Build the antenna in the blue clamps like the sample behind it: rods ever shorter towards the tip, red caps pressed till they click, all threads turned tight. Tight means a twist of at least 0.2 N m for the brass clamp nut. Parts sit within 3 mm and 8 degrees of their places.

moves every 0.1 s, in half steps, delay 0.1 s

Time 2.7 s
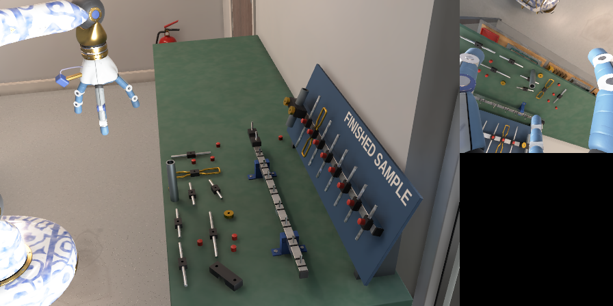C532 R417646527500600499485500599142t500418647i571541647m429541647e357586471

hold
B503501500
B511504500
B521507499
B531510499
B537512499
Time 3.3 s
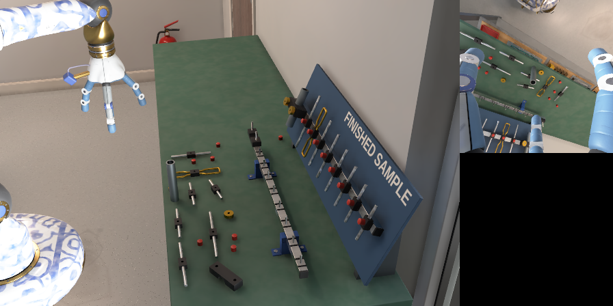C532 R422646530500600499485501599142t500418647i571541647m429541647e361586473

B540514499
B540514498
B536512498
B530510499
B521507500
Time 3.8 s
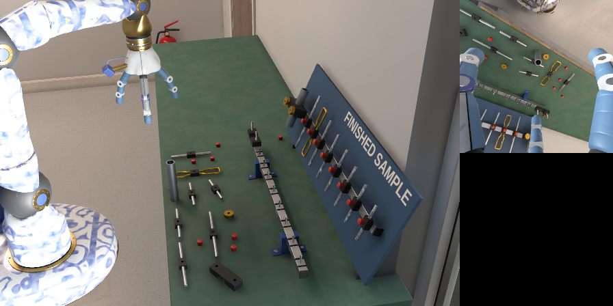C532 R443646540500600499486501599142t500418647i571541647m429541647e383586485

B511504500
hold
hold
hold
hold
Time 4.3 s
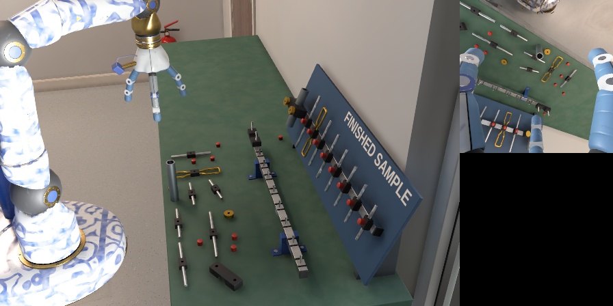C532 R446646541500600499486501599142t500418647i571541647m429541647e386586486

hold
hold
R502510501500508500500t500504500i497498500m503498500
R502520504500518500500t500509500i492495500m508495500
R504532505500528500500t500512500i490494500m510494500
R505538506500532500500t500510500i491495500m509495500
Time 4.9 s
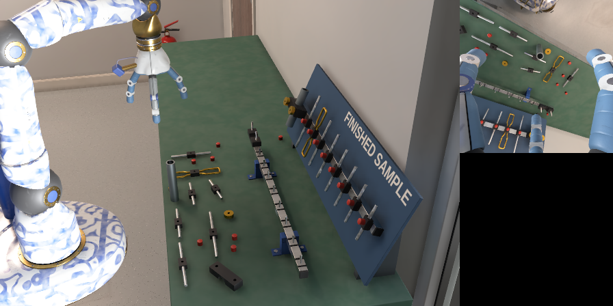C532 R446648541500600499492501600139t500422647i567539647m433539647e386586486

R505542506500536500500t500507500i491495500m509495500
R504542508500536500500t500506500i491495500m509495500
R502542507500536500500t500505500i491495500m509495500
R504542508501536498500t500506500i491495500m509495500
R504542508501538498500t500507500i491495500m509495500
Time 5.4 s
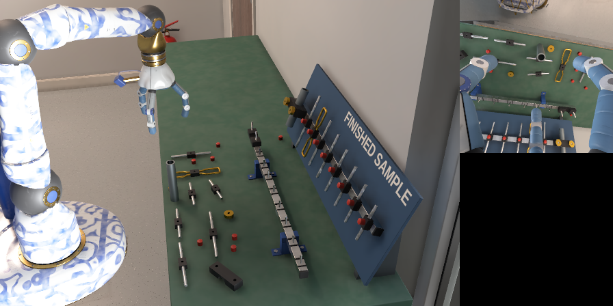C532 R447659543500600499524501597108t500436647i553530647m447530647e387586489

R502542507502536501500t500508500i491495500m510495500
R504542505502536501500t500508500i490494500m510494500
R505542506500536500500t500508500i490494500m510494500
R505542506500536500500t500508500i490494500m510494500
R504542508501536498500t500508500i489494500m511494500
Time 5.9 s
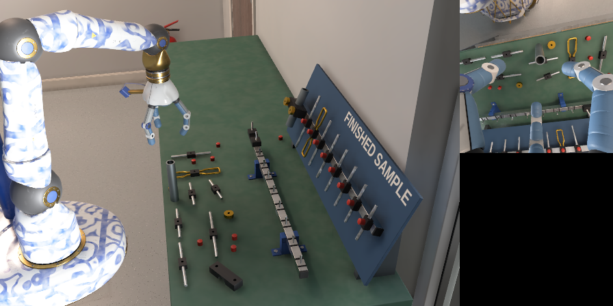C532 R448672545499600499558501581077t500448647i538522647m462522647e390587494

R504544505501536498500t500510500i489494500m511494500
R504542505500536500500t500512499i495497499m505497499
R504542505500536500500t500512499i495497499m505497499
R504538505500534500500t500512500
R502530504500526500500t500507498i488493496m511493496
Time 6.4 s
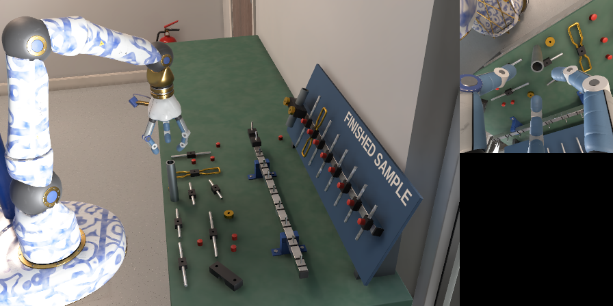C532 R449684547500600499582500557049t500464646i527516646m473516646e393588498

R500520503501518498500t500501500i499499500m501499500
R500510500501510498500t500501500i500500501m500500501
Rt500512497i489494496m511494496
Rt500500501i502501501m498502501
Rt500500501
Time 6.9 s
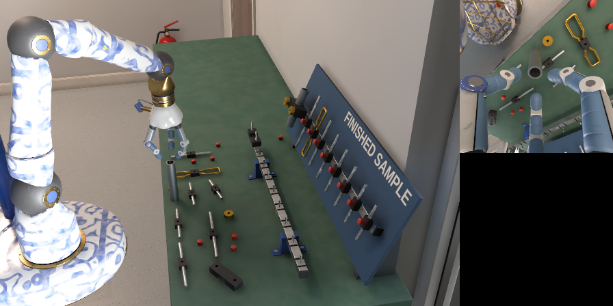C532 R450687547500600500588500547029t500475645i518511644m482511644e394588499

R500502500
R500516497m496502501
R499530494
R501538496i501501500
R501542498
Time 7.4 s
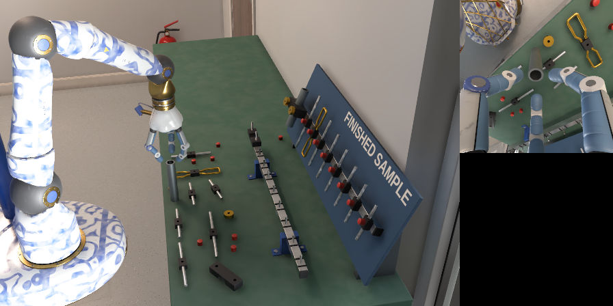C532 R449692547500600500588500547041t500471647i524514647m475514646e395589501

R500544500502498501500
R500542500
R498534499500500500500
R498528499
R500514500
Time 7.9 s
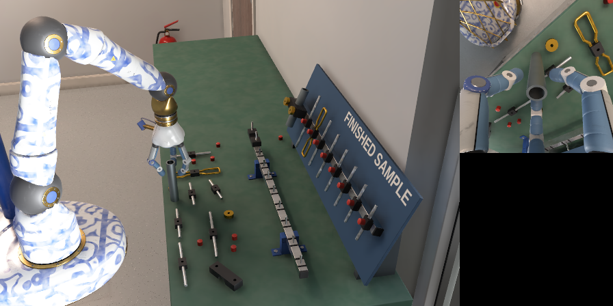C532 R450702546500600500588500548042t500471647i525515647m475514646e398590505

R500504500
hold
hold
Rt500506500i495497500m505497500
Rt500511500i491494500m509494500
Rt500512500i490494500m510494500
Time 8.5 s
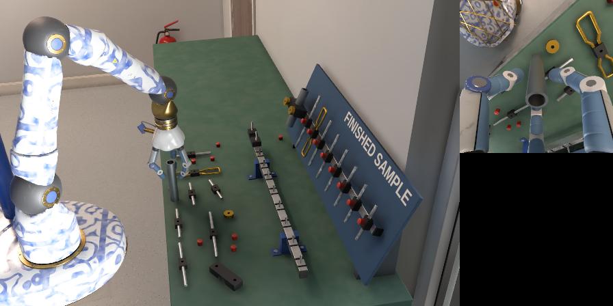C532 R449704547500600500588500548037t500474647i523514647m477513647e399591506

Rt500504498i495497498m505497498
Rt500513493i483490490m517490490
Rt500524485i470482477m529484478
Rt500527483i468481474m531482475
Rt500521488i474485482m524486483
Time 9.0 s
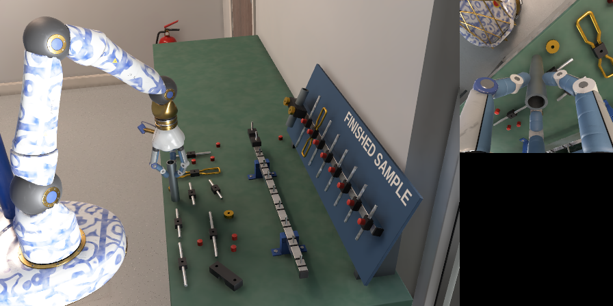C532 R449704547500600500588500548018t500483645i515509645m486508644e399591506

Rt500521489
Rt500520489
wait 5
R500496500
hold
hold
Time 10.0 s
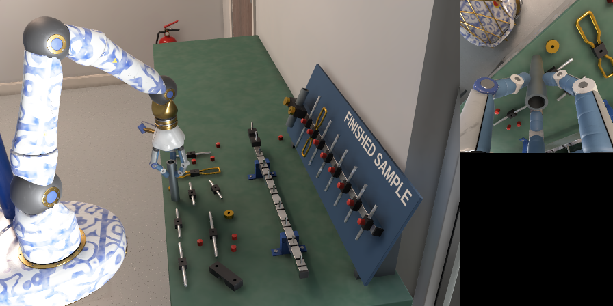C532 R450703547500600500588500548018t500483645i515509645m486508644e399591506

hold
R499482502504504498500i475484482
R498466506508508493500
R499460519515512486500
R501460533520516483500t500522487i473483480m525485481
R504466542523520479500t500525485i470481476m529483478
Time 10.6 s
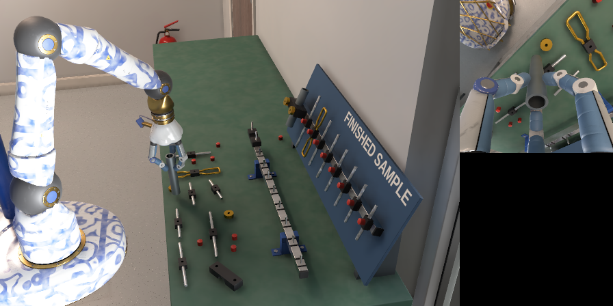C532 R450697550507599508591490541018t500483645i515509645m486508644e393588499

R507472548524522478500t500528483i467480472m532481474
R515478551524522478500t500529481i465479470m533481472
R521484550524522478500
R526488546524522478500
R530488544524522478500
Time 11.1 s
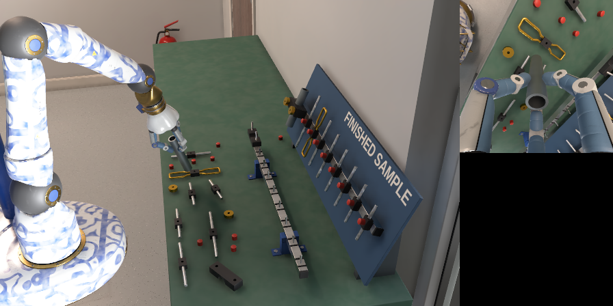C532 R453691562527593523593468520017t500483645i515508645m487508644e390587497

R533492544527522477500
R535496543527520477500e490506537
R538498540524520478500
R540502540524522478500
R542504538524522478500
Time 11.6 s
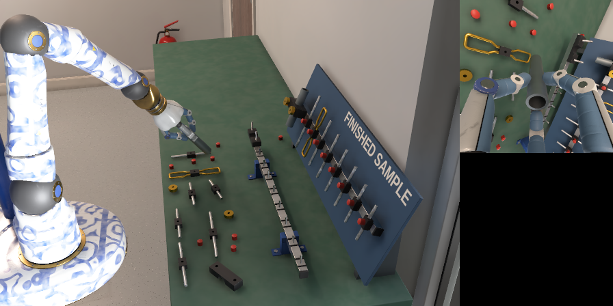C532 R462690574550579535586449493017t500483645i515508645m487508644e388589505

R543498539525522476500
R546492539523522475500
R548494535524522473500
R548502533524522473500m532480472
R548504533524522473500
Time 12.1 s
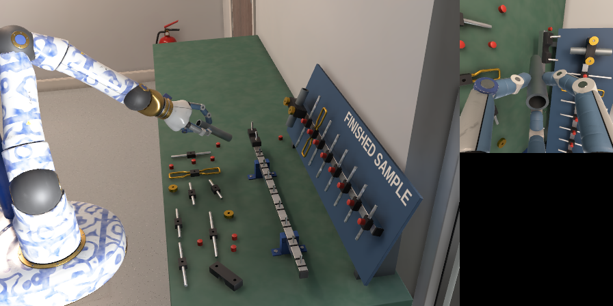C532 R474689584571559539571439465017t500483645i515508645m487508644e366606537

R549506531523522475500
R552506531523524475500
R549510531523524475500
R549512528523522475500
R549516528525522476500
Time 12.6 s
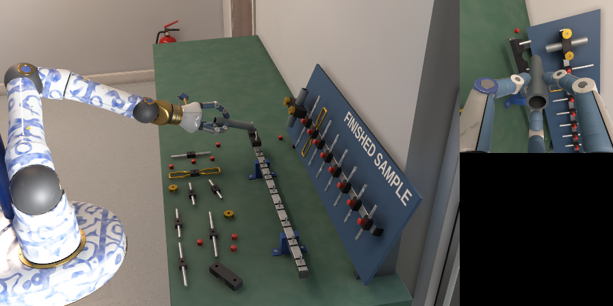C532 R488691595589532532545437436017t500483645i515508645m487508644e357647561

R549520528525522476500
R546526526523522475500
R537532520522522477500
R525532513516516482500
R511526505511510488500
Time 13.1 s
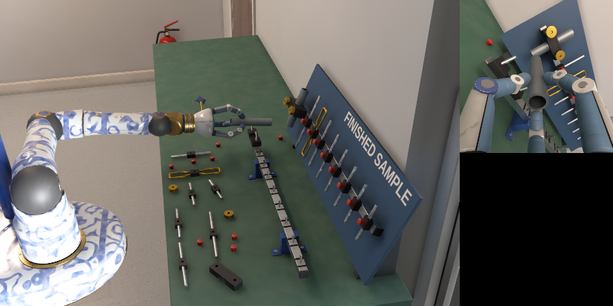C532 R499696601598510519521446418017t500483645i515508645m487508644e361680565

R504514501506506492500
R502508501
hold
R500500497501500498500
hold
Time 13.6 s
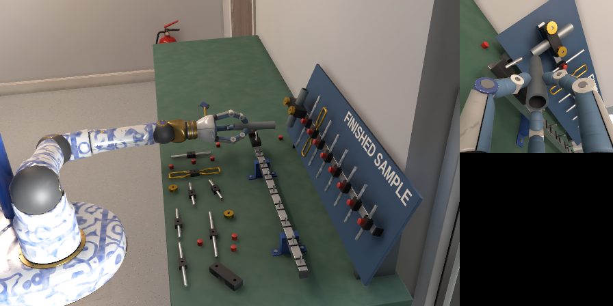C532 R501700602599503515514450415017t500483645i515508645m487508644e363694563

hold
hold
R499508502500498500500
R498518503
R498520503500498500500
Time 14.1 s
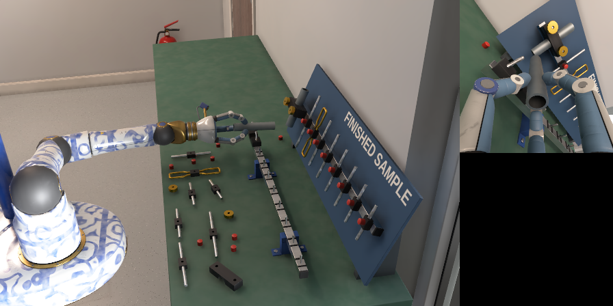C532 R500701602599503515515450415017t500483645i515508645m487508644e363694563

R499518502
hold
R500502500
hold
Rm531479472
R500500500
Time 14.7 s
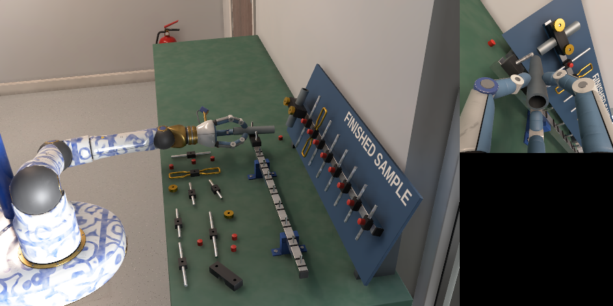C532 R500705603599503516516450415017t500483645i515508645m487508644e363697562

R500504500
R500508500
R498510499
R498510499
R500510500
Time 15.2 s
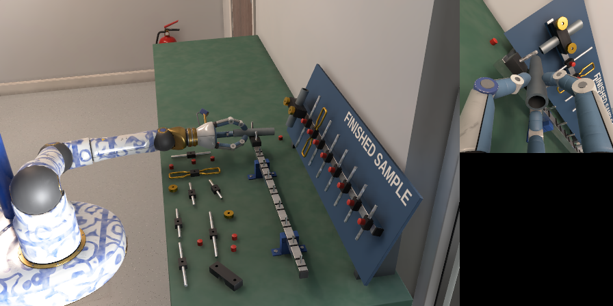C532 R500707603599503516516450415017t500483645i515508645m486507644e363699561

R500510500
R501510498
R500508500
R500504500i466478470m532481473
hold
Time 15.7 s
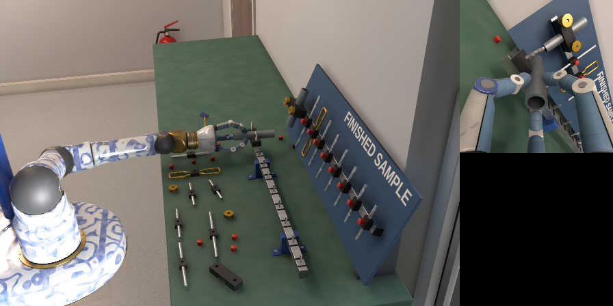C532 R500709603599503516515450415017t500483645i515508645m486507644e364701561

R500500500500498500500
hold
hold
R500500500498500499500t500523487i473483479m525484481
Rt500508496i490493494m510494495
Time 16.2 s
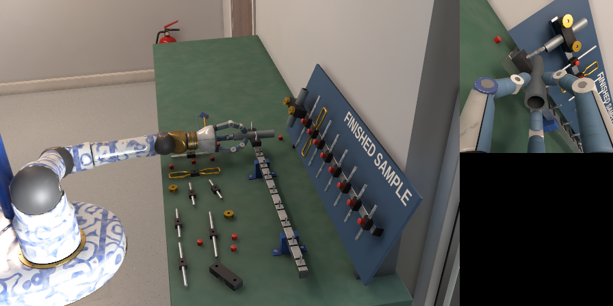C532 R500709603599503517516450415017t500483645i515508645m486507644e364702560

R500500500497500500500t500499500i500500501m500500501
Rt500499500i501501500m499501500
Rt500499500i501501500m499501500
R498500499t500499499i501501499m499501499
R485498497503500500500t500494500i505503500m494503500
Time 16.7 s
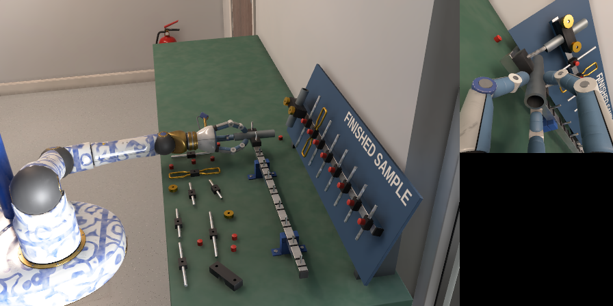C532 R500710603599503517516448416023t500480645i517510645m484509645e364702560

R469498495t500491501i507504501m491505501
R459496495502500501500t500493501
R458496494t500496501i504503501
R462496494
R471498496m499501501
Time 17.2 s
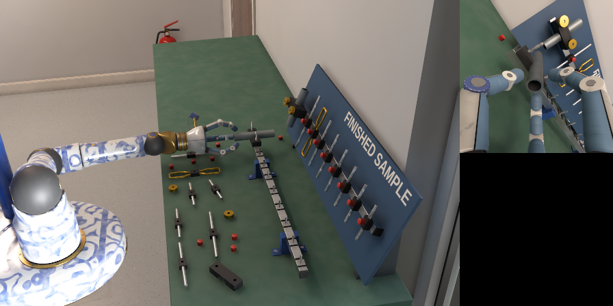C532 R490709601598503517516450415040t500472646i524514646m475514646e354701558

R484500498
hold
hold
hold
Re500494503
hold
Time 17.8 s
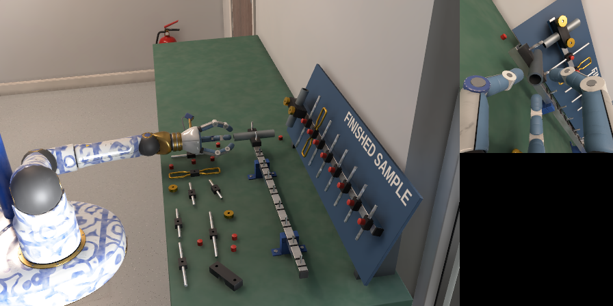C532 R488709601599503517516450415041t500471646i525514646m475515647e352701557

Re501488506
hold
R498488499500500503500
R498476499501502506500
R493474500501506516500e495410524
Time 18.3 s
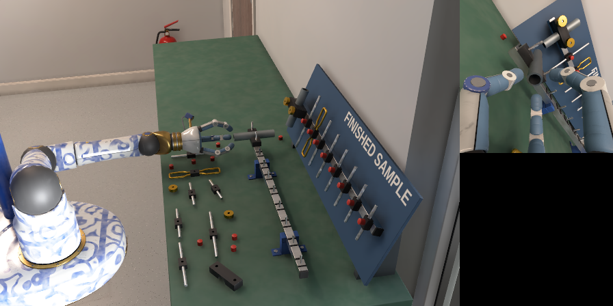C532 R488708601599504517516450415041t500471646i525514646m475515647e352698558

R484480501503508527500e494372525
R476488502505508534500
R473496503504510535500
R473500503503510537500
R473502503504510538500
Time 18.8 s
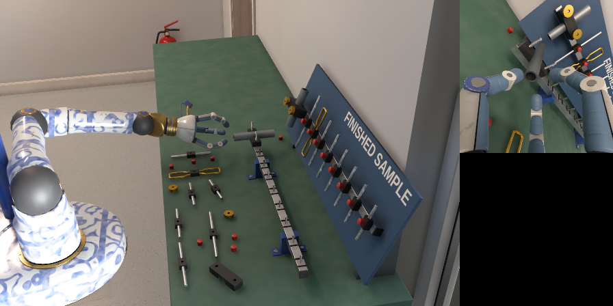C532 R483705601595529509522457412041t500471646i525514646m475515647e352661563

R473502503504510538500
R474504501504510538500
R476504502504510538500
R476506502506510536500
R476506502506510536500
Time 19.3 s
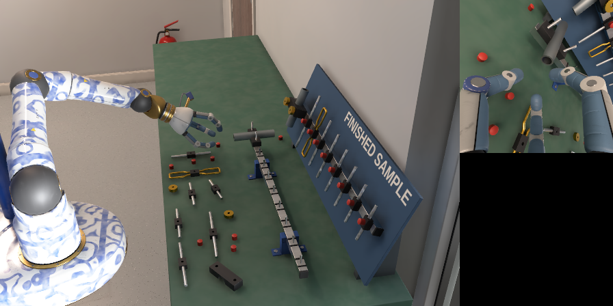C532 R475707601581559503526469409041t500471646i525514646m475515647e363635559

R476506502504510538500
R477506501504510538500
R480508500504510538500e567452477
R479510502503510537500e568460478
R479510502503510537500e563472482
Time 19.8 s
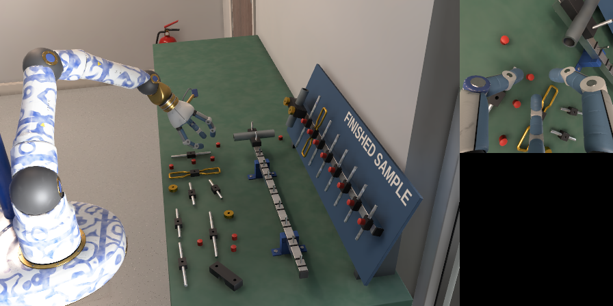C532 R469710601557582499526481405041t500471646i525514646m475515647e379622553

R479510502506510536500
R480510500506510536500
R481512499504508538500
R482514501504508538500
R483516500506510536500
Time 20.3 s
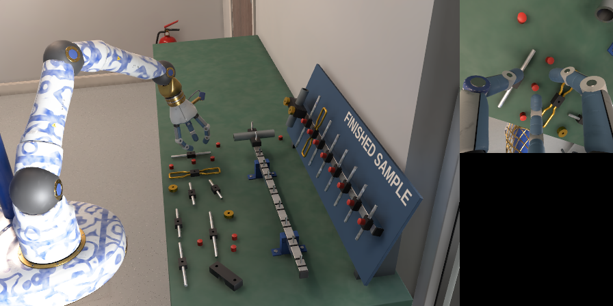C532 R463713602530595498522491403041t500471646i525514646m475515647e391619550

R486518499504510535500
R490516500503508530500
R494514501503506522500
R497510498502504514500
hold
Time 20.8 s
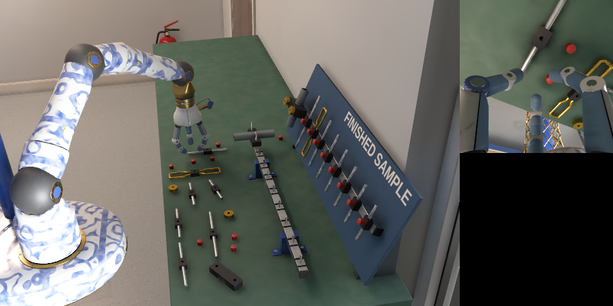C532 R458717602502600499516499401041t500471646i525514646m475515647e403622550

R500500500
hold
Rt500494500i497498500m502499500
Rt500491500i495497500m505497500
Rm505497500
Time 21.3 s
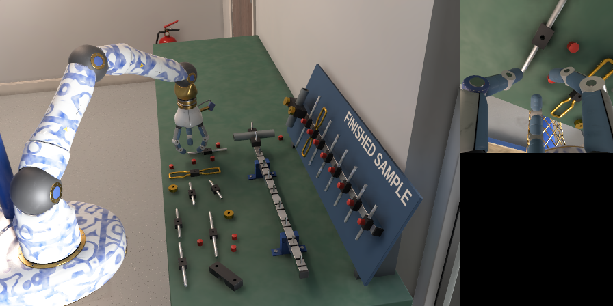C532 R458718602500600500515500401042t500467646i523513646m476514647e404623550

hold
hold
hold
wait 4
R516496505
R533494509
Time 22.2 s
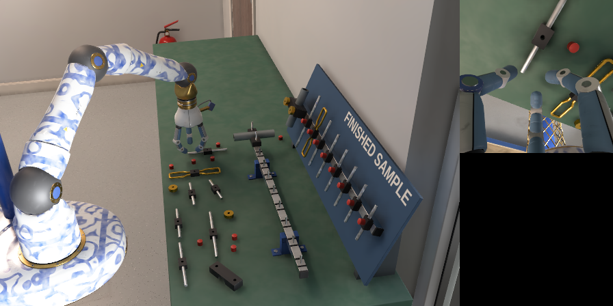C532 R459717602500600500515500401040t500462646i520511646m480512647e405623550

R549494514
R554496517
R547502514
R531508508501500498500
R515506503
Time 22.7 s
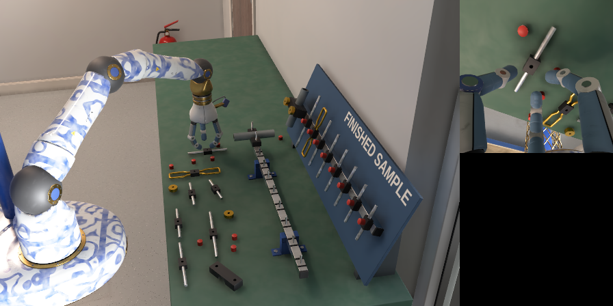C532 R471718606500600499515499401040t500462646i520511646m480512647e414632552

hold
hold
hold
R498508499
R497518500
R497524500
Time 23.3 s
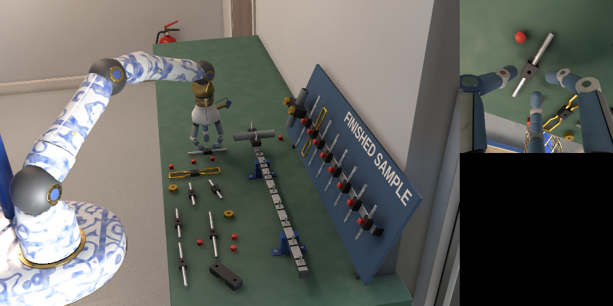C532 R471719606500600500515500401040t500462646i520511646m480512647e414633552

R497524500
R498522499
R500518500
R500510500
hold
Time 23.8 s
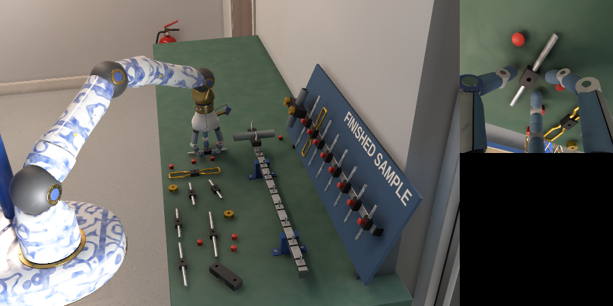C532 R471725606500600500515500401040t500462646i520511646m480512647e415635553

hold
hold
Rt500515500i492495500m508495500
hold
Ri493496500
hold
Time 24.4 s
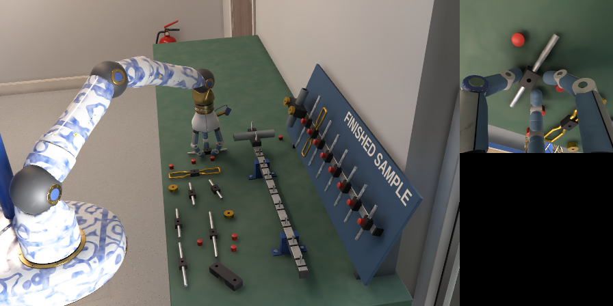C532 R471725606500600500515500401025t500473647i515509647m485509647e415635553

Rt500505500i496498500m504497499
Rt500507499i496497499m506496498
Rt500509499i495495499m507494497
Rt500509497i495494498m508493496
Rt500510496i496494497m508492495
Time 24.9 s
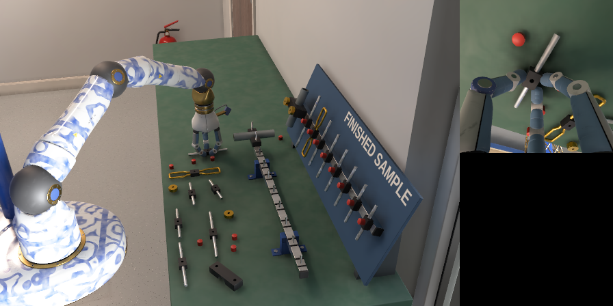C532 R471725606500600500515500401019t500476648i512508647m488509648e415635553

Rt500510494i496493496m508490494
hold
hold
R505482489
R512464477
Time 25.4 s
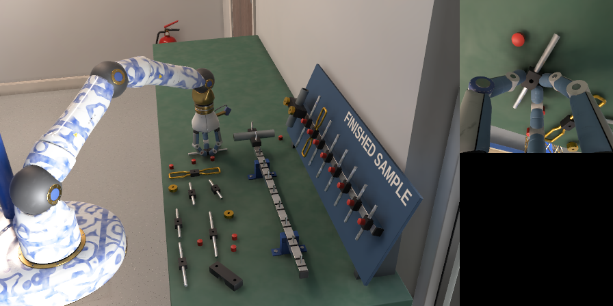C532 R471725606500600500515500401017t500476647i511507647m490507646e415635553

R523458455
R533462438
R540466425
R542468422
R543470417
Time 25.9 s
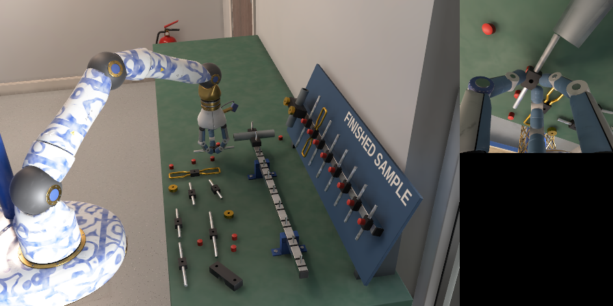C532 R479715591500600500515500401017t500476647i511507647m490507646e417624544

R545470414
R545470414
R545472414
R543476417
R541476424
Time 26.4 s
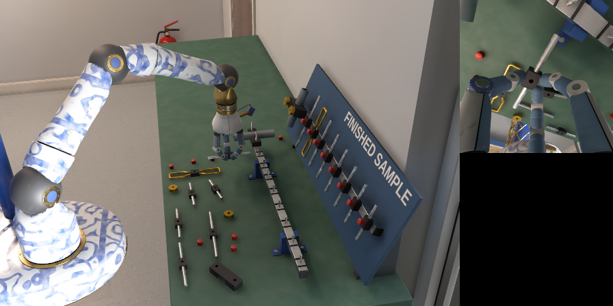C532 R490708571500600500515500401017t500476647i511507647m490507646e421617536

R539478427e516492475
R539480427
R540482425
R541480424
R545480419
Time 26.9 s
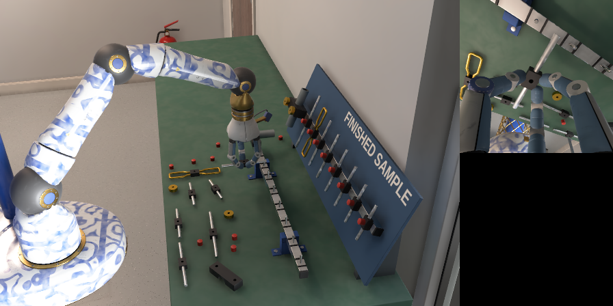C532 R501702551500600500515500401017t500476647i511507647m490507646e427615528

R547482413
R549484409
R550486408
R551494406
R548502411
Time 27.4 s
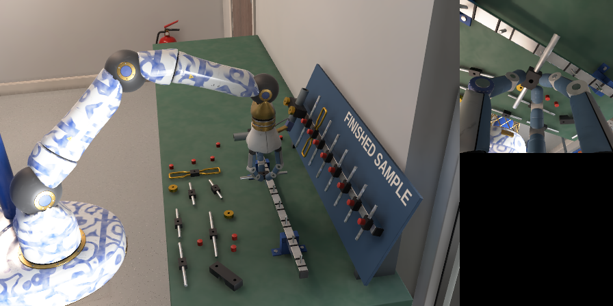C532 R514698528500600500515500401017t500476647i511507647m490507646e435616518

R533510435
R519516464
R509514484
R506510492500500497500
hold
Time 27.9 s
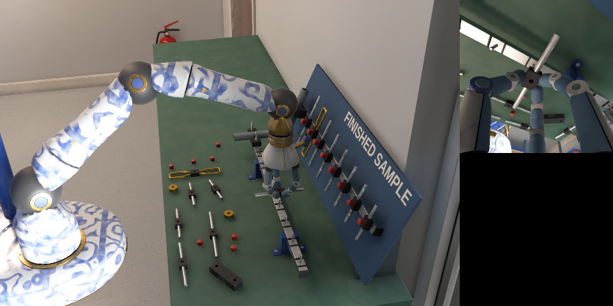C532 R522700513500600500515500401017t500476647i511507647m490507646e443620512

hold
hold
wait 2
R497502500501504498500
R496506502502508497500
R498506503
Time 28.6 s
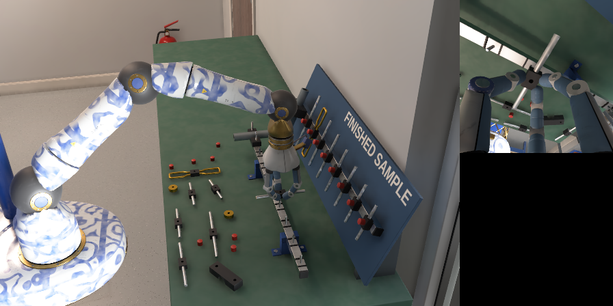C532 R522701513501600501513500401017t500476647i511507647m490507646e442619512

R499508502
R500510500
R500510500
R500510500
R500512500
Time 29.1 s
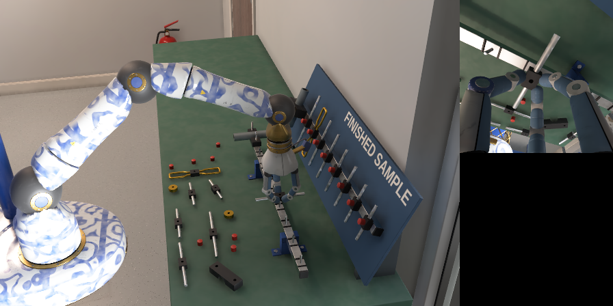C532 R522704513502600501512501401017t500476647i511507647m490507646e442619513

R500512500
R500510500
R500510500
R500512500
R500512500
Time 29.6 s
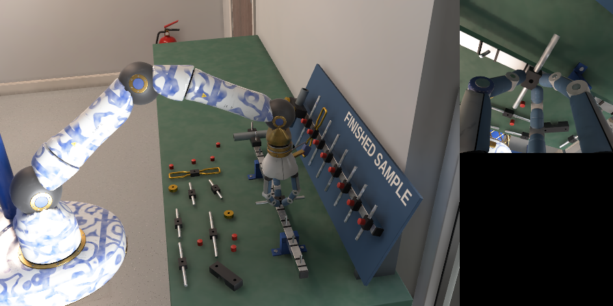C532 R522707513502600501512501401017t500476647i511507647m490507646e443620513

R500510500
R500510500
R500508500
R500504500
hold
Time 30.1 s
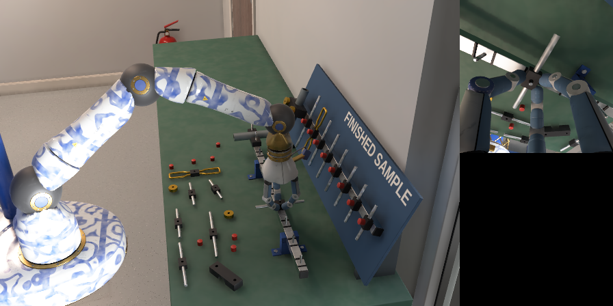C532 R522710513502600501512501401017t500476647i511507647m490507646e443621513

hold
Rt500488500i509505500m490506500
Rt500481499i509505499m491505499
Ri509505499m491505499
R500500500t500488499i508505500m491505500
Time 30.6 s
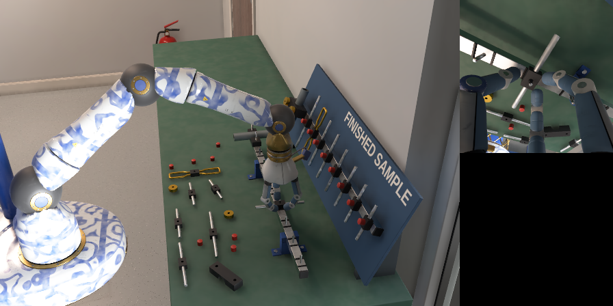C532 R522710513502600501512501401038t500460646i518510646m483511645e443621513

Rt500500501i503502501m496502501
Rt500504501i500500501m499500502
Rt500506501
Rm501498501
hold
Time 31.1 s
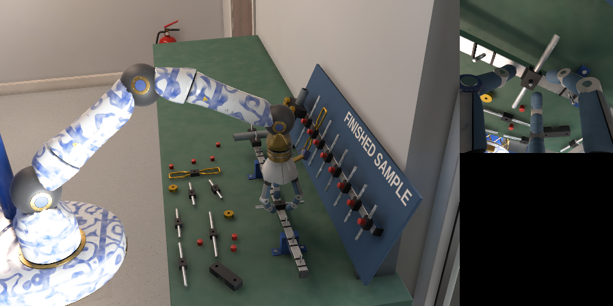C532 R522710513502600501512501401040t500462647i520512646m480512647e443621513

hold
hold
R498480499
R497462500
R487462501500492500500
R476476502502482501500
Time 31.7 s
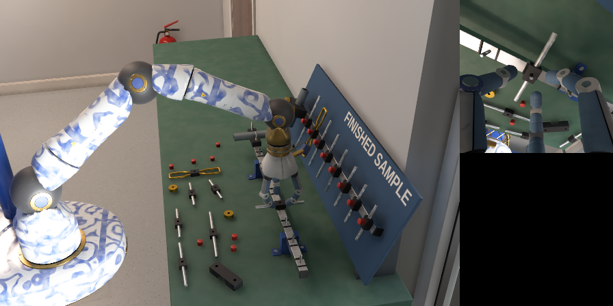C532 R521704513502600501514501401040t500462647i520512646m480511647e441618512

R462488504500472500500
R452496505500466500500
R448502504500464500500
R448506504499464502500e466470502
R446508505499464502500
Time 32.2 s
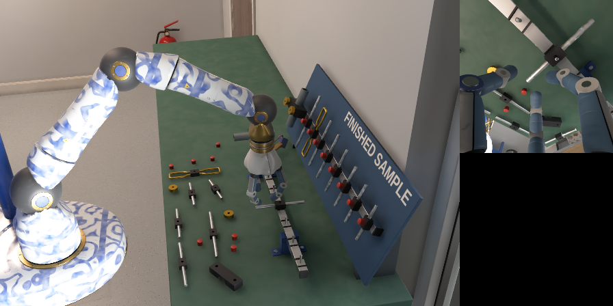C532 R509703514502600502543501410040t500462647i520512646m480511647e432609512

R448508507499464502500
R449508505499464502500
R448510504499464502500
R446510505500464500500
R449510505500464500500
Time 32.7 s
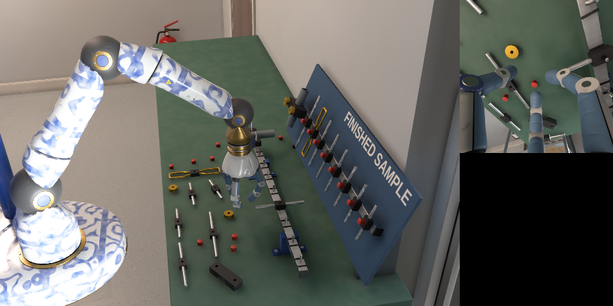C532 R496706515501600502568501427040t500462647i520512646m480511647e425603510

R449512505499464502500
R449512505497464500500
R448512504500466500500
R448512504500466500500
R449514505499464502500
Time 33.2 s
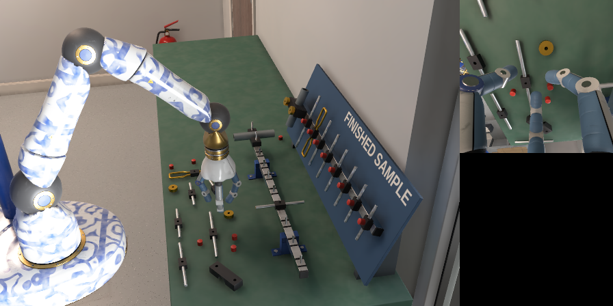C532 R481709516501600501590500455040t500462647i520512646m480511647e416597506

R448514507499462502500
R449516505499464502500
R449516505500464500500
R450516503500464500500
R450516503499466502500
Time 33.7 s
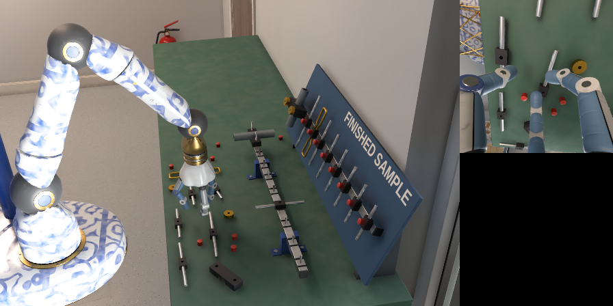C532 R467714518500600501599500488040t500462647i520512646m480511647e410593502

R452518505499466502500
R456520505500468500500
R469518502500474500500
R482514501499482502500
R492508501
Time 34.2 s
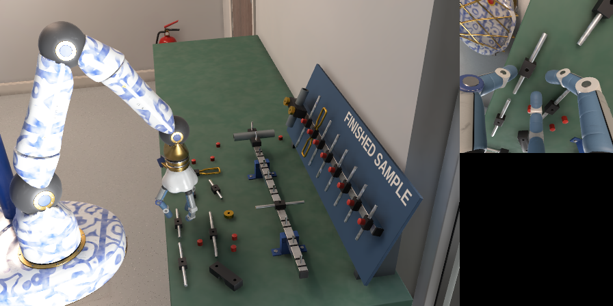C532 R458718518500600500599500513040t500462647i520512646m480511647e408592501

R497504500500498500500
hold
hold
R501508498
R500516497
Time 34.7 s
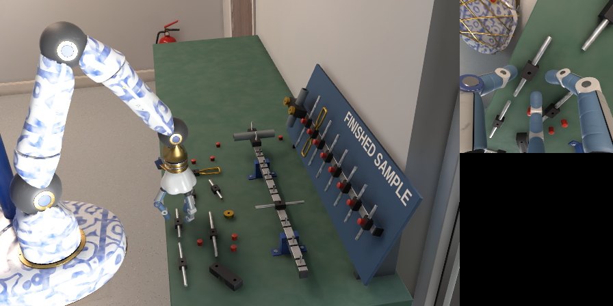C532 R457719518500600500599500515040t500462647i520512646m480511647e408592502

R500520497
R498520499
R500518500
R500514500
R500508500
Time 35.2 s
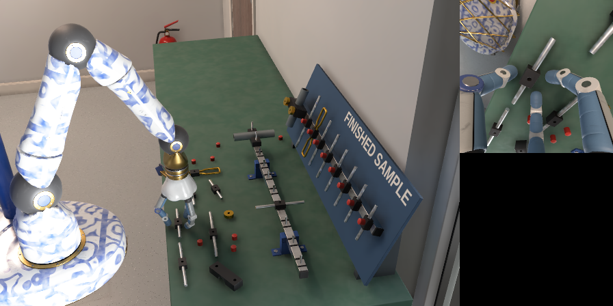C532 R457725518500600500599500515040t500462647i520512646m480511647e413595504

hold
hold
hold
Rt500515500i492495500m508495500
hold
hold
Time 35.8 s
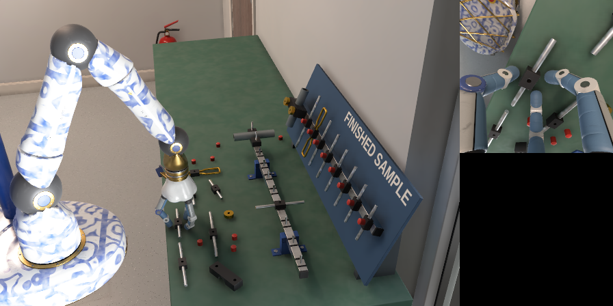C532 R457725518500600500599500515031t500469647i517510647m483510647e413595504

hold
Rt500505499i497498500m505498499
Rt500506498i496497499m506496498
Rt500508497i495496499m508495497
Rt500509497i495495498m508493496
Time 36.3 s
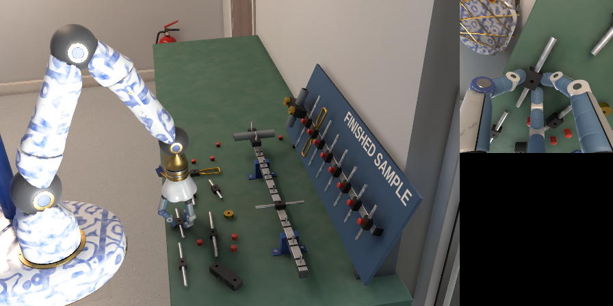C532 R457725518500600500599500515019t500476647i511507647m488509647e413595504

Rt500510496i496495497m507492495
Rt500511495i497495496m506490494
hold
hold
R504484498500496500500
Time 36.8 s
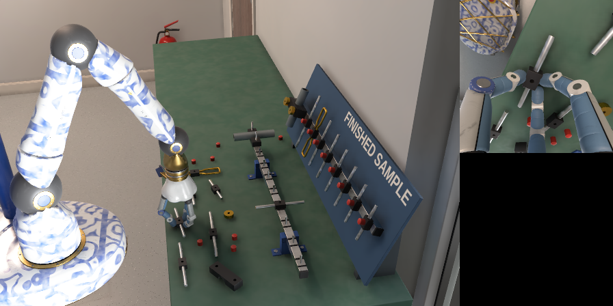C532 R457725518500600500599500515017t500476647i511507646m490508646e413595504

R511470495500490500500
R526466492500478500500
R540470490500470500500
R551474488500466500500
R552474486500464500500
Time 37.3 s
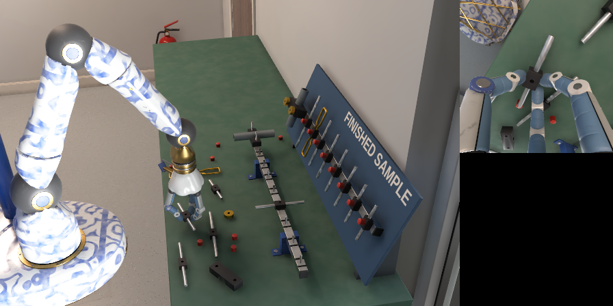C532 R465717516500600500593500536017t500476647i511507646m490508646e412594501

R552476486498464499500
R554478487498464499500
R555480486500464500500
R555480486501464498500
R555480486501464498500
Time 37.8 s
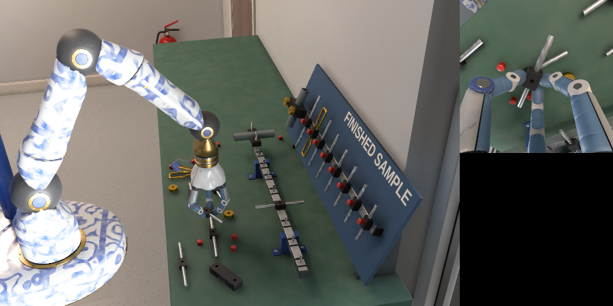C532 R480711513499600500576500565017t500476647i511507646m490508646e419596498

R555480486498464499500
R555482483498464499500
R555482486500464500500
R555482486500464500500
R555484486501464498500
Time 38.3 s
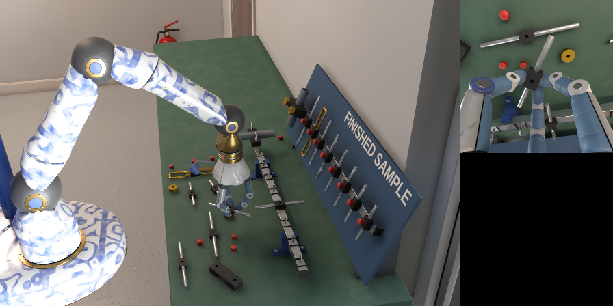C532 R495706509499600500550501586017t500476647i511507646m490508646e427600496

R556484484501466498500
R555484486500466500500
R555484486498464499500
R555486486500464497500
R556486484501464498500
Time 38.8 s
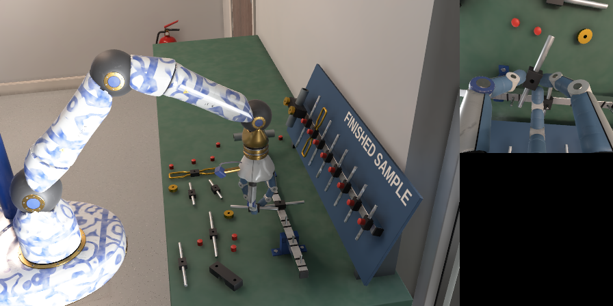C532 R508703506500600500523500597017t500476647i511507646m490508646e434605493

R558488485501464498500
R555490486498466499500
R551492485498468499500
R537498490501476498500
R525502493501484498500
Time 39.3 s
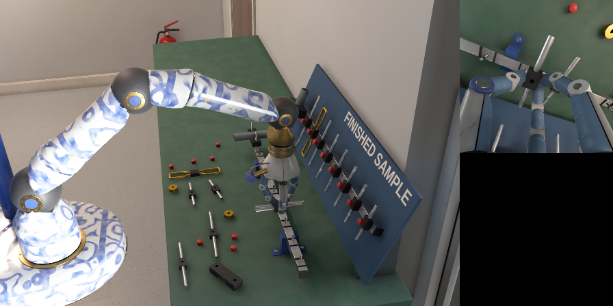C532 R523700502499600500490500599017t500476647i511507646m490508646e445616490

R512502497
R506502499498496499500
hold
hold
hold
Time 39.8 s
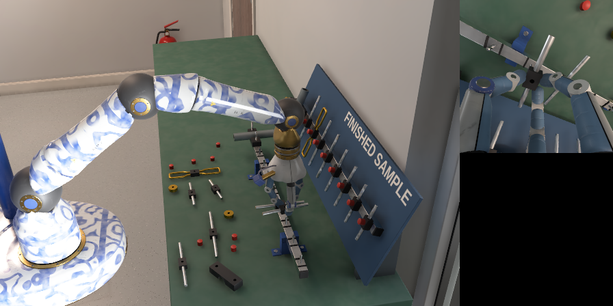C532 R525701501500600499485501599017t500476647i511507646m490508646e447617490

R503502500500504500500
R504504498499510502500
R502504497496512502500
R501504498496512502500
R501504498498508503500
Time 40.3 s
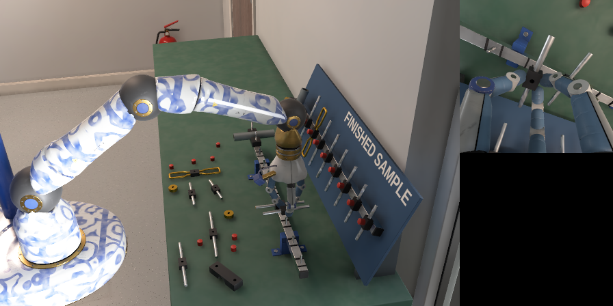C532 R525702501499600497493502600017t500476647i511507646m490508646e448619491

R500508500
R500510500
R500510500
R500510500
R500510500
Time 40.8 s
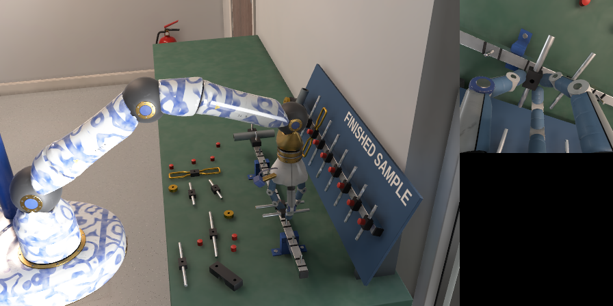C532 R526704501498600497494503600017t500476647i511507646m490508646e449620491

R500510500
R500510500
R498510499
R498510499
R500510500
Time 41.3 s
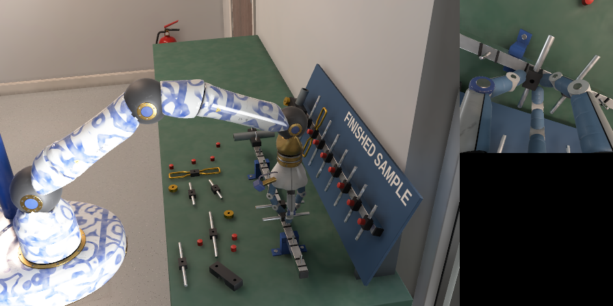C532 R525707501498600497494503600017t500476647i511507646m490508646e449621491

R500510500t500502500i502500502m498497501
R500510500m496496501
R500510500t500504500i503501503m495494502
R500508500t500506498i502500501m497493500
Rt500508497i500498500m500493499
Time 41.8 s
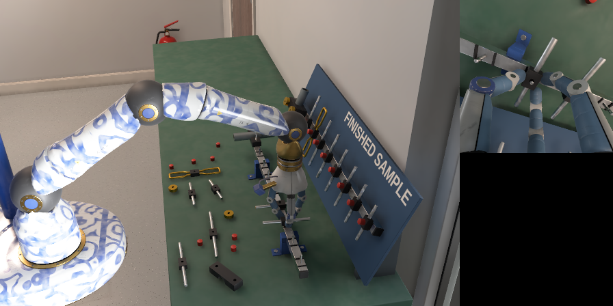C532 R526710501498600497494503600022t500475648i513508648m485506648e450622491

R500500500t500509496i499498498m505496497
hold
hold
Rt500500499i498498499m507503498
R499498502i497497498m509505496
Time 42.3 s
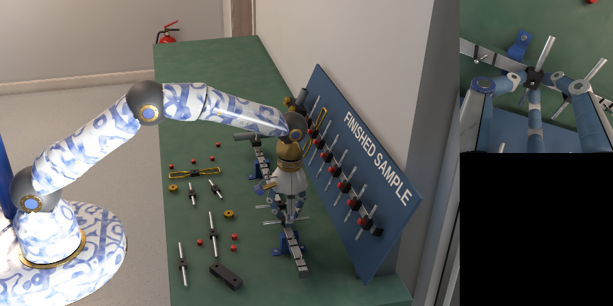C532 R526710501498600497494503600020t500477647i513508647m485506648e450622491

Ri495496498m511505495
Rt500484500i505502500m498506498
Rt500482499i511506500m487503501
Rt500482498i510506499m486500503
Rt500493499i506504500m492498502
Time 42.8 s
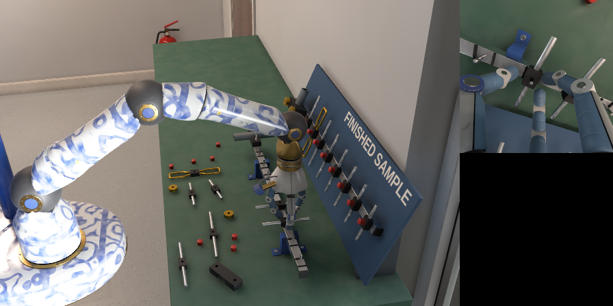C532 R525710501498600497494503600041t500459646i519511646m482513646e450622491

Rt500502501i501501501
Rt500505501
Rt500505501
Ri499499500m500501500
hold
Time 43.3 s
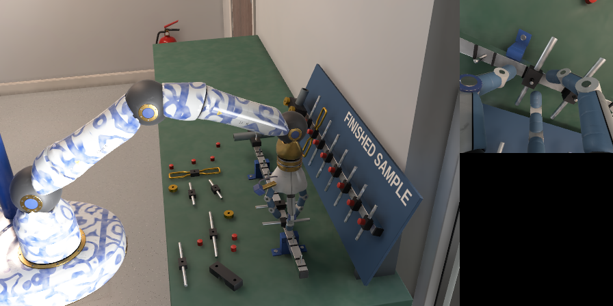C532 R525710501498600497494503600040t500462647i520512647m480511647e450622491

hold
R500480500
R496460499500502500500
R482462494500512500500
R468476489500522500500
R455490484501530498500
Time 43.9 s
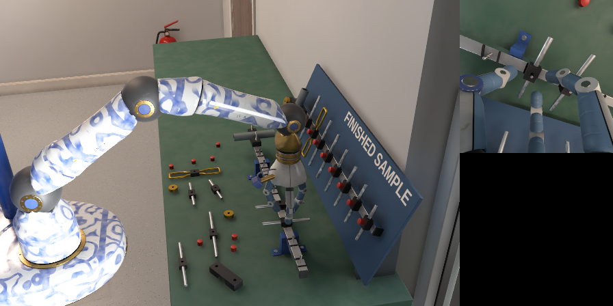C532 R523703500498600497500503600040t500462647i520511647m480512647e446616491

R444500481501536498500
R440506481500540500500
R440508481500538500500
R440510481500538500500
R440510481500538500500
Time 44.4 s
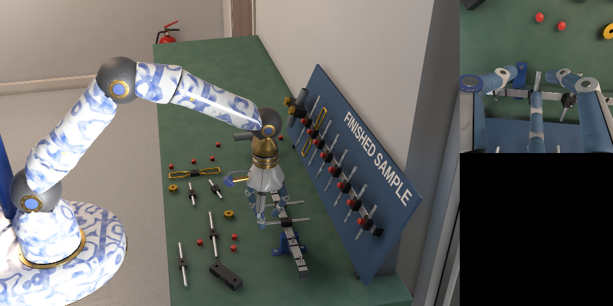C532 R510704495499600498530502595040t500462647i520511647m480512647e436607490

R441512482500538500500
R440514481500538500500
R440514481502538501500
R441514482502538501500
R443514480499538502500
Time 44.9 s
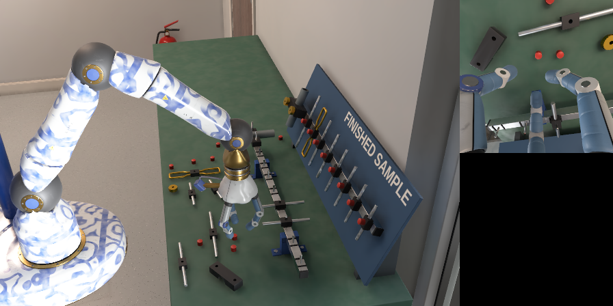C532 R492708490499600499564501576040t500462647i520511647m480512647e424598489

R443516480500538500500
R441516482500538500500
R441518482500538500500
R443518480500538500500
R444520481500538500500
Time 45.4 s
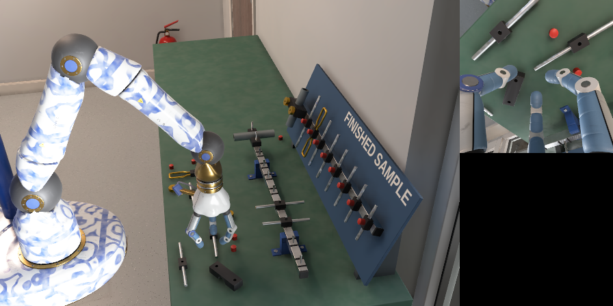C532 R477712484500600499587500549040t500462647i520511647m480512647e416593488

R444522481500538500500
R449522485500536500500
R462520487500528500500
R476518492500518500500
R488510496500510500500
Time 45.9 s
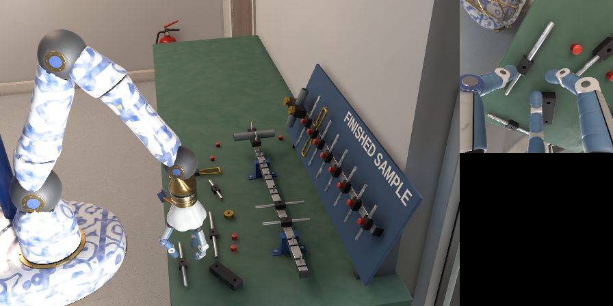C532 R464718480501600500598499520040t500462647i520511647m480512647e412592487

hold
hold
hold
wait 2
R500502500
hold
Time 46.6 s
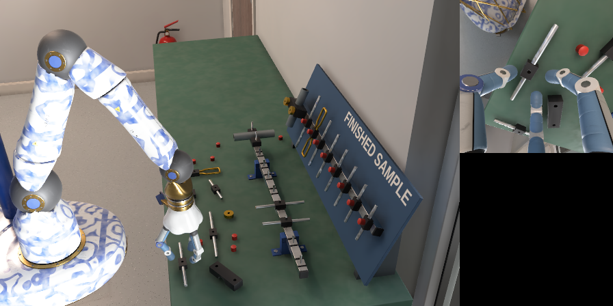C532 R463719480501600500598500518040t500462647i520511647m480512647e412592487

hold
hold
R500508500
R498516499502500501500
R500520497
R498520499
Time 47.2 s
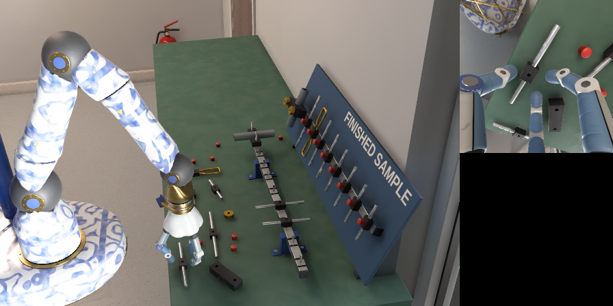C532 R463722479500600500598500517040t500462647i520511647m480512647e415593487

R499518502
R500514500
R500508500
hold
R500500500
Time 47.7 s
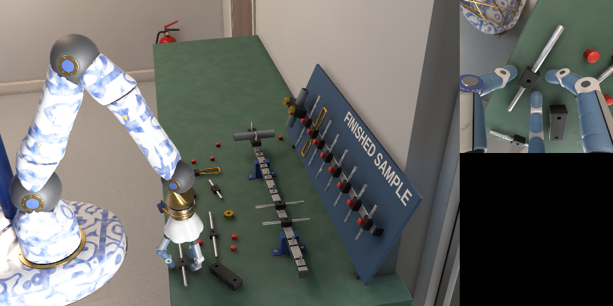C532 R463725480500600500598500518040t500462647i520511647m480512647e418594487

hold
Rt500510500i492495500m508495500
Rt500515500
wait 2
Rt500505499i497499499m503498499
Rt500507499i496498498m504497498
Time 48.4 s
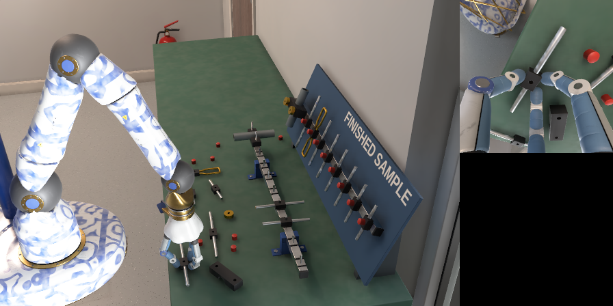C532 R463725480500600500598500518022t500475647i513508647m487508647e418594487

Rt500509498i495497497m506496497
Rt500510497i495495496m506494496
Rt500510496i495493497m506493496
Rt500510495i496492497m506491496
hold
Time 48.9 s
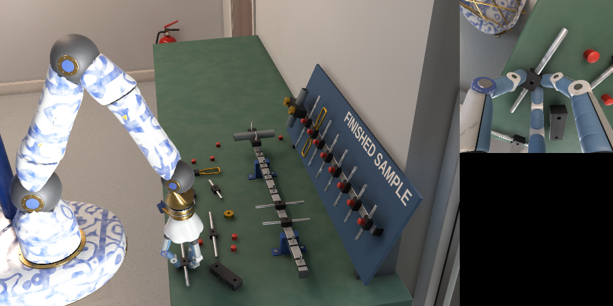C532 R463725480500600500598500518018t500477647i511508646m489508646e418594487

hold
R494480498
R487462498
R475462497
R472476497
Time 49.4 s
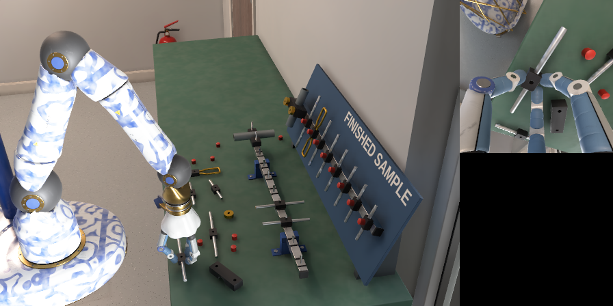C532 R461720479500600500598500517017t500476647i511507646m489507646e413592487

R482488497
hold
hold
hold
B501501500
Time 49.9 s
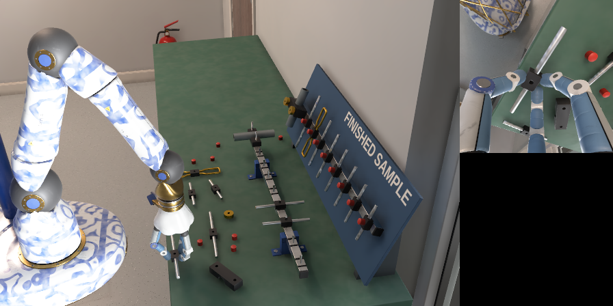C532 R458718479500600500598500518017t500476647i511507646m489507646e408590486

B505508500
B512520500
B520533500
B525543501
B528547501
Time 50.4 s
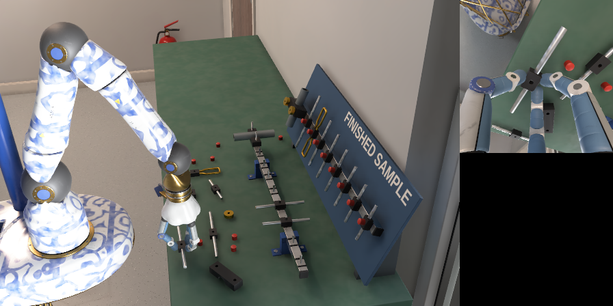C532 R462718489500600500598500518017t500476647i511507646m489507646e412590494

B527545501
B523538500
B516527500
R498498499 B508514500
R498498499500500500500
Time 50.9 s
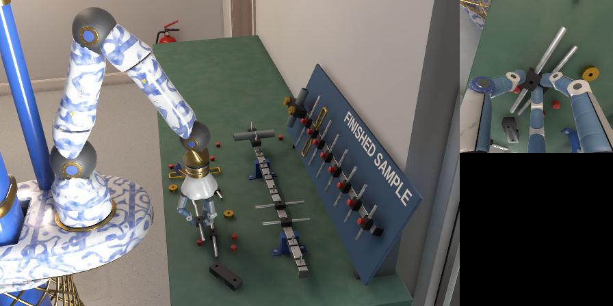C532 R472718512500600500598500518017t500476647i511507646m489507646e422590519

hold
hold
hold
R500500500
hold
hold
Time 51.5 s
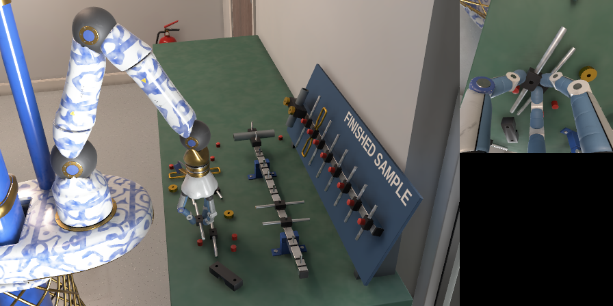C532 R471718511500600500598500518017t500476647i511507646m489507646e421590519

R509494509500492500500
R520488517500482500500
R528484526500472500500
R535482530500466500500
R538480533500462500500
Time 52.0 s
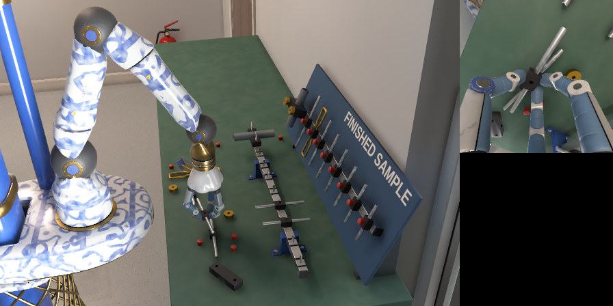C532 R476715516500600500594500533017t500476647i511507646m489507646e422591519

R540480534500462500500
R540480534500462500500
R538480536501462498500
R538480536501464498500
R538480536500462500500
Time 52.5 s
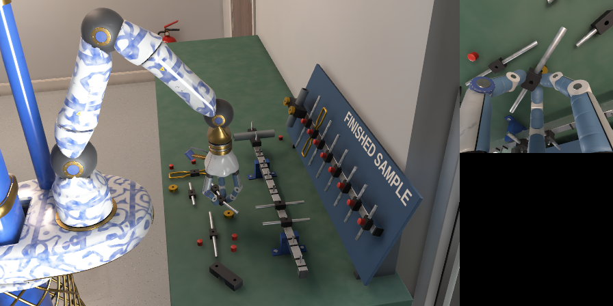C532 R487709526500600500575500566017t500476647i511507646m489507646e426592522

R540480534500462500500
R540480534500462500500
R540480534501462498500
R541482535501462498500
R541484535500464500500
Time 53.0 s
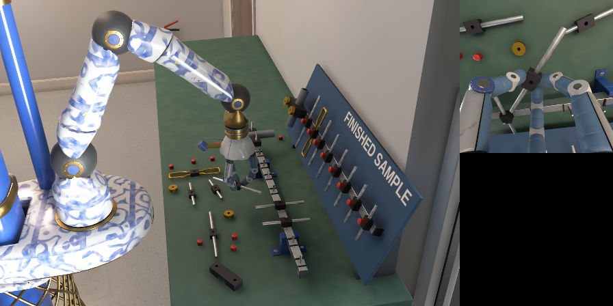C532 R498704535500600500547500588017t500476647i511507646m489507646e431595524

R540484534500464500500
R538484536501462498500
R540484534501462498500
R541484535500462500500
R543488536500462500500
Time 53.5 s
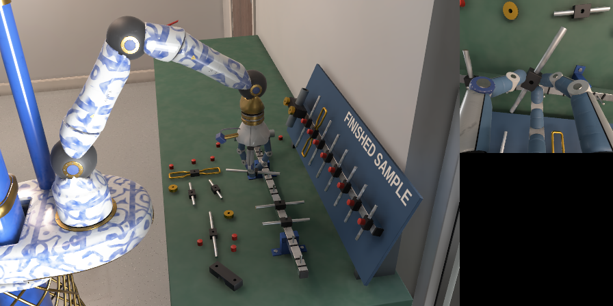C532 R509700545499600500514500599017t500476647i511507646m489507646e439599526

R540492537501464498500
R535498533501468498500
R526504522500474497500
R518508513500482497500
R507506508500490500500
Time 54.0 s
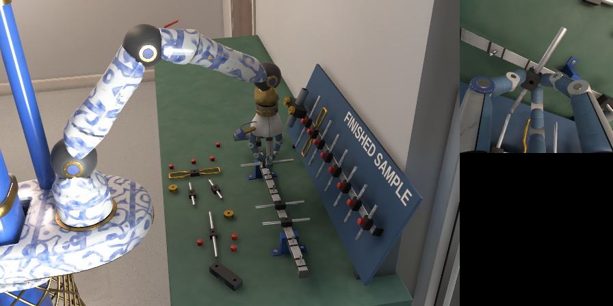C532 R517700552500600500487500599017t500476647i511507646m489507646e446604528

R503504502
hold
R500500500501500498500
hold
hold
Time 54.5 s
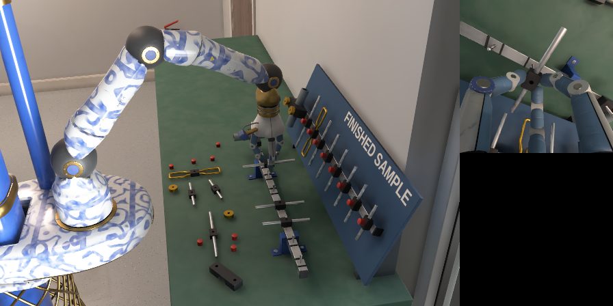C532 R517701553500600500485500599017t500476647i511507646m489507646e446605528

hold
R500502500499500502500
R498506499496502505500
R498510499495502506500
R500510500496500505500
R501508498
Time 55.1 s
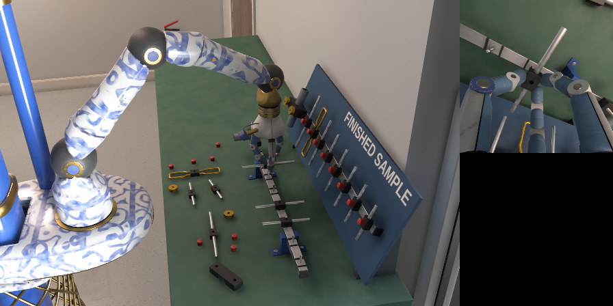C532 R517702553497600498486501599017t500476647i511507646m489507646e448606529

R500510500
R500510500
R500510500
R498510499
R500510500
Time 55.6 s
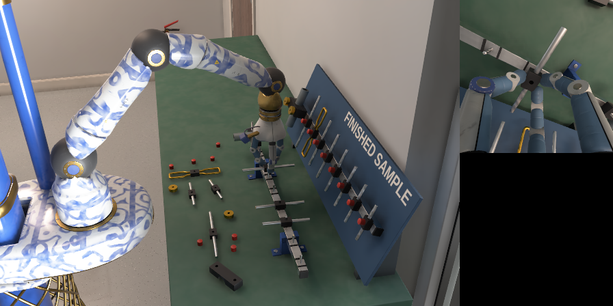C532 R517705553497600498486502599017t500476647i511507646m489507646e449607529

R500510500
R500512500
R500510500
R500510500
R500510500
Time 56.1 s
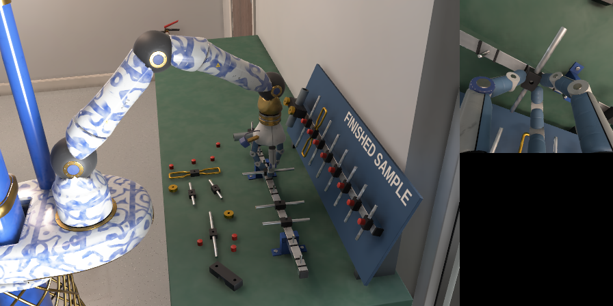C532 R517708553497600498486502599017t500476647i511507646m489507646e450608530

R500512500
R500508500
R500504500
hold
hold
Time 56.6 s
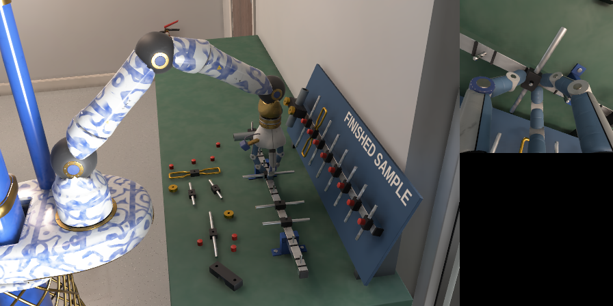C532 R517710553497600498486502599017t500476647i511507646m490507646e451609530

Rt500481499i510506499m490506499
Rt500483498i509505499m491505499
Rt500484497i509506498m491506498
Rt500491499i507504500m493504500
Rt500500501i502501501m497501501
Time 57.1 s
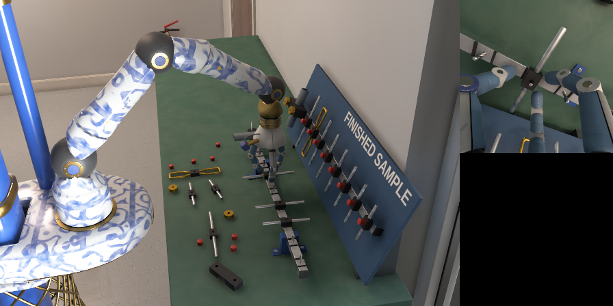C532 R517710553497600498486502599043t500458644i520512644m481512644e451609530

Rt500503502i500499502m499499502
Rt500505502m501499502
hold
Rm501499500
Rt500501500
hold
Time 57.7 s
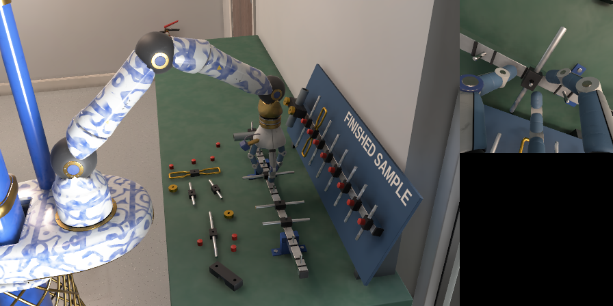C532 R517710553497600498486502599040t500462647i520512646m480511646e451609530

hold
R498480499
R498464499500502500500
R493462500500510500500
R486472502500518500500
R475484504500526500500
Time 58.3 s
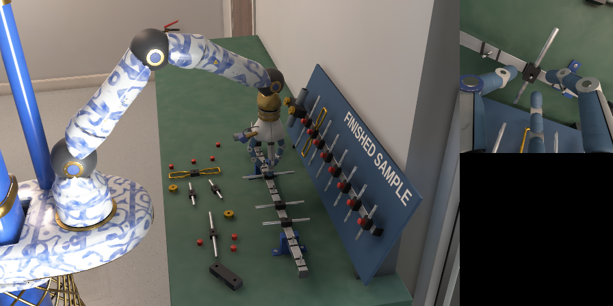C532 R516703553497600498493502600040t500462647i520511646m480511646e447606529

R465496504500532500500
R461502506500536500500
R462506504500536500500
R462508504500536500500
R462510504500536500500
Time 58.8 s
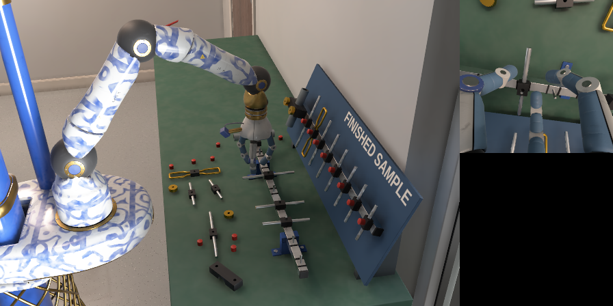C532 R507703554497600499521502598040t500462647i520511646m480511646e442602530

R464510506500536500500
R464512506500534500500
R464514506498536499500
R464514506500536500500
R465514504500536500500
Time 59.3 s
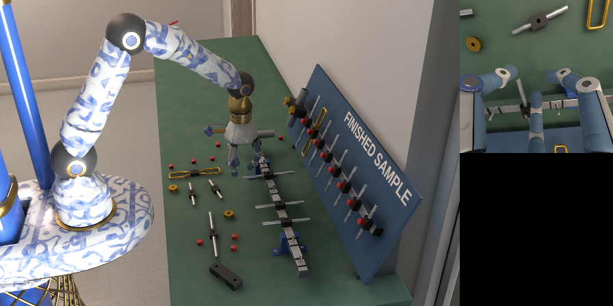C532 R497707555498600499553502585040t500462647i520511646m480511646e435598532

R463516503500536500500
R464518506501534498500
R466518505501534498500
R468522504500536500500
R470524503500536500500
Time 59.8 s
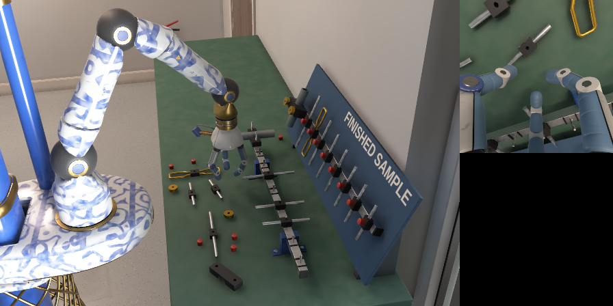C532 R488711556499600500577501563040t500462647i520511646m480511646e430596533

R473524503500534500500
R478524503500532500500
R485522504500526500500
R492518501500518500500
hold
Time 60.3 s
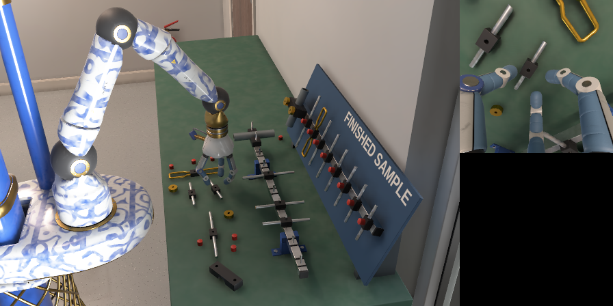C532 R482718557499600500593500538040t500462647i520511646m480511646e430596536

R498502499500502500500
hold
hold
R500508497
R498518496500498500500
R498522499
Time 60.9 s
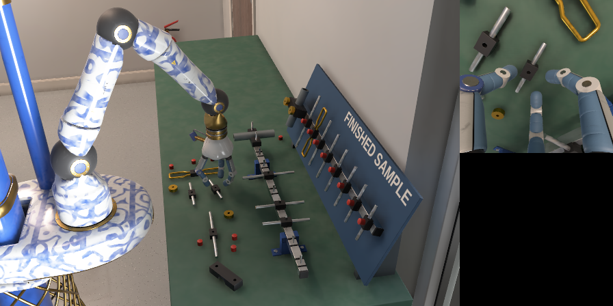C532 R481720557499600500593500537040t500462647i520511646m480511646e431597536

R498520499
R500518500
R500516500
hold
hold
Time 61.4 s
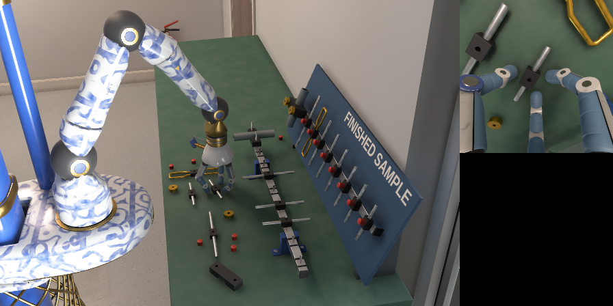C532 R481725556499600500593501538040t500462647i520511646m480511646e433598537

hold
Rt500515500i492495500m508495500
hold
Rm507496500
Ri496498500
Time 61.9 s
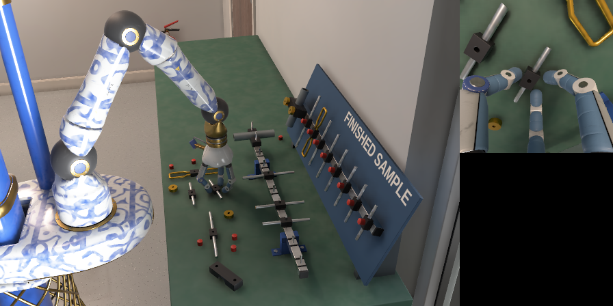C532 R481725556499600500593500538026t500473647i516509647m485508647e433598537

Rt500505499i496498500m504498500
Rt500507498i495497499m506496499
Rt500509497i494496498m507495498
Rt500510496i494495497m507493496
Rt500511495m505492495
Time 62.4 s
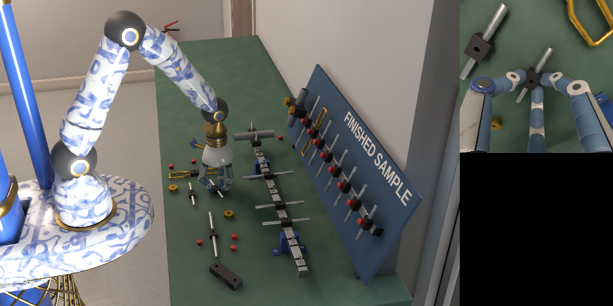C532 R481725556499600500593500538018t500476647i511508647m489508648e433598537

Rt500512494i497493496m503492494
hold
hold
R504476495498494499500
R507454488498488499500t500501501i503498501m498498503
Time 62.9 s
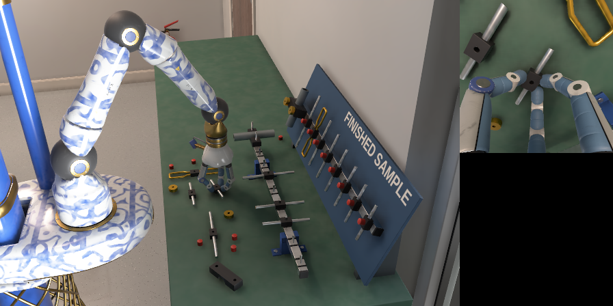C532 R481725556499600500593500538017t500477646i510508646m489508645e433598537

R516442465500478500500i505497502m497497504
R530442442500470500500t500502501i506496502m497495503
R540448425500466500500t500506499i505495501
R543458417500464500500t500509497m498495499
R547468413500462500500t500511495i500497499m499496497
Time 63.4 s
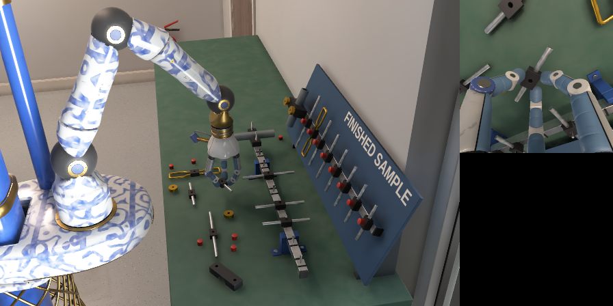C532 R489710543500600500580500559021t500474649i515506648m487506649e428594527

R548472411498462499500
R547476413497464500500
R545480414497466500500t500503499i496499498m502499499
R545484414498466499500t500504498i494498497m504499498e524512478
R544486413500466500500t500505498i493497496m505498498
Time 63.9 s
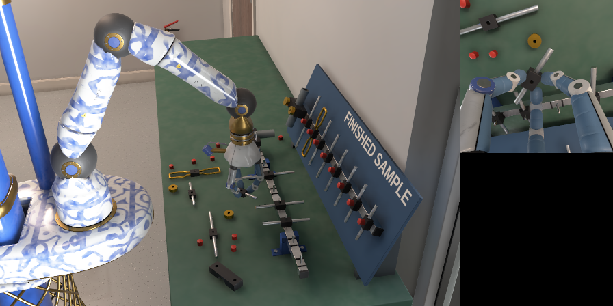C532 R500704522500600500559500581021t500476647i513508648m487508647e432595520

R548486411500464500500t500506497i494495496m506496498
R551488406498462499500t500507497i496493497m505495498
R551488403498462499500t500508497i498492498m504493498
R550490405498462499500
R551492403498462499500
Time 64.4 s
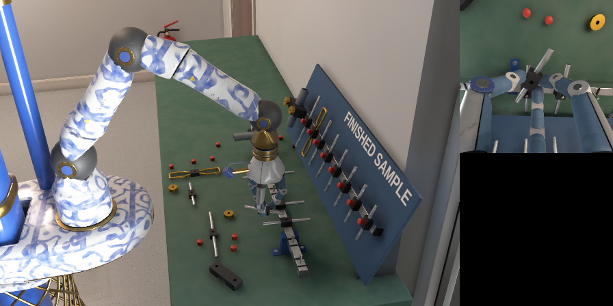C532 R515700495499600500525500597017t500476647i510507646m490508647e444602508

R551496403498462499500t500502500i502500501m497499500
R549500407500464497500t500504500i504500502m495499500
R545502414500466497500t500506499i505500502m493498500
R534504436498474499500t500508498i505498502m494497500
R522508459498482499500t500509496i504497500m496496499
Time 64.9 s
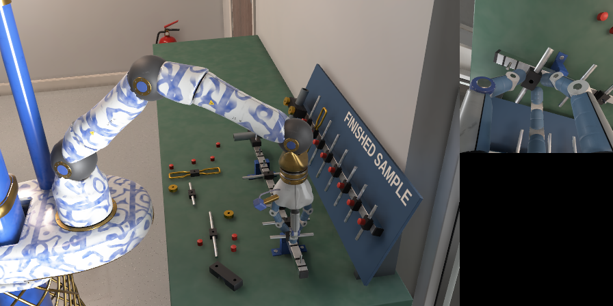C532 R528700471500600501492499600021t500476648i513509648m486508647e454615495

R513506479498490499500t500510495i502495499m500494499
R507504488
R502502497500498500500t500497501i495498498m507500500
Rt500495502m510501499
R500498500t500494502m514501498
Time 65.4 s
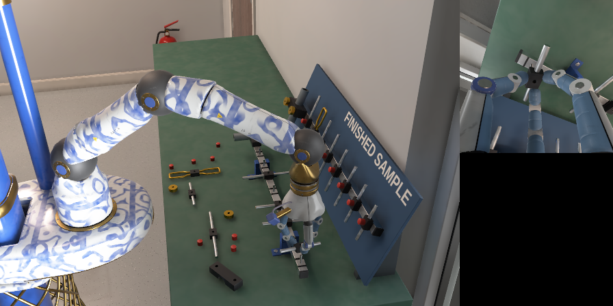C532 R530701467499600500486500599022t500479646i516509648m484507647e456617493

Rt500496501m512499497
R500500500t500500499i498499499m503499499
Rt500503499i498499499m495499500
Rm492499501
Rm493500501
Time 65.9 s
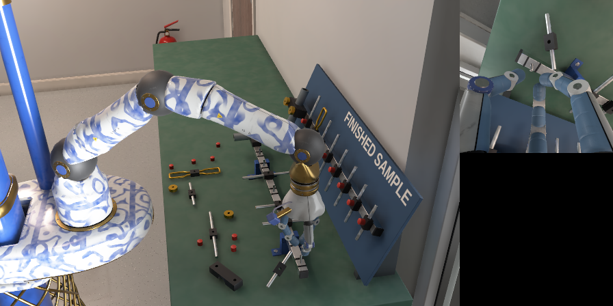C532 R530701467500600500485500599015t500475647i511506646m494507645e456617493

Rt500501500
Rt500501500
hold
hold
hold
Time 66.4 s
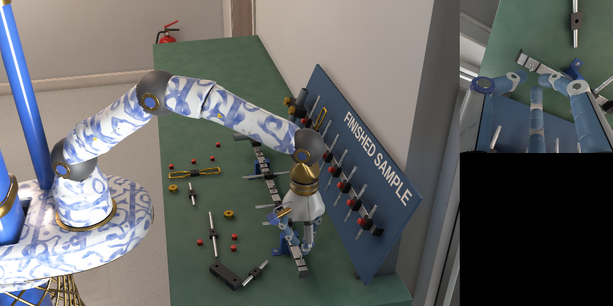C532 R530701467500600500485500599016t500477647i510506646m489507646e456617493

R500500500500502500500
R496502499500508500500
R492502501500518500500
R489504502500528500500
R486506499500534500500
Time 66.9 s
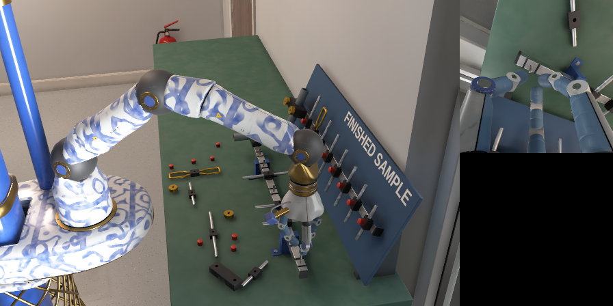C532 R529701467500600500495500600016t500477647i510506646m489507646e455616494

R484506498500536500500
R484504501500538500500
R483506503500538500500
R484508501500538500500
R484506501500538500500
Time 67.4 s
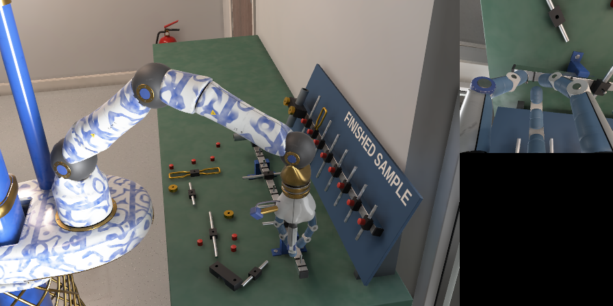C532 R525703467500600500529500596016t500477647i510506646m489507646e453613496

R484506501502538501500
R484506501502538501500
R484508501500538500500
R484508501500538500500
R486506499500538500500
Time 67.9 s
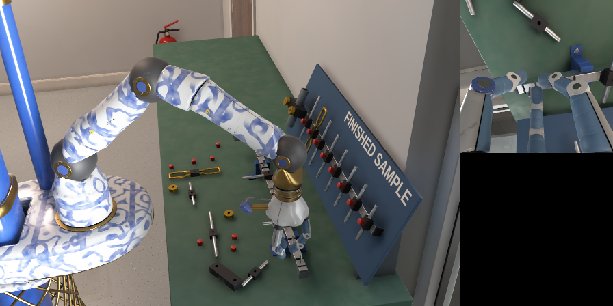C532 R521705467500600500558500582016t500477647i510506646m489507646e452611498

R486506499500538500500
R484508501500536500500
R484508501500536500500
R484508501502538501500
R486508502502538501500
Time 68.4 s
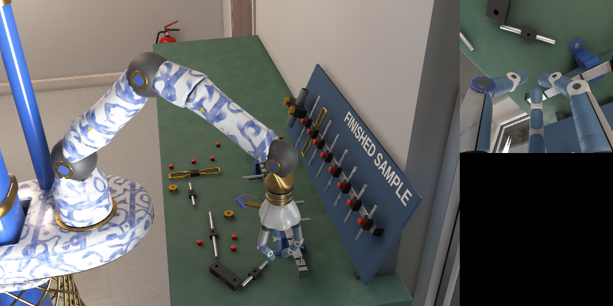C532 R517707467500600500584500554016t500477647i510506646m489507646e451609501

R486508499500538500500
R487508501500538500500
R484508501500538500500
R486510502500538500500
R486510499500538500500
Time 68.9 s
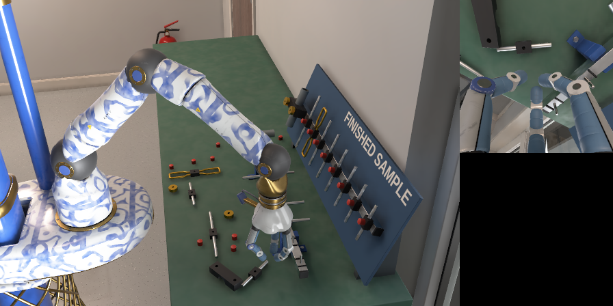C532 R513710467500600500598500521016t500477647i510506646m489507646e450608503

R487510501500536503500
R487510501500538503500
R487512501500538500500
R487512501500538500500
R489512502500538500500e504502515
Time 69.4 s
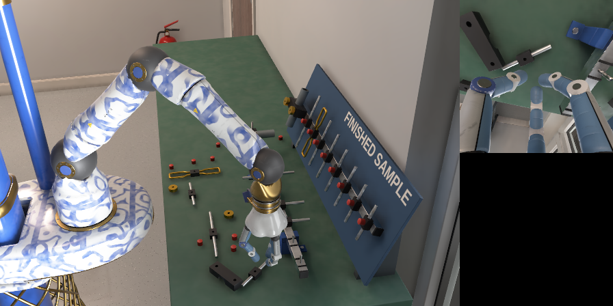C532 R510712467500600500599500489016t500477647i510506646m489507646e450608505

R490512500500538500500e505502516
R490514500500536500500
R490514500500536500500
R492514501500536500500
R494514501500536500500
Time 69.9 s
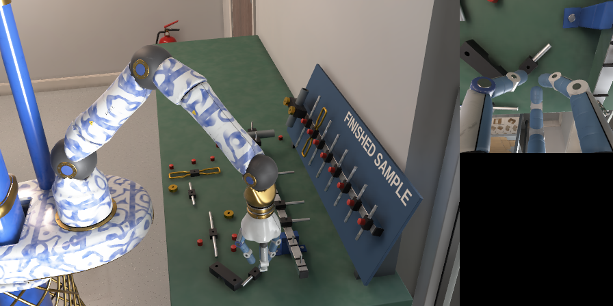C532 R507716468500600500588500452016t500477647i510506646m489507646e452609508

R498510499500528500500
R500508500500518500500
R500504500500510500500
hold
hold
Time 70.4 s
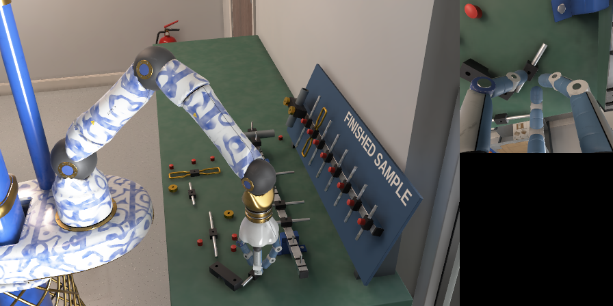C532 R507719467500600500577500437016t500477647i510506646m489507646e453610509

Rt500488500i509505500m492505500
Rt500485500i509505501
Rm493504500
hold
Ri502501500
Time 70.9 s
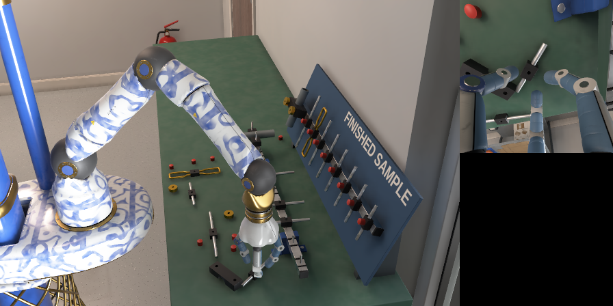C532 R507718467500600500577500437039t500462647i519511647m481511646e453610509

hold
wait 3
R497508500
R496516499
R497520498
R498520499
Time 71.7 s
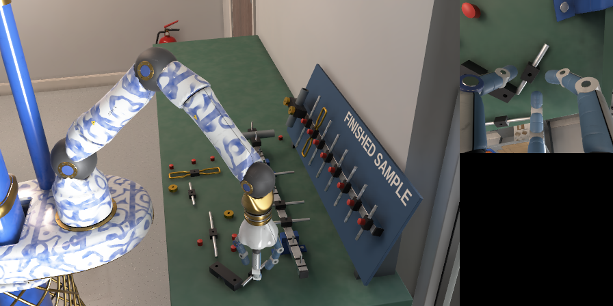C532 R506721467500600500577500437039t500462647i520511647m481512646e454611509

R500520500
R500516500
R500508500
R500502500
hold
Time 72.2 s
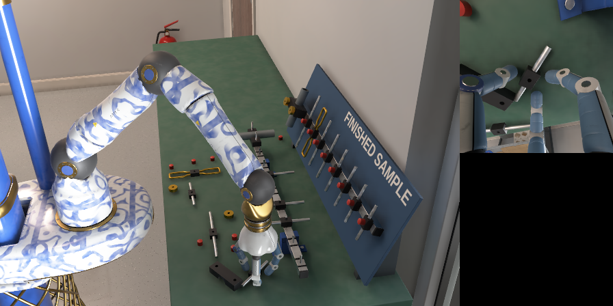C532 R506725467500600500577500437039t500462647i520511647m481512646e455612508

hold
Rt500515500i492495500m508495500
hold
Ri493496500
Rm503498500
Rt500505499i497498499m503497499
Rt500507498i496497499m504496499
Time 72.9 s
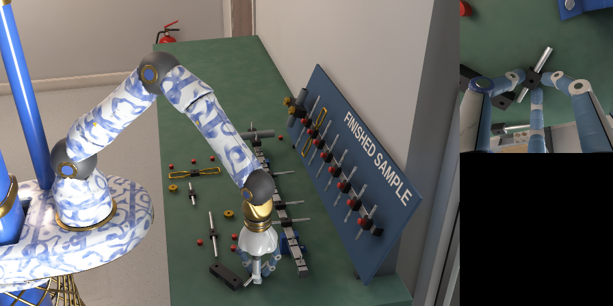C532 R506725467500600500577500437021t500475647i513508647m487508647e455612508

Rt500509497i495496498m505495498
Rt500510496i494495497m506493497
Rt500511495i495494497m506492496
Rt500512495m506491495
hold
hold
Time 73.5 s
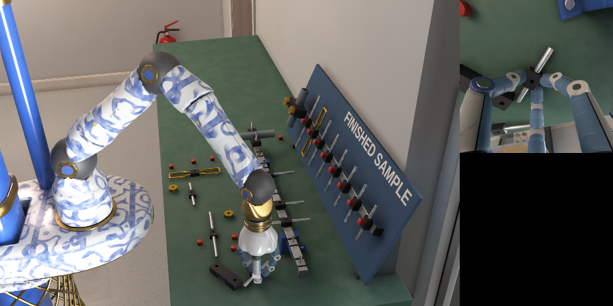C532 R506725467500600500577500437018t500476647i511508647m488508647e455612508

R500480500500504500500
R500460500500510500500
R502444501500518500500
R506434499500524500500
R511424495500530500500
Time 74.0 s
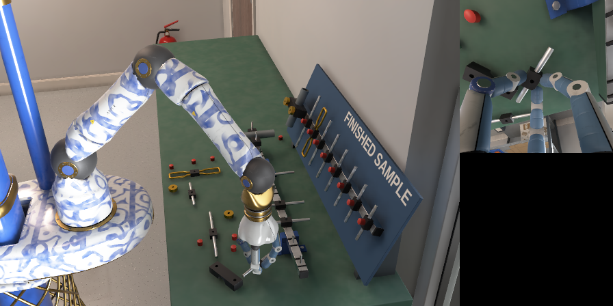C532 R506714467500600500569500428018t500476647i511508647m489508647e451608510

R519416494500534500500
R530418492502536501500
R544424487502536501500
R560444482500538500500
R573466479500538500500
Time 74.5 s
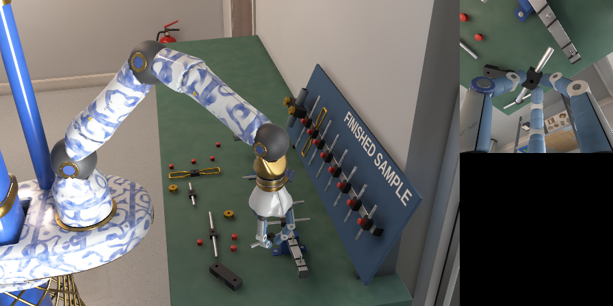C532 R515694465500600500545500411018t500476647i511508647m489508647e451607512

R571504480500536500500
R562534483500532500500
R538542488500524500500
R518536493501516498500
R507524498500510497500
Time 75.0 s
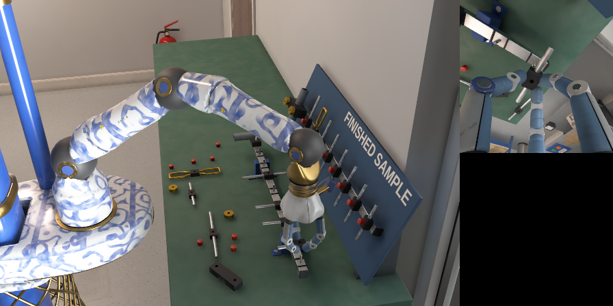C532 R529698461499600500518500402018t500476647i511508647m489508647e463621507

R503512500
R500504500
hold
R500500500
hold
hold
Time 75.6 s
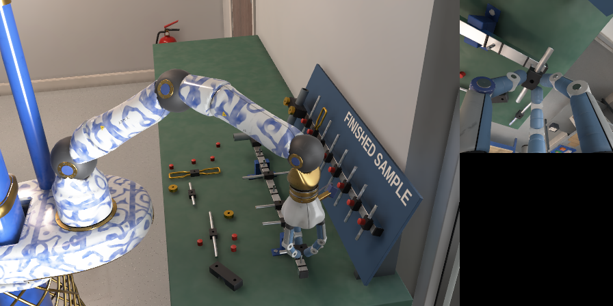C532 R530701461500600500515500401018t500476647i511508647m489508647e463623507

hold
R499500502500502500500
R499504504500502497500
R499506504498502496500
R500508503
R502510501
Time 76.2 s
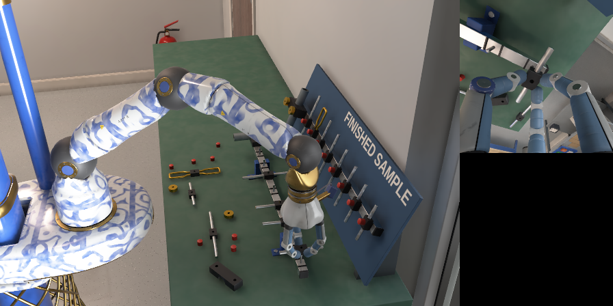C532 R530702462502600499514499401018t500476647i511508647m489508647e463622508

R500512500
R500510500
R500510500
R500510500
R500510500
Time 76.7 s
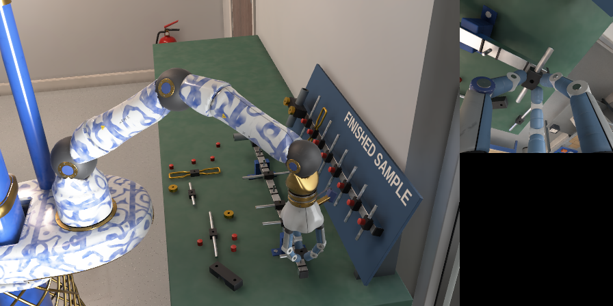C532 R530705462502600499514499401018t500476647i511508647m489508647e464622508

R500510500
R500510500
R500510500
R500510500
R500510500
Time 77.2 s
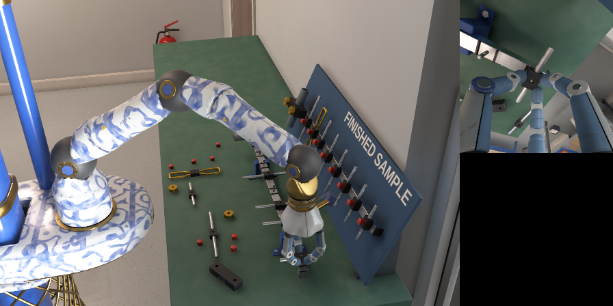C532 R530708462502600499514499401018t500476647i511508647m489508647e464623508

R499512502
hold
R500504500
hold
hold
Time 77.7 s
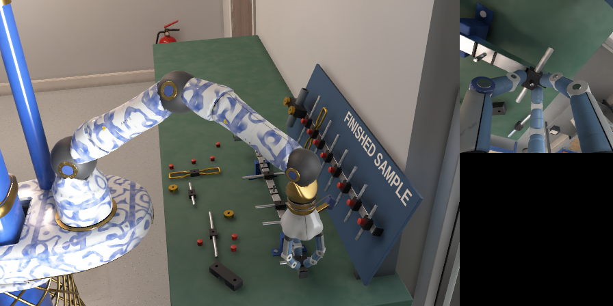C532 R530710462502600499514499401018t500476647i511508647m489508647e465624508

Rt500488500i509505500m492504500
Rt500482499i509505499m490505499
Rt500484498i509505499m491505499
Rt500486499i508504500m493504500
Rt500498501i503501501m498501501
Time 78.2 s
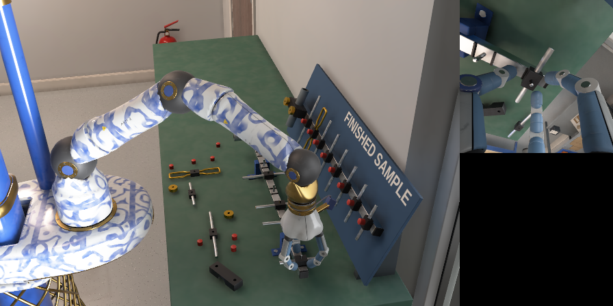C532 R530710462502600499514499401043t500459645i520512646m480512646e465624508

Rt500502501i500499501m501500501
Rt500505501m502499501
Rt500504500
hold
hold
hold
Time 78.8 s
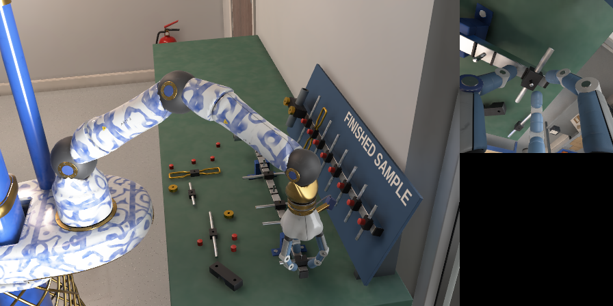C532 R530710462502600499514499401040t500462647i520512647m480512647e465624508

R500478500
R494460498e494488505
R474462488502502501500
R452478477
R429496465500504500500
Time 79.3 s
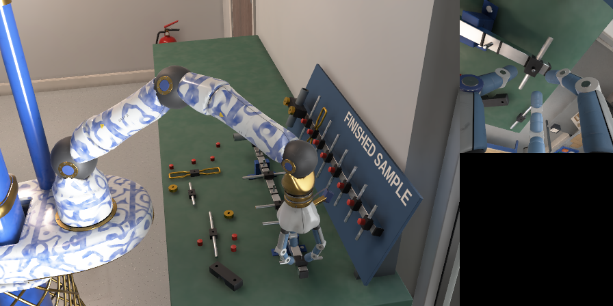C532 R526703460502600499513499401040t500462647i520512647m481512647e463621508

R416510459500506500500
R409520455500506503500
R409526455500504503500
R409530455500504503500
R407532454500506503500
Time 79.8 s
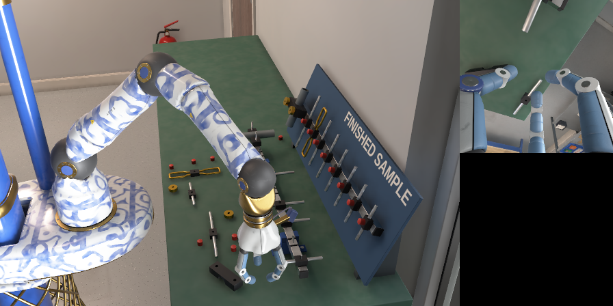C532 R501709447501600500508500400040t500462647i520512647m481512647e453611504

R410536457500506503500
R418536463
R438534470500504500500
R460528480
R481516491
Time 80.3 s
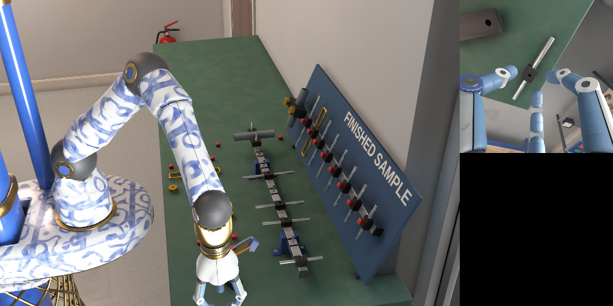C532 R483717438501600500504500400039t500462647i520512647m481512647e450609499

R494506498
R500500500
hold
R500500500
R500508500
R500516500500500503500
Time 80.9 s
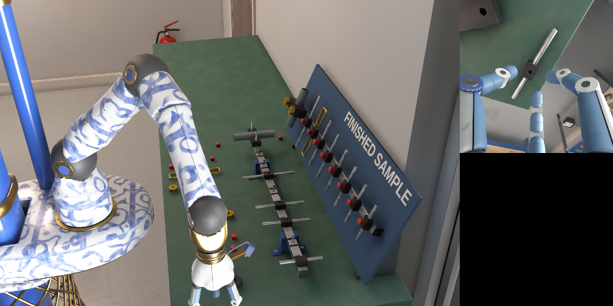C532 R481719438500600500504500400039t500462647i520512647m481512647e450610497

R500520500
R500520500
R500520500
R500516500
R500508500
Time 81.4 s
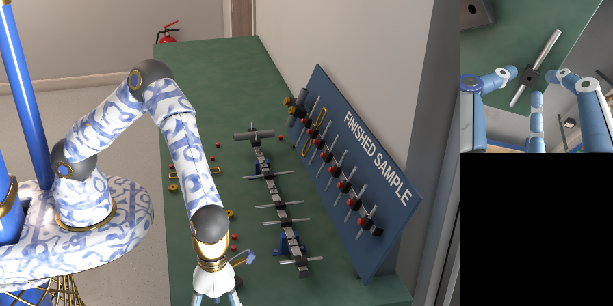C532 R481724438499600500504500400039t500462647i520512647m481512647e452612496

hold
R500500500
hold
Rt500510500i492495500m508495500
Rt500515500
hold
Rm503498499
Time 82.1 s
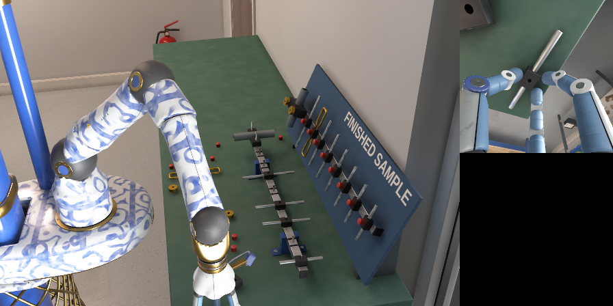C532 R481725438499600500504500400023t500473647i514508647m486508647e453613496

Rt500505500m502498499
Rt500507499i497497499m503497498
Rt500509498i496496498m504495497
Rt500509497i495495497m504494497
Rt500510495i494494496m505493496
Rt500510494i494493496m505491496
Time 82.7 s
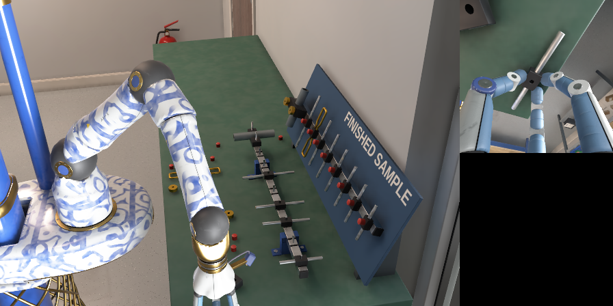C532 R481725438499600500504500400019t500476648i512508647m488508647e453613496

hold
hold
hold
R503480510e497492518
R509460524
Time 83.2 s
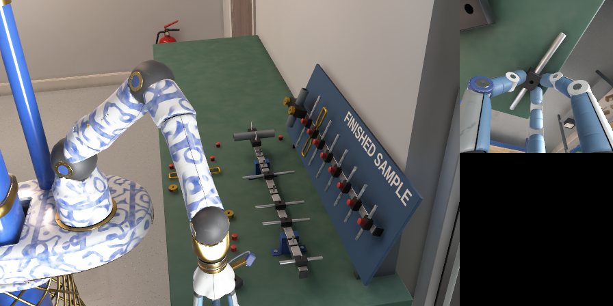C532 R482723438499600500504500400018t500476646i511508646m488507646e452612497

R522454551
R532458575500498500500
R539462593500496500500
R539468596500496500500
R541472597502496501500
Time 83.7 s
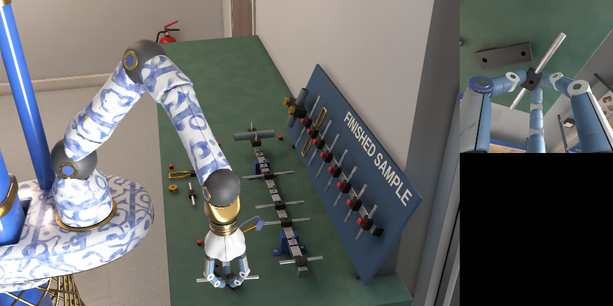C532 R490712458500600499506499400018t500476646i511508646m488507646e447605511

R542474598
R541476600500498500500
R540478598500496500500
R539480593
R539482586503496500500
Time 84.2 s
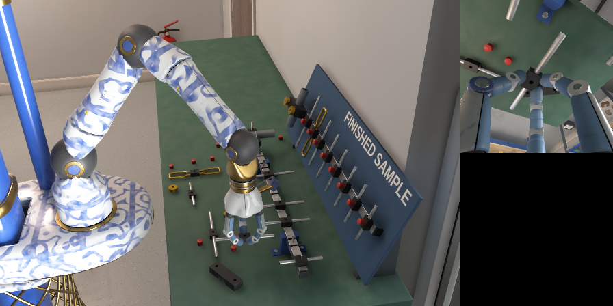C532 R500706484499600499509499400018t500476646i511508646m488507646e443602524

R535484580
R533486576
R532486575500498500500e500506537
R532486578500496500500
R534488582
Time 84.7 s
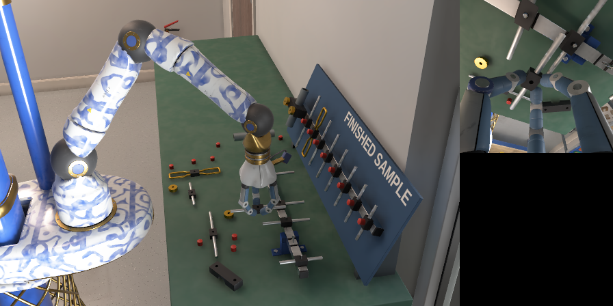C532 R509702506500600499512500401018t500476646i511508646m488507646e442603533

R535490580502498501500
R536490583
R535494585501496498500
R527498564
R518504543
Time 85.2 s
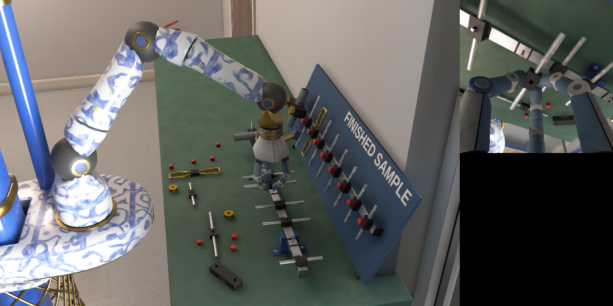C532 R517700526500600500514500401018t500476646i511508646m488507646e443606540

R511504523
R505502511
R502500504
hold
hold
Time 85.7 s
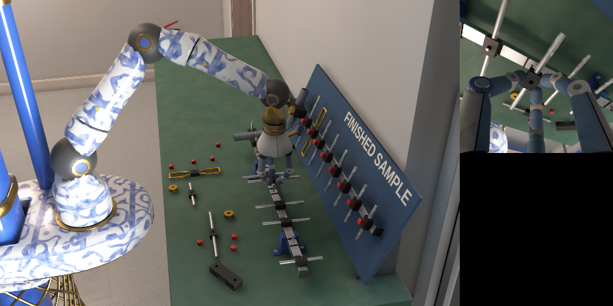C532 R519701530500600500514500401018t500476646i511508646m488507646e445608542

hold
R500500500499498502500
R500504503496496502500
R502506504497496500500
R502508501
R500510500
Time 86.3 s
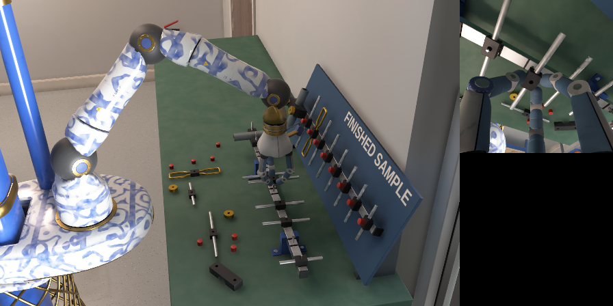C532 R520702531499600499516499401018t500476646i511508646m488507646e445609543

R500510500
R500510500
R500510500
R500510500
R500510500
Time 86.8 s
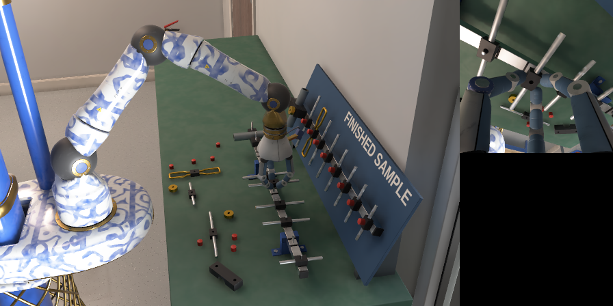C532 R520705531499600499516499401018t500476646i511508646m488507646e446610544

R498510499
R500510500
R500510500
R500510500
R500510500
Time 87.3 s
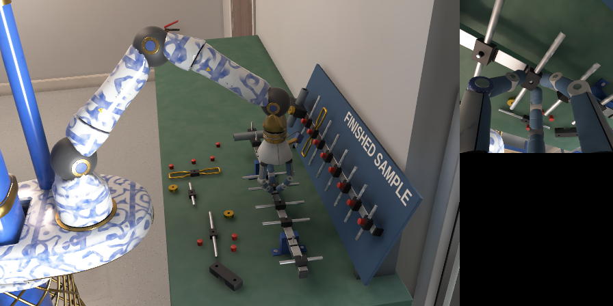C532 R520708531499600499516499401018t500476646i511508646m488507646e447610544

R500510500
R500508500
hold
Rt500502500i501499500m501500500
Rt500503501i503499501
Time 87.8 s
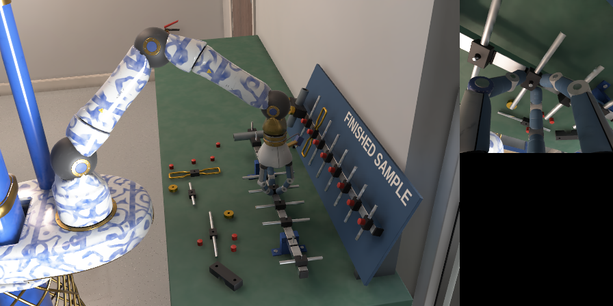C532 R520710531499600499516499401018t500476646i511507646m488507647e448611544

Rt500505501i504498501
Rt500484500i511505500m490505500
Rt500486497i510504499m490504499
Rt500490494i509505498m490503498
Rt500493498i504503500m496502500
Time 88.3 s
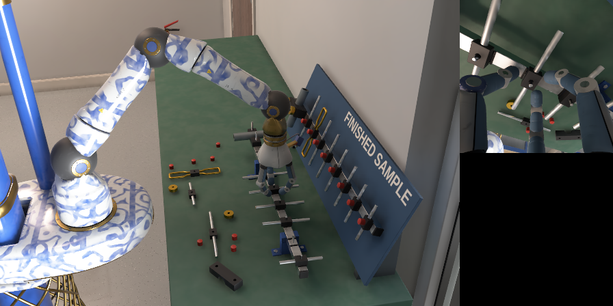C532 R520710531499600499516499401038t500463646i520511646m481511646e448611544

Rt500498501i500501501m500500501
Rt500500503i498499501
hold
hold
Rm501500500
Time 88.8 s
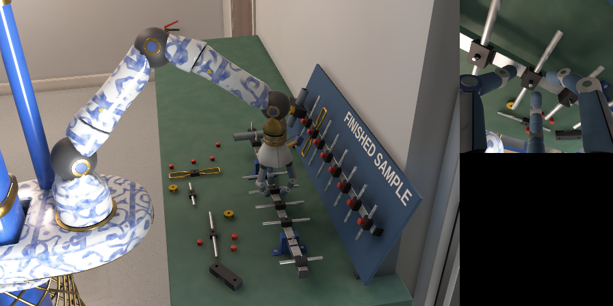C532 R520710531499600499516499401040t500462647i520512646m480512647e448611544

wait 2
R500480500
R498462499499498502500
R491462496499490502500
R484474491500480500500
R473488486500470500500
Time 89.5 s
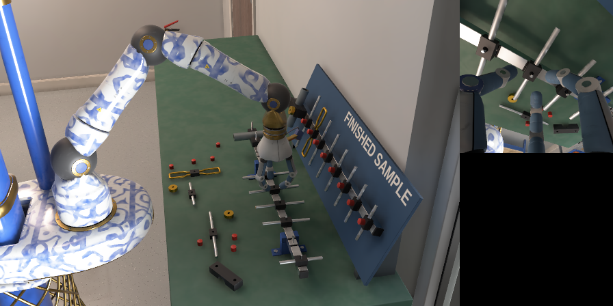C532 R519704530499600498519498402040t500462647i520512646m480512647e446609543

R467498481500466500500
R464504478500464500500
R464506478500462500500
R464508478502462501500
R465510477500464500500
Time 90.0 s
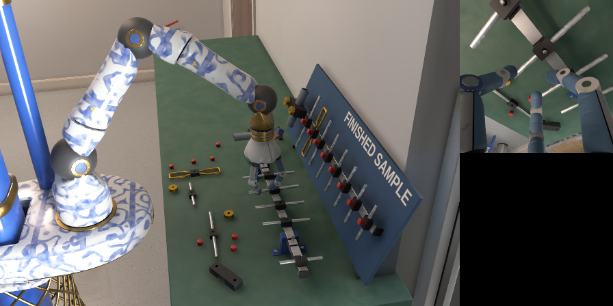C532 R511703525500600498549498413040t500462647i520512646m480512647e439602538

R465512480500464500500
R465510480499464502500
R467512478499462502500
R465512480500462500500
R464512478502464501500
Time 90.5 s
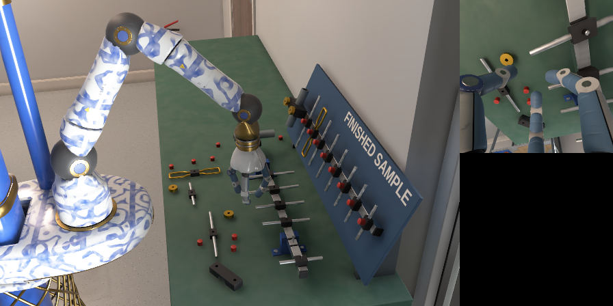C532 R502706519500600498576499435040t500462647i520512646m480512647e435598532

R465512480502464501500
R468514479500464500500
R467516481500462500500
R465516480500462500500
R467516478500464500500
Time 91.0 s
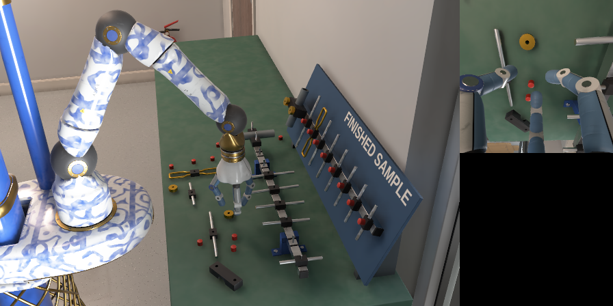C532 R492710514500600499593499464040t500462647i520512646m480512647e431595527

R467516481500464500500
R469518482499464502500
R470520480499464502500
R473520483500466500500
R479518487500474500500
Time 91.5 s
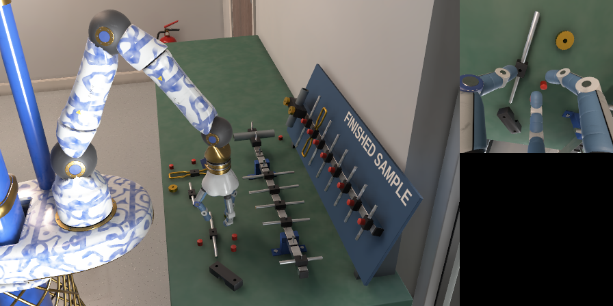C532 R484715508500600499600500498040t500462647i520512646m480512647e428593522

R488514493500482500500
R494508498
R498502499500498500500
hold
hold
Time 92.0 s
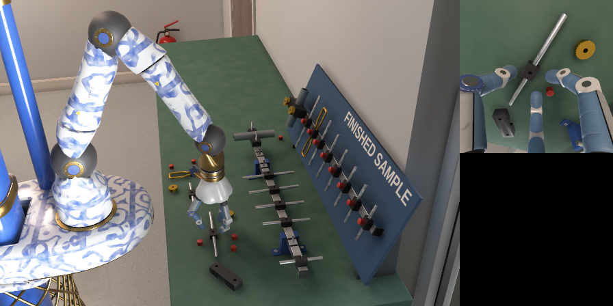C532 R481718507500600500599500512040t500462647i520512646m480512647e429593521

R501508498
R502518497
R502522497
R501520498
R499518502
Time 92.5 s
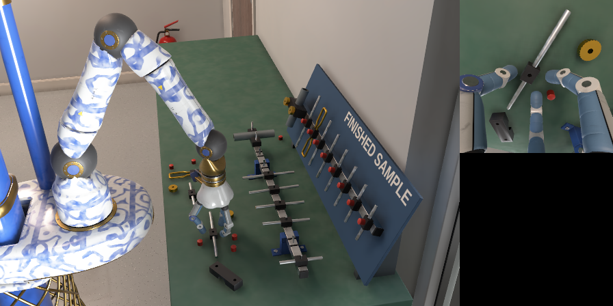C532 R481722506500600500599500512040t500462647i520512646m480512647e432595521

R500516500
R500510500
hold
hold
hold
Rt500515500i492495500m508495500
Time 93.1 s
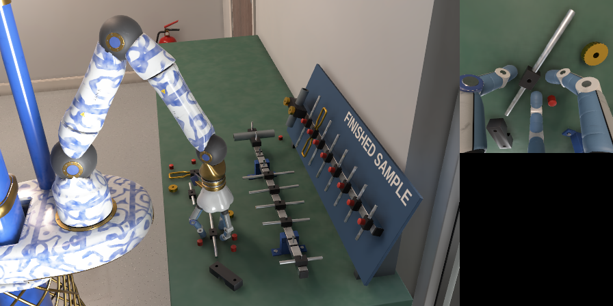C532 R481725506500600500599500512040t500462647i520512646m480512647e434596521

hold
hold
hold
Rt500505499i496498499m504498499
Rt500507498i495497499m505496498
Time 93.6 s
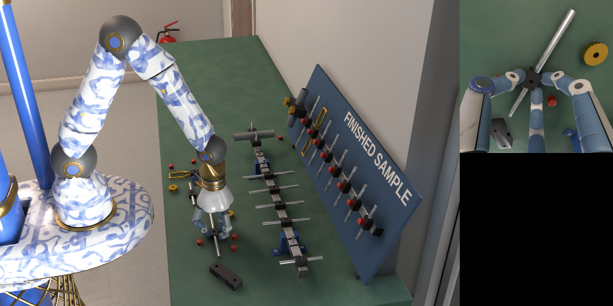C532 R481725506500600500599500512022t500475647i513508647m487508647e434596521

Rt500508498i494496499m506495497
Rt500509497i494495498m507493496
Rt500510496i495494497m507492495
Rt500511495i497493496m507490494
hold
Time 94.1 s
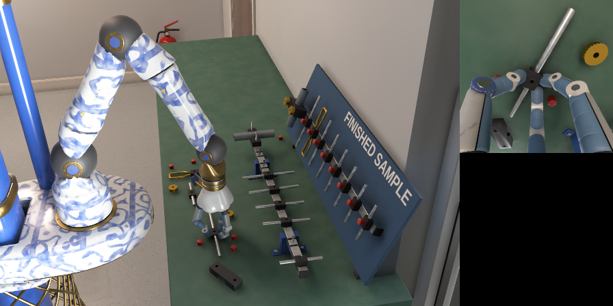C532 R481725506500600500599500512018t500476647i510507647m488508647e434596521

hold
R502480501502506501500t500502499i502500500m499499500
R502460507502512501500t500503499i503500501m498498501
R507448520500522500500t500504499i503500501m498497501e464484518
R514446535500532500500t500507498m498495501
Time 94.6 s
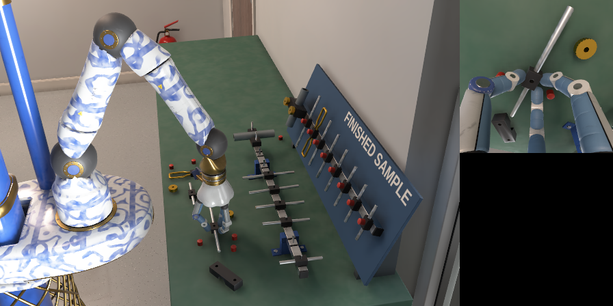C532 R481719507500600500600500506020t500475647i512508647m488508647e431595521

R522450548500538500500t500508498m500494500
R527458554500540500500t500510497i500497499m502493498
R528468560500538503500
R527472564502538501500
R529476566500538500500t500501499i499498499m502499498
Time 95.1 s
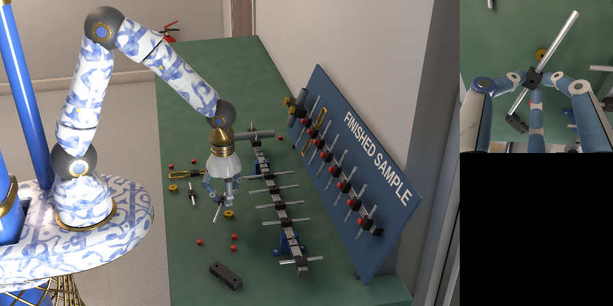C532 R487708521499600500596500472020t500477647i513508647m487508648e425593527

R529478566500540500500i498496499m504498496
R530480567500540500500t500502498i497495499m505497495
R530482567503538500500t500505497i496494498m505495495
R530486567503538500500t500507496i496495498m504494496
R530488567500538500500t500510496i496496498m503493499
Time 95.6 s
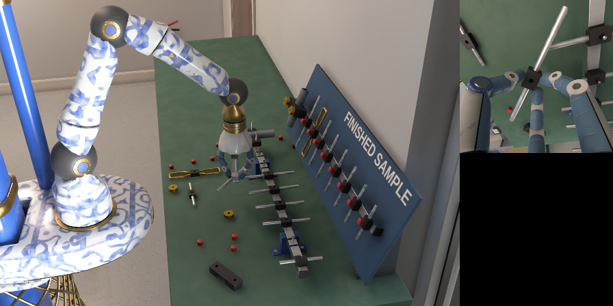C532 R496702541500600500577500436018t500475646i512506647m490507644e427595537

R531488570500538500500
R529490568501538498500
R530492567501540498500
R530492567502540501500e516528546
R532494568502538501500
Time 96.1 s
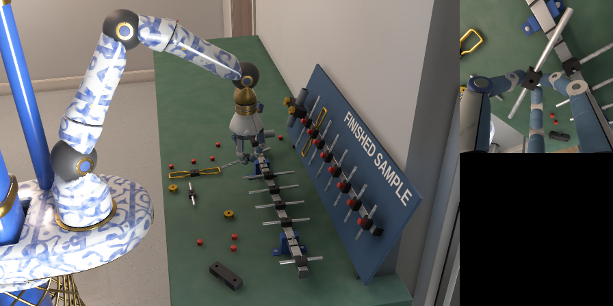C532 R503700558500600500553500415018t500475646i511506647m489507646e431600545

R532498568501538498500
R530500567501538498500
R528502563500536500500
R521506545500526500500
R512508528501516498500
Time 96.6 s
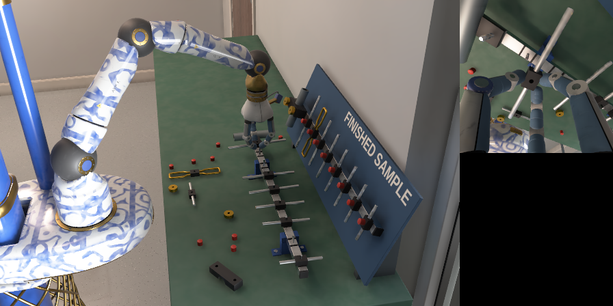C532 R511700576499600499519499402018t500475646i511506647m489507646e437611558

R505506514501510498500
R504504508
hold
hold
hold
hold
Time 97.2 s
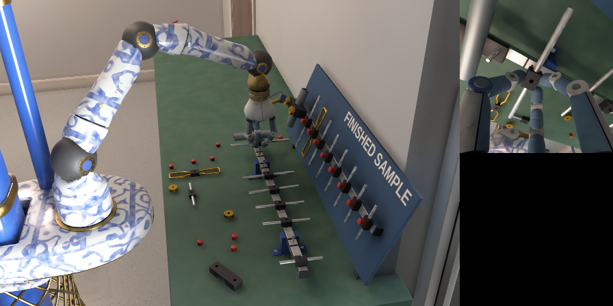C532 R512701578500600500515500401018t500475646i511506647m489507646e437612560

R500500500500502500500
R497500500498506496500
R496502502496508495500
R496504502496506495500
R499506502498504496500
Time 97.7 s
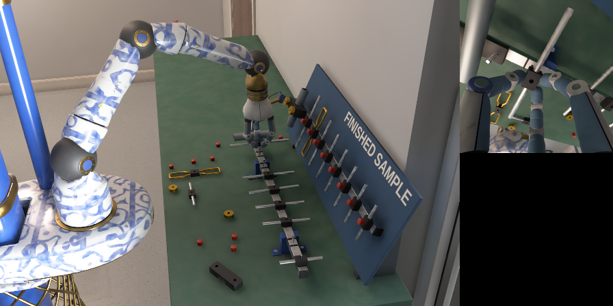C532 R512702579503600498511498401018t500475646i511506647m489507646e435612561

R500508500
R498510499
R500512500
R500510500
R500510500
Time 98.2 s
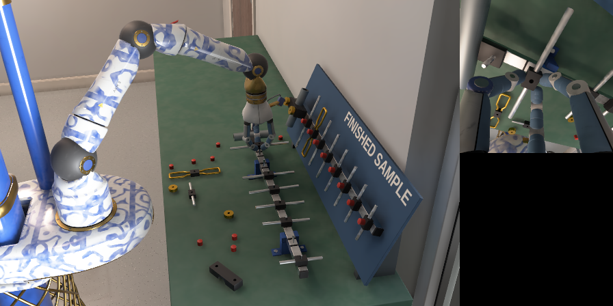C532 R512705579504600497510497401018t500475646i511506647m489507646e436612561

R500510500
R500510500
R500510500
R500510500
R500512500
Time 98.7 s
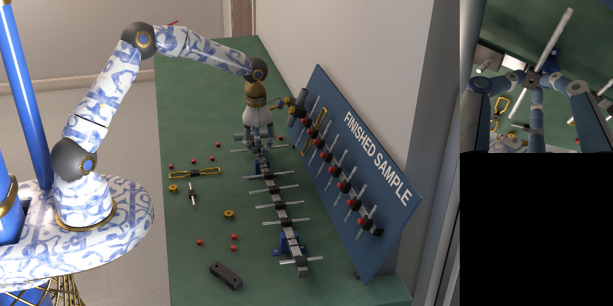C532 R512707579504600498510497401018t500475646i511506647m489507646e436613562

R500512500
R498510499
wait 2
R500500500
hold
Rt500489500i509505500m491505500
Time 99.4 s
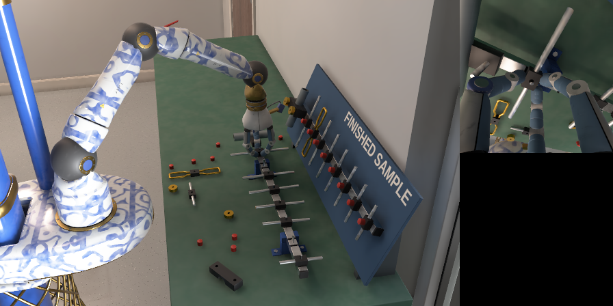C532 R512710579504600498510497401018t500475646i511507647m489507646e437614562

Rt500480500i509505499m491505499
Rt500481499i509505499
Ri507504500m493504500
Rt500497500i502501501m498501501
R500500503t500504501i500500501m500500501
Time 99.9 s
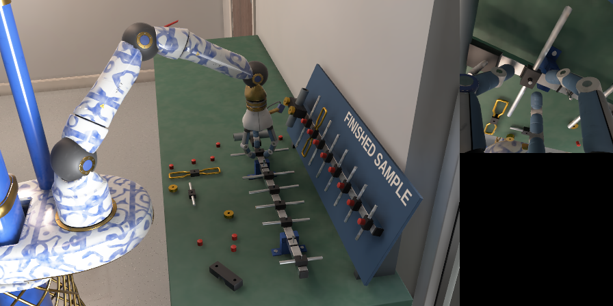C532 R512710578504600498510497401044t500458645i521512646m479512646e437614562

Rt500507502
hold
hold
hold
Rt500501500
hold
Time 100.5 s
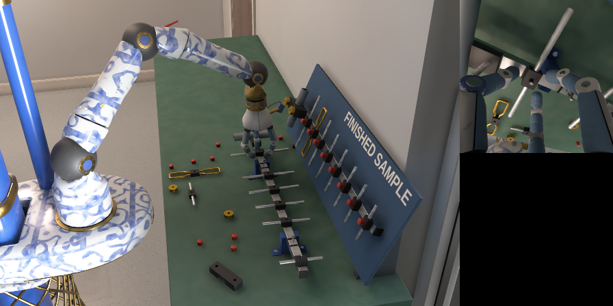C532 R512710579504600498510497401038t500466647i520512647m480512646e437614562

hold
R500478500
R496460499
R477456498
R454464496
R425484494500498503500
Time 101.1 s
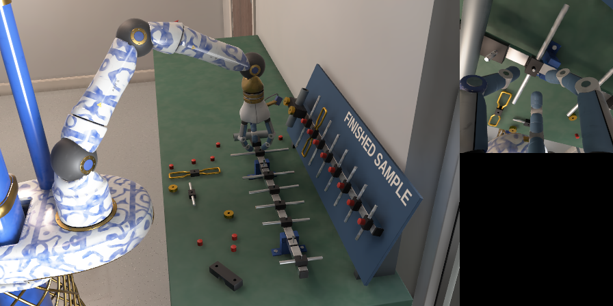C532 R507702578504600498510497401037t500466647i520512647m480512646e431608560

R405504495
R399518493500498503500
R400526494500498503500
R405530495502496504500
R408534494
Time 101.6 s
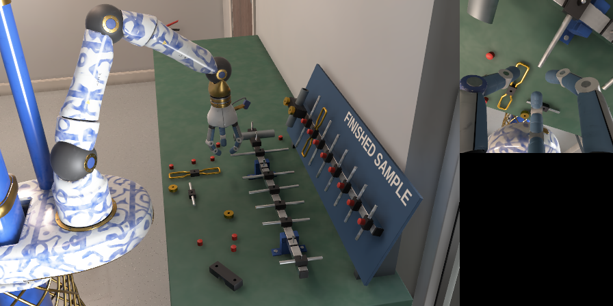C532 R484705576503600499512499401037t500466647i520512647m480512646e418599554

R410542494499498504500
R416548493499498504500
R439546495500498503500
R462536497
R484522498
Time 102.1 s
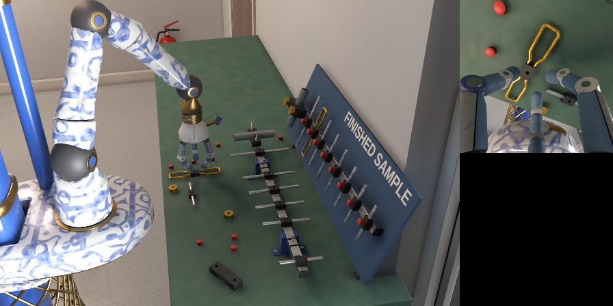C532 R463717575501600500514500401037t500466647i520512647m480512646e411595551

hold
hold
hold
R500508500502498501500
R500516500
R500520500
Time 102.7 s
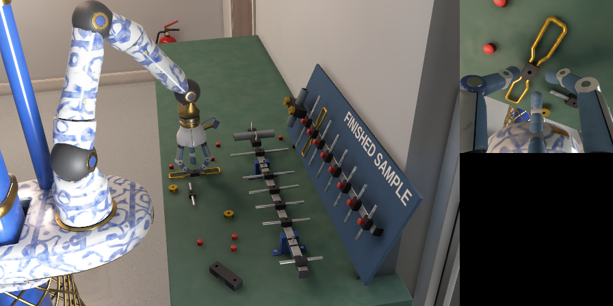C532 R462719575500600500515500401037t500466647i520512647m480512646e412596552

R499520502
R500518500
R500514500
R500508500
hold
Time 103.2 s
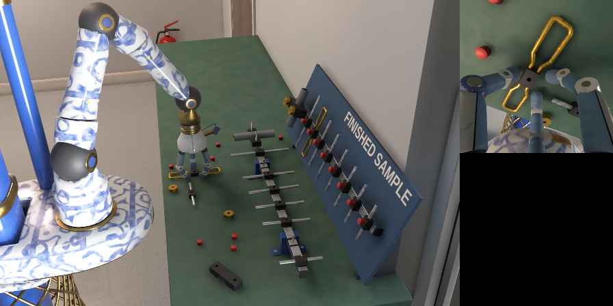C532 R462724575500600500515500401037t500466647i520512647m480512646e415598555

hold
hold
Rt500512500i492495500m508495500
Rt500511500
hold
Rt500504499
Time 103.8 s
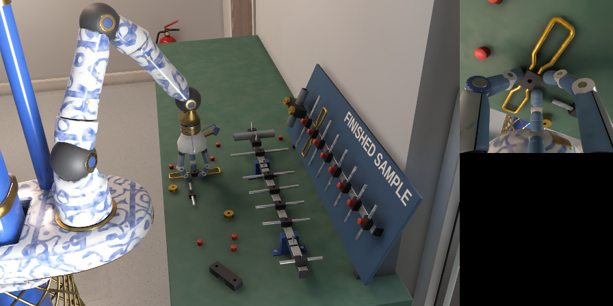C532 R462725575500600500515500401023t500475647i514508647m486509647e415598555

Rt500505498i495497498m504497499
Rt500507497i494496498m506495499
Rt500509496i493495497m507493498
Rt500510496i494495497m507492497
Rt500511496i496494497m507491496
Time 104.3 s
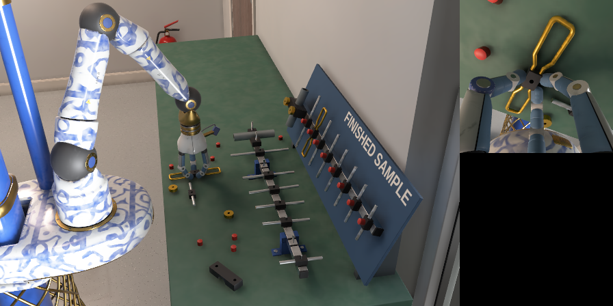C532 R462725575500600500515500401018t500476647i510508647m489508648e415598555

Ri498493497m505491495
hold
hold
R500478497
R502452494e474482478
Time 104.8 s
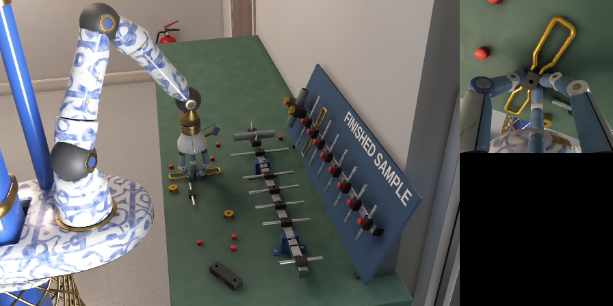C532 R462724575500600500515500401017t500476647i511507646m490507647e414597554

R506432482
R517424470
R537432463
R558448465
R572464473
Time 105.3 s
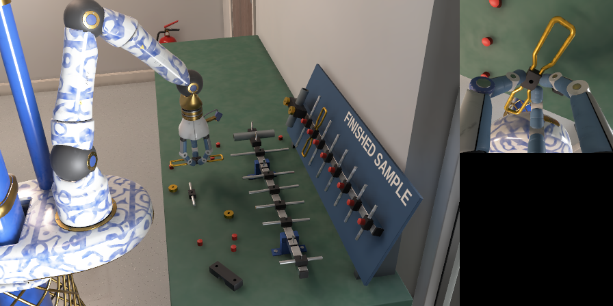C532 R468707568500600501515501401017t500476647i511507646m490507647e410592544

R580474479
R589480483
R597484486
R597488489
R594490490
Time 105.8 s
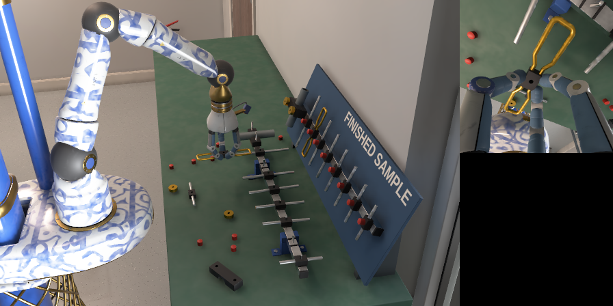C532 R488701564499600500515500401017t500476647i511507646m490507647e420597549

R590494492
R586498494
R567502497
R542506496
R522504497
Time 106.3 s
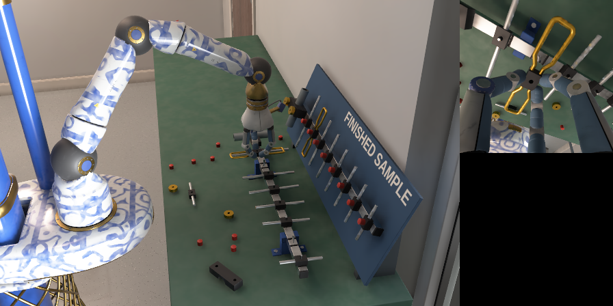C532 R512700562499600500515500401017t500476647i511507646m490507647e438608554

R511502498
R504500501
hold
hold
hold
R500502500501502498500
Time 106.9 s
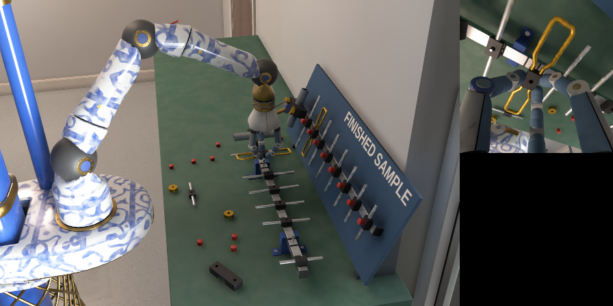C532 R515701562499600500515500401017t500476647i511507646m490507647e439609554

R500504503503504500500
R500506503504506501500
R502508501
R500510500
R500510500
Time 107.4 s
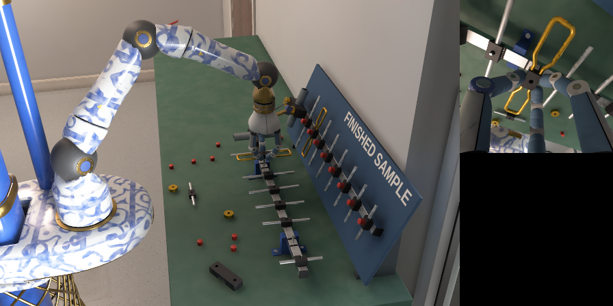C532 R515703563500600502512502401017t500476647i511507646m490507647e439609554

R500510500
R500510500
R500510500
R500508500
R500508500
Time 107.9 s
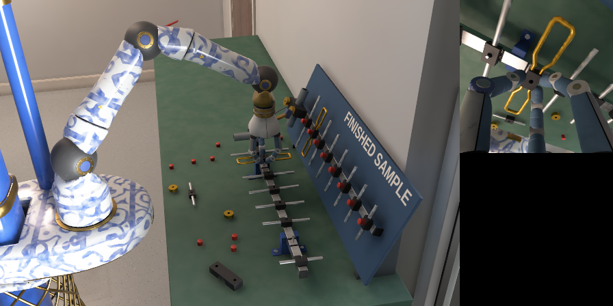C532 R515706563499600502512502401017t500476647i511507646m490507647e440610554

R498510499
R498510499
R500510500
R500510500
R501510498
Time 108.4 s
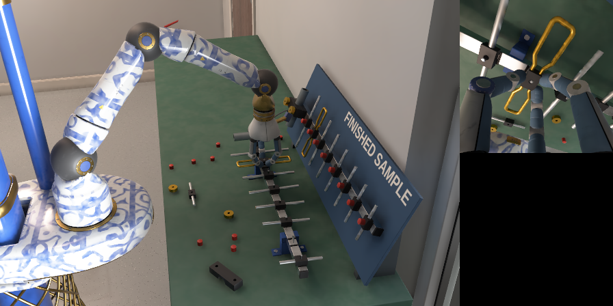C532 R515709563500600502512502401017t500476647i511507646m490507647e441611555

R500508500
hold
hold
Rt500503499i502500501m497500500
Rt500504499i504500502m496499500
Rt500482499i511505500m490504499
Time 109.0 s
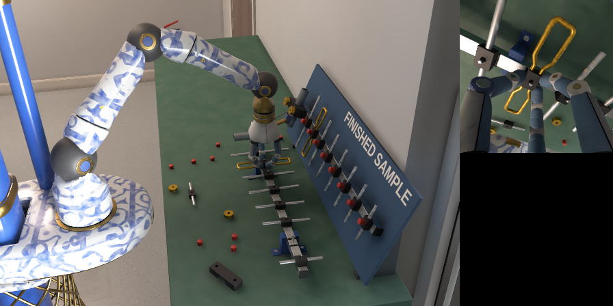C532 R515710563500600502512502401018t500475647i511507646m489508647e441612555

Rt500484498i510504499m490504499
Rt500484497i510504498m491505498
Rt500493499i505503499m495503500
Rt500500501i501501501m500501501
Rt500504502
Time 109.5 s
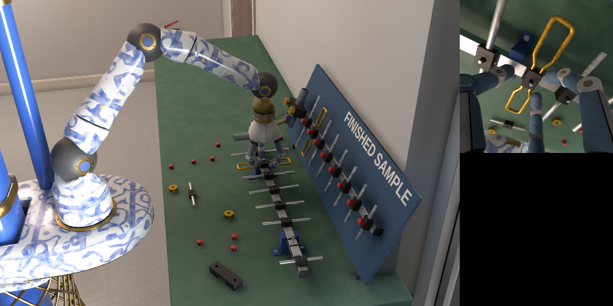C532 R515710563500600502512502401044t500458645i521511645m479512645e441612555

Rm502499501
hold
Ri499500500
Rt500501500
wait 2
R501480498
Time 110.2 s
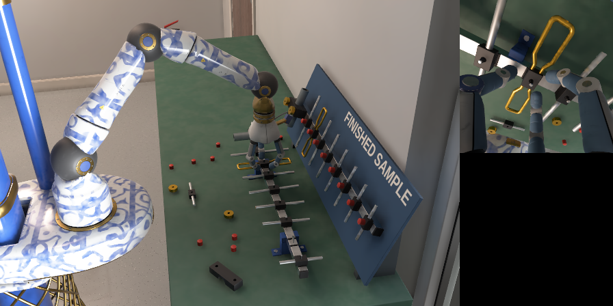C532 R515710563500600502512502401040t500462647i520512646m480512647e441612555

R498462499500498500500
R492460497500490500500
R486466495500482500500
R475478494498472499500
R463488493498466499500
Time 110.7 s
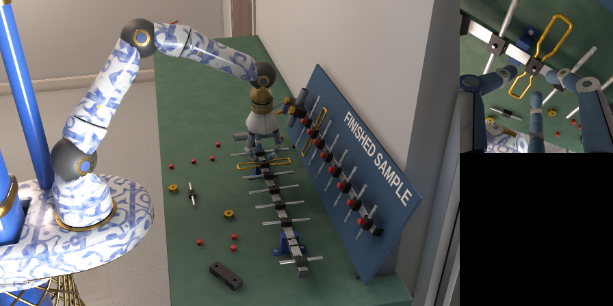C532 R512701562500600502524502403040t500462647i520512646m480512647e437607552

R456496493500464500500
R454500491500464500500
R455504490500464500500
R457506491499464502500
R457508491497464500500
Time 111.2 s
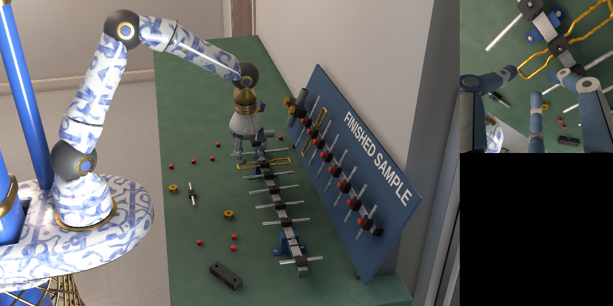C532 R501701560500600502552502415040t500462647i520512646m480512647e430601547

R457508491498464499500
R457508491500464500500
R457510491500464500500
R458514489500464500500
R457514491500464500500
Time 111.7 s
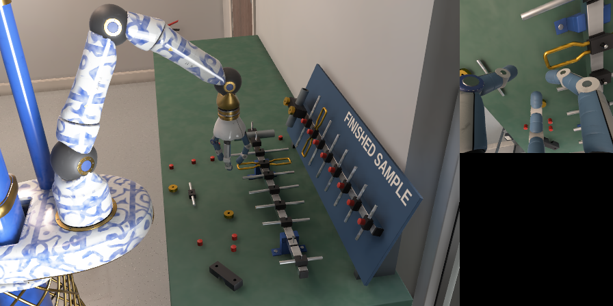C532 R488704557500600501580501440040t500462647i520512646m480512647e423595541

R458514489499464502500
R457514491499464502500
R457514491498464499500
R460516490498464499500
R460518490500464500500
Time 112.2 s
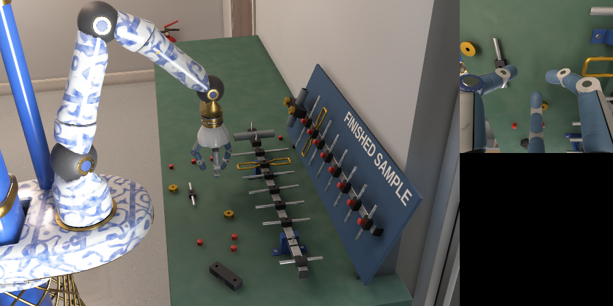C532 R477709554500600500595500470040t500462647i520512646m480512647e418592536

R462518492500464500500
R462520492500464500500
R463522493500464500500
R466524492500466500500
R470526493500468500500
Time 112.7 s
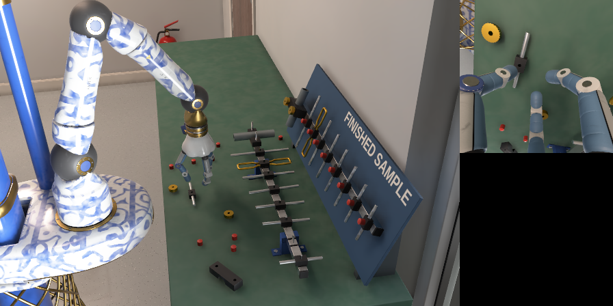C532 R468714552500600501600500500040t500462647i520512646m480512647e416591533

R481522496500474500500
R490518497500482500500
R494510498
R498504499500498500500
hold
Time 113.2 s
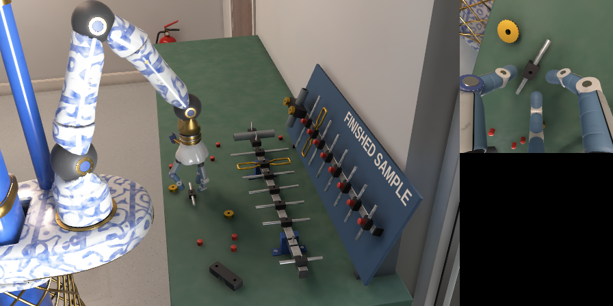C532 R464718551500600501599500517040t500462647i520512646m480512647e417591533

hold
R500508500499500502500
R502516501
R503520500
R501520498
R500518500
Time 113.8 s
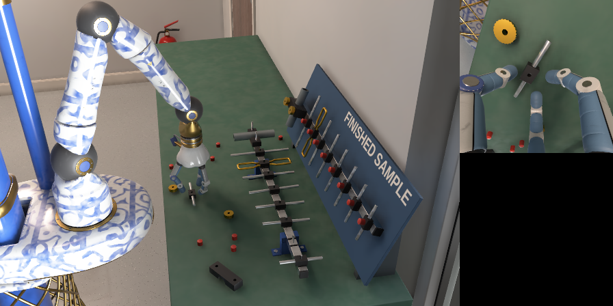C532 R464721551499600500599501517040t500462647i520512646m480512647e419592536

R500516500
hold
R500502500
hold
hold
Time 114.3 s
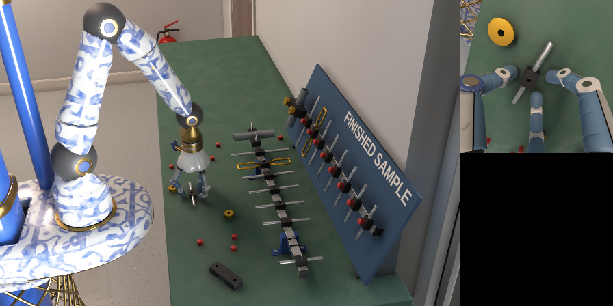C532 R464725551499600500599501517040t500462647i520512646m480512647e422593537

Rt500515500i492495501m508495500
hold
Ri493496500
hold
Rt500504499i496497499m504497499
Rt500506498i495496498m506496498
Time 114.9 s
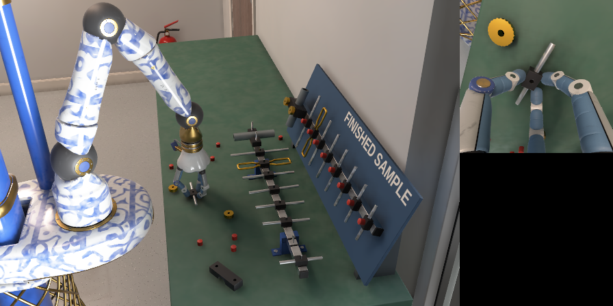C532 R464725551499600500599501517022t500475647i513508647m486508647e422593537

Rt500508497i494495497m507494497
Rt500510496m507493496
Rt500511496i496495497m507492496
Rt500512495i497495497m506491496
hold
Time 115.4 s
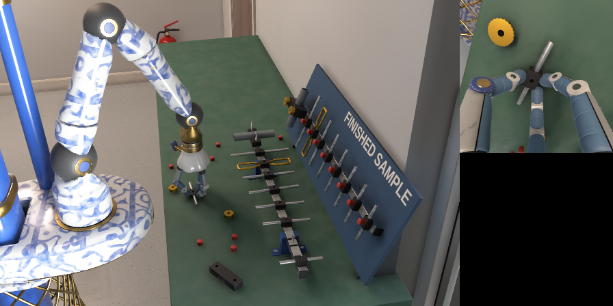C532 R464725551499600500599501517018t500476647i511507646m489508647e422593537

hold
R504482495498494499500
R511464488498486499500
R527458470500476500500
R541462454500468500500
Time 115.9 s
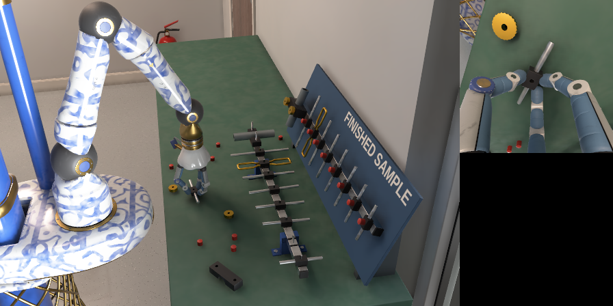C532 R466720549500600500597500524018t500476647i511507646m489508647e419591533

R550466445500462500500
R553470442500460500500
R555474441498462499500
R555478441498462499500e519506491
R555478441498462499500
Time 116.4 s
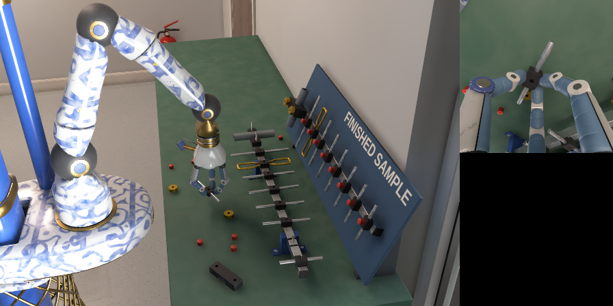C532 R480711534500600500583500556018t500476647i511507646m489508647e423592527

R554480440498462499500
R555482439500462500500
R557482440500460500500
R557482440498460499500
R555482439498462499500
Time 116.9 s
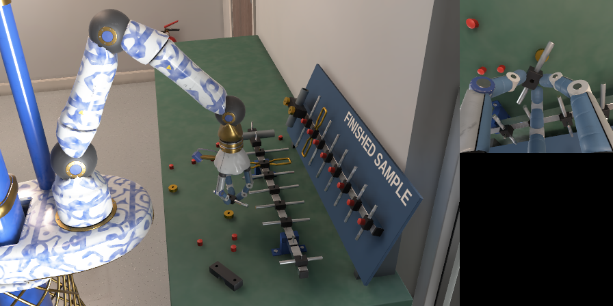C532 R495706518499600500558500581018t500476647i511507646m489508647e431595523

R555484439498462499500
R557486440500462497500
R555486439500462497500
R555486439498462499500
R557488440498462499500
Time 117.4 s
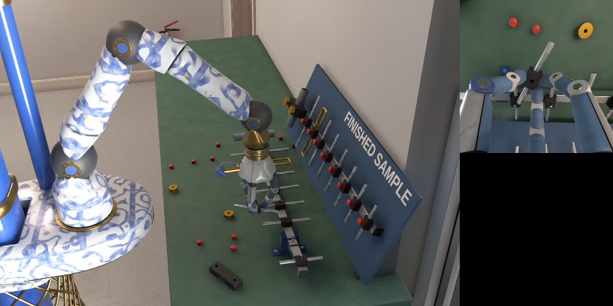C532 R509703504500600500529500596018t500476647i511507646m489508647e439599518

R557490440498462499500
R555490439498462499500
R550494445501464498500
R538500458501472498500
R524504473498482499500
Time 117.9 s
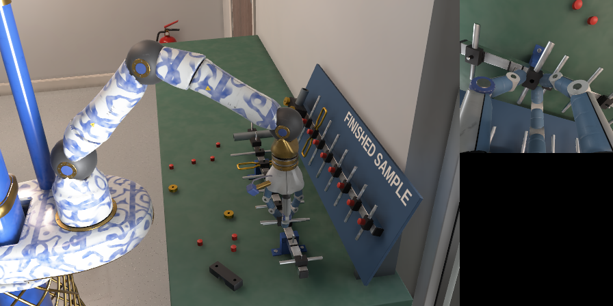C532 R525700487500600500492499600018t500476647i511507646m489508647e452609507

R513504485498492499500
R508502493498496499500
hold
hold
hold
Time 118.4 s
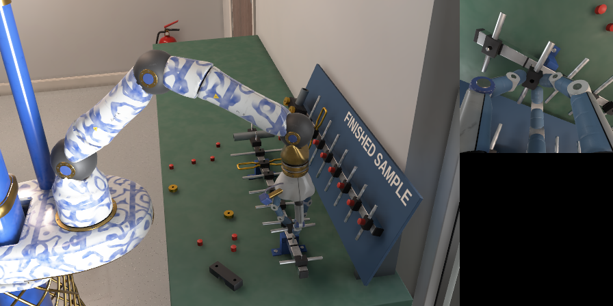C532 R528701484500600499485501599018t500476647i511507646m489508647e453611506

hold
R501500498501502498500
R502502497502508497500
R501502496501512496500
R500504497501510496500
R500506500500508497500
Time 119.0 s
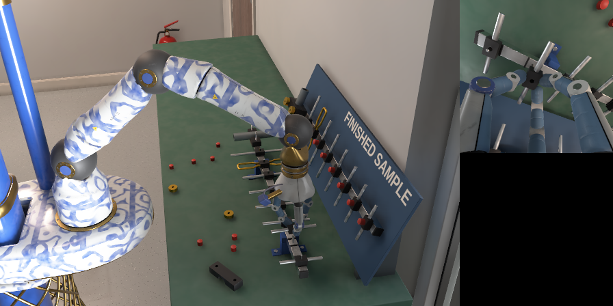C532 R528702483503600500491500600018t500476647i511507646m489508647e453610506

R501508498
R500508500500500500500
R500510500
R500510500
R500510500
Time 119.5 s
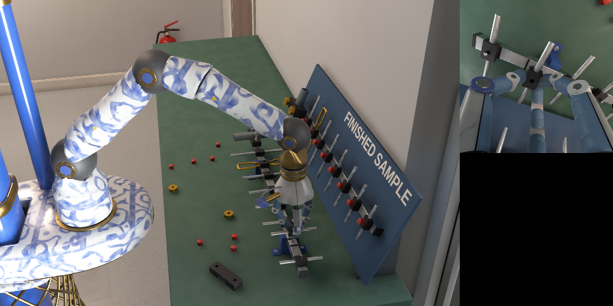C532 R528704483503600500493500600018t500476647i511507646m489508647e453611506

R500510500
R500510500
R500510500
R500510500
R500510500
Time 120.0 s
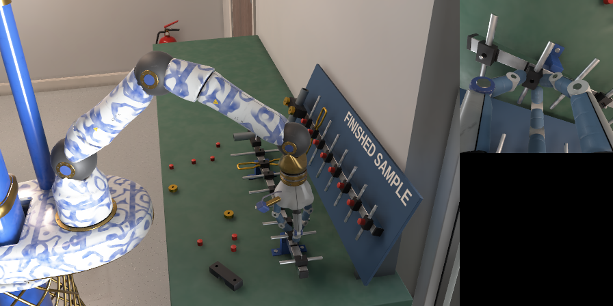C532 R528707483503600500493500600018t500476647i511507646m489508647e454612506

R500510500
R500510500
R500510500
R500508500
hold
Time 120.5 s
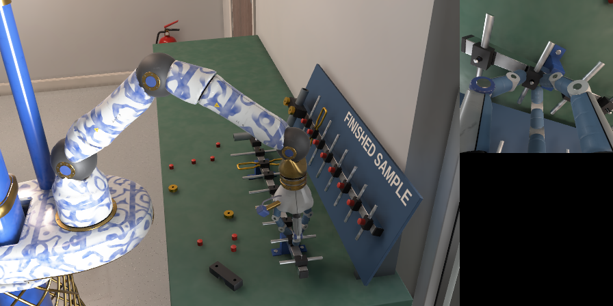C532 R528709483503600500493500600018t500476647i511507646m489508647e455612506

hold
Rt500488500i509505500m490505500
Rt500481499i509505499m491505499
Rt500483498i509505499m491505499
Rt500483498i511506499m489506499
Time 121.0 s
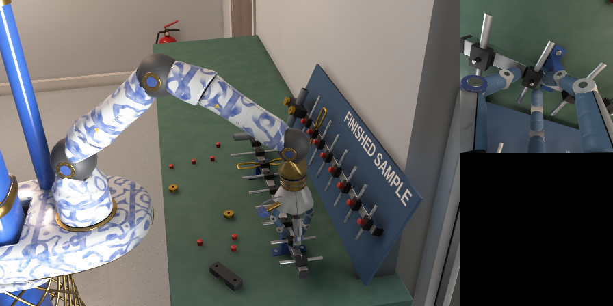C532 R528710483503600500493500600039t500461646i518511645m481512646e455613506

Rt500495500i511506501m490505500
Rt500500502i508504502m493503501
Rt500504502
hold
Rt500502500
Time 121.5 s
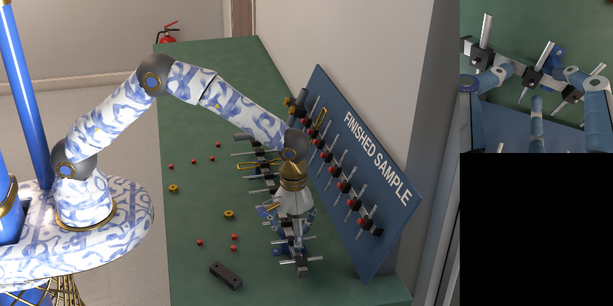C532 R528710483503600500493500600055t500458647i528516647m472516647e455613506

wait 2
R500482500
R497464500500502500500
R490456497500508500500
R482462494502516501500
R464476488502526501500
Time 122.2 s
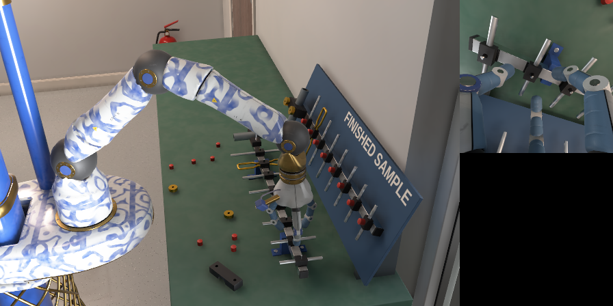C532 R527703483503600500497500600055t500458647i528516647m472516647e452609506

R447490481500532503500e469472512
R438502480500534503500
R438510480500534503500
R439516478502534501500
R441518479502534501500
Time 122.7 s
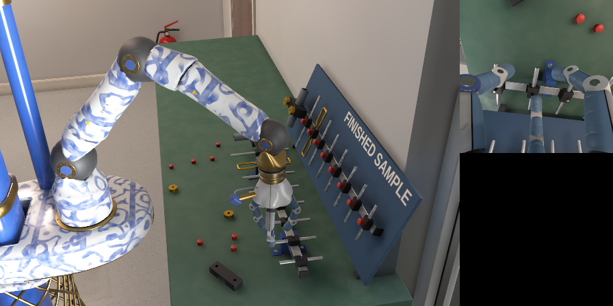C532 R514702479502600500524500597055t500458647i528516647m472516647e445603508

R443520480500536503500
R443524480500536503500
R444528481500534503500
R444530481500534503500
R450534483500534503500
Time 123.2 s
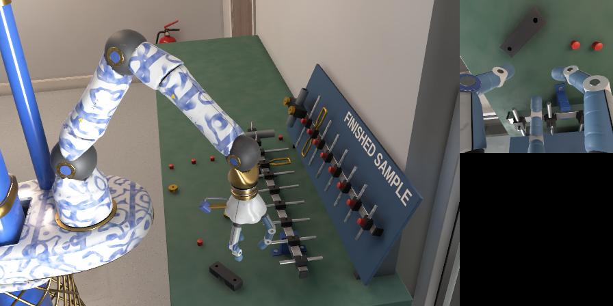C532 R497709472501600500556499583055t500458647i528516647m472516647e438599507

R456536485499530502500
R471532489499524502500
R485524494502516501500
R494514498502508501500
hold
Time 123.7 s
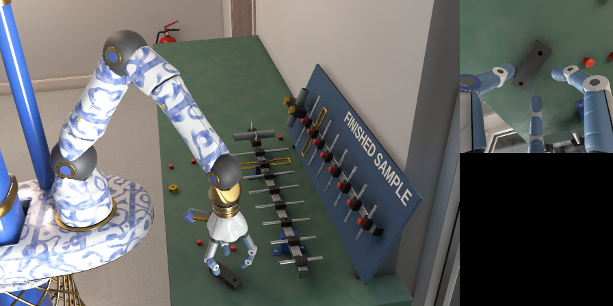C532 R489716469500600500573500569055t500458647i528516647m472516647e439600506

hold
hold
R501508498
R503516500498500499500
R503520500
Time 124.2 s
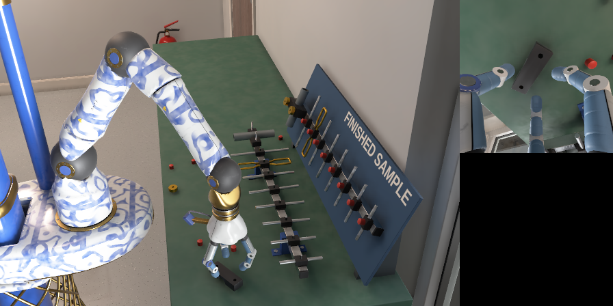C532 R489718469500600500573500568055t500458647i528516647m472516647e440600506

R500520500
R500518500
R500516500
hold
hold
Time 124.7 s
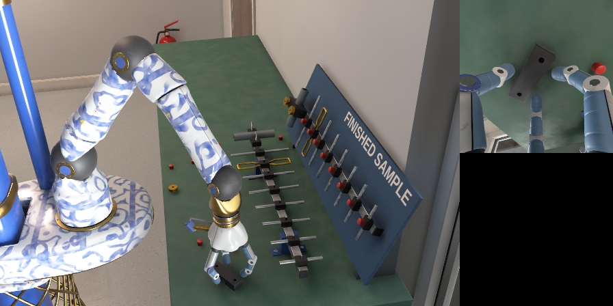C532 R489723469500600500573500568055t500458647i528516647m472516647e443602505

R500500500
hold
Rt500511500i492495500m508495500
Rt500515500i490494500m510494500
Ri491495500
Rt500507500
Rt500506499i496498500m504498499
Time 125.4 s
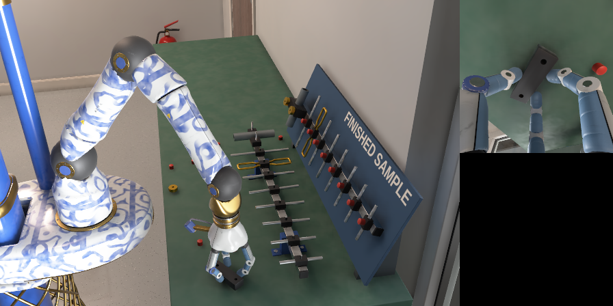C532 R489723469500600500573500568035t500470647i520512647m480512647e443602505

Rt500508498i495497499m505497498
Rt500510497i494495498m506495497
Rt500511496i494494497m507493496
Rt500512495i495492496m507492495
Rt500513494i495491495m507490495
hold
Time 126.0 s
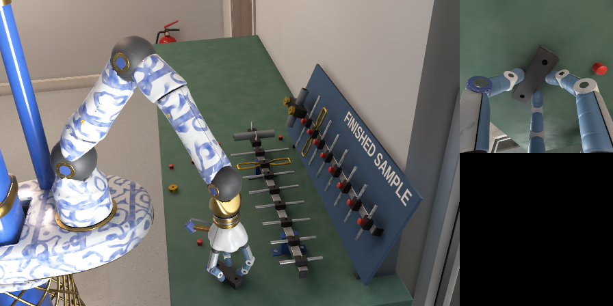C532 R489723469500600500573500568031t500473647i518512647m482512646e443602505

hold
hold
R501480508500502500500
R505460524500504500500
R508454553500508500500
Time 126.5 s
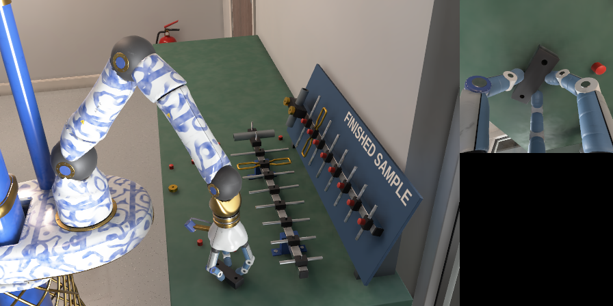C532 R489721470500600500574500567031t500473646i518511646m482512646e440600507

R515458581502510501500
R519462596502512501500e477482552
R521466597500514500500
R520470599500514500500
R520472601502514501500
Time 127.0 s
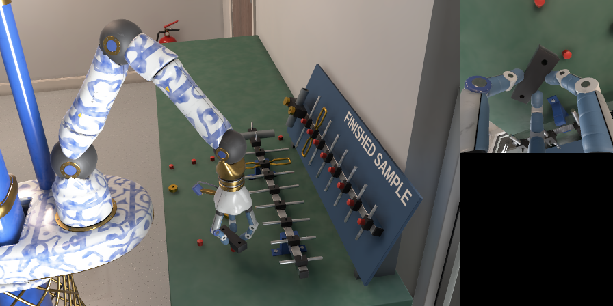C532 R493711490500600499580500560031t500473646i518511646m482512646e435596517

R520474599502512501500
R520474594502512501500
R517478589500512500500
R517480585501512498500
R519480583503510500500
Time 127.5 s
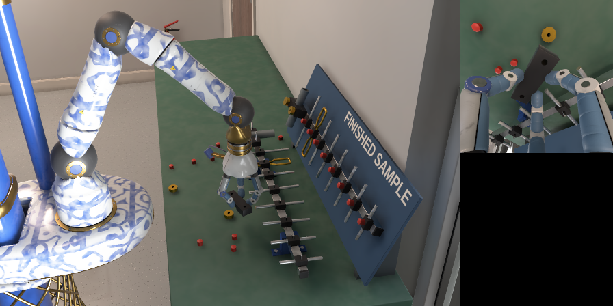C532 R498704518500600499587500549031t500473646i518511646m482512646e430595527

R517482585502510501500
R517482589502512501500
R519480596500512500500
R520480599501512498500
R520480601501514498500e507516545
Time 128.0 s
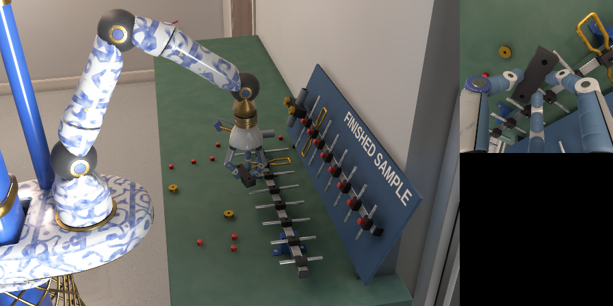C532 R503699543500600499592500539031t500473646i518511646m482512646e431597536

R520480601502514501500
R520482604502512501500
R522484603501512498500
R522484603501514498500
R521486600502514501500
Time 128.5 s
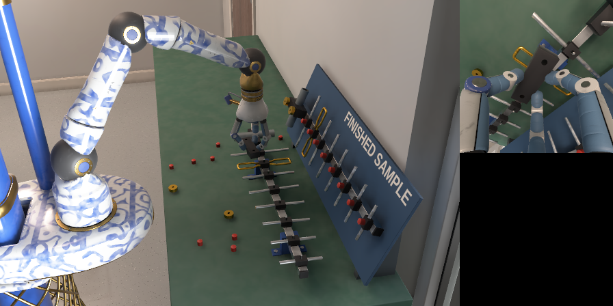C532 R507694567500600499596500529031t500473646i518511646m482512646e434602546

R519490596502512501500
R519494593501512498500
R518496587501510498500
R514502565501508498500
R509508539501506498500
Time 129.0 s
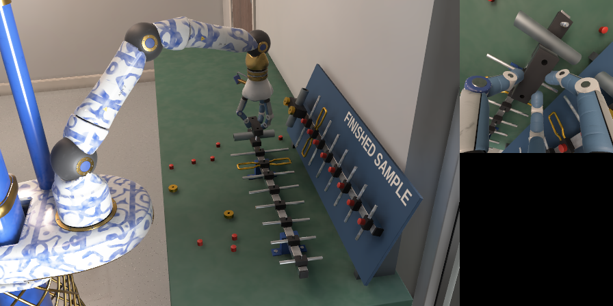C532 R513692595500600499599500517031t500473646i518511646m482512646e441615559

R505508521
R502506511
R501502506
hold
hold
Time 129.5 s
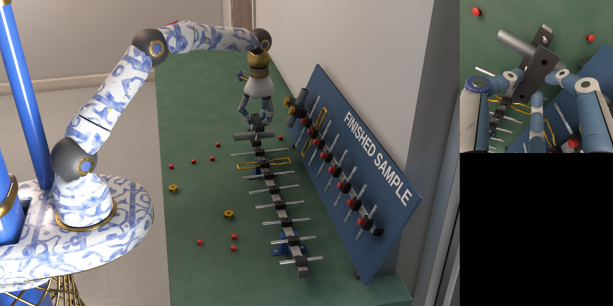C532 R513694599500600500599500515031t500473646i518511646m482512646e442617561

hold
R499498502
R496500505499502502500
R494502508
R496502509
R496502509497500500500
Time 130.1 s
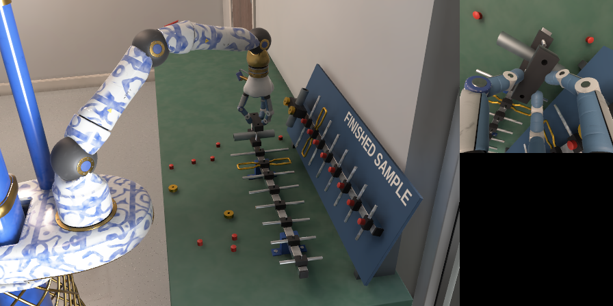C532 R513694601500600499599500514031t500473646i518511646m482512646e442618562

R494504508496502502500
R496504509496502502500
R497502508496502502500
R496506505
R499510502
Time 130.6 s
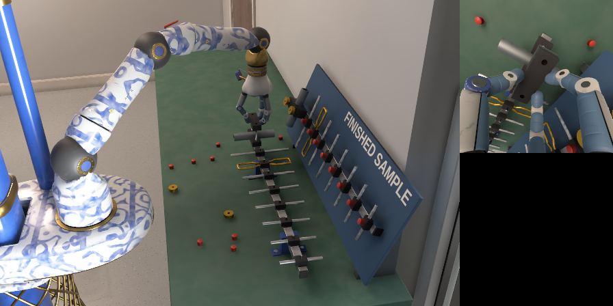C532 R512695603498600496599502513031t500473646i518511646m482512646e443621564

R500510500
R500510500
R500510500
R500510500
R500510500
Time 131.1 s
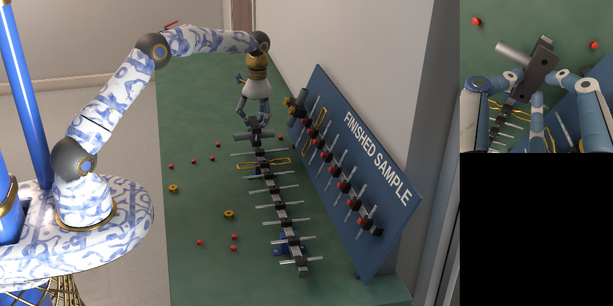C532 R511698603498600496599502513031t500473646i518511646m482512646e443621564

R500510500
R500510500
R498510499
R498510499
R500510500
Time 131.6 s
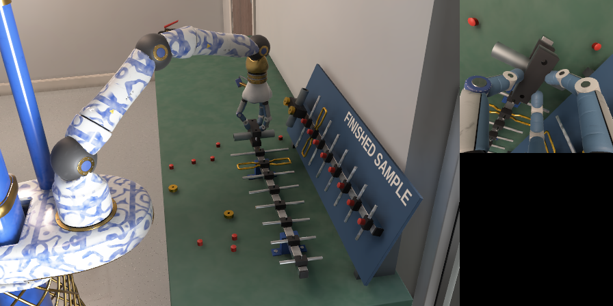C532 R511701603498600496599502513031t500472646i518511646m482512646e443622565

R500510500
R500510500
R500508500
hold
hold
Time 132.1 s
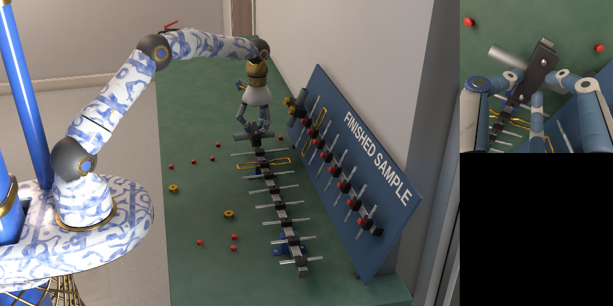C532 R511703603498600496599502513031t500472646i518511646m482512646e444623565

hold
Rt500481499i511506499m489506499
Rt500480499i509505498m491505498
Rt500479498i509505497m491505497
Rt500491500i507505500m492505500
Rt500502501i503502502m496502502
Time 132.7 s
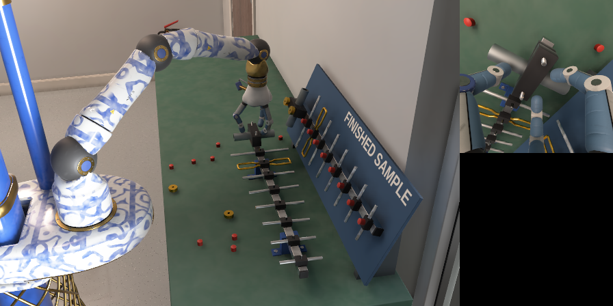C532 R511703603498600496599502513059t500451645i527516643m473516643e444623565

Rt500507502i501500503m499500503
Ri499499502
hold
hold
Rt500501500
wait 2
R500480500t500506500i497498500m503498500
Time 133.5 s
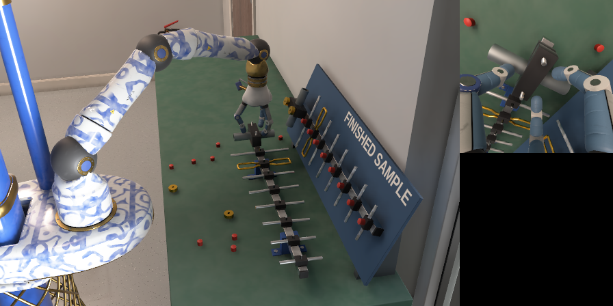C532 R511703603498600496599502513055t500459647i528516646m472517646e444623565

R496462499500498500500t500511500
R478456496500492500500t500505499i495497499m505497499
R458462494502484501500t500515495i481489492m519488492e460456490
R433482490503476500500t500504500i500500501m500500501
R417506489503472500500t500509498i491495497m508495497
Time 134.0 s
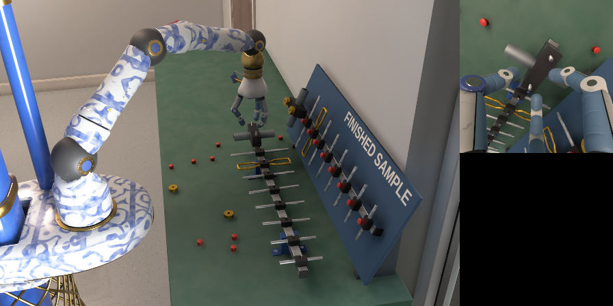C532 R505695602499600497598502521029t500472644i517510643m483510643e436613562

R409526488502470501500t500497503i509505504m490506504
R414538489502470501500t500498501
R423546490502472501500
R435550490500474500500m497502501
R446562493500476500500
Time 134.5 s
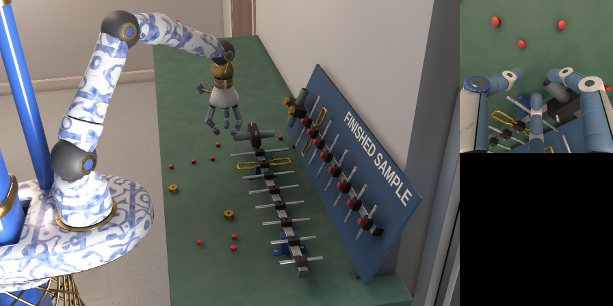C532 R485702599500600499590501544040t500471646i524513646m476514647e425604557

R455568494503476500500
R472560497503480500500
R487544498502484501500
R496524499
R500508500
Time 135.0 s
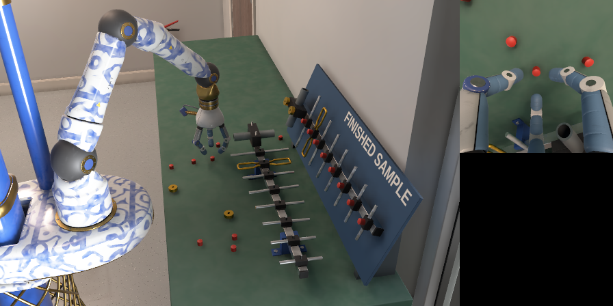C532 R475719598500600500579500562041t500471646i525514647m475514647e425604558

hold
hold
R500508500
R500516500
R500520500
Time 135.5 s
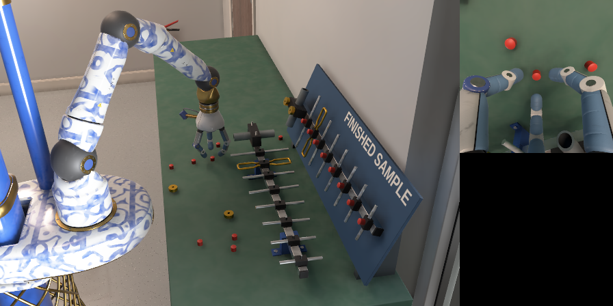C532 R475721598500600500579500562041t500471646i525514647m475514647e426605559

R500520500
R500518500
R501516498
R501510498
hold
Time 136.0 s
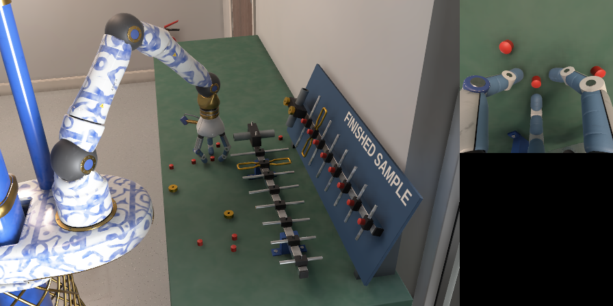C532 R475725598500600500579500562041t500471646i525514647m475514647e428607561

hold
Rt500502501i497499500m503498500
Rt500504501i495498500m505497500
Rt500505500i495497500
Rt500506500i495497500m505497500
Rt500506500i495497500m505497500
Rt500505500i495497500m505497500
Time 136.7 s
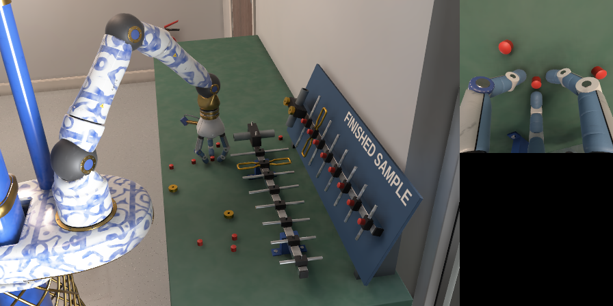C532 R475725598500600500579500562031t500476647i520512647m480512647e428607561

Rt500506500i495497500m505497500
Rt500506500i495497500m505497500
Rt500506500i495497500m505497500
Rt500506500i495497500m505497500
Rt500506500i495497500m505497500
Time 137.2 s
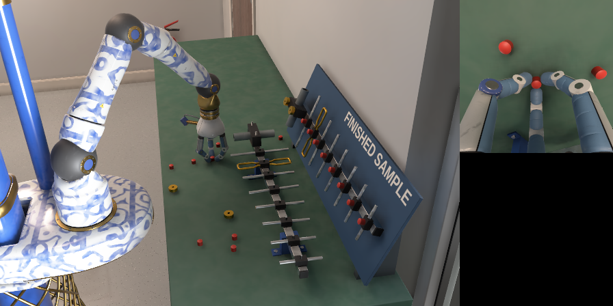C532 R475725598500600500579500562014t500485647i513508647m487508647e428607561

Rt500502499i497498498m503498498
Rt500505496i493496495m507496495
Rt500508495i489493493m511494493
Ri490494494
hold
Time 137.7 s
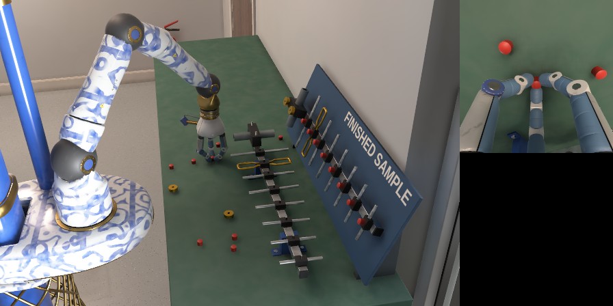C532 R475725598500600500579500562009t500487646i511506646m489506646e428607561

hold
R504476498500496500500
R510452493500490500500
R528436476501484498500
R550436459501478498500
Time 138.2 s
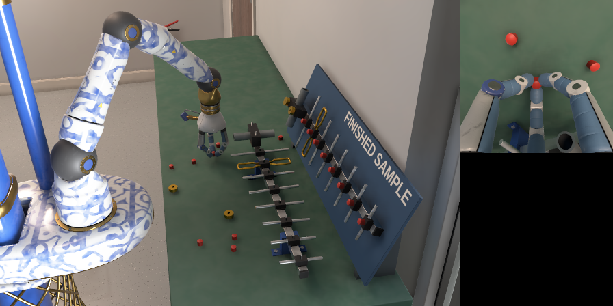C532 R477719597500600500575500566009t500488646i511506646m489507646e427605558

R563442447500476500500
R569454444499476502500
R566464447498476499500
R564470450498478499500
R565474448500478500500e526508484
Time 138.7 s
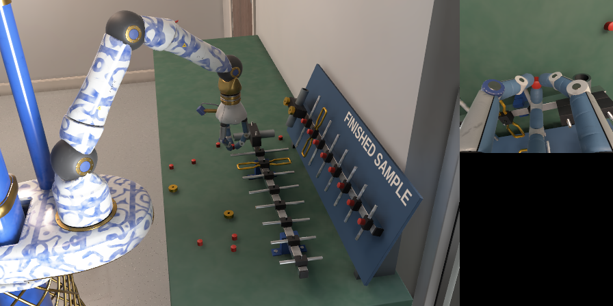C532 R494706583500600500559500580009t500488646i511506646m489507646e431602549

R569478444500478500500
R574480440498476499500
R572484439498476499500
R556496454500482500500
R536504472501488498500
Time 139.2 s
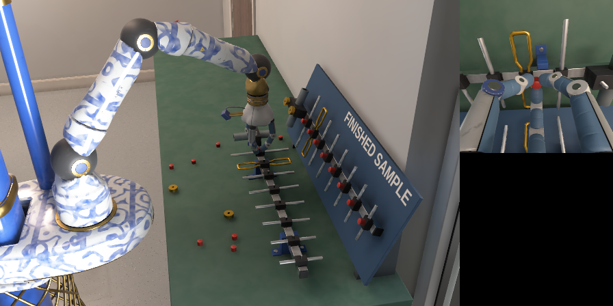C532 R513701567499600500540500592009t500488646i511506646m489507646e442606543

R519506484
R509504491498496499500
R504502498
hold
hold
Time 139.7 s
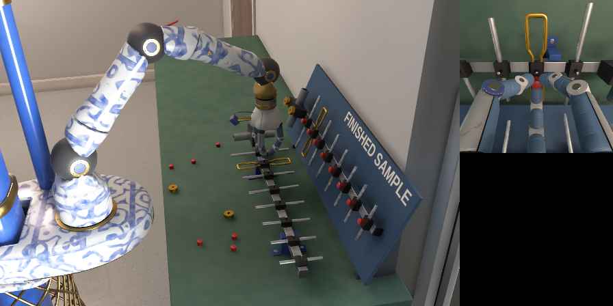C532 R516702565500600500537500593009t500488646i511506646m489507646e444607542

hold
R497500500
R494500498i490495495m509494495
R493502500
R494506498502500501500
R496510499
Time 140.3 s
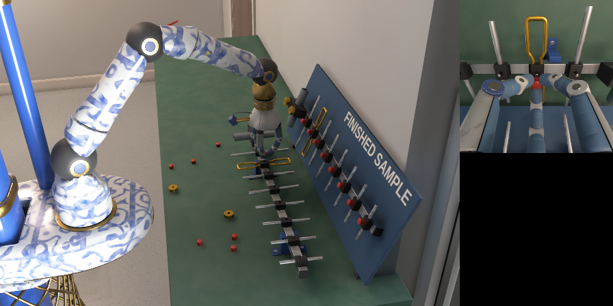C532 R515702565500600500537500593009t500488646i511507646m489506646e444607542

R498512499
R500510500
hold
R500502500
hold
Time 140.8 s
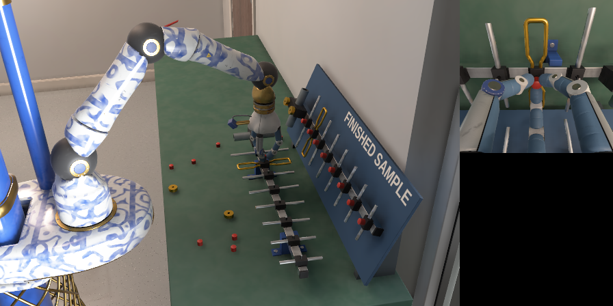C532 R515705565499600500537500593009t500488646i511507646m489506646e444607542

R499502502
R500502500
hold
R501502498
hold
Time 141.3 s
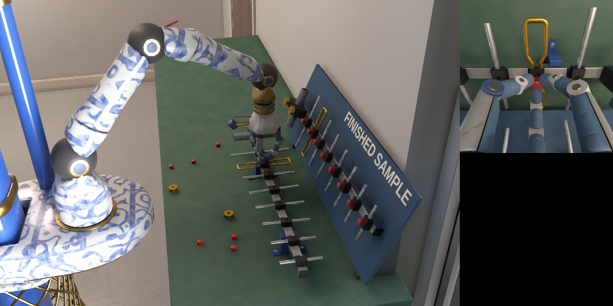C532 R515705565499600500537500593009t500488646i511507646m489506646e445608542

R500502500
hold
R500502500
R500504500
R500508500
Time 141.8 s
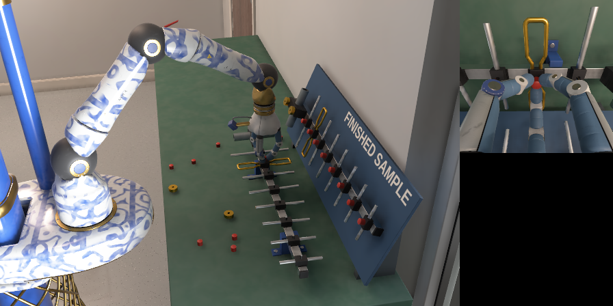C532 R515706565499600500537500593009t500488646i511507646m489506646e445608542

R500508500
hold
hold
R500500500t500506497i493495496m507496496
R500498500500498500500t500502499i498498499m503499499
Rt500499500i501500500m499500500
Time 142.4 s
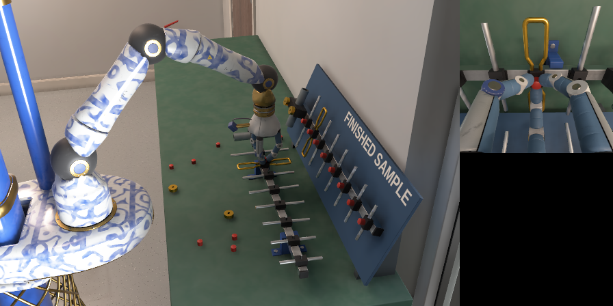C532 R515707565499600500536500593010t500487646i511506647m488507647e445608542

Rt500499500i501501500m499501500
R500492500t500498500i501501500m498501500
R500486500500502500500t500498500i502501500m498501500
R498482499t500496500i503502500m497502500
R496482499
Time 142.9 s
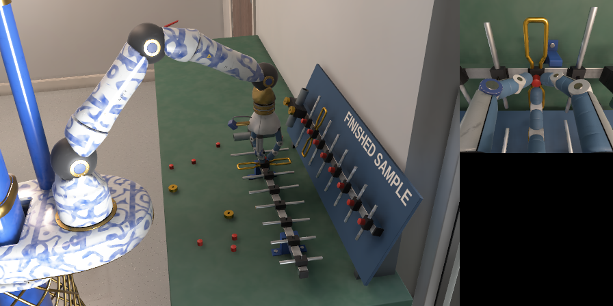C532 R515704565500600500537500593016t500484647i513508647m486508647e444607542

hold
R499496502
Ri501500500
hold
Rt500503500i497498500m503498500
Rt500505500i495497500m505497500
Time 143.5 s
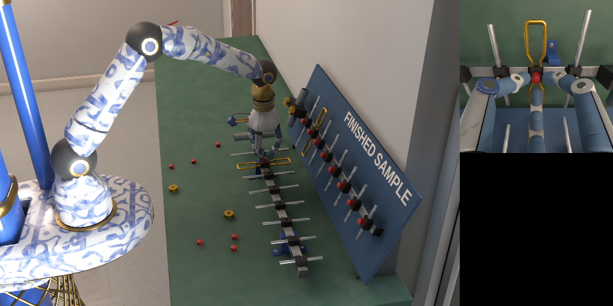C532 R514703565499600500537500593020t500482647i515509647m484509647e444607542

Rt500505500
Rt500505500i495497500m505497500
Rt500505500i495497500m505497500
Rt500505500i495497500m505497500
Rt500505500i495497500m505497500
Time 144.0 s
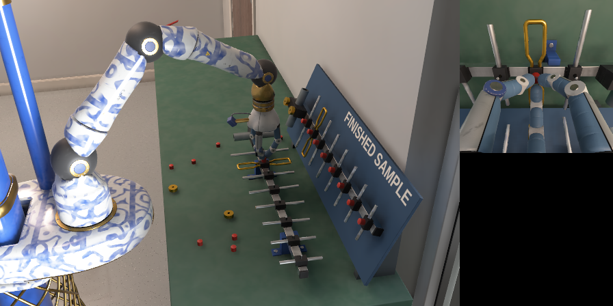C532 R514703565499600500537500593003t500490647i508505647m492505647e444607542

Rt500505500i495497500m505497500
Rt500505498i493496496m507496496
R500506500t500509495i488493492m512493492
R500510500t500506497i493496496m507496496
R498514499m507496497
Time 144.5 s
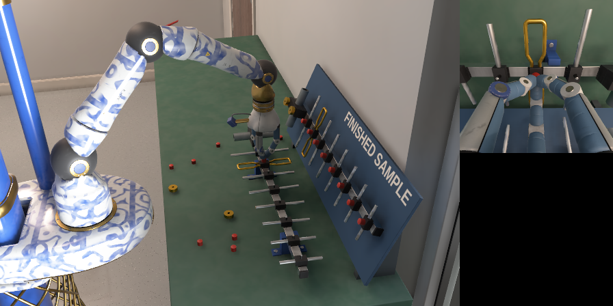C532 R515703565500600500537500593000t500493647i506503647m494503647e444607542

R498518499500500500500i493496497
R498520499t500508496i490494494m511494494
R498526499i489493493m512493493
R498530499t500509496i487492493m513492493
R497532500i486491492m514491492
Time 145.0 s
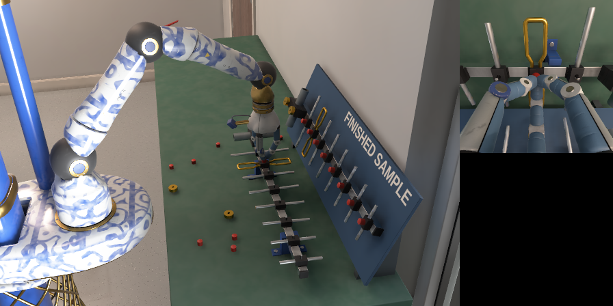C532 R515704565501600501537499593000t500494647i506504648m493505648e444607542

R497534500t500510495i485491491m515491491
Rt500511494i484490490m516490490
Rt500512494i483489489m517489489
Rt500513493i482489488m518489488
R497530500
R497510500t500504496i490493492m510493492
R493488502t500489499i507503497m494503497
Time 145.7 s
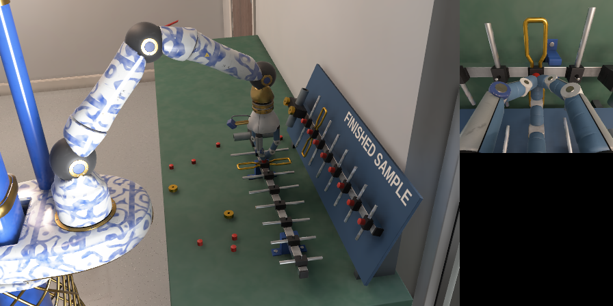C532 R515704565501600501537499593000t500494646i506505648m493505648e444607542

R467478515t500481500i518509499m483509499
R439476530t500479501i519511500m482511500
R422494542
R416510547i507504501
R416516547
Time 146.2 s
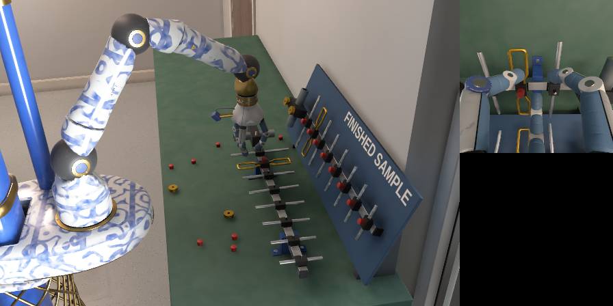C532 R501701572500600500537500593039t500472646i523514646m476514646e436602542

R417518546
R421522544
R424524543
R422528542
R418532544e469496522
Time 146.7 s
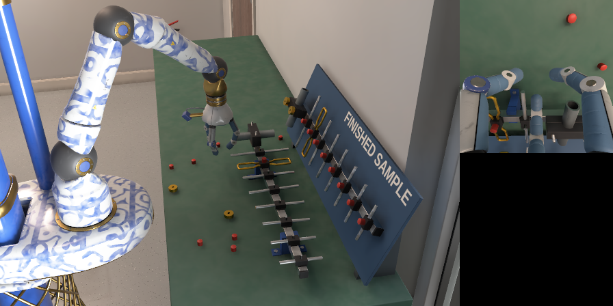C532 R480707584500600500537500593042t500471647i525514647m475515646e426597544

R417536546
R424540543
R445540531
R467534518
R484520508
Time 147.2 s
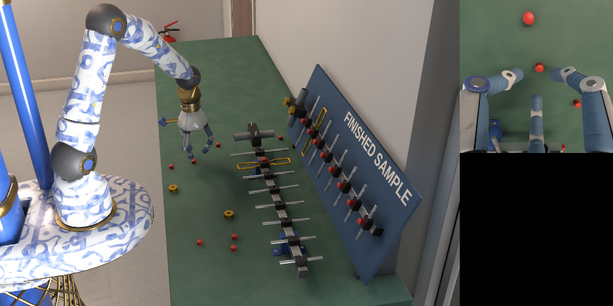C532 R460718594500600500537500593042t500471647i525514647m475515646e420598551

hold
hold
hold
R503508500500502500500
R500518500
R500522500
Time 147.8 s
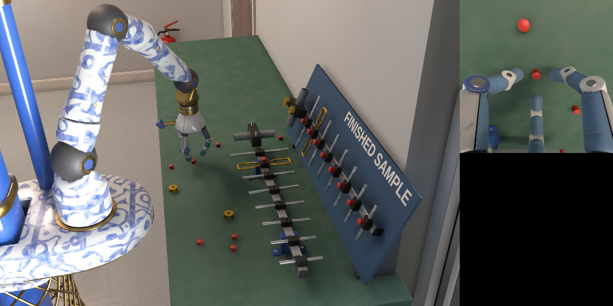C532 R460720594500600500537500593042t500471647i525514647m475515646e421599553

R500520500
R500518500
R500516500
R500510500
hold
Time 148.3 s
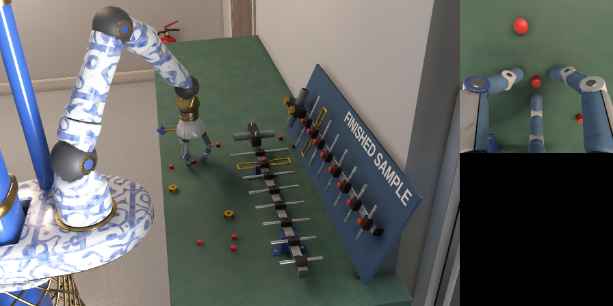C532 R460725594500600500538500593042t500471647i525514647m475515646e422601555

hold
Rt500503500i497498500m502499500
Rt500505500i495497500m504498500
hold
Rt500505500i495497500m504498500
Rt500505500i495497500m504498500
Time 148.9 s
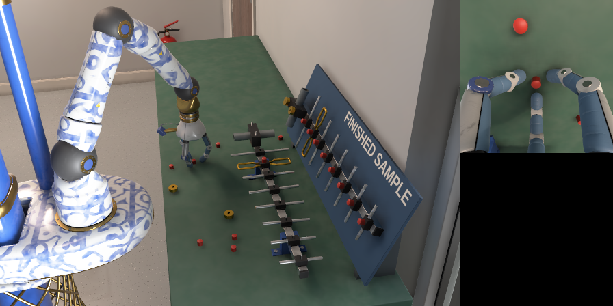C532 R460725595500600500538500593033t500475646i521512647m478513646e422601555

Rt500505500i495497500m504498500
Rt500505500i495497499m504497500
Rt500505500i495497499m504497500
Rt500505500i495497500m504497500
Rt500505500m504498500
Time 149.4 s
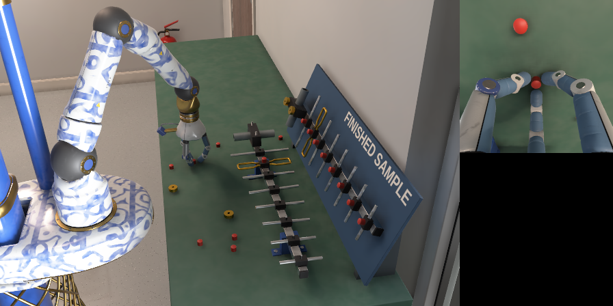C532 R460725595500600500538500593017t500484647i513508646m484509646e422601555

Rt500505500i496498500m504498500
Rt500505500i495497500m504498500
Rt500499500i499499500m504498500
Rt500502499i497498498m502499499
Rt500506497i493496495m506496496
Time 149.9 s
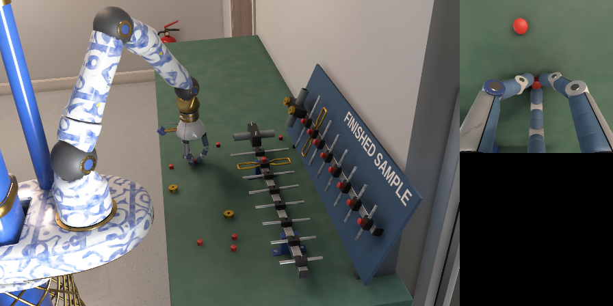C532 R460725595500600500538500593012t500486647i511506647m487507647e422601555

Rt500509496i490495494m507495495
Rt500506497i493496496m506496496
hold
hold
R504478495
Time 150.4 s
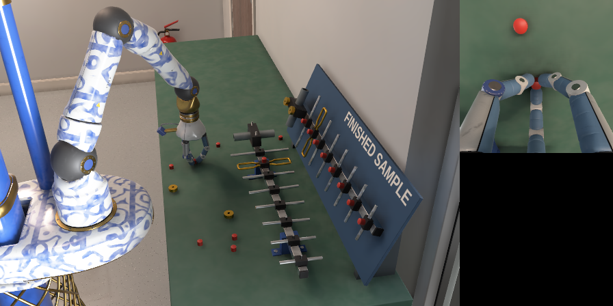C532 R460725595500600500538500593010t500488646i510506646m487507646e422601555

R511456488
R529446467
R551448448
R564454436
R568462431t500507497i492495496m508496497
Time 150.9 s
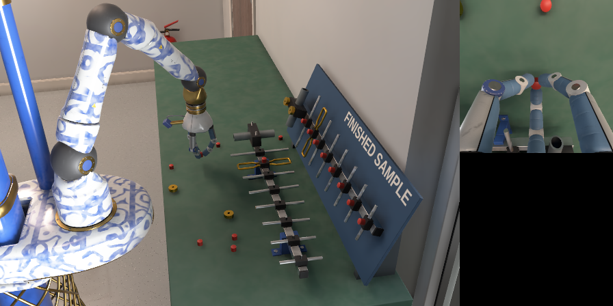C532 R468714587500600501538499593010t500488646i510506646m487507646e421597547

R568468428i491495495m508495496
R566472430t500505498i494496497m506497498
R563478434m506496497
R560482438t500506497i493496496
R559484439i493496497
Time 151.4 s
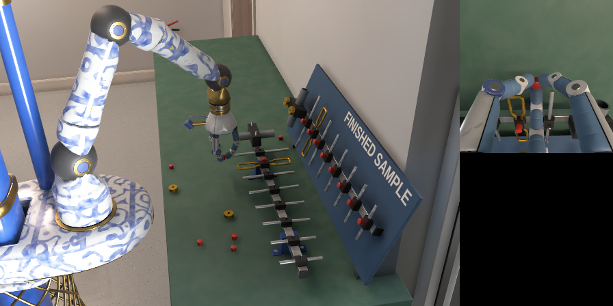C532 R486706569500600501537500593010t500488647i510506647m487507646e426595539

R559484439
R563484437
R566486434
R569488429
R572490426e538520488
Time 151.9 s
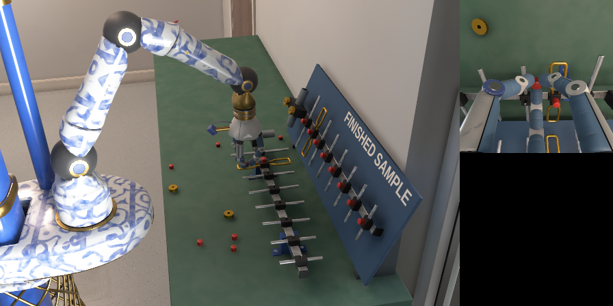C532 R505702550499600501537500593010t500488646i510506647m487507646e435599533

R572490426
R565494431
R549502447i492495495m508495496
R531506468t500505498i493496496m506496497
R516506485
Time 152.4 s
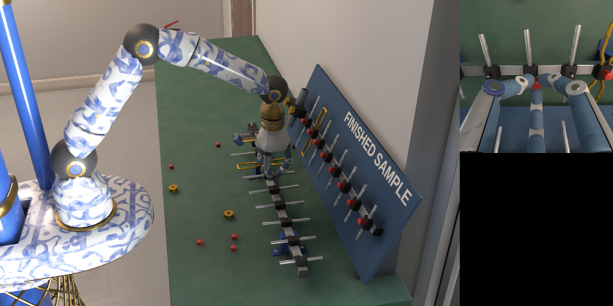C532 R520701534499600500537500593009t500488646i510506647m487507646e446605530

R509502491
hold
hold
R500500500
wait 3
R497500500
R493500500
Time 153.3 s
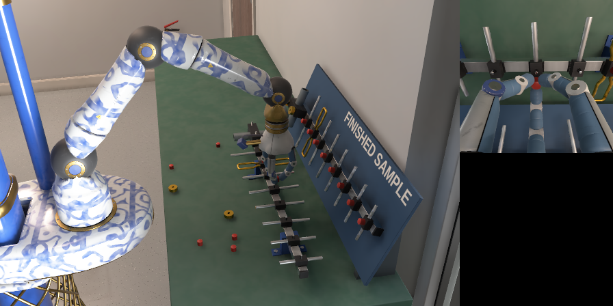C532 R521702533500600500538500593010t500488647i510506647m487507646e446605530

R490502500
R493506500
R496510499499500502500
R498510499
R500508500
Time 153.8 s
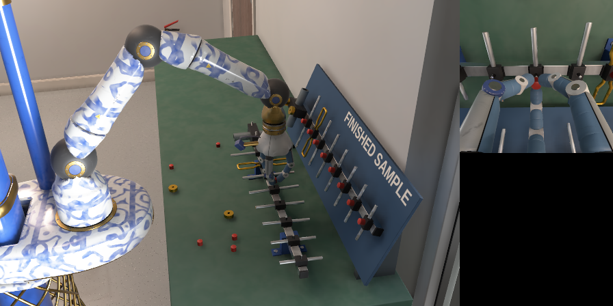C532 R519703533499600500538500593010t500488647i510506647m487507646e446605530

R500506500
R500504500
R499502502
R499502502
R500502500
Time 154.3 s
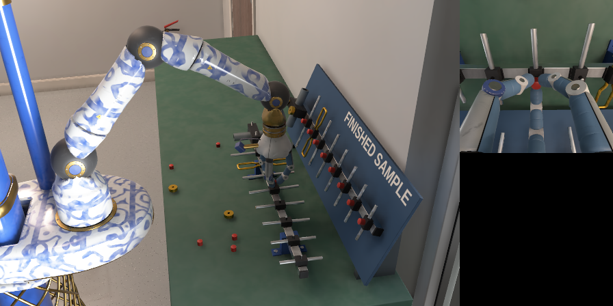C532 R519705533499600500538501593010t500488647i510506647m487507646e446605530

R500502497
hold
R501502498
R502502501
R502502501
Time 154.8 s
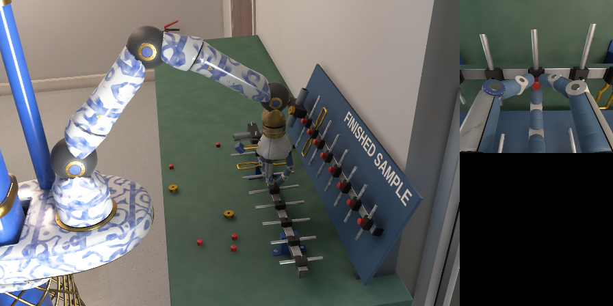C532 R519705533499600500538501593010t500488647i510506647m487507646e447606530

R500502500i494496497
R500504500
R500508500
R500508500
hold
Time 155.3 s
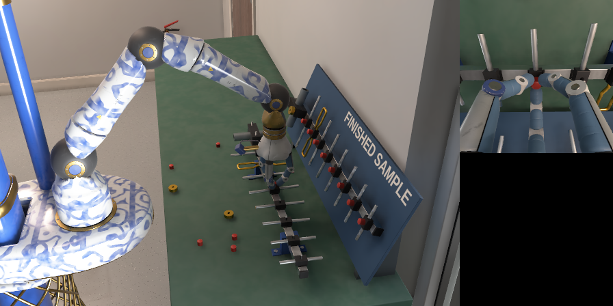C532 R519707533499600500538501593010t500488647i510506647m487507646e447606530

R500500500
Rt500506497i493496496m507496496
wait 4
Rt500505498i495497497m505497497
R500500500500498500500t500502499i498499499m502499499
Rt500499500i501500500m499500500
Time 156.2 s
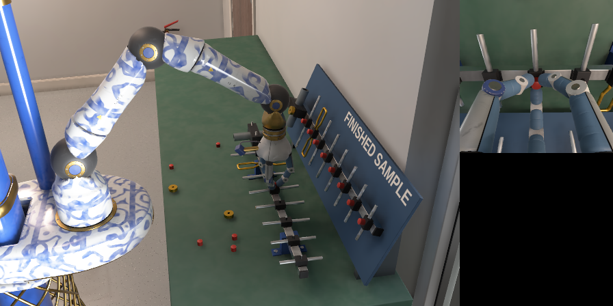C532 R519707533499600500537501593010t500488647i511506647m487507646e447606530

R500498500t500498500i501501500m499501500
R500494500t500498500i502501500m498501500
R500488500501502498500t500498500i502501500m498501500
R498482499t500497500i503502500m497502500
R498484499t500496500i504502500m498501500
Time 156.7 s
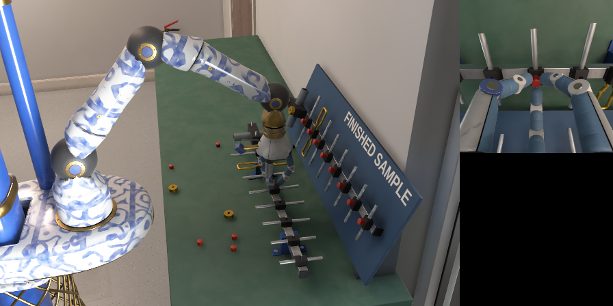C532 R519705533500600500537500593015t500485647i513507647m485509646e447605530

R500490500t500497500i503502500m499500500
hold
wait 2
Rt500506500i495497500m504498501
hold
Rm504498500
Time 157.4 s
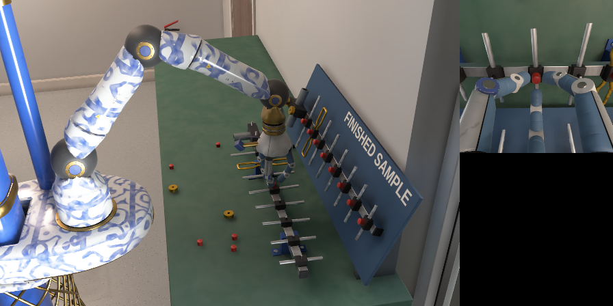C532 R519703533500600500538500593017t500484647i514508647m485508647e446605529

Rt500506500i495497500m505497500
Rt500505500i495497500m505497500
Rt500505500i495497500m505497500
Rt500506500i495497500m506497500
Ri495497499m506497499
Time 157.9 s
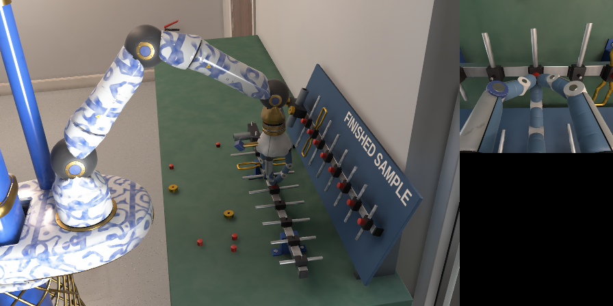C532 R519703533500600500538500593002t500492647i508504647m492505647e446605529

R500502500t500510495i488493493m512493493
R500508500t500506497i493496496m506496496
R500512500t500506497i493495496m507496496
R498516499t500508496i490494495m509495495
R498520499
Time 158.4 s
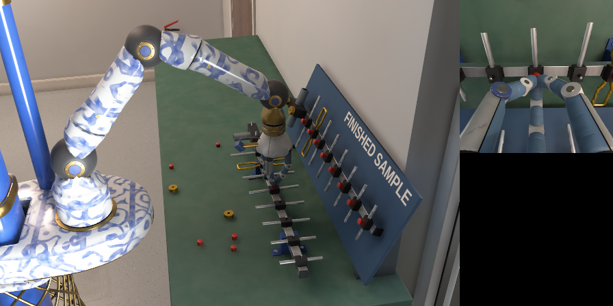C532 R520704533500600500537500593000t500494647i506504648m493504647e446605529

R498526499
R497530500
R497534500
R497536500
hold
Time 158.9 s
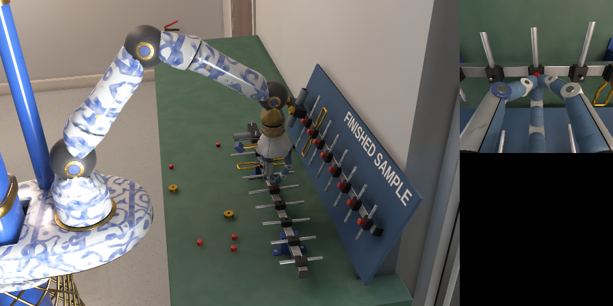C532 R520704533502600500538499593000t500494647i506505648m493505647e446605529

hold
R497512500t500505498i492495495m507495497
R493492502t500493500i503501498m497501499
R471482519t500481500i515507499m486508500
R446480537t500482499i519510499m482510500
R429490552t500483500
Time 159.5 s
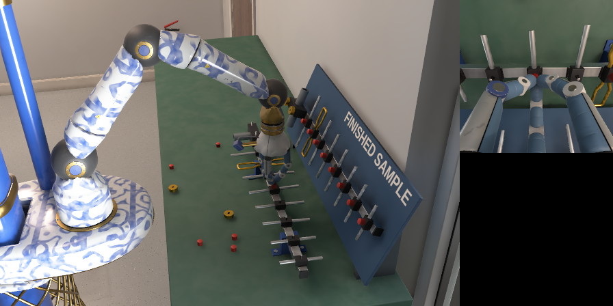C532 R517702534500600500538500593007t500488647i509506646m490506646e444603530

R423504558
R419510560
R419512560
R421514557
R429514552
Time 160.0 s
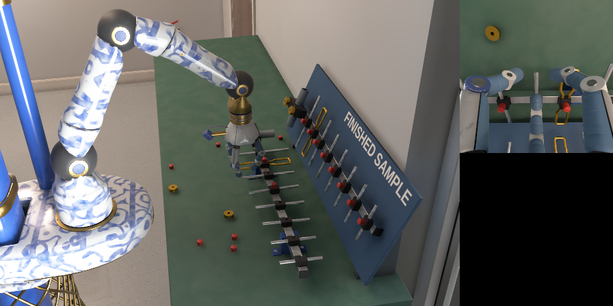C532 R497703549501600500538500593042t500471647i525514646m475514647e430596532

R432514549
R432516549
R427516553
R424518556
R422520559
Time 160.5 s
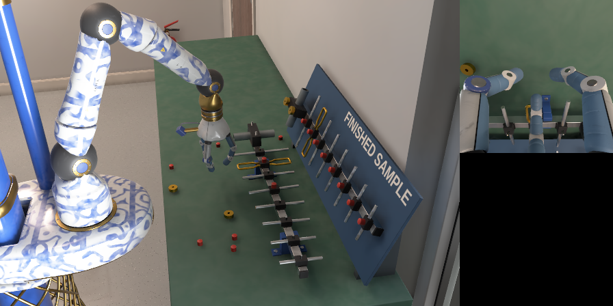C532 R475707564500600500538500593042t500471647i525514646m475514647e419592535

R419522560
R419524560
R417524559
R420526558
R428526554
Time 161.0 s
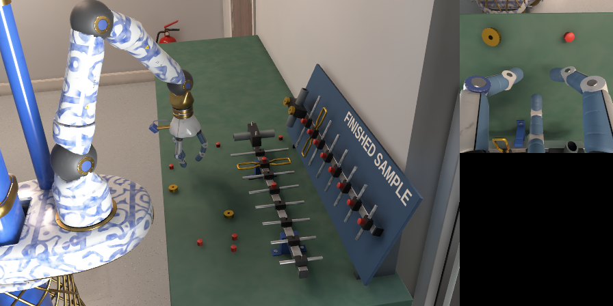C532 R455713579501600500538500593042t500471647i525514646m475514647e414592538

R445526541502498501500
R464520526
R482512511
hold
hold
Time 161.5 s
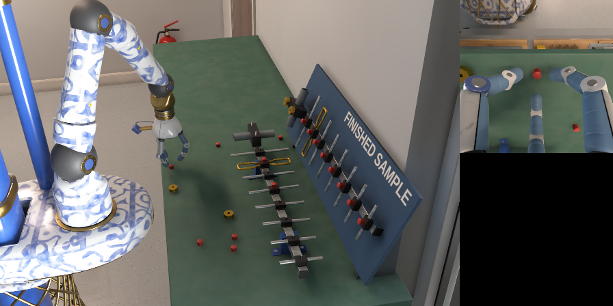C532 R442719588500600500537500593042t500471647i525514646m475514647e413593544

hold
R502508501e499504512
R502516501
R502520501
R501520498
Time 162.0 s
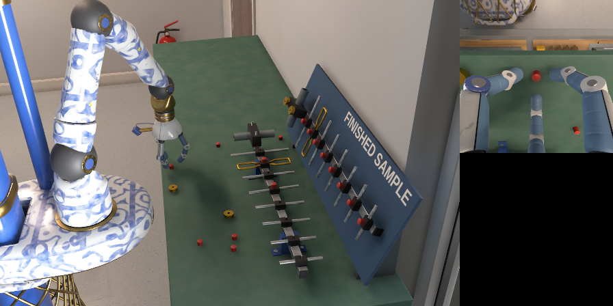C532 R442721588500600500537500593042t500471647i525514646m475514647e413594546

R500520500
R500516500
hold
R500502500
R500500500
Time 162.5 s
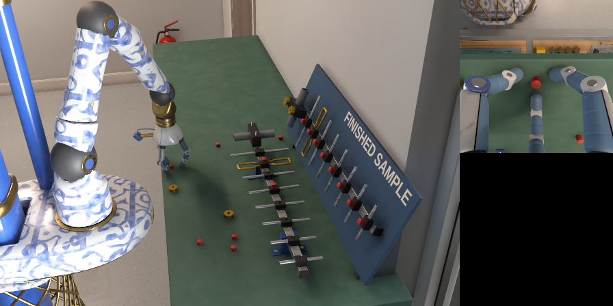C532 R443725588500600500537500593042t500471647i525514646m475514647e415596549

hold
Rt500504500i498499500m503498500
Rt500506500i496498500m505497500
Rt500506500
Rt500506500i496498500m505497500
Rt500506500i496498500m505497500
Rt500506500i496498500m505497500
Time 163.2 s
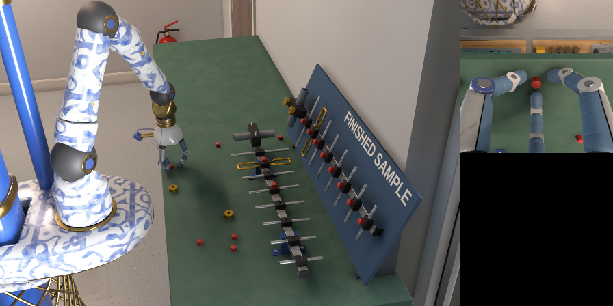C532 R443725588500600500537500593030t500478647i521512646m480511647e415596549

Rt500506500i496498500m505497500
Rt500506500i496498500m505497500
Rt500506500i496498500m505497500
Rt500506499i496497500m505497499
Rt500506499i496497500m505497499
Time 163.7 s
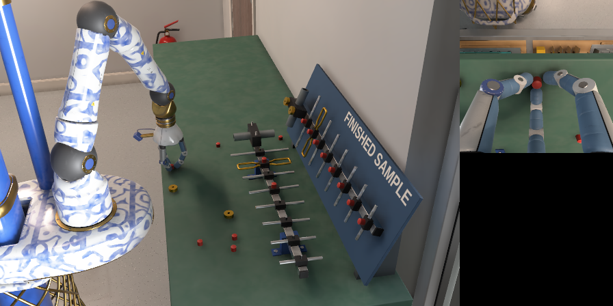C532 R443725588500600500537500593016t500487647i516510647m487508647e415596549

Rt500505500i496497500m505497500
Rt500502499i496498498m504498498
Rt500505497i492496495m508496495
Rt500507495i490494494m510494493
hold
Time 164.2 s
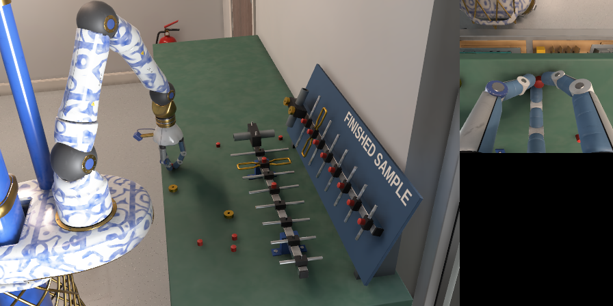C532 R443725588500600500537500593009t500490647i514508646m490506647e415596549

Rm509496495
hold
hold
R509482491
R523464479
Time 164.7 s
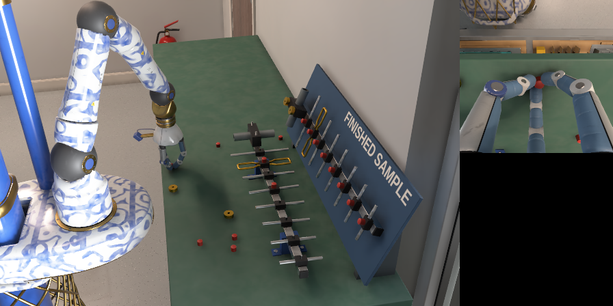C532 R443725588500600500537500593009t500491646i514508646m490505646e415596549

R545460459
R565466441
R576470430
R579472426
R580474427
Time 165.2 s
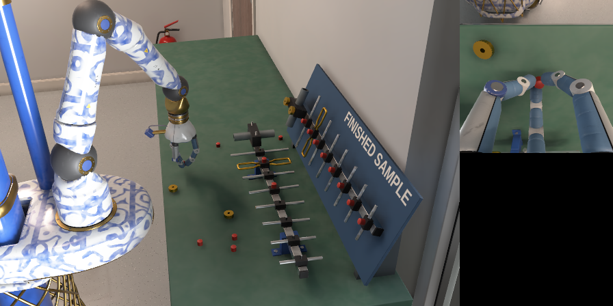C532 R458715574500600501537499593009t500491646i514508646m490505646e417592537

R580476427
R582476426
R579478426
R579480426
R578480428
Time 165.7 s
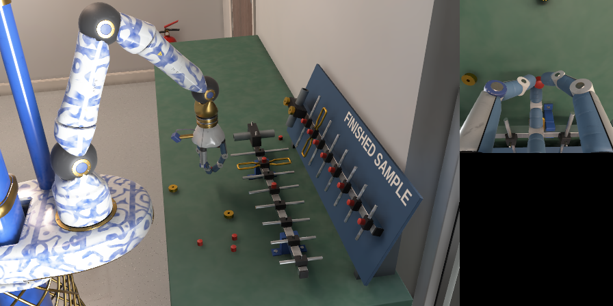C532 R478709557499600501537499593009t500491646i514508646m490505646e422592532

R575480431
R572482436
R572484436498500499500t500506497m510497495
R574484433
R575484431
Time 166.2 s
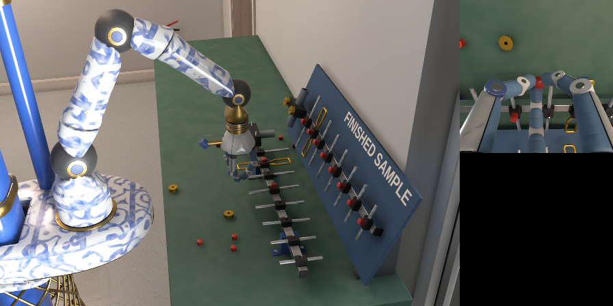C532 R498705539499600501537500593009t500491646i514508646m490505646e431596528

R575486431
R574488433
R570492435e548532488
R555498449
R536502467
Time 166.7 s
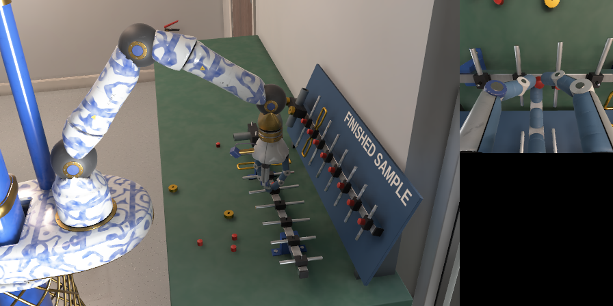C532 R518701521499600501537500593009t500491646i514508646m490506646e445603524

R520502483
R509502491
hold
hold
Ri489495494m509497495
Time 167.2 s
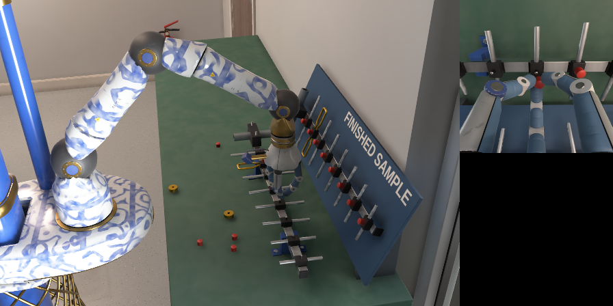C532 R524702516500600500537500593009t500491646i514508646m490506646e449606523

hold
hold
R500500497
R496502495
R495504494502500501500
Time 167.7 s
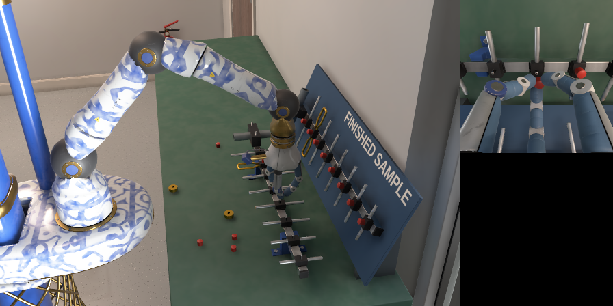C532 R523702516500600500537500593009t500491646i514508646m490506646e449606523

R496506495
R498508496503500500500
R498510499
R500508500500500500500
R502506501
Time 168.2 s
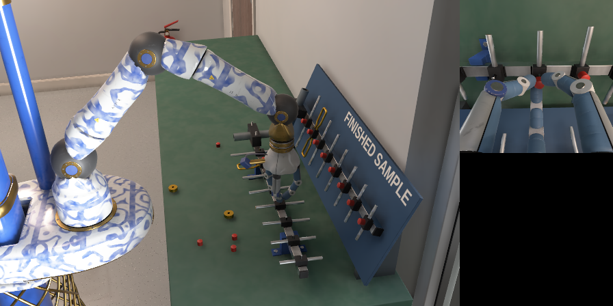C532 R523704515500600502537499593009t500491646i514508646m490506646e449606522

R500504500
R499502502
R499502502
hold
R500502497
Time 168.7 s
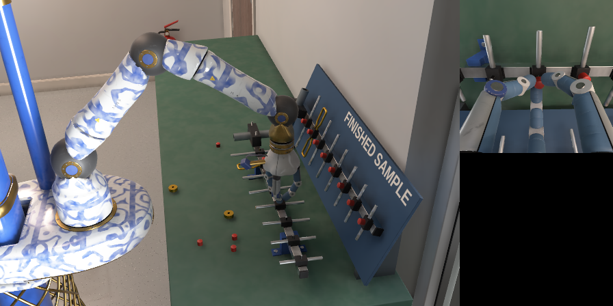C532 R523705515499600502537499593009t500491646i514508646m490506646e450607522

hold
R501502498
R502502501
R502504501
hold
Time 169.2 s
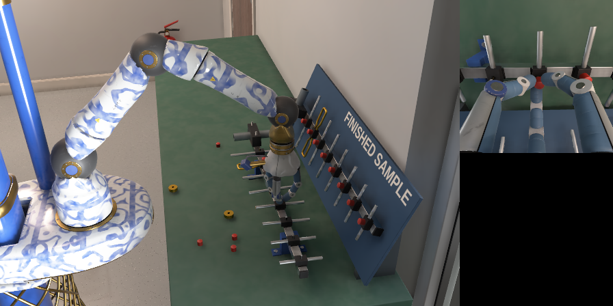C532 R523705515499600502537499593008t500491646i514508646m490506646e450607522

R500504500
R500508500
R500508500
hold
hold
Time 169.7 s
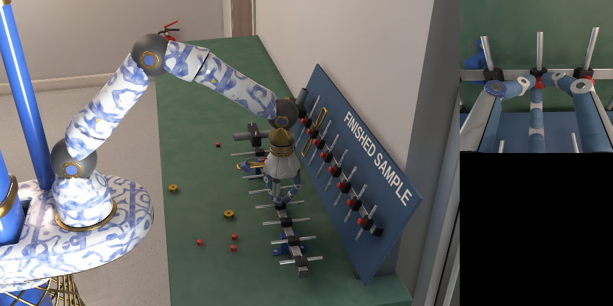C532 R523707515499600502537499593008t500491646i514508646m490506646e450607522

Rt500504498i492496496m507498497
R500500500500498500500t500501499i497499499m502499499
Rt500499500i501500500m499500500
R500498500t500499500i501501500m499501500
R500492500t500498500i502501500m499501500
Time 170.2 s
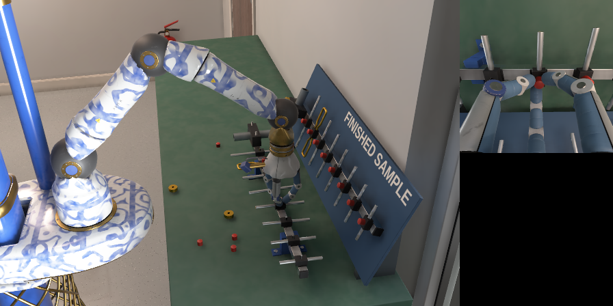C532 R523707515499600502536499593012t500489646i515509646m489506646e450607522

R500486500498502499500t500498500m498502500
R498482503t500497500i503502500m497502500
R495482506t500495500i502501500m497502500
R496488505497500500500t500495500i501501500m497502500
Ri499499500
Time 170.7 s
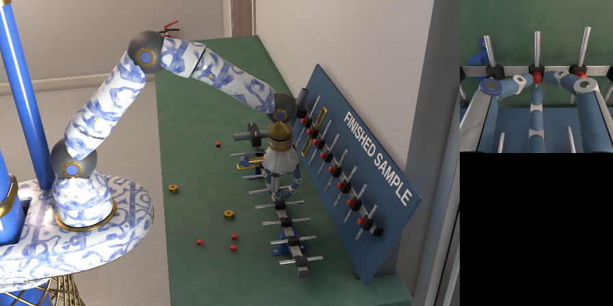C532 R522703516500600500537500593020t500484646i518510646m486508646e448606523

Ri498499500
hold
Rt500502500m502499500
Rt500504500i496498500m503498500
Rm503498500
Rt500504500i496498500m504498500
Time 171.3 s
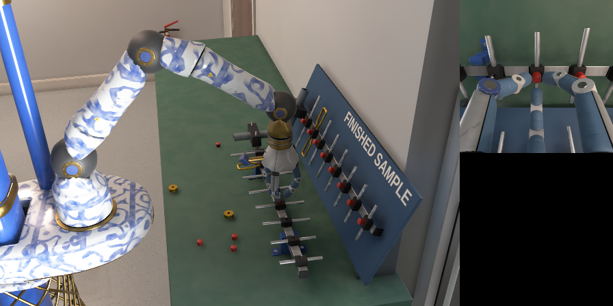C532 R522703516500600500537500593016t500485646i515509646m486508646e448606523

Rt500504500i496498500m504498500
Rt500504500i496498500m504498500
Rt500504500i496498500m504498500
Rt500504500i496497500m504497500
Rt500504500i496497500m504497500
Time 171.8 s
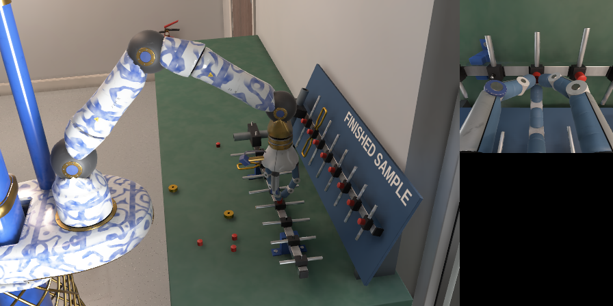C532 R522703516500600500537500593003t500491646i509506647m492505647e448606523

Rt500504500i496497500m504497500
Rt500504500i495497500m504498500
R498506499t500504498i495497497m505497497
R500510500t500505497i494496496m507496496
R500514500t500506497i494496496
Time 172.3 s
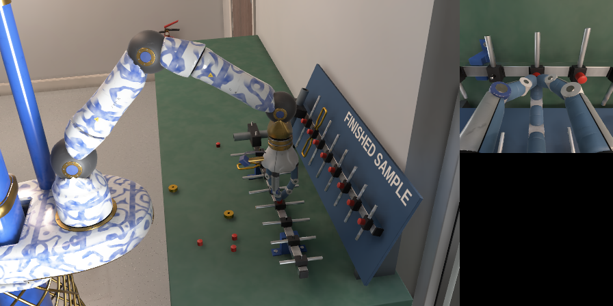C532 R522704516500600500537500593000t500493647i507504647m493504647e448606523

R498518499t500505498
R498520499t500508496i490494494m511494494
R500524500t500509496i489493494m512493493
R498528499i487492493m513492493
R498534499t500510495i486492492m514491492
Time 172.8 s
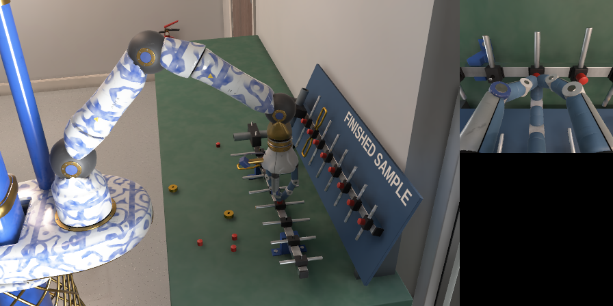C532 R522704516501600500537500593000t500494646i507505647m493505647e449606523

Rt500511495i485491491m515490491
Rt500507497i489493494m511493494
hold
Rt500506497i490493494m510493494
R500530500i491494495m510493495
R499512502t500499499i497498497m503497497
R496492499t500486501i509504499m491504499
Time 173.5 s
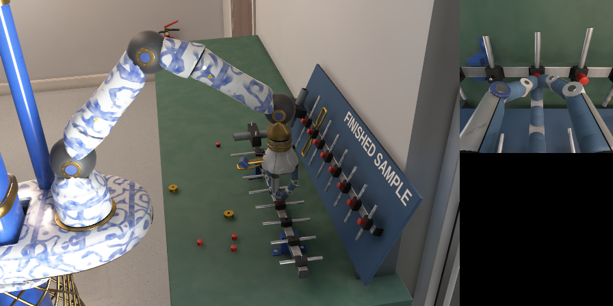C532 R522704516501600500537500593000t500494646i507505647m493505647e449606523

R473480493t500480500i517509499m483509499
R449476482t500480501i517510501m482510500
R435488477m487507501
R431504476
R423514476t500498500m498501500
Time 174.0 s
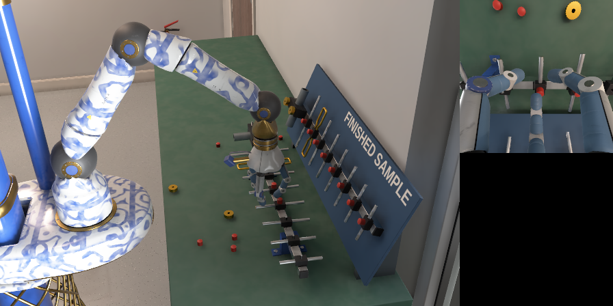C532 R511701512500600500537500593039t500472647i523514647m476514647e441600521

R416518473
R413524473i501500500
R411528472
R412530471
R414534472
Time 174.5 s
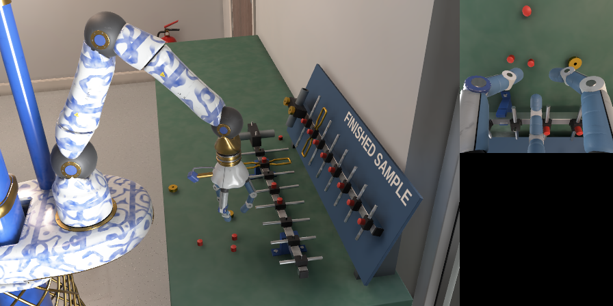C532 R489707504501600500537500593042t500471647i525514647m475514647e428593517

R418538473
R428540477
R447540484
R470532490
R489518495
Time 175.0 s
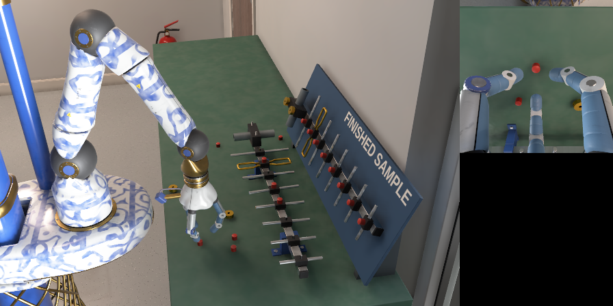C532 R470717498500600500537500593042t500471647i525514647m475514647e421590514

R497506498500502500500
hold
hold
R500508503
R500518503
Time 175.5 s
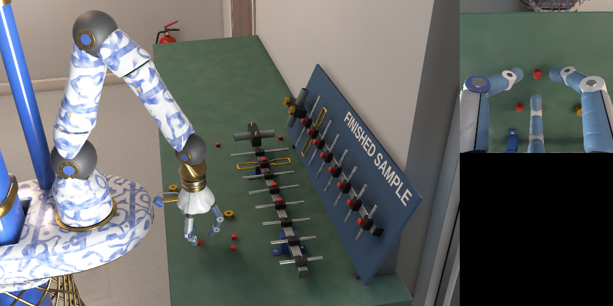C532 R470719498500600500537500593042t500471647i525514647m475514647e423591514

R500520503
R500520500
R498518499
R500516500
hold
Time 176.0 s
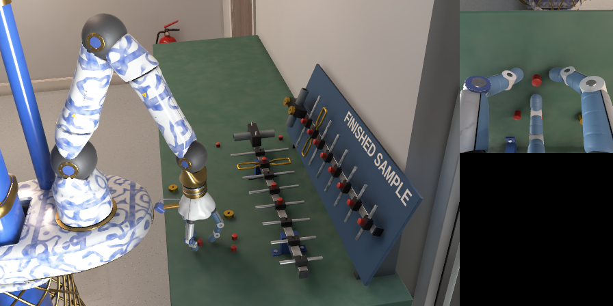C532 R470724498500600500537500593042t500471647i525514647m475514647e427593514

hold
R500500500
hold
Rt500504500i497498500m503499500
Rt500506500i495497500m505498500
hold
Rt500506500i495497500m504497500
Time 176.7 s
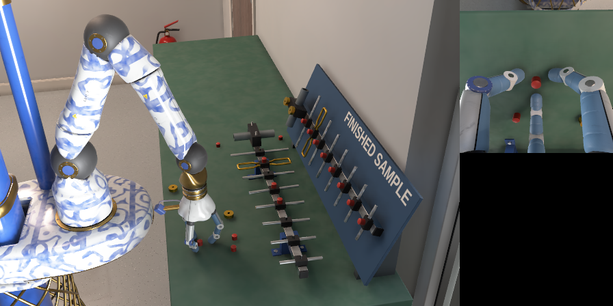C532 R469725498500600500537500593037t500474647i523513647m477514647e428593513

Rt500506500i495497500m504497500
Rt500506500i495497500m504497500
Rt500506500i495497500m505497500
Rt500506500i495497500m505497500
Rt500506500i495497500m505497500
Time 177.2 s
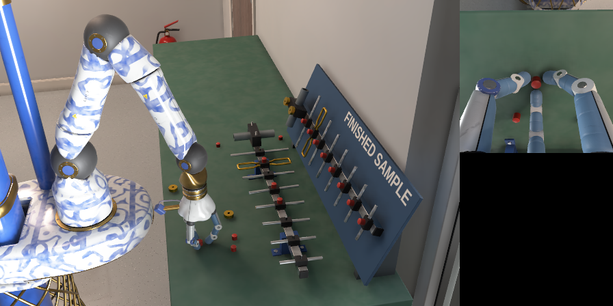C532 R470725498500600500537500593019t500484647i515509647m484509647e428593513

Rt500506500i495497500m505497500
Rt500506500i494497500m505497500
Rt500502499i497498499m502499499
Rt500505497i493496496m506497496
Rt500508495i489494493m511494493
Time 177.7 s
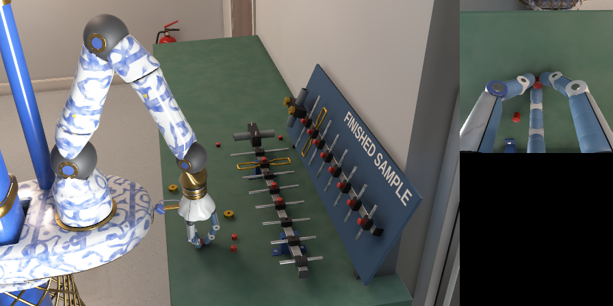C532 R469725498500600500537500593011t500489648i512507648m487507648e428593513

Ri489494493
hold
hold
R509480494
R523460485
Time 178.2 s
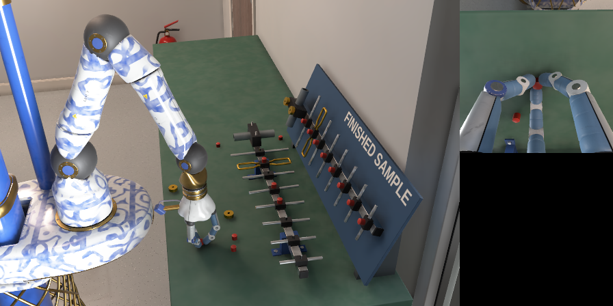C532 R470725498500600500537500593009t500490647i511506647m488507646e427593513

R548454471
R572456459
R587460452e538518496
R589462449
R592464449
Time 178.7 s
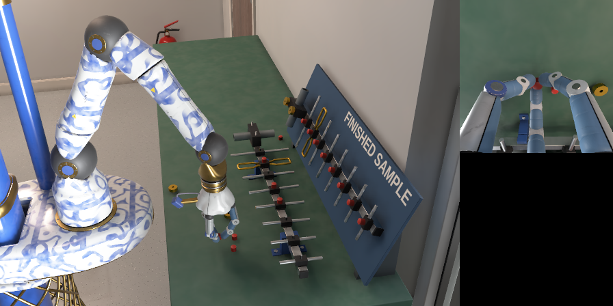C532 R484714490500600500537500593009t500490647i511506647m488507646e430594512

R591468447
R585472451
R580476455
R577478455
R579478453
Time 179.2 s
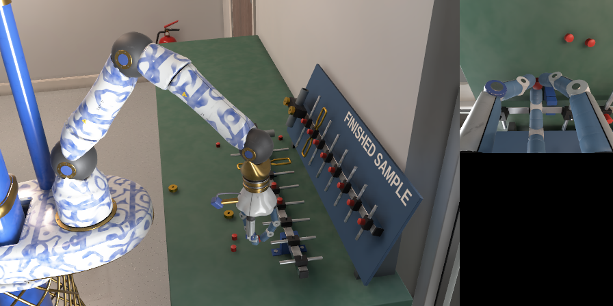C532 R508706477499600500537500593009t500490647i511506647m488507646e444602508

R581480453
R581482453
R564492463
R542500476
R524502488
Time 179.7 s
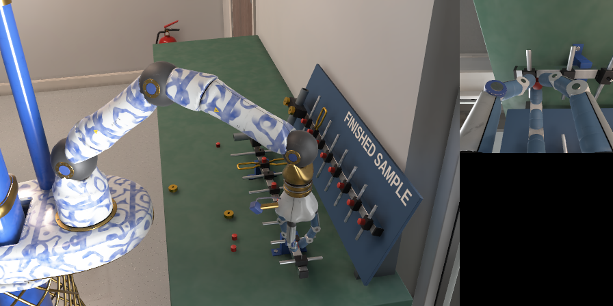C532 R529702465499600500537500593009t500490647i511506647m488507646e459618499

R512500494
Ri489496494
hold
R500500500
hold
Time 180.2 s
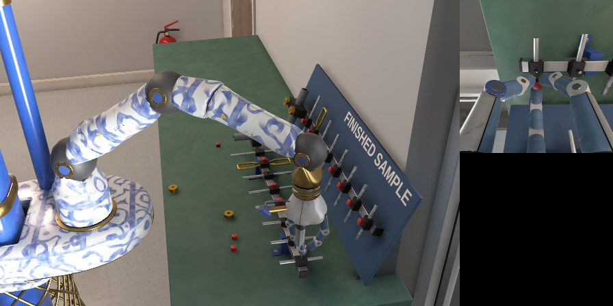C532 R531702464500600500537500593009t500490646i511507647m488507646e460620499

hold
R498500499
R495500496502500501500
R492502497
R492502497502500504500m511496495
R494504498
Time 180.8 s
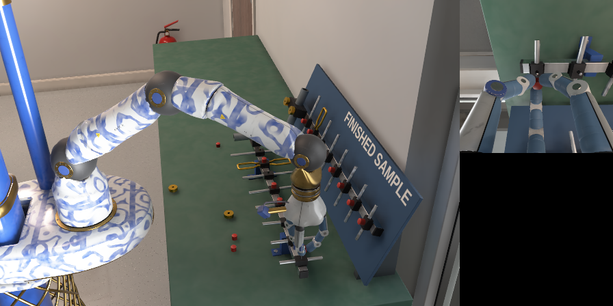C532 R530702464499600501537499593009t500490646i511507647m488507646e460620498

R498508499502500501500
R498508499
R500508500
R500508500
R500506500
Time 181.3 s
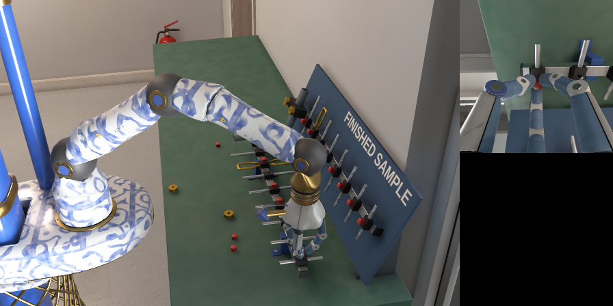C532 R530704463498600502537499593009t500490646i511507647m488507647e460621497

hold
R500502500
hold
R500502500
hold
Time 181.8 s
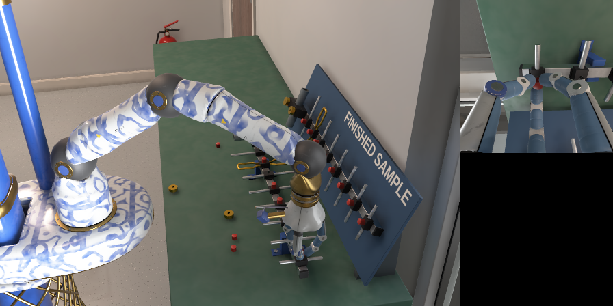C532 R530705463498600502537499593009t500490646i511507647m488507647e460621497

R501502498
R501502498
R502502501
R502502501
R500502500
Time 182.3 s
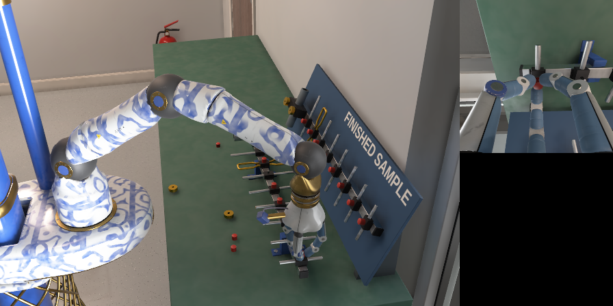C532 R530706463498600502537499593009t500490646i511507647m488508647e460621497

R500504500
R500508500
R500508500
R500504500
R500500500
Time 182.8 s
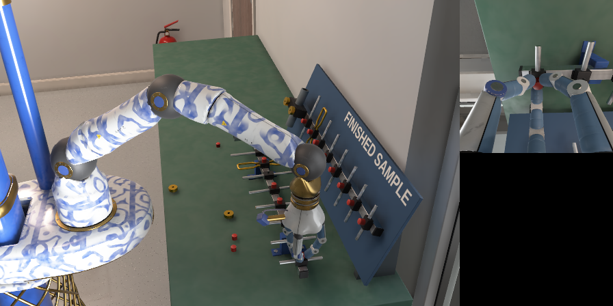C532 R530707463498600502537499593009t500490646i511507647m488508647e461621497

hold
hold
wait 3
Rt500506497i489496495m510494494
R500500500500498500500t500503499i495498498m505497498
Rt500499500i501500500m500501500
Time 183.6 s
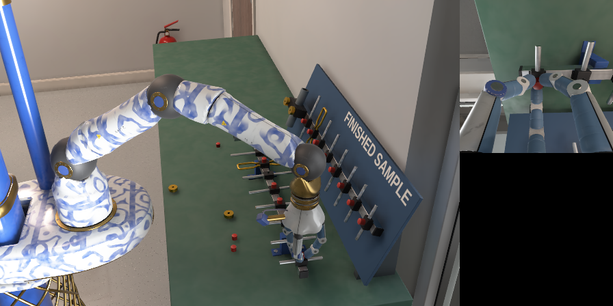C532 R530707463498600502537499593009t500490646i511507647m488507646e461621497

R500500500500498500500m499501500
Rt500498500i501501500m499501500
R500494500t500498500i501501500m498501500
R500486500498502499500t500497500i503502500m497502500
R499482502t500494500i504502500m496502500
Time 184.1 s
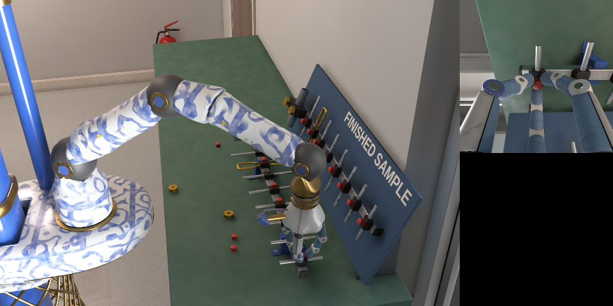C532 R530706463498600502536499593014t500487647i513508647m486509647e460621497

R499484504497502498500i502501500m498501500
R499490504
R499496502m501499500
hold
hold
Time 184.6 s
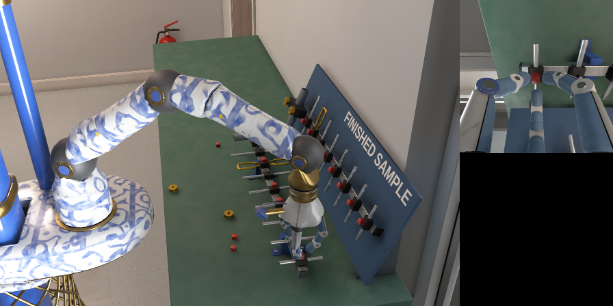C532 R530703464499600500537500593021t500482647i516509647m484510647e459619499

Rt500503500i497498500m503498500
Rt500505500i495497500m505497500
Rt500505500
Rt500505500i495497500m505497500
Rt500505500i495497500m505497500
Rt500505500i495497500m505497500
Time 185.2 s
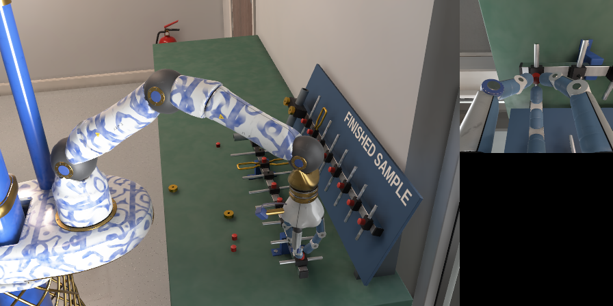C532 R530703464499600500537500593009t500488647i511506647m489506647e459619499

Rt500505500i494497500m505497500
Rt500505499i495497499m505497499
Rt500505497i493496496m506496496
R500504500t500509496i488493493m511493493
R500510500t500505498i493496496m506496496
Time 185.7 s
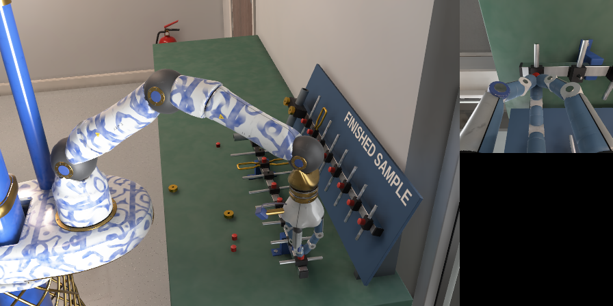C532 R530703464500600500537500593000t500492647i506503647m493504647e459619499

R500514500m506497497
R500518500i494497497
R498524499
R497526498t500507497i491495495m509495496
R497532498m509495496
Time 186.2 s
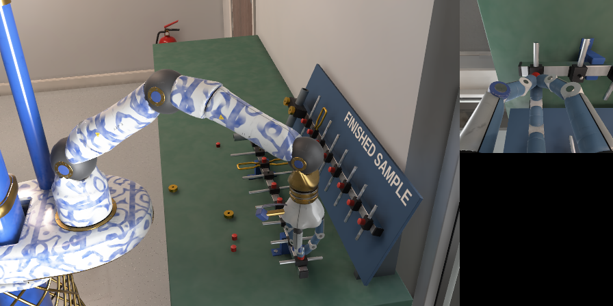C532 R530704464501600500537500593000t500493647i507504648m493504647e459619498

R498534499t500506497i490494494m510494495
R500534500i491494495
hold
hold
R498510499t500503498i493495496m507495496
R493488502500498503500t500493500i503501498m497501498
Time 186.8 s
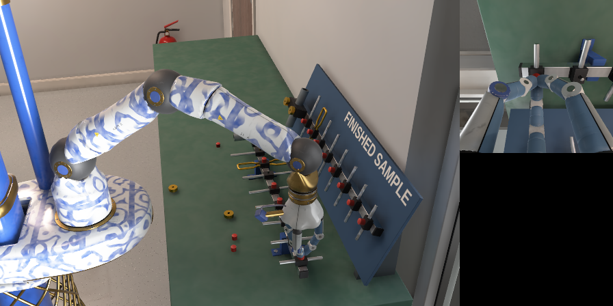C532 R530704464500600500537500593000t500494646i507504647m493505647e459619498

R471478519500492503500t500481500i514508499m486507499
R446474540500486500500t500479501i519510500m482510500
R430490555500484500500i516509501
R422508559500482500500t500493500
R422520559499482502500m497502500
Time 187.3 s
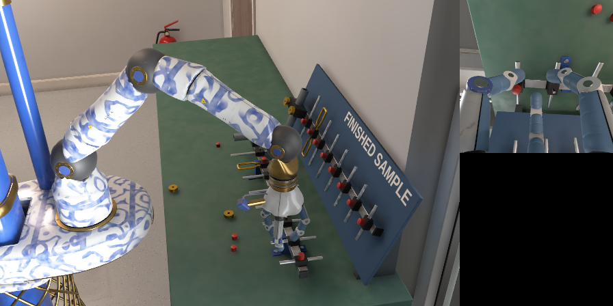C532 R518701472500600500528500596038t500472647i523513647m477513647e451609503

R423524558500482503500
R425532554500482503500
R431538551502482501500
R439544547502482501500
R447548538502484501500
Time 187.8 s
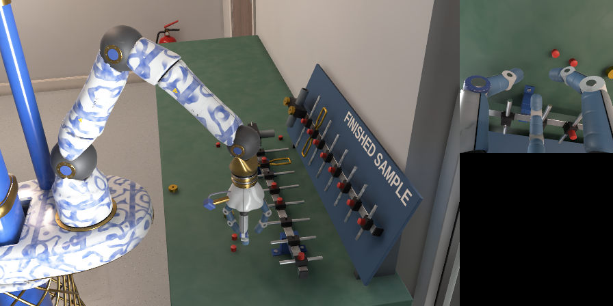C532 R498710487500600500511500599041t500471647i525514647m475514647e437598509

R464546526499488502500
R481538516499492502500
R492524507
hold
hold
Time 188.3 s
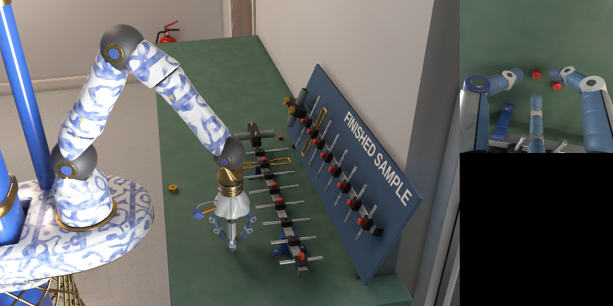C532 R491719492499600500503500600041t500471647i525514647m475514647e437598510

hold
R503508500
R502518501501498498500
R500522500
R500520500
R500518500
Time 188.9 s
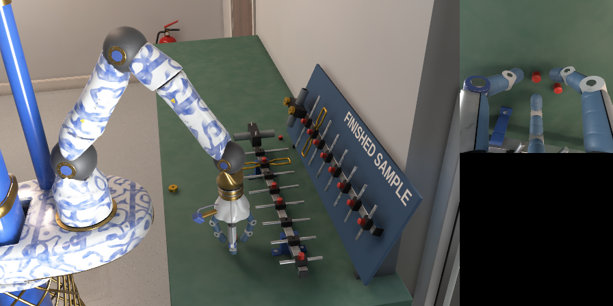C532 R491722492500600500502500600041t500471647i525514647m475514647e439599509

R500516500
hold
R500502500
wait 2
Rt500505500i495498500m505497500
hold
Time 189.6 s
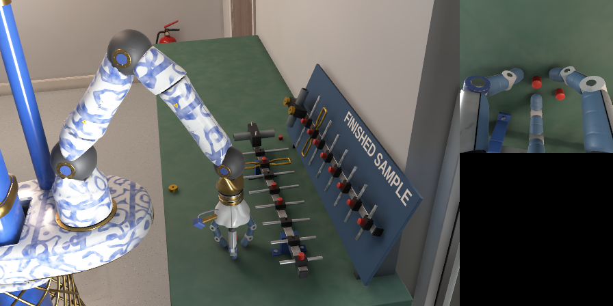C532 R491725492500600500502500600041t500471647i525514647m475514647e441600509

Rt500505500i495497500
Rt500505500i495497500m505497500
Rt500505500i496497500m505497500
Rt500505500i495497500m505497500
Rt500505500i495497500m505497500
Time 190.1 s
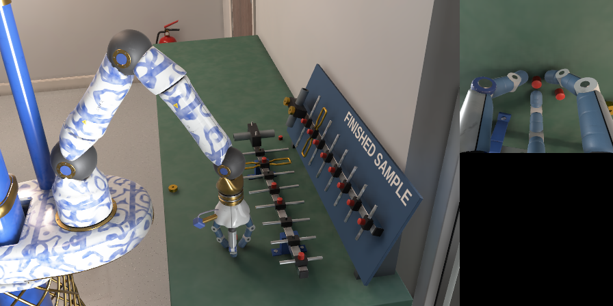C532 R491725492500600500502500600024t500480647i518510647m483510647e441600509

Rt500505500i495497500m505497500
Rt500505500i495497500m505497500
Rt500505500i495497500m505497500
Rt500505500i495497500m505497500
Rt500502499i497498498m504498498
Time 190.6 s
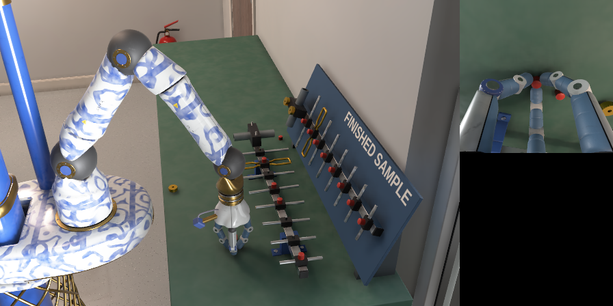C532 R491725492500600500502500600012t500486647i512507647m488507647e441600509

Rt500505497i493496495m508496495
Rt500507496i489494493m511494493
Rt500507496
Rm509495494
Ri490495495
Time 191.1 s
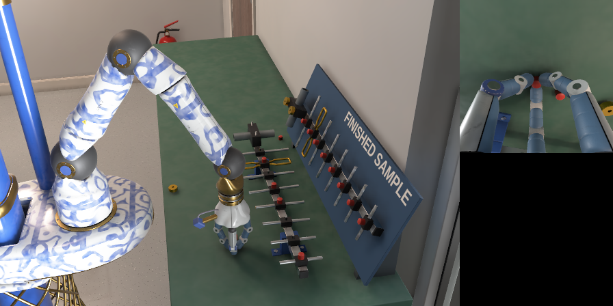C532 R491725492500600500502500600009t500487646i511506647m490506647e441600509

Rm509495495
hold
R501488498500502500500
R504466498500504500500
R516446495500510500500
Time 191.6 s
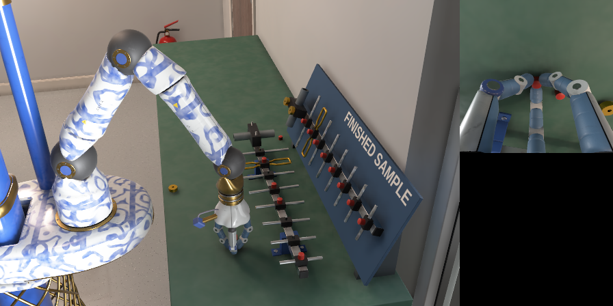C532 R491724492500600500503500600009t500487646i511507647m489506646e440600509

R537436490500514500500e491492513
R556436484500518500500
R566446481502518501500
R575454478502520501500
R585460475500520500500
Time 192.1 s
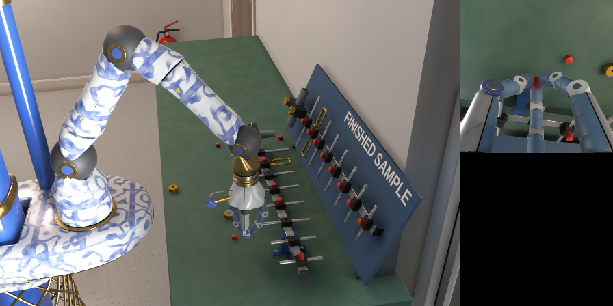C532 R504708488500600501518499598009t500487646i511507647m489506646e441600510

R589466473498520499500
R587474472498520499500
R574486477500516500500
R551500485501512498500
R529506491500508497500
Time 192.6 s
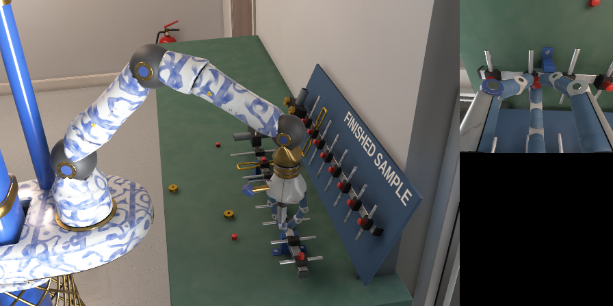C532 R524701483499600500533500594009t500487646i511507647m489506646e453610508

R515504496
R508502499
Ri491494494
hold
hold
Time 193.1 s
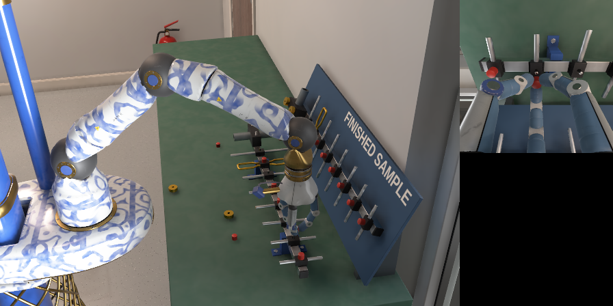C532 R529702481500600500536500593009t500487646i511506646m489506646e456613507

R497500500
R493502500502500501500
R493504500
R496506499
R498508499
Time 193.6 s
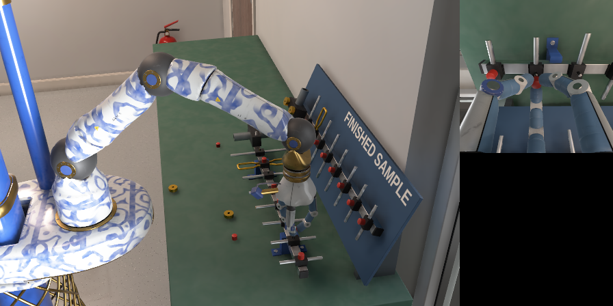C532 R528703481500600501536500593009t500487646i511506646m490506646e455613507

R500510500
R500508500
R500504500
R500502500
R500502500
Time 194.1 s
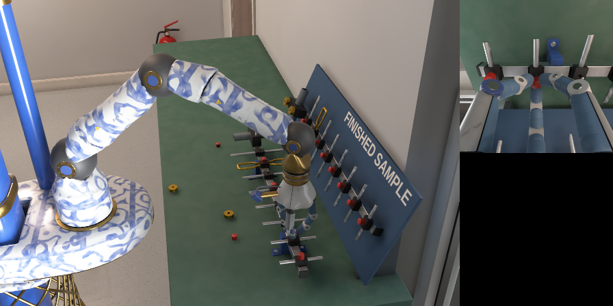C532 R528705481499600501536500593009t500487646i511506646m490506646e456613507

R499502502
R497502500
R498502499
R501502498
R503502500
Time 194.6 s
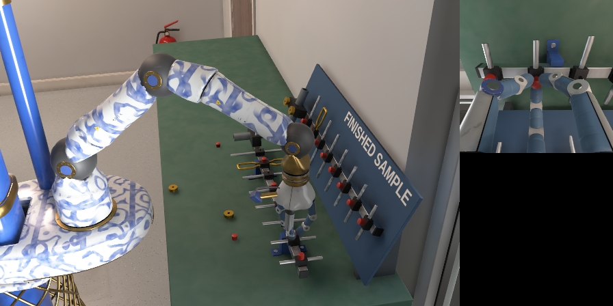C532 R527705481499600501536500593009t500487646i511506646m489506646e456613507

hold
R500502500
hold
R500504500
R500508500
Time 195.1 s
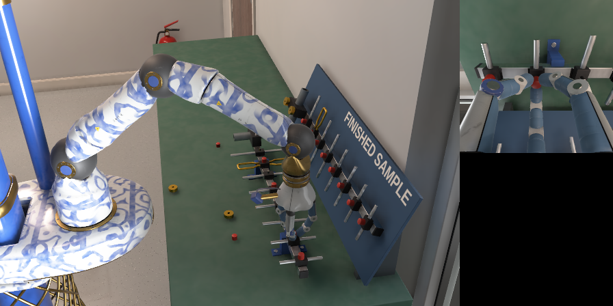C532 R528706481499600501536500593009t500487646i511506646m490506646e456614507

R500508500
R500504500
Rt500507497i491495496m509496496
hold
hold
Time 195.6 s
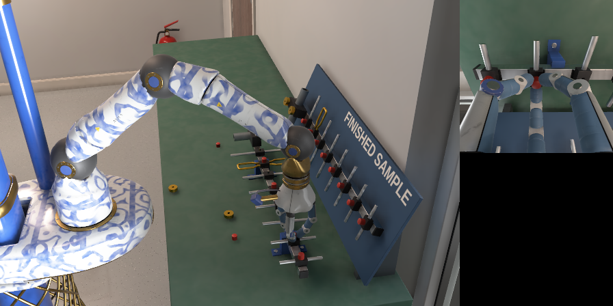C532 R528707481500600501536500593009t500487646i511506646m490506646e457614507

R500500500499498502500t500504499i495497498m504498498
Rt500499500i500500499m500499500
Rm499500500
R500500500t500498500i501501500m498501500
R500494500t500498500i502501500
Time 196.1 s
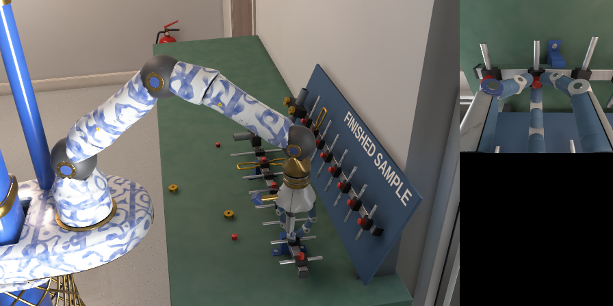C532 R528707481499600500535500594012t500486646i513507646m489506647e457614507

R500486500501502498500t500497500i502501500m497501500
R497480500i502501500m498501500
R496480499m497502500
R496488499498500499500t500499500i501501500
Ri501501500
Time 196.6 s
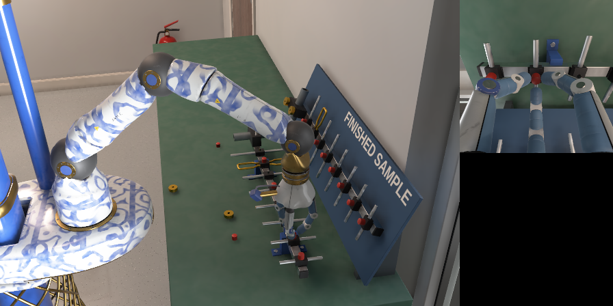C532 R527703481500600501536500593018t500483646i515508646m486508647e455612507

Rt500499500m499501500
hold
Rt500503500i498499500m503499500
Rt500505500i496498500m504497500
Rm504497500
Rt500505500i496498500m505497500
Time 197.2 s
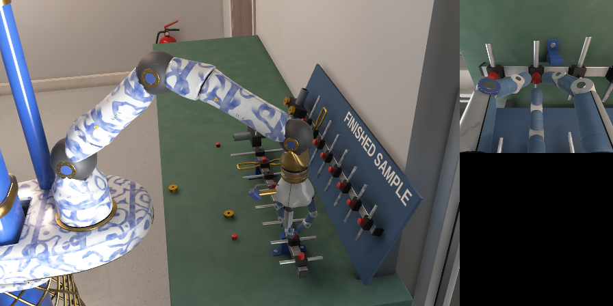C532 R527703481500600500536500593014t500485646i514508646m487507647e455612507

Rt500505500i496498500m505497500
Ri496498500m505498500
Rt500505500i496498500m505497500
Rt500505500i496498500m505497500
Rt500505500i496498500
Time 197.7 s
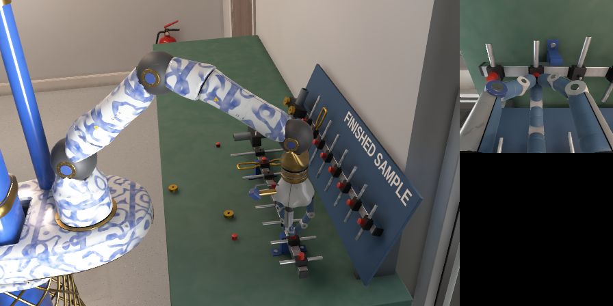C532 R527703481500600500536500593003t500491647i509505647m493504647e455612507

R500504500i495497500
R500510500t500504498i495497497m506496496
R500514500t500504497m507496495
R498516499t500507496i492495494m511493493
R498522499t500507496i491494494m512493493
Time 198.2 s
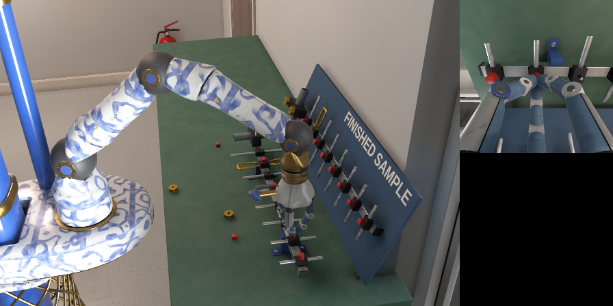C532 R527704481501600500536500593000t500494647i507505647m494504648e455612507

R497526500t500508496i489493493m513492492
R499530502t500509495i488493492m514491491
R499532502i487492492m515490491
R499534502
Rt500510495i486491491m516489490
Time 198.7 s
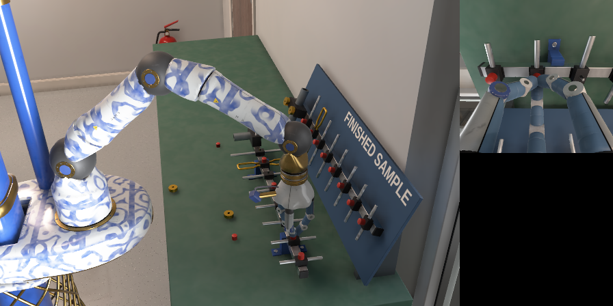C532 R527704481501600499536500593000t500494646i508505647m494505647e455612507

Rt500511494i485491490m517489488
Rt500512494i484490489m519488488
R499530502
R497512500t500504497i491494493m510493492
R495492504t500489500i506503498m494502498
R474476516t500480501i516509500m483509499
R449464529t500479501i518510501m481511500
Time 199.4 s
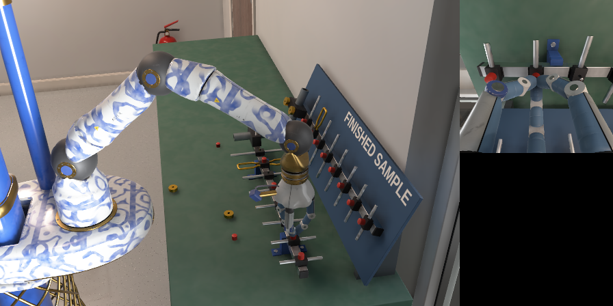C532 R525703482500600500536500593010t500485646i511506645m490506645e453610508

R432476542i514508502m485509501e443448530
R423498548e442452532
R421514551
R422524549
R427534546
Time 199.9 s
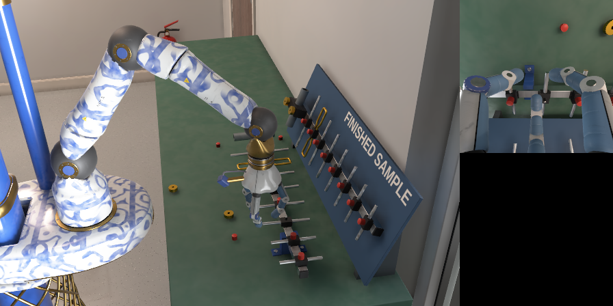C532 R507701493501600500536500593041t500472646i525514646m475515646e440600514

R436540540
R446552533
R458562526
R473556517
R487542508
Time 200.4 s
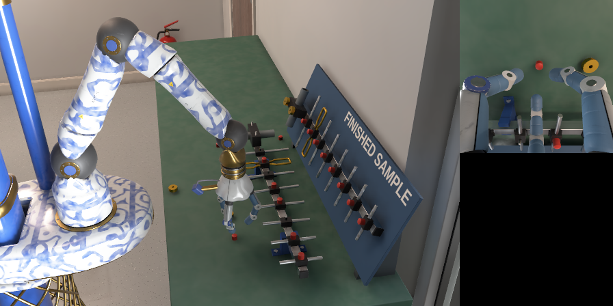C532 R493715502500600500536500593042t500472646i525514647m475515646e434596516

R496524502
hold
hold
hold
R500508500500502500500
R502516501
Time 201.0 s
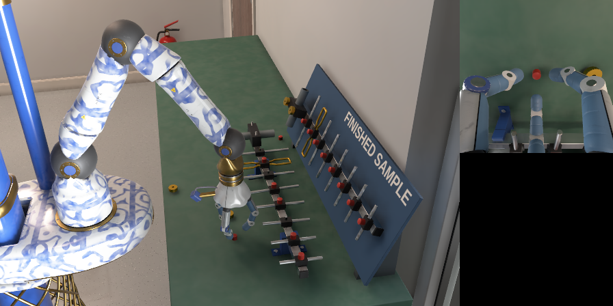C532 R492719502500600500536500593042t500471646i525514647m475515646e437597517

R502520501
R501520498
R498518499
R500516500
R500510500
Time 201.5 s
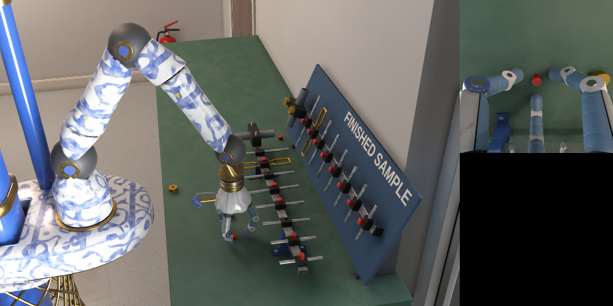C532 R492724502500600500537500593042t500471646i525514647m475515646e440599516

hold
R500500500
hold
Rt500502500i498499500m502499500
Rt500504500i496498500m504498500
hold
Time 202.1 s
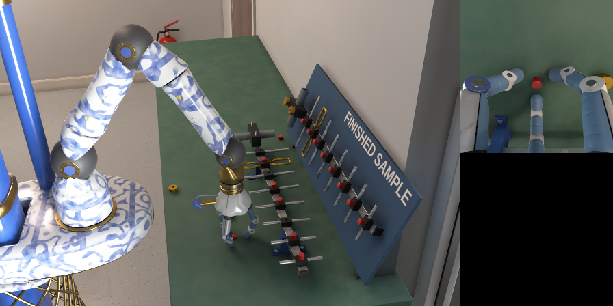C532 R492725502500600500537500593039t500473646i524514647m476514646e441600516

Rt500504500i496498500m504498500
Rt500504500i496498500m504498500
Rt500504500i496498500m504498500
Rt500504500i496497500m504497500
Rt500504500i496497500m504497500
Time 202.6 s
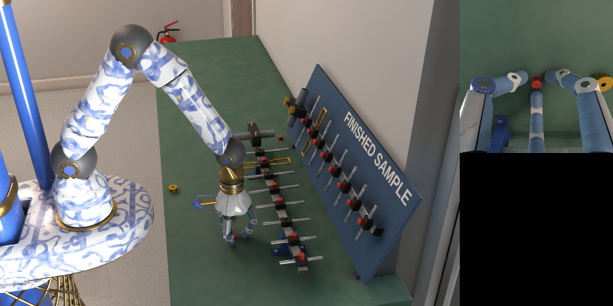C532 R492725502500600500537500593027t500479646i518511647m481511646e441600516

Rt500504500i496497500m504497500
Rt500504500i496498500m504498500
Rt500504500i495498500m504498500
Rt500504500i495498500m504498500
Rt500504500i495497500m504498500
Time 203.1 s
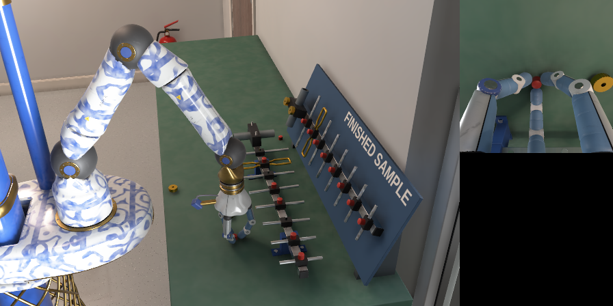C532 R492725502500600500537500593014t500485646i513507647m487508647e441600516

Rt500504500i495497500m504497500
Rt500501499i497498498m503498498
Rt500504497i493496495m507496495
Rt500507496i490494493m510495494
Rm509495495
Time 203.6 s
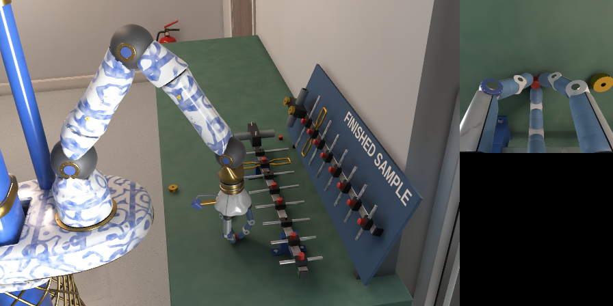C532 R492725502500600500537500593010t500486646i510506646m489506646e441600516

Ri492495495
hold
hold
R502478501
R507456500
R525438496
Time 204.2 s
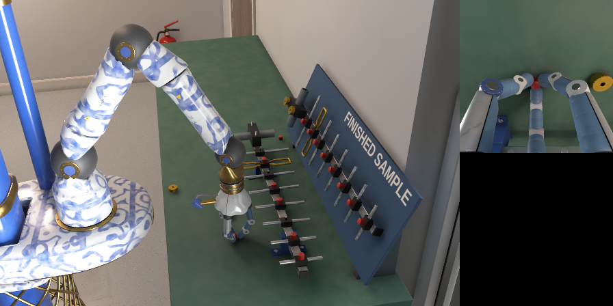C532 R492722503500600500537500593009t500487646i510506646m489506646e438598516

R543432492
R559438491502500501500
R566448491
R571458490
R576464491
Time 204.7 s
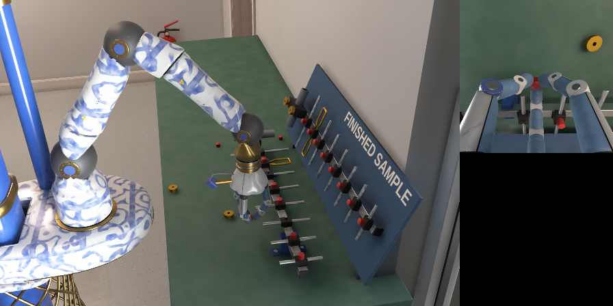C532 R506706501500600500537500593009t500487646i510506646m489506646e440600516

R577472490
R577480490
R558492493
R538502496
R520504497
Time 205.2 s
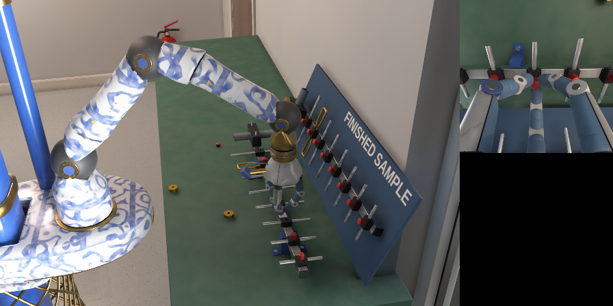C532 R523701499499600500537500593009t500487646i510506646m489506646e450607515

R511504498e507506508
hold
hold
hold
hold
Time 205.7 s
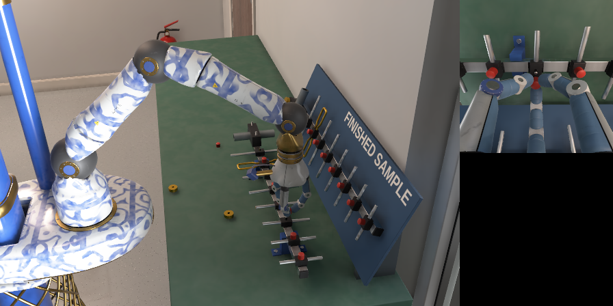C532 R526702499500600500537500593009t500487646i510506646m489506646e452609516

hold
R497500500
R493502500
R493504500
R496506499
R497508500
R500510500
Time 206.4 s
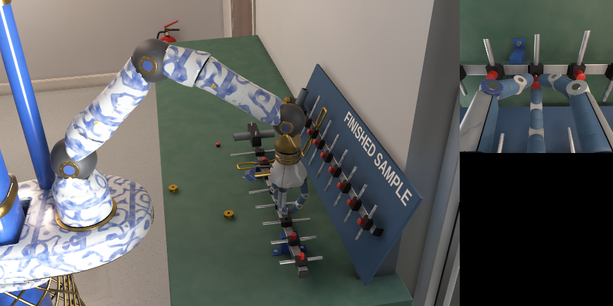C532 R525703499500600500537500593009t500487646i510506646m489506646e452608516

R500508500502500501500
R500506500
hold
R499502502t500507496i493495496m507494496
hold
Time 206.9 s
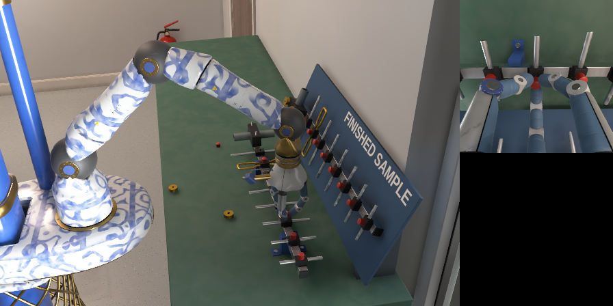C532 R525705499499600501537499593009t500487646i510506646m489506646e452609515

R500502500
hold
R501502498
R501502498
hold
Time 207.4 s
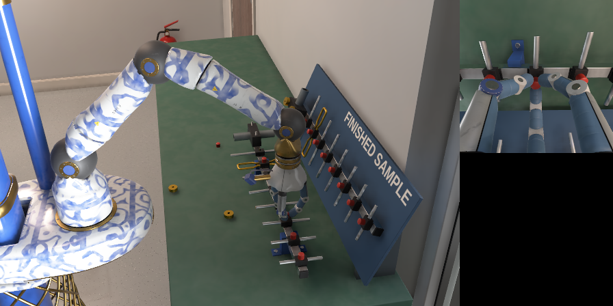C532 R525705499499600501537499593009t500487645i510506646m488506646e453609515

R502502501
R500502500
R500504500t500507497m508496496
R500508500
R500508500
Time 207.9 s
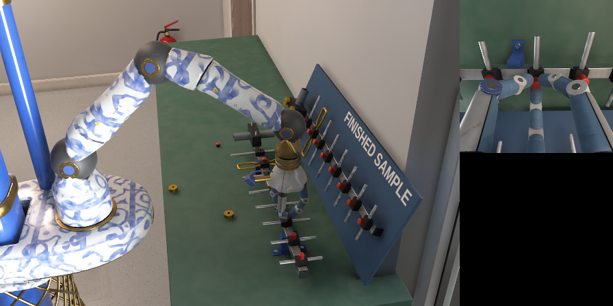C532 R525706499499600501537499593009t500487645i510506646m488506646e453609515

R500504500
hold
hold
Rt500504498i496498498m504497498
R500500500500498500500t500501500i499500500m501500500
Rt500499500i501500500m499501500
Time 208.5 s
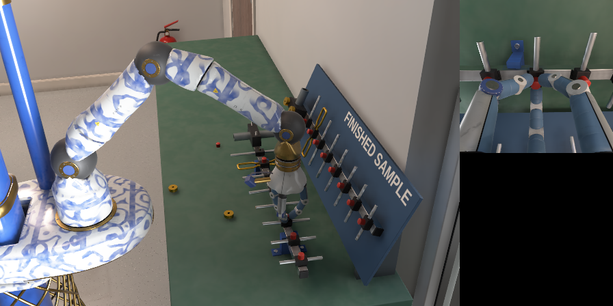C532 R525707499499600501537499593010t500487646i511506646m489506646e453609515

R500498500t500498500i501501500m498501500
R500492500t500498500i502501500
R500486500498502499500t500498500m498501500
R498482499
R497482498t500499500i503502500m498501500
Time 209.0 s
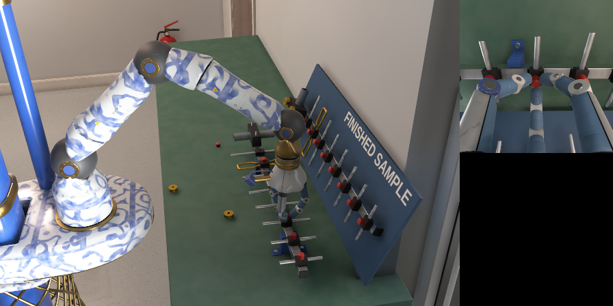C532 R525705499500600501537499593015t500484646i513507647m487508646e452609515

Rt500499500
hold
R500498500t500499500
hold
Rt500499501
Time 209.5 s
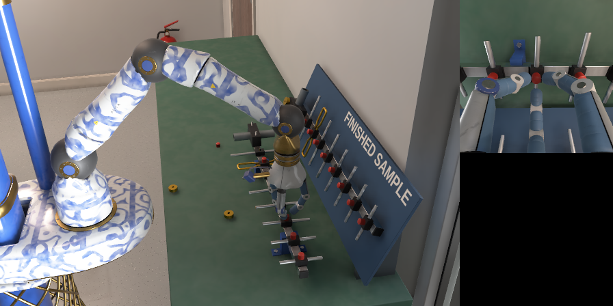C532 R524703498500600500537500593019t500483646i515509647m485509646e451608515

R500500500
Rt500504500i496497500m504498500
Rt500505500
Rt500505500i496497500
Rt500505500i495498500m504498500
Rt500505500i495498500m504498500
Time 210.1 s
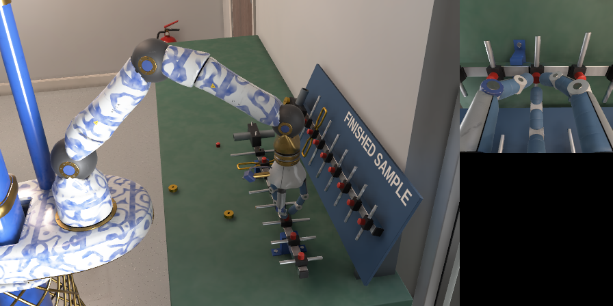C532 R524703498500600500537500593011t500487647i512506647m488507646e451608515

Rt500505500i495498500m504498500
Rt500505500i495497500m504498500
Rt500505500i495497500m504498500
R500502500m504497500
R500508500t500503499i496497498m502498499
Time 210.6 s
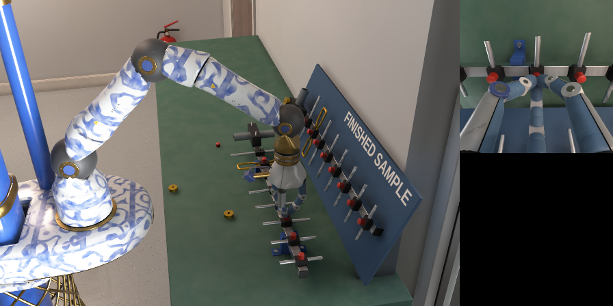C532 R525703498500600500537500593000t500493648i507504648m492505647e451608515

R500512500t500506497i493495496m506496497
R500514500t500509496i489493494m509494495
R500518500t500509495i488493493m511494494
R500522500t500510495i487492492m512493493
R498526499i486492491m513493492
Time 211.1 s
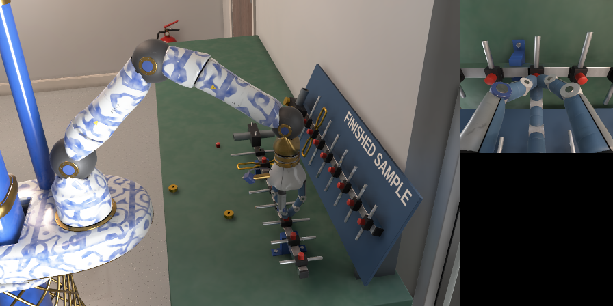C532 R525704498501600500537499593000t500494647i506504648m492504647e452608515

R498532499t500511494i485491490m514492491
R498534499t500512494i484490490m515491491
Rt500512493i483489489m516491490
hold
Rt500513493i482488488m518490489
Rt500514492i481488487m519489488
R500524500t500515492i480487486m520488487
R500508500t500516491i479487485m521488486
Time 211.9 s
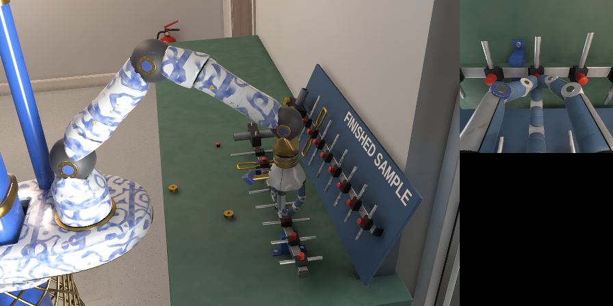C532 R525704498501600500537499593000t500494646i506504647m492505647e452608515

R494492498t500517491i478486484m521487485
R487474498t500517490i477486483m522487484
R478466496t500518489i476485482m524486483
R472478497
R481494499t500518489i476484481m523486482
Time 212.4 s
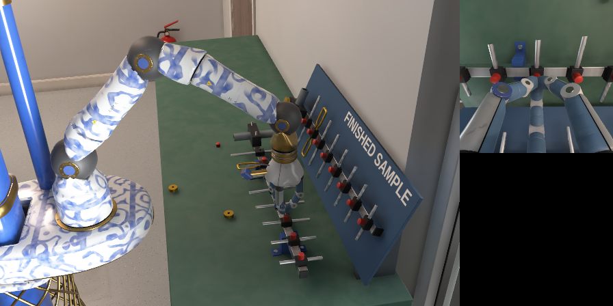C532 R522700498500600500537500593000t500496646i505505647m494504647e449606515

R491500499t500519488i475484480m524486481
Rt500520487i474483479m525485480
R500500500i473483478m526485479
Rt500521486i473482477m527484478
Rt500516491i479486484m521488485 B500502500
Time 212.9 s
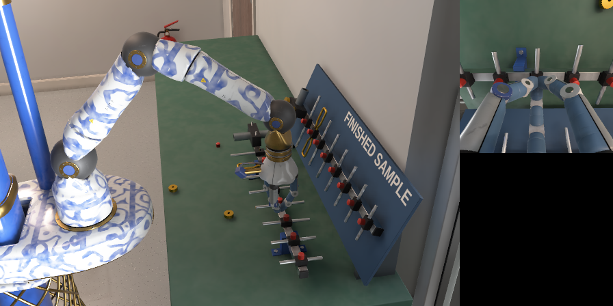C532 R520699498500600500537500593000t500496646i505505647m494504647e447604515

Rt500509495i487491491m513493492 B500507500
Rt500502498i495496497m504498497 B500514500
Rt500502498i495497497 B500522500
Rt500502498i495497497 B500529500
B500536500
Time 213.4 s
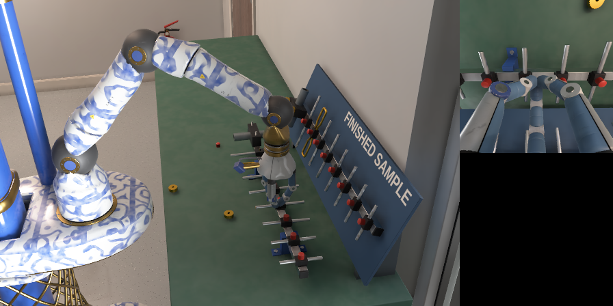C532 R518699506500600501537500593000t500494647i506505648m492504647e445604524

B500541500
B500546499
B500550499
B500554500
B500556500
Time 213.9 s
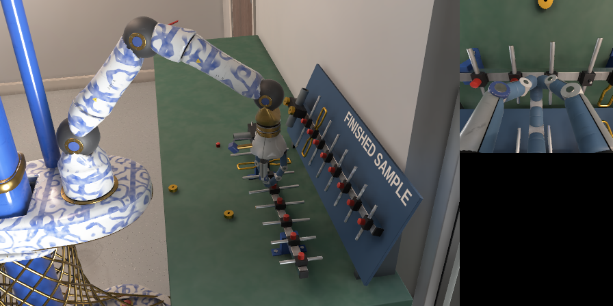C532 R515699531500600500537500593000t500493646i506505647m493504647e442604549

Rt500503498 B500557500
B500557500
B500556500
Rm505498498 B500554500
B500550500
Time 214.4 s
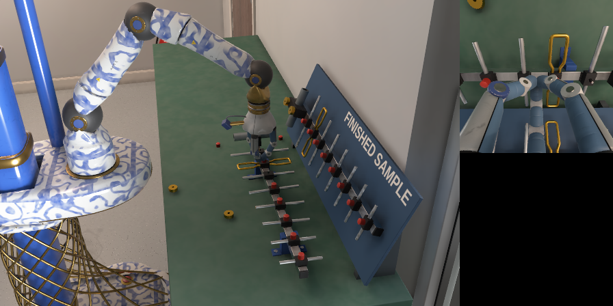C532 R511699558500600500537500593000t500493646i506505647m493504647e438604573

B500546500
B500542499
Ri495498497 B500536500
B500530500
B500523500
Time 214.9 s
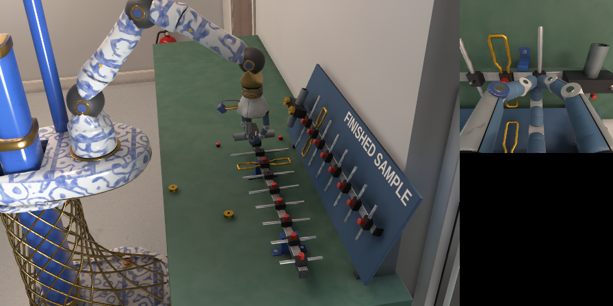C532 R507699582500600500537500593000t500493646i506505647m492504647e434604599

B500516500
B500508500
hold
hold
hold
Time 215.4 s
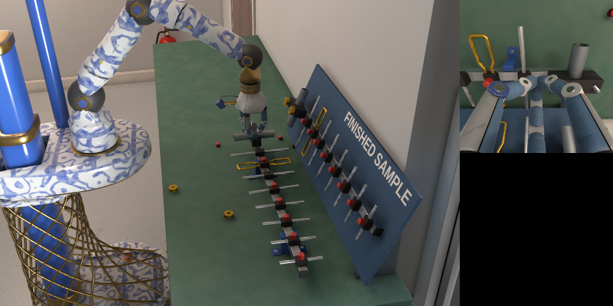C532 R506699586500600500537500593000t500493646i506505647m492504647e433604604

hold
R489488512t500502498i496498497
R479478525t500495500i503502499m499502499
R466480540t500483501i514508500m488508500
R458492551t500477500i520512500m482512500
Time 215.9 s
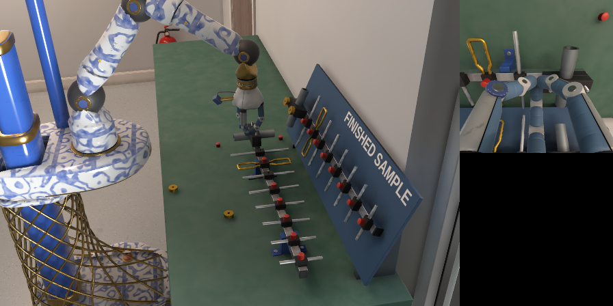C532 R502696591500600500537500593007t500488646i509507646m491506646e429600605

R452504559t500481500
R448512564t500490500i511506500m490506500
R448520564t500497500i504502500m496502500
R447528563i501500500
R448538561t500501500
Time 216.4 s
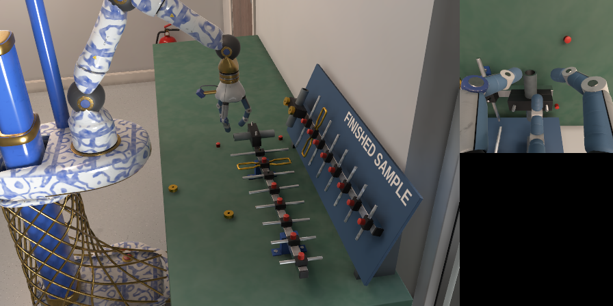C532 R489700607500600500537500593044t500469646i526516647m475516647e418595610

R451548561i500499500m500499500
R459558552
R469564539t500501500i499499500
R481556523500498500500
R490542510
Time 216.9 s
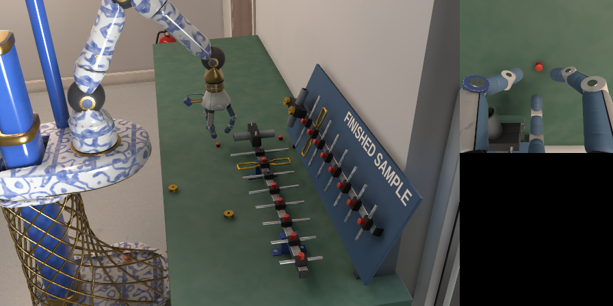C532 R479715619500600500537500593043t500471646i525515647m475515647e419596615

R498522503500500500500
hold
hold
hold
hold
R503510500
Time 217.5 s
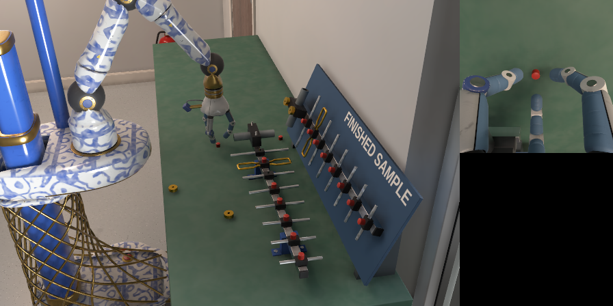C532 R478718619500600500537500593042t500471646i525515647m475515647e421597615

R504520498
R504524498
R501522498
R500520500
R500518500
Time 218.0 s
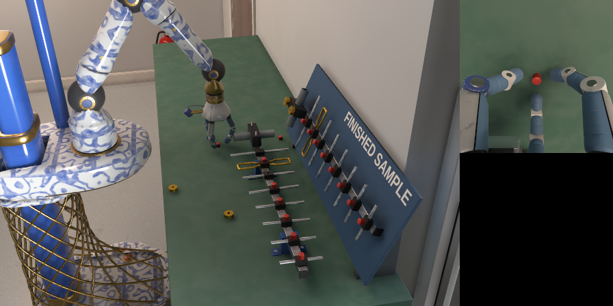C532 R479724619500600500537500593042t500471646i525515647m475515647e425599616

R500512500
hold
hold
Rt500502500i498498500m502498500
Rt500504500i496497500m504497500
Rt500504500i496497500m504497500
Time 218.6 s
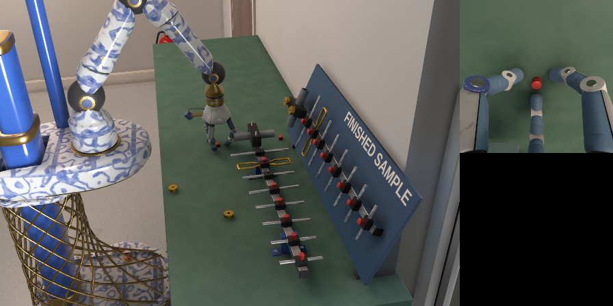C532 R479725619500600500537500593040t500472646i524514647m476514647e426600616

Rt500504500i496497500m505497500
Rt500504500i496497500m505498500
Rt500504500i496498500m505498500
Rt500504500i495498500m505497500
Rt500504500i495498500m505497500
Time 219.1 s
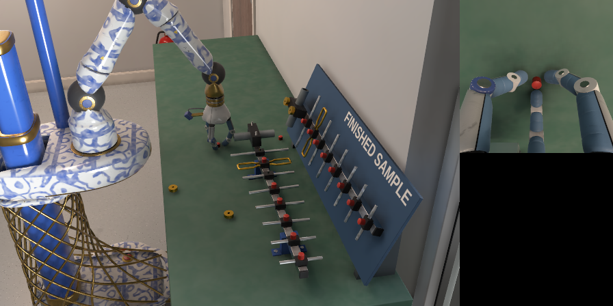C532 R479725619500600500537500593026t500478646i518510647m483510647e426600616

Rt500504500i495497500m505497500
Rt500504501i495497500m505497500
Rt500504501i495497500m505497500
Rt500505500i495497500m505497500
Rt500506500i499499500m501499500
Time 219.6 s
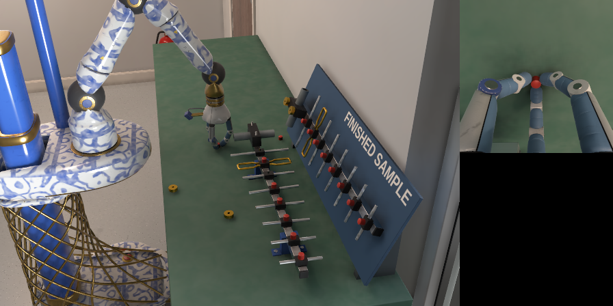C532 R479725619500600500537500593012t500484647i512507647m489506647e426600616

Rt500502499i497499499m503499499
Rt500505498i493496496m507496496
Rt500507495i488493493m512493493
Rt500508496
hold
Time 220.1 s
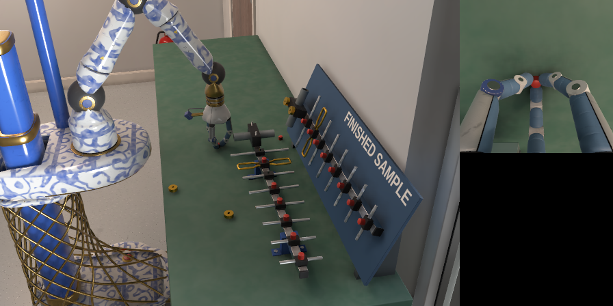C532 R479725619500600500537500593009t500486647i511506647m490505647e426600616

hold
R500478500m511495494
R502452497
R511430485
R522420474
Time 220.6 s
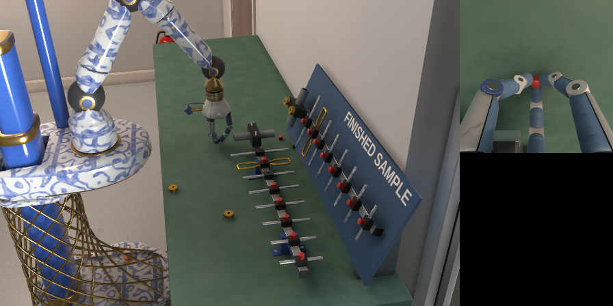C532 R479719619500600500537500593009t500486647i511506647m490506647e423598615

R537422460
R545432449
R550450442
R551464441
R555474439e533518489
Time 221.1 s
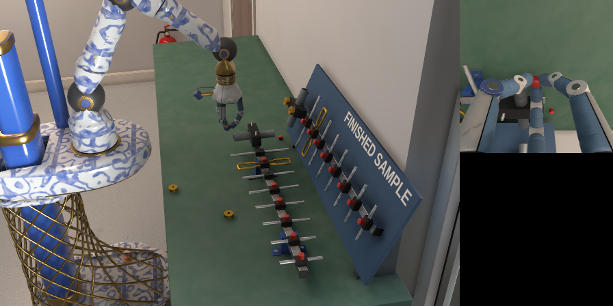C532 R492700605500600500537500593009t500486647i511506647m490506647e421596609

R557478435
R556486437
R554494436
R556504437
R554512440
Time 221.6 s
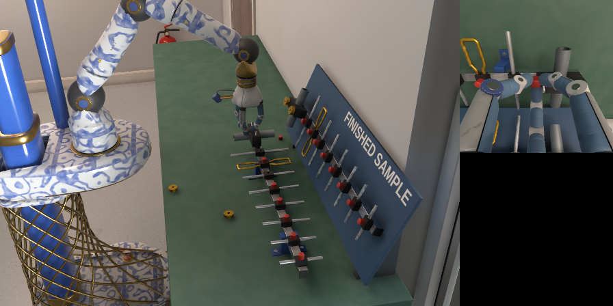C532 R505697590499600500537500593009t500486647i511506647m490506647e430602606

R539518457
R521520475
R511514488
R505508494
hold
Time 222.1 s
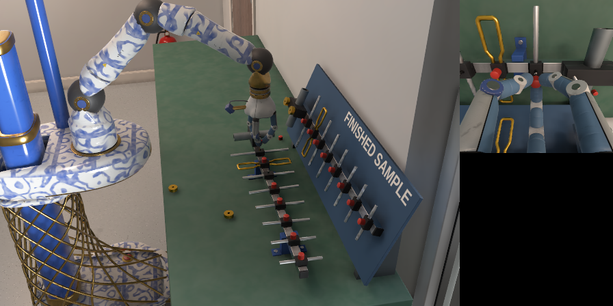C532 R513702581500600500537500593009t500486647i511506647m490506647e439609601

R500500500
hold
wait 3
R497502500
R496506502
R497508500
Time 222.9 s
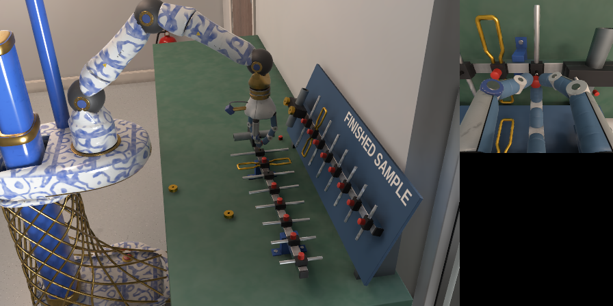C532 R513702581500600500537500593009t500486647i511506647m490506647e439609601

R500508500
R500508500
R500508500
R500506500
hold
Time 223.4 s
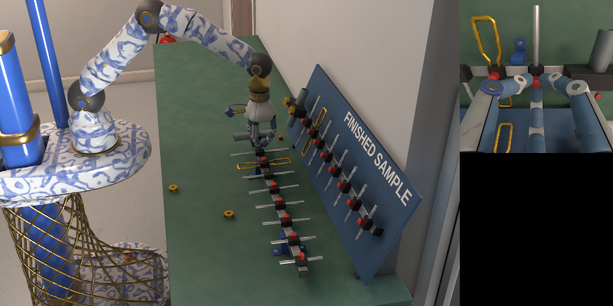C532 R513704581500600500537500593009t500486647i511506647m490506647e440610601

R499502502
hold
R500502500
hold
R500502497
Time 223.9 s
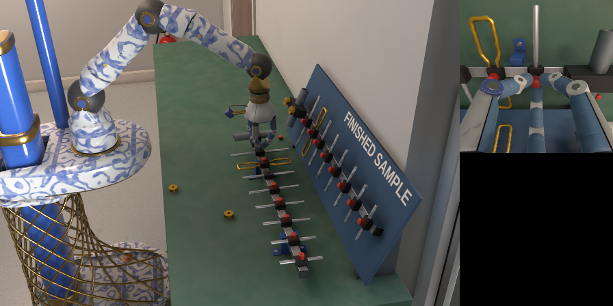C532 R513705582500600500537500593009t500486647i511506647m490506647e440610601

hold
R500502500
R502502501
R502502501
R500502500
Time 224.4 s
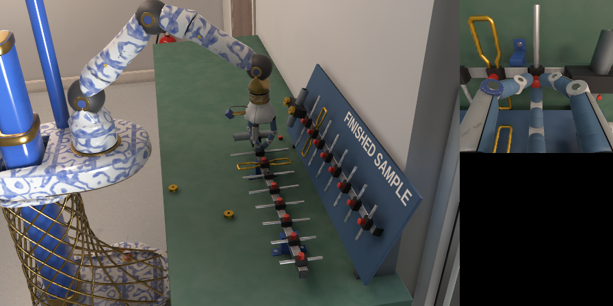C532 R513706581500600500537500593009t500486647i511506647m490506647e440610601

R500506500
R500508500
R500506500
hold
hold
R500500500500498500500t500504498i494497497m505497497
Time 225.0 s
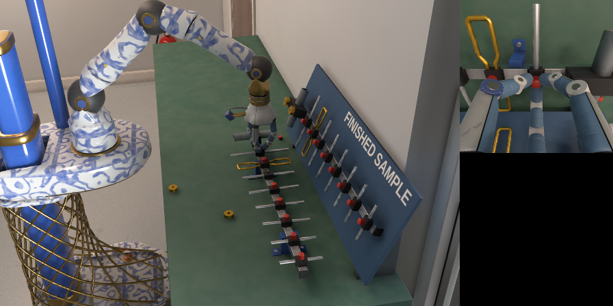C532 R513707581500600500537500593009t500486647i511506647m490506647e441610601

Rt500499500i499500500m501500500
Ri501500500m499501500
R500498500t500498500i501501500m499501500
R500492500t500498500i502501500m498501500
R500486500500502500500t500497500i502501500m498501500
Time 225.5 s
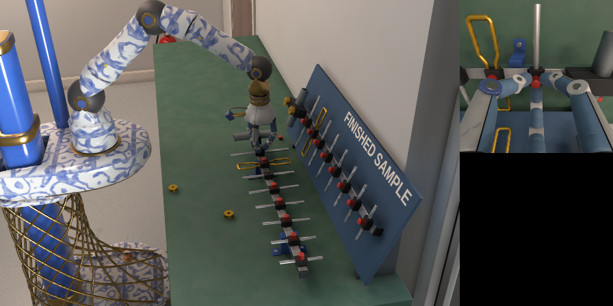C532 R513707581500600500536500593012t500484647i512507647m489507647e440610601

R496482499t500497500i503502500m497502500
R494482498t500499500m496502500
hold
R498496499
hold
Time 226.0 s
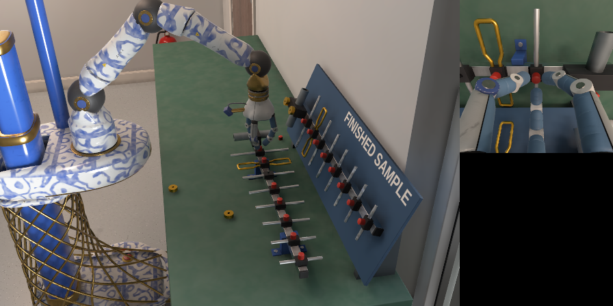C532 R512703581500600500537500593020t500482647i515509647m485509647e439609601

hold
Rt500503500i496498500m503498500
Rt500506500i494497500m505497500
Rm505497500
Rt500506499i494496499m506497499
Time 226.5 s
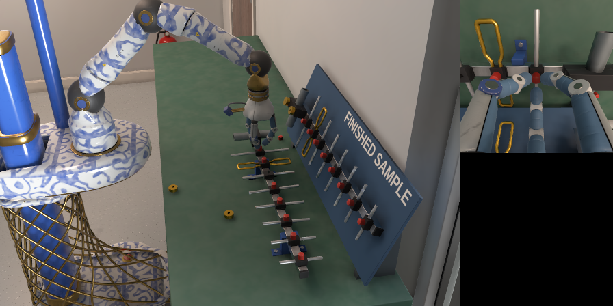C532 R512703581500600500537500593011t500487647i511507647m488507647e439609601

Rt500506499i494496499m506497499
Rt500505500m505497500
Rt500504501i495497500m504497500
Rt500504501m504497500
R500502500t500503498i495497497m505497497
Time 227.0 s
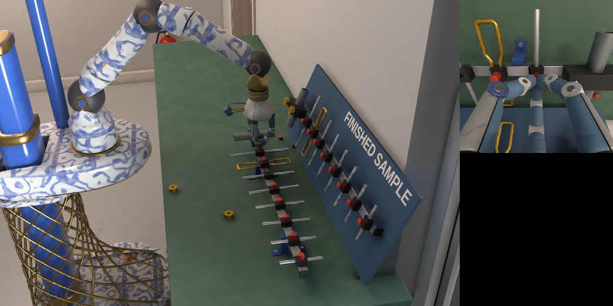C532 R512703581500600500537500593000t500492648i507504648m493504648e439609601

R500506500t500506497i493496496m508496496
R500510500i493496496
R498512499i492496497
R498518499m507496497
R498524499
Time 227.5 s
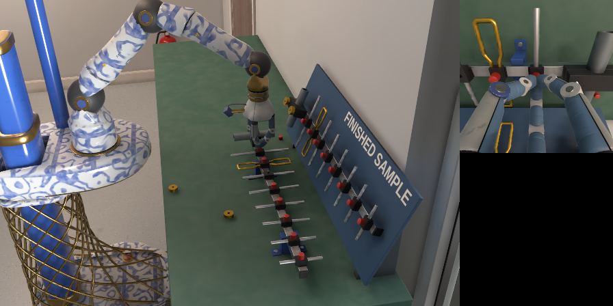C532 R512704581501600500537500593000t500493647i506503648m493504647e439609601

R498528499i493496496
R498532499
R500538497
Rt500508496i489495495m510495495
Ri489495495
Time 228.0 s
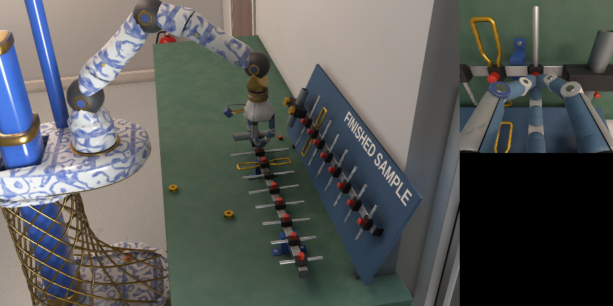C532 R512704582502600500537499593000t500493647i507503647m493503647e439609601

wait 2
R498514496t500505497i492496496m508497496
R497490500499498504500t500494499i503503499m497503499
R496470522496490502500t500482500i515509500m486509500
R493452547494480501500t500480500i519511500m482511500
R493456564492474501500t500484500
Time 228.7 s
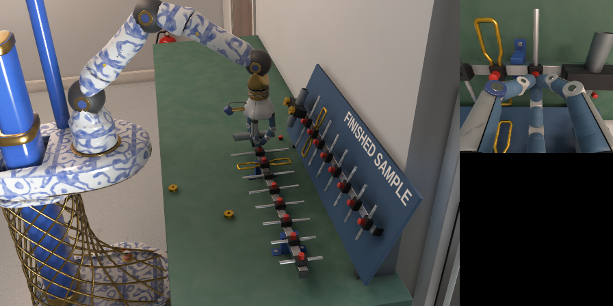C532 R512700584500600499532501595015t500482647i513507647m487507646e436607603

R496470569492474501500
R502482576492472501500
R504492580493472502500e498500540
R509506579493472502500
R512518575492472501500
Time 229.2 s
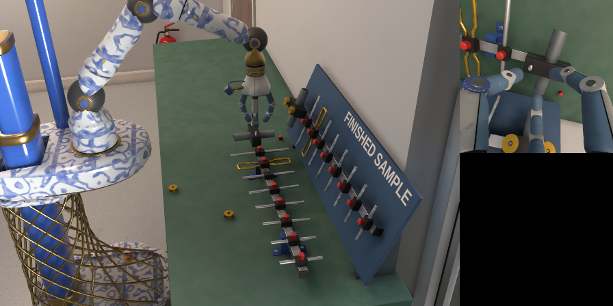C532 R511694604500600491507508599042t500471647i525514647m475514647e434605613

R514530569492474501500
R516540566494474501500
R520550557494476501500
R522556548494478501500
R525562541
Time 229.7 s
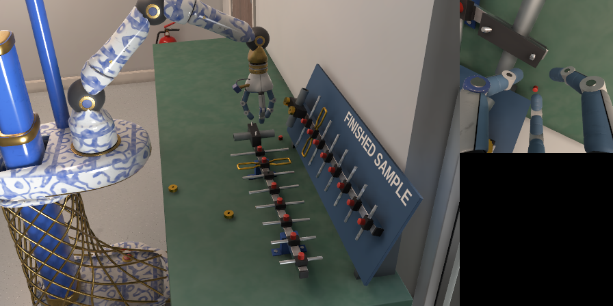C532 R516704621502599485483515597042t500471647i525514647m475515647e440612621

R531562532498496499500
R543556522
R554546515
R554526505
R543508499
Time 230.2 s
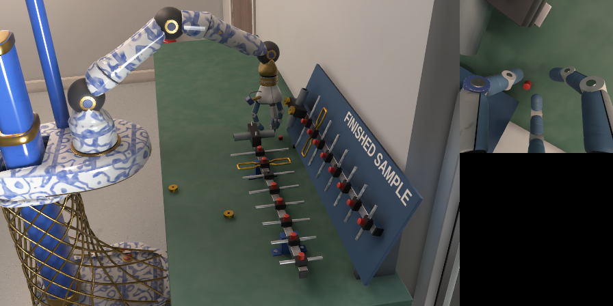C532 R526718628502599483479517596042t500471647i525514647m475515647e451627624

R524500498
hold
hold
hold
R506506499
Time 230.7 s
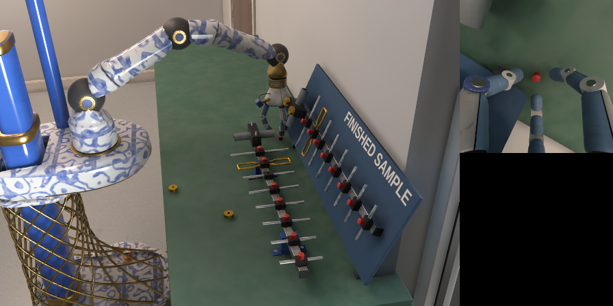C532 R531719628502599484479516596042t500471647i525514647m475515647e453630624

R510514500501500498500
R507520500
R503522500
R500522500
R500518500
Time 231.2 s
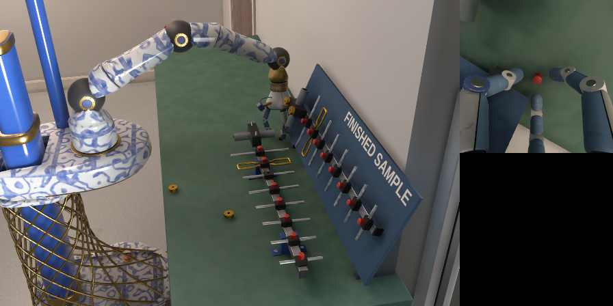C532 R532723628503599484479516597042t500471647i525514647m475515647e455633624

hold
R500502500
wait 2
Rt500505500i495498500m504497500
R500500500
Rt500505500i495497500m504497500
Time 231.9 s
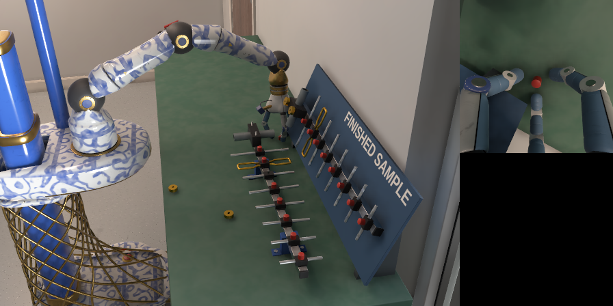C532 R532725628503599484479516597036t500474647i522513647m478513647e455634624

Rt500505500i495497500m505498500
Rt500505500i495497500m505498500
Rt500505500i495497500m505498500
Rt500505500i495497500m505497500
Rt500505500i495497500m504497500
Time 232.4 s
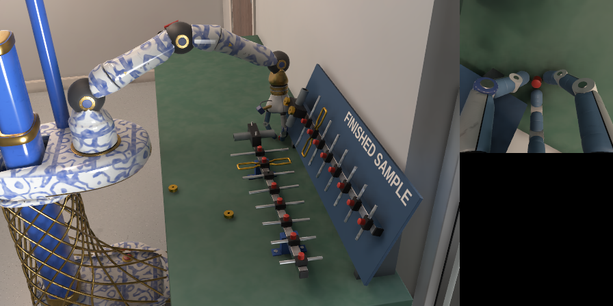C532 R532725628503599484479516597021t500482647i516509647m484510647e455634624

Rt500505500i495497500m504497500
Rt500505500i495497500m505497500
Rt500505500i495497500m505497500
Rt500500499i499499499m503498500
Rt500503498i494497497m505497497
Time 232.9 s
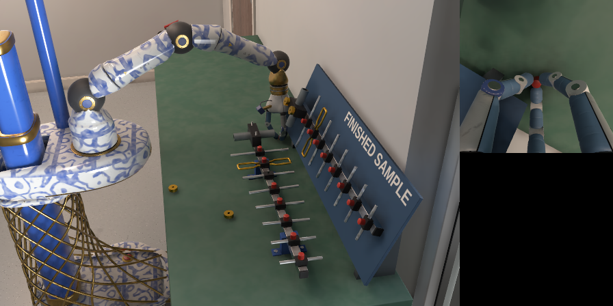C532 R532725628503599484479516597011t500487647i511507648m488507648e455634624

Rt500507496i490495494m509495494
Rt500509496i489494493m510495493
Ri490494494m509495495
Rm509495495
hold
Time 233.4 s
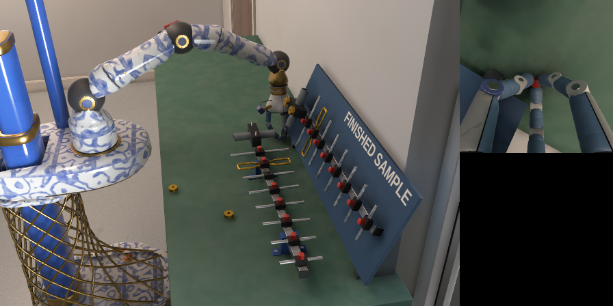C532 R532725628503599484479516597009t500487646i510506646m489506646e455634624

R494492501
R485478504
R472460504
R458448499
R452440487
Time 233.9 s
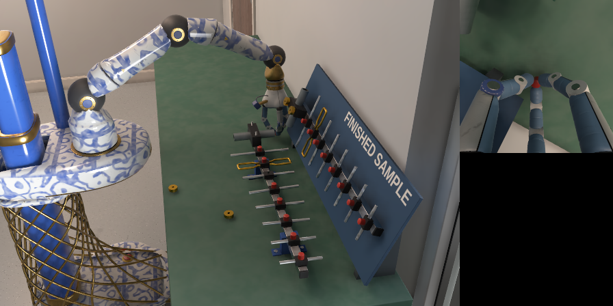C532 R527718628503599484479516597009t500487646i510506646m489506646e450625624

R455434470
R464434451
R473440436499502502500
R481448424499508502500
R489458417502516501500
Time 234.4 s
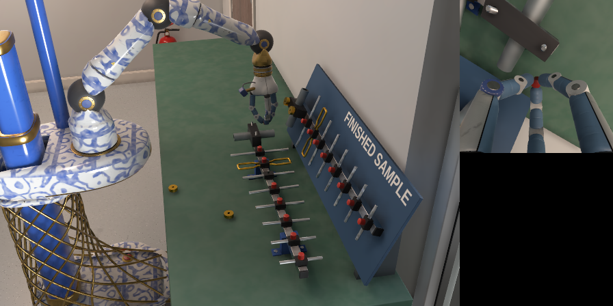C532 R518701614503599484482516597009t500487646i510506646m489506646e440611617

R494468414502522501500e494490474
R497478409500524500500
R499488410500524500500
R500496406502524501500
R501502404502524501500
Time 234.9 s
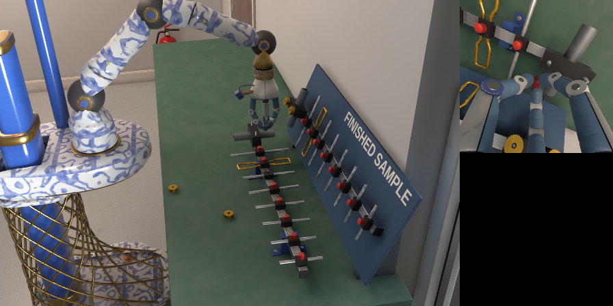C532 R517696593500599485501515599009t500487646i510506646m489506646e439609610

R501508407500524500500i492493495
R501512407500524500500
R501514407500524500500
R500514406500524500500
R499512410500522500500
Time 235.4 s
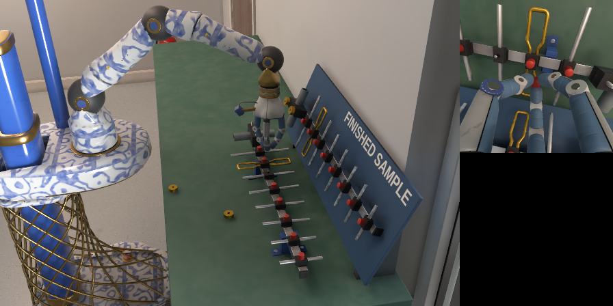C532 R518699565496599487525514596009t500487646i511505646m489506646e445616597

R501510421498520499500
R501508441498514499500
R500504463500510500500
R501502478
R500502490
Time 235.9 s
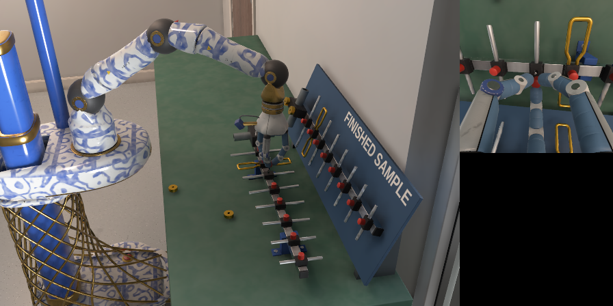C532 R518701551494599487536514592009t500487646i511505646m489506646e448621590

R500500497
hold
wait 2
R497500500496502502500
R496502502492502504500
R498504503489500505500
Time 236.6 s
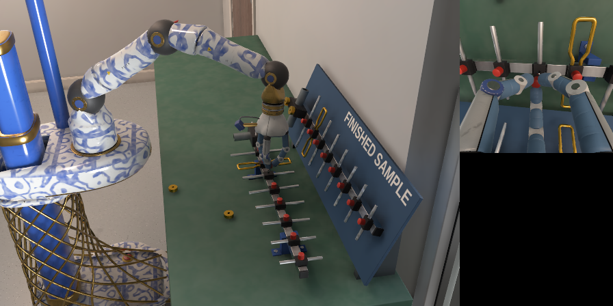C532 R518701550494599486536515592009t500487646i511505646m489506646e448621590

R498504503492498504500i491495495m508495495
R499504502495500504500
R500506500
R500508500
R500508500
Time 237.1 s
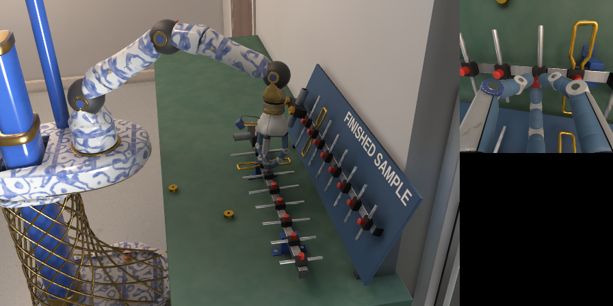C532 R517703551490598480536522591009t500487646i510506646m489506646e450622593

R500506500
R500504500
hold
R499502502
hold
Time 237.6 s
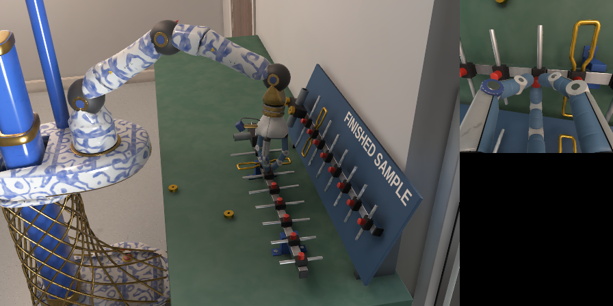C532 R517704551490598480536522591009t500487646i510506646m489506646e450622593

R498502499
R500504497
hold
R502502501
hold
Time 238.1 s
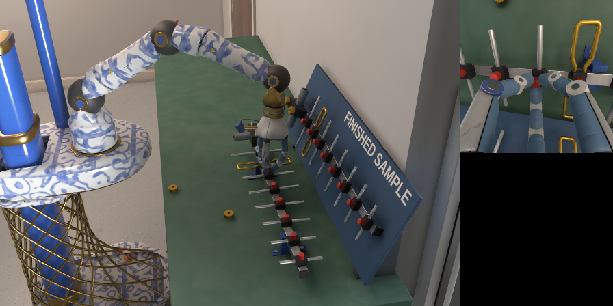C532 R517705551490598480536522591009t500487646i510506646m489506646e450623593

R502502501
R500502500
R500506500
R500508500
R500508500
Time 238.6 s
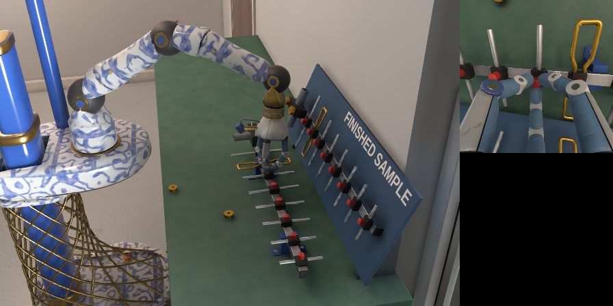C532 R517706551490598480536522591009t500487646i510506646m489506646e450623593

hold
R500500500
hold
hold
R500500500i492493495m508496496
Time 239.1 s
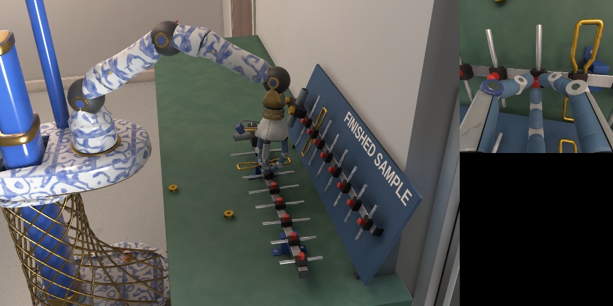C532 R517706551490598480536522591009t500487646i510506646m489506646e450623593

hold
hold
R500500500500498500500t500506497i494496497m505497498
Rt500501499i499499499m501499499
R500500500500498500500t500499500i500501500m499500500
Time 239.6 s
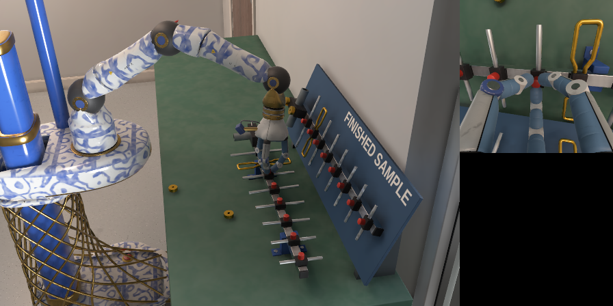C532 R517706551490598480535522591010t500487646i511505647m489506646e450623593

Rt500498500i501501500m499501500
R500494500504500498500t500498500i502501500m498501500
R498488499508502496500t500498500m498501500
R498484496513502492500t500497500i503501500m498501500
R498486496520500490500t500498500i503502500m498501500
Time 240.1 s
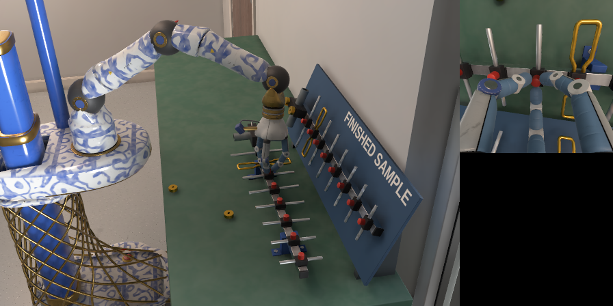C532 R517705551492598483535519592015t500484646i513507647m487507646e449622592

R496490495524500488500m498501500
R496494495521500488500
R498496496513500492500i501501500m499501500
hold
hold
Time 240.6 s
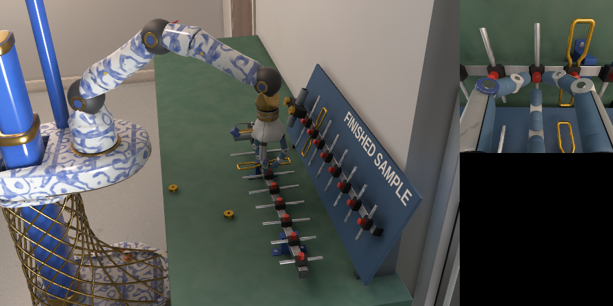C532 R517703550501600500537500593020t500482646i516509647m484509646e445619584

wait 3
Rt500505500i495498500m504498500
hold
Ri495497500
Rt500505500i495497499m504498500
Ri495497499m504498500
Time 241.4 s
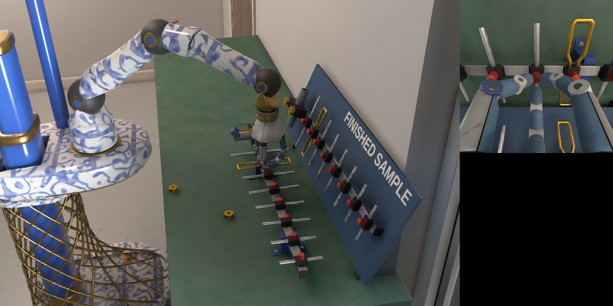C532 R517703550501600500537500593012t500487646i512507647m487507646e445619584

Rt500505500i495497500m504498500
Rt500505500i496498500m504498500
Rt500505500i496498500m504498500
Rt500504500i496498500m504497500
Rt500502499i498498499m503498499
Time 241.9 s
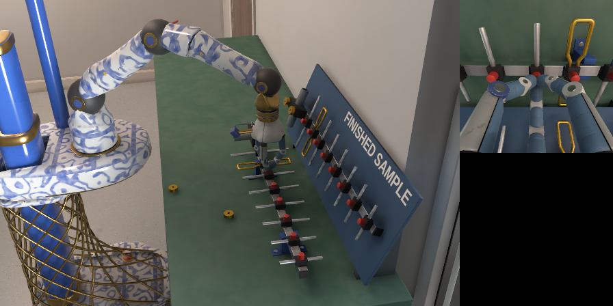C532 R517703550501600500537500593000t500493647i507505647m492505647e445619584

R500502500t500505498i494496497m506496497
R500508500t500506497i493496496
R500512500
R500514500
R498520499t500508496i491494494m508495495
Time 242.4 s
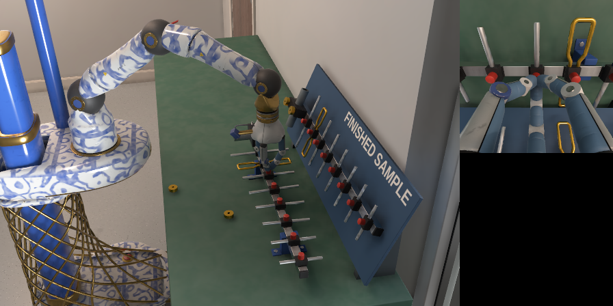C532 R517704550501600500537500593000t500493647i506504648m493504647e445619584

R498524499
R498528499
R498532499
R500534500
hold
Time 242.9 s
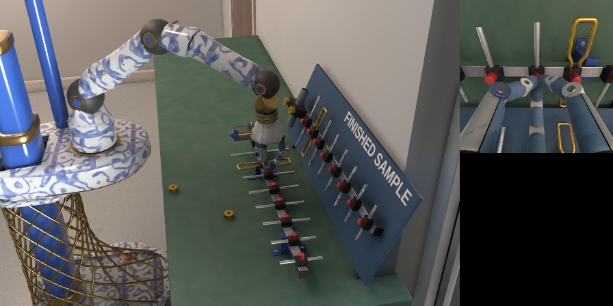C532 R517704550502600500536500593000t500494647i507505647m493505646e445619584

hold
Rt500507497i489492494m510493495
Rt500508496i488491493m511492494
R500520500t500505497i491493494m509494495
R500500500t500493500i502499498m498500498
R489478492500504503500t500481501i514506500m487506500
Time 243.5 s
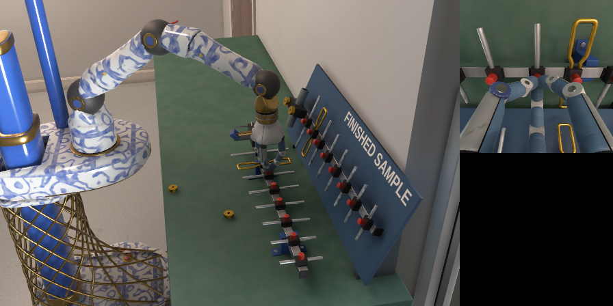C532 R517704550501600500537500593000t500495646i507506647m492505647e445619584

R469456475499510502500t500480500i518509500m483509500
R448460459500516500500t500483501i516509501m484509501
R436486446500518500500t500491500
R430510439500520500500
R428524440500520500500
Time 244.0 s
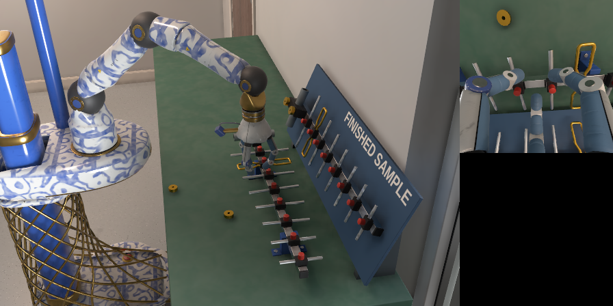C532 R503699539501600500549500587041t500472647i524514647m475514646e437612581

R433536446502518501500
R445542453502516501500
R457550461499516502500
R464558471499516502500
R477556481500512500500
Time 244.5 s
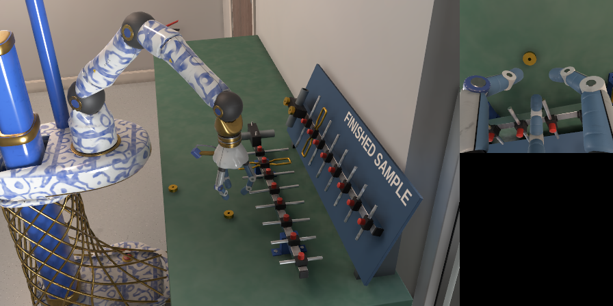C532 R489711527500600500562500578042t500471647i525514647m475515646e435612576

R488548489500510500500
R494532495
R498514499
hold
hold
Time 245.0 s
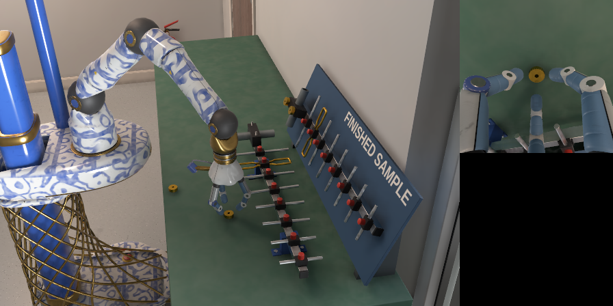C532 R488718525500600500566500575042t500471647i525514647m475515646e436614574

R502508501500502500500
R502518501
R503524500
R501522498
R500520500
R499518502
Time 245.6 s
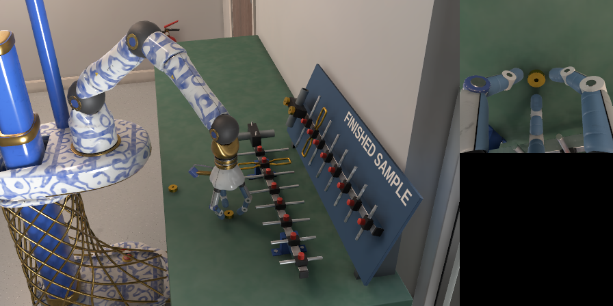C532 R488723525500600500566500575042t500471647i525514647m475515646e438617573

R500510500
hold
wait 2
Rt500505500i495497500m505497500
Rt500511500i490494500m509495500
Rt500512500i489494500m510494500
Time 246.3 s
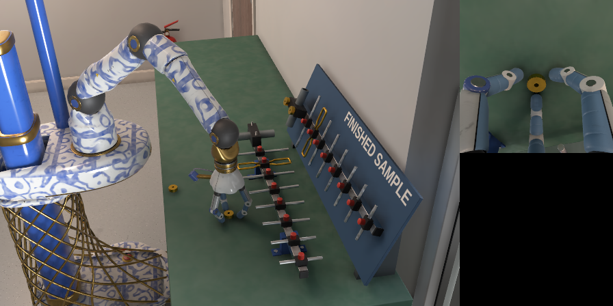C532 R488725525500600500566500575037t500473647i523513647m476514647e438617572

Rt500503499i495497498m504498499
Rt500513494i482490490m517490491
Rt500523487i472483479m528484480
Rt500528483i467481474m533481474
Rm533481474
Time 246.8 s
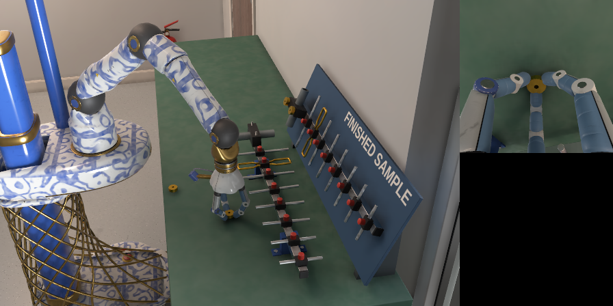C532 R488725525500600500566500575019t500483645i515508645m484509645e438617572

Rt500526483i467484474m533480473
Rt500526483i466485473m533478472
Rt500526483m533477471
Ri465485472m534476470
Rt500527483i464485471m534476469
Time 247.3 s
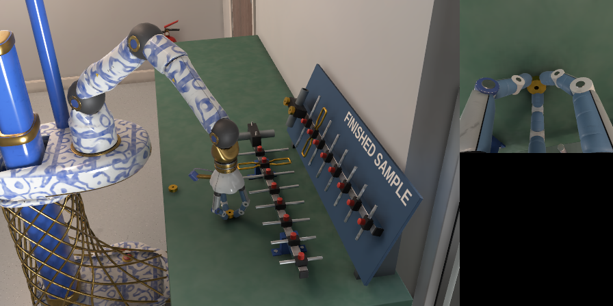C532 R488725525500600500566500575017t500485644i514505645m485511645e438617572

R500486503t500528482i463485470m535475468
R497464508500498500500e491480519
R491448523500494500500
R484442545500492500500
R480442567500490500500
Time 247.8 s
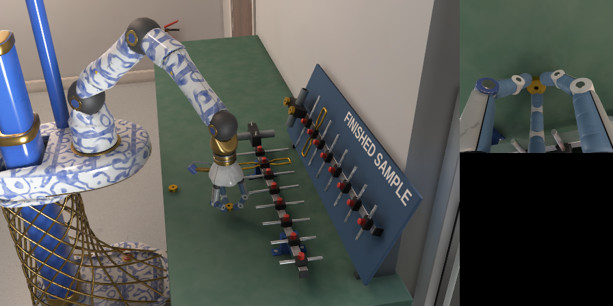C532 R487717529500600500564500577017t500485644i514506645m484510645e434610578

R480446585500488500500
R489450596499488502500
R501456600500488503500i463486470m535475467
R517460602502488501500
R530466601502488501500
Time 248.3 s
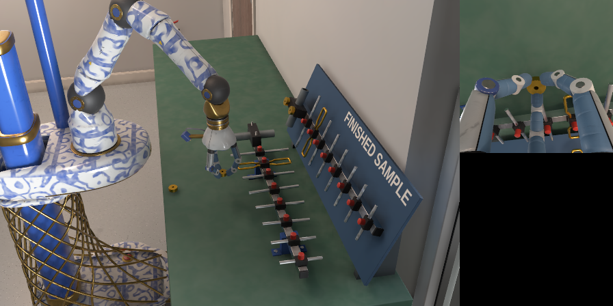C532 R484705550501600499557501582017t500485644i514506645m484510645e425600589

R542470598502486501500
R553474593502486501500i466484472
R560478591502488501500t500527482i469483473m540480467
R565482590500488500500i473481476m543483466
R567486581501488498500t499523484i479475478m549491464
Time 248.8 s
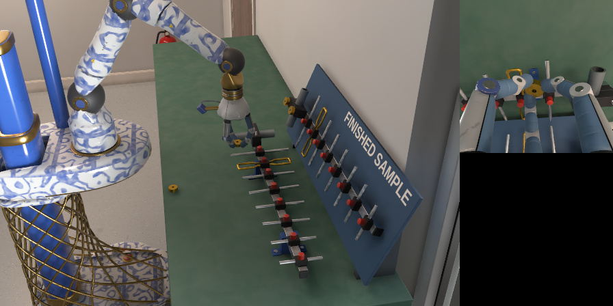C532 R495697576500600499547501588018t500488643i503514642m475499645e425598599

R569490575501488498500t499518488i490463481m543505473
R558494560500490500500t500516489i491470483m524509491
R543500544500492500500t500514491i493471486m522511494
R526504526501496498500t500508495i492476487m518513497
R512504514t500503498i496479492m513516502
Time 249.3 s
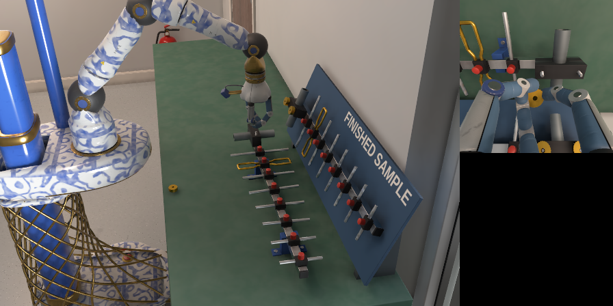C532 R512695595500600499538501593013t500495640i495518639m491482633e435605604

R505500506t500498501i502484497m508519505
Rt500495502i505487500m505521506
Rt500492503i505491500m503522506
Rt500490504i502493500m502517505
Rt500494504i503498502m496510506
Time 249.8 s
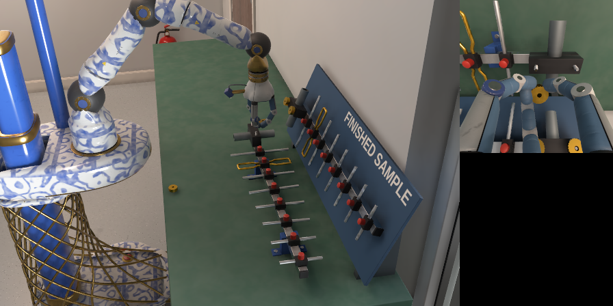C532 R513695596500600500537500593010t500491643i509513645m487494641e436606605

Rt500498502i507497504m497507505
Rt500500501m498504503
hold
hold
hold
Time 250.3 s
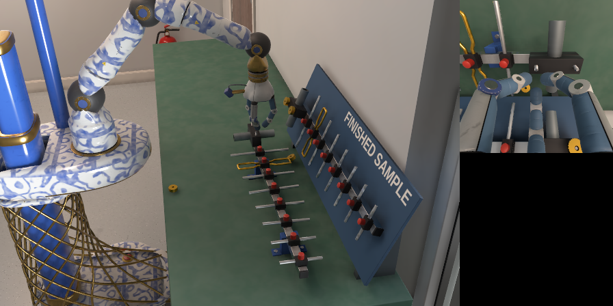C532 R513695596500600500537500593015t500484647i513507647m486508647e436606605

hold
hold
hold
hold
hold
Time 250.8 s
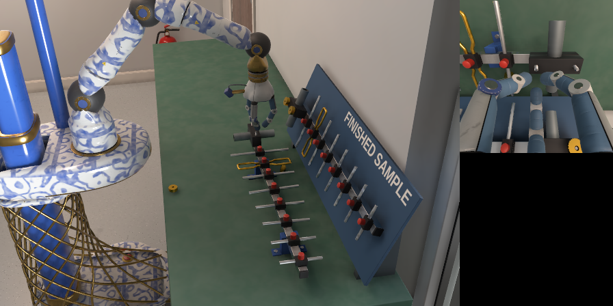C532 R513695596500600500537500593015t500484647i513507647m486508647e436606605

hold
hold
hold
hold
R500500500500498500500
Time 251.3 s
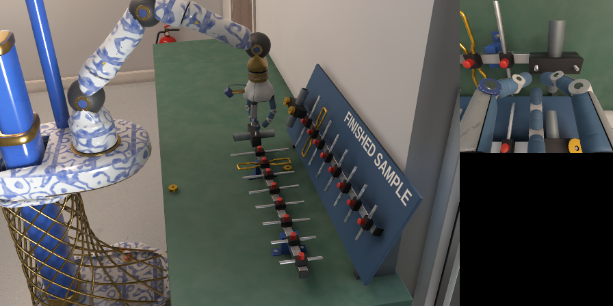C532 R513695596500600500537500593015t500484647i513507647m486508647e436606605

R504498495501492498500t500494500i505503500m495503500
R507496490502484497500t500489500i510506500m490506500
R512496484505474496500
R517498480505468496500
R521498475506464495500
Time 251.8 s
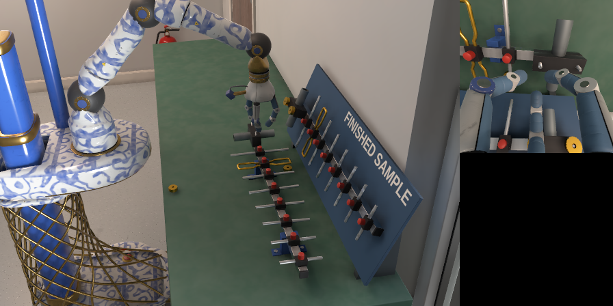C532 R514695594502600502526498596032t500475647i520512647m479512647e436606602

R522500477506464495500
R524502473506464495500
R524504473506464495500
R524506473506464495500
R525508476505464494500
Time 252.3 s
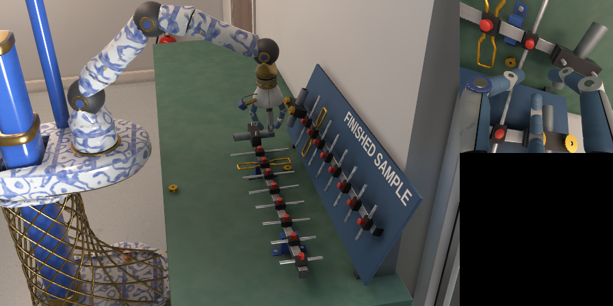C532 R521695588504600509493492599038t500473647i523513647m476514647e440610595

R527510477505464494500
R525512479506464495500
R524514478506466495500
R521516481506466495500
R521518485506468495500
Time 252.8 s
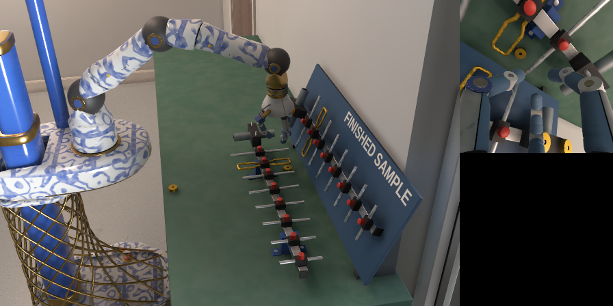C532 R528699582504599517457487589038t500473647i523513647m476514647e447621586

R518518489506470495500
R518522493502480497500
R518526496501492498500
R513518499
hold
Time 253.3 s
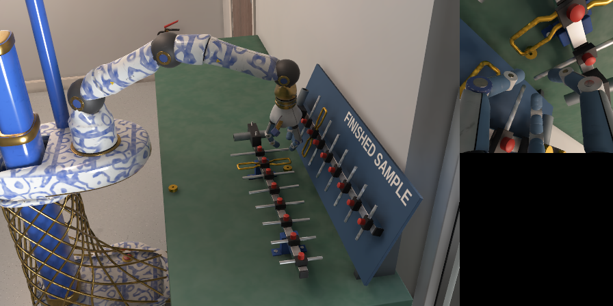C532 R533705580503598521441485579038t500473647i523513647m476514647e452629583

R498500499
hold
Rm493504500
hold
hold
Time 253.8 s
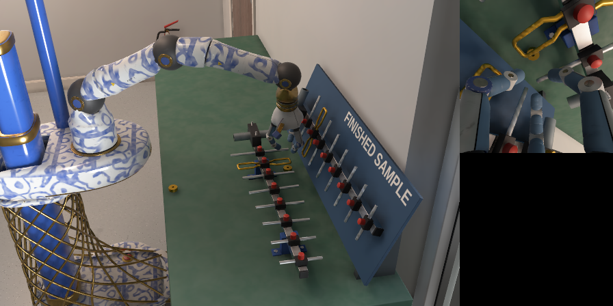C532 R533705579504598521441485580039t500473647i523513647m475514647e452629582

Rm497502500
hold
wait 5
R500502500
R501506498
R501510498
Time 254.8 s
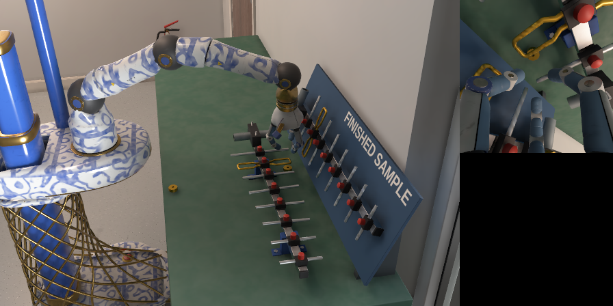C532 R533705579504598521441485580043t500473647i523513647m469518647e452629582

R500510500
R500510500
R500510500
R500510500
R500510500
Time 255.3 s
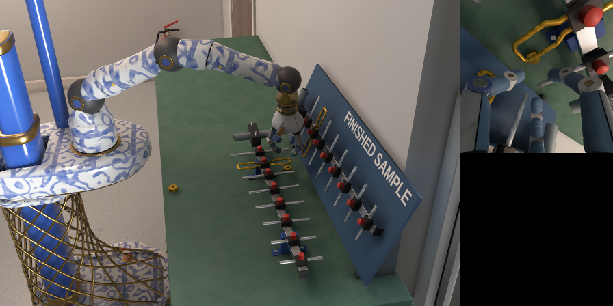C532 R533708579504598521441485580043t500473647i523513647m469518647e452630582

R500510500
R500510500
R500510500500502500500
R500510500
R500510500500502500500
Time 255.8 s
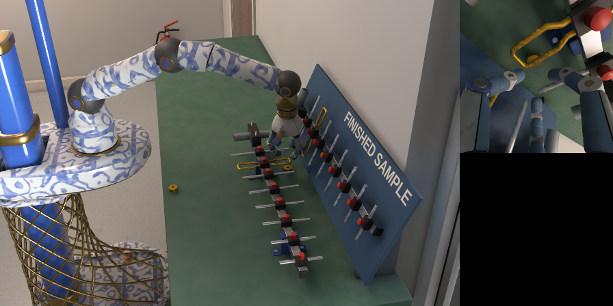C532 R533711579504598521442485580043t500473647i523513647m469518647e453631582

R500512500500504497500
R500512500
R498510499500502500500
R500508500500502500500
R500510500500504500500
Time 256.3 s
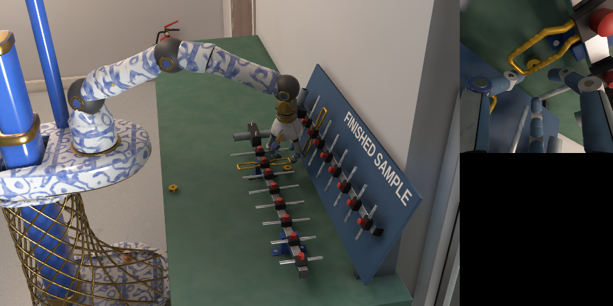C532 R533714579505598521444486581043t500473647i523513647m469518647e453631582

R500510500
R500510500500502500500
R500510500500502500500
R502510501500502500500
R500512503500502500500
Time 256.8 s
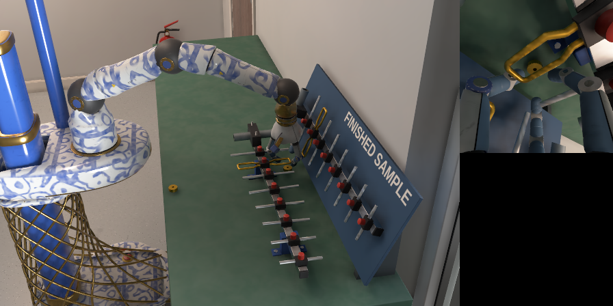C532 R533717579505598521446486583043t500473647i523513647m469518647e453632582

R502510504
R502510504
R503510502
R503510502
R502510504500502500500
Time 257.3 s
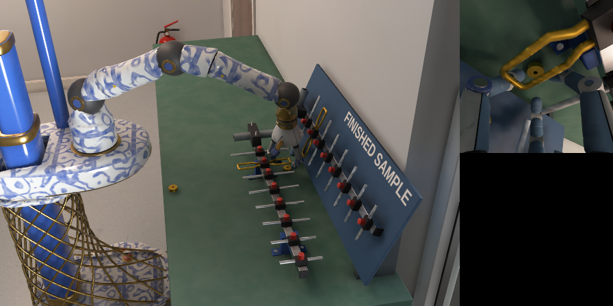C532 R534720580506598521446486583043t500473647i523513647m469518647e454633582

R502508504
R502504501
hold
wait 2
R500502500
R499504502498502499500
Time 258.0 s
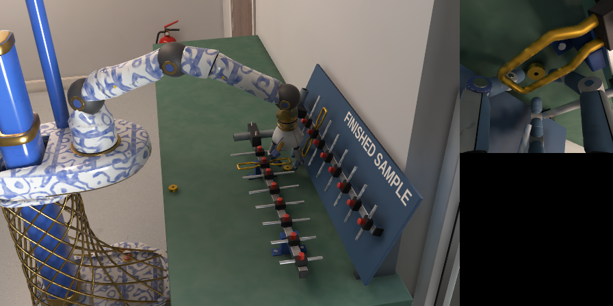C532 R534721580506598520447486584043t500473647i523513647m469518647e454634582

R499506502
R500506503
R502506501
R502506501
R502506501
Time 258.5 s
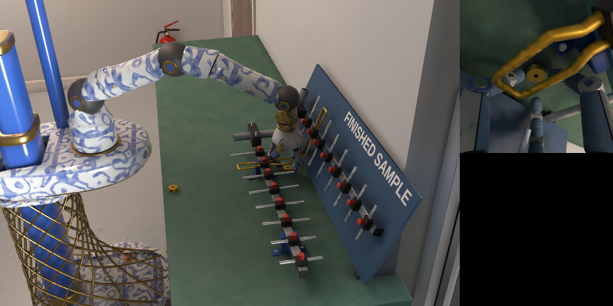C532 R534723581506598520448486584043t500473647i523513647m469518647e455634582

R502506501
R500504503501502498500
R500504503
hold
hold
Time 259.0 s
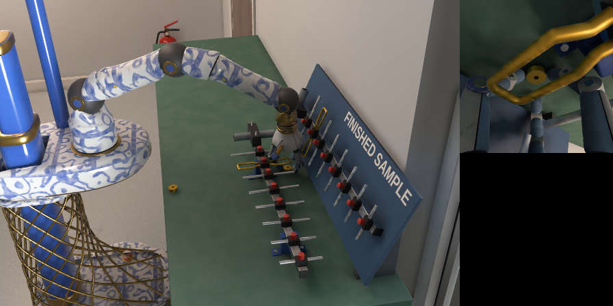C532 R535724581507598520448486584043t500473647i523513647m469518647e455635582

hold
Rt500504500i497499500
Rt500508500i493496500
hold
hold
Rt500504500i495496499
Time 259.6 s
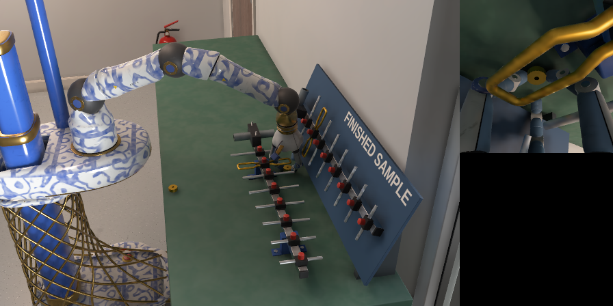C532 R535725581507598520448486584037t500479647i519512647m469518647e455635582

Rt500506498i493494497
Rt500507498i492492496
Rt500508497i492490495
Rt500509496i492488494
Rt500510495i492487493
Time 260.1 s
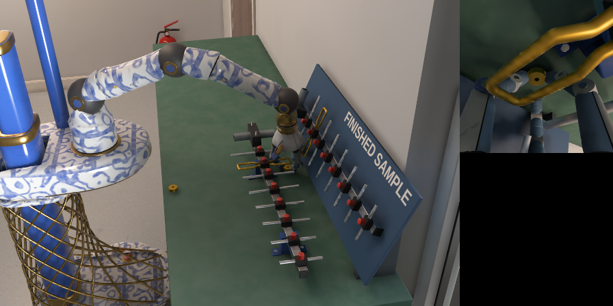C532 R535725581507598520448486584034t500480647i516512647m469518647e455635582

hold
hold
R500498500
R498494499
R498490496499498502500
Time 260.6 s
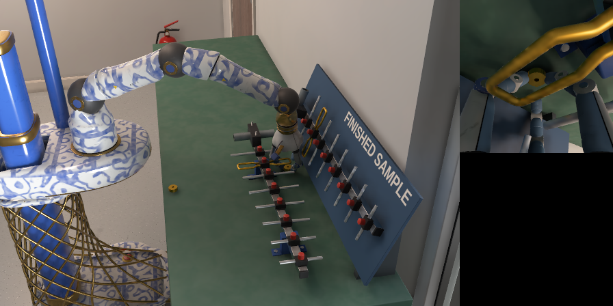C532 R535725581507598520448486584034t500480647i516511646m469518647e455635582

R498488496
R497490498
R498488496
R498488496
R498488496
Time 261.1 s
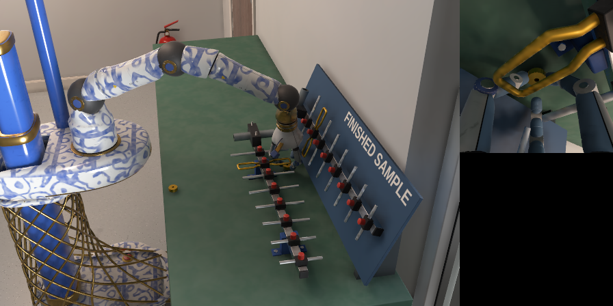C532 R534722581506598520448486584034t500480647i516511646m469518647e454634582

R495488496
R495488496
R497488498502498501500
R497490498
R498490496
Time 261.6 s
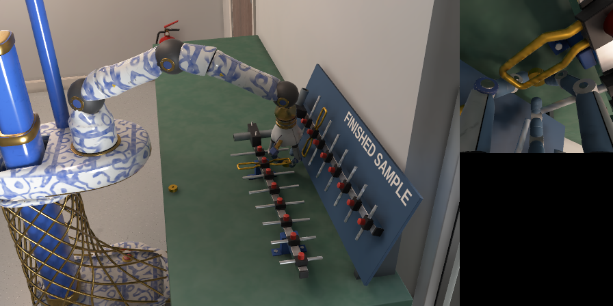C532 R533719580506598520447486584034t500480647i516511646m469518647e453632582

R498488496
R498488499500498500500
R500488500
R500488500500498500500
R500488500500496500500
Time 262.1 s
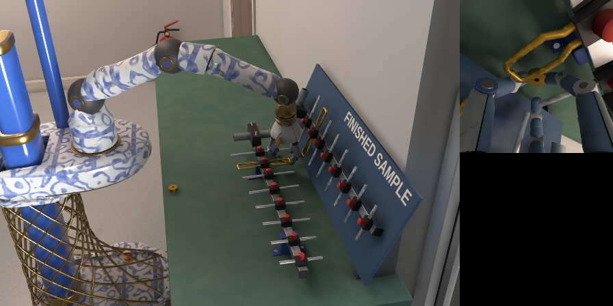C532 R533716579505598521446486583034t500480647i516511646m469518647e453631582

R499488502
R499488502500496500500
R500488500
R500488500500498500500
R500488500500498500500
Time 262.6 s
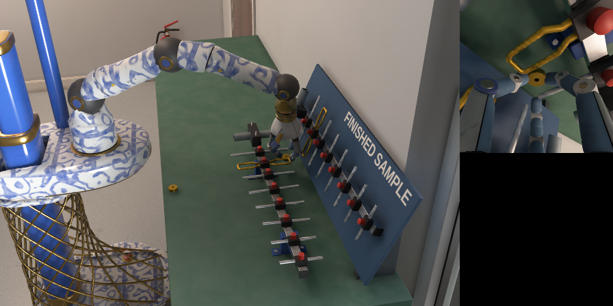C532 R533713579505598521444486581034t500480647i516511646m469518647e452631582

R500486500500496500500
R498488499
R498488499500498500500
R500488500
R500488500
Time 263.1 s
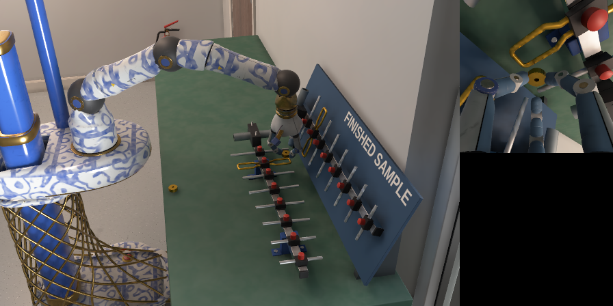C532 R533709579505598521442486580034t500480647i516511646m469518647e452630582

R500488500
R500488500
R500488500
R500488500
R500488500
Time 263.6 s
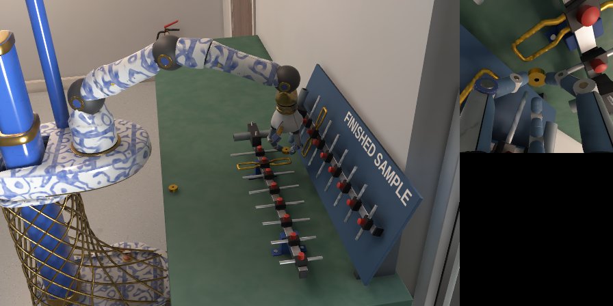C532 R533706579504598521442486580034t500480647i516511646m469518647e451629582

R500492500
R499496502
hold
R500498500
hold
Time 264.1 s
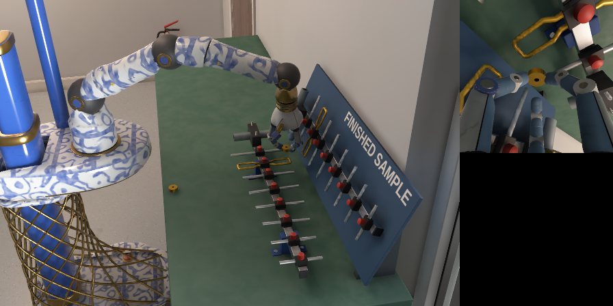C532 R533705579504598521442486580034t500480647i516511646m469518647e451629582

hold
R486492502500504500500
R473484503497508500500
R469478505497520500500
R473480510498530499500
R475482514498534499500
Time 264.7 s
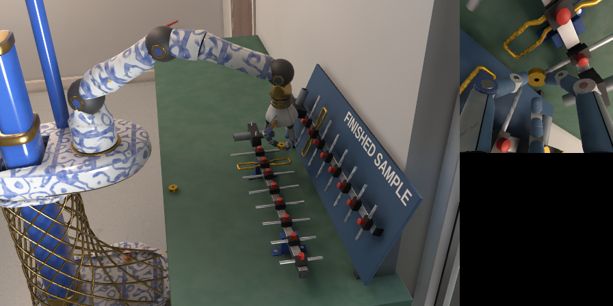C532 R528702580507598519451487586034t500480647i516511646m469518647e445619584

R474480518497534500500
R475482521499534502500e471460533
R475482521499536502500
R475484524497536500500
R477486525497534500500
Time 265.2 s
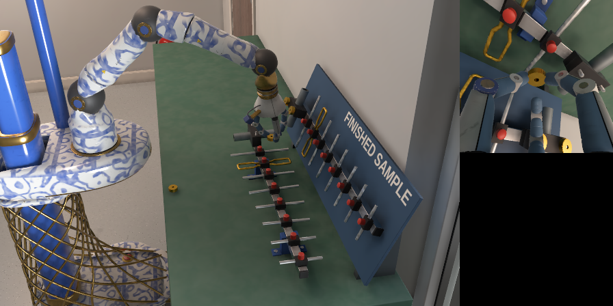C532 R522698584512598515478488597034t500480647i516511646m469518647e438610590

R480486527497534500500
R482488529497536500500
R483490527497536500500
R486492527499534502500
R489496525499532502500
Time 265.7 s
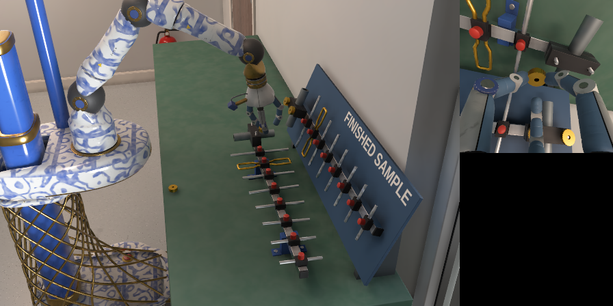C532 R517694591516598507510491599034t500480647i516511646m469518647e431603598

R492498521497530500500
R495498516498524499500
R497498510500516500500
R498502506500508500500
R500502503500504500500
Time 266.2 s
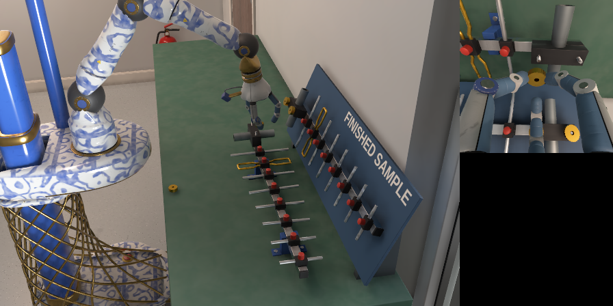C532 R515694596517598502535492593034t500480647i516511646m469518647e429601603

hold
hold
hold
R497500500
R493500500
R491500499
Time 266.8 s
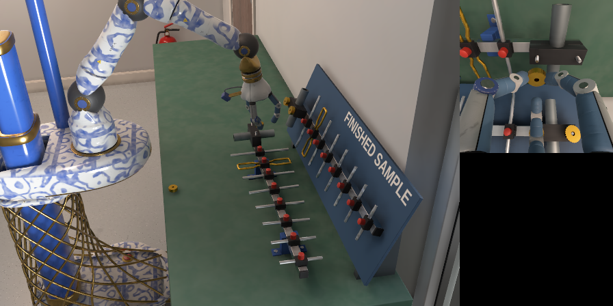C532 R515694596517598502536492593034t500480647i516511646m469518647e429601603

R491500499
R491502499499500502500
R491504499
R493504500
R496506499
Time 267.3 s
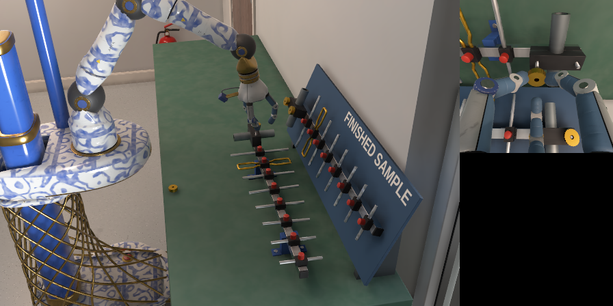C532 R513695596517599501536493593034t500480647i516511646m469518647e427600604

R498508499
R500510500
R500508500
hold
R500502500
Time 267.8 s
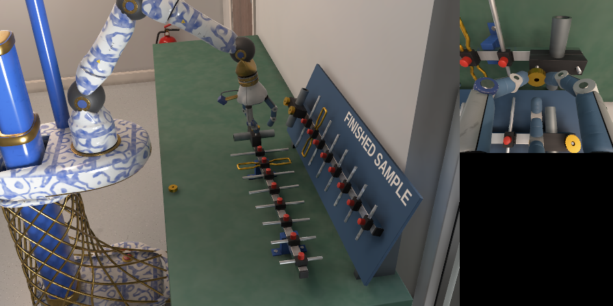C532 R512697596517599501536493593034t500480647i516511646m469518647e428600603

hold
R499502502
hold
R498502499
R500502497
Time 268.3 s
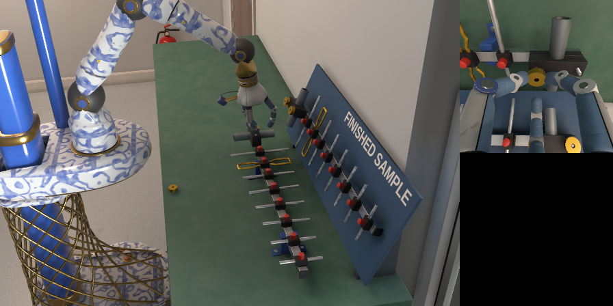C532 R512698596517599501536493593034t500480647i516511646m469518647e428600603

R501502498
R503502500
R502502501
R500504500
R500504500t500501500i501497501
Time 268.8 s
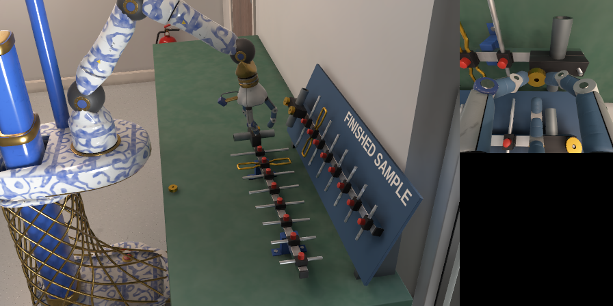C532 R512698596517599501536493593034t500480647i516511646m469518647e428600603

R500504500i501495501
R500506500t500502500i501493501
R498508499t500504499i499490499
R498506499t500506499i496490498
Rt500507498i494490496
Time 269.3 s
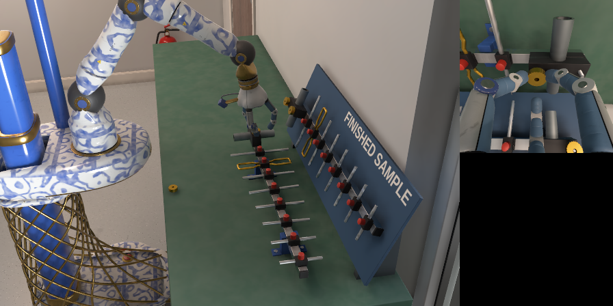C532 R512700596517599501536493593036t500480647i519510649m469518647e429601603

R500498500
Rt500501499i496499498
R500500500t500501498i494499496
Rt500502497i494500495
Rt500503497i493498495
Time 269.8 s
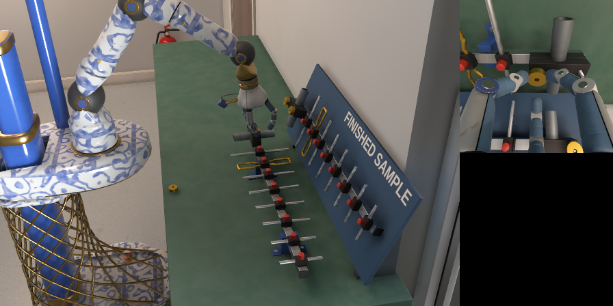C532 R512700596517599501536493593036t500480647i518511647m469518647e429601603

Rt500505497i492496495
Rt500503499i496497498
R500498500500498500500t500500501i501499501
Rt500499501i502500501m499501500
Rt500498500i502500501
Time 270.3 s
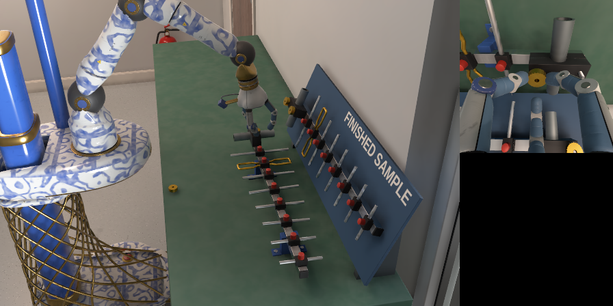C532 R512700596517599501535493593036t500479646i518513646m469518647e429601603

R497500500500500503500m500499500
R497500500500502507500i501500500m502499500
R497500500499502512500m503498500
R496502499498500516500m504498500
R496502499500500517500m504498500
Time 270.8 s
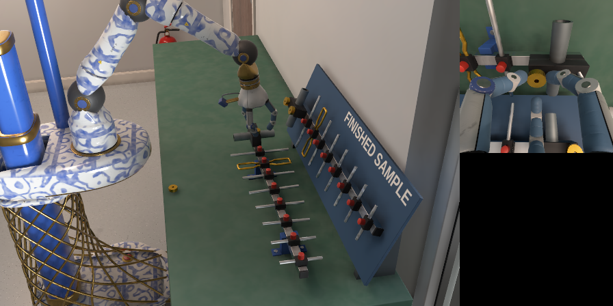C532 R512700596512599501536495593037t500477646i519513647m470517647e431602604

R496502499500500517500t500499500i501500500m504498500
R497500498499500512500t500497500i504501500m504497500
R498500499m504498500
Rt500497500
Ri501500500
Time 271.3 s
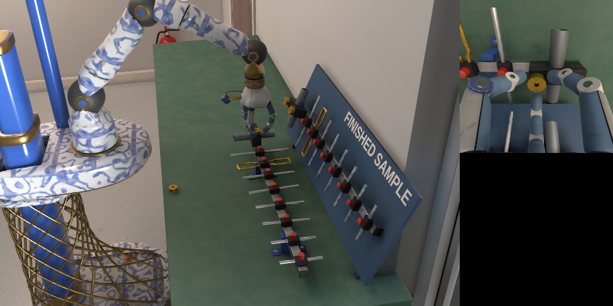C532 R510700595501600500536500593036t500475646i522513647m476514647e435605604

hold
Rt500505500i496497500m504497500
R500500500500504503500t500510500i491494500m509494500
R502502501500508503500t500506498i491494496m509494496
R502502501500508500500t500500501i499499500m502499500
R500500500500510500500t500501500i498499499m501499499
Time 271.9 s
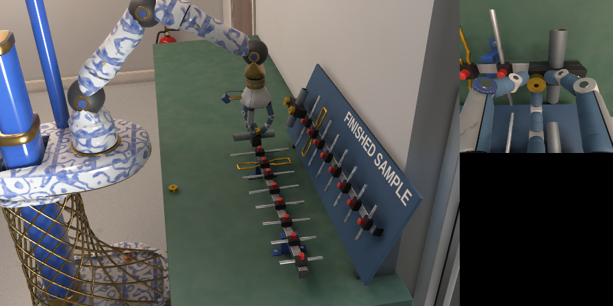C532 R510700596499600500540500592022t500480646i517509646m484509646e436606604

R498498499500518500500t500514494i482490491m517490491
R500500500500538500500t500527485i468482477m532482477
R500500500500572500500t500530481i463480469m536479469
R500498500500600500500t500523487i470484478m529482478
R500498500500610500500t500524486i469483477m528480477
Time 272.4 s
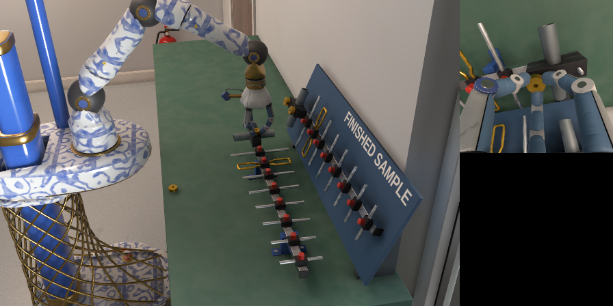C532 R510701596500600500573500568018t500483645i515508645m487510645e436606607

R500498500500610500500t500527483i466481472m531478473
R498498499500610500500t500530480i463480468m534477468
R498498499500610500500
R499498502501610498500
R500498500501610498500i464479468m533476469e503506530
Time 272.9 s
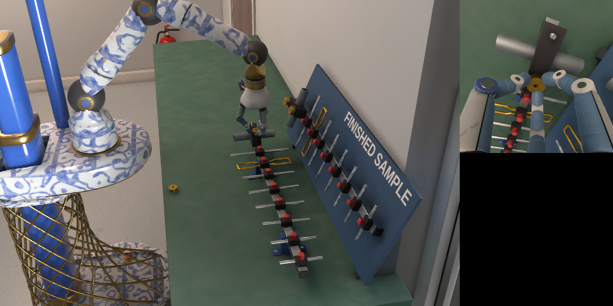C532 R510701595500600500596500474017t500483645i514509645m487510645e436607613

R500498500502610501500
R499498502502610501500
R499500502500610500500
R499500502500610500500
R500498500502610501500
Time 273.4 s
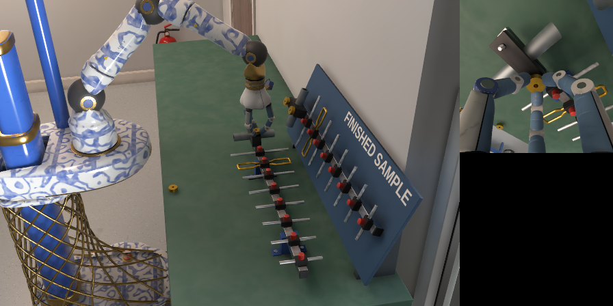C532 R510701595500600500528500404017t500483645i514509645m487509645e437609620

R502500501502610501500
R502500501499610502500
R502500501500610500500e507518535
R502500501500610500500
R502500501500610500500
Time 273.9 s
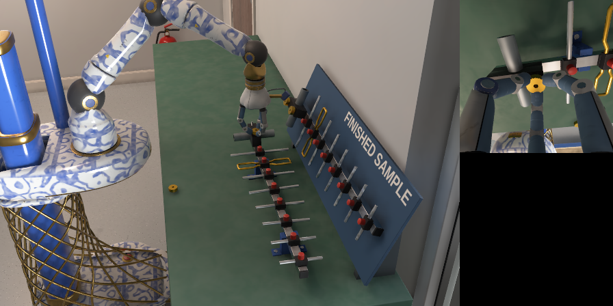C532 R510701595500600500433500426017t500483645i514509645m487509645e439613628

R502500501500610500500
R502500501502610501500t500529481i466477469m534475468
R502500501502610501500
R502500501500588500500
R503500500500546500500
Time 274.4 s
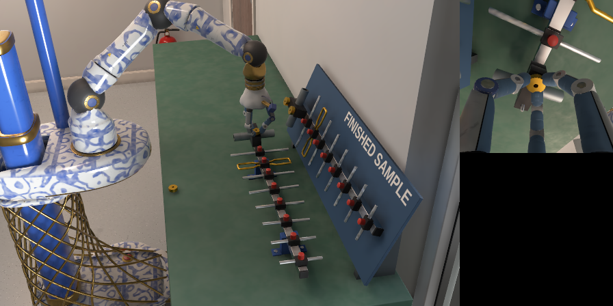C532 R510700596500600500401500517017t500483645i514508645m487509645e441618634

R503500500500514500500
hold
hold
R500500500500500500500
hold
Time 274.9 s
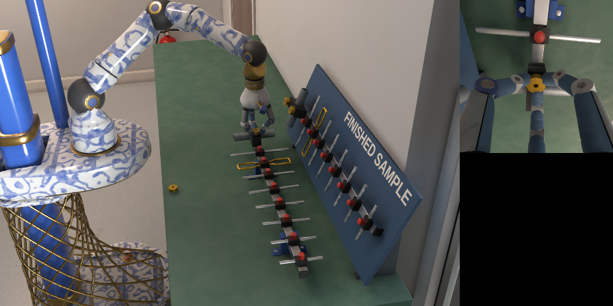C532 R510700596500600500405500530017t500483645i514508645m487509645e441618635

hold
Ri465478468m532475468
R500500500500500500500
hold
hold
hold
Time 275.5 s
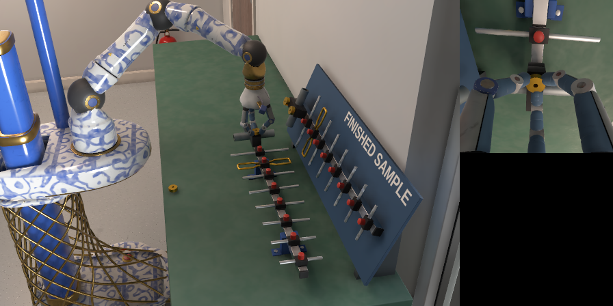C532 R510700596500600499405501530017t500482645i514508645m487509645e441618635

R501500498500496500500t500523486i472482478m526480478
R503500500502494501500t500508496i489493494m510492494
Rt500499500i500500501m500500501
R503500500500496500500t500499500i501500500m499501500
R501500498500488500500t500498500i501500500m499500500
R501500498500472500500t500498500i501500499m499500499
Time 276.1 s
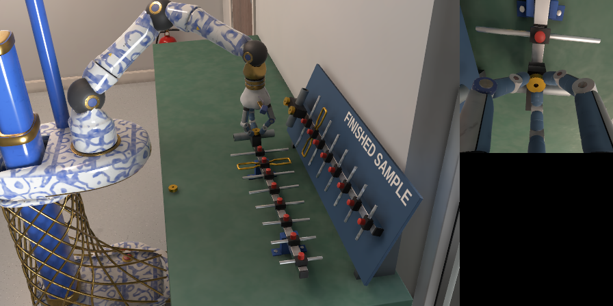C532 R510700596500600500404500528022t500481645i517510646m485510646e441618634

R501500498500438500500t500495500i504502499m495502499
R500500500498406499500t500495501i506503500m493503500
R498500499498390499500i506503500m493503501
R500498500500388500500t500498501i503502501m496502501
R501498498500388500500
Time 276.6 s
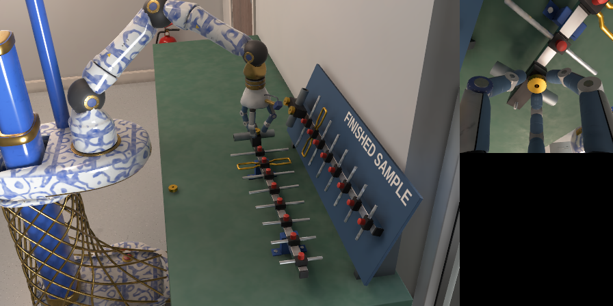C532 R510700596500600499406500466034t500475646i522513646m479512646e440615630

R500500500501388498500t500499500
R499500502501388498500
R498498499498388499500e494488478
R500498500498388499500
R500498500500388500500
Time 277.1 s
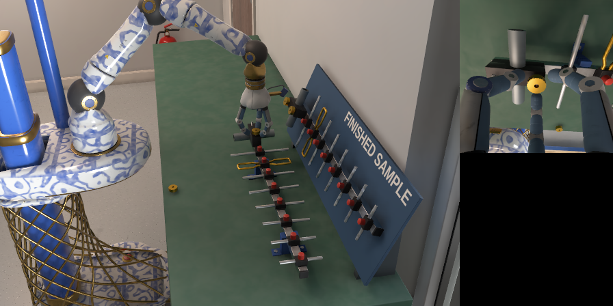C532 R510700596500600500482500402037t500474646i523513646m478513646e438610622

R500500500500388500500
R500500500500388500500
R500498500500388500500
R500498500500388500500
R500500500500388500500
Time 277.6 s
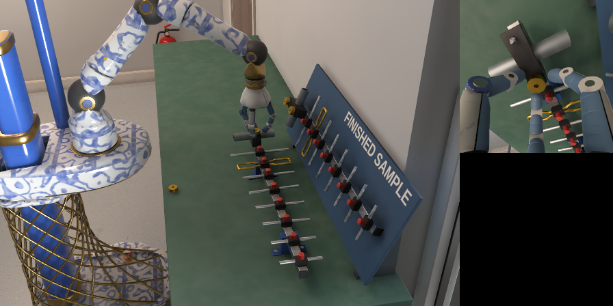C532 R510700596500600500576500435037t500474646i523513646m478513646e437608615

R500500500500386500500
R500500497500388500500
R501498498500388500500
R500498500500388500500
R500498500500388500500
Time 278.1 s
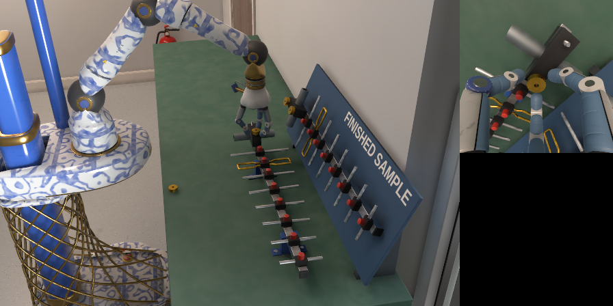C532 R510700596500600500591500542037t500474646i523513646m478513646e436606607

R500500500500388500500e497496483
R500500500500388500500
R499500502500386500500
R498500499498388499500
R498500499498388499500
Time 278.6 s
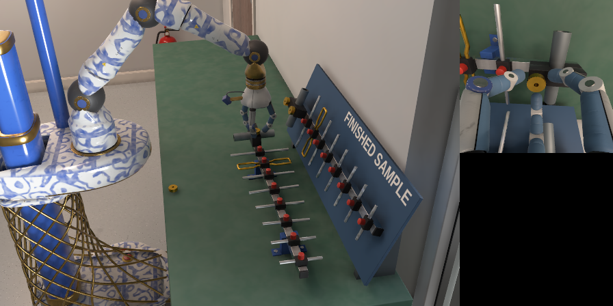C532 R510700596499600500520500598037t500474646i523513646m478513646e436606602

R500498500500388500500
R500498500500388500500
R500500500500396500500
R500500500500434500500
hold
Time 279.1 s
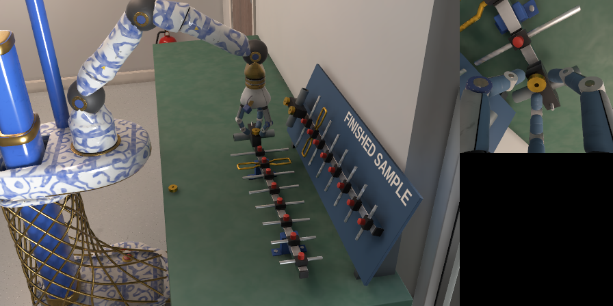C532 R510700596500600500423500563037t500474646i523513646m478513646e435606595

hold
hold
R498500499500504500500t500505500i496497500m504498500
R499502502500506500500t500511500i491494500m508495500
R499502502500508500500t500504499i495497498m505497499
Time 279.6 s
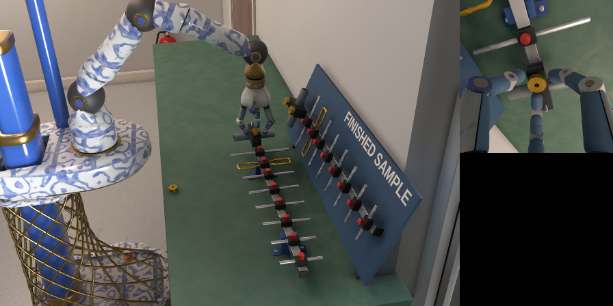C532 R510700595500600500421500561033t500476646i521512647m479513646e435606595

R500500500500510500500t500514494i481489490m518489491
R500498500500514500500t500524485i470483477m530483478
R500498500500526500500t500531480i464480470m536479469
R499498502501558498500m534480470
R499496502501588498500
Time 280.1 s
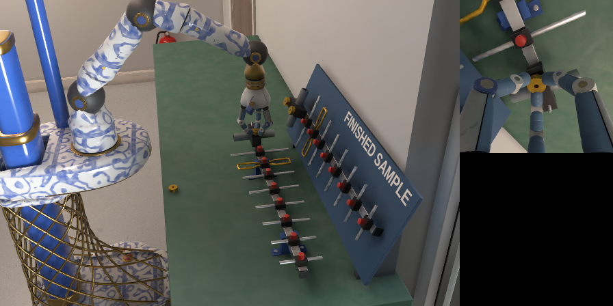C532 R510701595500600500434500575018t500483644i515506644m486510644e435605597

R499496502500602500500t500528482i464485472m533477470
R500498500502606501500i463488472m531475471
R500496500502606501500m530474471
R499496502500606500500e503502530
R500498503500606500500i462489471m530473470
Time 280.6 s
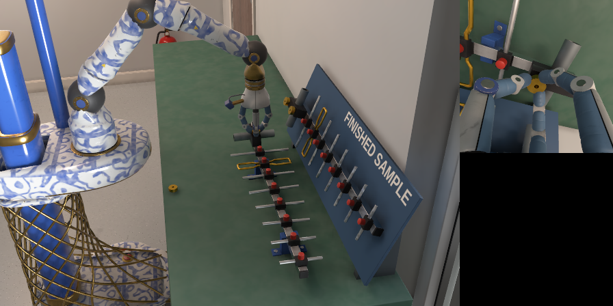C532 R510701595500600500512500599017t500484644i516503644m488512644e435605601

R500498503500606500500
R500498500502606501500i462490472m530473470
R500498500502606501500
R500498500500606500500
R500498500500606500500
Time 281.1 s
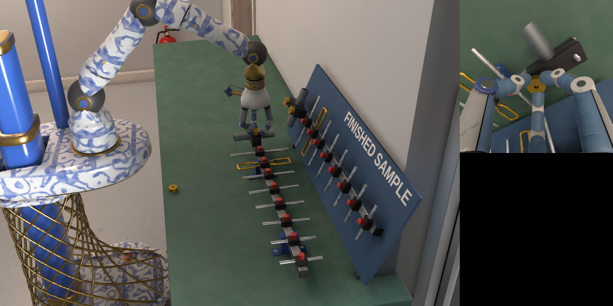C532 R510701596500600500589500545017t500484644i515505644m486511645e436606608

R500498500500606500500
R501498498502606501500
R500498497502606501500i464489473m532474469e504508528
R500498497500606500500
R498498499500606500500
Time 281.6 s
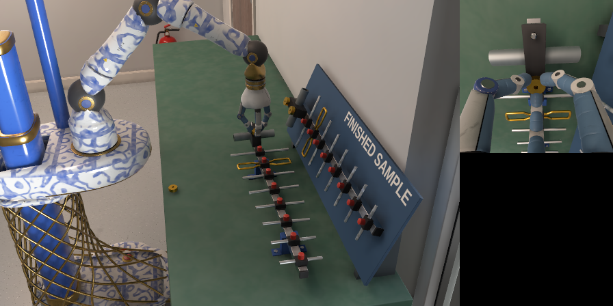C532 R510701596500600500587500451017t500484644i514507644m484509645e437607614

R497498498500606500500
R497498498502606501500
R495500496502606501500t500527483m536477468
R494500498500606500500
R493498500500606500500i468485474
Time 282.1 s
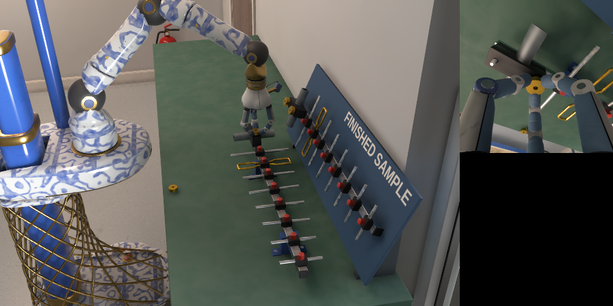C532 R511701596500600500508500400017t500484644i511509644m482507645e438610620

R494500501502606501500
R494500501502606501500e506516532
R493500502500606503500
R495500504500604503500m537477467
R495500504500606500500
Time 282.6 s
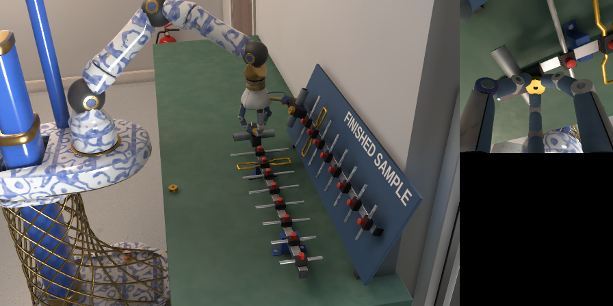C532 R511701595500600500421500438017t500484644i512508644m483508645e440614628

R496500505500606500500
R496500505502606501500
R498500506502598501500
R500500507499562502500m537477466
hold
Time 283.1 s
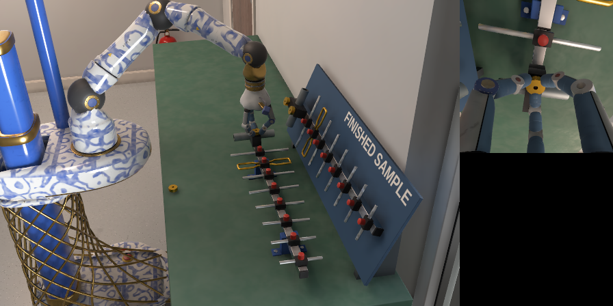C532 R510701595500600500406500535017t500484644i512508644m483508645e441619635

R501500506
hold
R499500502500500500500
hold
Rt499526483i468486475m537478467
R500500503
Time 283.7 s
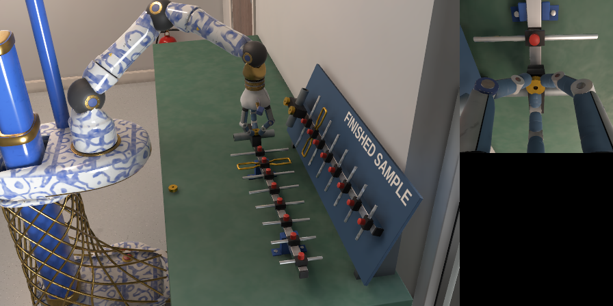C532 R510701595500600499408501540017t500484644i512508644m483509645e441619635

R500500500500500500500
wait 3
Rt499525484i470485477m536479468
R500500503500498500500t500513494i484493491m520488488
R501500506502496501500t500499500i499500500m501500500
R501500506502496501500i500501500m499500500
R501500506500496500500t500499500i501501500m499500500
R500500503500488500500t500499499m498500499
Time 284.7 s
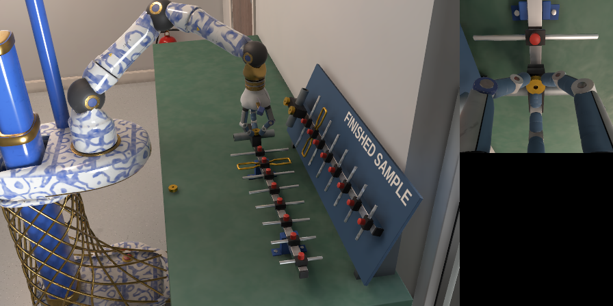C532 R510701595500600500408500538021t500482645i514508645m482510646e441619634

R500500503500474500500t500498499i501502499m497501500
R500500503500440500500t500498499i501502499m497502500
R499500502498408499500t500498500m499501501
R500498500498392499500t500499500m500501500
R500498500500388500500
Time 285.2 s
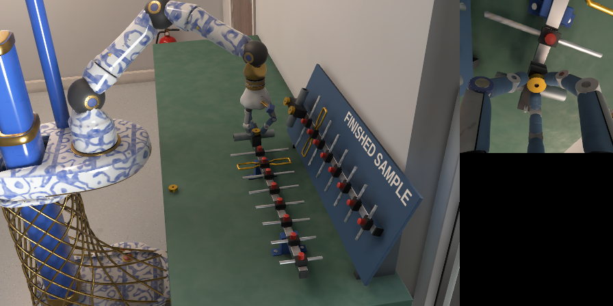C532 R510701596500600500400500496027t500479644i517511644m479511645e440616632

R501498498501388498500t500501500i500499499
R500498500501388498500
R500498500498388499500i500499500
R500500500498388499500
R500500500500388500500e497490478
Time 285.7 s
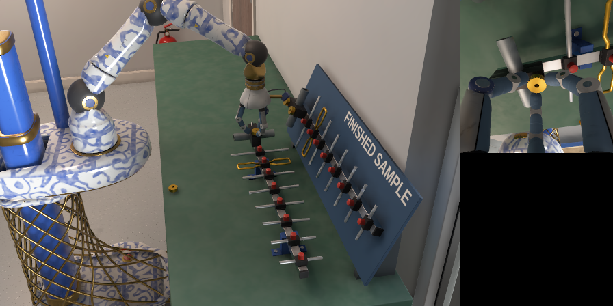C532 R510701596500600500452500412027t500479644i517511644m479511645e438611624

R500498500500388500500t500498501i502501501m499501501
R500498500500388500500t500496502i504502502m498501501
R500500500500388500500
R500500500501388498500t500497501i503501501m499501500
R500498500500388500500i502501501
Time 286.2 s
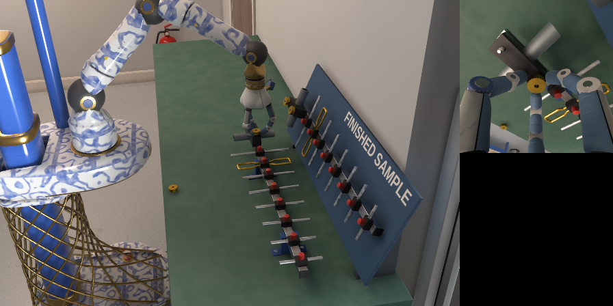C532 R510701596500600500561500420033t500476646i520512646m478512646e437608615

R500498500500388500500t500498500m499501500
R500500500500388500500i502501500
R500500500498388499500
R500498500498388499500i501500500
R500498500500388500500
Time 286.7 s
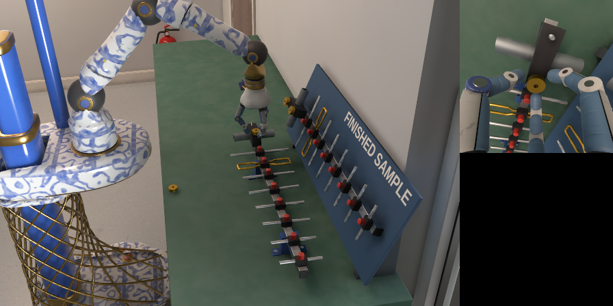C532 R510701596500600500600500502036t500474646i522513646m477513646e436606610

R498500499500388500500
R500500500500388500500
R500498500500388500500
R500500500500388500500e499500484
R500500500498388499500
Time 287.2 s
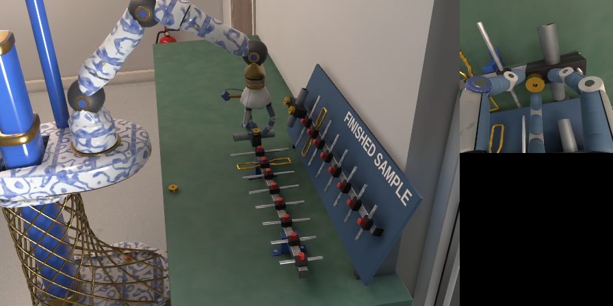C532 R510701596500600500540500592037t500474646i523513646m477513646e435605602

R500500500498388499500
R500498500500388500500
R500500500500388500500
R500500500498394499500
R500500500500434500500
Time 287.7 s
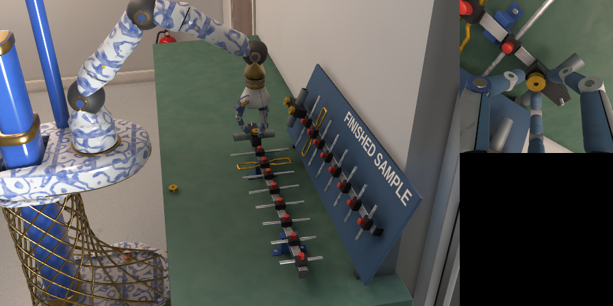C532 R510701596500600500450500587037t500474646i523513646m477513646e435606597

R500498500500476500500
R500500500
hold
hold
hold
R498500499500504500500t500504500i495497500m504498500
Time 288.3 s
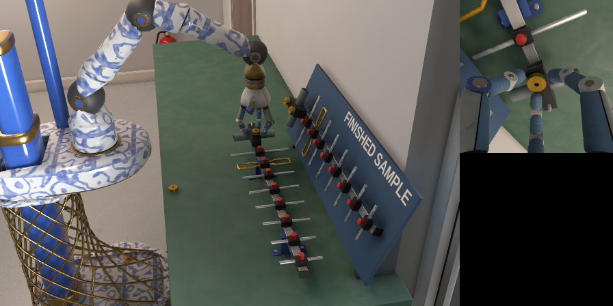C532 R510701596500600500427500568037t500474646i523513646m477513646e435606596

R498500496500506500500t500510500i491495500m509495500
R500500497500508500500t500503499i495497498m505498498
R500500500500510500500t500514494i482490490m518490491
R500500500500514500500t500502500i500500501m499501500
R500498500500526500500t500499501i499500500m500500501
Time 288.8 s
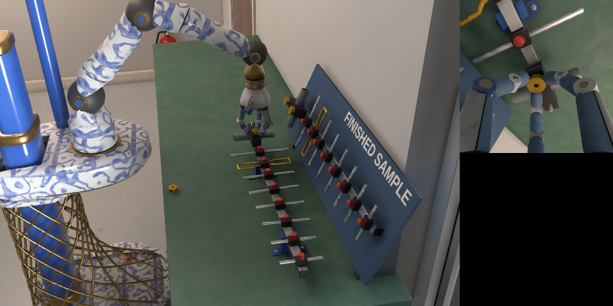C532 R510701596500600500432500573020t500482645i516509645m485509644e435606596

R500498500500560500500t500511495i484491491m515490492
R500500500502592501500t500523486i469482476m530481477
R500500500502606501500t500529480i464480468m535478468
R498500499500610500500t500528481i464481469m534480470
R498498499500610500500t500527482m533481471
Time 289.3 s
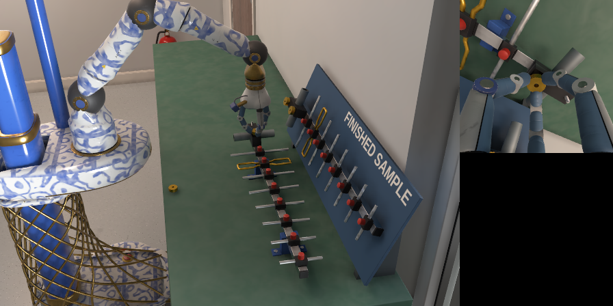C532 R510701596500600500495500600018t500483644i515508645m485507644e435605601

R498498499502610501500i465480470m534483472
R498498499502610501500t500526483
R499498502500610500500
R499498502500610500500
R499498502500610500500e503504530
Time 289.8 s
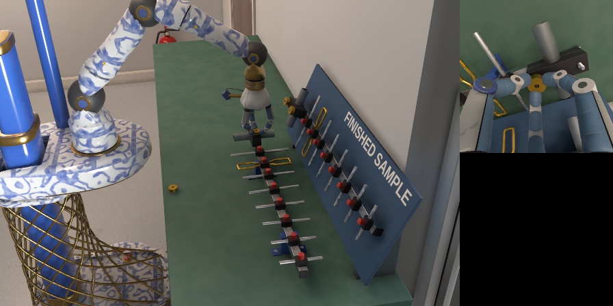C532 R510701595500600500576500564017t500484644i515509645m485507644e436606605

R500498500502610501500
R500498500502610501500m535484472
R500498500500610500500
R500498500499610502500
R500500500502610501500
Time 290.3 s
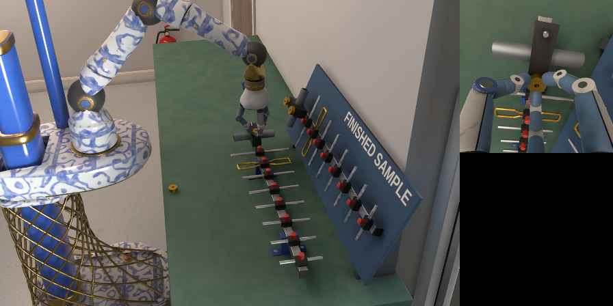C532 R510701595500600500591500459017t500483644i515508645m486507644e436607613

R500500500502610501500
R500498500500610500500
R500500500500610500500e505510534
R500500500500610500500
R501500498502612501500
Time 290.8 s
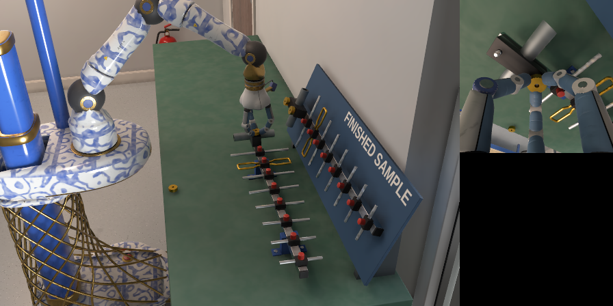C532 R510701596500600500523500403017t500483644i515508645m486507644e437609619

R501500498502610501500
R500500497499610502500
R500500497499610502500i465480469m535485472
R500500497502610501500
R500500497502612501500
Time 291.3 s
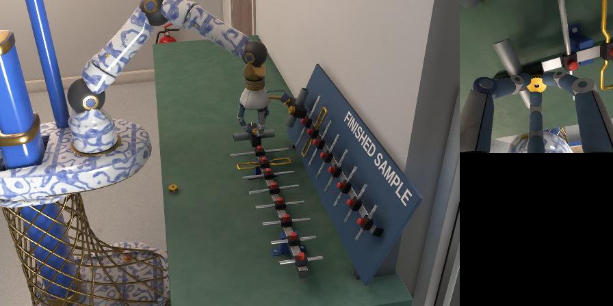C532 R510701596500600500422500437017t500483644i515508645m486508644e439613628

R500500497500610500500e509522531
R498500496499610502500
R498500496502602501500
R498500496502566501500
hold
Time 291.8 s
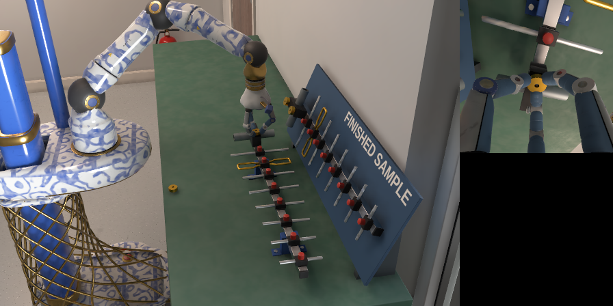C532 R510701596500600500402500521017t500484644i516508645m486508644e441618633

R498500496499504502500
hold
hold
R500500500500500500500
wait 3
R498500496500498500500t500522487i468483475m530485477
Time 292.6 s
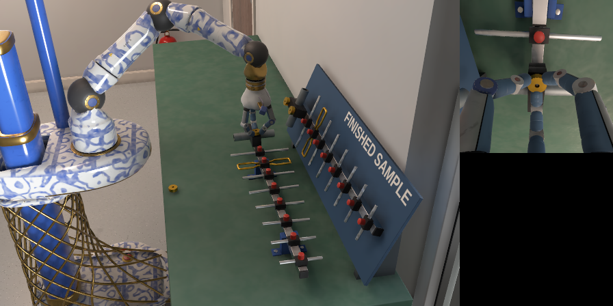C532 R510701596499600500405500532017t500484644i516508645m486508644e441619634

R496500495500496500500t500510495i485492492m514494492
Rt500499500i500500501m501500500
R497500498500496500500i501500500m500501500
R497500498500490500500t500499500i502501500m500501500
R500500497500476500500t500499499m500501499
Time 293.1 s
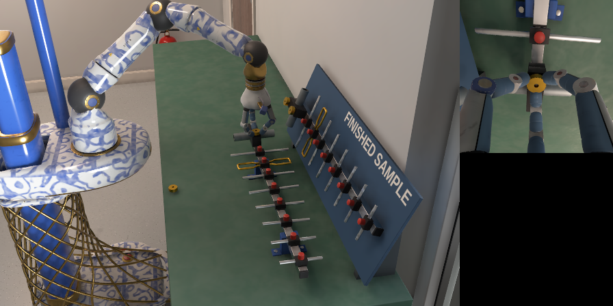C532 R510701596500600500404500528022t500481645i517509645m483509645e441618634

R500500497500440500500t500498500i502501500m499502500
R498500499501406498500t500498499m500502499
R498500499500390497500t500499500
R500498500498388499500t500501500i501501500m500501500
R500498500498388499500t500500501i502501500m498501501
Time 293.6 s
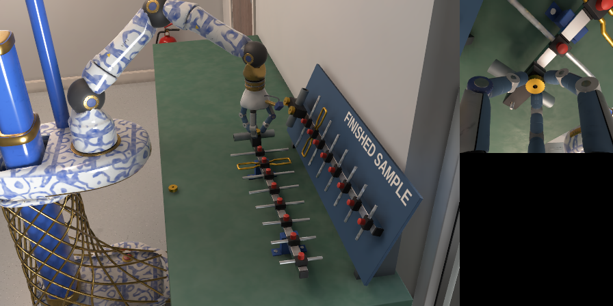C532 R510701595500600500413500450026t500479644i519510645m482511644e439614628

R500498500500388500500
R499498502500388500500
R499500502500388500500t500499500i501501500m499500500
R500500500501386498500t500499500m499500500e495488476
R501498498501388498500t500497501i501502501m498501501
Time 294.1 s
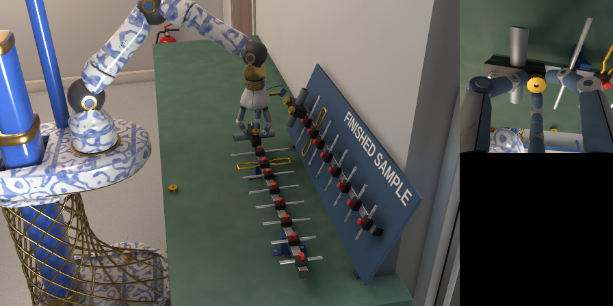C532 R510701595500600500489500401029t500478645i521511645m481512645e438610622

R500500500498388499500t500497501i502502501m497501501
R500500500498388499500t500497501
R500498500500388500500t500498501m498501501
R500498500500388500500t500498501
R500498500500388500500
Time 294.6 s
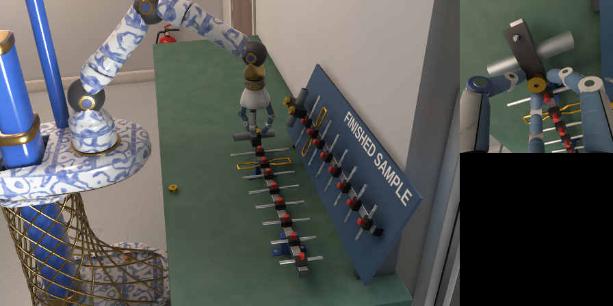C532 R510701595500600500586500449036t500474646i523513646m478513646e436607613

R500500500500388500500
R500500500500388500500
R500500500498388499500
R498498499498388499500
R500498500500388500500
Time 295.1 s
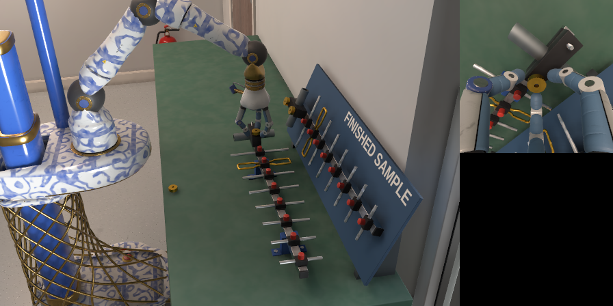C532 R510701595500600500588500548036t500474647i523513646m477513647e436605606

R500500500500388500500
R500500500500388500500
R500498500498388499500
R500500500498388499500e499500484
R500500500500388500500
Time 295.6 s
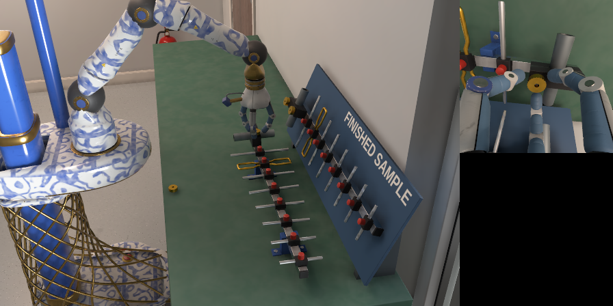C532 R510701595500600500503500600036t500474647i523513646m477513647e435605600

R499500502500386500500
R498500499498388499500
R500498500498396499500
R500498500500434500500
R500500500500476500500
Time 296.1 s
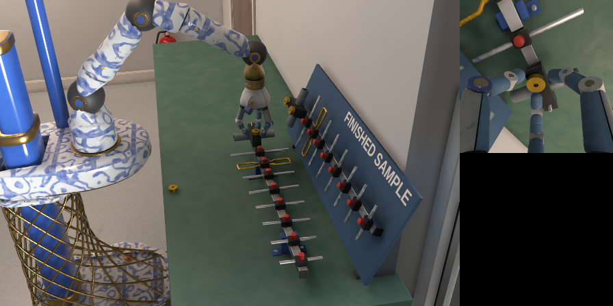C532 R510701595500600500425500566036t500474647i523513646m477513647e435605595

R500500500
hold
Rt500503500i498499500m502498500
R500500500500504500500t500508500i494496500m507496500
R500500500500506500500t500504500i497499500m503499500
R500500500500508500500t500509496i488493495m512493494
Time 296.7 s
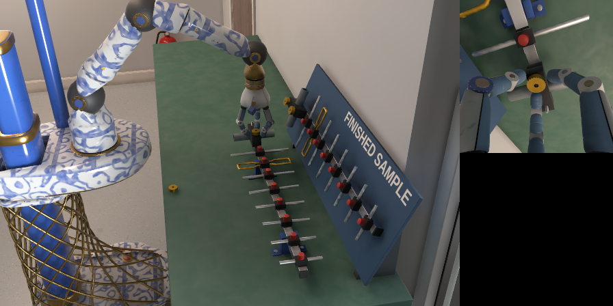C532 R510701596500600500423500563032t500477647i521512646m479512647e435606595

R500500500500510500500t500502500i499500500m502499500
R500500503500514500500t500503501i498499501
R502500501500526500500t500507497i490494495m511494495
R500500500500560500500t500520489i474485483m526484482
R500500500502592501500t500526483i467482474m532481474
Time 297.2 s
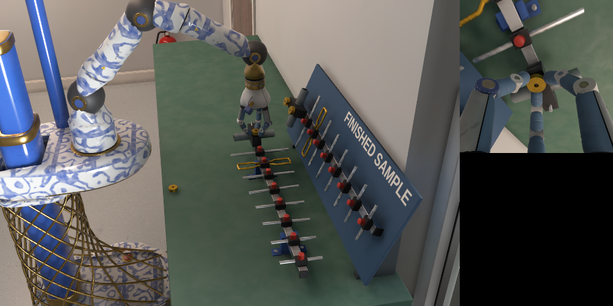C532 R510701596500600500436500577020t500482646i516509646m485510646e435605597

R500498500502608501500t500526483i467482473m531480473
R498498499500610500500t500529480i465481469m533479470
R500498500500610500500t500528481m532478471
R500498500500610500500i466480470
R500498500502610501500
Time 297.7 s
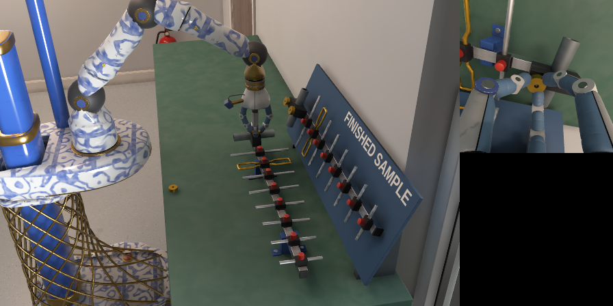C532 R510701596500600500519500598017t500484645i515509645m487510645e435605601

R499498502502610501500
R499498502500610500500e502502531
R499498502500610500500
R500498500500610500500
R500498500502610501500
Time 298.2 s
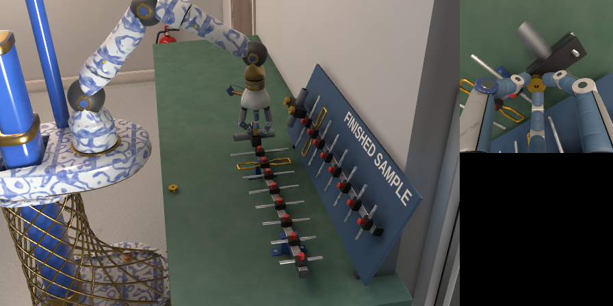C532 R510701595500600500597500526017t500484645i515509645m487510645e436606609

R500498500502610501500m531477471
R500498500500610500500
R499498502500610500500
R499498502500610500500
R500498500500610500500
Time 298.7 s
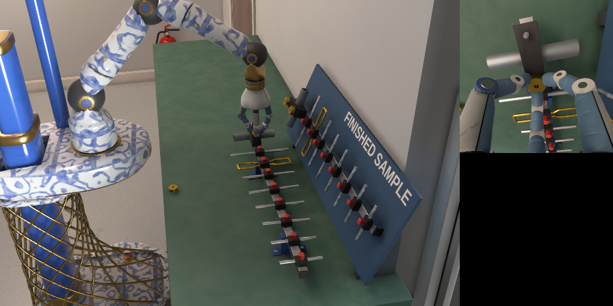C532 R510701595500600500573500431017t500484645i514509645m487510645e437608616

R500498500500610500500
R500498500500610500500e506512532
R500500500500610500500
R500500500500610500500
R500498500500610500500
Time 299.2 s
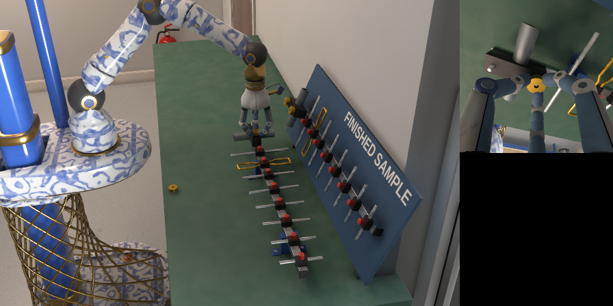C532 R510701595500600500490500401017t500483645i514509644m487510645e438610622

R500500500500610500500i466479470m531477472
R500500500500610500500
R500500500502610501500
R500500500502610501500e508522530
R500500500500610500500
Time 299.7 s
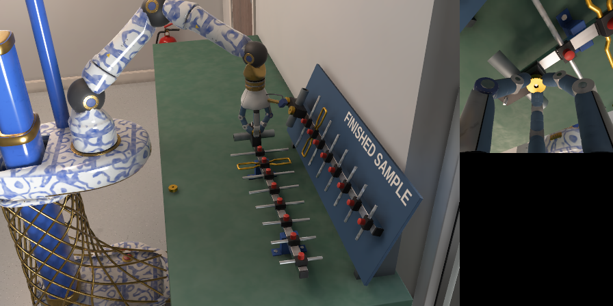C532 R510701595500600500406500466017t500483645i514509644m486509645e440615630

R500500500499602502500
R500500500500564500500
R500500500500524500500
hold
Rt500529481i467479470m530477473
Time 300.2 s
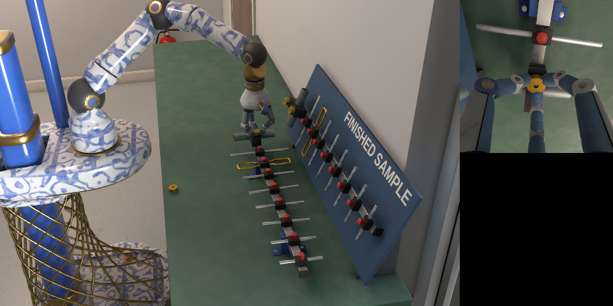C532 R510701596500600500403500525017t500483645i514509644m486509645e441618634

Rt500522486i473483479m525482481
Rt500508496i490494494m509493495
R500500500500498500500t500499500i500500501m500501500
Rt500499500i501501500m499501500
R501500498500498500500t500499500i501501500m499501500
R500500500500490500500t500498500i501501500m499501500
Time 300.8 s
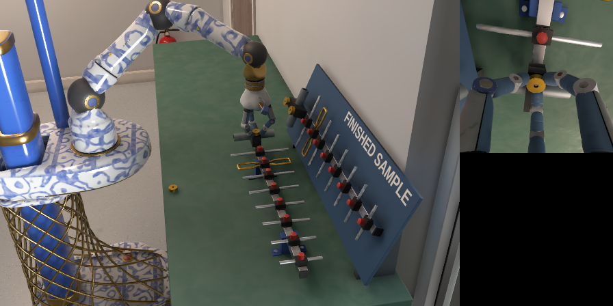C532 R510701596500600500403500524022t500481645i516510645m484511645e441618634

R500500500500476500500t500497500i503501500m497501500
R500498500500440500500t500497500
R501498498498406499500t500499500
R500498500498392499500t500498500i502501500m497501500
R500500500500388500500t500497501i503501501m497501501
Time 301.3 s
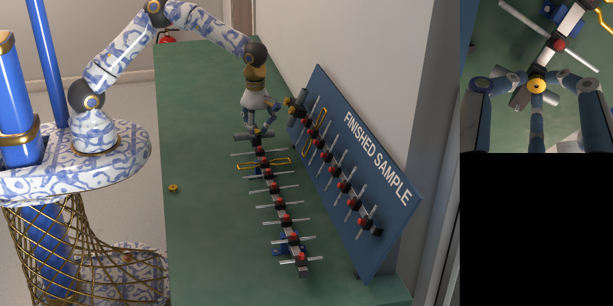C532 R510701595500600500404500472028t500478645i519511645m481512645e440615631

R500500500500386500500i503502501m497501501
R498498499501386498500t500497501m497501501
R497498500501388498500e492486477
R500498500498388499500
R502500501498388499500i501500500
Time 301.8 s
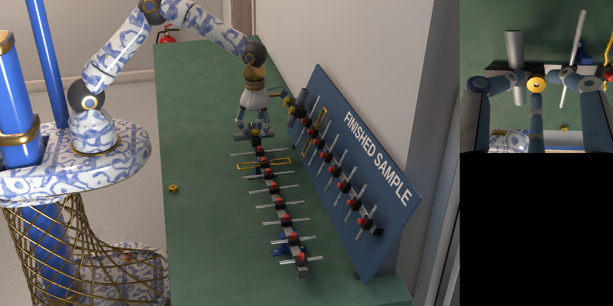C532 R510701596500600500486500401036t500474646i522513646m478513646e438610622

R500498500500388500500
R498498499500388500500
R500498500500388500500
R500500500500388500500
R501500498500388500500
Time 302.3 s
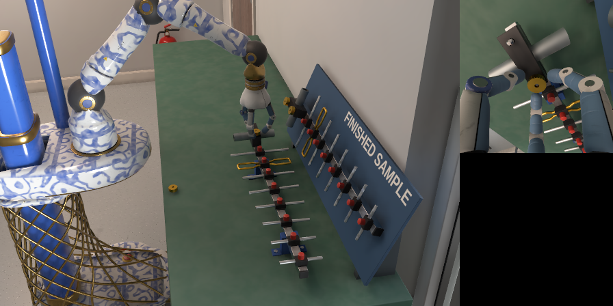C532 R510701596500600500578500438036t500474646i523513646m477513646e437607615

R500498500500388500500
R500498500501388498500
R500500500500388500500
R500500500500390500500
R500500500500388500500
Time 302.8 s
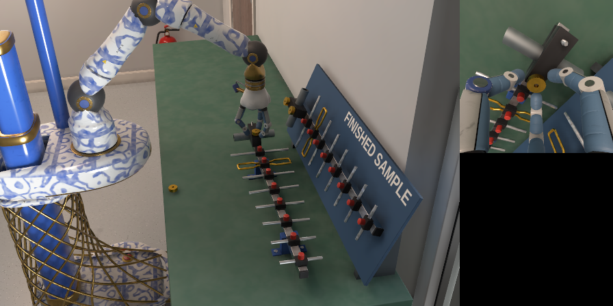C532 R510701596500600500597500526036t500474646i523513646m477513646e436606609

R500498500498388499500
R500498500498388499500
R500500500500388500500
R500500500500388500500e500500483
R500500500500388500500
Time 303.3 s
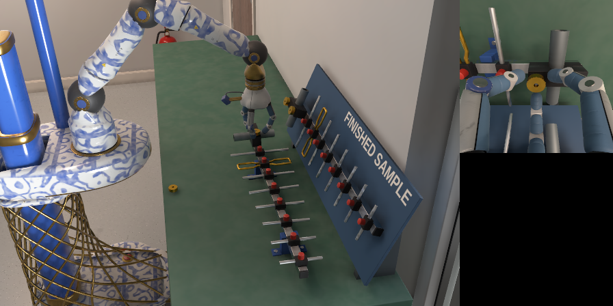C532 R510701596500600500516500599036t500474646i523513646m477513646e435606601

R499500502500388500500
R500500500500388500500
R500498500498388499500
R500498500498394499500
R500500500500434500500
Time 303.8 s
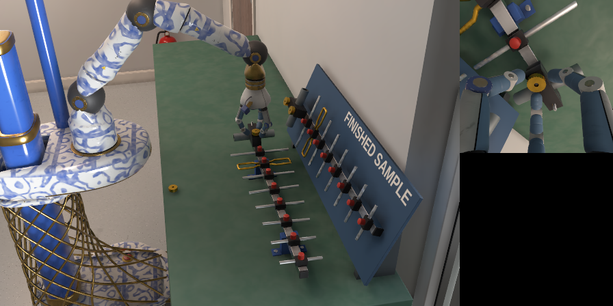C532 R510701596500600500431500572036t500474646i523513646m477513646e435606596

R500500500500476500500
hold
hold
R500500500502504501500t500502500i498499500m502499500
R500502500502508501500t500508500i493496500m507496500
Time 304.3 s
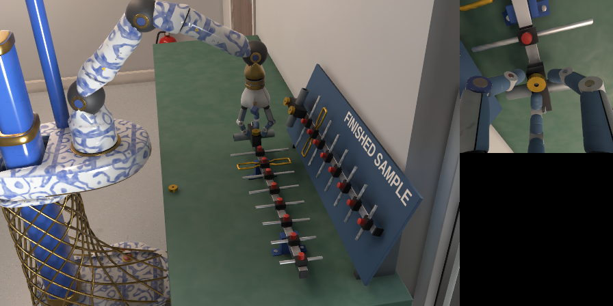C532 R510701596500600500418500557036t500474646i523513646m478513646e435606595

R498502499500508500500t500504500i497499500m503498500
R498500499500508500500t500509497i489494495m512493495
R500498500500514500500t500501500i499499500m502499500
R500500500500526500500t500499501i498499501m503498501
R500498500500556500500t500508497i490495496m510494495
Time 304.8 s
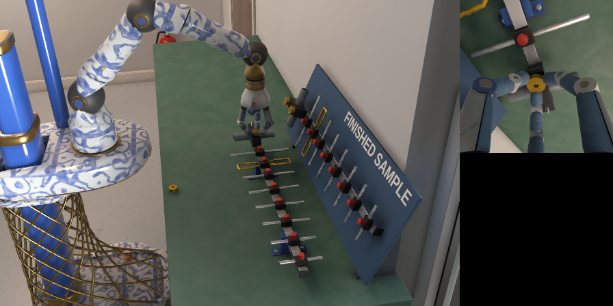C532 R510701596500600500427500568024t500479646i517510646m484510646e435606595

R500500500500584500500t500521489i475486483m525485482
R501500498500596500500t500529482i466481472m533480471
R500498500500598500500t500529481i464481469m534479469
R500498500500600500500m533478469
R500498500500600500500
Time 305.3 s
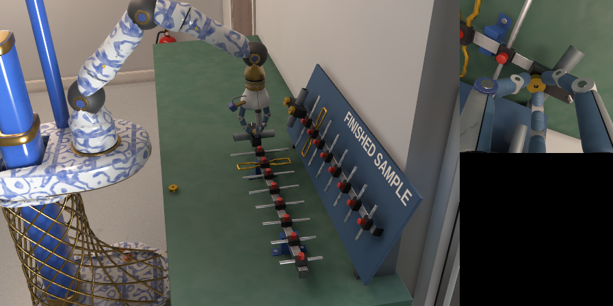C532 R510702596500600500503500600018t500483645i516506645m487510645e435606600

R500498500500600500500i464484470
R500498500500598500500i464486471m533477469
R500498500500598500500
R500498500501600498500e502500528
R500498500501600498500i463487471m532476470
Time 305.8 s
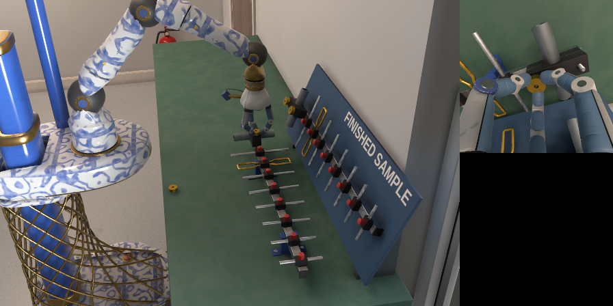C532 R510702596500600500581500558017t500483644i516505644m487510645e436606606

R500498500502596501500
R500498500502582501500
R500498500500566500500
R500498500500558500500
R500498500500558500500i463487471m533476469
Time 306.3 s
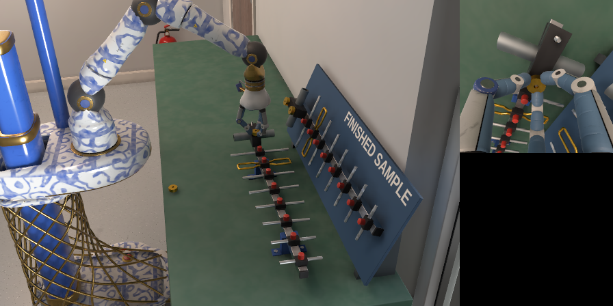C532 R510702596500600500600500490017t500483644i515506644m486510645e436606611

R498498499500556500500
R498498499502556501500
R498498499502556501500
R498498499500556500500i463488471
R498498499500556500500
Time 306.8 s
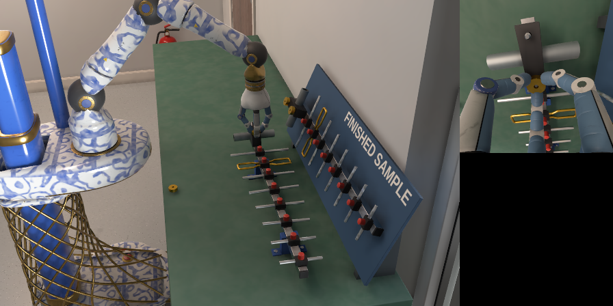C532 R510702596500600500584500446017t500483644i515507644m486509645e437607614

R498498499500556500500
R498498499500556500500
R498498499500556500500
R498498499502556501500
R498498499502556501500
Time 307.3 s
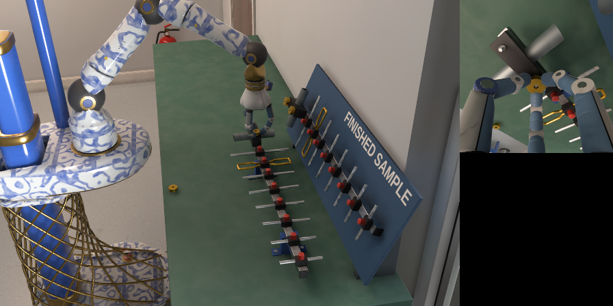C532 R510702596500600500546499411017t500484644i514508644m485509645e437608617

R498498499500556500500
R498498499500556500500e502506521
R498498499500556500500
R497498500500556500500
R497498500500556500500
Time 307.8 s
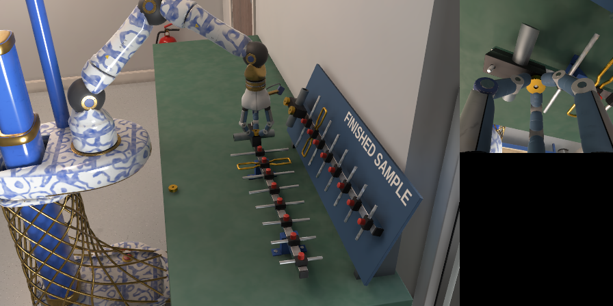C532 R510702596500600500490500400017t500484644i514508644m485509645e438610622

R497498500502558501500
R497498500502558501500t500526483i463488471m534477469
R497498500500556500500
R497498500500556500500m534477468
R497498500500554500500
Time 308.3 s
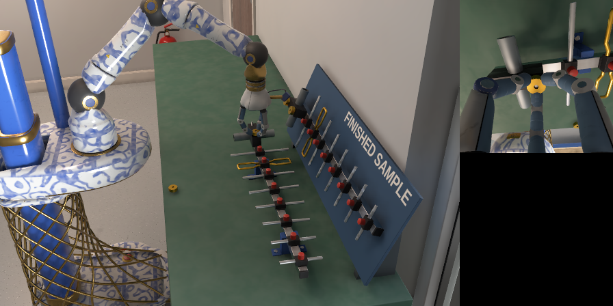C532 R510702595500600500446500416017t500484644i515507644m486510645e439612625

R500498500500496500500
Rm534475467
Rt500526484m533476469
hold
hold
R497498500500498500500t500522487i467489476m531480475
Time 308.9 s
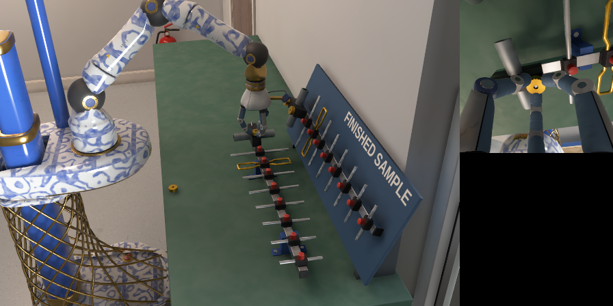C532 R511702595500600500443499418017t500484644i514508644m484509645e439612625

Rt500510495i485495492m515490492
Rt500499500i500500501m500500501
Rt500499500i501501500m499500500
Rt500499500i501501500m499501500
R499500502500498500500t500499499i501501499m499501499
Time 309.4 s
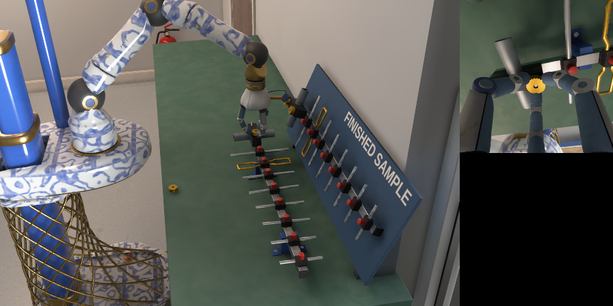C532 R510701595499600500444499417022t500481645i516509645m483510646e439612625

R500500500500490500500t500497499i502502499m497502499
R500498500500478500500
R500498500501460498500i501502499m498501500
R500498500501444498500t500499501i502502501m498501501
R500498500500436500500t500498502i503502502m498501501
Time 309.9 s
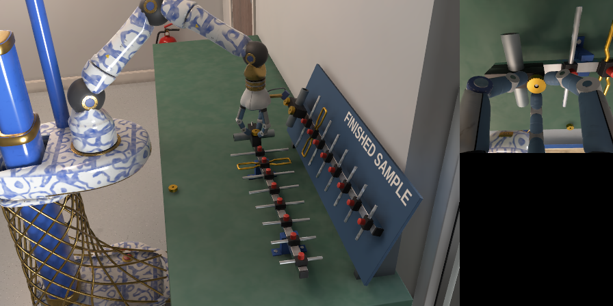C532 R510701596500600500469500405028t500478644i518511644m480512645e439611623

R500498500500440500500t500497502i504502502m497501501
R500498500500462500500m498501501
Rt500498501
hold
Rt500499500
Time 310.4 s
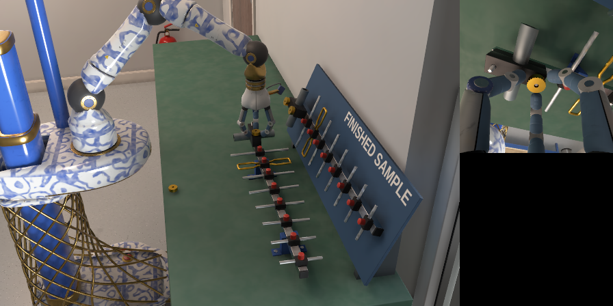C532 R510701596500600500498500400035t500474647i522513646m477513647e438610621

Rt500503500i499499501m503499500
R498500499500504500500t500508500i494496501m507496500
R498502499501506498500t500503499i497498499m504498498
R498502499500508497500t500514494i482490491m518490491
R500500500498508499500t500503500i497498500m503498500
R500500500500508500500t500498501i502501501m498501501
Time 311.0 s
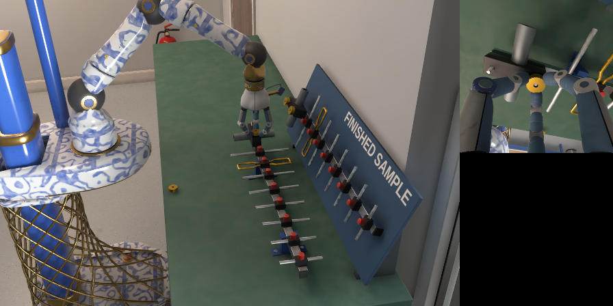C532 R510701595501600500493500400020t500481645i515509645m485509644e438609621

R500498500500506500500t500511495i486492492m513491492
R500500500500506500500t500523486i471483478m529483478
R500500500500506500500t500531480i464479469m535479469
R500498500500508500500t500529481i466480471m533479471
R500498500500512500500i467480471
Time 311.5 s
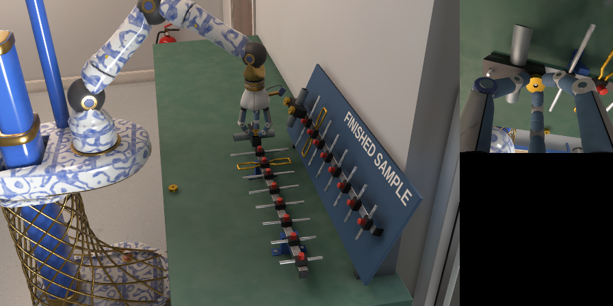C532 R510702595500600500486500401017t500482645i514508644m487510644e438610621

R500498500500516500500m531478472
R500498500500520500500
R502498501500522500500i466481471m530477472
R502498501500522500500
R502498501500522500500
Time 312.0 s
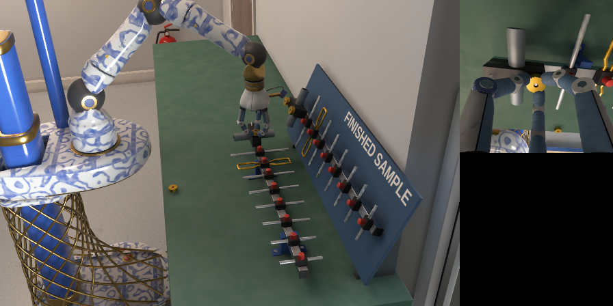C532 R510702595500600500469500405017t500482645i516507644m489511644e438610623

R503498500500522500500i464483471m527475473
R503498500500518500500
R503498500500512500500i464484471m526474473
R503498500500510500500
R503498500500508500500m526473472
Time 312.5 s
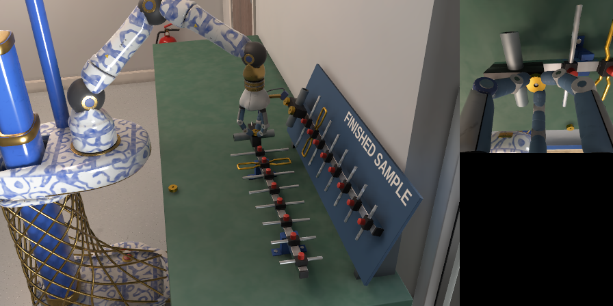C532 R510701595500600500457500410017t500482645i516506644m490511644e438611623

R500500500500496500500
Ri463485470m525472472
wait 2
Rm525472472
Rt500516492i479491488m516485488
R500498500t500501500i499500500m501500500
Rt500499500i501500500m499500500
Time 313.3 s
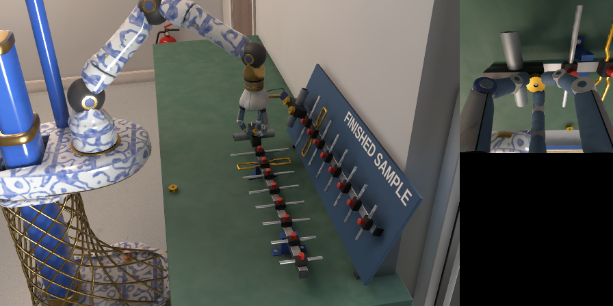C532 R510702595500600500459500409018t500482645i516507645m489511644e438610623

Rt500499500i500501500m499500500
Rt500498499i500501499m498500499
Rt500498499i501501499
Rt500498499i501501499m498500499
R500498500i501501500m498500500
Rt500500501m499500500
R500488500t500496501i505504501m494502501
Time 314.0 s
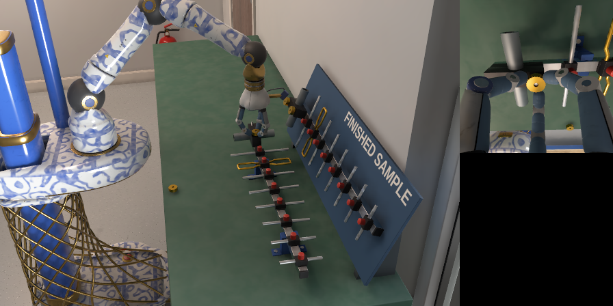C532 R510701595500600500459500409026t500477645i519509645m485513644e438610623

R498470499t500495501i505504501m492502502
R483462490t500495501i505504501m492502502
R458468476t500497501i503503501m494501502
R437482464t500498501i502502501
R426498458500498500500
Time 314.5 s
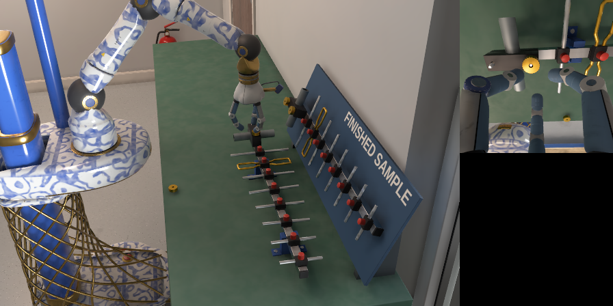C532 R502694591501600500459500409040t500472646i524514646m476515646e431604621

R420514454
R414522452499498502500m499500500
R412526451
R412530451499498502500
R415534450
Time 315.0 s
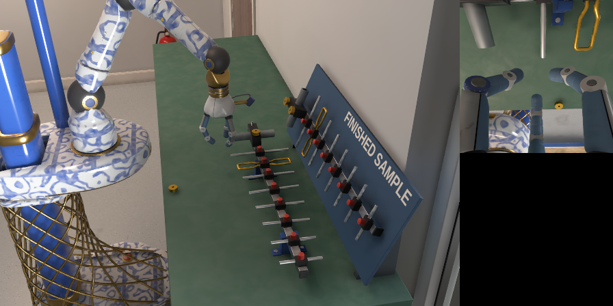C532 R480700578501600500460500408041t500471647i525514646m475515646e419595615

R415536450500498503500
R415538450
R417540451
R420542454499498502500
R420544457
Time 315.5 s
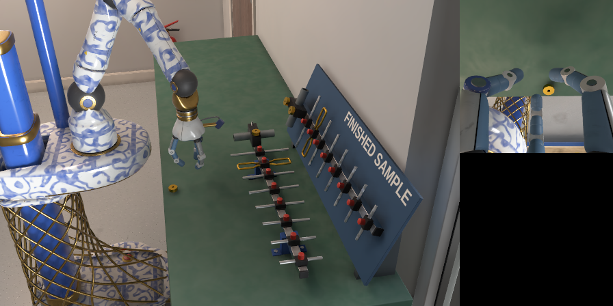C532 R459709565500600501461501408041t500471647i525514646m475515646e415593608

R436540463
R454534474
R473524486
R490510493
hold
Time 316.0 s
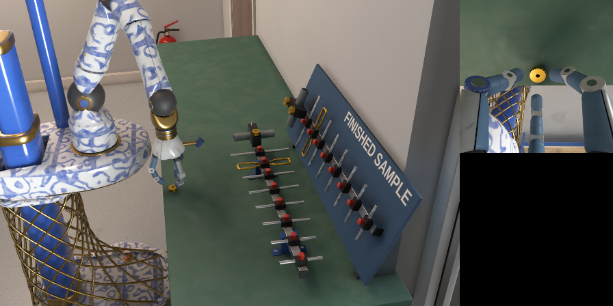C532 R446718558500600500462500407041t500471647i525514646m475515646e417593602

hold
hold
R500508500498498499500
R501518498
R501522498
R501520498
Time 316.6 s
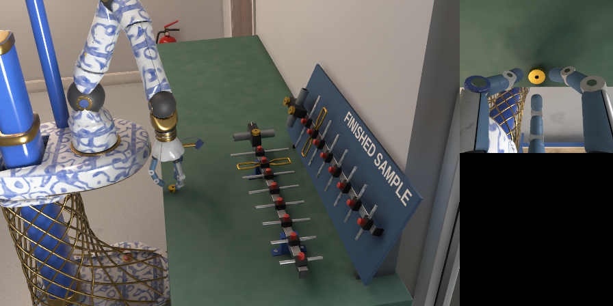C532 R446721558500600500463499407041t500471647i525514646m475515646e419595601

R500518500
R500516500
R500508500
hold
hold
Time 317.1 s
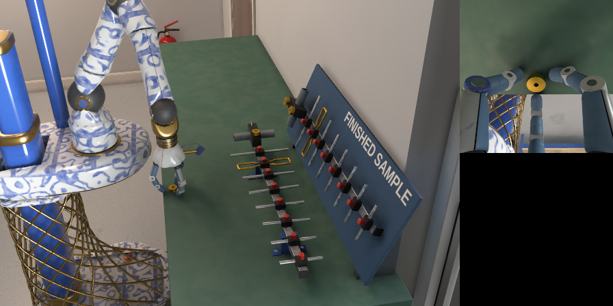C532 R447725558500600500463500407041t500471647i525514646m475515646e422596600

Rt500506500i496498500m504497500
Rt500511500i491495500m509494500
Rt500512500i490495500m510494500
Rt500503499i496498499m504498499
Rt500514494i483490491m517490491
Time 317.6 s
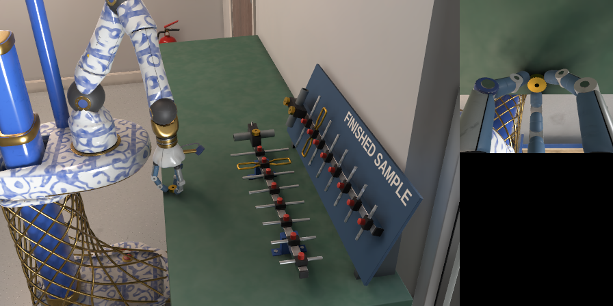C532 R446725558500600500463500407023t500482647i517510647m483510647e422596600

Rt500525485i470483478m530483478
Rt500532479i463479468m537479468
Ri463479468
Rm535481470
Rt500528481
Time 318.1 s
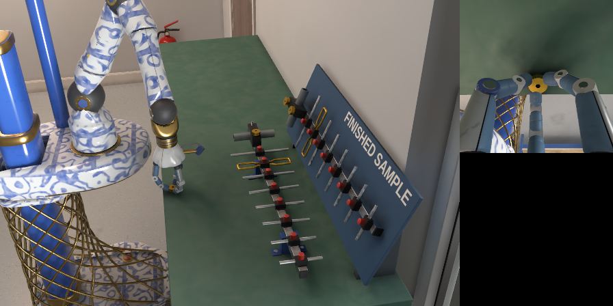C532 R447725558500600500463500407017t500485645i516510645m485508645e422596600

Rm536481470
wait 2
R508482506
R518462516
R537454534
R555454550
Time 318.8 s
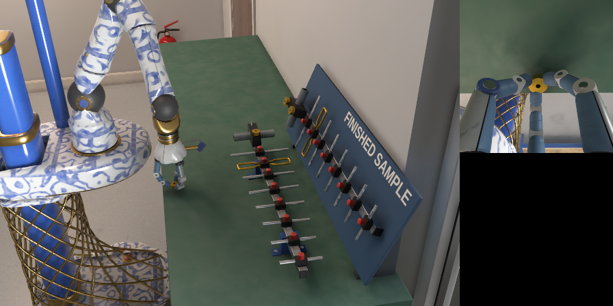C532 R449719560500600499463499407017t500485644i516510645m485508645e418594604

R567456561i463477467m536482470
R572460565
R572462565
R573464566503500500500
R573464566e514510535
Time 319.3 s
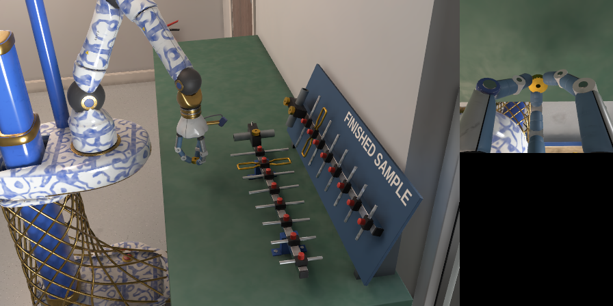C532 R465709575500600499463499407017t500485644i516509645m486508645e416593612

R574466564
R573468566
R572470565
R572470565
R571472562
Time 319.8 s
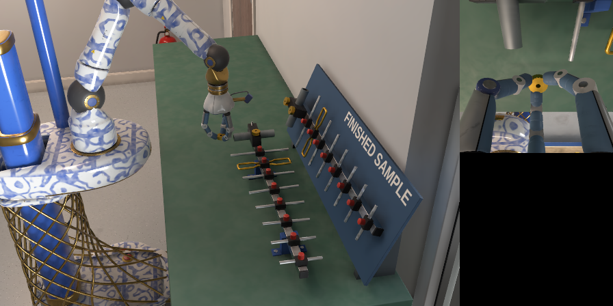C532 R487700595500600500463500407017t500485645i516509645m486508645e421598623

R571476562
R566480558i462478467m536483471
R549490545
R532498528
R518502513
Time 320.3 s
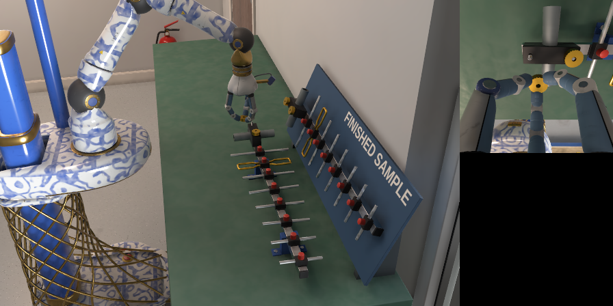C532 R503695609500600500463500407017t500485644i517509645m487509645e429604629

R510500507i461480467m534481471
hold
Rt501525484i462482470m531481475
Rt501520489i467486477m525485482
R500500500t501519490i468486478m524486484
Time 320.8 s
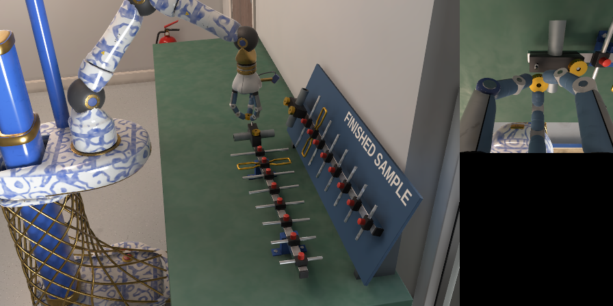C532 R505695611500600500463500407017t500485644i518508646m488510644e429605629

Rt501519490
Rt501519490m525486483
R500500500t501520489
R503500502
R508500503498500499500
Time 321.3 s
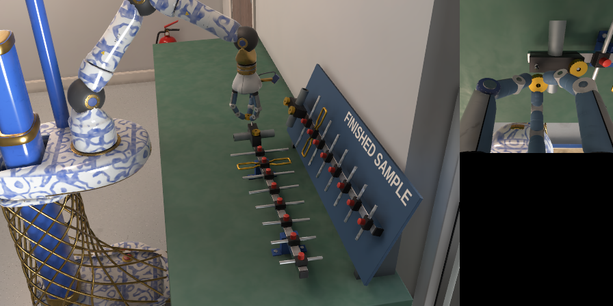C532 R505695611500600500463500407018t500485645i517509646m486509645e430605629

R509502501
R508502503497500498500
R508502503498500496500
R508502503498500496500t501519489i468485477
R506504502t501519489
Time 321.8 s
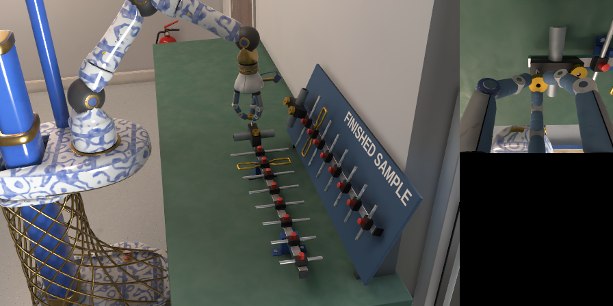C532 R507696612502600498463499407018t500485645i517509646m486509645e430606630

R504506501497500498500t501519489
R500506500t501519489
R498508499t501519489
R500506500t501519489
R500504500t501519489
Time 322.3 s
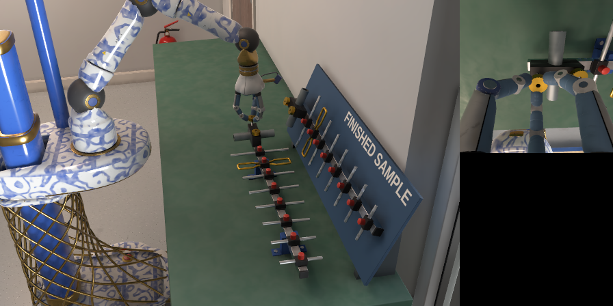C532 R508698612504600497463498407018t500485645i516510646m486509645e431607631

R500502500t501519489
R500502500t501519489
R500502500t501519489
Rt501519489
R498502499t501519489i468484476m526488482
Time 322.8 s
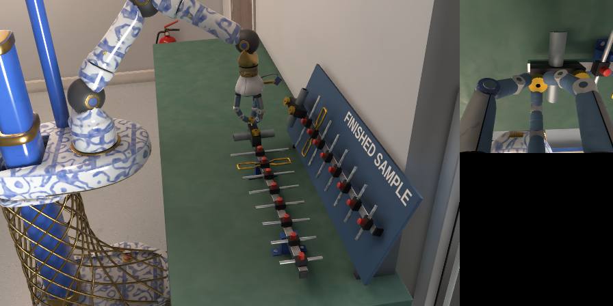C532 R508699612504600497463498407018t500485645i516510646m486509645e431607631

R501502498t501519489
Rt501519489
R502500501t501519489
R500502500t501519489
Rt501519489
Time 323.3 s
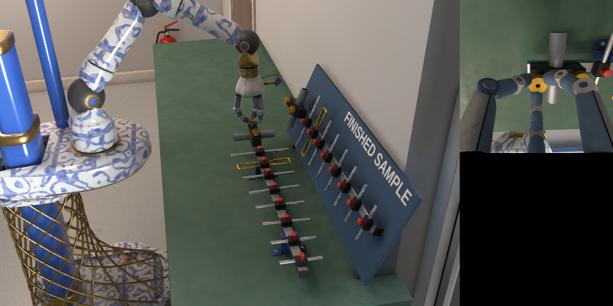C532 R508699612504600497463498407018t500485645i516510645m486509645e431607631

R498504499t501519489
R500506500t501519489
R500508500t502519490
R500508500t502519490
R500500500t502523486i464481469m531485477
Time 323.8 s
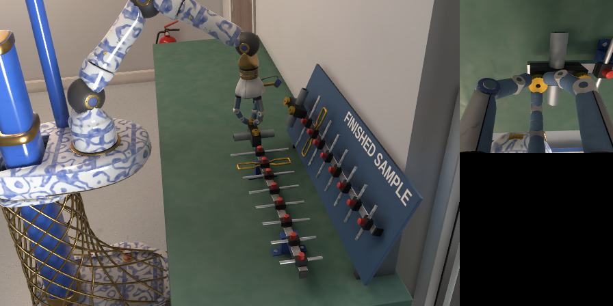C532 R508700612504600497463498407018t500485645i516510645m486509645e432607631

Rt502524485i462480467m532484475
R500500500t502524485
Rt502524485
Rt502524485
Rt502524485m532485476
R500500500500504500500t502524485
R500500500501538498500t502524486
R500500500504576498500t502524486
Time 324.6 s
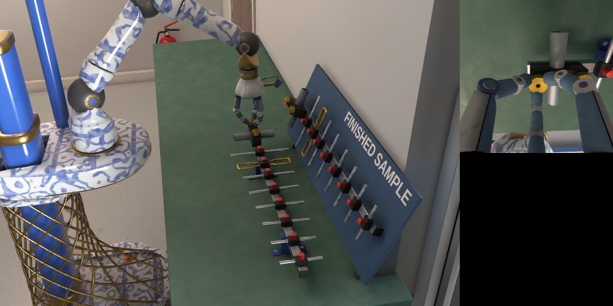C532 R508700612504600497459498409017t500485645i516510645m486509645e432607631

R502500501504596498500t502525484i461479464m534484474
R502500501504600498500t502527483i459479462m535483472
R500500500502602497500t502527483
R500502500502600497500t502527483i461480465
R500502500504600498500t502527482
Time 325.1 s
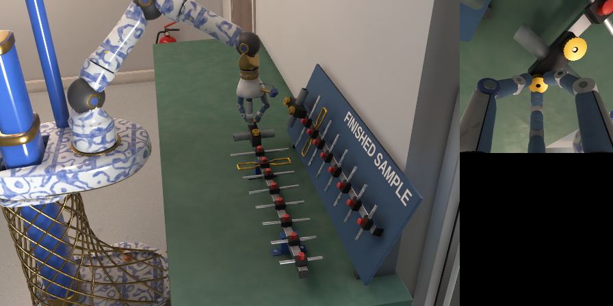C532 R508700612504600497403503475017t500485645i516509645m486509645e432611637

R500502500504596498500t502527482
R500502500501564498500t502527482m534483472
R499500502501524498500t502527482
Rt502527482
R499502502500500500500t502527482
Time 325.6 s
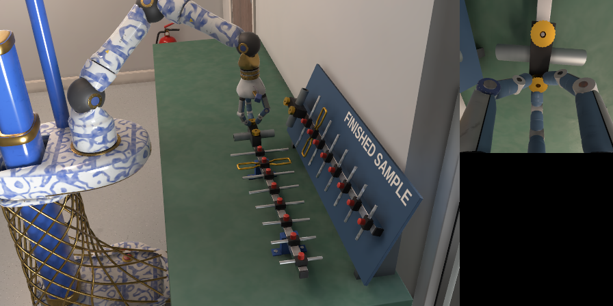C532 R508700612504600497405505530017t500485645i516509645m487509645e433615642

Rt502527483m534483473
Rt502527483
Rt502522487i466483474m528486480
R499502502500498500500t501509496i485493493m512494494
R499502502500496500500t500499500i500500501m500500501
Rt500499500i501501500m499501500
R500502500500496500500t500499500i501501500m499501500
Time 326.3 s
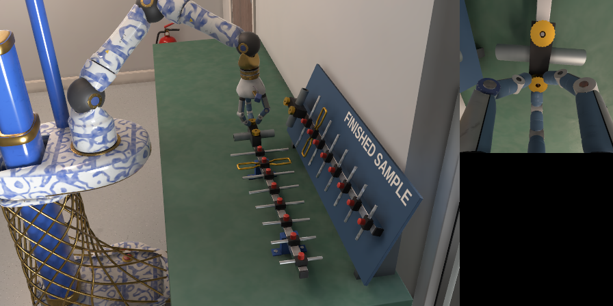C532 R508700612504600496405505530019t500484646i518509646m486509645e433615642

R500502500500490500500t500499499i501501499m499501499
R500500500500478500500t500494500i503502500m496503500
R500500500499444502500t500492500i505503500m493504500
R500498500496408502500t500493501i505504501m494503501
R500498500496390502500i502502501e496482475
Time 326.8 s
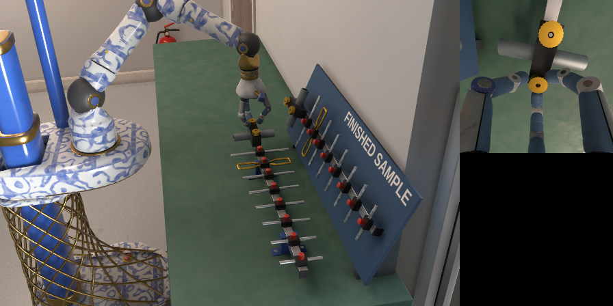C532 R508701612504600497400504509030t500478646i521512646m482512645e433613640

R498498499496388502500
R500500500495388504500m499500501
R500498500495388504500
R500498500496388502500
R500498500496388502500
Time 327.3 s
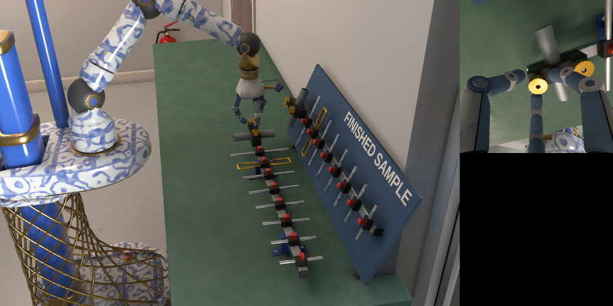C532 R508700612503600496441499419037t500474646i524514647m478513647e432609633

R500498500496388502500
R500500500496390505500
R498500499496388505500
R500500500496388502500
R500498500496388502500
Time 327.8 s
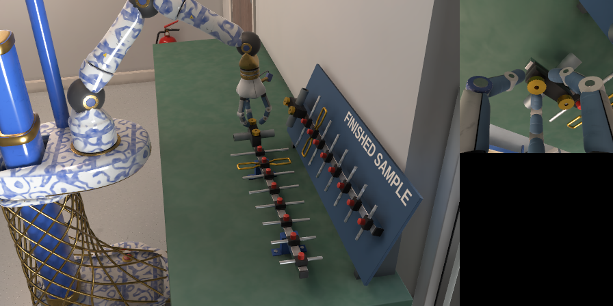C532 R508700612503600497549496413037t500474646i524514647m477513647e432605623

R500498500495388504500
R501500498495388504500
R501500498496388505500
R498498499496390505500
R498498499496388502500
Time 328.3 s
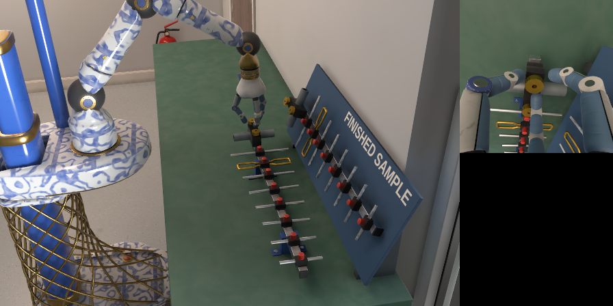C532 R508700612503600497600497498037t500474646i524514647m477513647e432603616

R500500500496388502500
R500500500495388504500e502500484
R500500500495388504500
R500498500495388504500
R500498500495388504500
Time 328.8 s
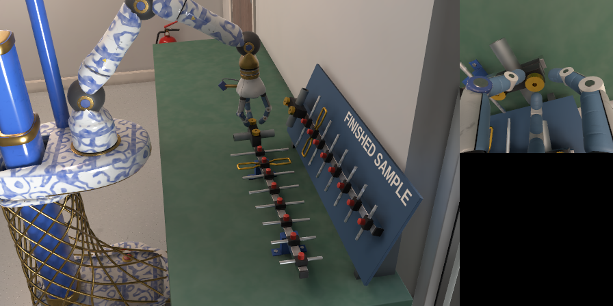C532 R508700612504600496553501585037t500474646i524514647m477513647e432603610

R500500500496386505500
R500500500496386505500
R500500500496388502500
R500500500496390502500
R498500499495394504500
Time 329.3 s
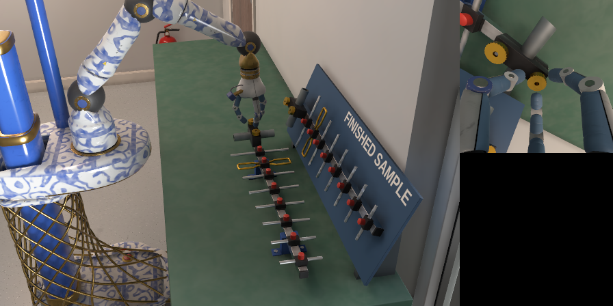C532 R508700612504600497452505588037t500474646i524514647m477513647e432603604

R500500500496430502500
R500500500499472502500
hold
hold
R497500498505504504500t500502500i498499500m502499500
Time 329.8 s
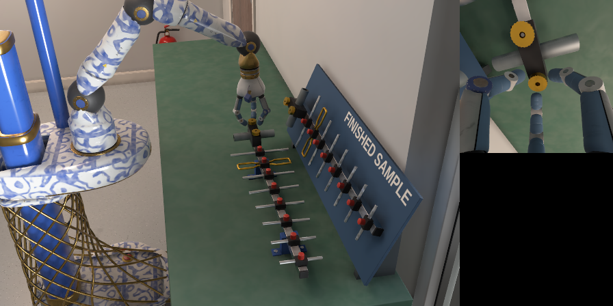C532 R508700612503600496421505561037t500474646i524514647m477513647e433603602

R497500498508508506500t500507500i493496500m507496500
R500500497506508505500t500504500i497498499m503498499
R501500498502510501500t500509497i488493495m512493495
R498498499500516500500t500501500i498499500m502499500
R498498499500526500500t500503501i500500501m502499501
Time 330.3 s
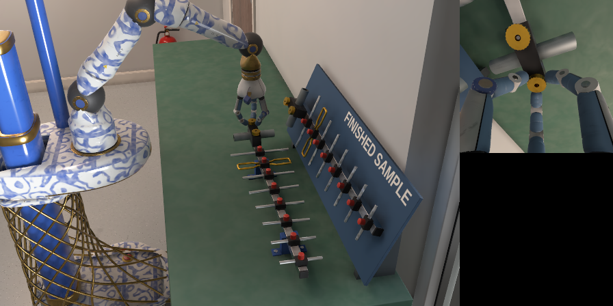C532 R508701612500600500425500567022t500481645i517510645m484509645e434604601

R500498500500558500500t500506498i491495496m509495496
R500500500500592500500t500519490i476486484m524486484
R500500500502608501500t500523485i471484478m528482477
R500500500502610501500t500525484i470483477m530480475
R500498500500610500500t500528482i468481474m531478472
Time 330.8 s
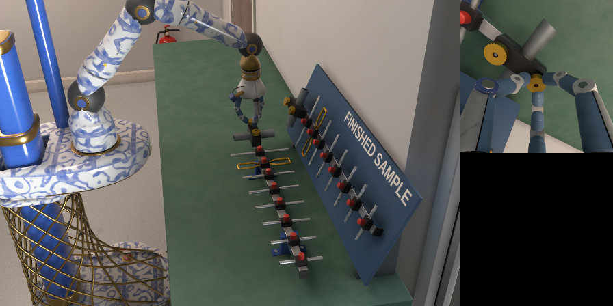C532 R508701611500600500487500599018t500483645i514509644m487510645e434604605

R500498500500610500500t500528481i467480472m532477471
R500498500500610500500e499500529
R500498500502610501500
R500498500502610501500
R500498500500610500500
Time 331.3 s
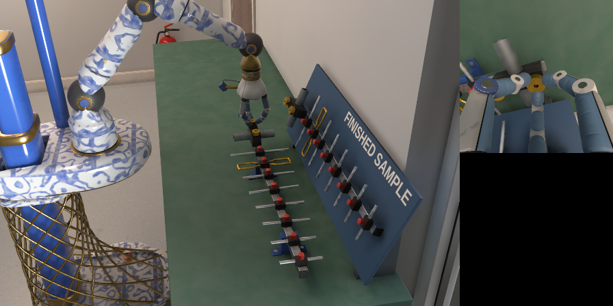C532 R508701611500600500577500563017t500483645i514509644m487510644e434604612

R499498502500610500500
R499498502500610500500
R499498502500610500500
R499498502500610500500
R499498502500610500500i469479472m531476470
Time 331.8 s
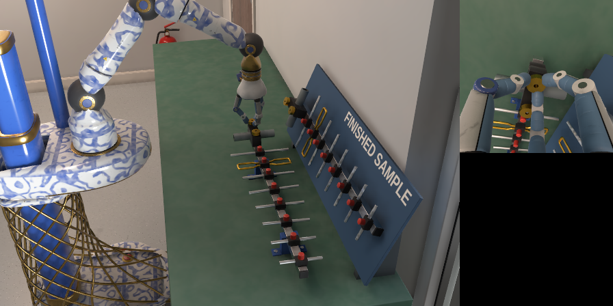C532 R508701611500600500597500477017t500483645i514509644m487510645e433605617

R499498502502610501500e500506530
R499498502502610501500
R499500502500610500500
R499500502500610500500
R499498502500610500500
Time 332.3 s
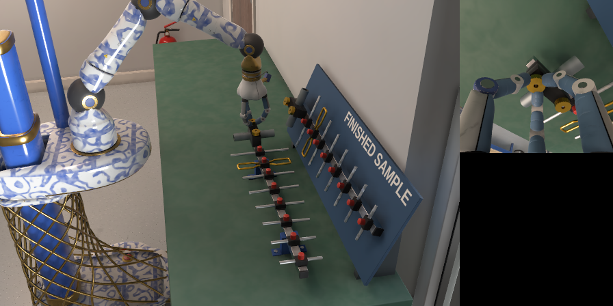C532 R508701611500600500522500402017t500483645i514509644m487510644e434607625

R499500502500610500500
R500500503500610500500
R500500503502610501500
R500500503502610501500
R500500503499610502500t500529481i469479473m530476471e504520535
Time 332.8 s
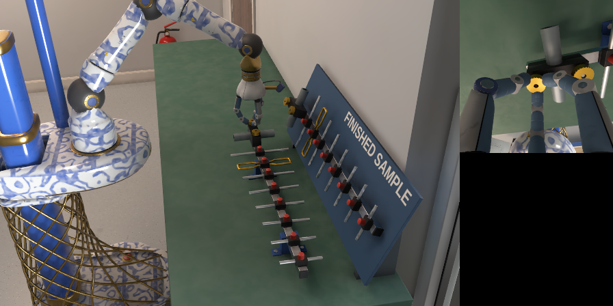C532 R508701611500600501428501430017t500483645i514509644m487510644e434610632

R502500501499610502500
R502500501500610500500
R500500500500602500500
R502500501500564500500
R502500501502524501500
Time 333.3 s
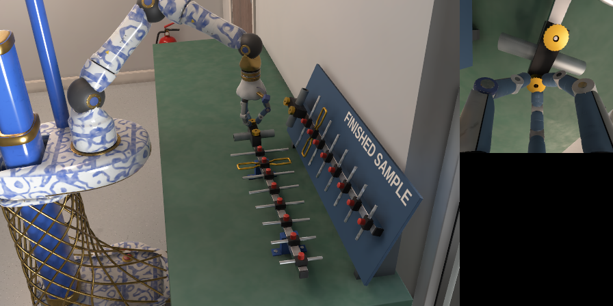C532 R508701611501600500402501519017t500483645i514509644m487509644e435614640

hold
R500500500500500500500
hold
hold
R502500501500498500500t500523486i476483482m524480480
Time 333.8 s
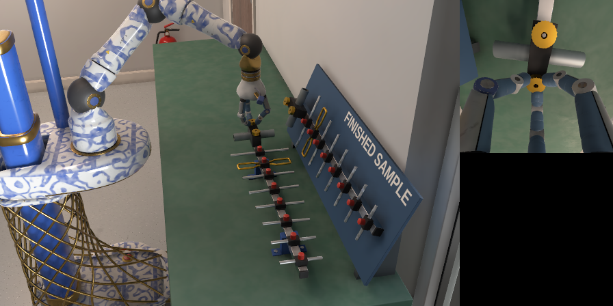C532 R508701611501600500403501524017t500483645i514509644m487509644e435614640

R502500501500496500500t500508496i491494495m509492495
Rt500499500i500500501m500500501
Rt500499500i501500500m499501500
R500500500500490500500t500498500i501500500m499501500
R500500500500474500500t500498500i501500499m498501499
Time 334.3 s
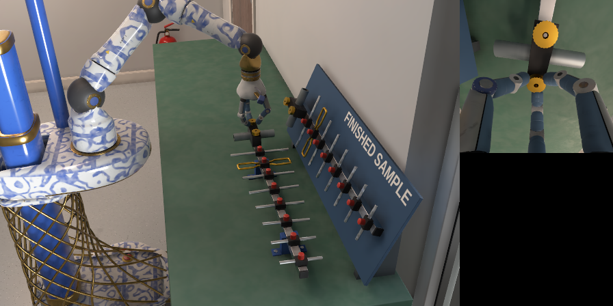C532 R508700612501600500402500521022t500481645i516510645m485511645e435614639

R501500498500440500500t500497499i502501499m497501499
R501500498500406500500t500498500
R500500500500390500500t500499500i502500499
R500498500498388499500i501500500m498501500e495486476
R498498499498388499500t500498501i503501501m497501501
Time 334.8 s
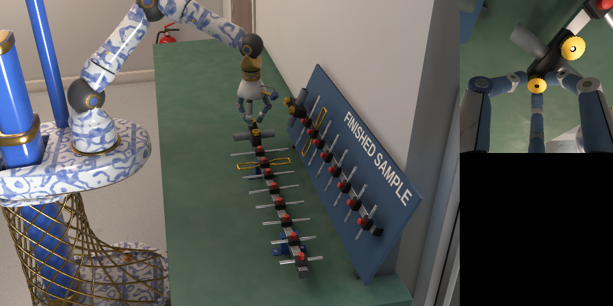C532 R508701612500600500408500460027t500478645i518511644m482512644e434611634

R500498500501388498500t500497501i503502502m496501502
R498500499501388498500t500497501i503502502
R500500500500388500500t500498501
R500498500498388499500t500498501i502501501m498501501
R500498500500388500500
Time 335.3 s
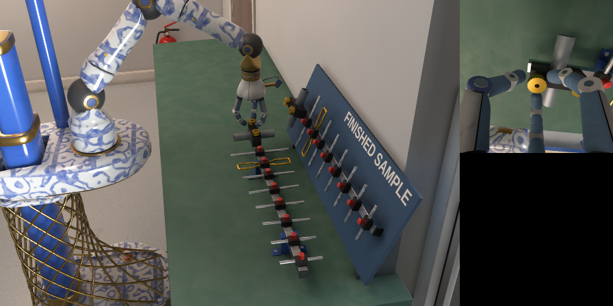C532 R508701612500600500498500400035t500475646i522513646m478513646e433607626

R498498499500388500500i501500500
R500500500500388500500
R500500500500388500500
R500498500500386500500
R500498500501388498500
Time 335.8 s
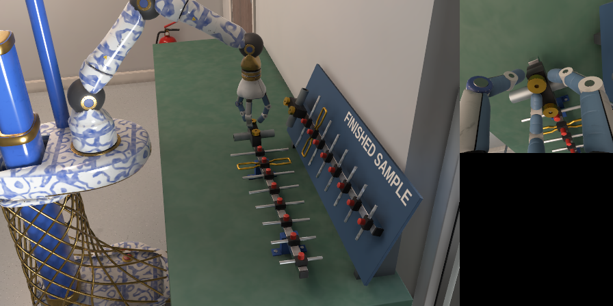C532 R508701612499600500585500448037t500474647i523513646m477513647e433605618

R500500500501388498500
R500500500500386500500
R500500500498388499500e502498484
R500498500498390499500
R500498500500388500500
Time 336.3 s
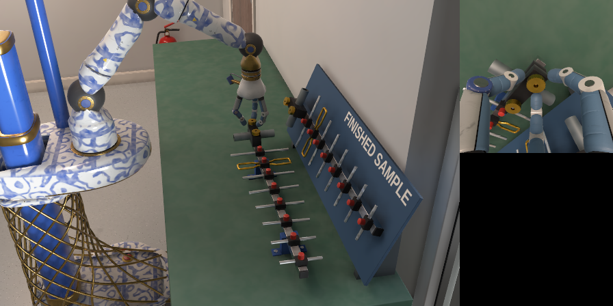C532 R508701612500600500588500547037t500474647i523513646m477513647e433604612

R501500498500388500500
R500500500500388500500
R499500502498388499500
R500500500498388499500
R500500500500386500500
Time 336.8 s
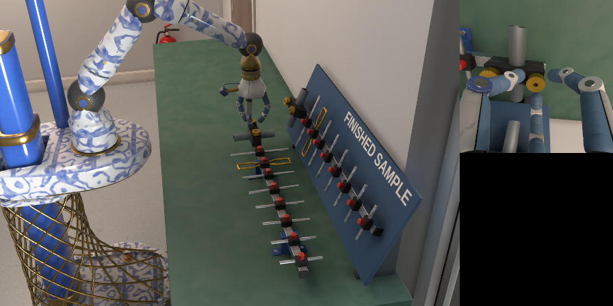C532 R508700612500600500515500599037t500474647i523513646m477513647e433603607

R500498500500388500500
R500498500500388500500
R500500500498396499500
R500500500500434500500
R498500499500476500500
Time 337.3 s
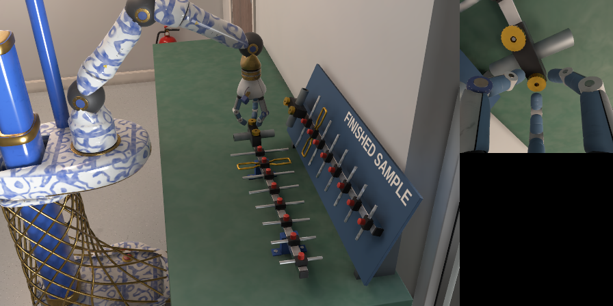C532 R508700612500600500419500559037t500474647i523513646m477513647e434604600

R500500500500496500500
hold
Rt500503500i498499500m503498500
R498500499500504500500t500509500i493496500m508496500
R498500499500508500500t500504499i496498499m504497499
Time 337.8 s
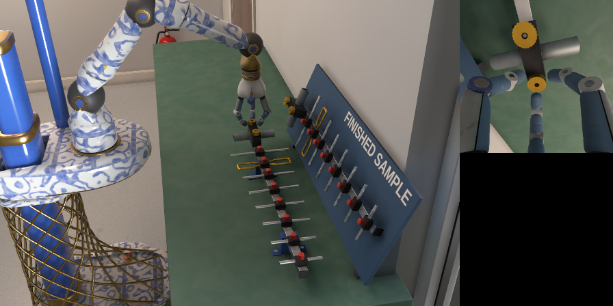C532 R508701612500600500417500556032t500477647i521512646m479512647e434604600

R500500500500508500500t500514494i482490492m518490491
R500500500500510500500t500504500i498499500m503498500
R500500500500514500500t500501500i500500501m501500500
R500498500500526500500t500512494i484491491m516490491
R500500500500560500500t500525485i469483477m530482476
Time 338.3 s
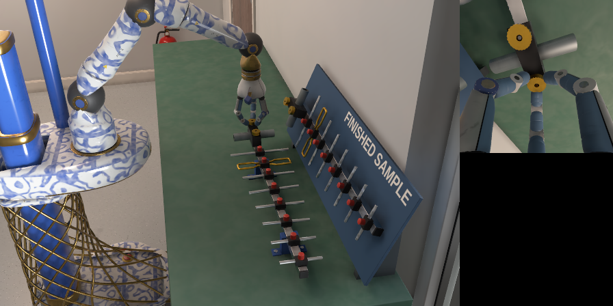C532 R508700611500600500423500564022t500481646i517510646m484510646e434604600

R500500500500592500500t500530480i463480468m535478468
R499500502500606500500
R500498500500610500500i464483470
R500498500502610501500i464484471
R500498500502610501500t500527482i464485471e500500530
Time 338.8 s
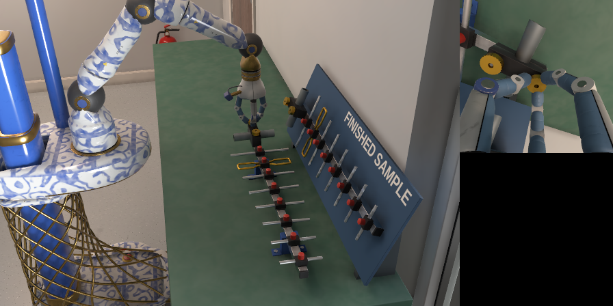C532 R508701611500600500510500600017t500484644i516506644m486510645e434604606

R499498502500610500500m533477470
R499498502500610500500
R500498500500610500500
R502498501500610500500
R500498500502610501500
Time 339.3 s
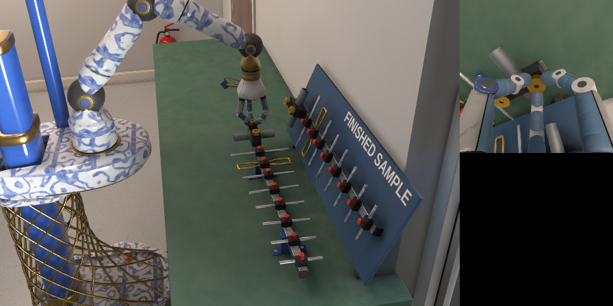C532 R508701611500600499590500544017t500484644i515507644m486509645e433604613

R500498500502610501500i464485470m534477469
R500500500500610500500
R500500500500610500500
R500498500500610500500
R500500500502610501500
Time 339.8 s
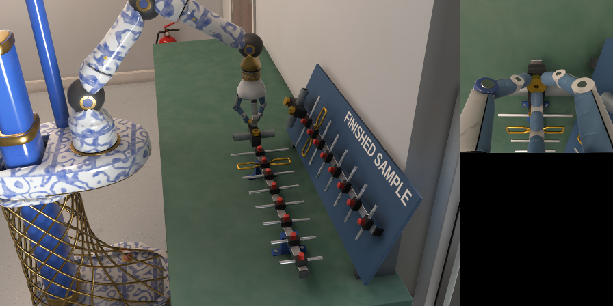C532 R508701612500600500584500446017t500484644i515507644m486509645e433605619

R500500500502610501500i463486470m534477469
R500500500500610500500
R498500499500610500500e500510534
R498500499500610500500
R498500499500610500500
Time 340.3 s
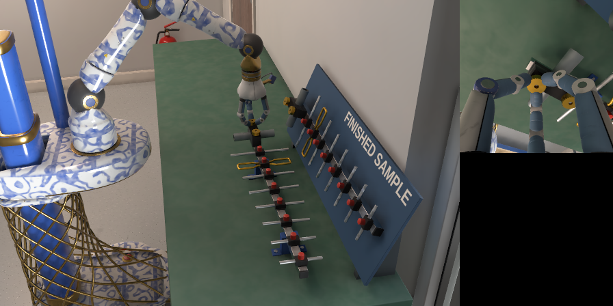C532 R508701611500600500499500400017t500484644i514508644m485509645e434608627

R498500499502610501500
R497500500502610501500
R497500500499612502500
R497500500499610502500
R497500500502610501500
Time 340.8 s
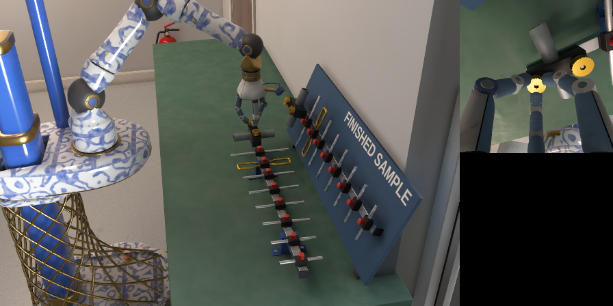C532 R508701611500600500414500449017t500484644i514508644m485508645e434611634

R497500500502610501500
R499500502500602500500
R499500502500564500500
R499500502500524500500
hold
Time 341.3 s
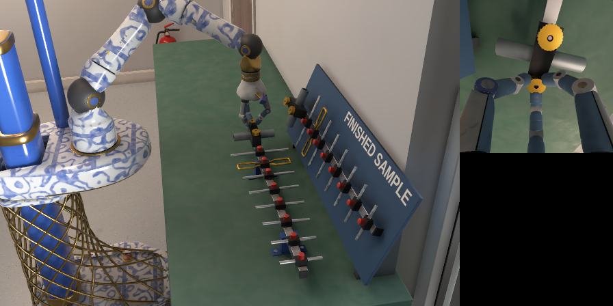C532 R508701611501600500401501516017t500484644i514508644m485508645e435614639

hold
Rt500515493i480491488m520487488
Rt500501500i499500500m501500500
R499500502499496502500t500499500i501500500m499500500
Rt500499500i501501500m499500500
R499502502500488500500t500499499i501501499m499500499
R499500502500474500500t500498499m498501499
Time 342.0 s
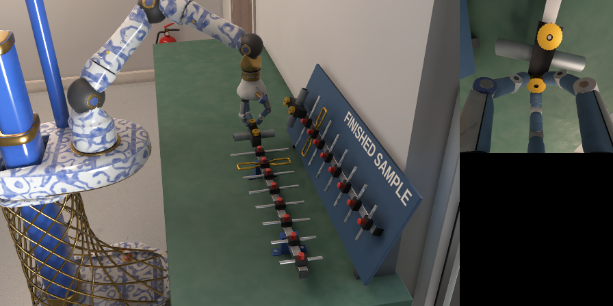C532 R508701611500600500401500515022t500481645i517509645m483509646e435614639

R500500500500440500500t500497499i502502500m497502500
R500500500500406500500i502502500
R500498500501390498500t500499500e496484475
R500498500501388498500t500498501i503501501m498502501
R500498500498388499500t500497502i503501502m498502501
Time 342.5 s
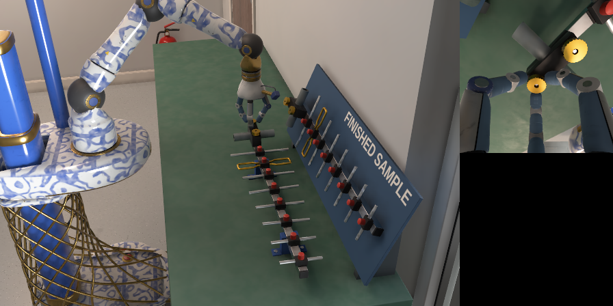C532 R508701612500600500417500445029t500478645i519511645m480511645e434611633

R500498500498388499500i503501502m498502501
R498500499500388500500t500498501i502501501m498501501
R498500499500388500500
R500498500501388498500t500499500i501501500
R500498500501388498500
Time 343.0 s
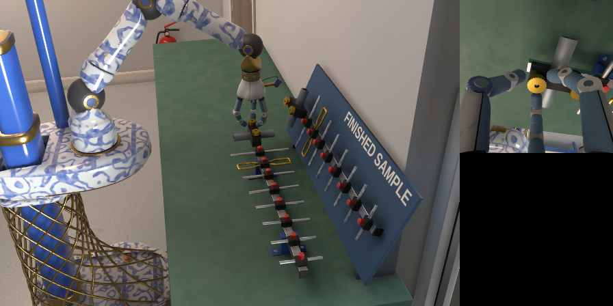C532 R508701611500600500495500400035t500475646i522513646m478513647e433607627

R500498500500388500500
R500498500498388499500
R500500500500388500500
R500500500500388500500
R501500498500388500500
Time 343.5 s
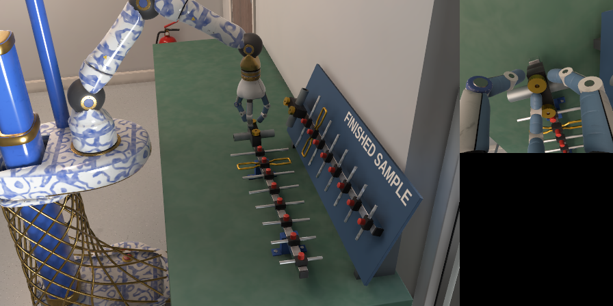C532 R508701611500600500589500454036t500474646i523513646m478513647e433605618

R500500500500388500500
R500498500500388500500
R500498500498388499500
R500498500498388499500
R500500500500388500500e500498483
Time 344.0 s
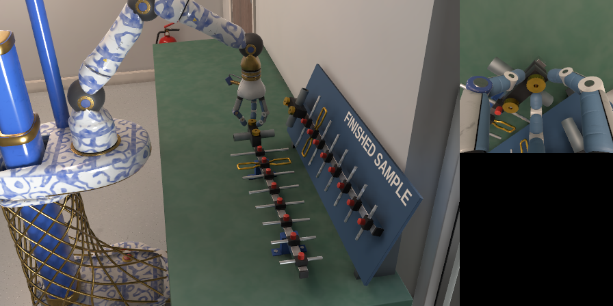C532 R508701612500600499585500553036t500474646i523513646m478513647e433604611

R500500500500388500500
R500500500500388500500
R500500500500388500500
R500500500500388500500
R500500500498388499500
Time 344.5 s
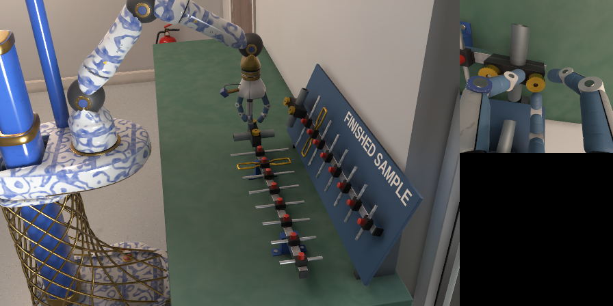C532 R508701612500600500507500600036t500474646i523513646m478513647e434604607

R498498499498386499500
R498498499500388500500
R500500500500396500500
R500500500500434500500
hold
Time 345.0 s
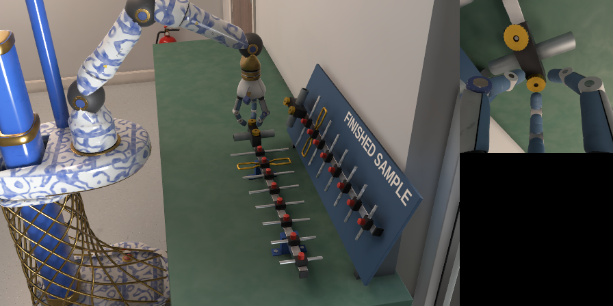C532 R508701612500600500415500553036t500474646i523513646m478513647e434604600

hold
hold
R500500500500504500500t500505500i495497500m505497500
R501500498500506500500t500511500i491495500m509495500
R501500498500508500500t500508498i490494496m511494496
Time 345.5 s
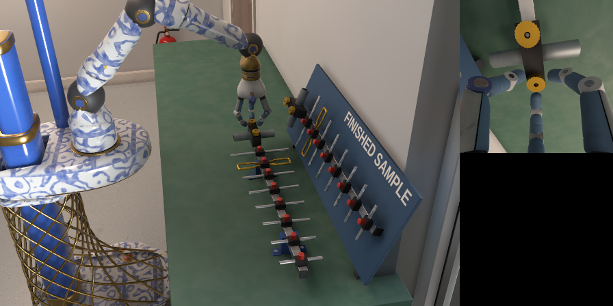C532 R508701612500600500414500551032t500476646i521512647m479512647e434604600

R500500500500510500500t500501500i499499500m502499500
R500500500500516500500t500505498i494496497m507496497
R500500500500526500500t500518492i478488488m522487487
R500500500500556500500t500530482i465481473m535479472
R500500500500588500500t500532479i462479467m537477466
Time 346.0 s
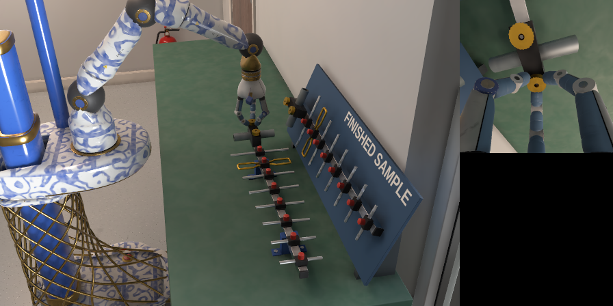C532 R508701612500600500424500565019t500483646i516508646m485509646e434604601

R500500500500604500500t500528482i465481472m534480471
R497498500500606500500t500530480i463479468m537481468
R497498500500606500500m537483468
R499498502502606501500m538484468
R499498502502606501500i464477467
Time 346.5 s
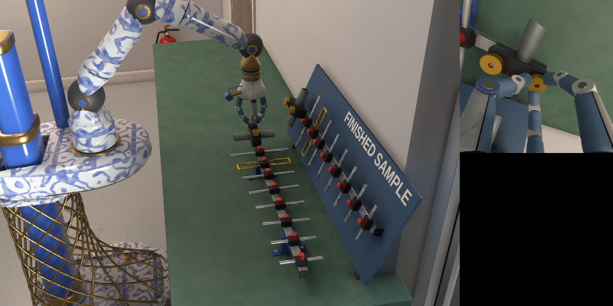C532 R508701611500600500500500600017t500484645i515509645m485505645e434604606

R499498502500606500500e499500529
R499498502500606500500
R499498502500606500500
R500500503500604500500m538485468
R500500503500606500500
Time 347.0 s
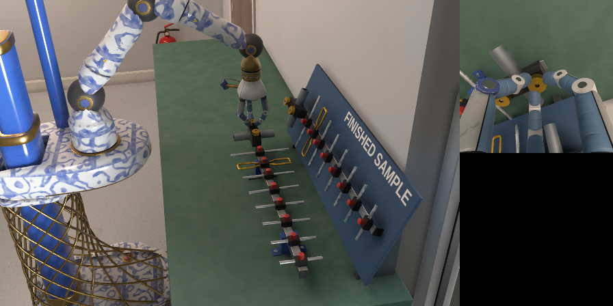C532 R508701611500600500588500548017t500484645i515509645m485505645e433604613

R500498503502606501500
R500500503502606501500
R500500503500606500500
R502500501500606500500
R503500502500606500500e500508530
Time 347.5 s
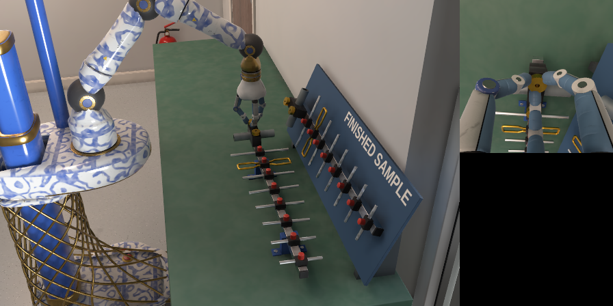C532 R508701611499600500589501454017t500484645i516509645m486506645e434605619

R503500502500606500500
R503500502500606500500m538485469
R503500500500606500500
R503500500500606500500
R503500500500606500500
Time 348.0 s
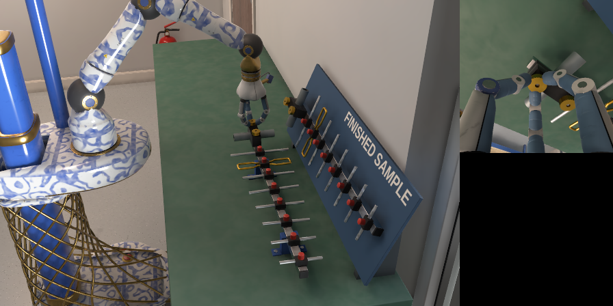C532 R507701611500600500511500401017t500484645i516508645m486507645e434607626

R503500500500606500500
R502500497500604500500
R502500497500606500500e505518534
R502502497500606500500
R502502497500606500500
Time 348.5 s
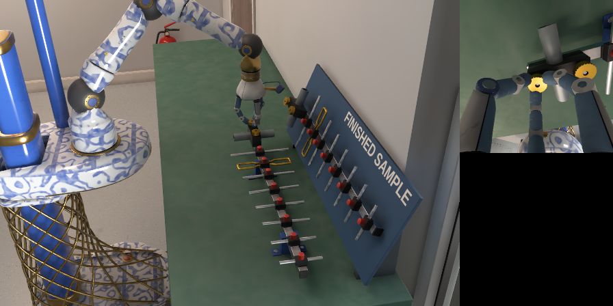C532 R508701612500600500424500436017t500484645i516508645m486507645e434611634

R501500496502606501500
R501502496500606503500
R498502496500598503500
R498502496499562502500
R498502496500524500500
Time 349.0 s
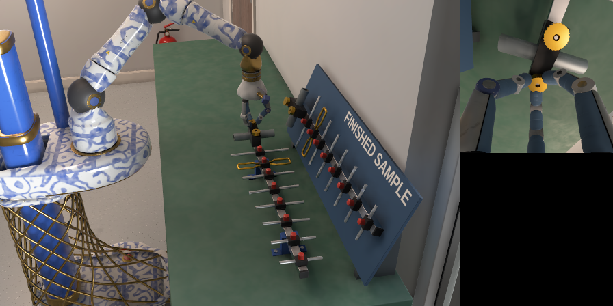C532 R508701612500600500401500516017t500484645i517508645m487507645e435615639

hold
hold
R500500500
Ri461480467m537485470
R498500499
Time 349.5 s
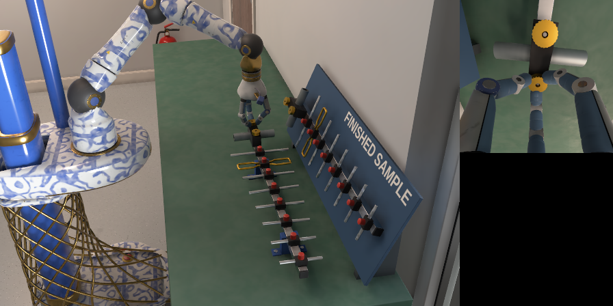C532 R508701612500600500404500526017t500485645i517508645m487508645e435615640

R498500499500500500500
Rt500518490i474486483m524489484
R497500498500498500500t500503498i495497498m505498498
R496502495t500499500i501500500m499500500
R498502496500498500500t500499500i501501500m499501500
R498502496500494500500t500499500i501501500m500501500
R498500499500486500500t500499500i502501500m499502500
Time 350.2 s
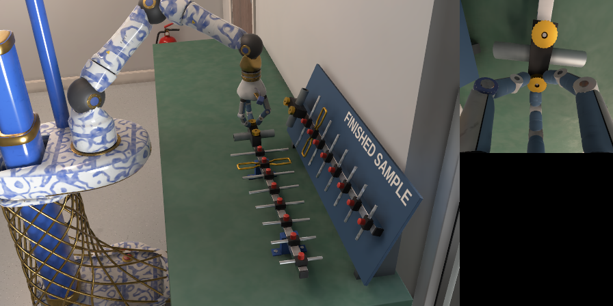C532 R508701612501600500403500525022t500482646i519509646m484508646e435615640

R498500499500466500500t500494500i505503500m495505500
R498500499500430500500t500492500i504503500m493506500
R500498497498400499500
R500498500498390499500t500497501i501502501m497502501
R500498500500388500500
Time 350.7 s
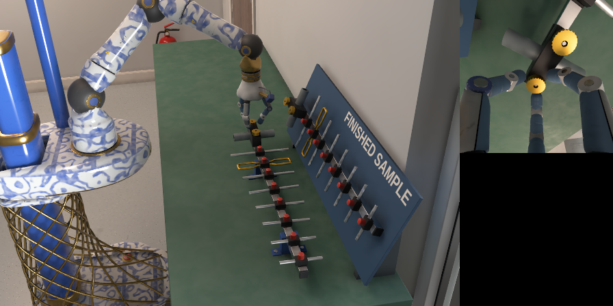C532 R508701611500600500403500477036t500474646i523512646m478513646e434612636

R500498500500386500500
R500498500501388498500m500499500
R499500502501388498500
R500500500498386499500
R501498498498388499500
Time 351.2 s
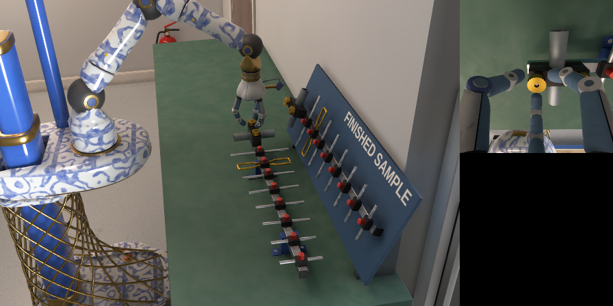C532 R508701611500600500481500402037t500473647i523513647m477513647e434607626

R500498500500388500500
R500500500500388500500
R500500500500388500500
R498500499500388500500e500494480
R501498498500388500500
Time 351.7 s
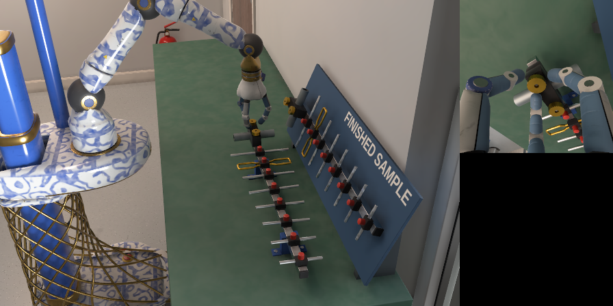C532 R508701611500600500575500434037t500473647i523513647m477513647e433605620

R500498500500388500500
R500498500500388500500
R500500500500388500500
R500500500500388500500
R500500500500388500500
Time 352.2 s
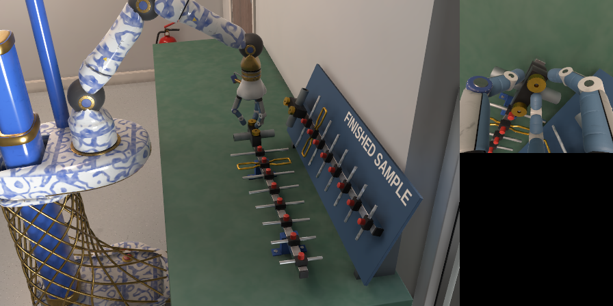C532 R508701611500600500598500521037t500473647i523513647m477513647e434604614

R499500502500388500500
R499498502500388500500
R500498500500388500500
R500500500500388500500
R500500500500388500500
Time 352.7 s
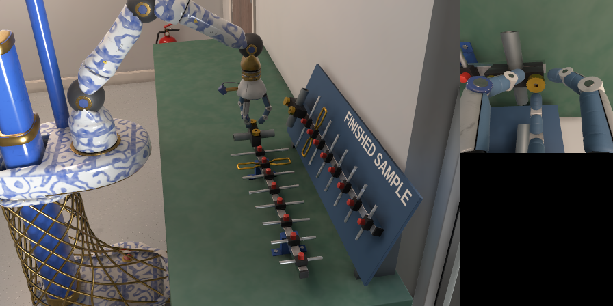C532 R508701611500600500522500598037t500473647i523513647m477513647e434604606

R498500499498388499500
R498500499498388499500
R500498500500388500500
R500498500500404500500
R501500498500448500500
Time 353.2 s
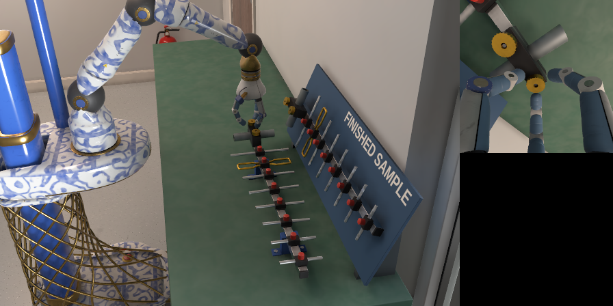C532 R508701611500600500428500569037t500473647i523513647m477513647e434604600

R500500500500484500500
hold
hold
R500500500500504500500t500505500i496498500m504498500
R500502500500506500500t500510500i491495500m509495500
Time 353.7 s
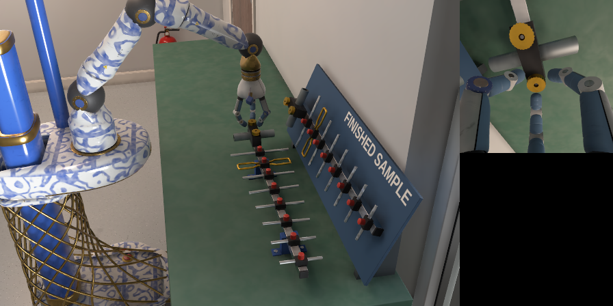C532 R508701611500600500419500558037t500474647i523513647m477513647e434604600

R500502500500508500500t500504499i494497498m506497498
R500500500500510500500t500515493i480489490m519489490
R500498500500516500500t500501500i499500500m503498500
R500498500500526500500t500508497i489494495m509495496
R500498500501558498500t500519490i475486483m524486484
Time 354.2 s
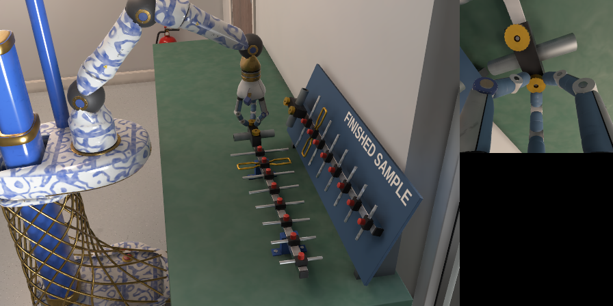C532 R508701612500600500426500567021t500481646i517509646m484509646e434604600

R500500500501592498500t500524487i470483478m528483479e498498526
R500498500502608501500t500523487i470483478m528482479
R500498500502612501500t500526484i468482475m530480475
R500498500500612500500t500529481i465480470m532478471
R500498500500612500500t500530480i464479468m533477469
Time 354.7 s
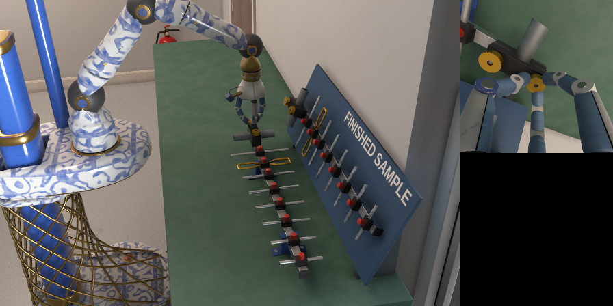C532 R508701612500600500504500600018t500483645i514509645m487510645e434604607

R500498500502610501500
R498498499502612501500i465479469
R498498499500612500500
R500498500500612500500
R500498500502610501500
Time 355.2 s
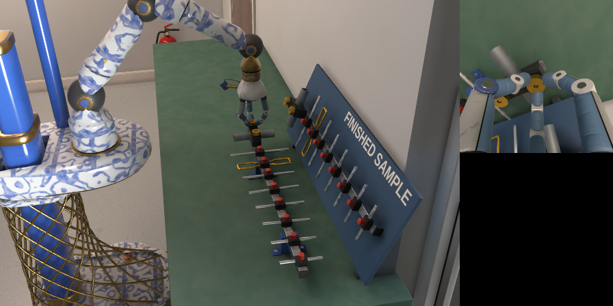C532 R508701611500600500588500548017t500483645i514509645m487509645e434604613

R500498500502610501500
R499498502500610500500e499504532
R499498502500612500500
R499498502500612500500
R500498500500612500500
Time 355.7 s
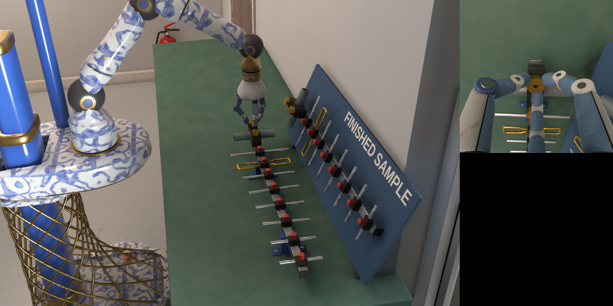C532 R508701611500600500587500450017t500483645i514509645m487509645e434606620

R499498502500612500500
R499498502502610501500
R499498502502610501500m533476469
R499500502500612500500
R499500502500610500500
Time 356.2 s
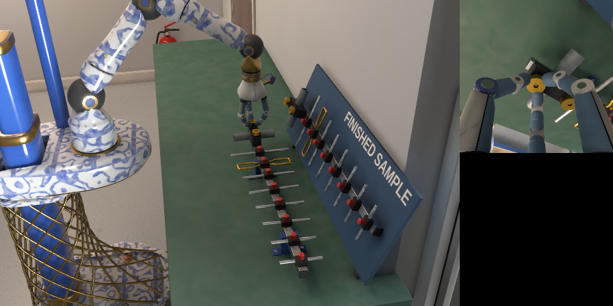C532 R508701611500600500501500400017t500483645i514509645m487509645e434608627

R499500502500610500500e502514534
R502500501500612500500
R502500501500612500500
R502500501502612501500
R502500501500608503500i466478469m533475469
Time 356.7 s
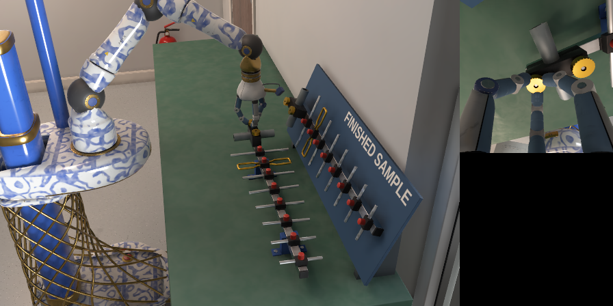C532 R508701611500600500421500439017t500483645i514509645m487509645e434611633

R502500501499588502500
R502500501500564500500
R500500500500536500500
hold
hold
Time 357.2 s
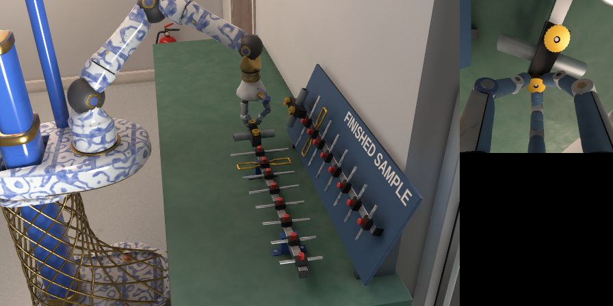C532 R508701611500600500400500505017t500483645i514509645m487509645e435614638

Rt500523487i472482479m527481479
R502500501500498500500t500508496i490493494m510492494
Rt500499500i500500501m500500501
R503500500500496500500t500499500i501500500m499500500
R501500498500488500500t500498500i501501500m499501500
R500500500500474500500t500498500i501500499m499500499
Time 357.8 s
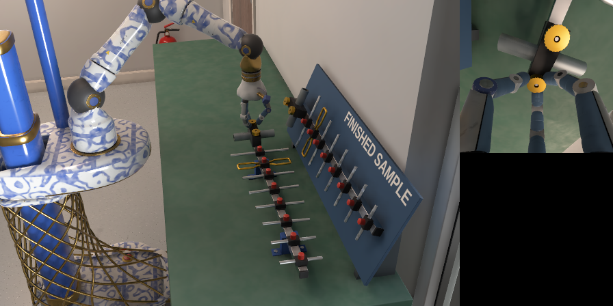C532 R508701611500600500400500501023t500481645i517511646m485511646e435614638

R500500500500444500500t500495500i504502499m495502499
R500500500500412500500t500494501i506502500m493503500
R500498500501396498500i507502500m494502501
R500498500501394498500i504501501
R500498500498394499500
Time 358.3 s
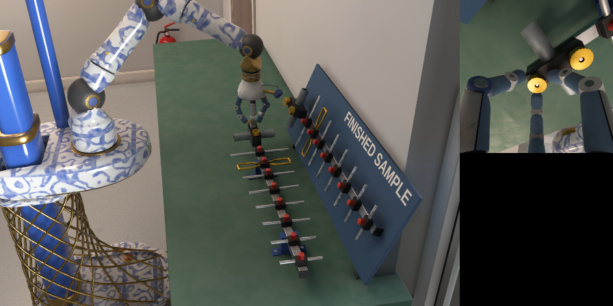C532 R508701612500600500427500432036t500474646i523513646m478513646e434610632

R500500500498394499500i500500501m499500501e498490479
R498500499500394500500
R498500499500394500500
R500498500501394498500
R500498500500394500500
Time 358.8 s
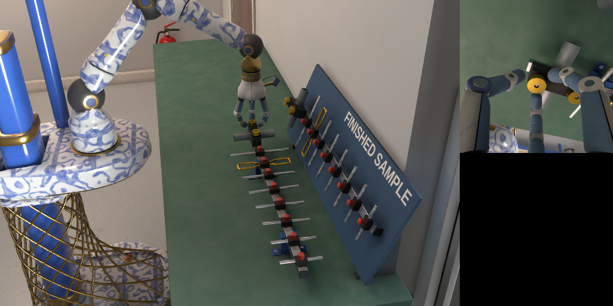C532 R508701612500600500517500401037t500474646i523513647m477513647e434607625

R500498500500394500500
R500498500500394500500
R500500500500394500500
R500500500500394500500
R500500500500394500500
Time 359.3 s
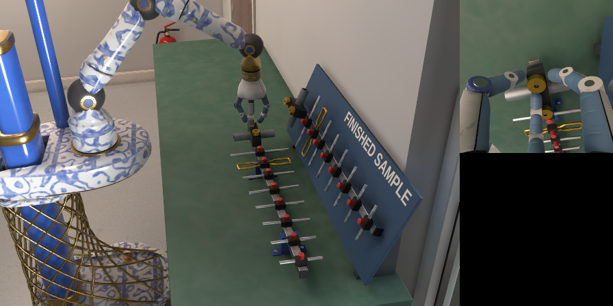C532 R508701612499600500587500450037t500474646i523513647m477513647e434605619

R498498499501394498500
R500498500501394498500
R500500500498400499500
R500500500498436499500
hold
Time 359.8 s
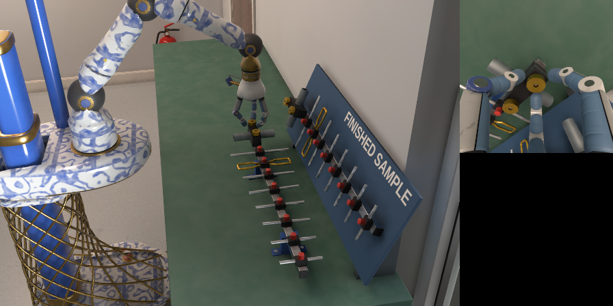C532 R508701612500600500591500542037t500474646i523513647m477513647e433604612

hold
hold
R500500500502504501500t500505500i495497500m505497500
R501500498502506501500t500510500i490495500m509495500
R501500498500508500500t500508497i489494495m511494495
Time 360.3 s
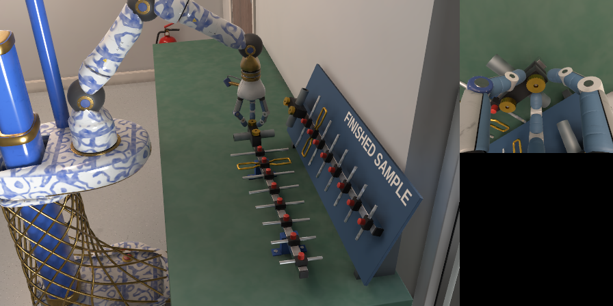C532 R508701612500600500591500542032t500476646i521512647m479512647e433604612

R500500500500510500500t500501500i498499499m502499499
R499500502500516500500t500502499i497498499m503498499
R500498500500522500500t500516493i481489490m519489490
R500498500500536500500t500528484i467482476m532481476
R500500500500550500500t500533479i462479467m538478466e501504518
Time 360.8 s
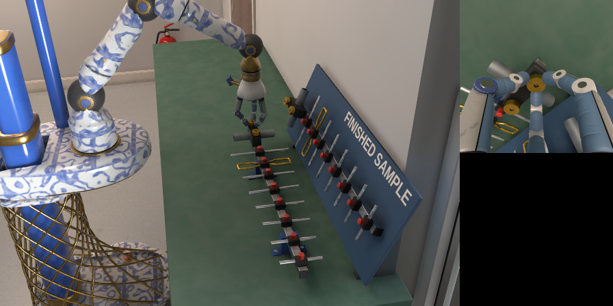C532 R508701611500600500597500523019t500482646i515507645m486509646e433604613

R500498500500556500500t500527484i467483475m532481475
R500498500500556500500t500523486i470487479m528481478
R501498498502556501500t500526484i466488475m530477473
R500498500502556501500t500521488i470492481m524478480
R500498500500556500500
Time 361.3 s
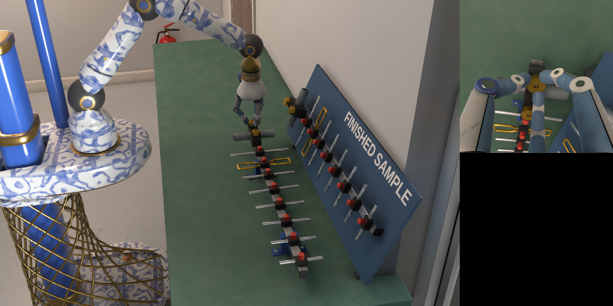C532 R508701611500600501596501472017t500483645i516504645m487511645e434605617

R500498500500556500500i470492481
R498498499500556500500m525478479
R498500499500556500500i470492481
R498500499500558500500
R498498499500558500500t500524486i467490478m529476475
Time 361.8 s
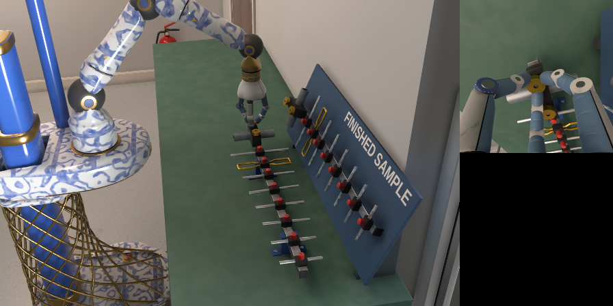C532 R508701612500600500569500427018t500483645i515506645m485510646e433606621

R498500499502556501500t500527483i464487473m533475470
R498500499502556501500t500530480i462486469m535474466
R498500499500556500500
R498500499500556500500m535473466
R498498499500556500500
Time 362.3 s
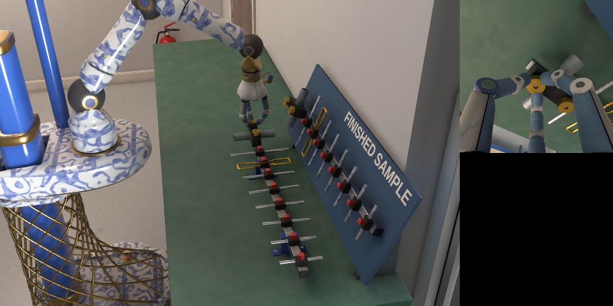C532 R508701611500600500528500404017t500484645i514506645m485510646e434607623

R498500499502556501500
R497500500500556500500
R497500500500556500500i461487469m534473466
R497500500500556500500e502508521
R498500499502554501500i461488469m534472465
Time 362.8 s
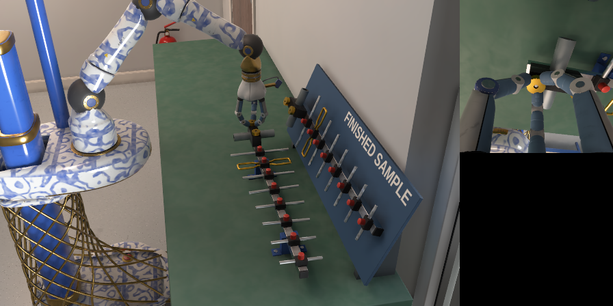C532 R508701611500600500472500404017t500484645i515505645m486510645e434608628

R500500500500500500500
Ri460490470m533471466
hold
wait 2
R497500500500502500500
R497500500500510500500
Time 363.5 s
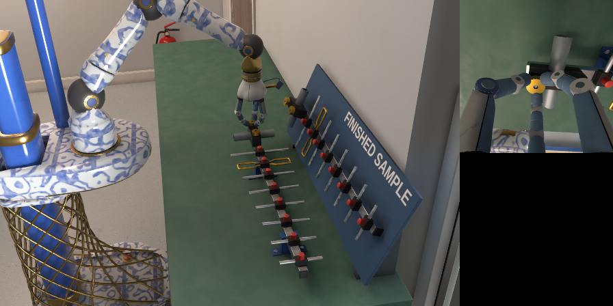C532 R508701611500600500472500404017t500484645i514506645m485509646e434609629

R497500500500518500500
R497500500500522500500
R499500502500522500500t500529481i461490471m534471466
R499500502500522500500
R499500502500522500500
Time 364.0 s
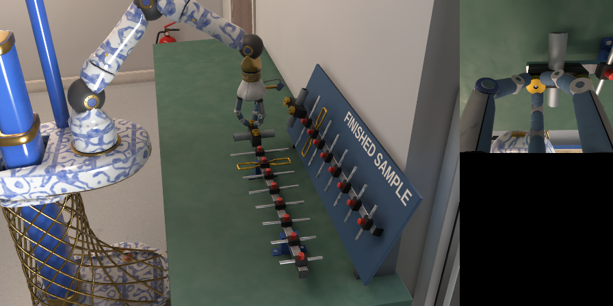C532 R508701611500600500459500409017t500484645i514506645m485510646e434609630

R499500502501518498500i461492471m533470465
R499500502501514498500
R499500502500510500500
R500500500500496500500
hold
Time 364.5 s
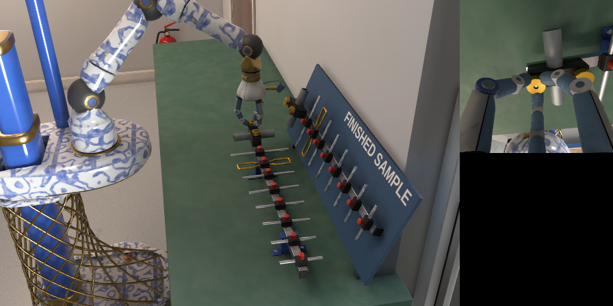C532 R508701611500600500448500415017t500484645i514506645m486511646e434609630

Ri460493471m533469465
hold
hold
R499500502500510500500
R499500502500520500500i460494472m533468465
R499500502500524500500
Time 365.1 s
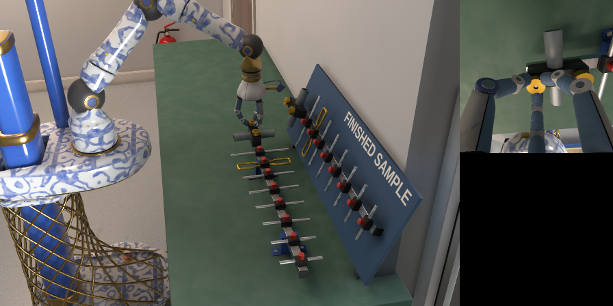C532 R508701611500600500447500415017t500484645i514506645m485510646e434609631

R500500500500524500500
R500500500500498500500
hold
hold
hold
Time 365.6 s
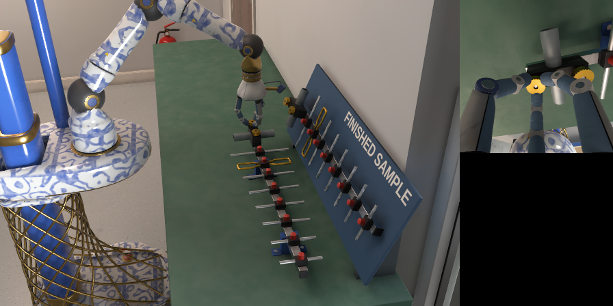C532 R508701611500600500444500417017t500484645i513507645m485510646e434610631

Ri461495472m533468464
Rt500523486i466495478m530472471
R499498502t500509496i486498494m513489493
Rt500499500i500500501m500500501
Rt500499500i501501500m499500500
Rt500498500m498499500
Rt500498499i500502499m498500499
Rt500495500i504504500m495501500
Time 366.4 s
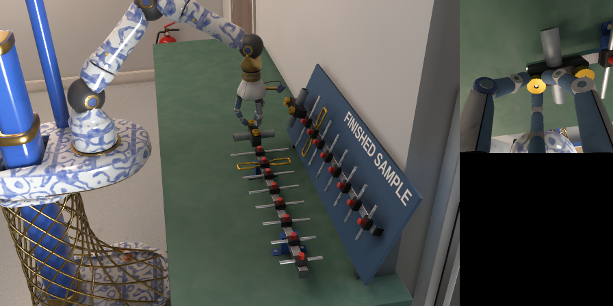C532 R508701611500600500443500418023t500481645i517507646m482511647e434610631

Rt500494501i506506500m495502500
Ri506506500
R500496500t500497501i504503501
R498482499t500492501i506504501m494503500
R494464498t500487501i510506501m490506500
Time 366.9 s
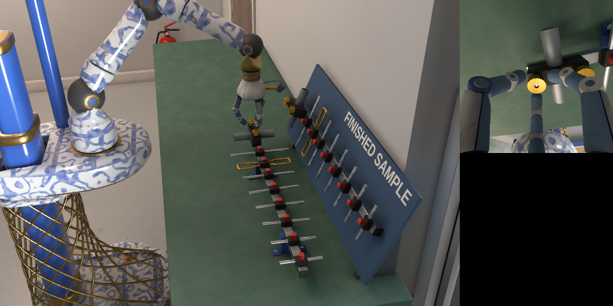C532 R508700611500600500443500418038t500474646i524514646m477514647e433609631

R477450498t500483500i514508500m486508500
R456442500t500482500i516509500m484509500
R435438497t500482500i517509500m483509500
R421438497t500484500i515508500m485508500
R414440496
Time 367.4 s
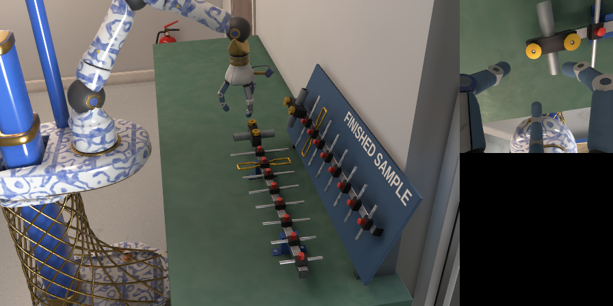C532 R495685611501600500443500418088t500447647i545526647m455526647e418597627

R414440496
R414446496
R414454496
R431470496m499501500
R452486497
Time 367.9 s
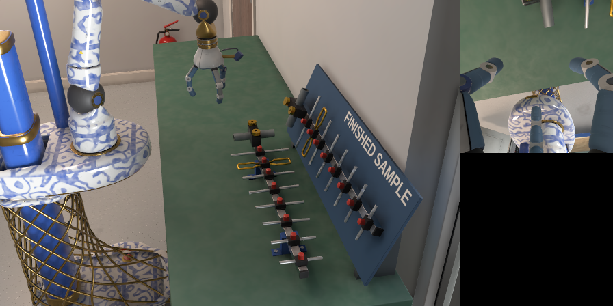C532 R475672610502600500443501418099t500442647i550528647m450528647e398588614

R476498499
R490500500
hold
hold
hold
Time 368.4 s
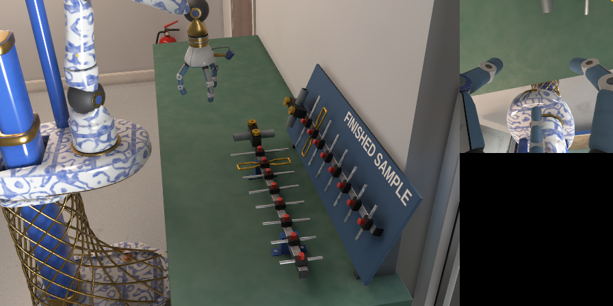C532 R470671609501600500443500418100t500442647i550528647m450529647e391586606

R500500500500498500500
hold
hold
hold
hold
hold
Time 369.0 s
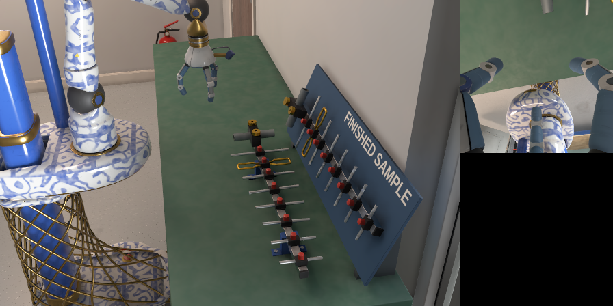C532 R470671609501600500443500417100t500442647i550528647m450529647e391586606

hold
hold
hold
hold
hold
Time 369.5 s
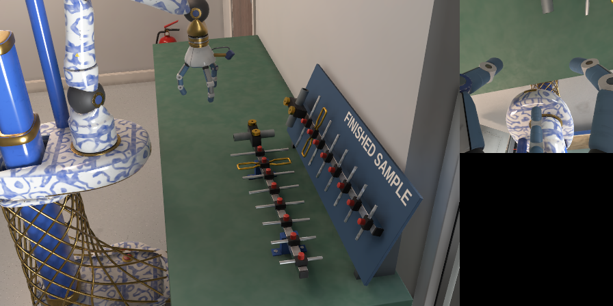C532 R470671609501600500443500418100t500442647i550528647m450529647e391586606

done
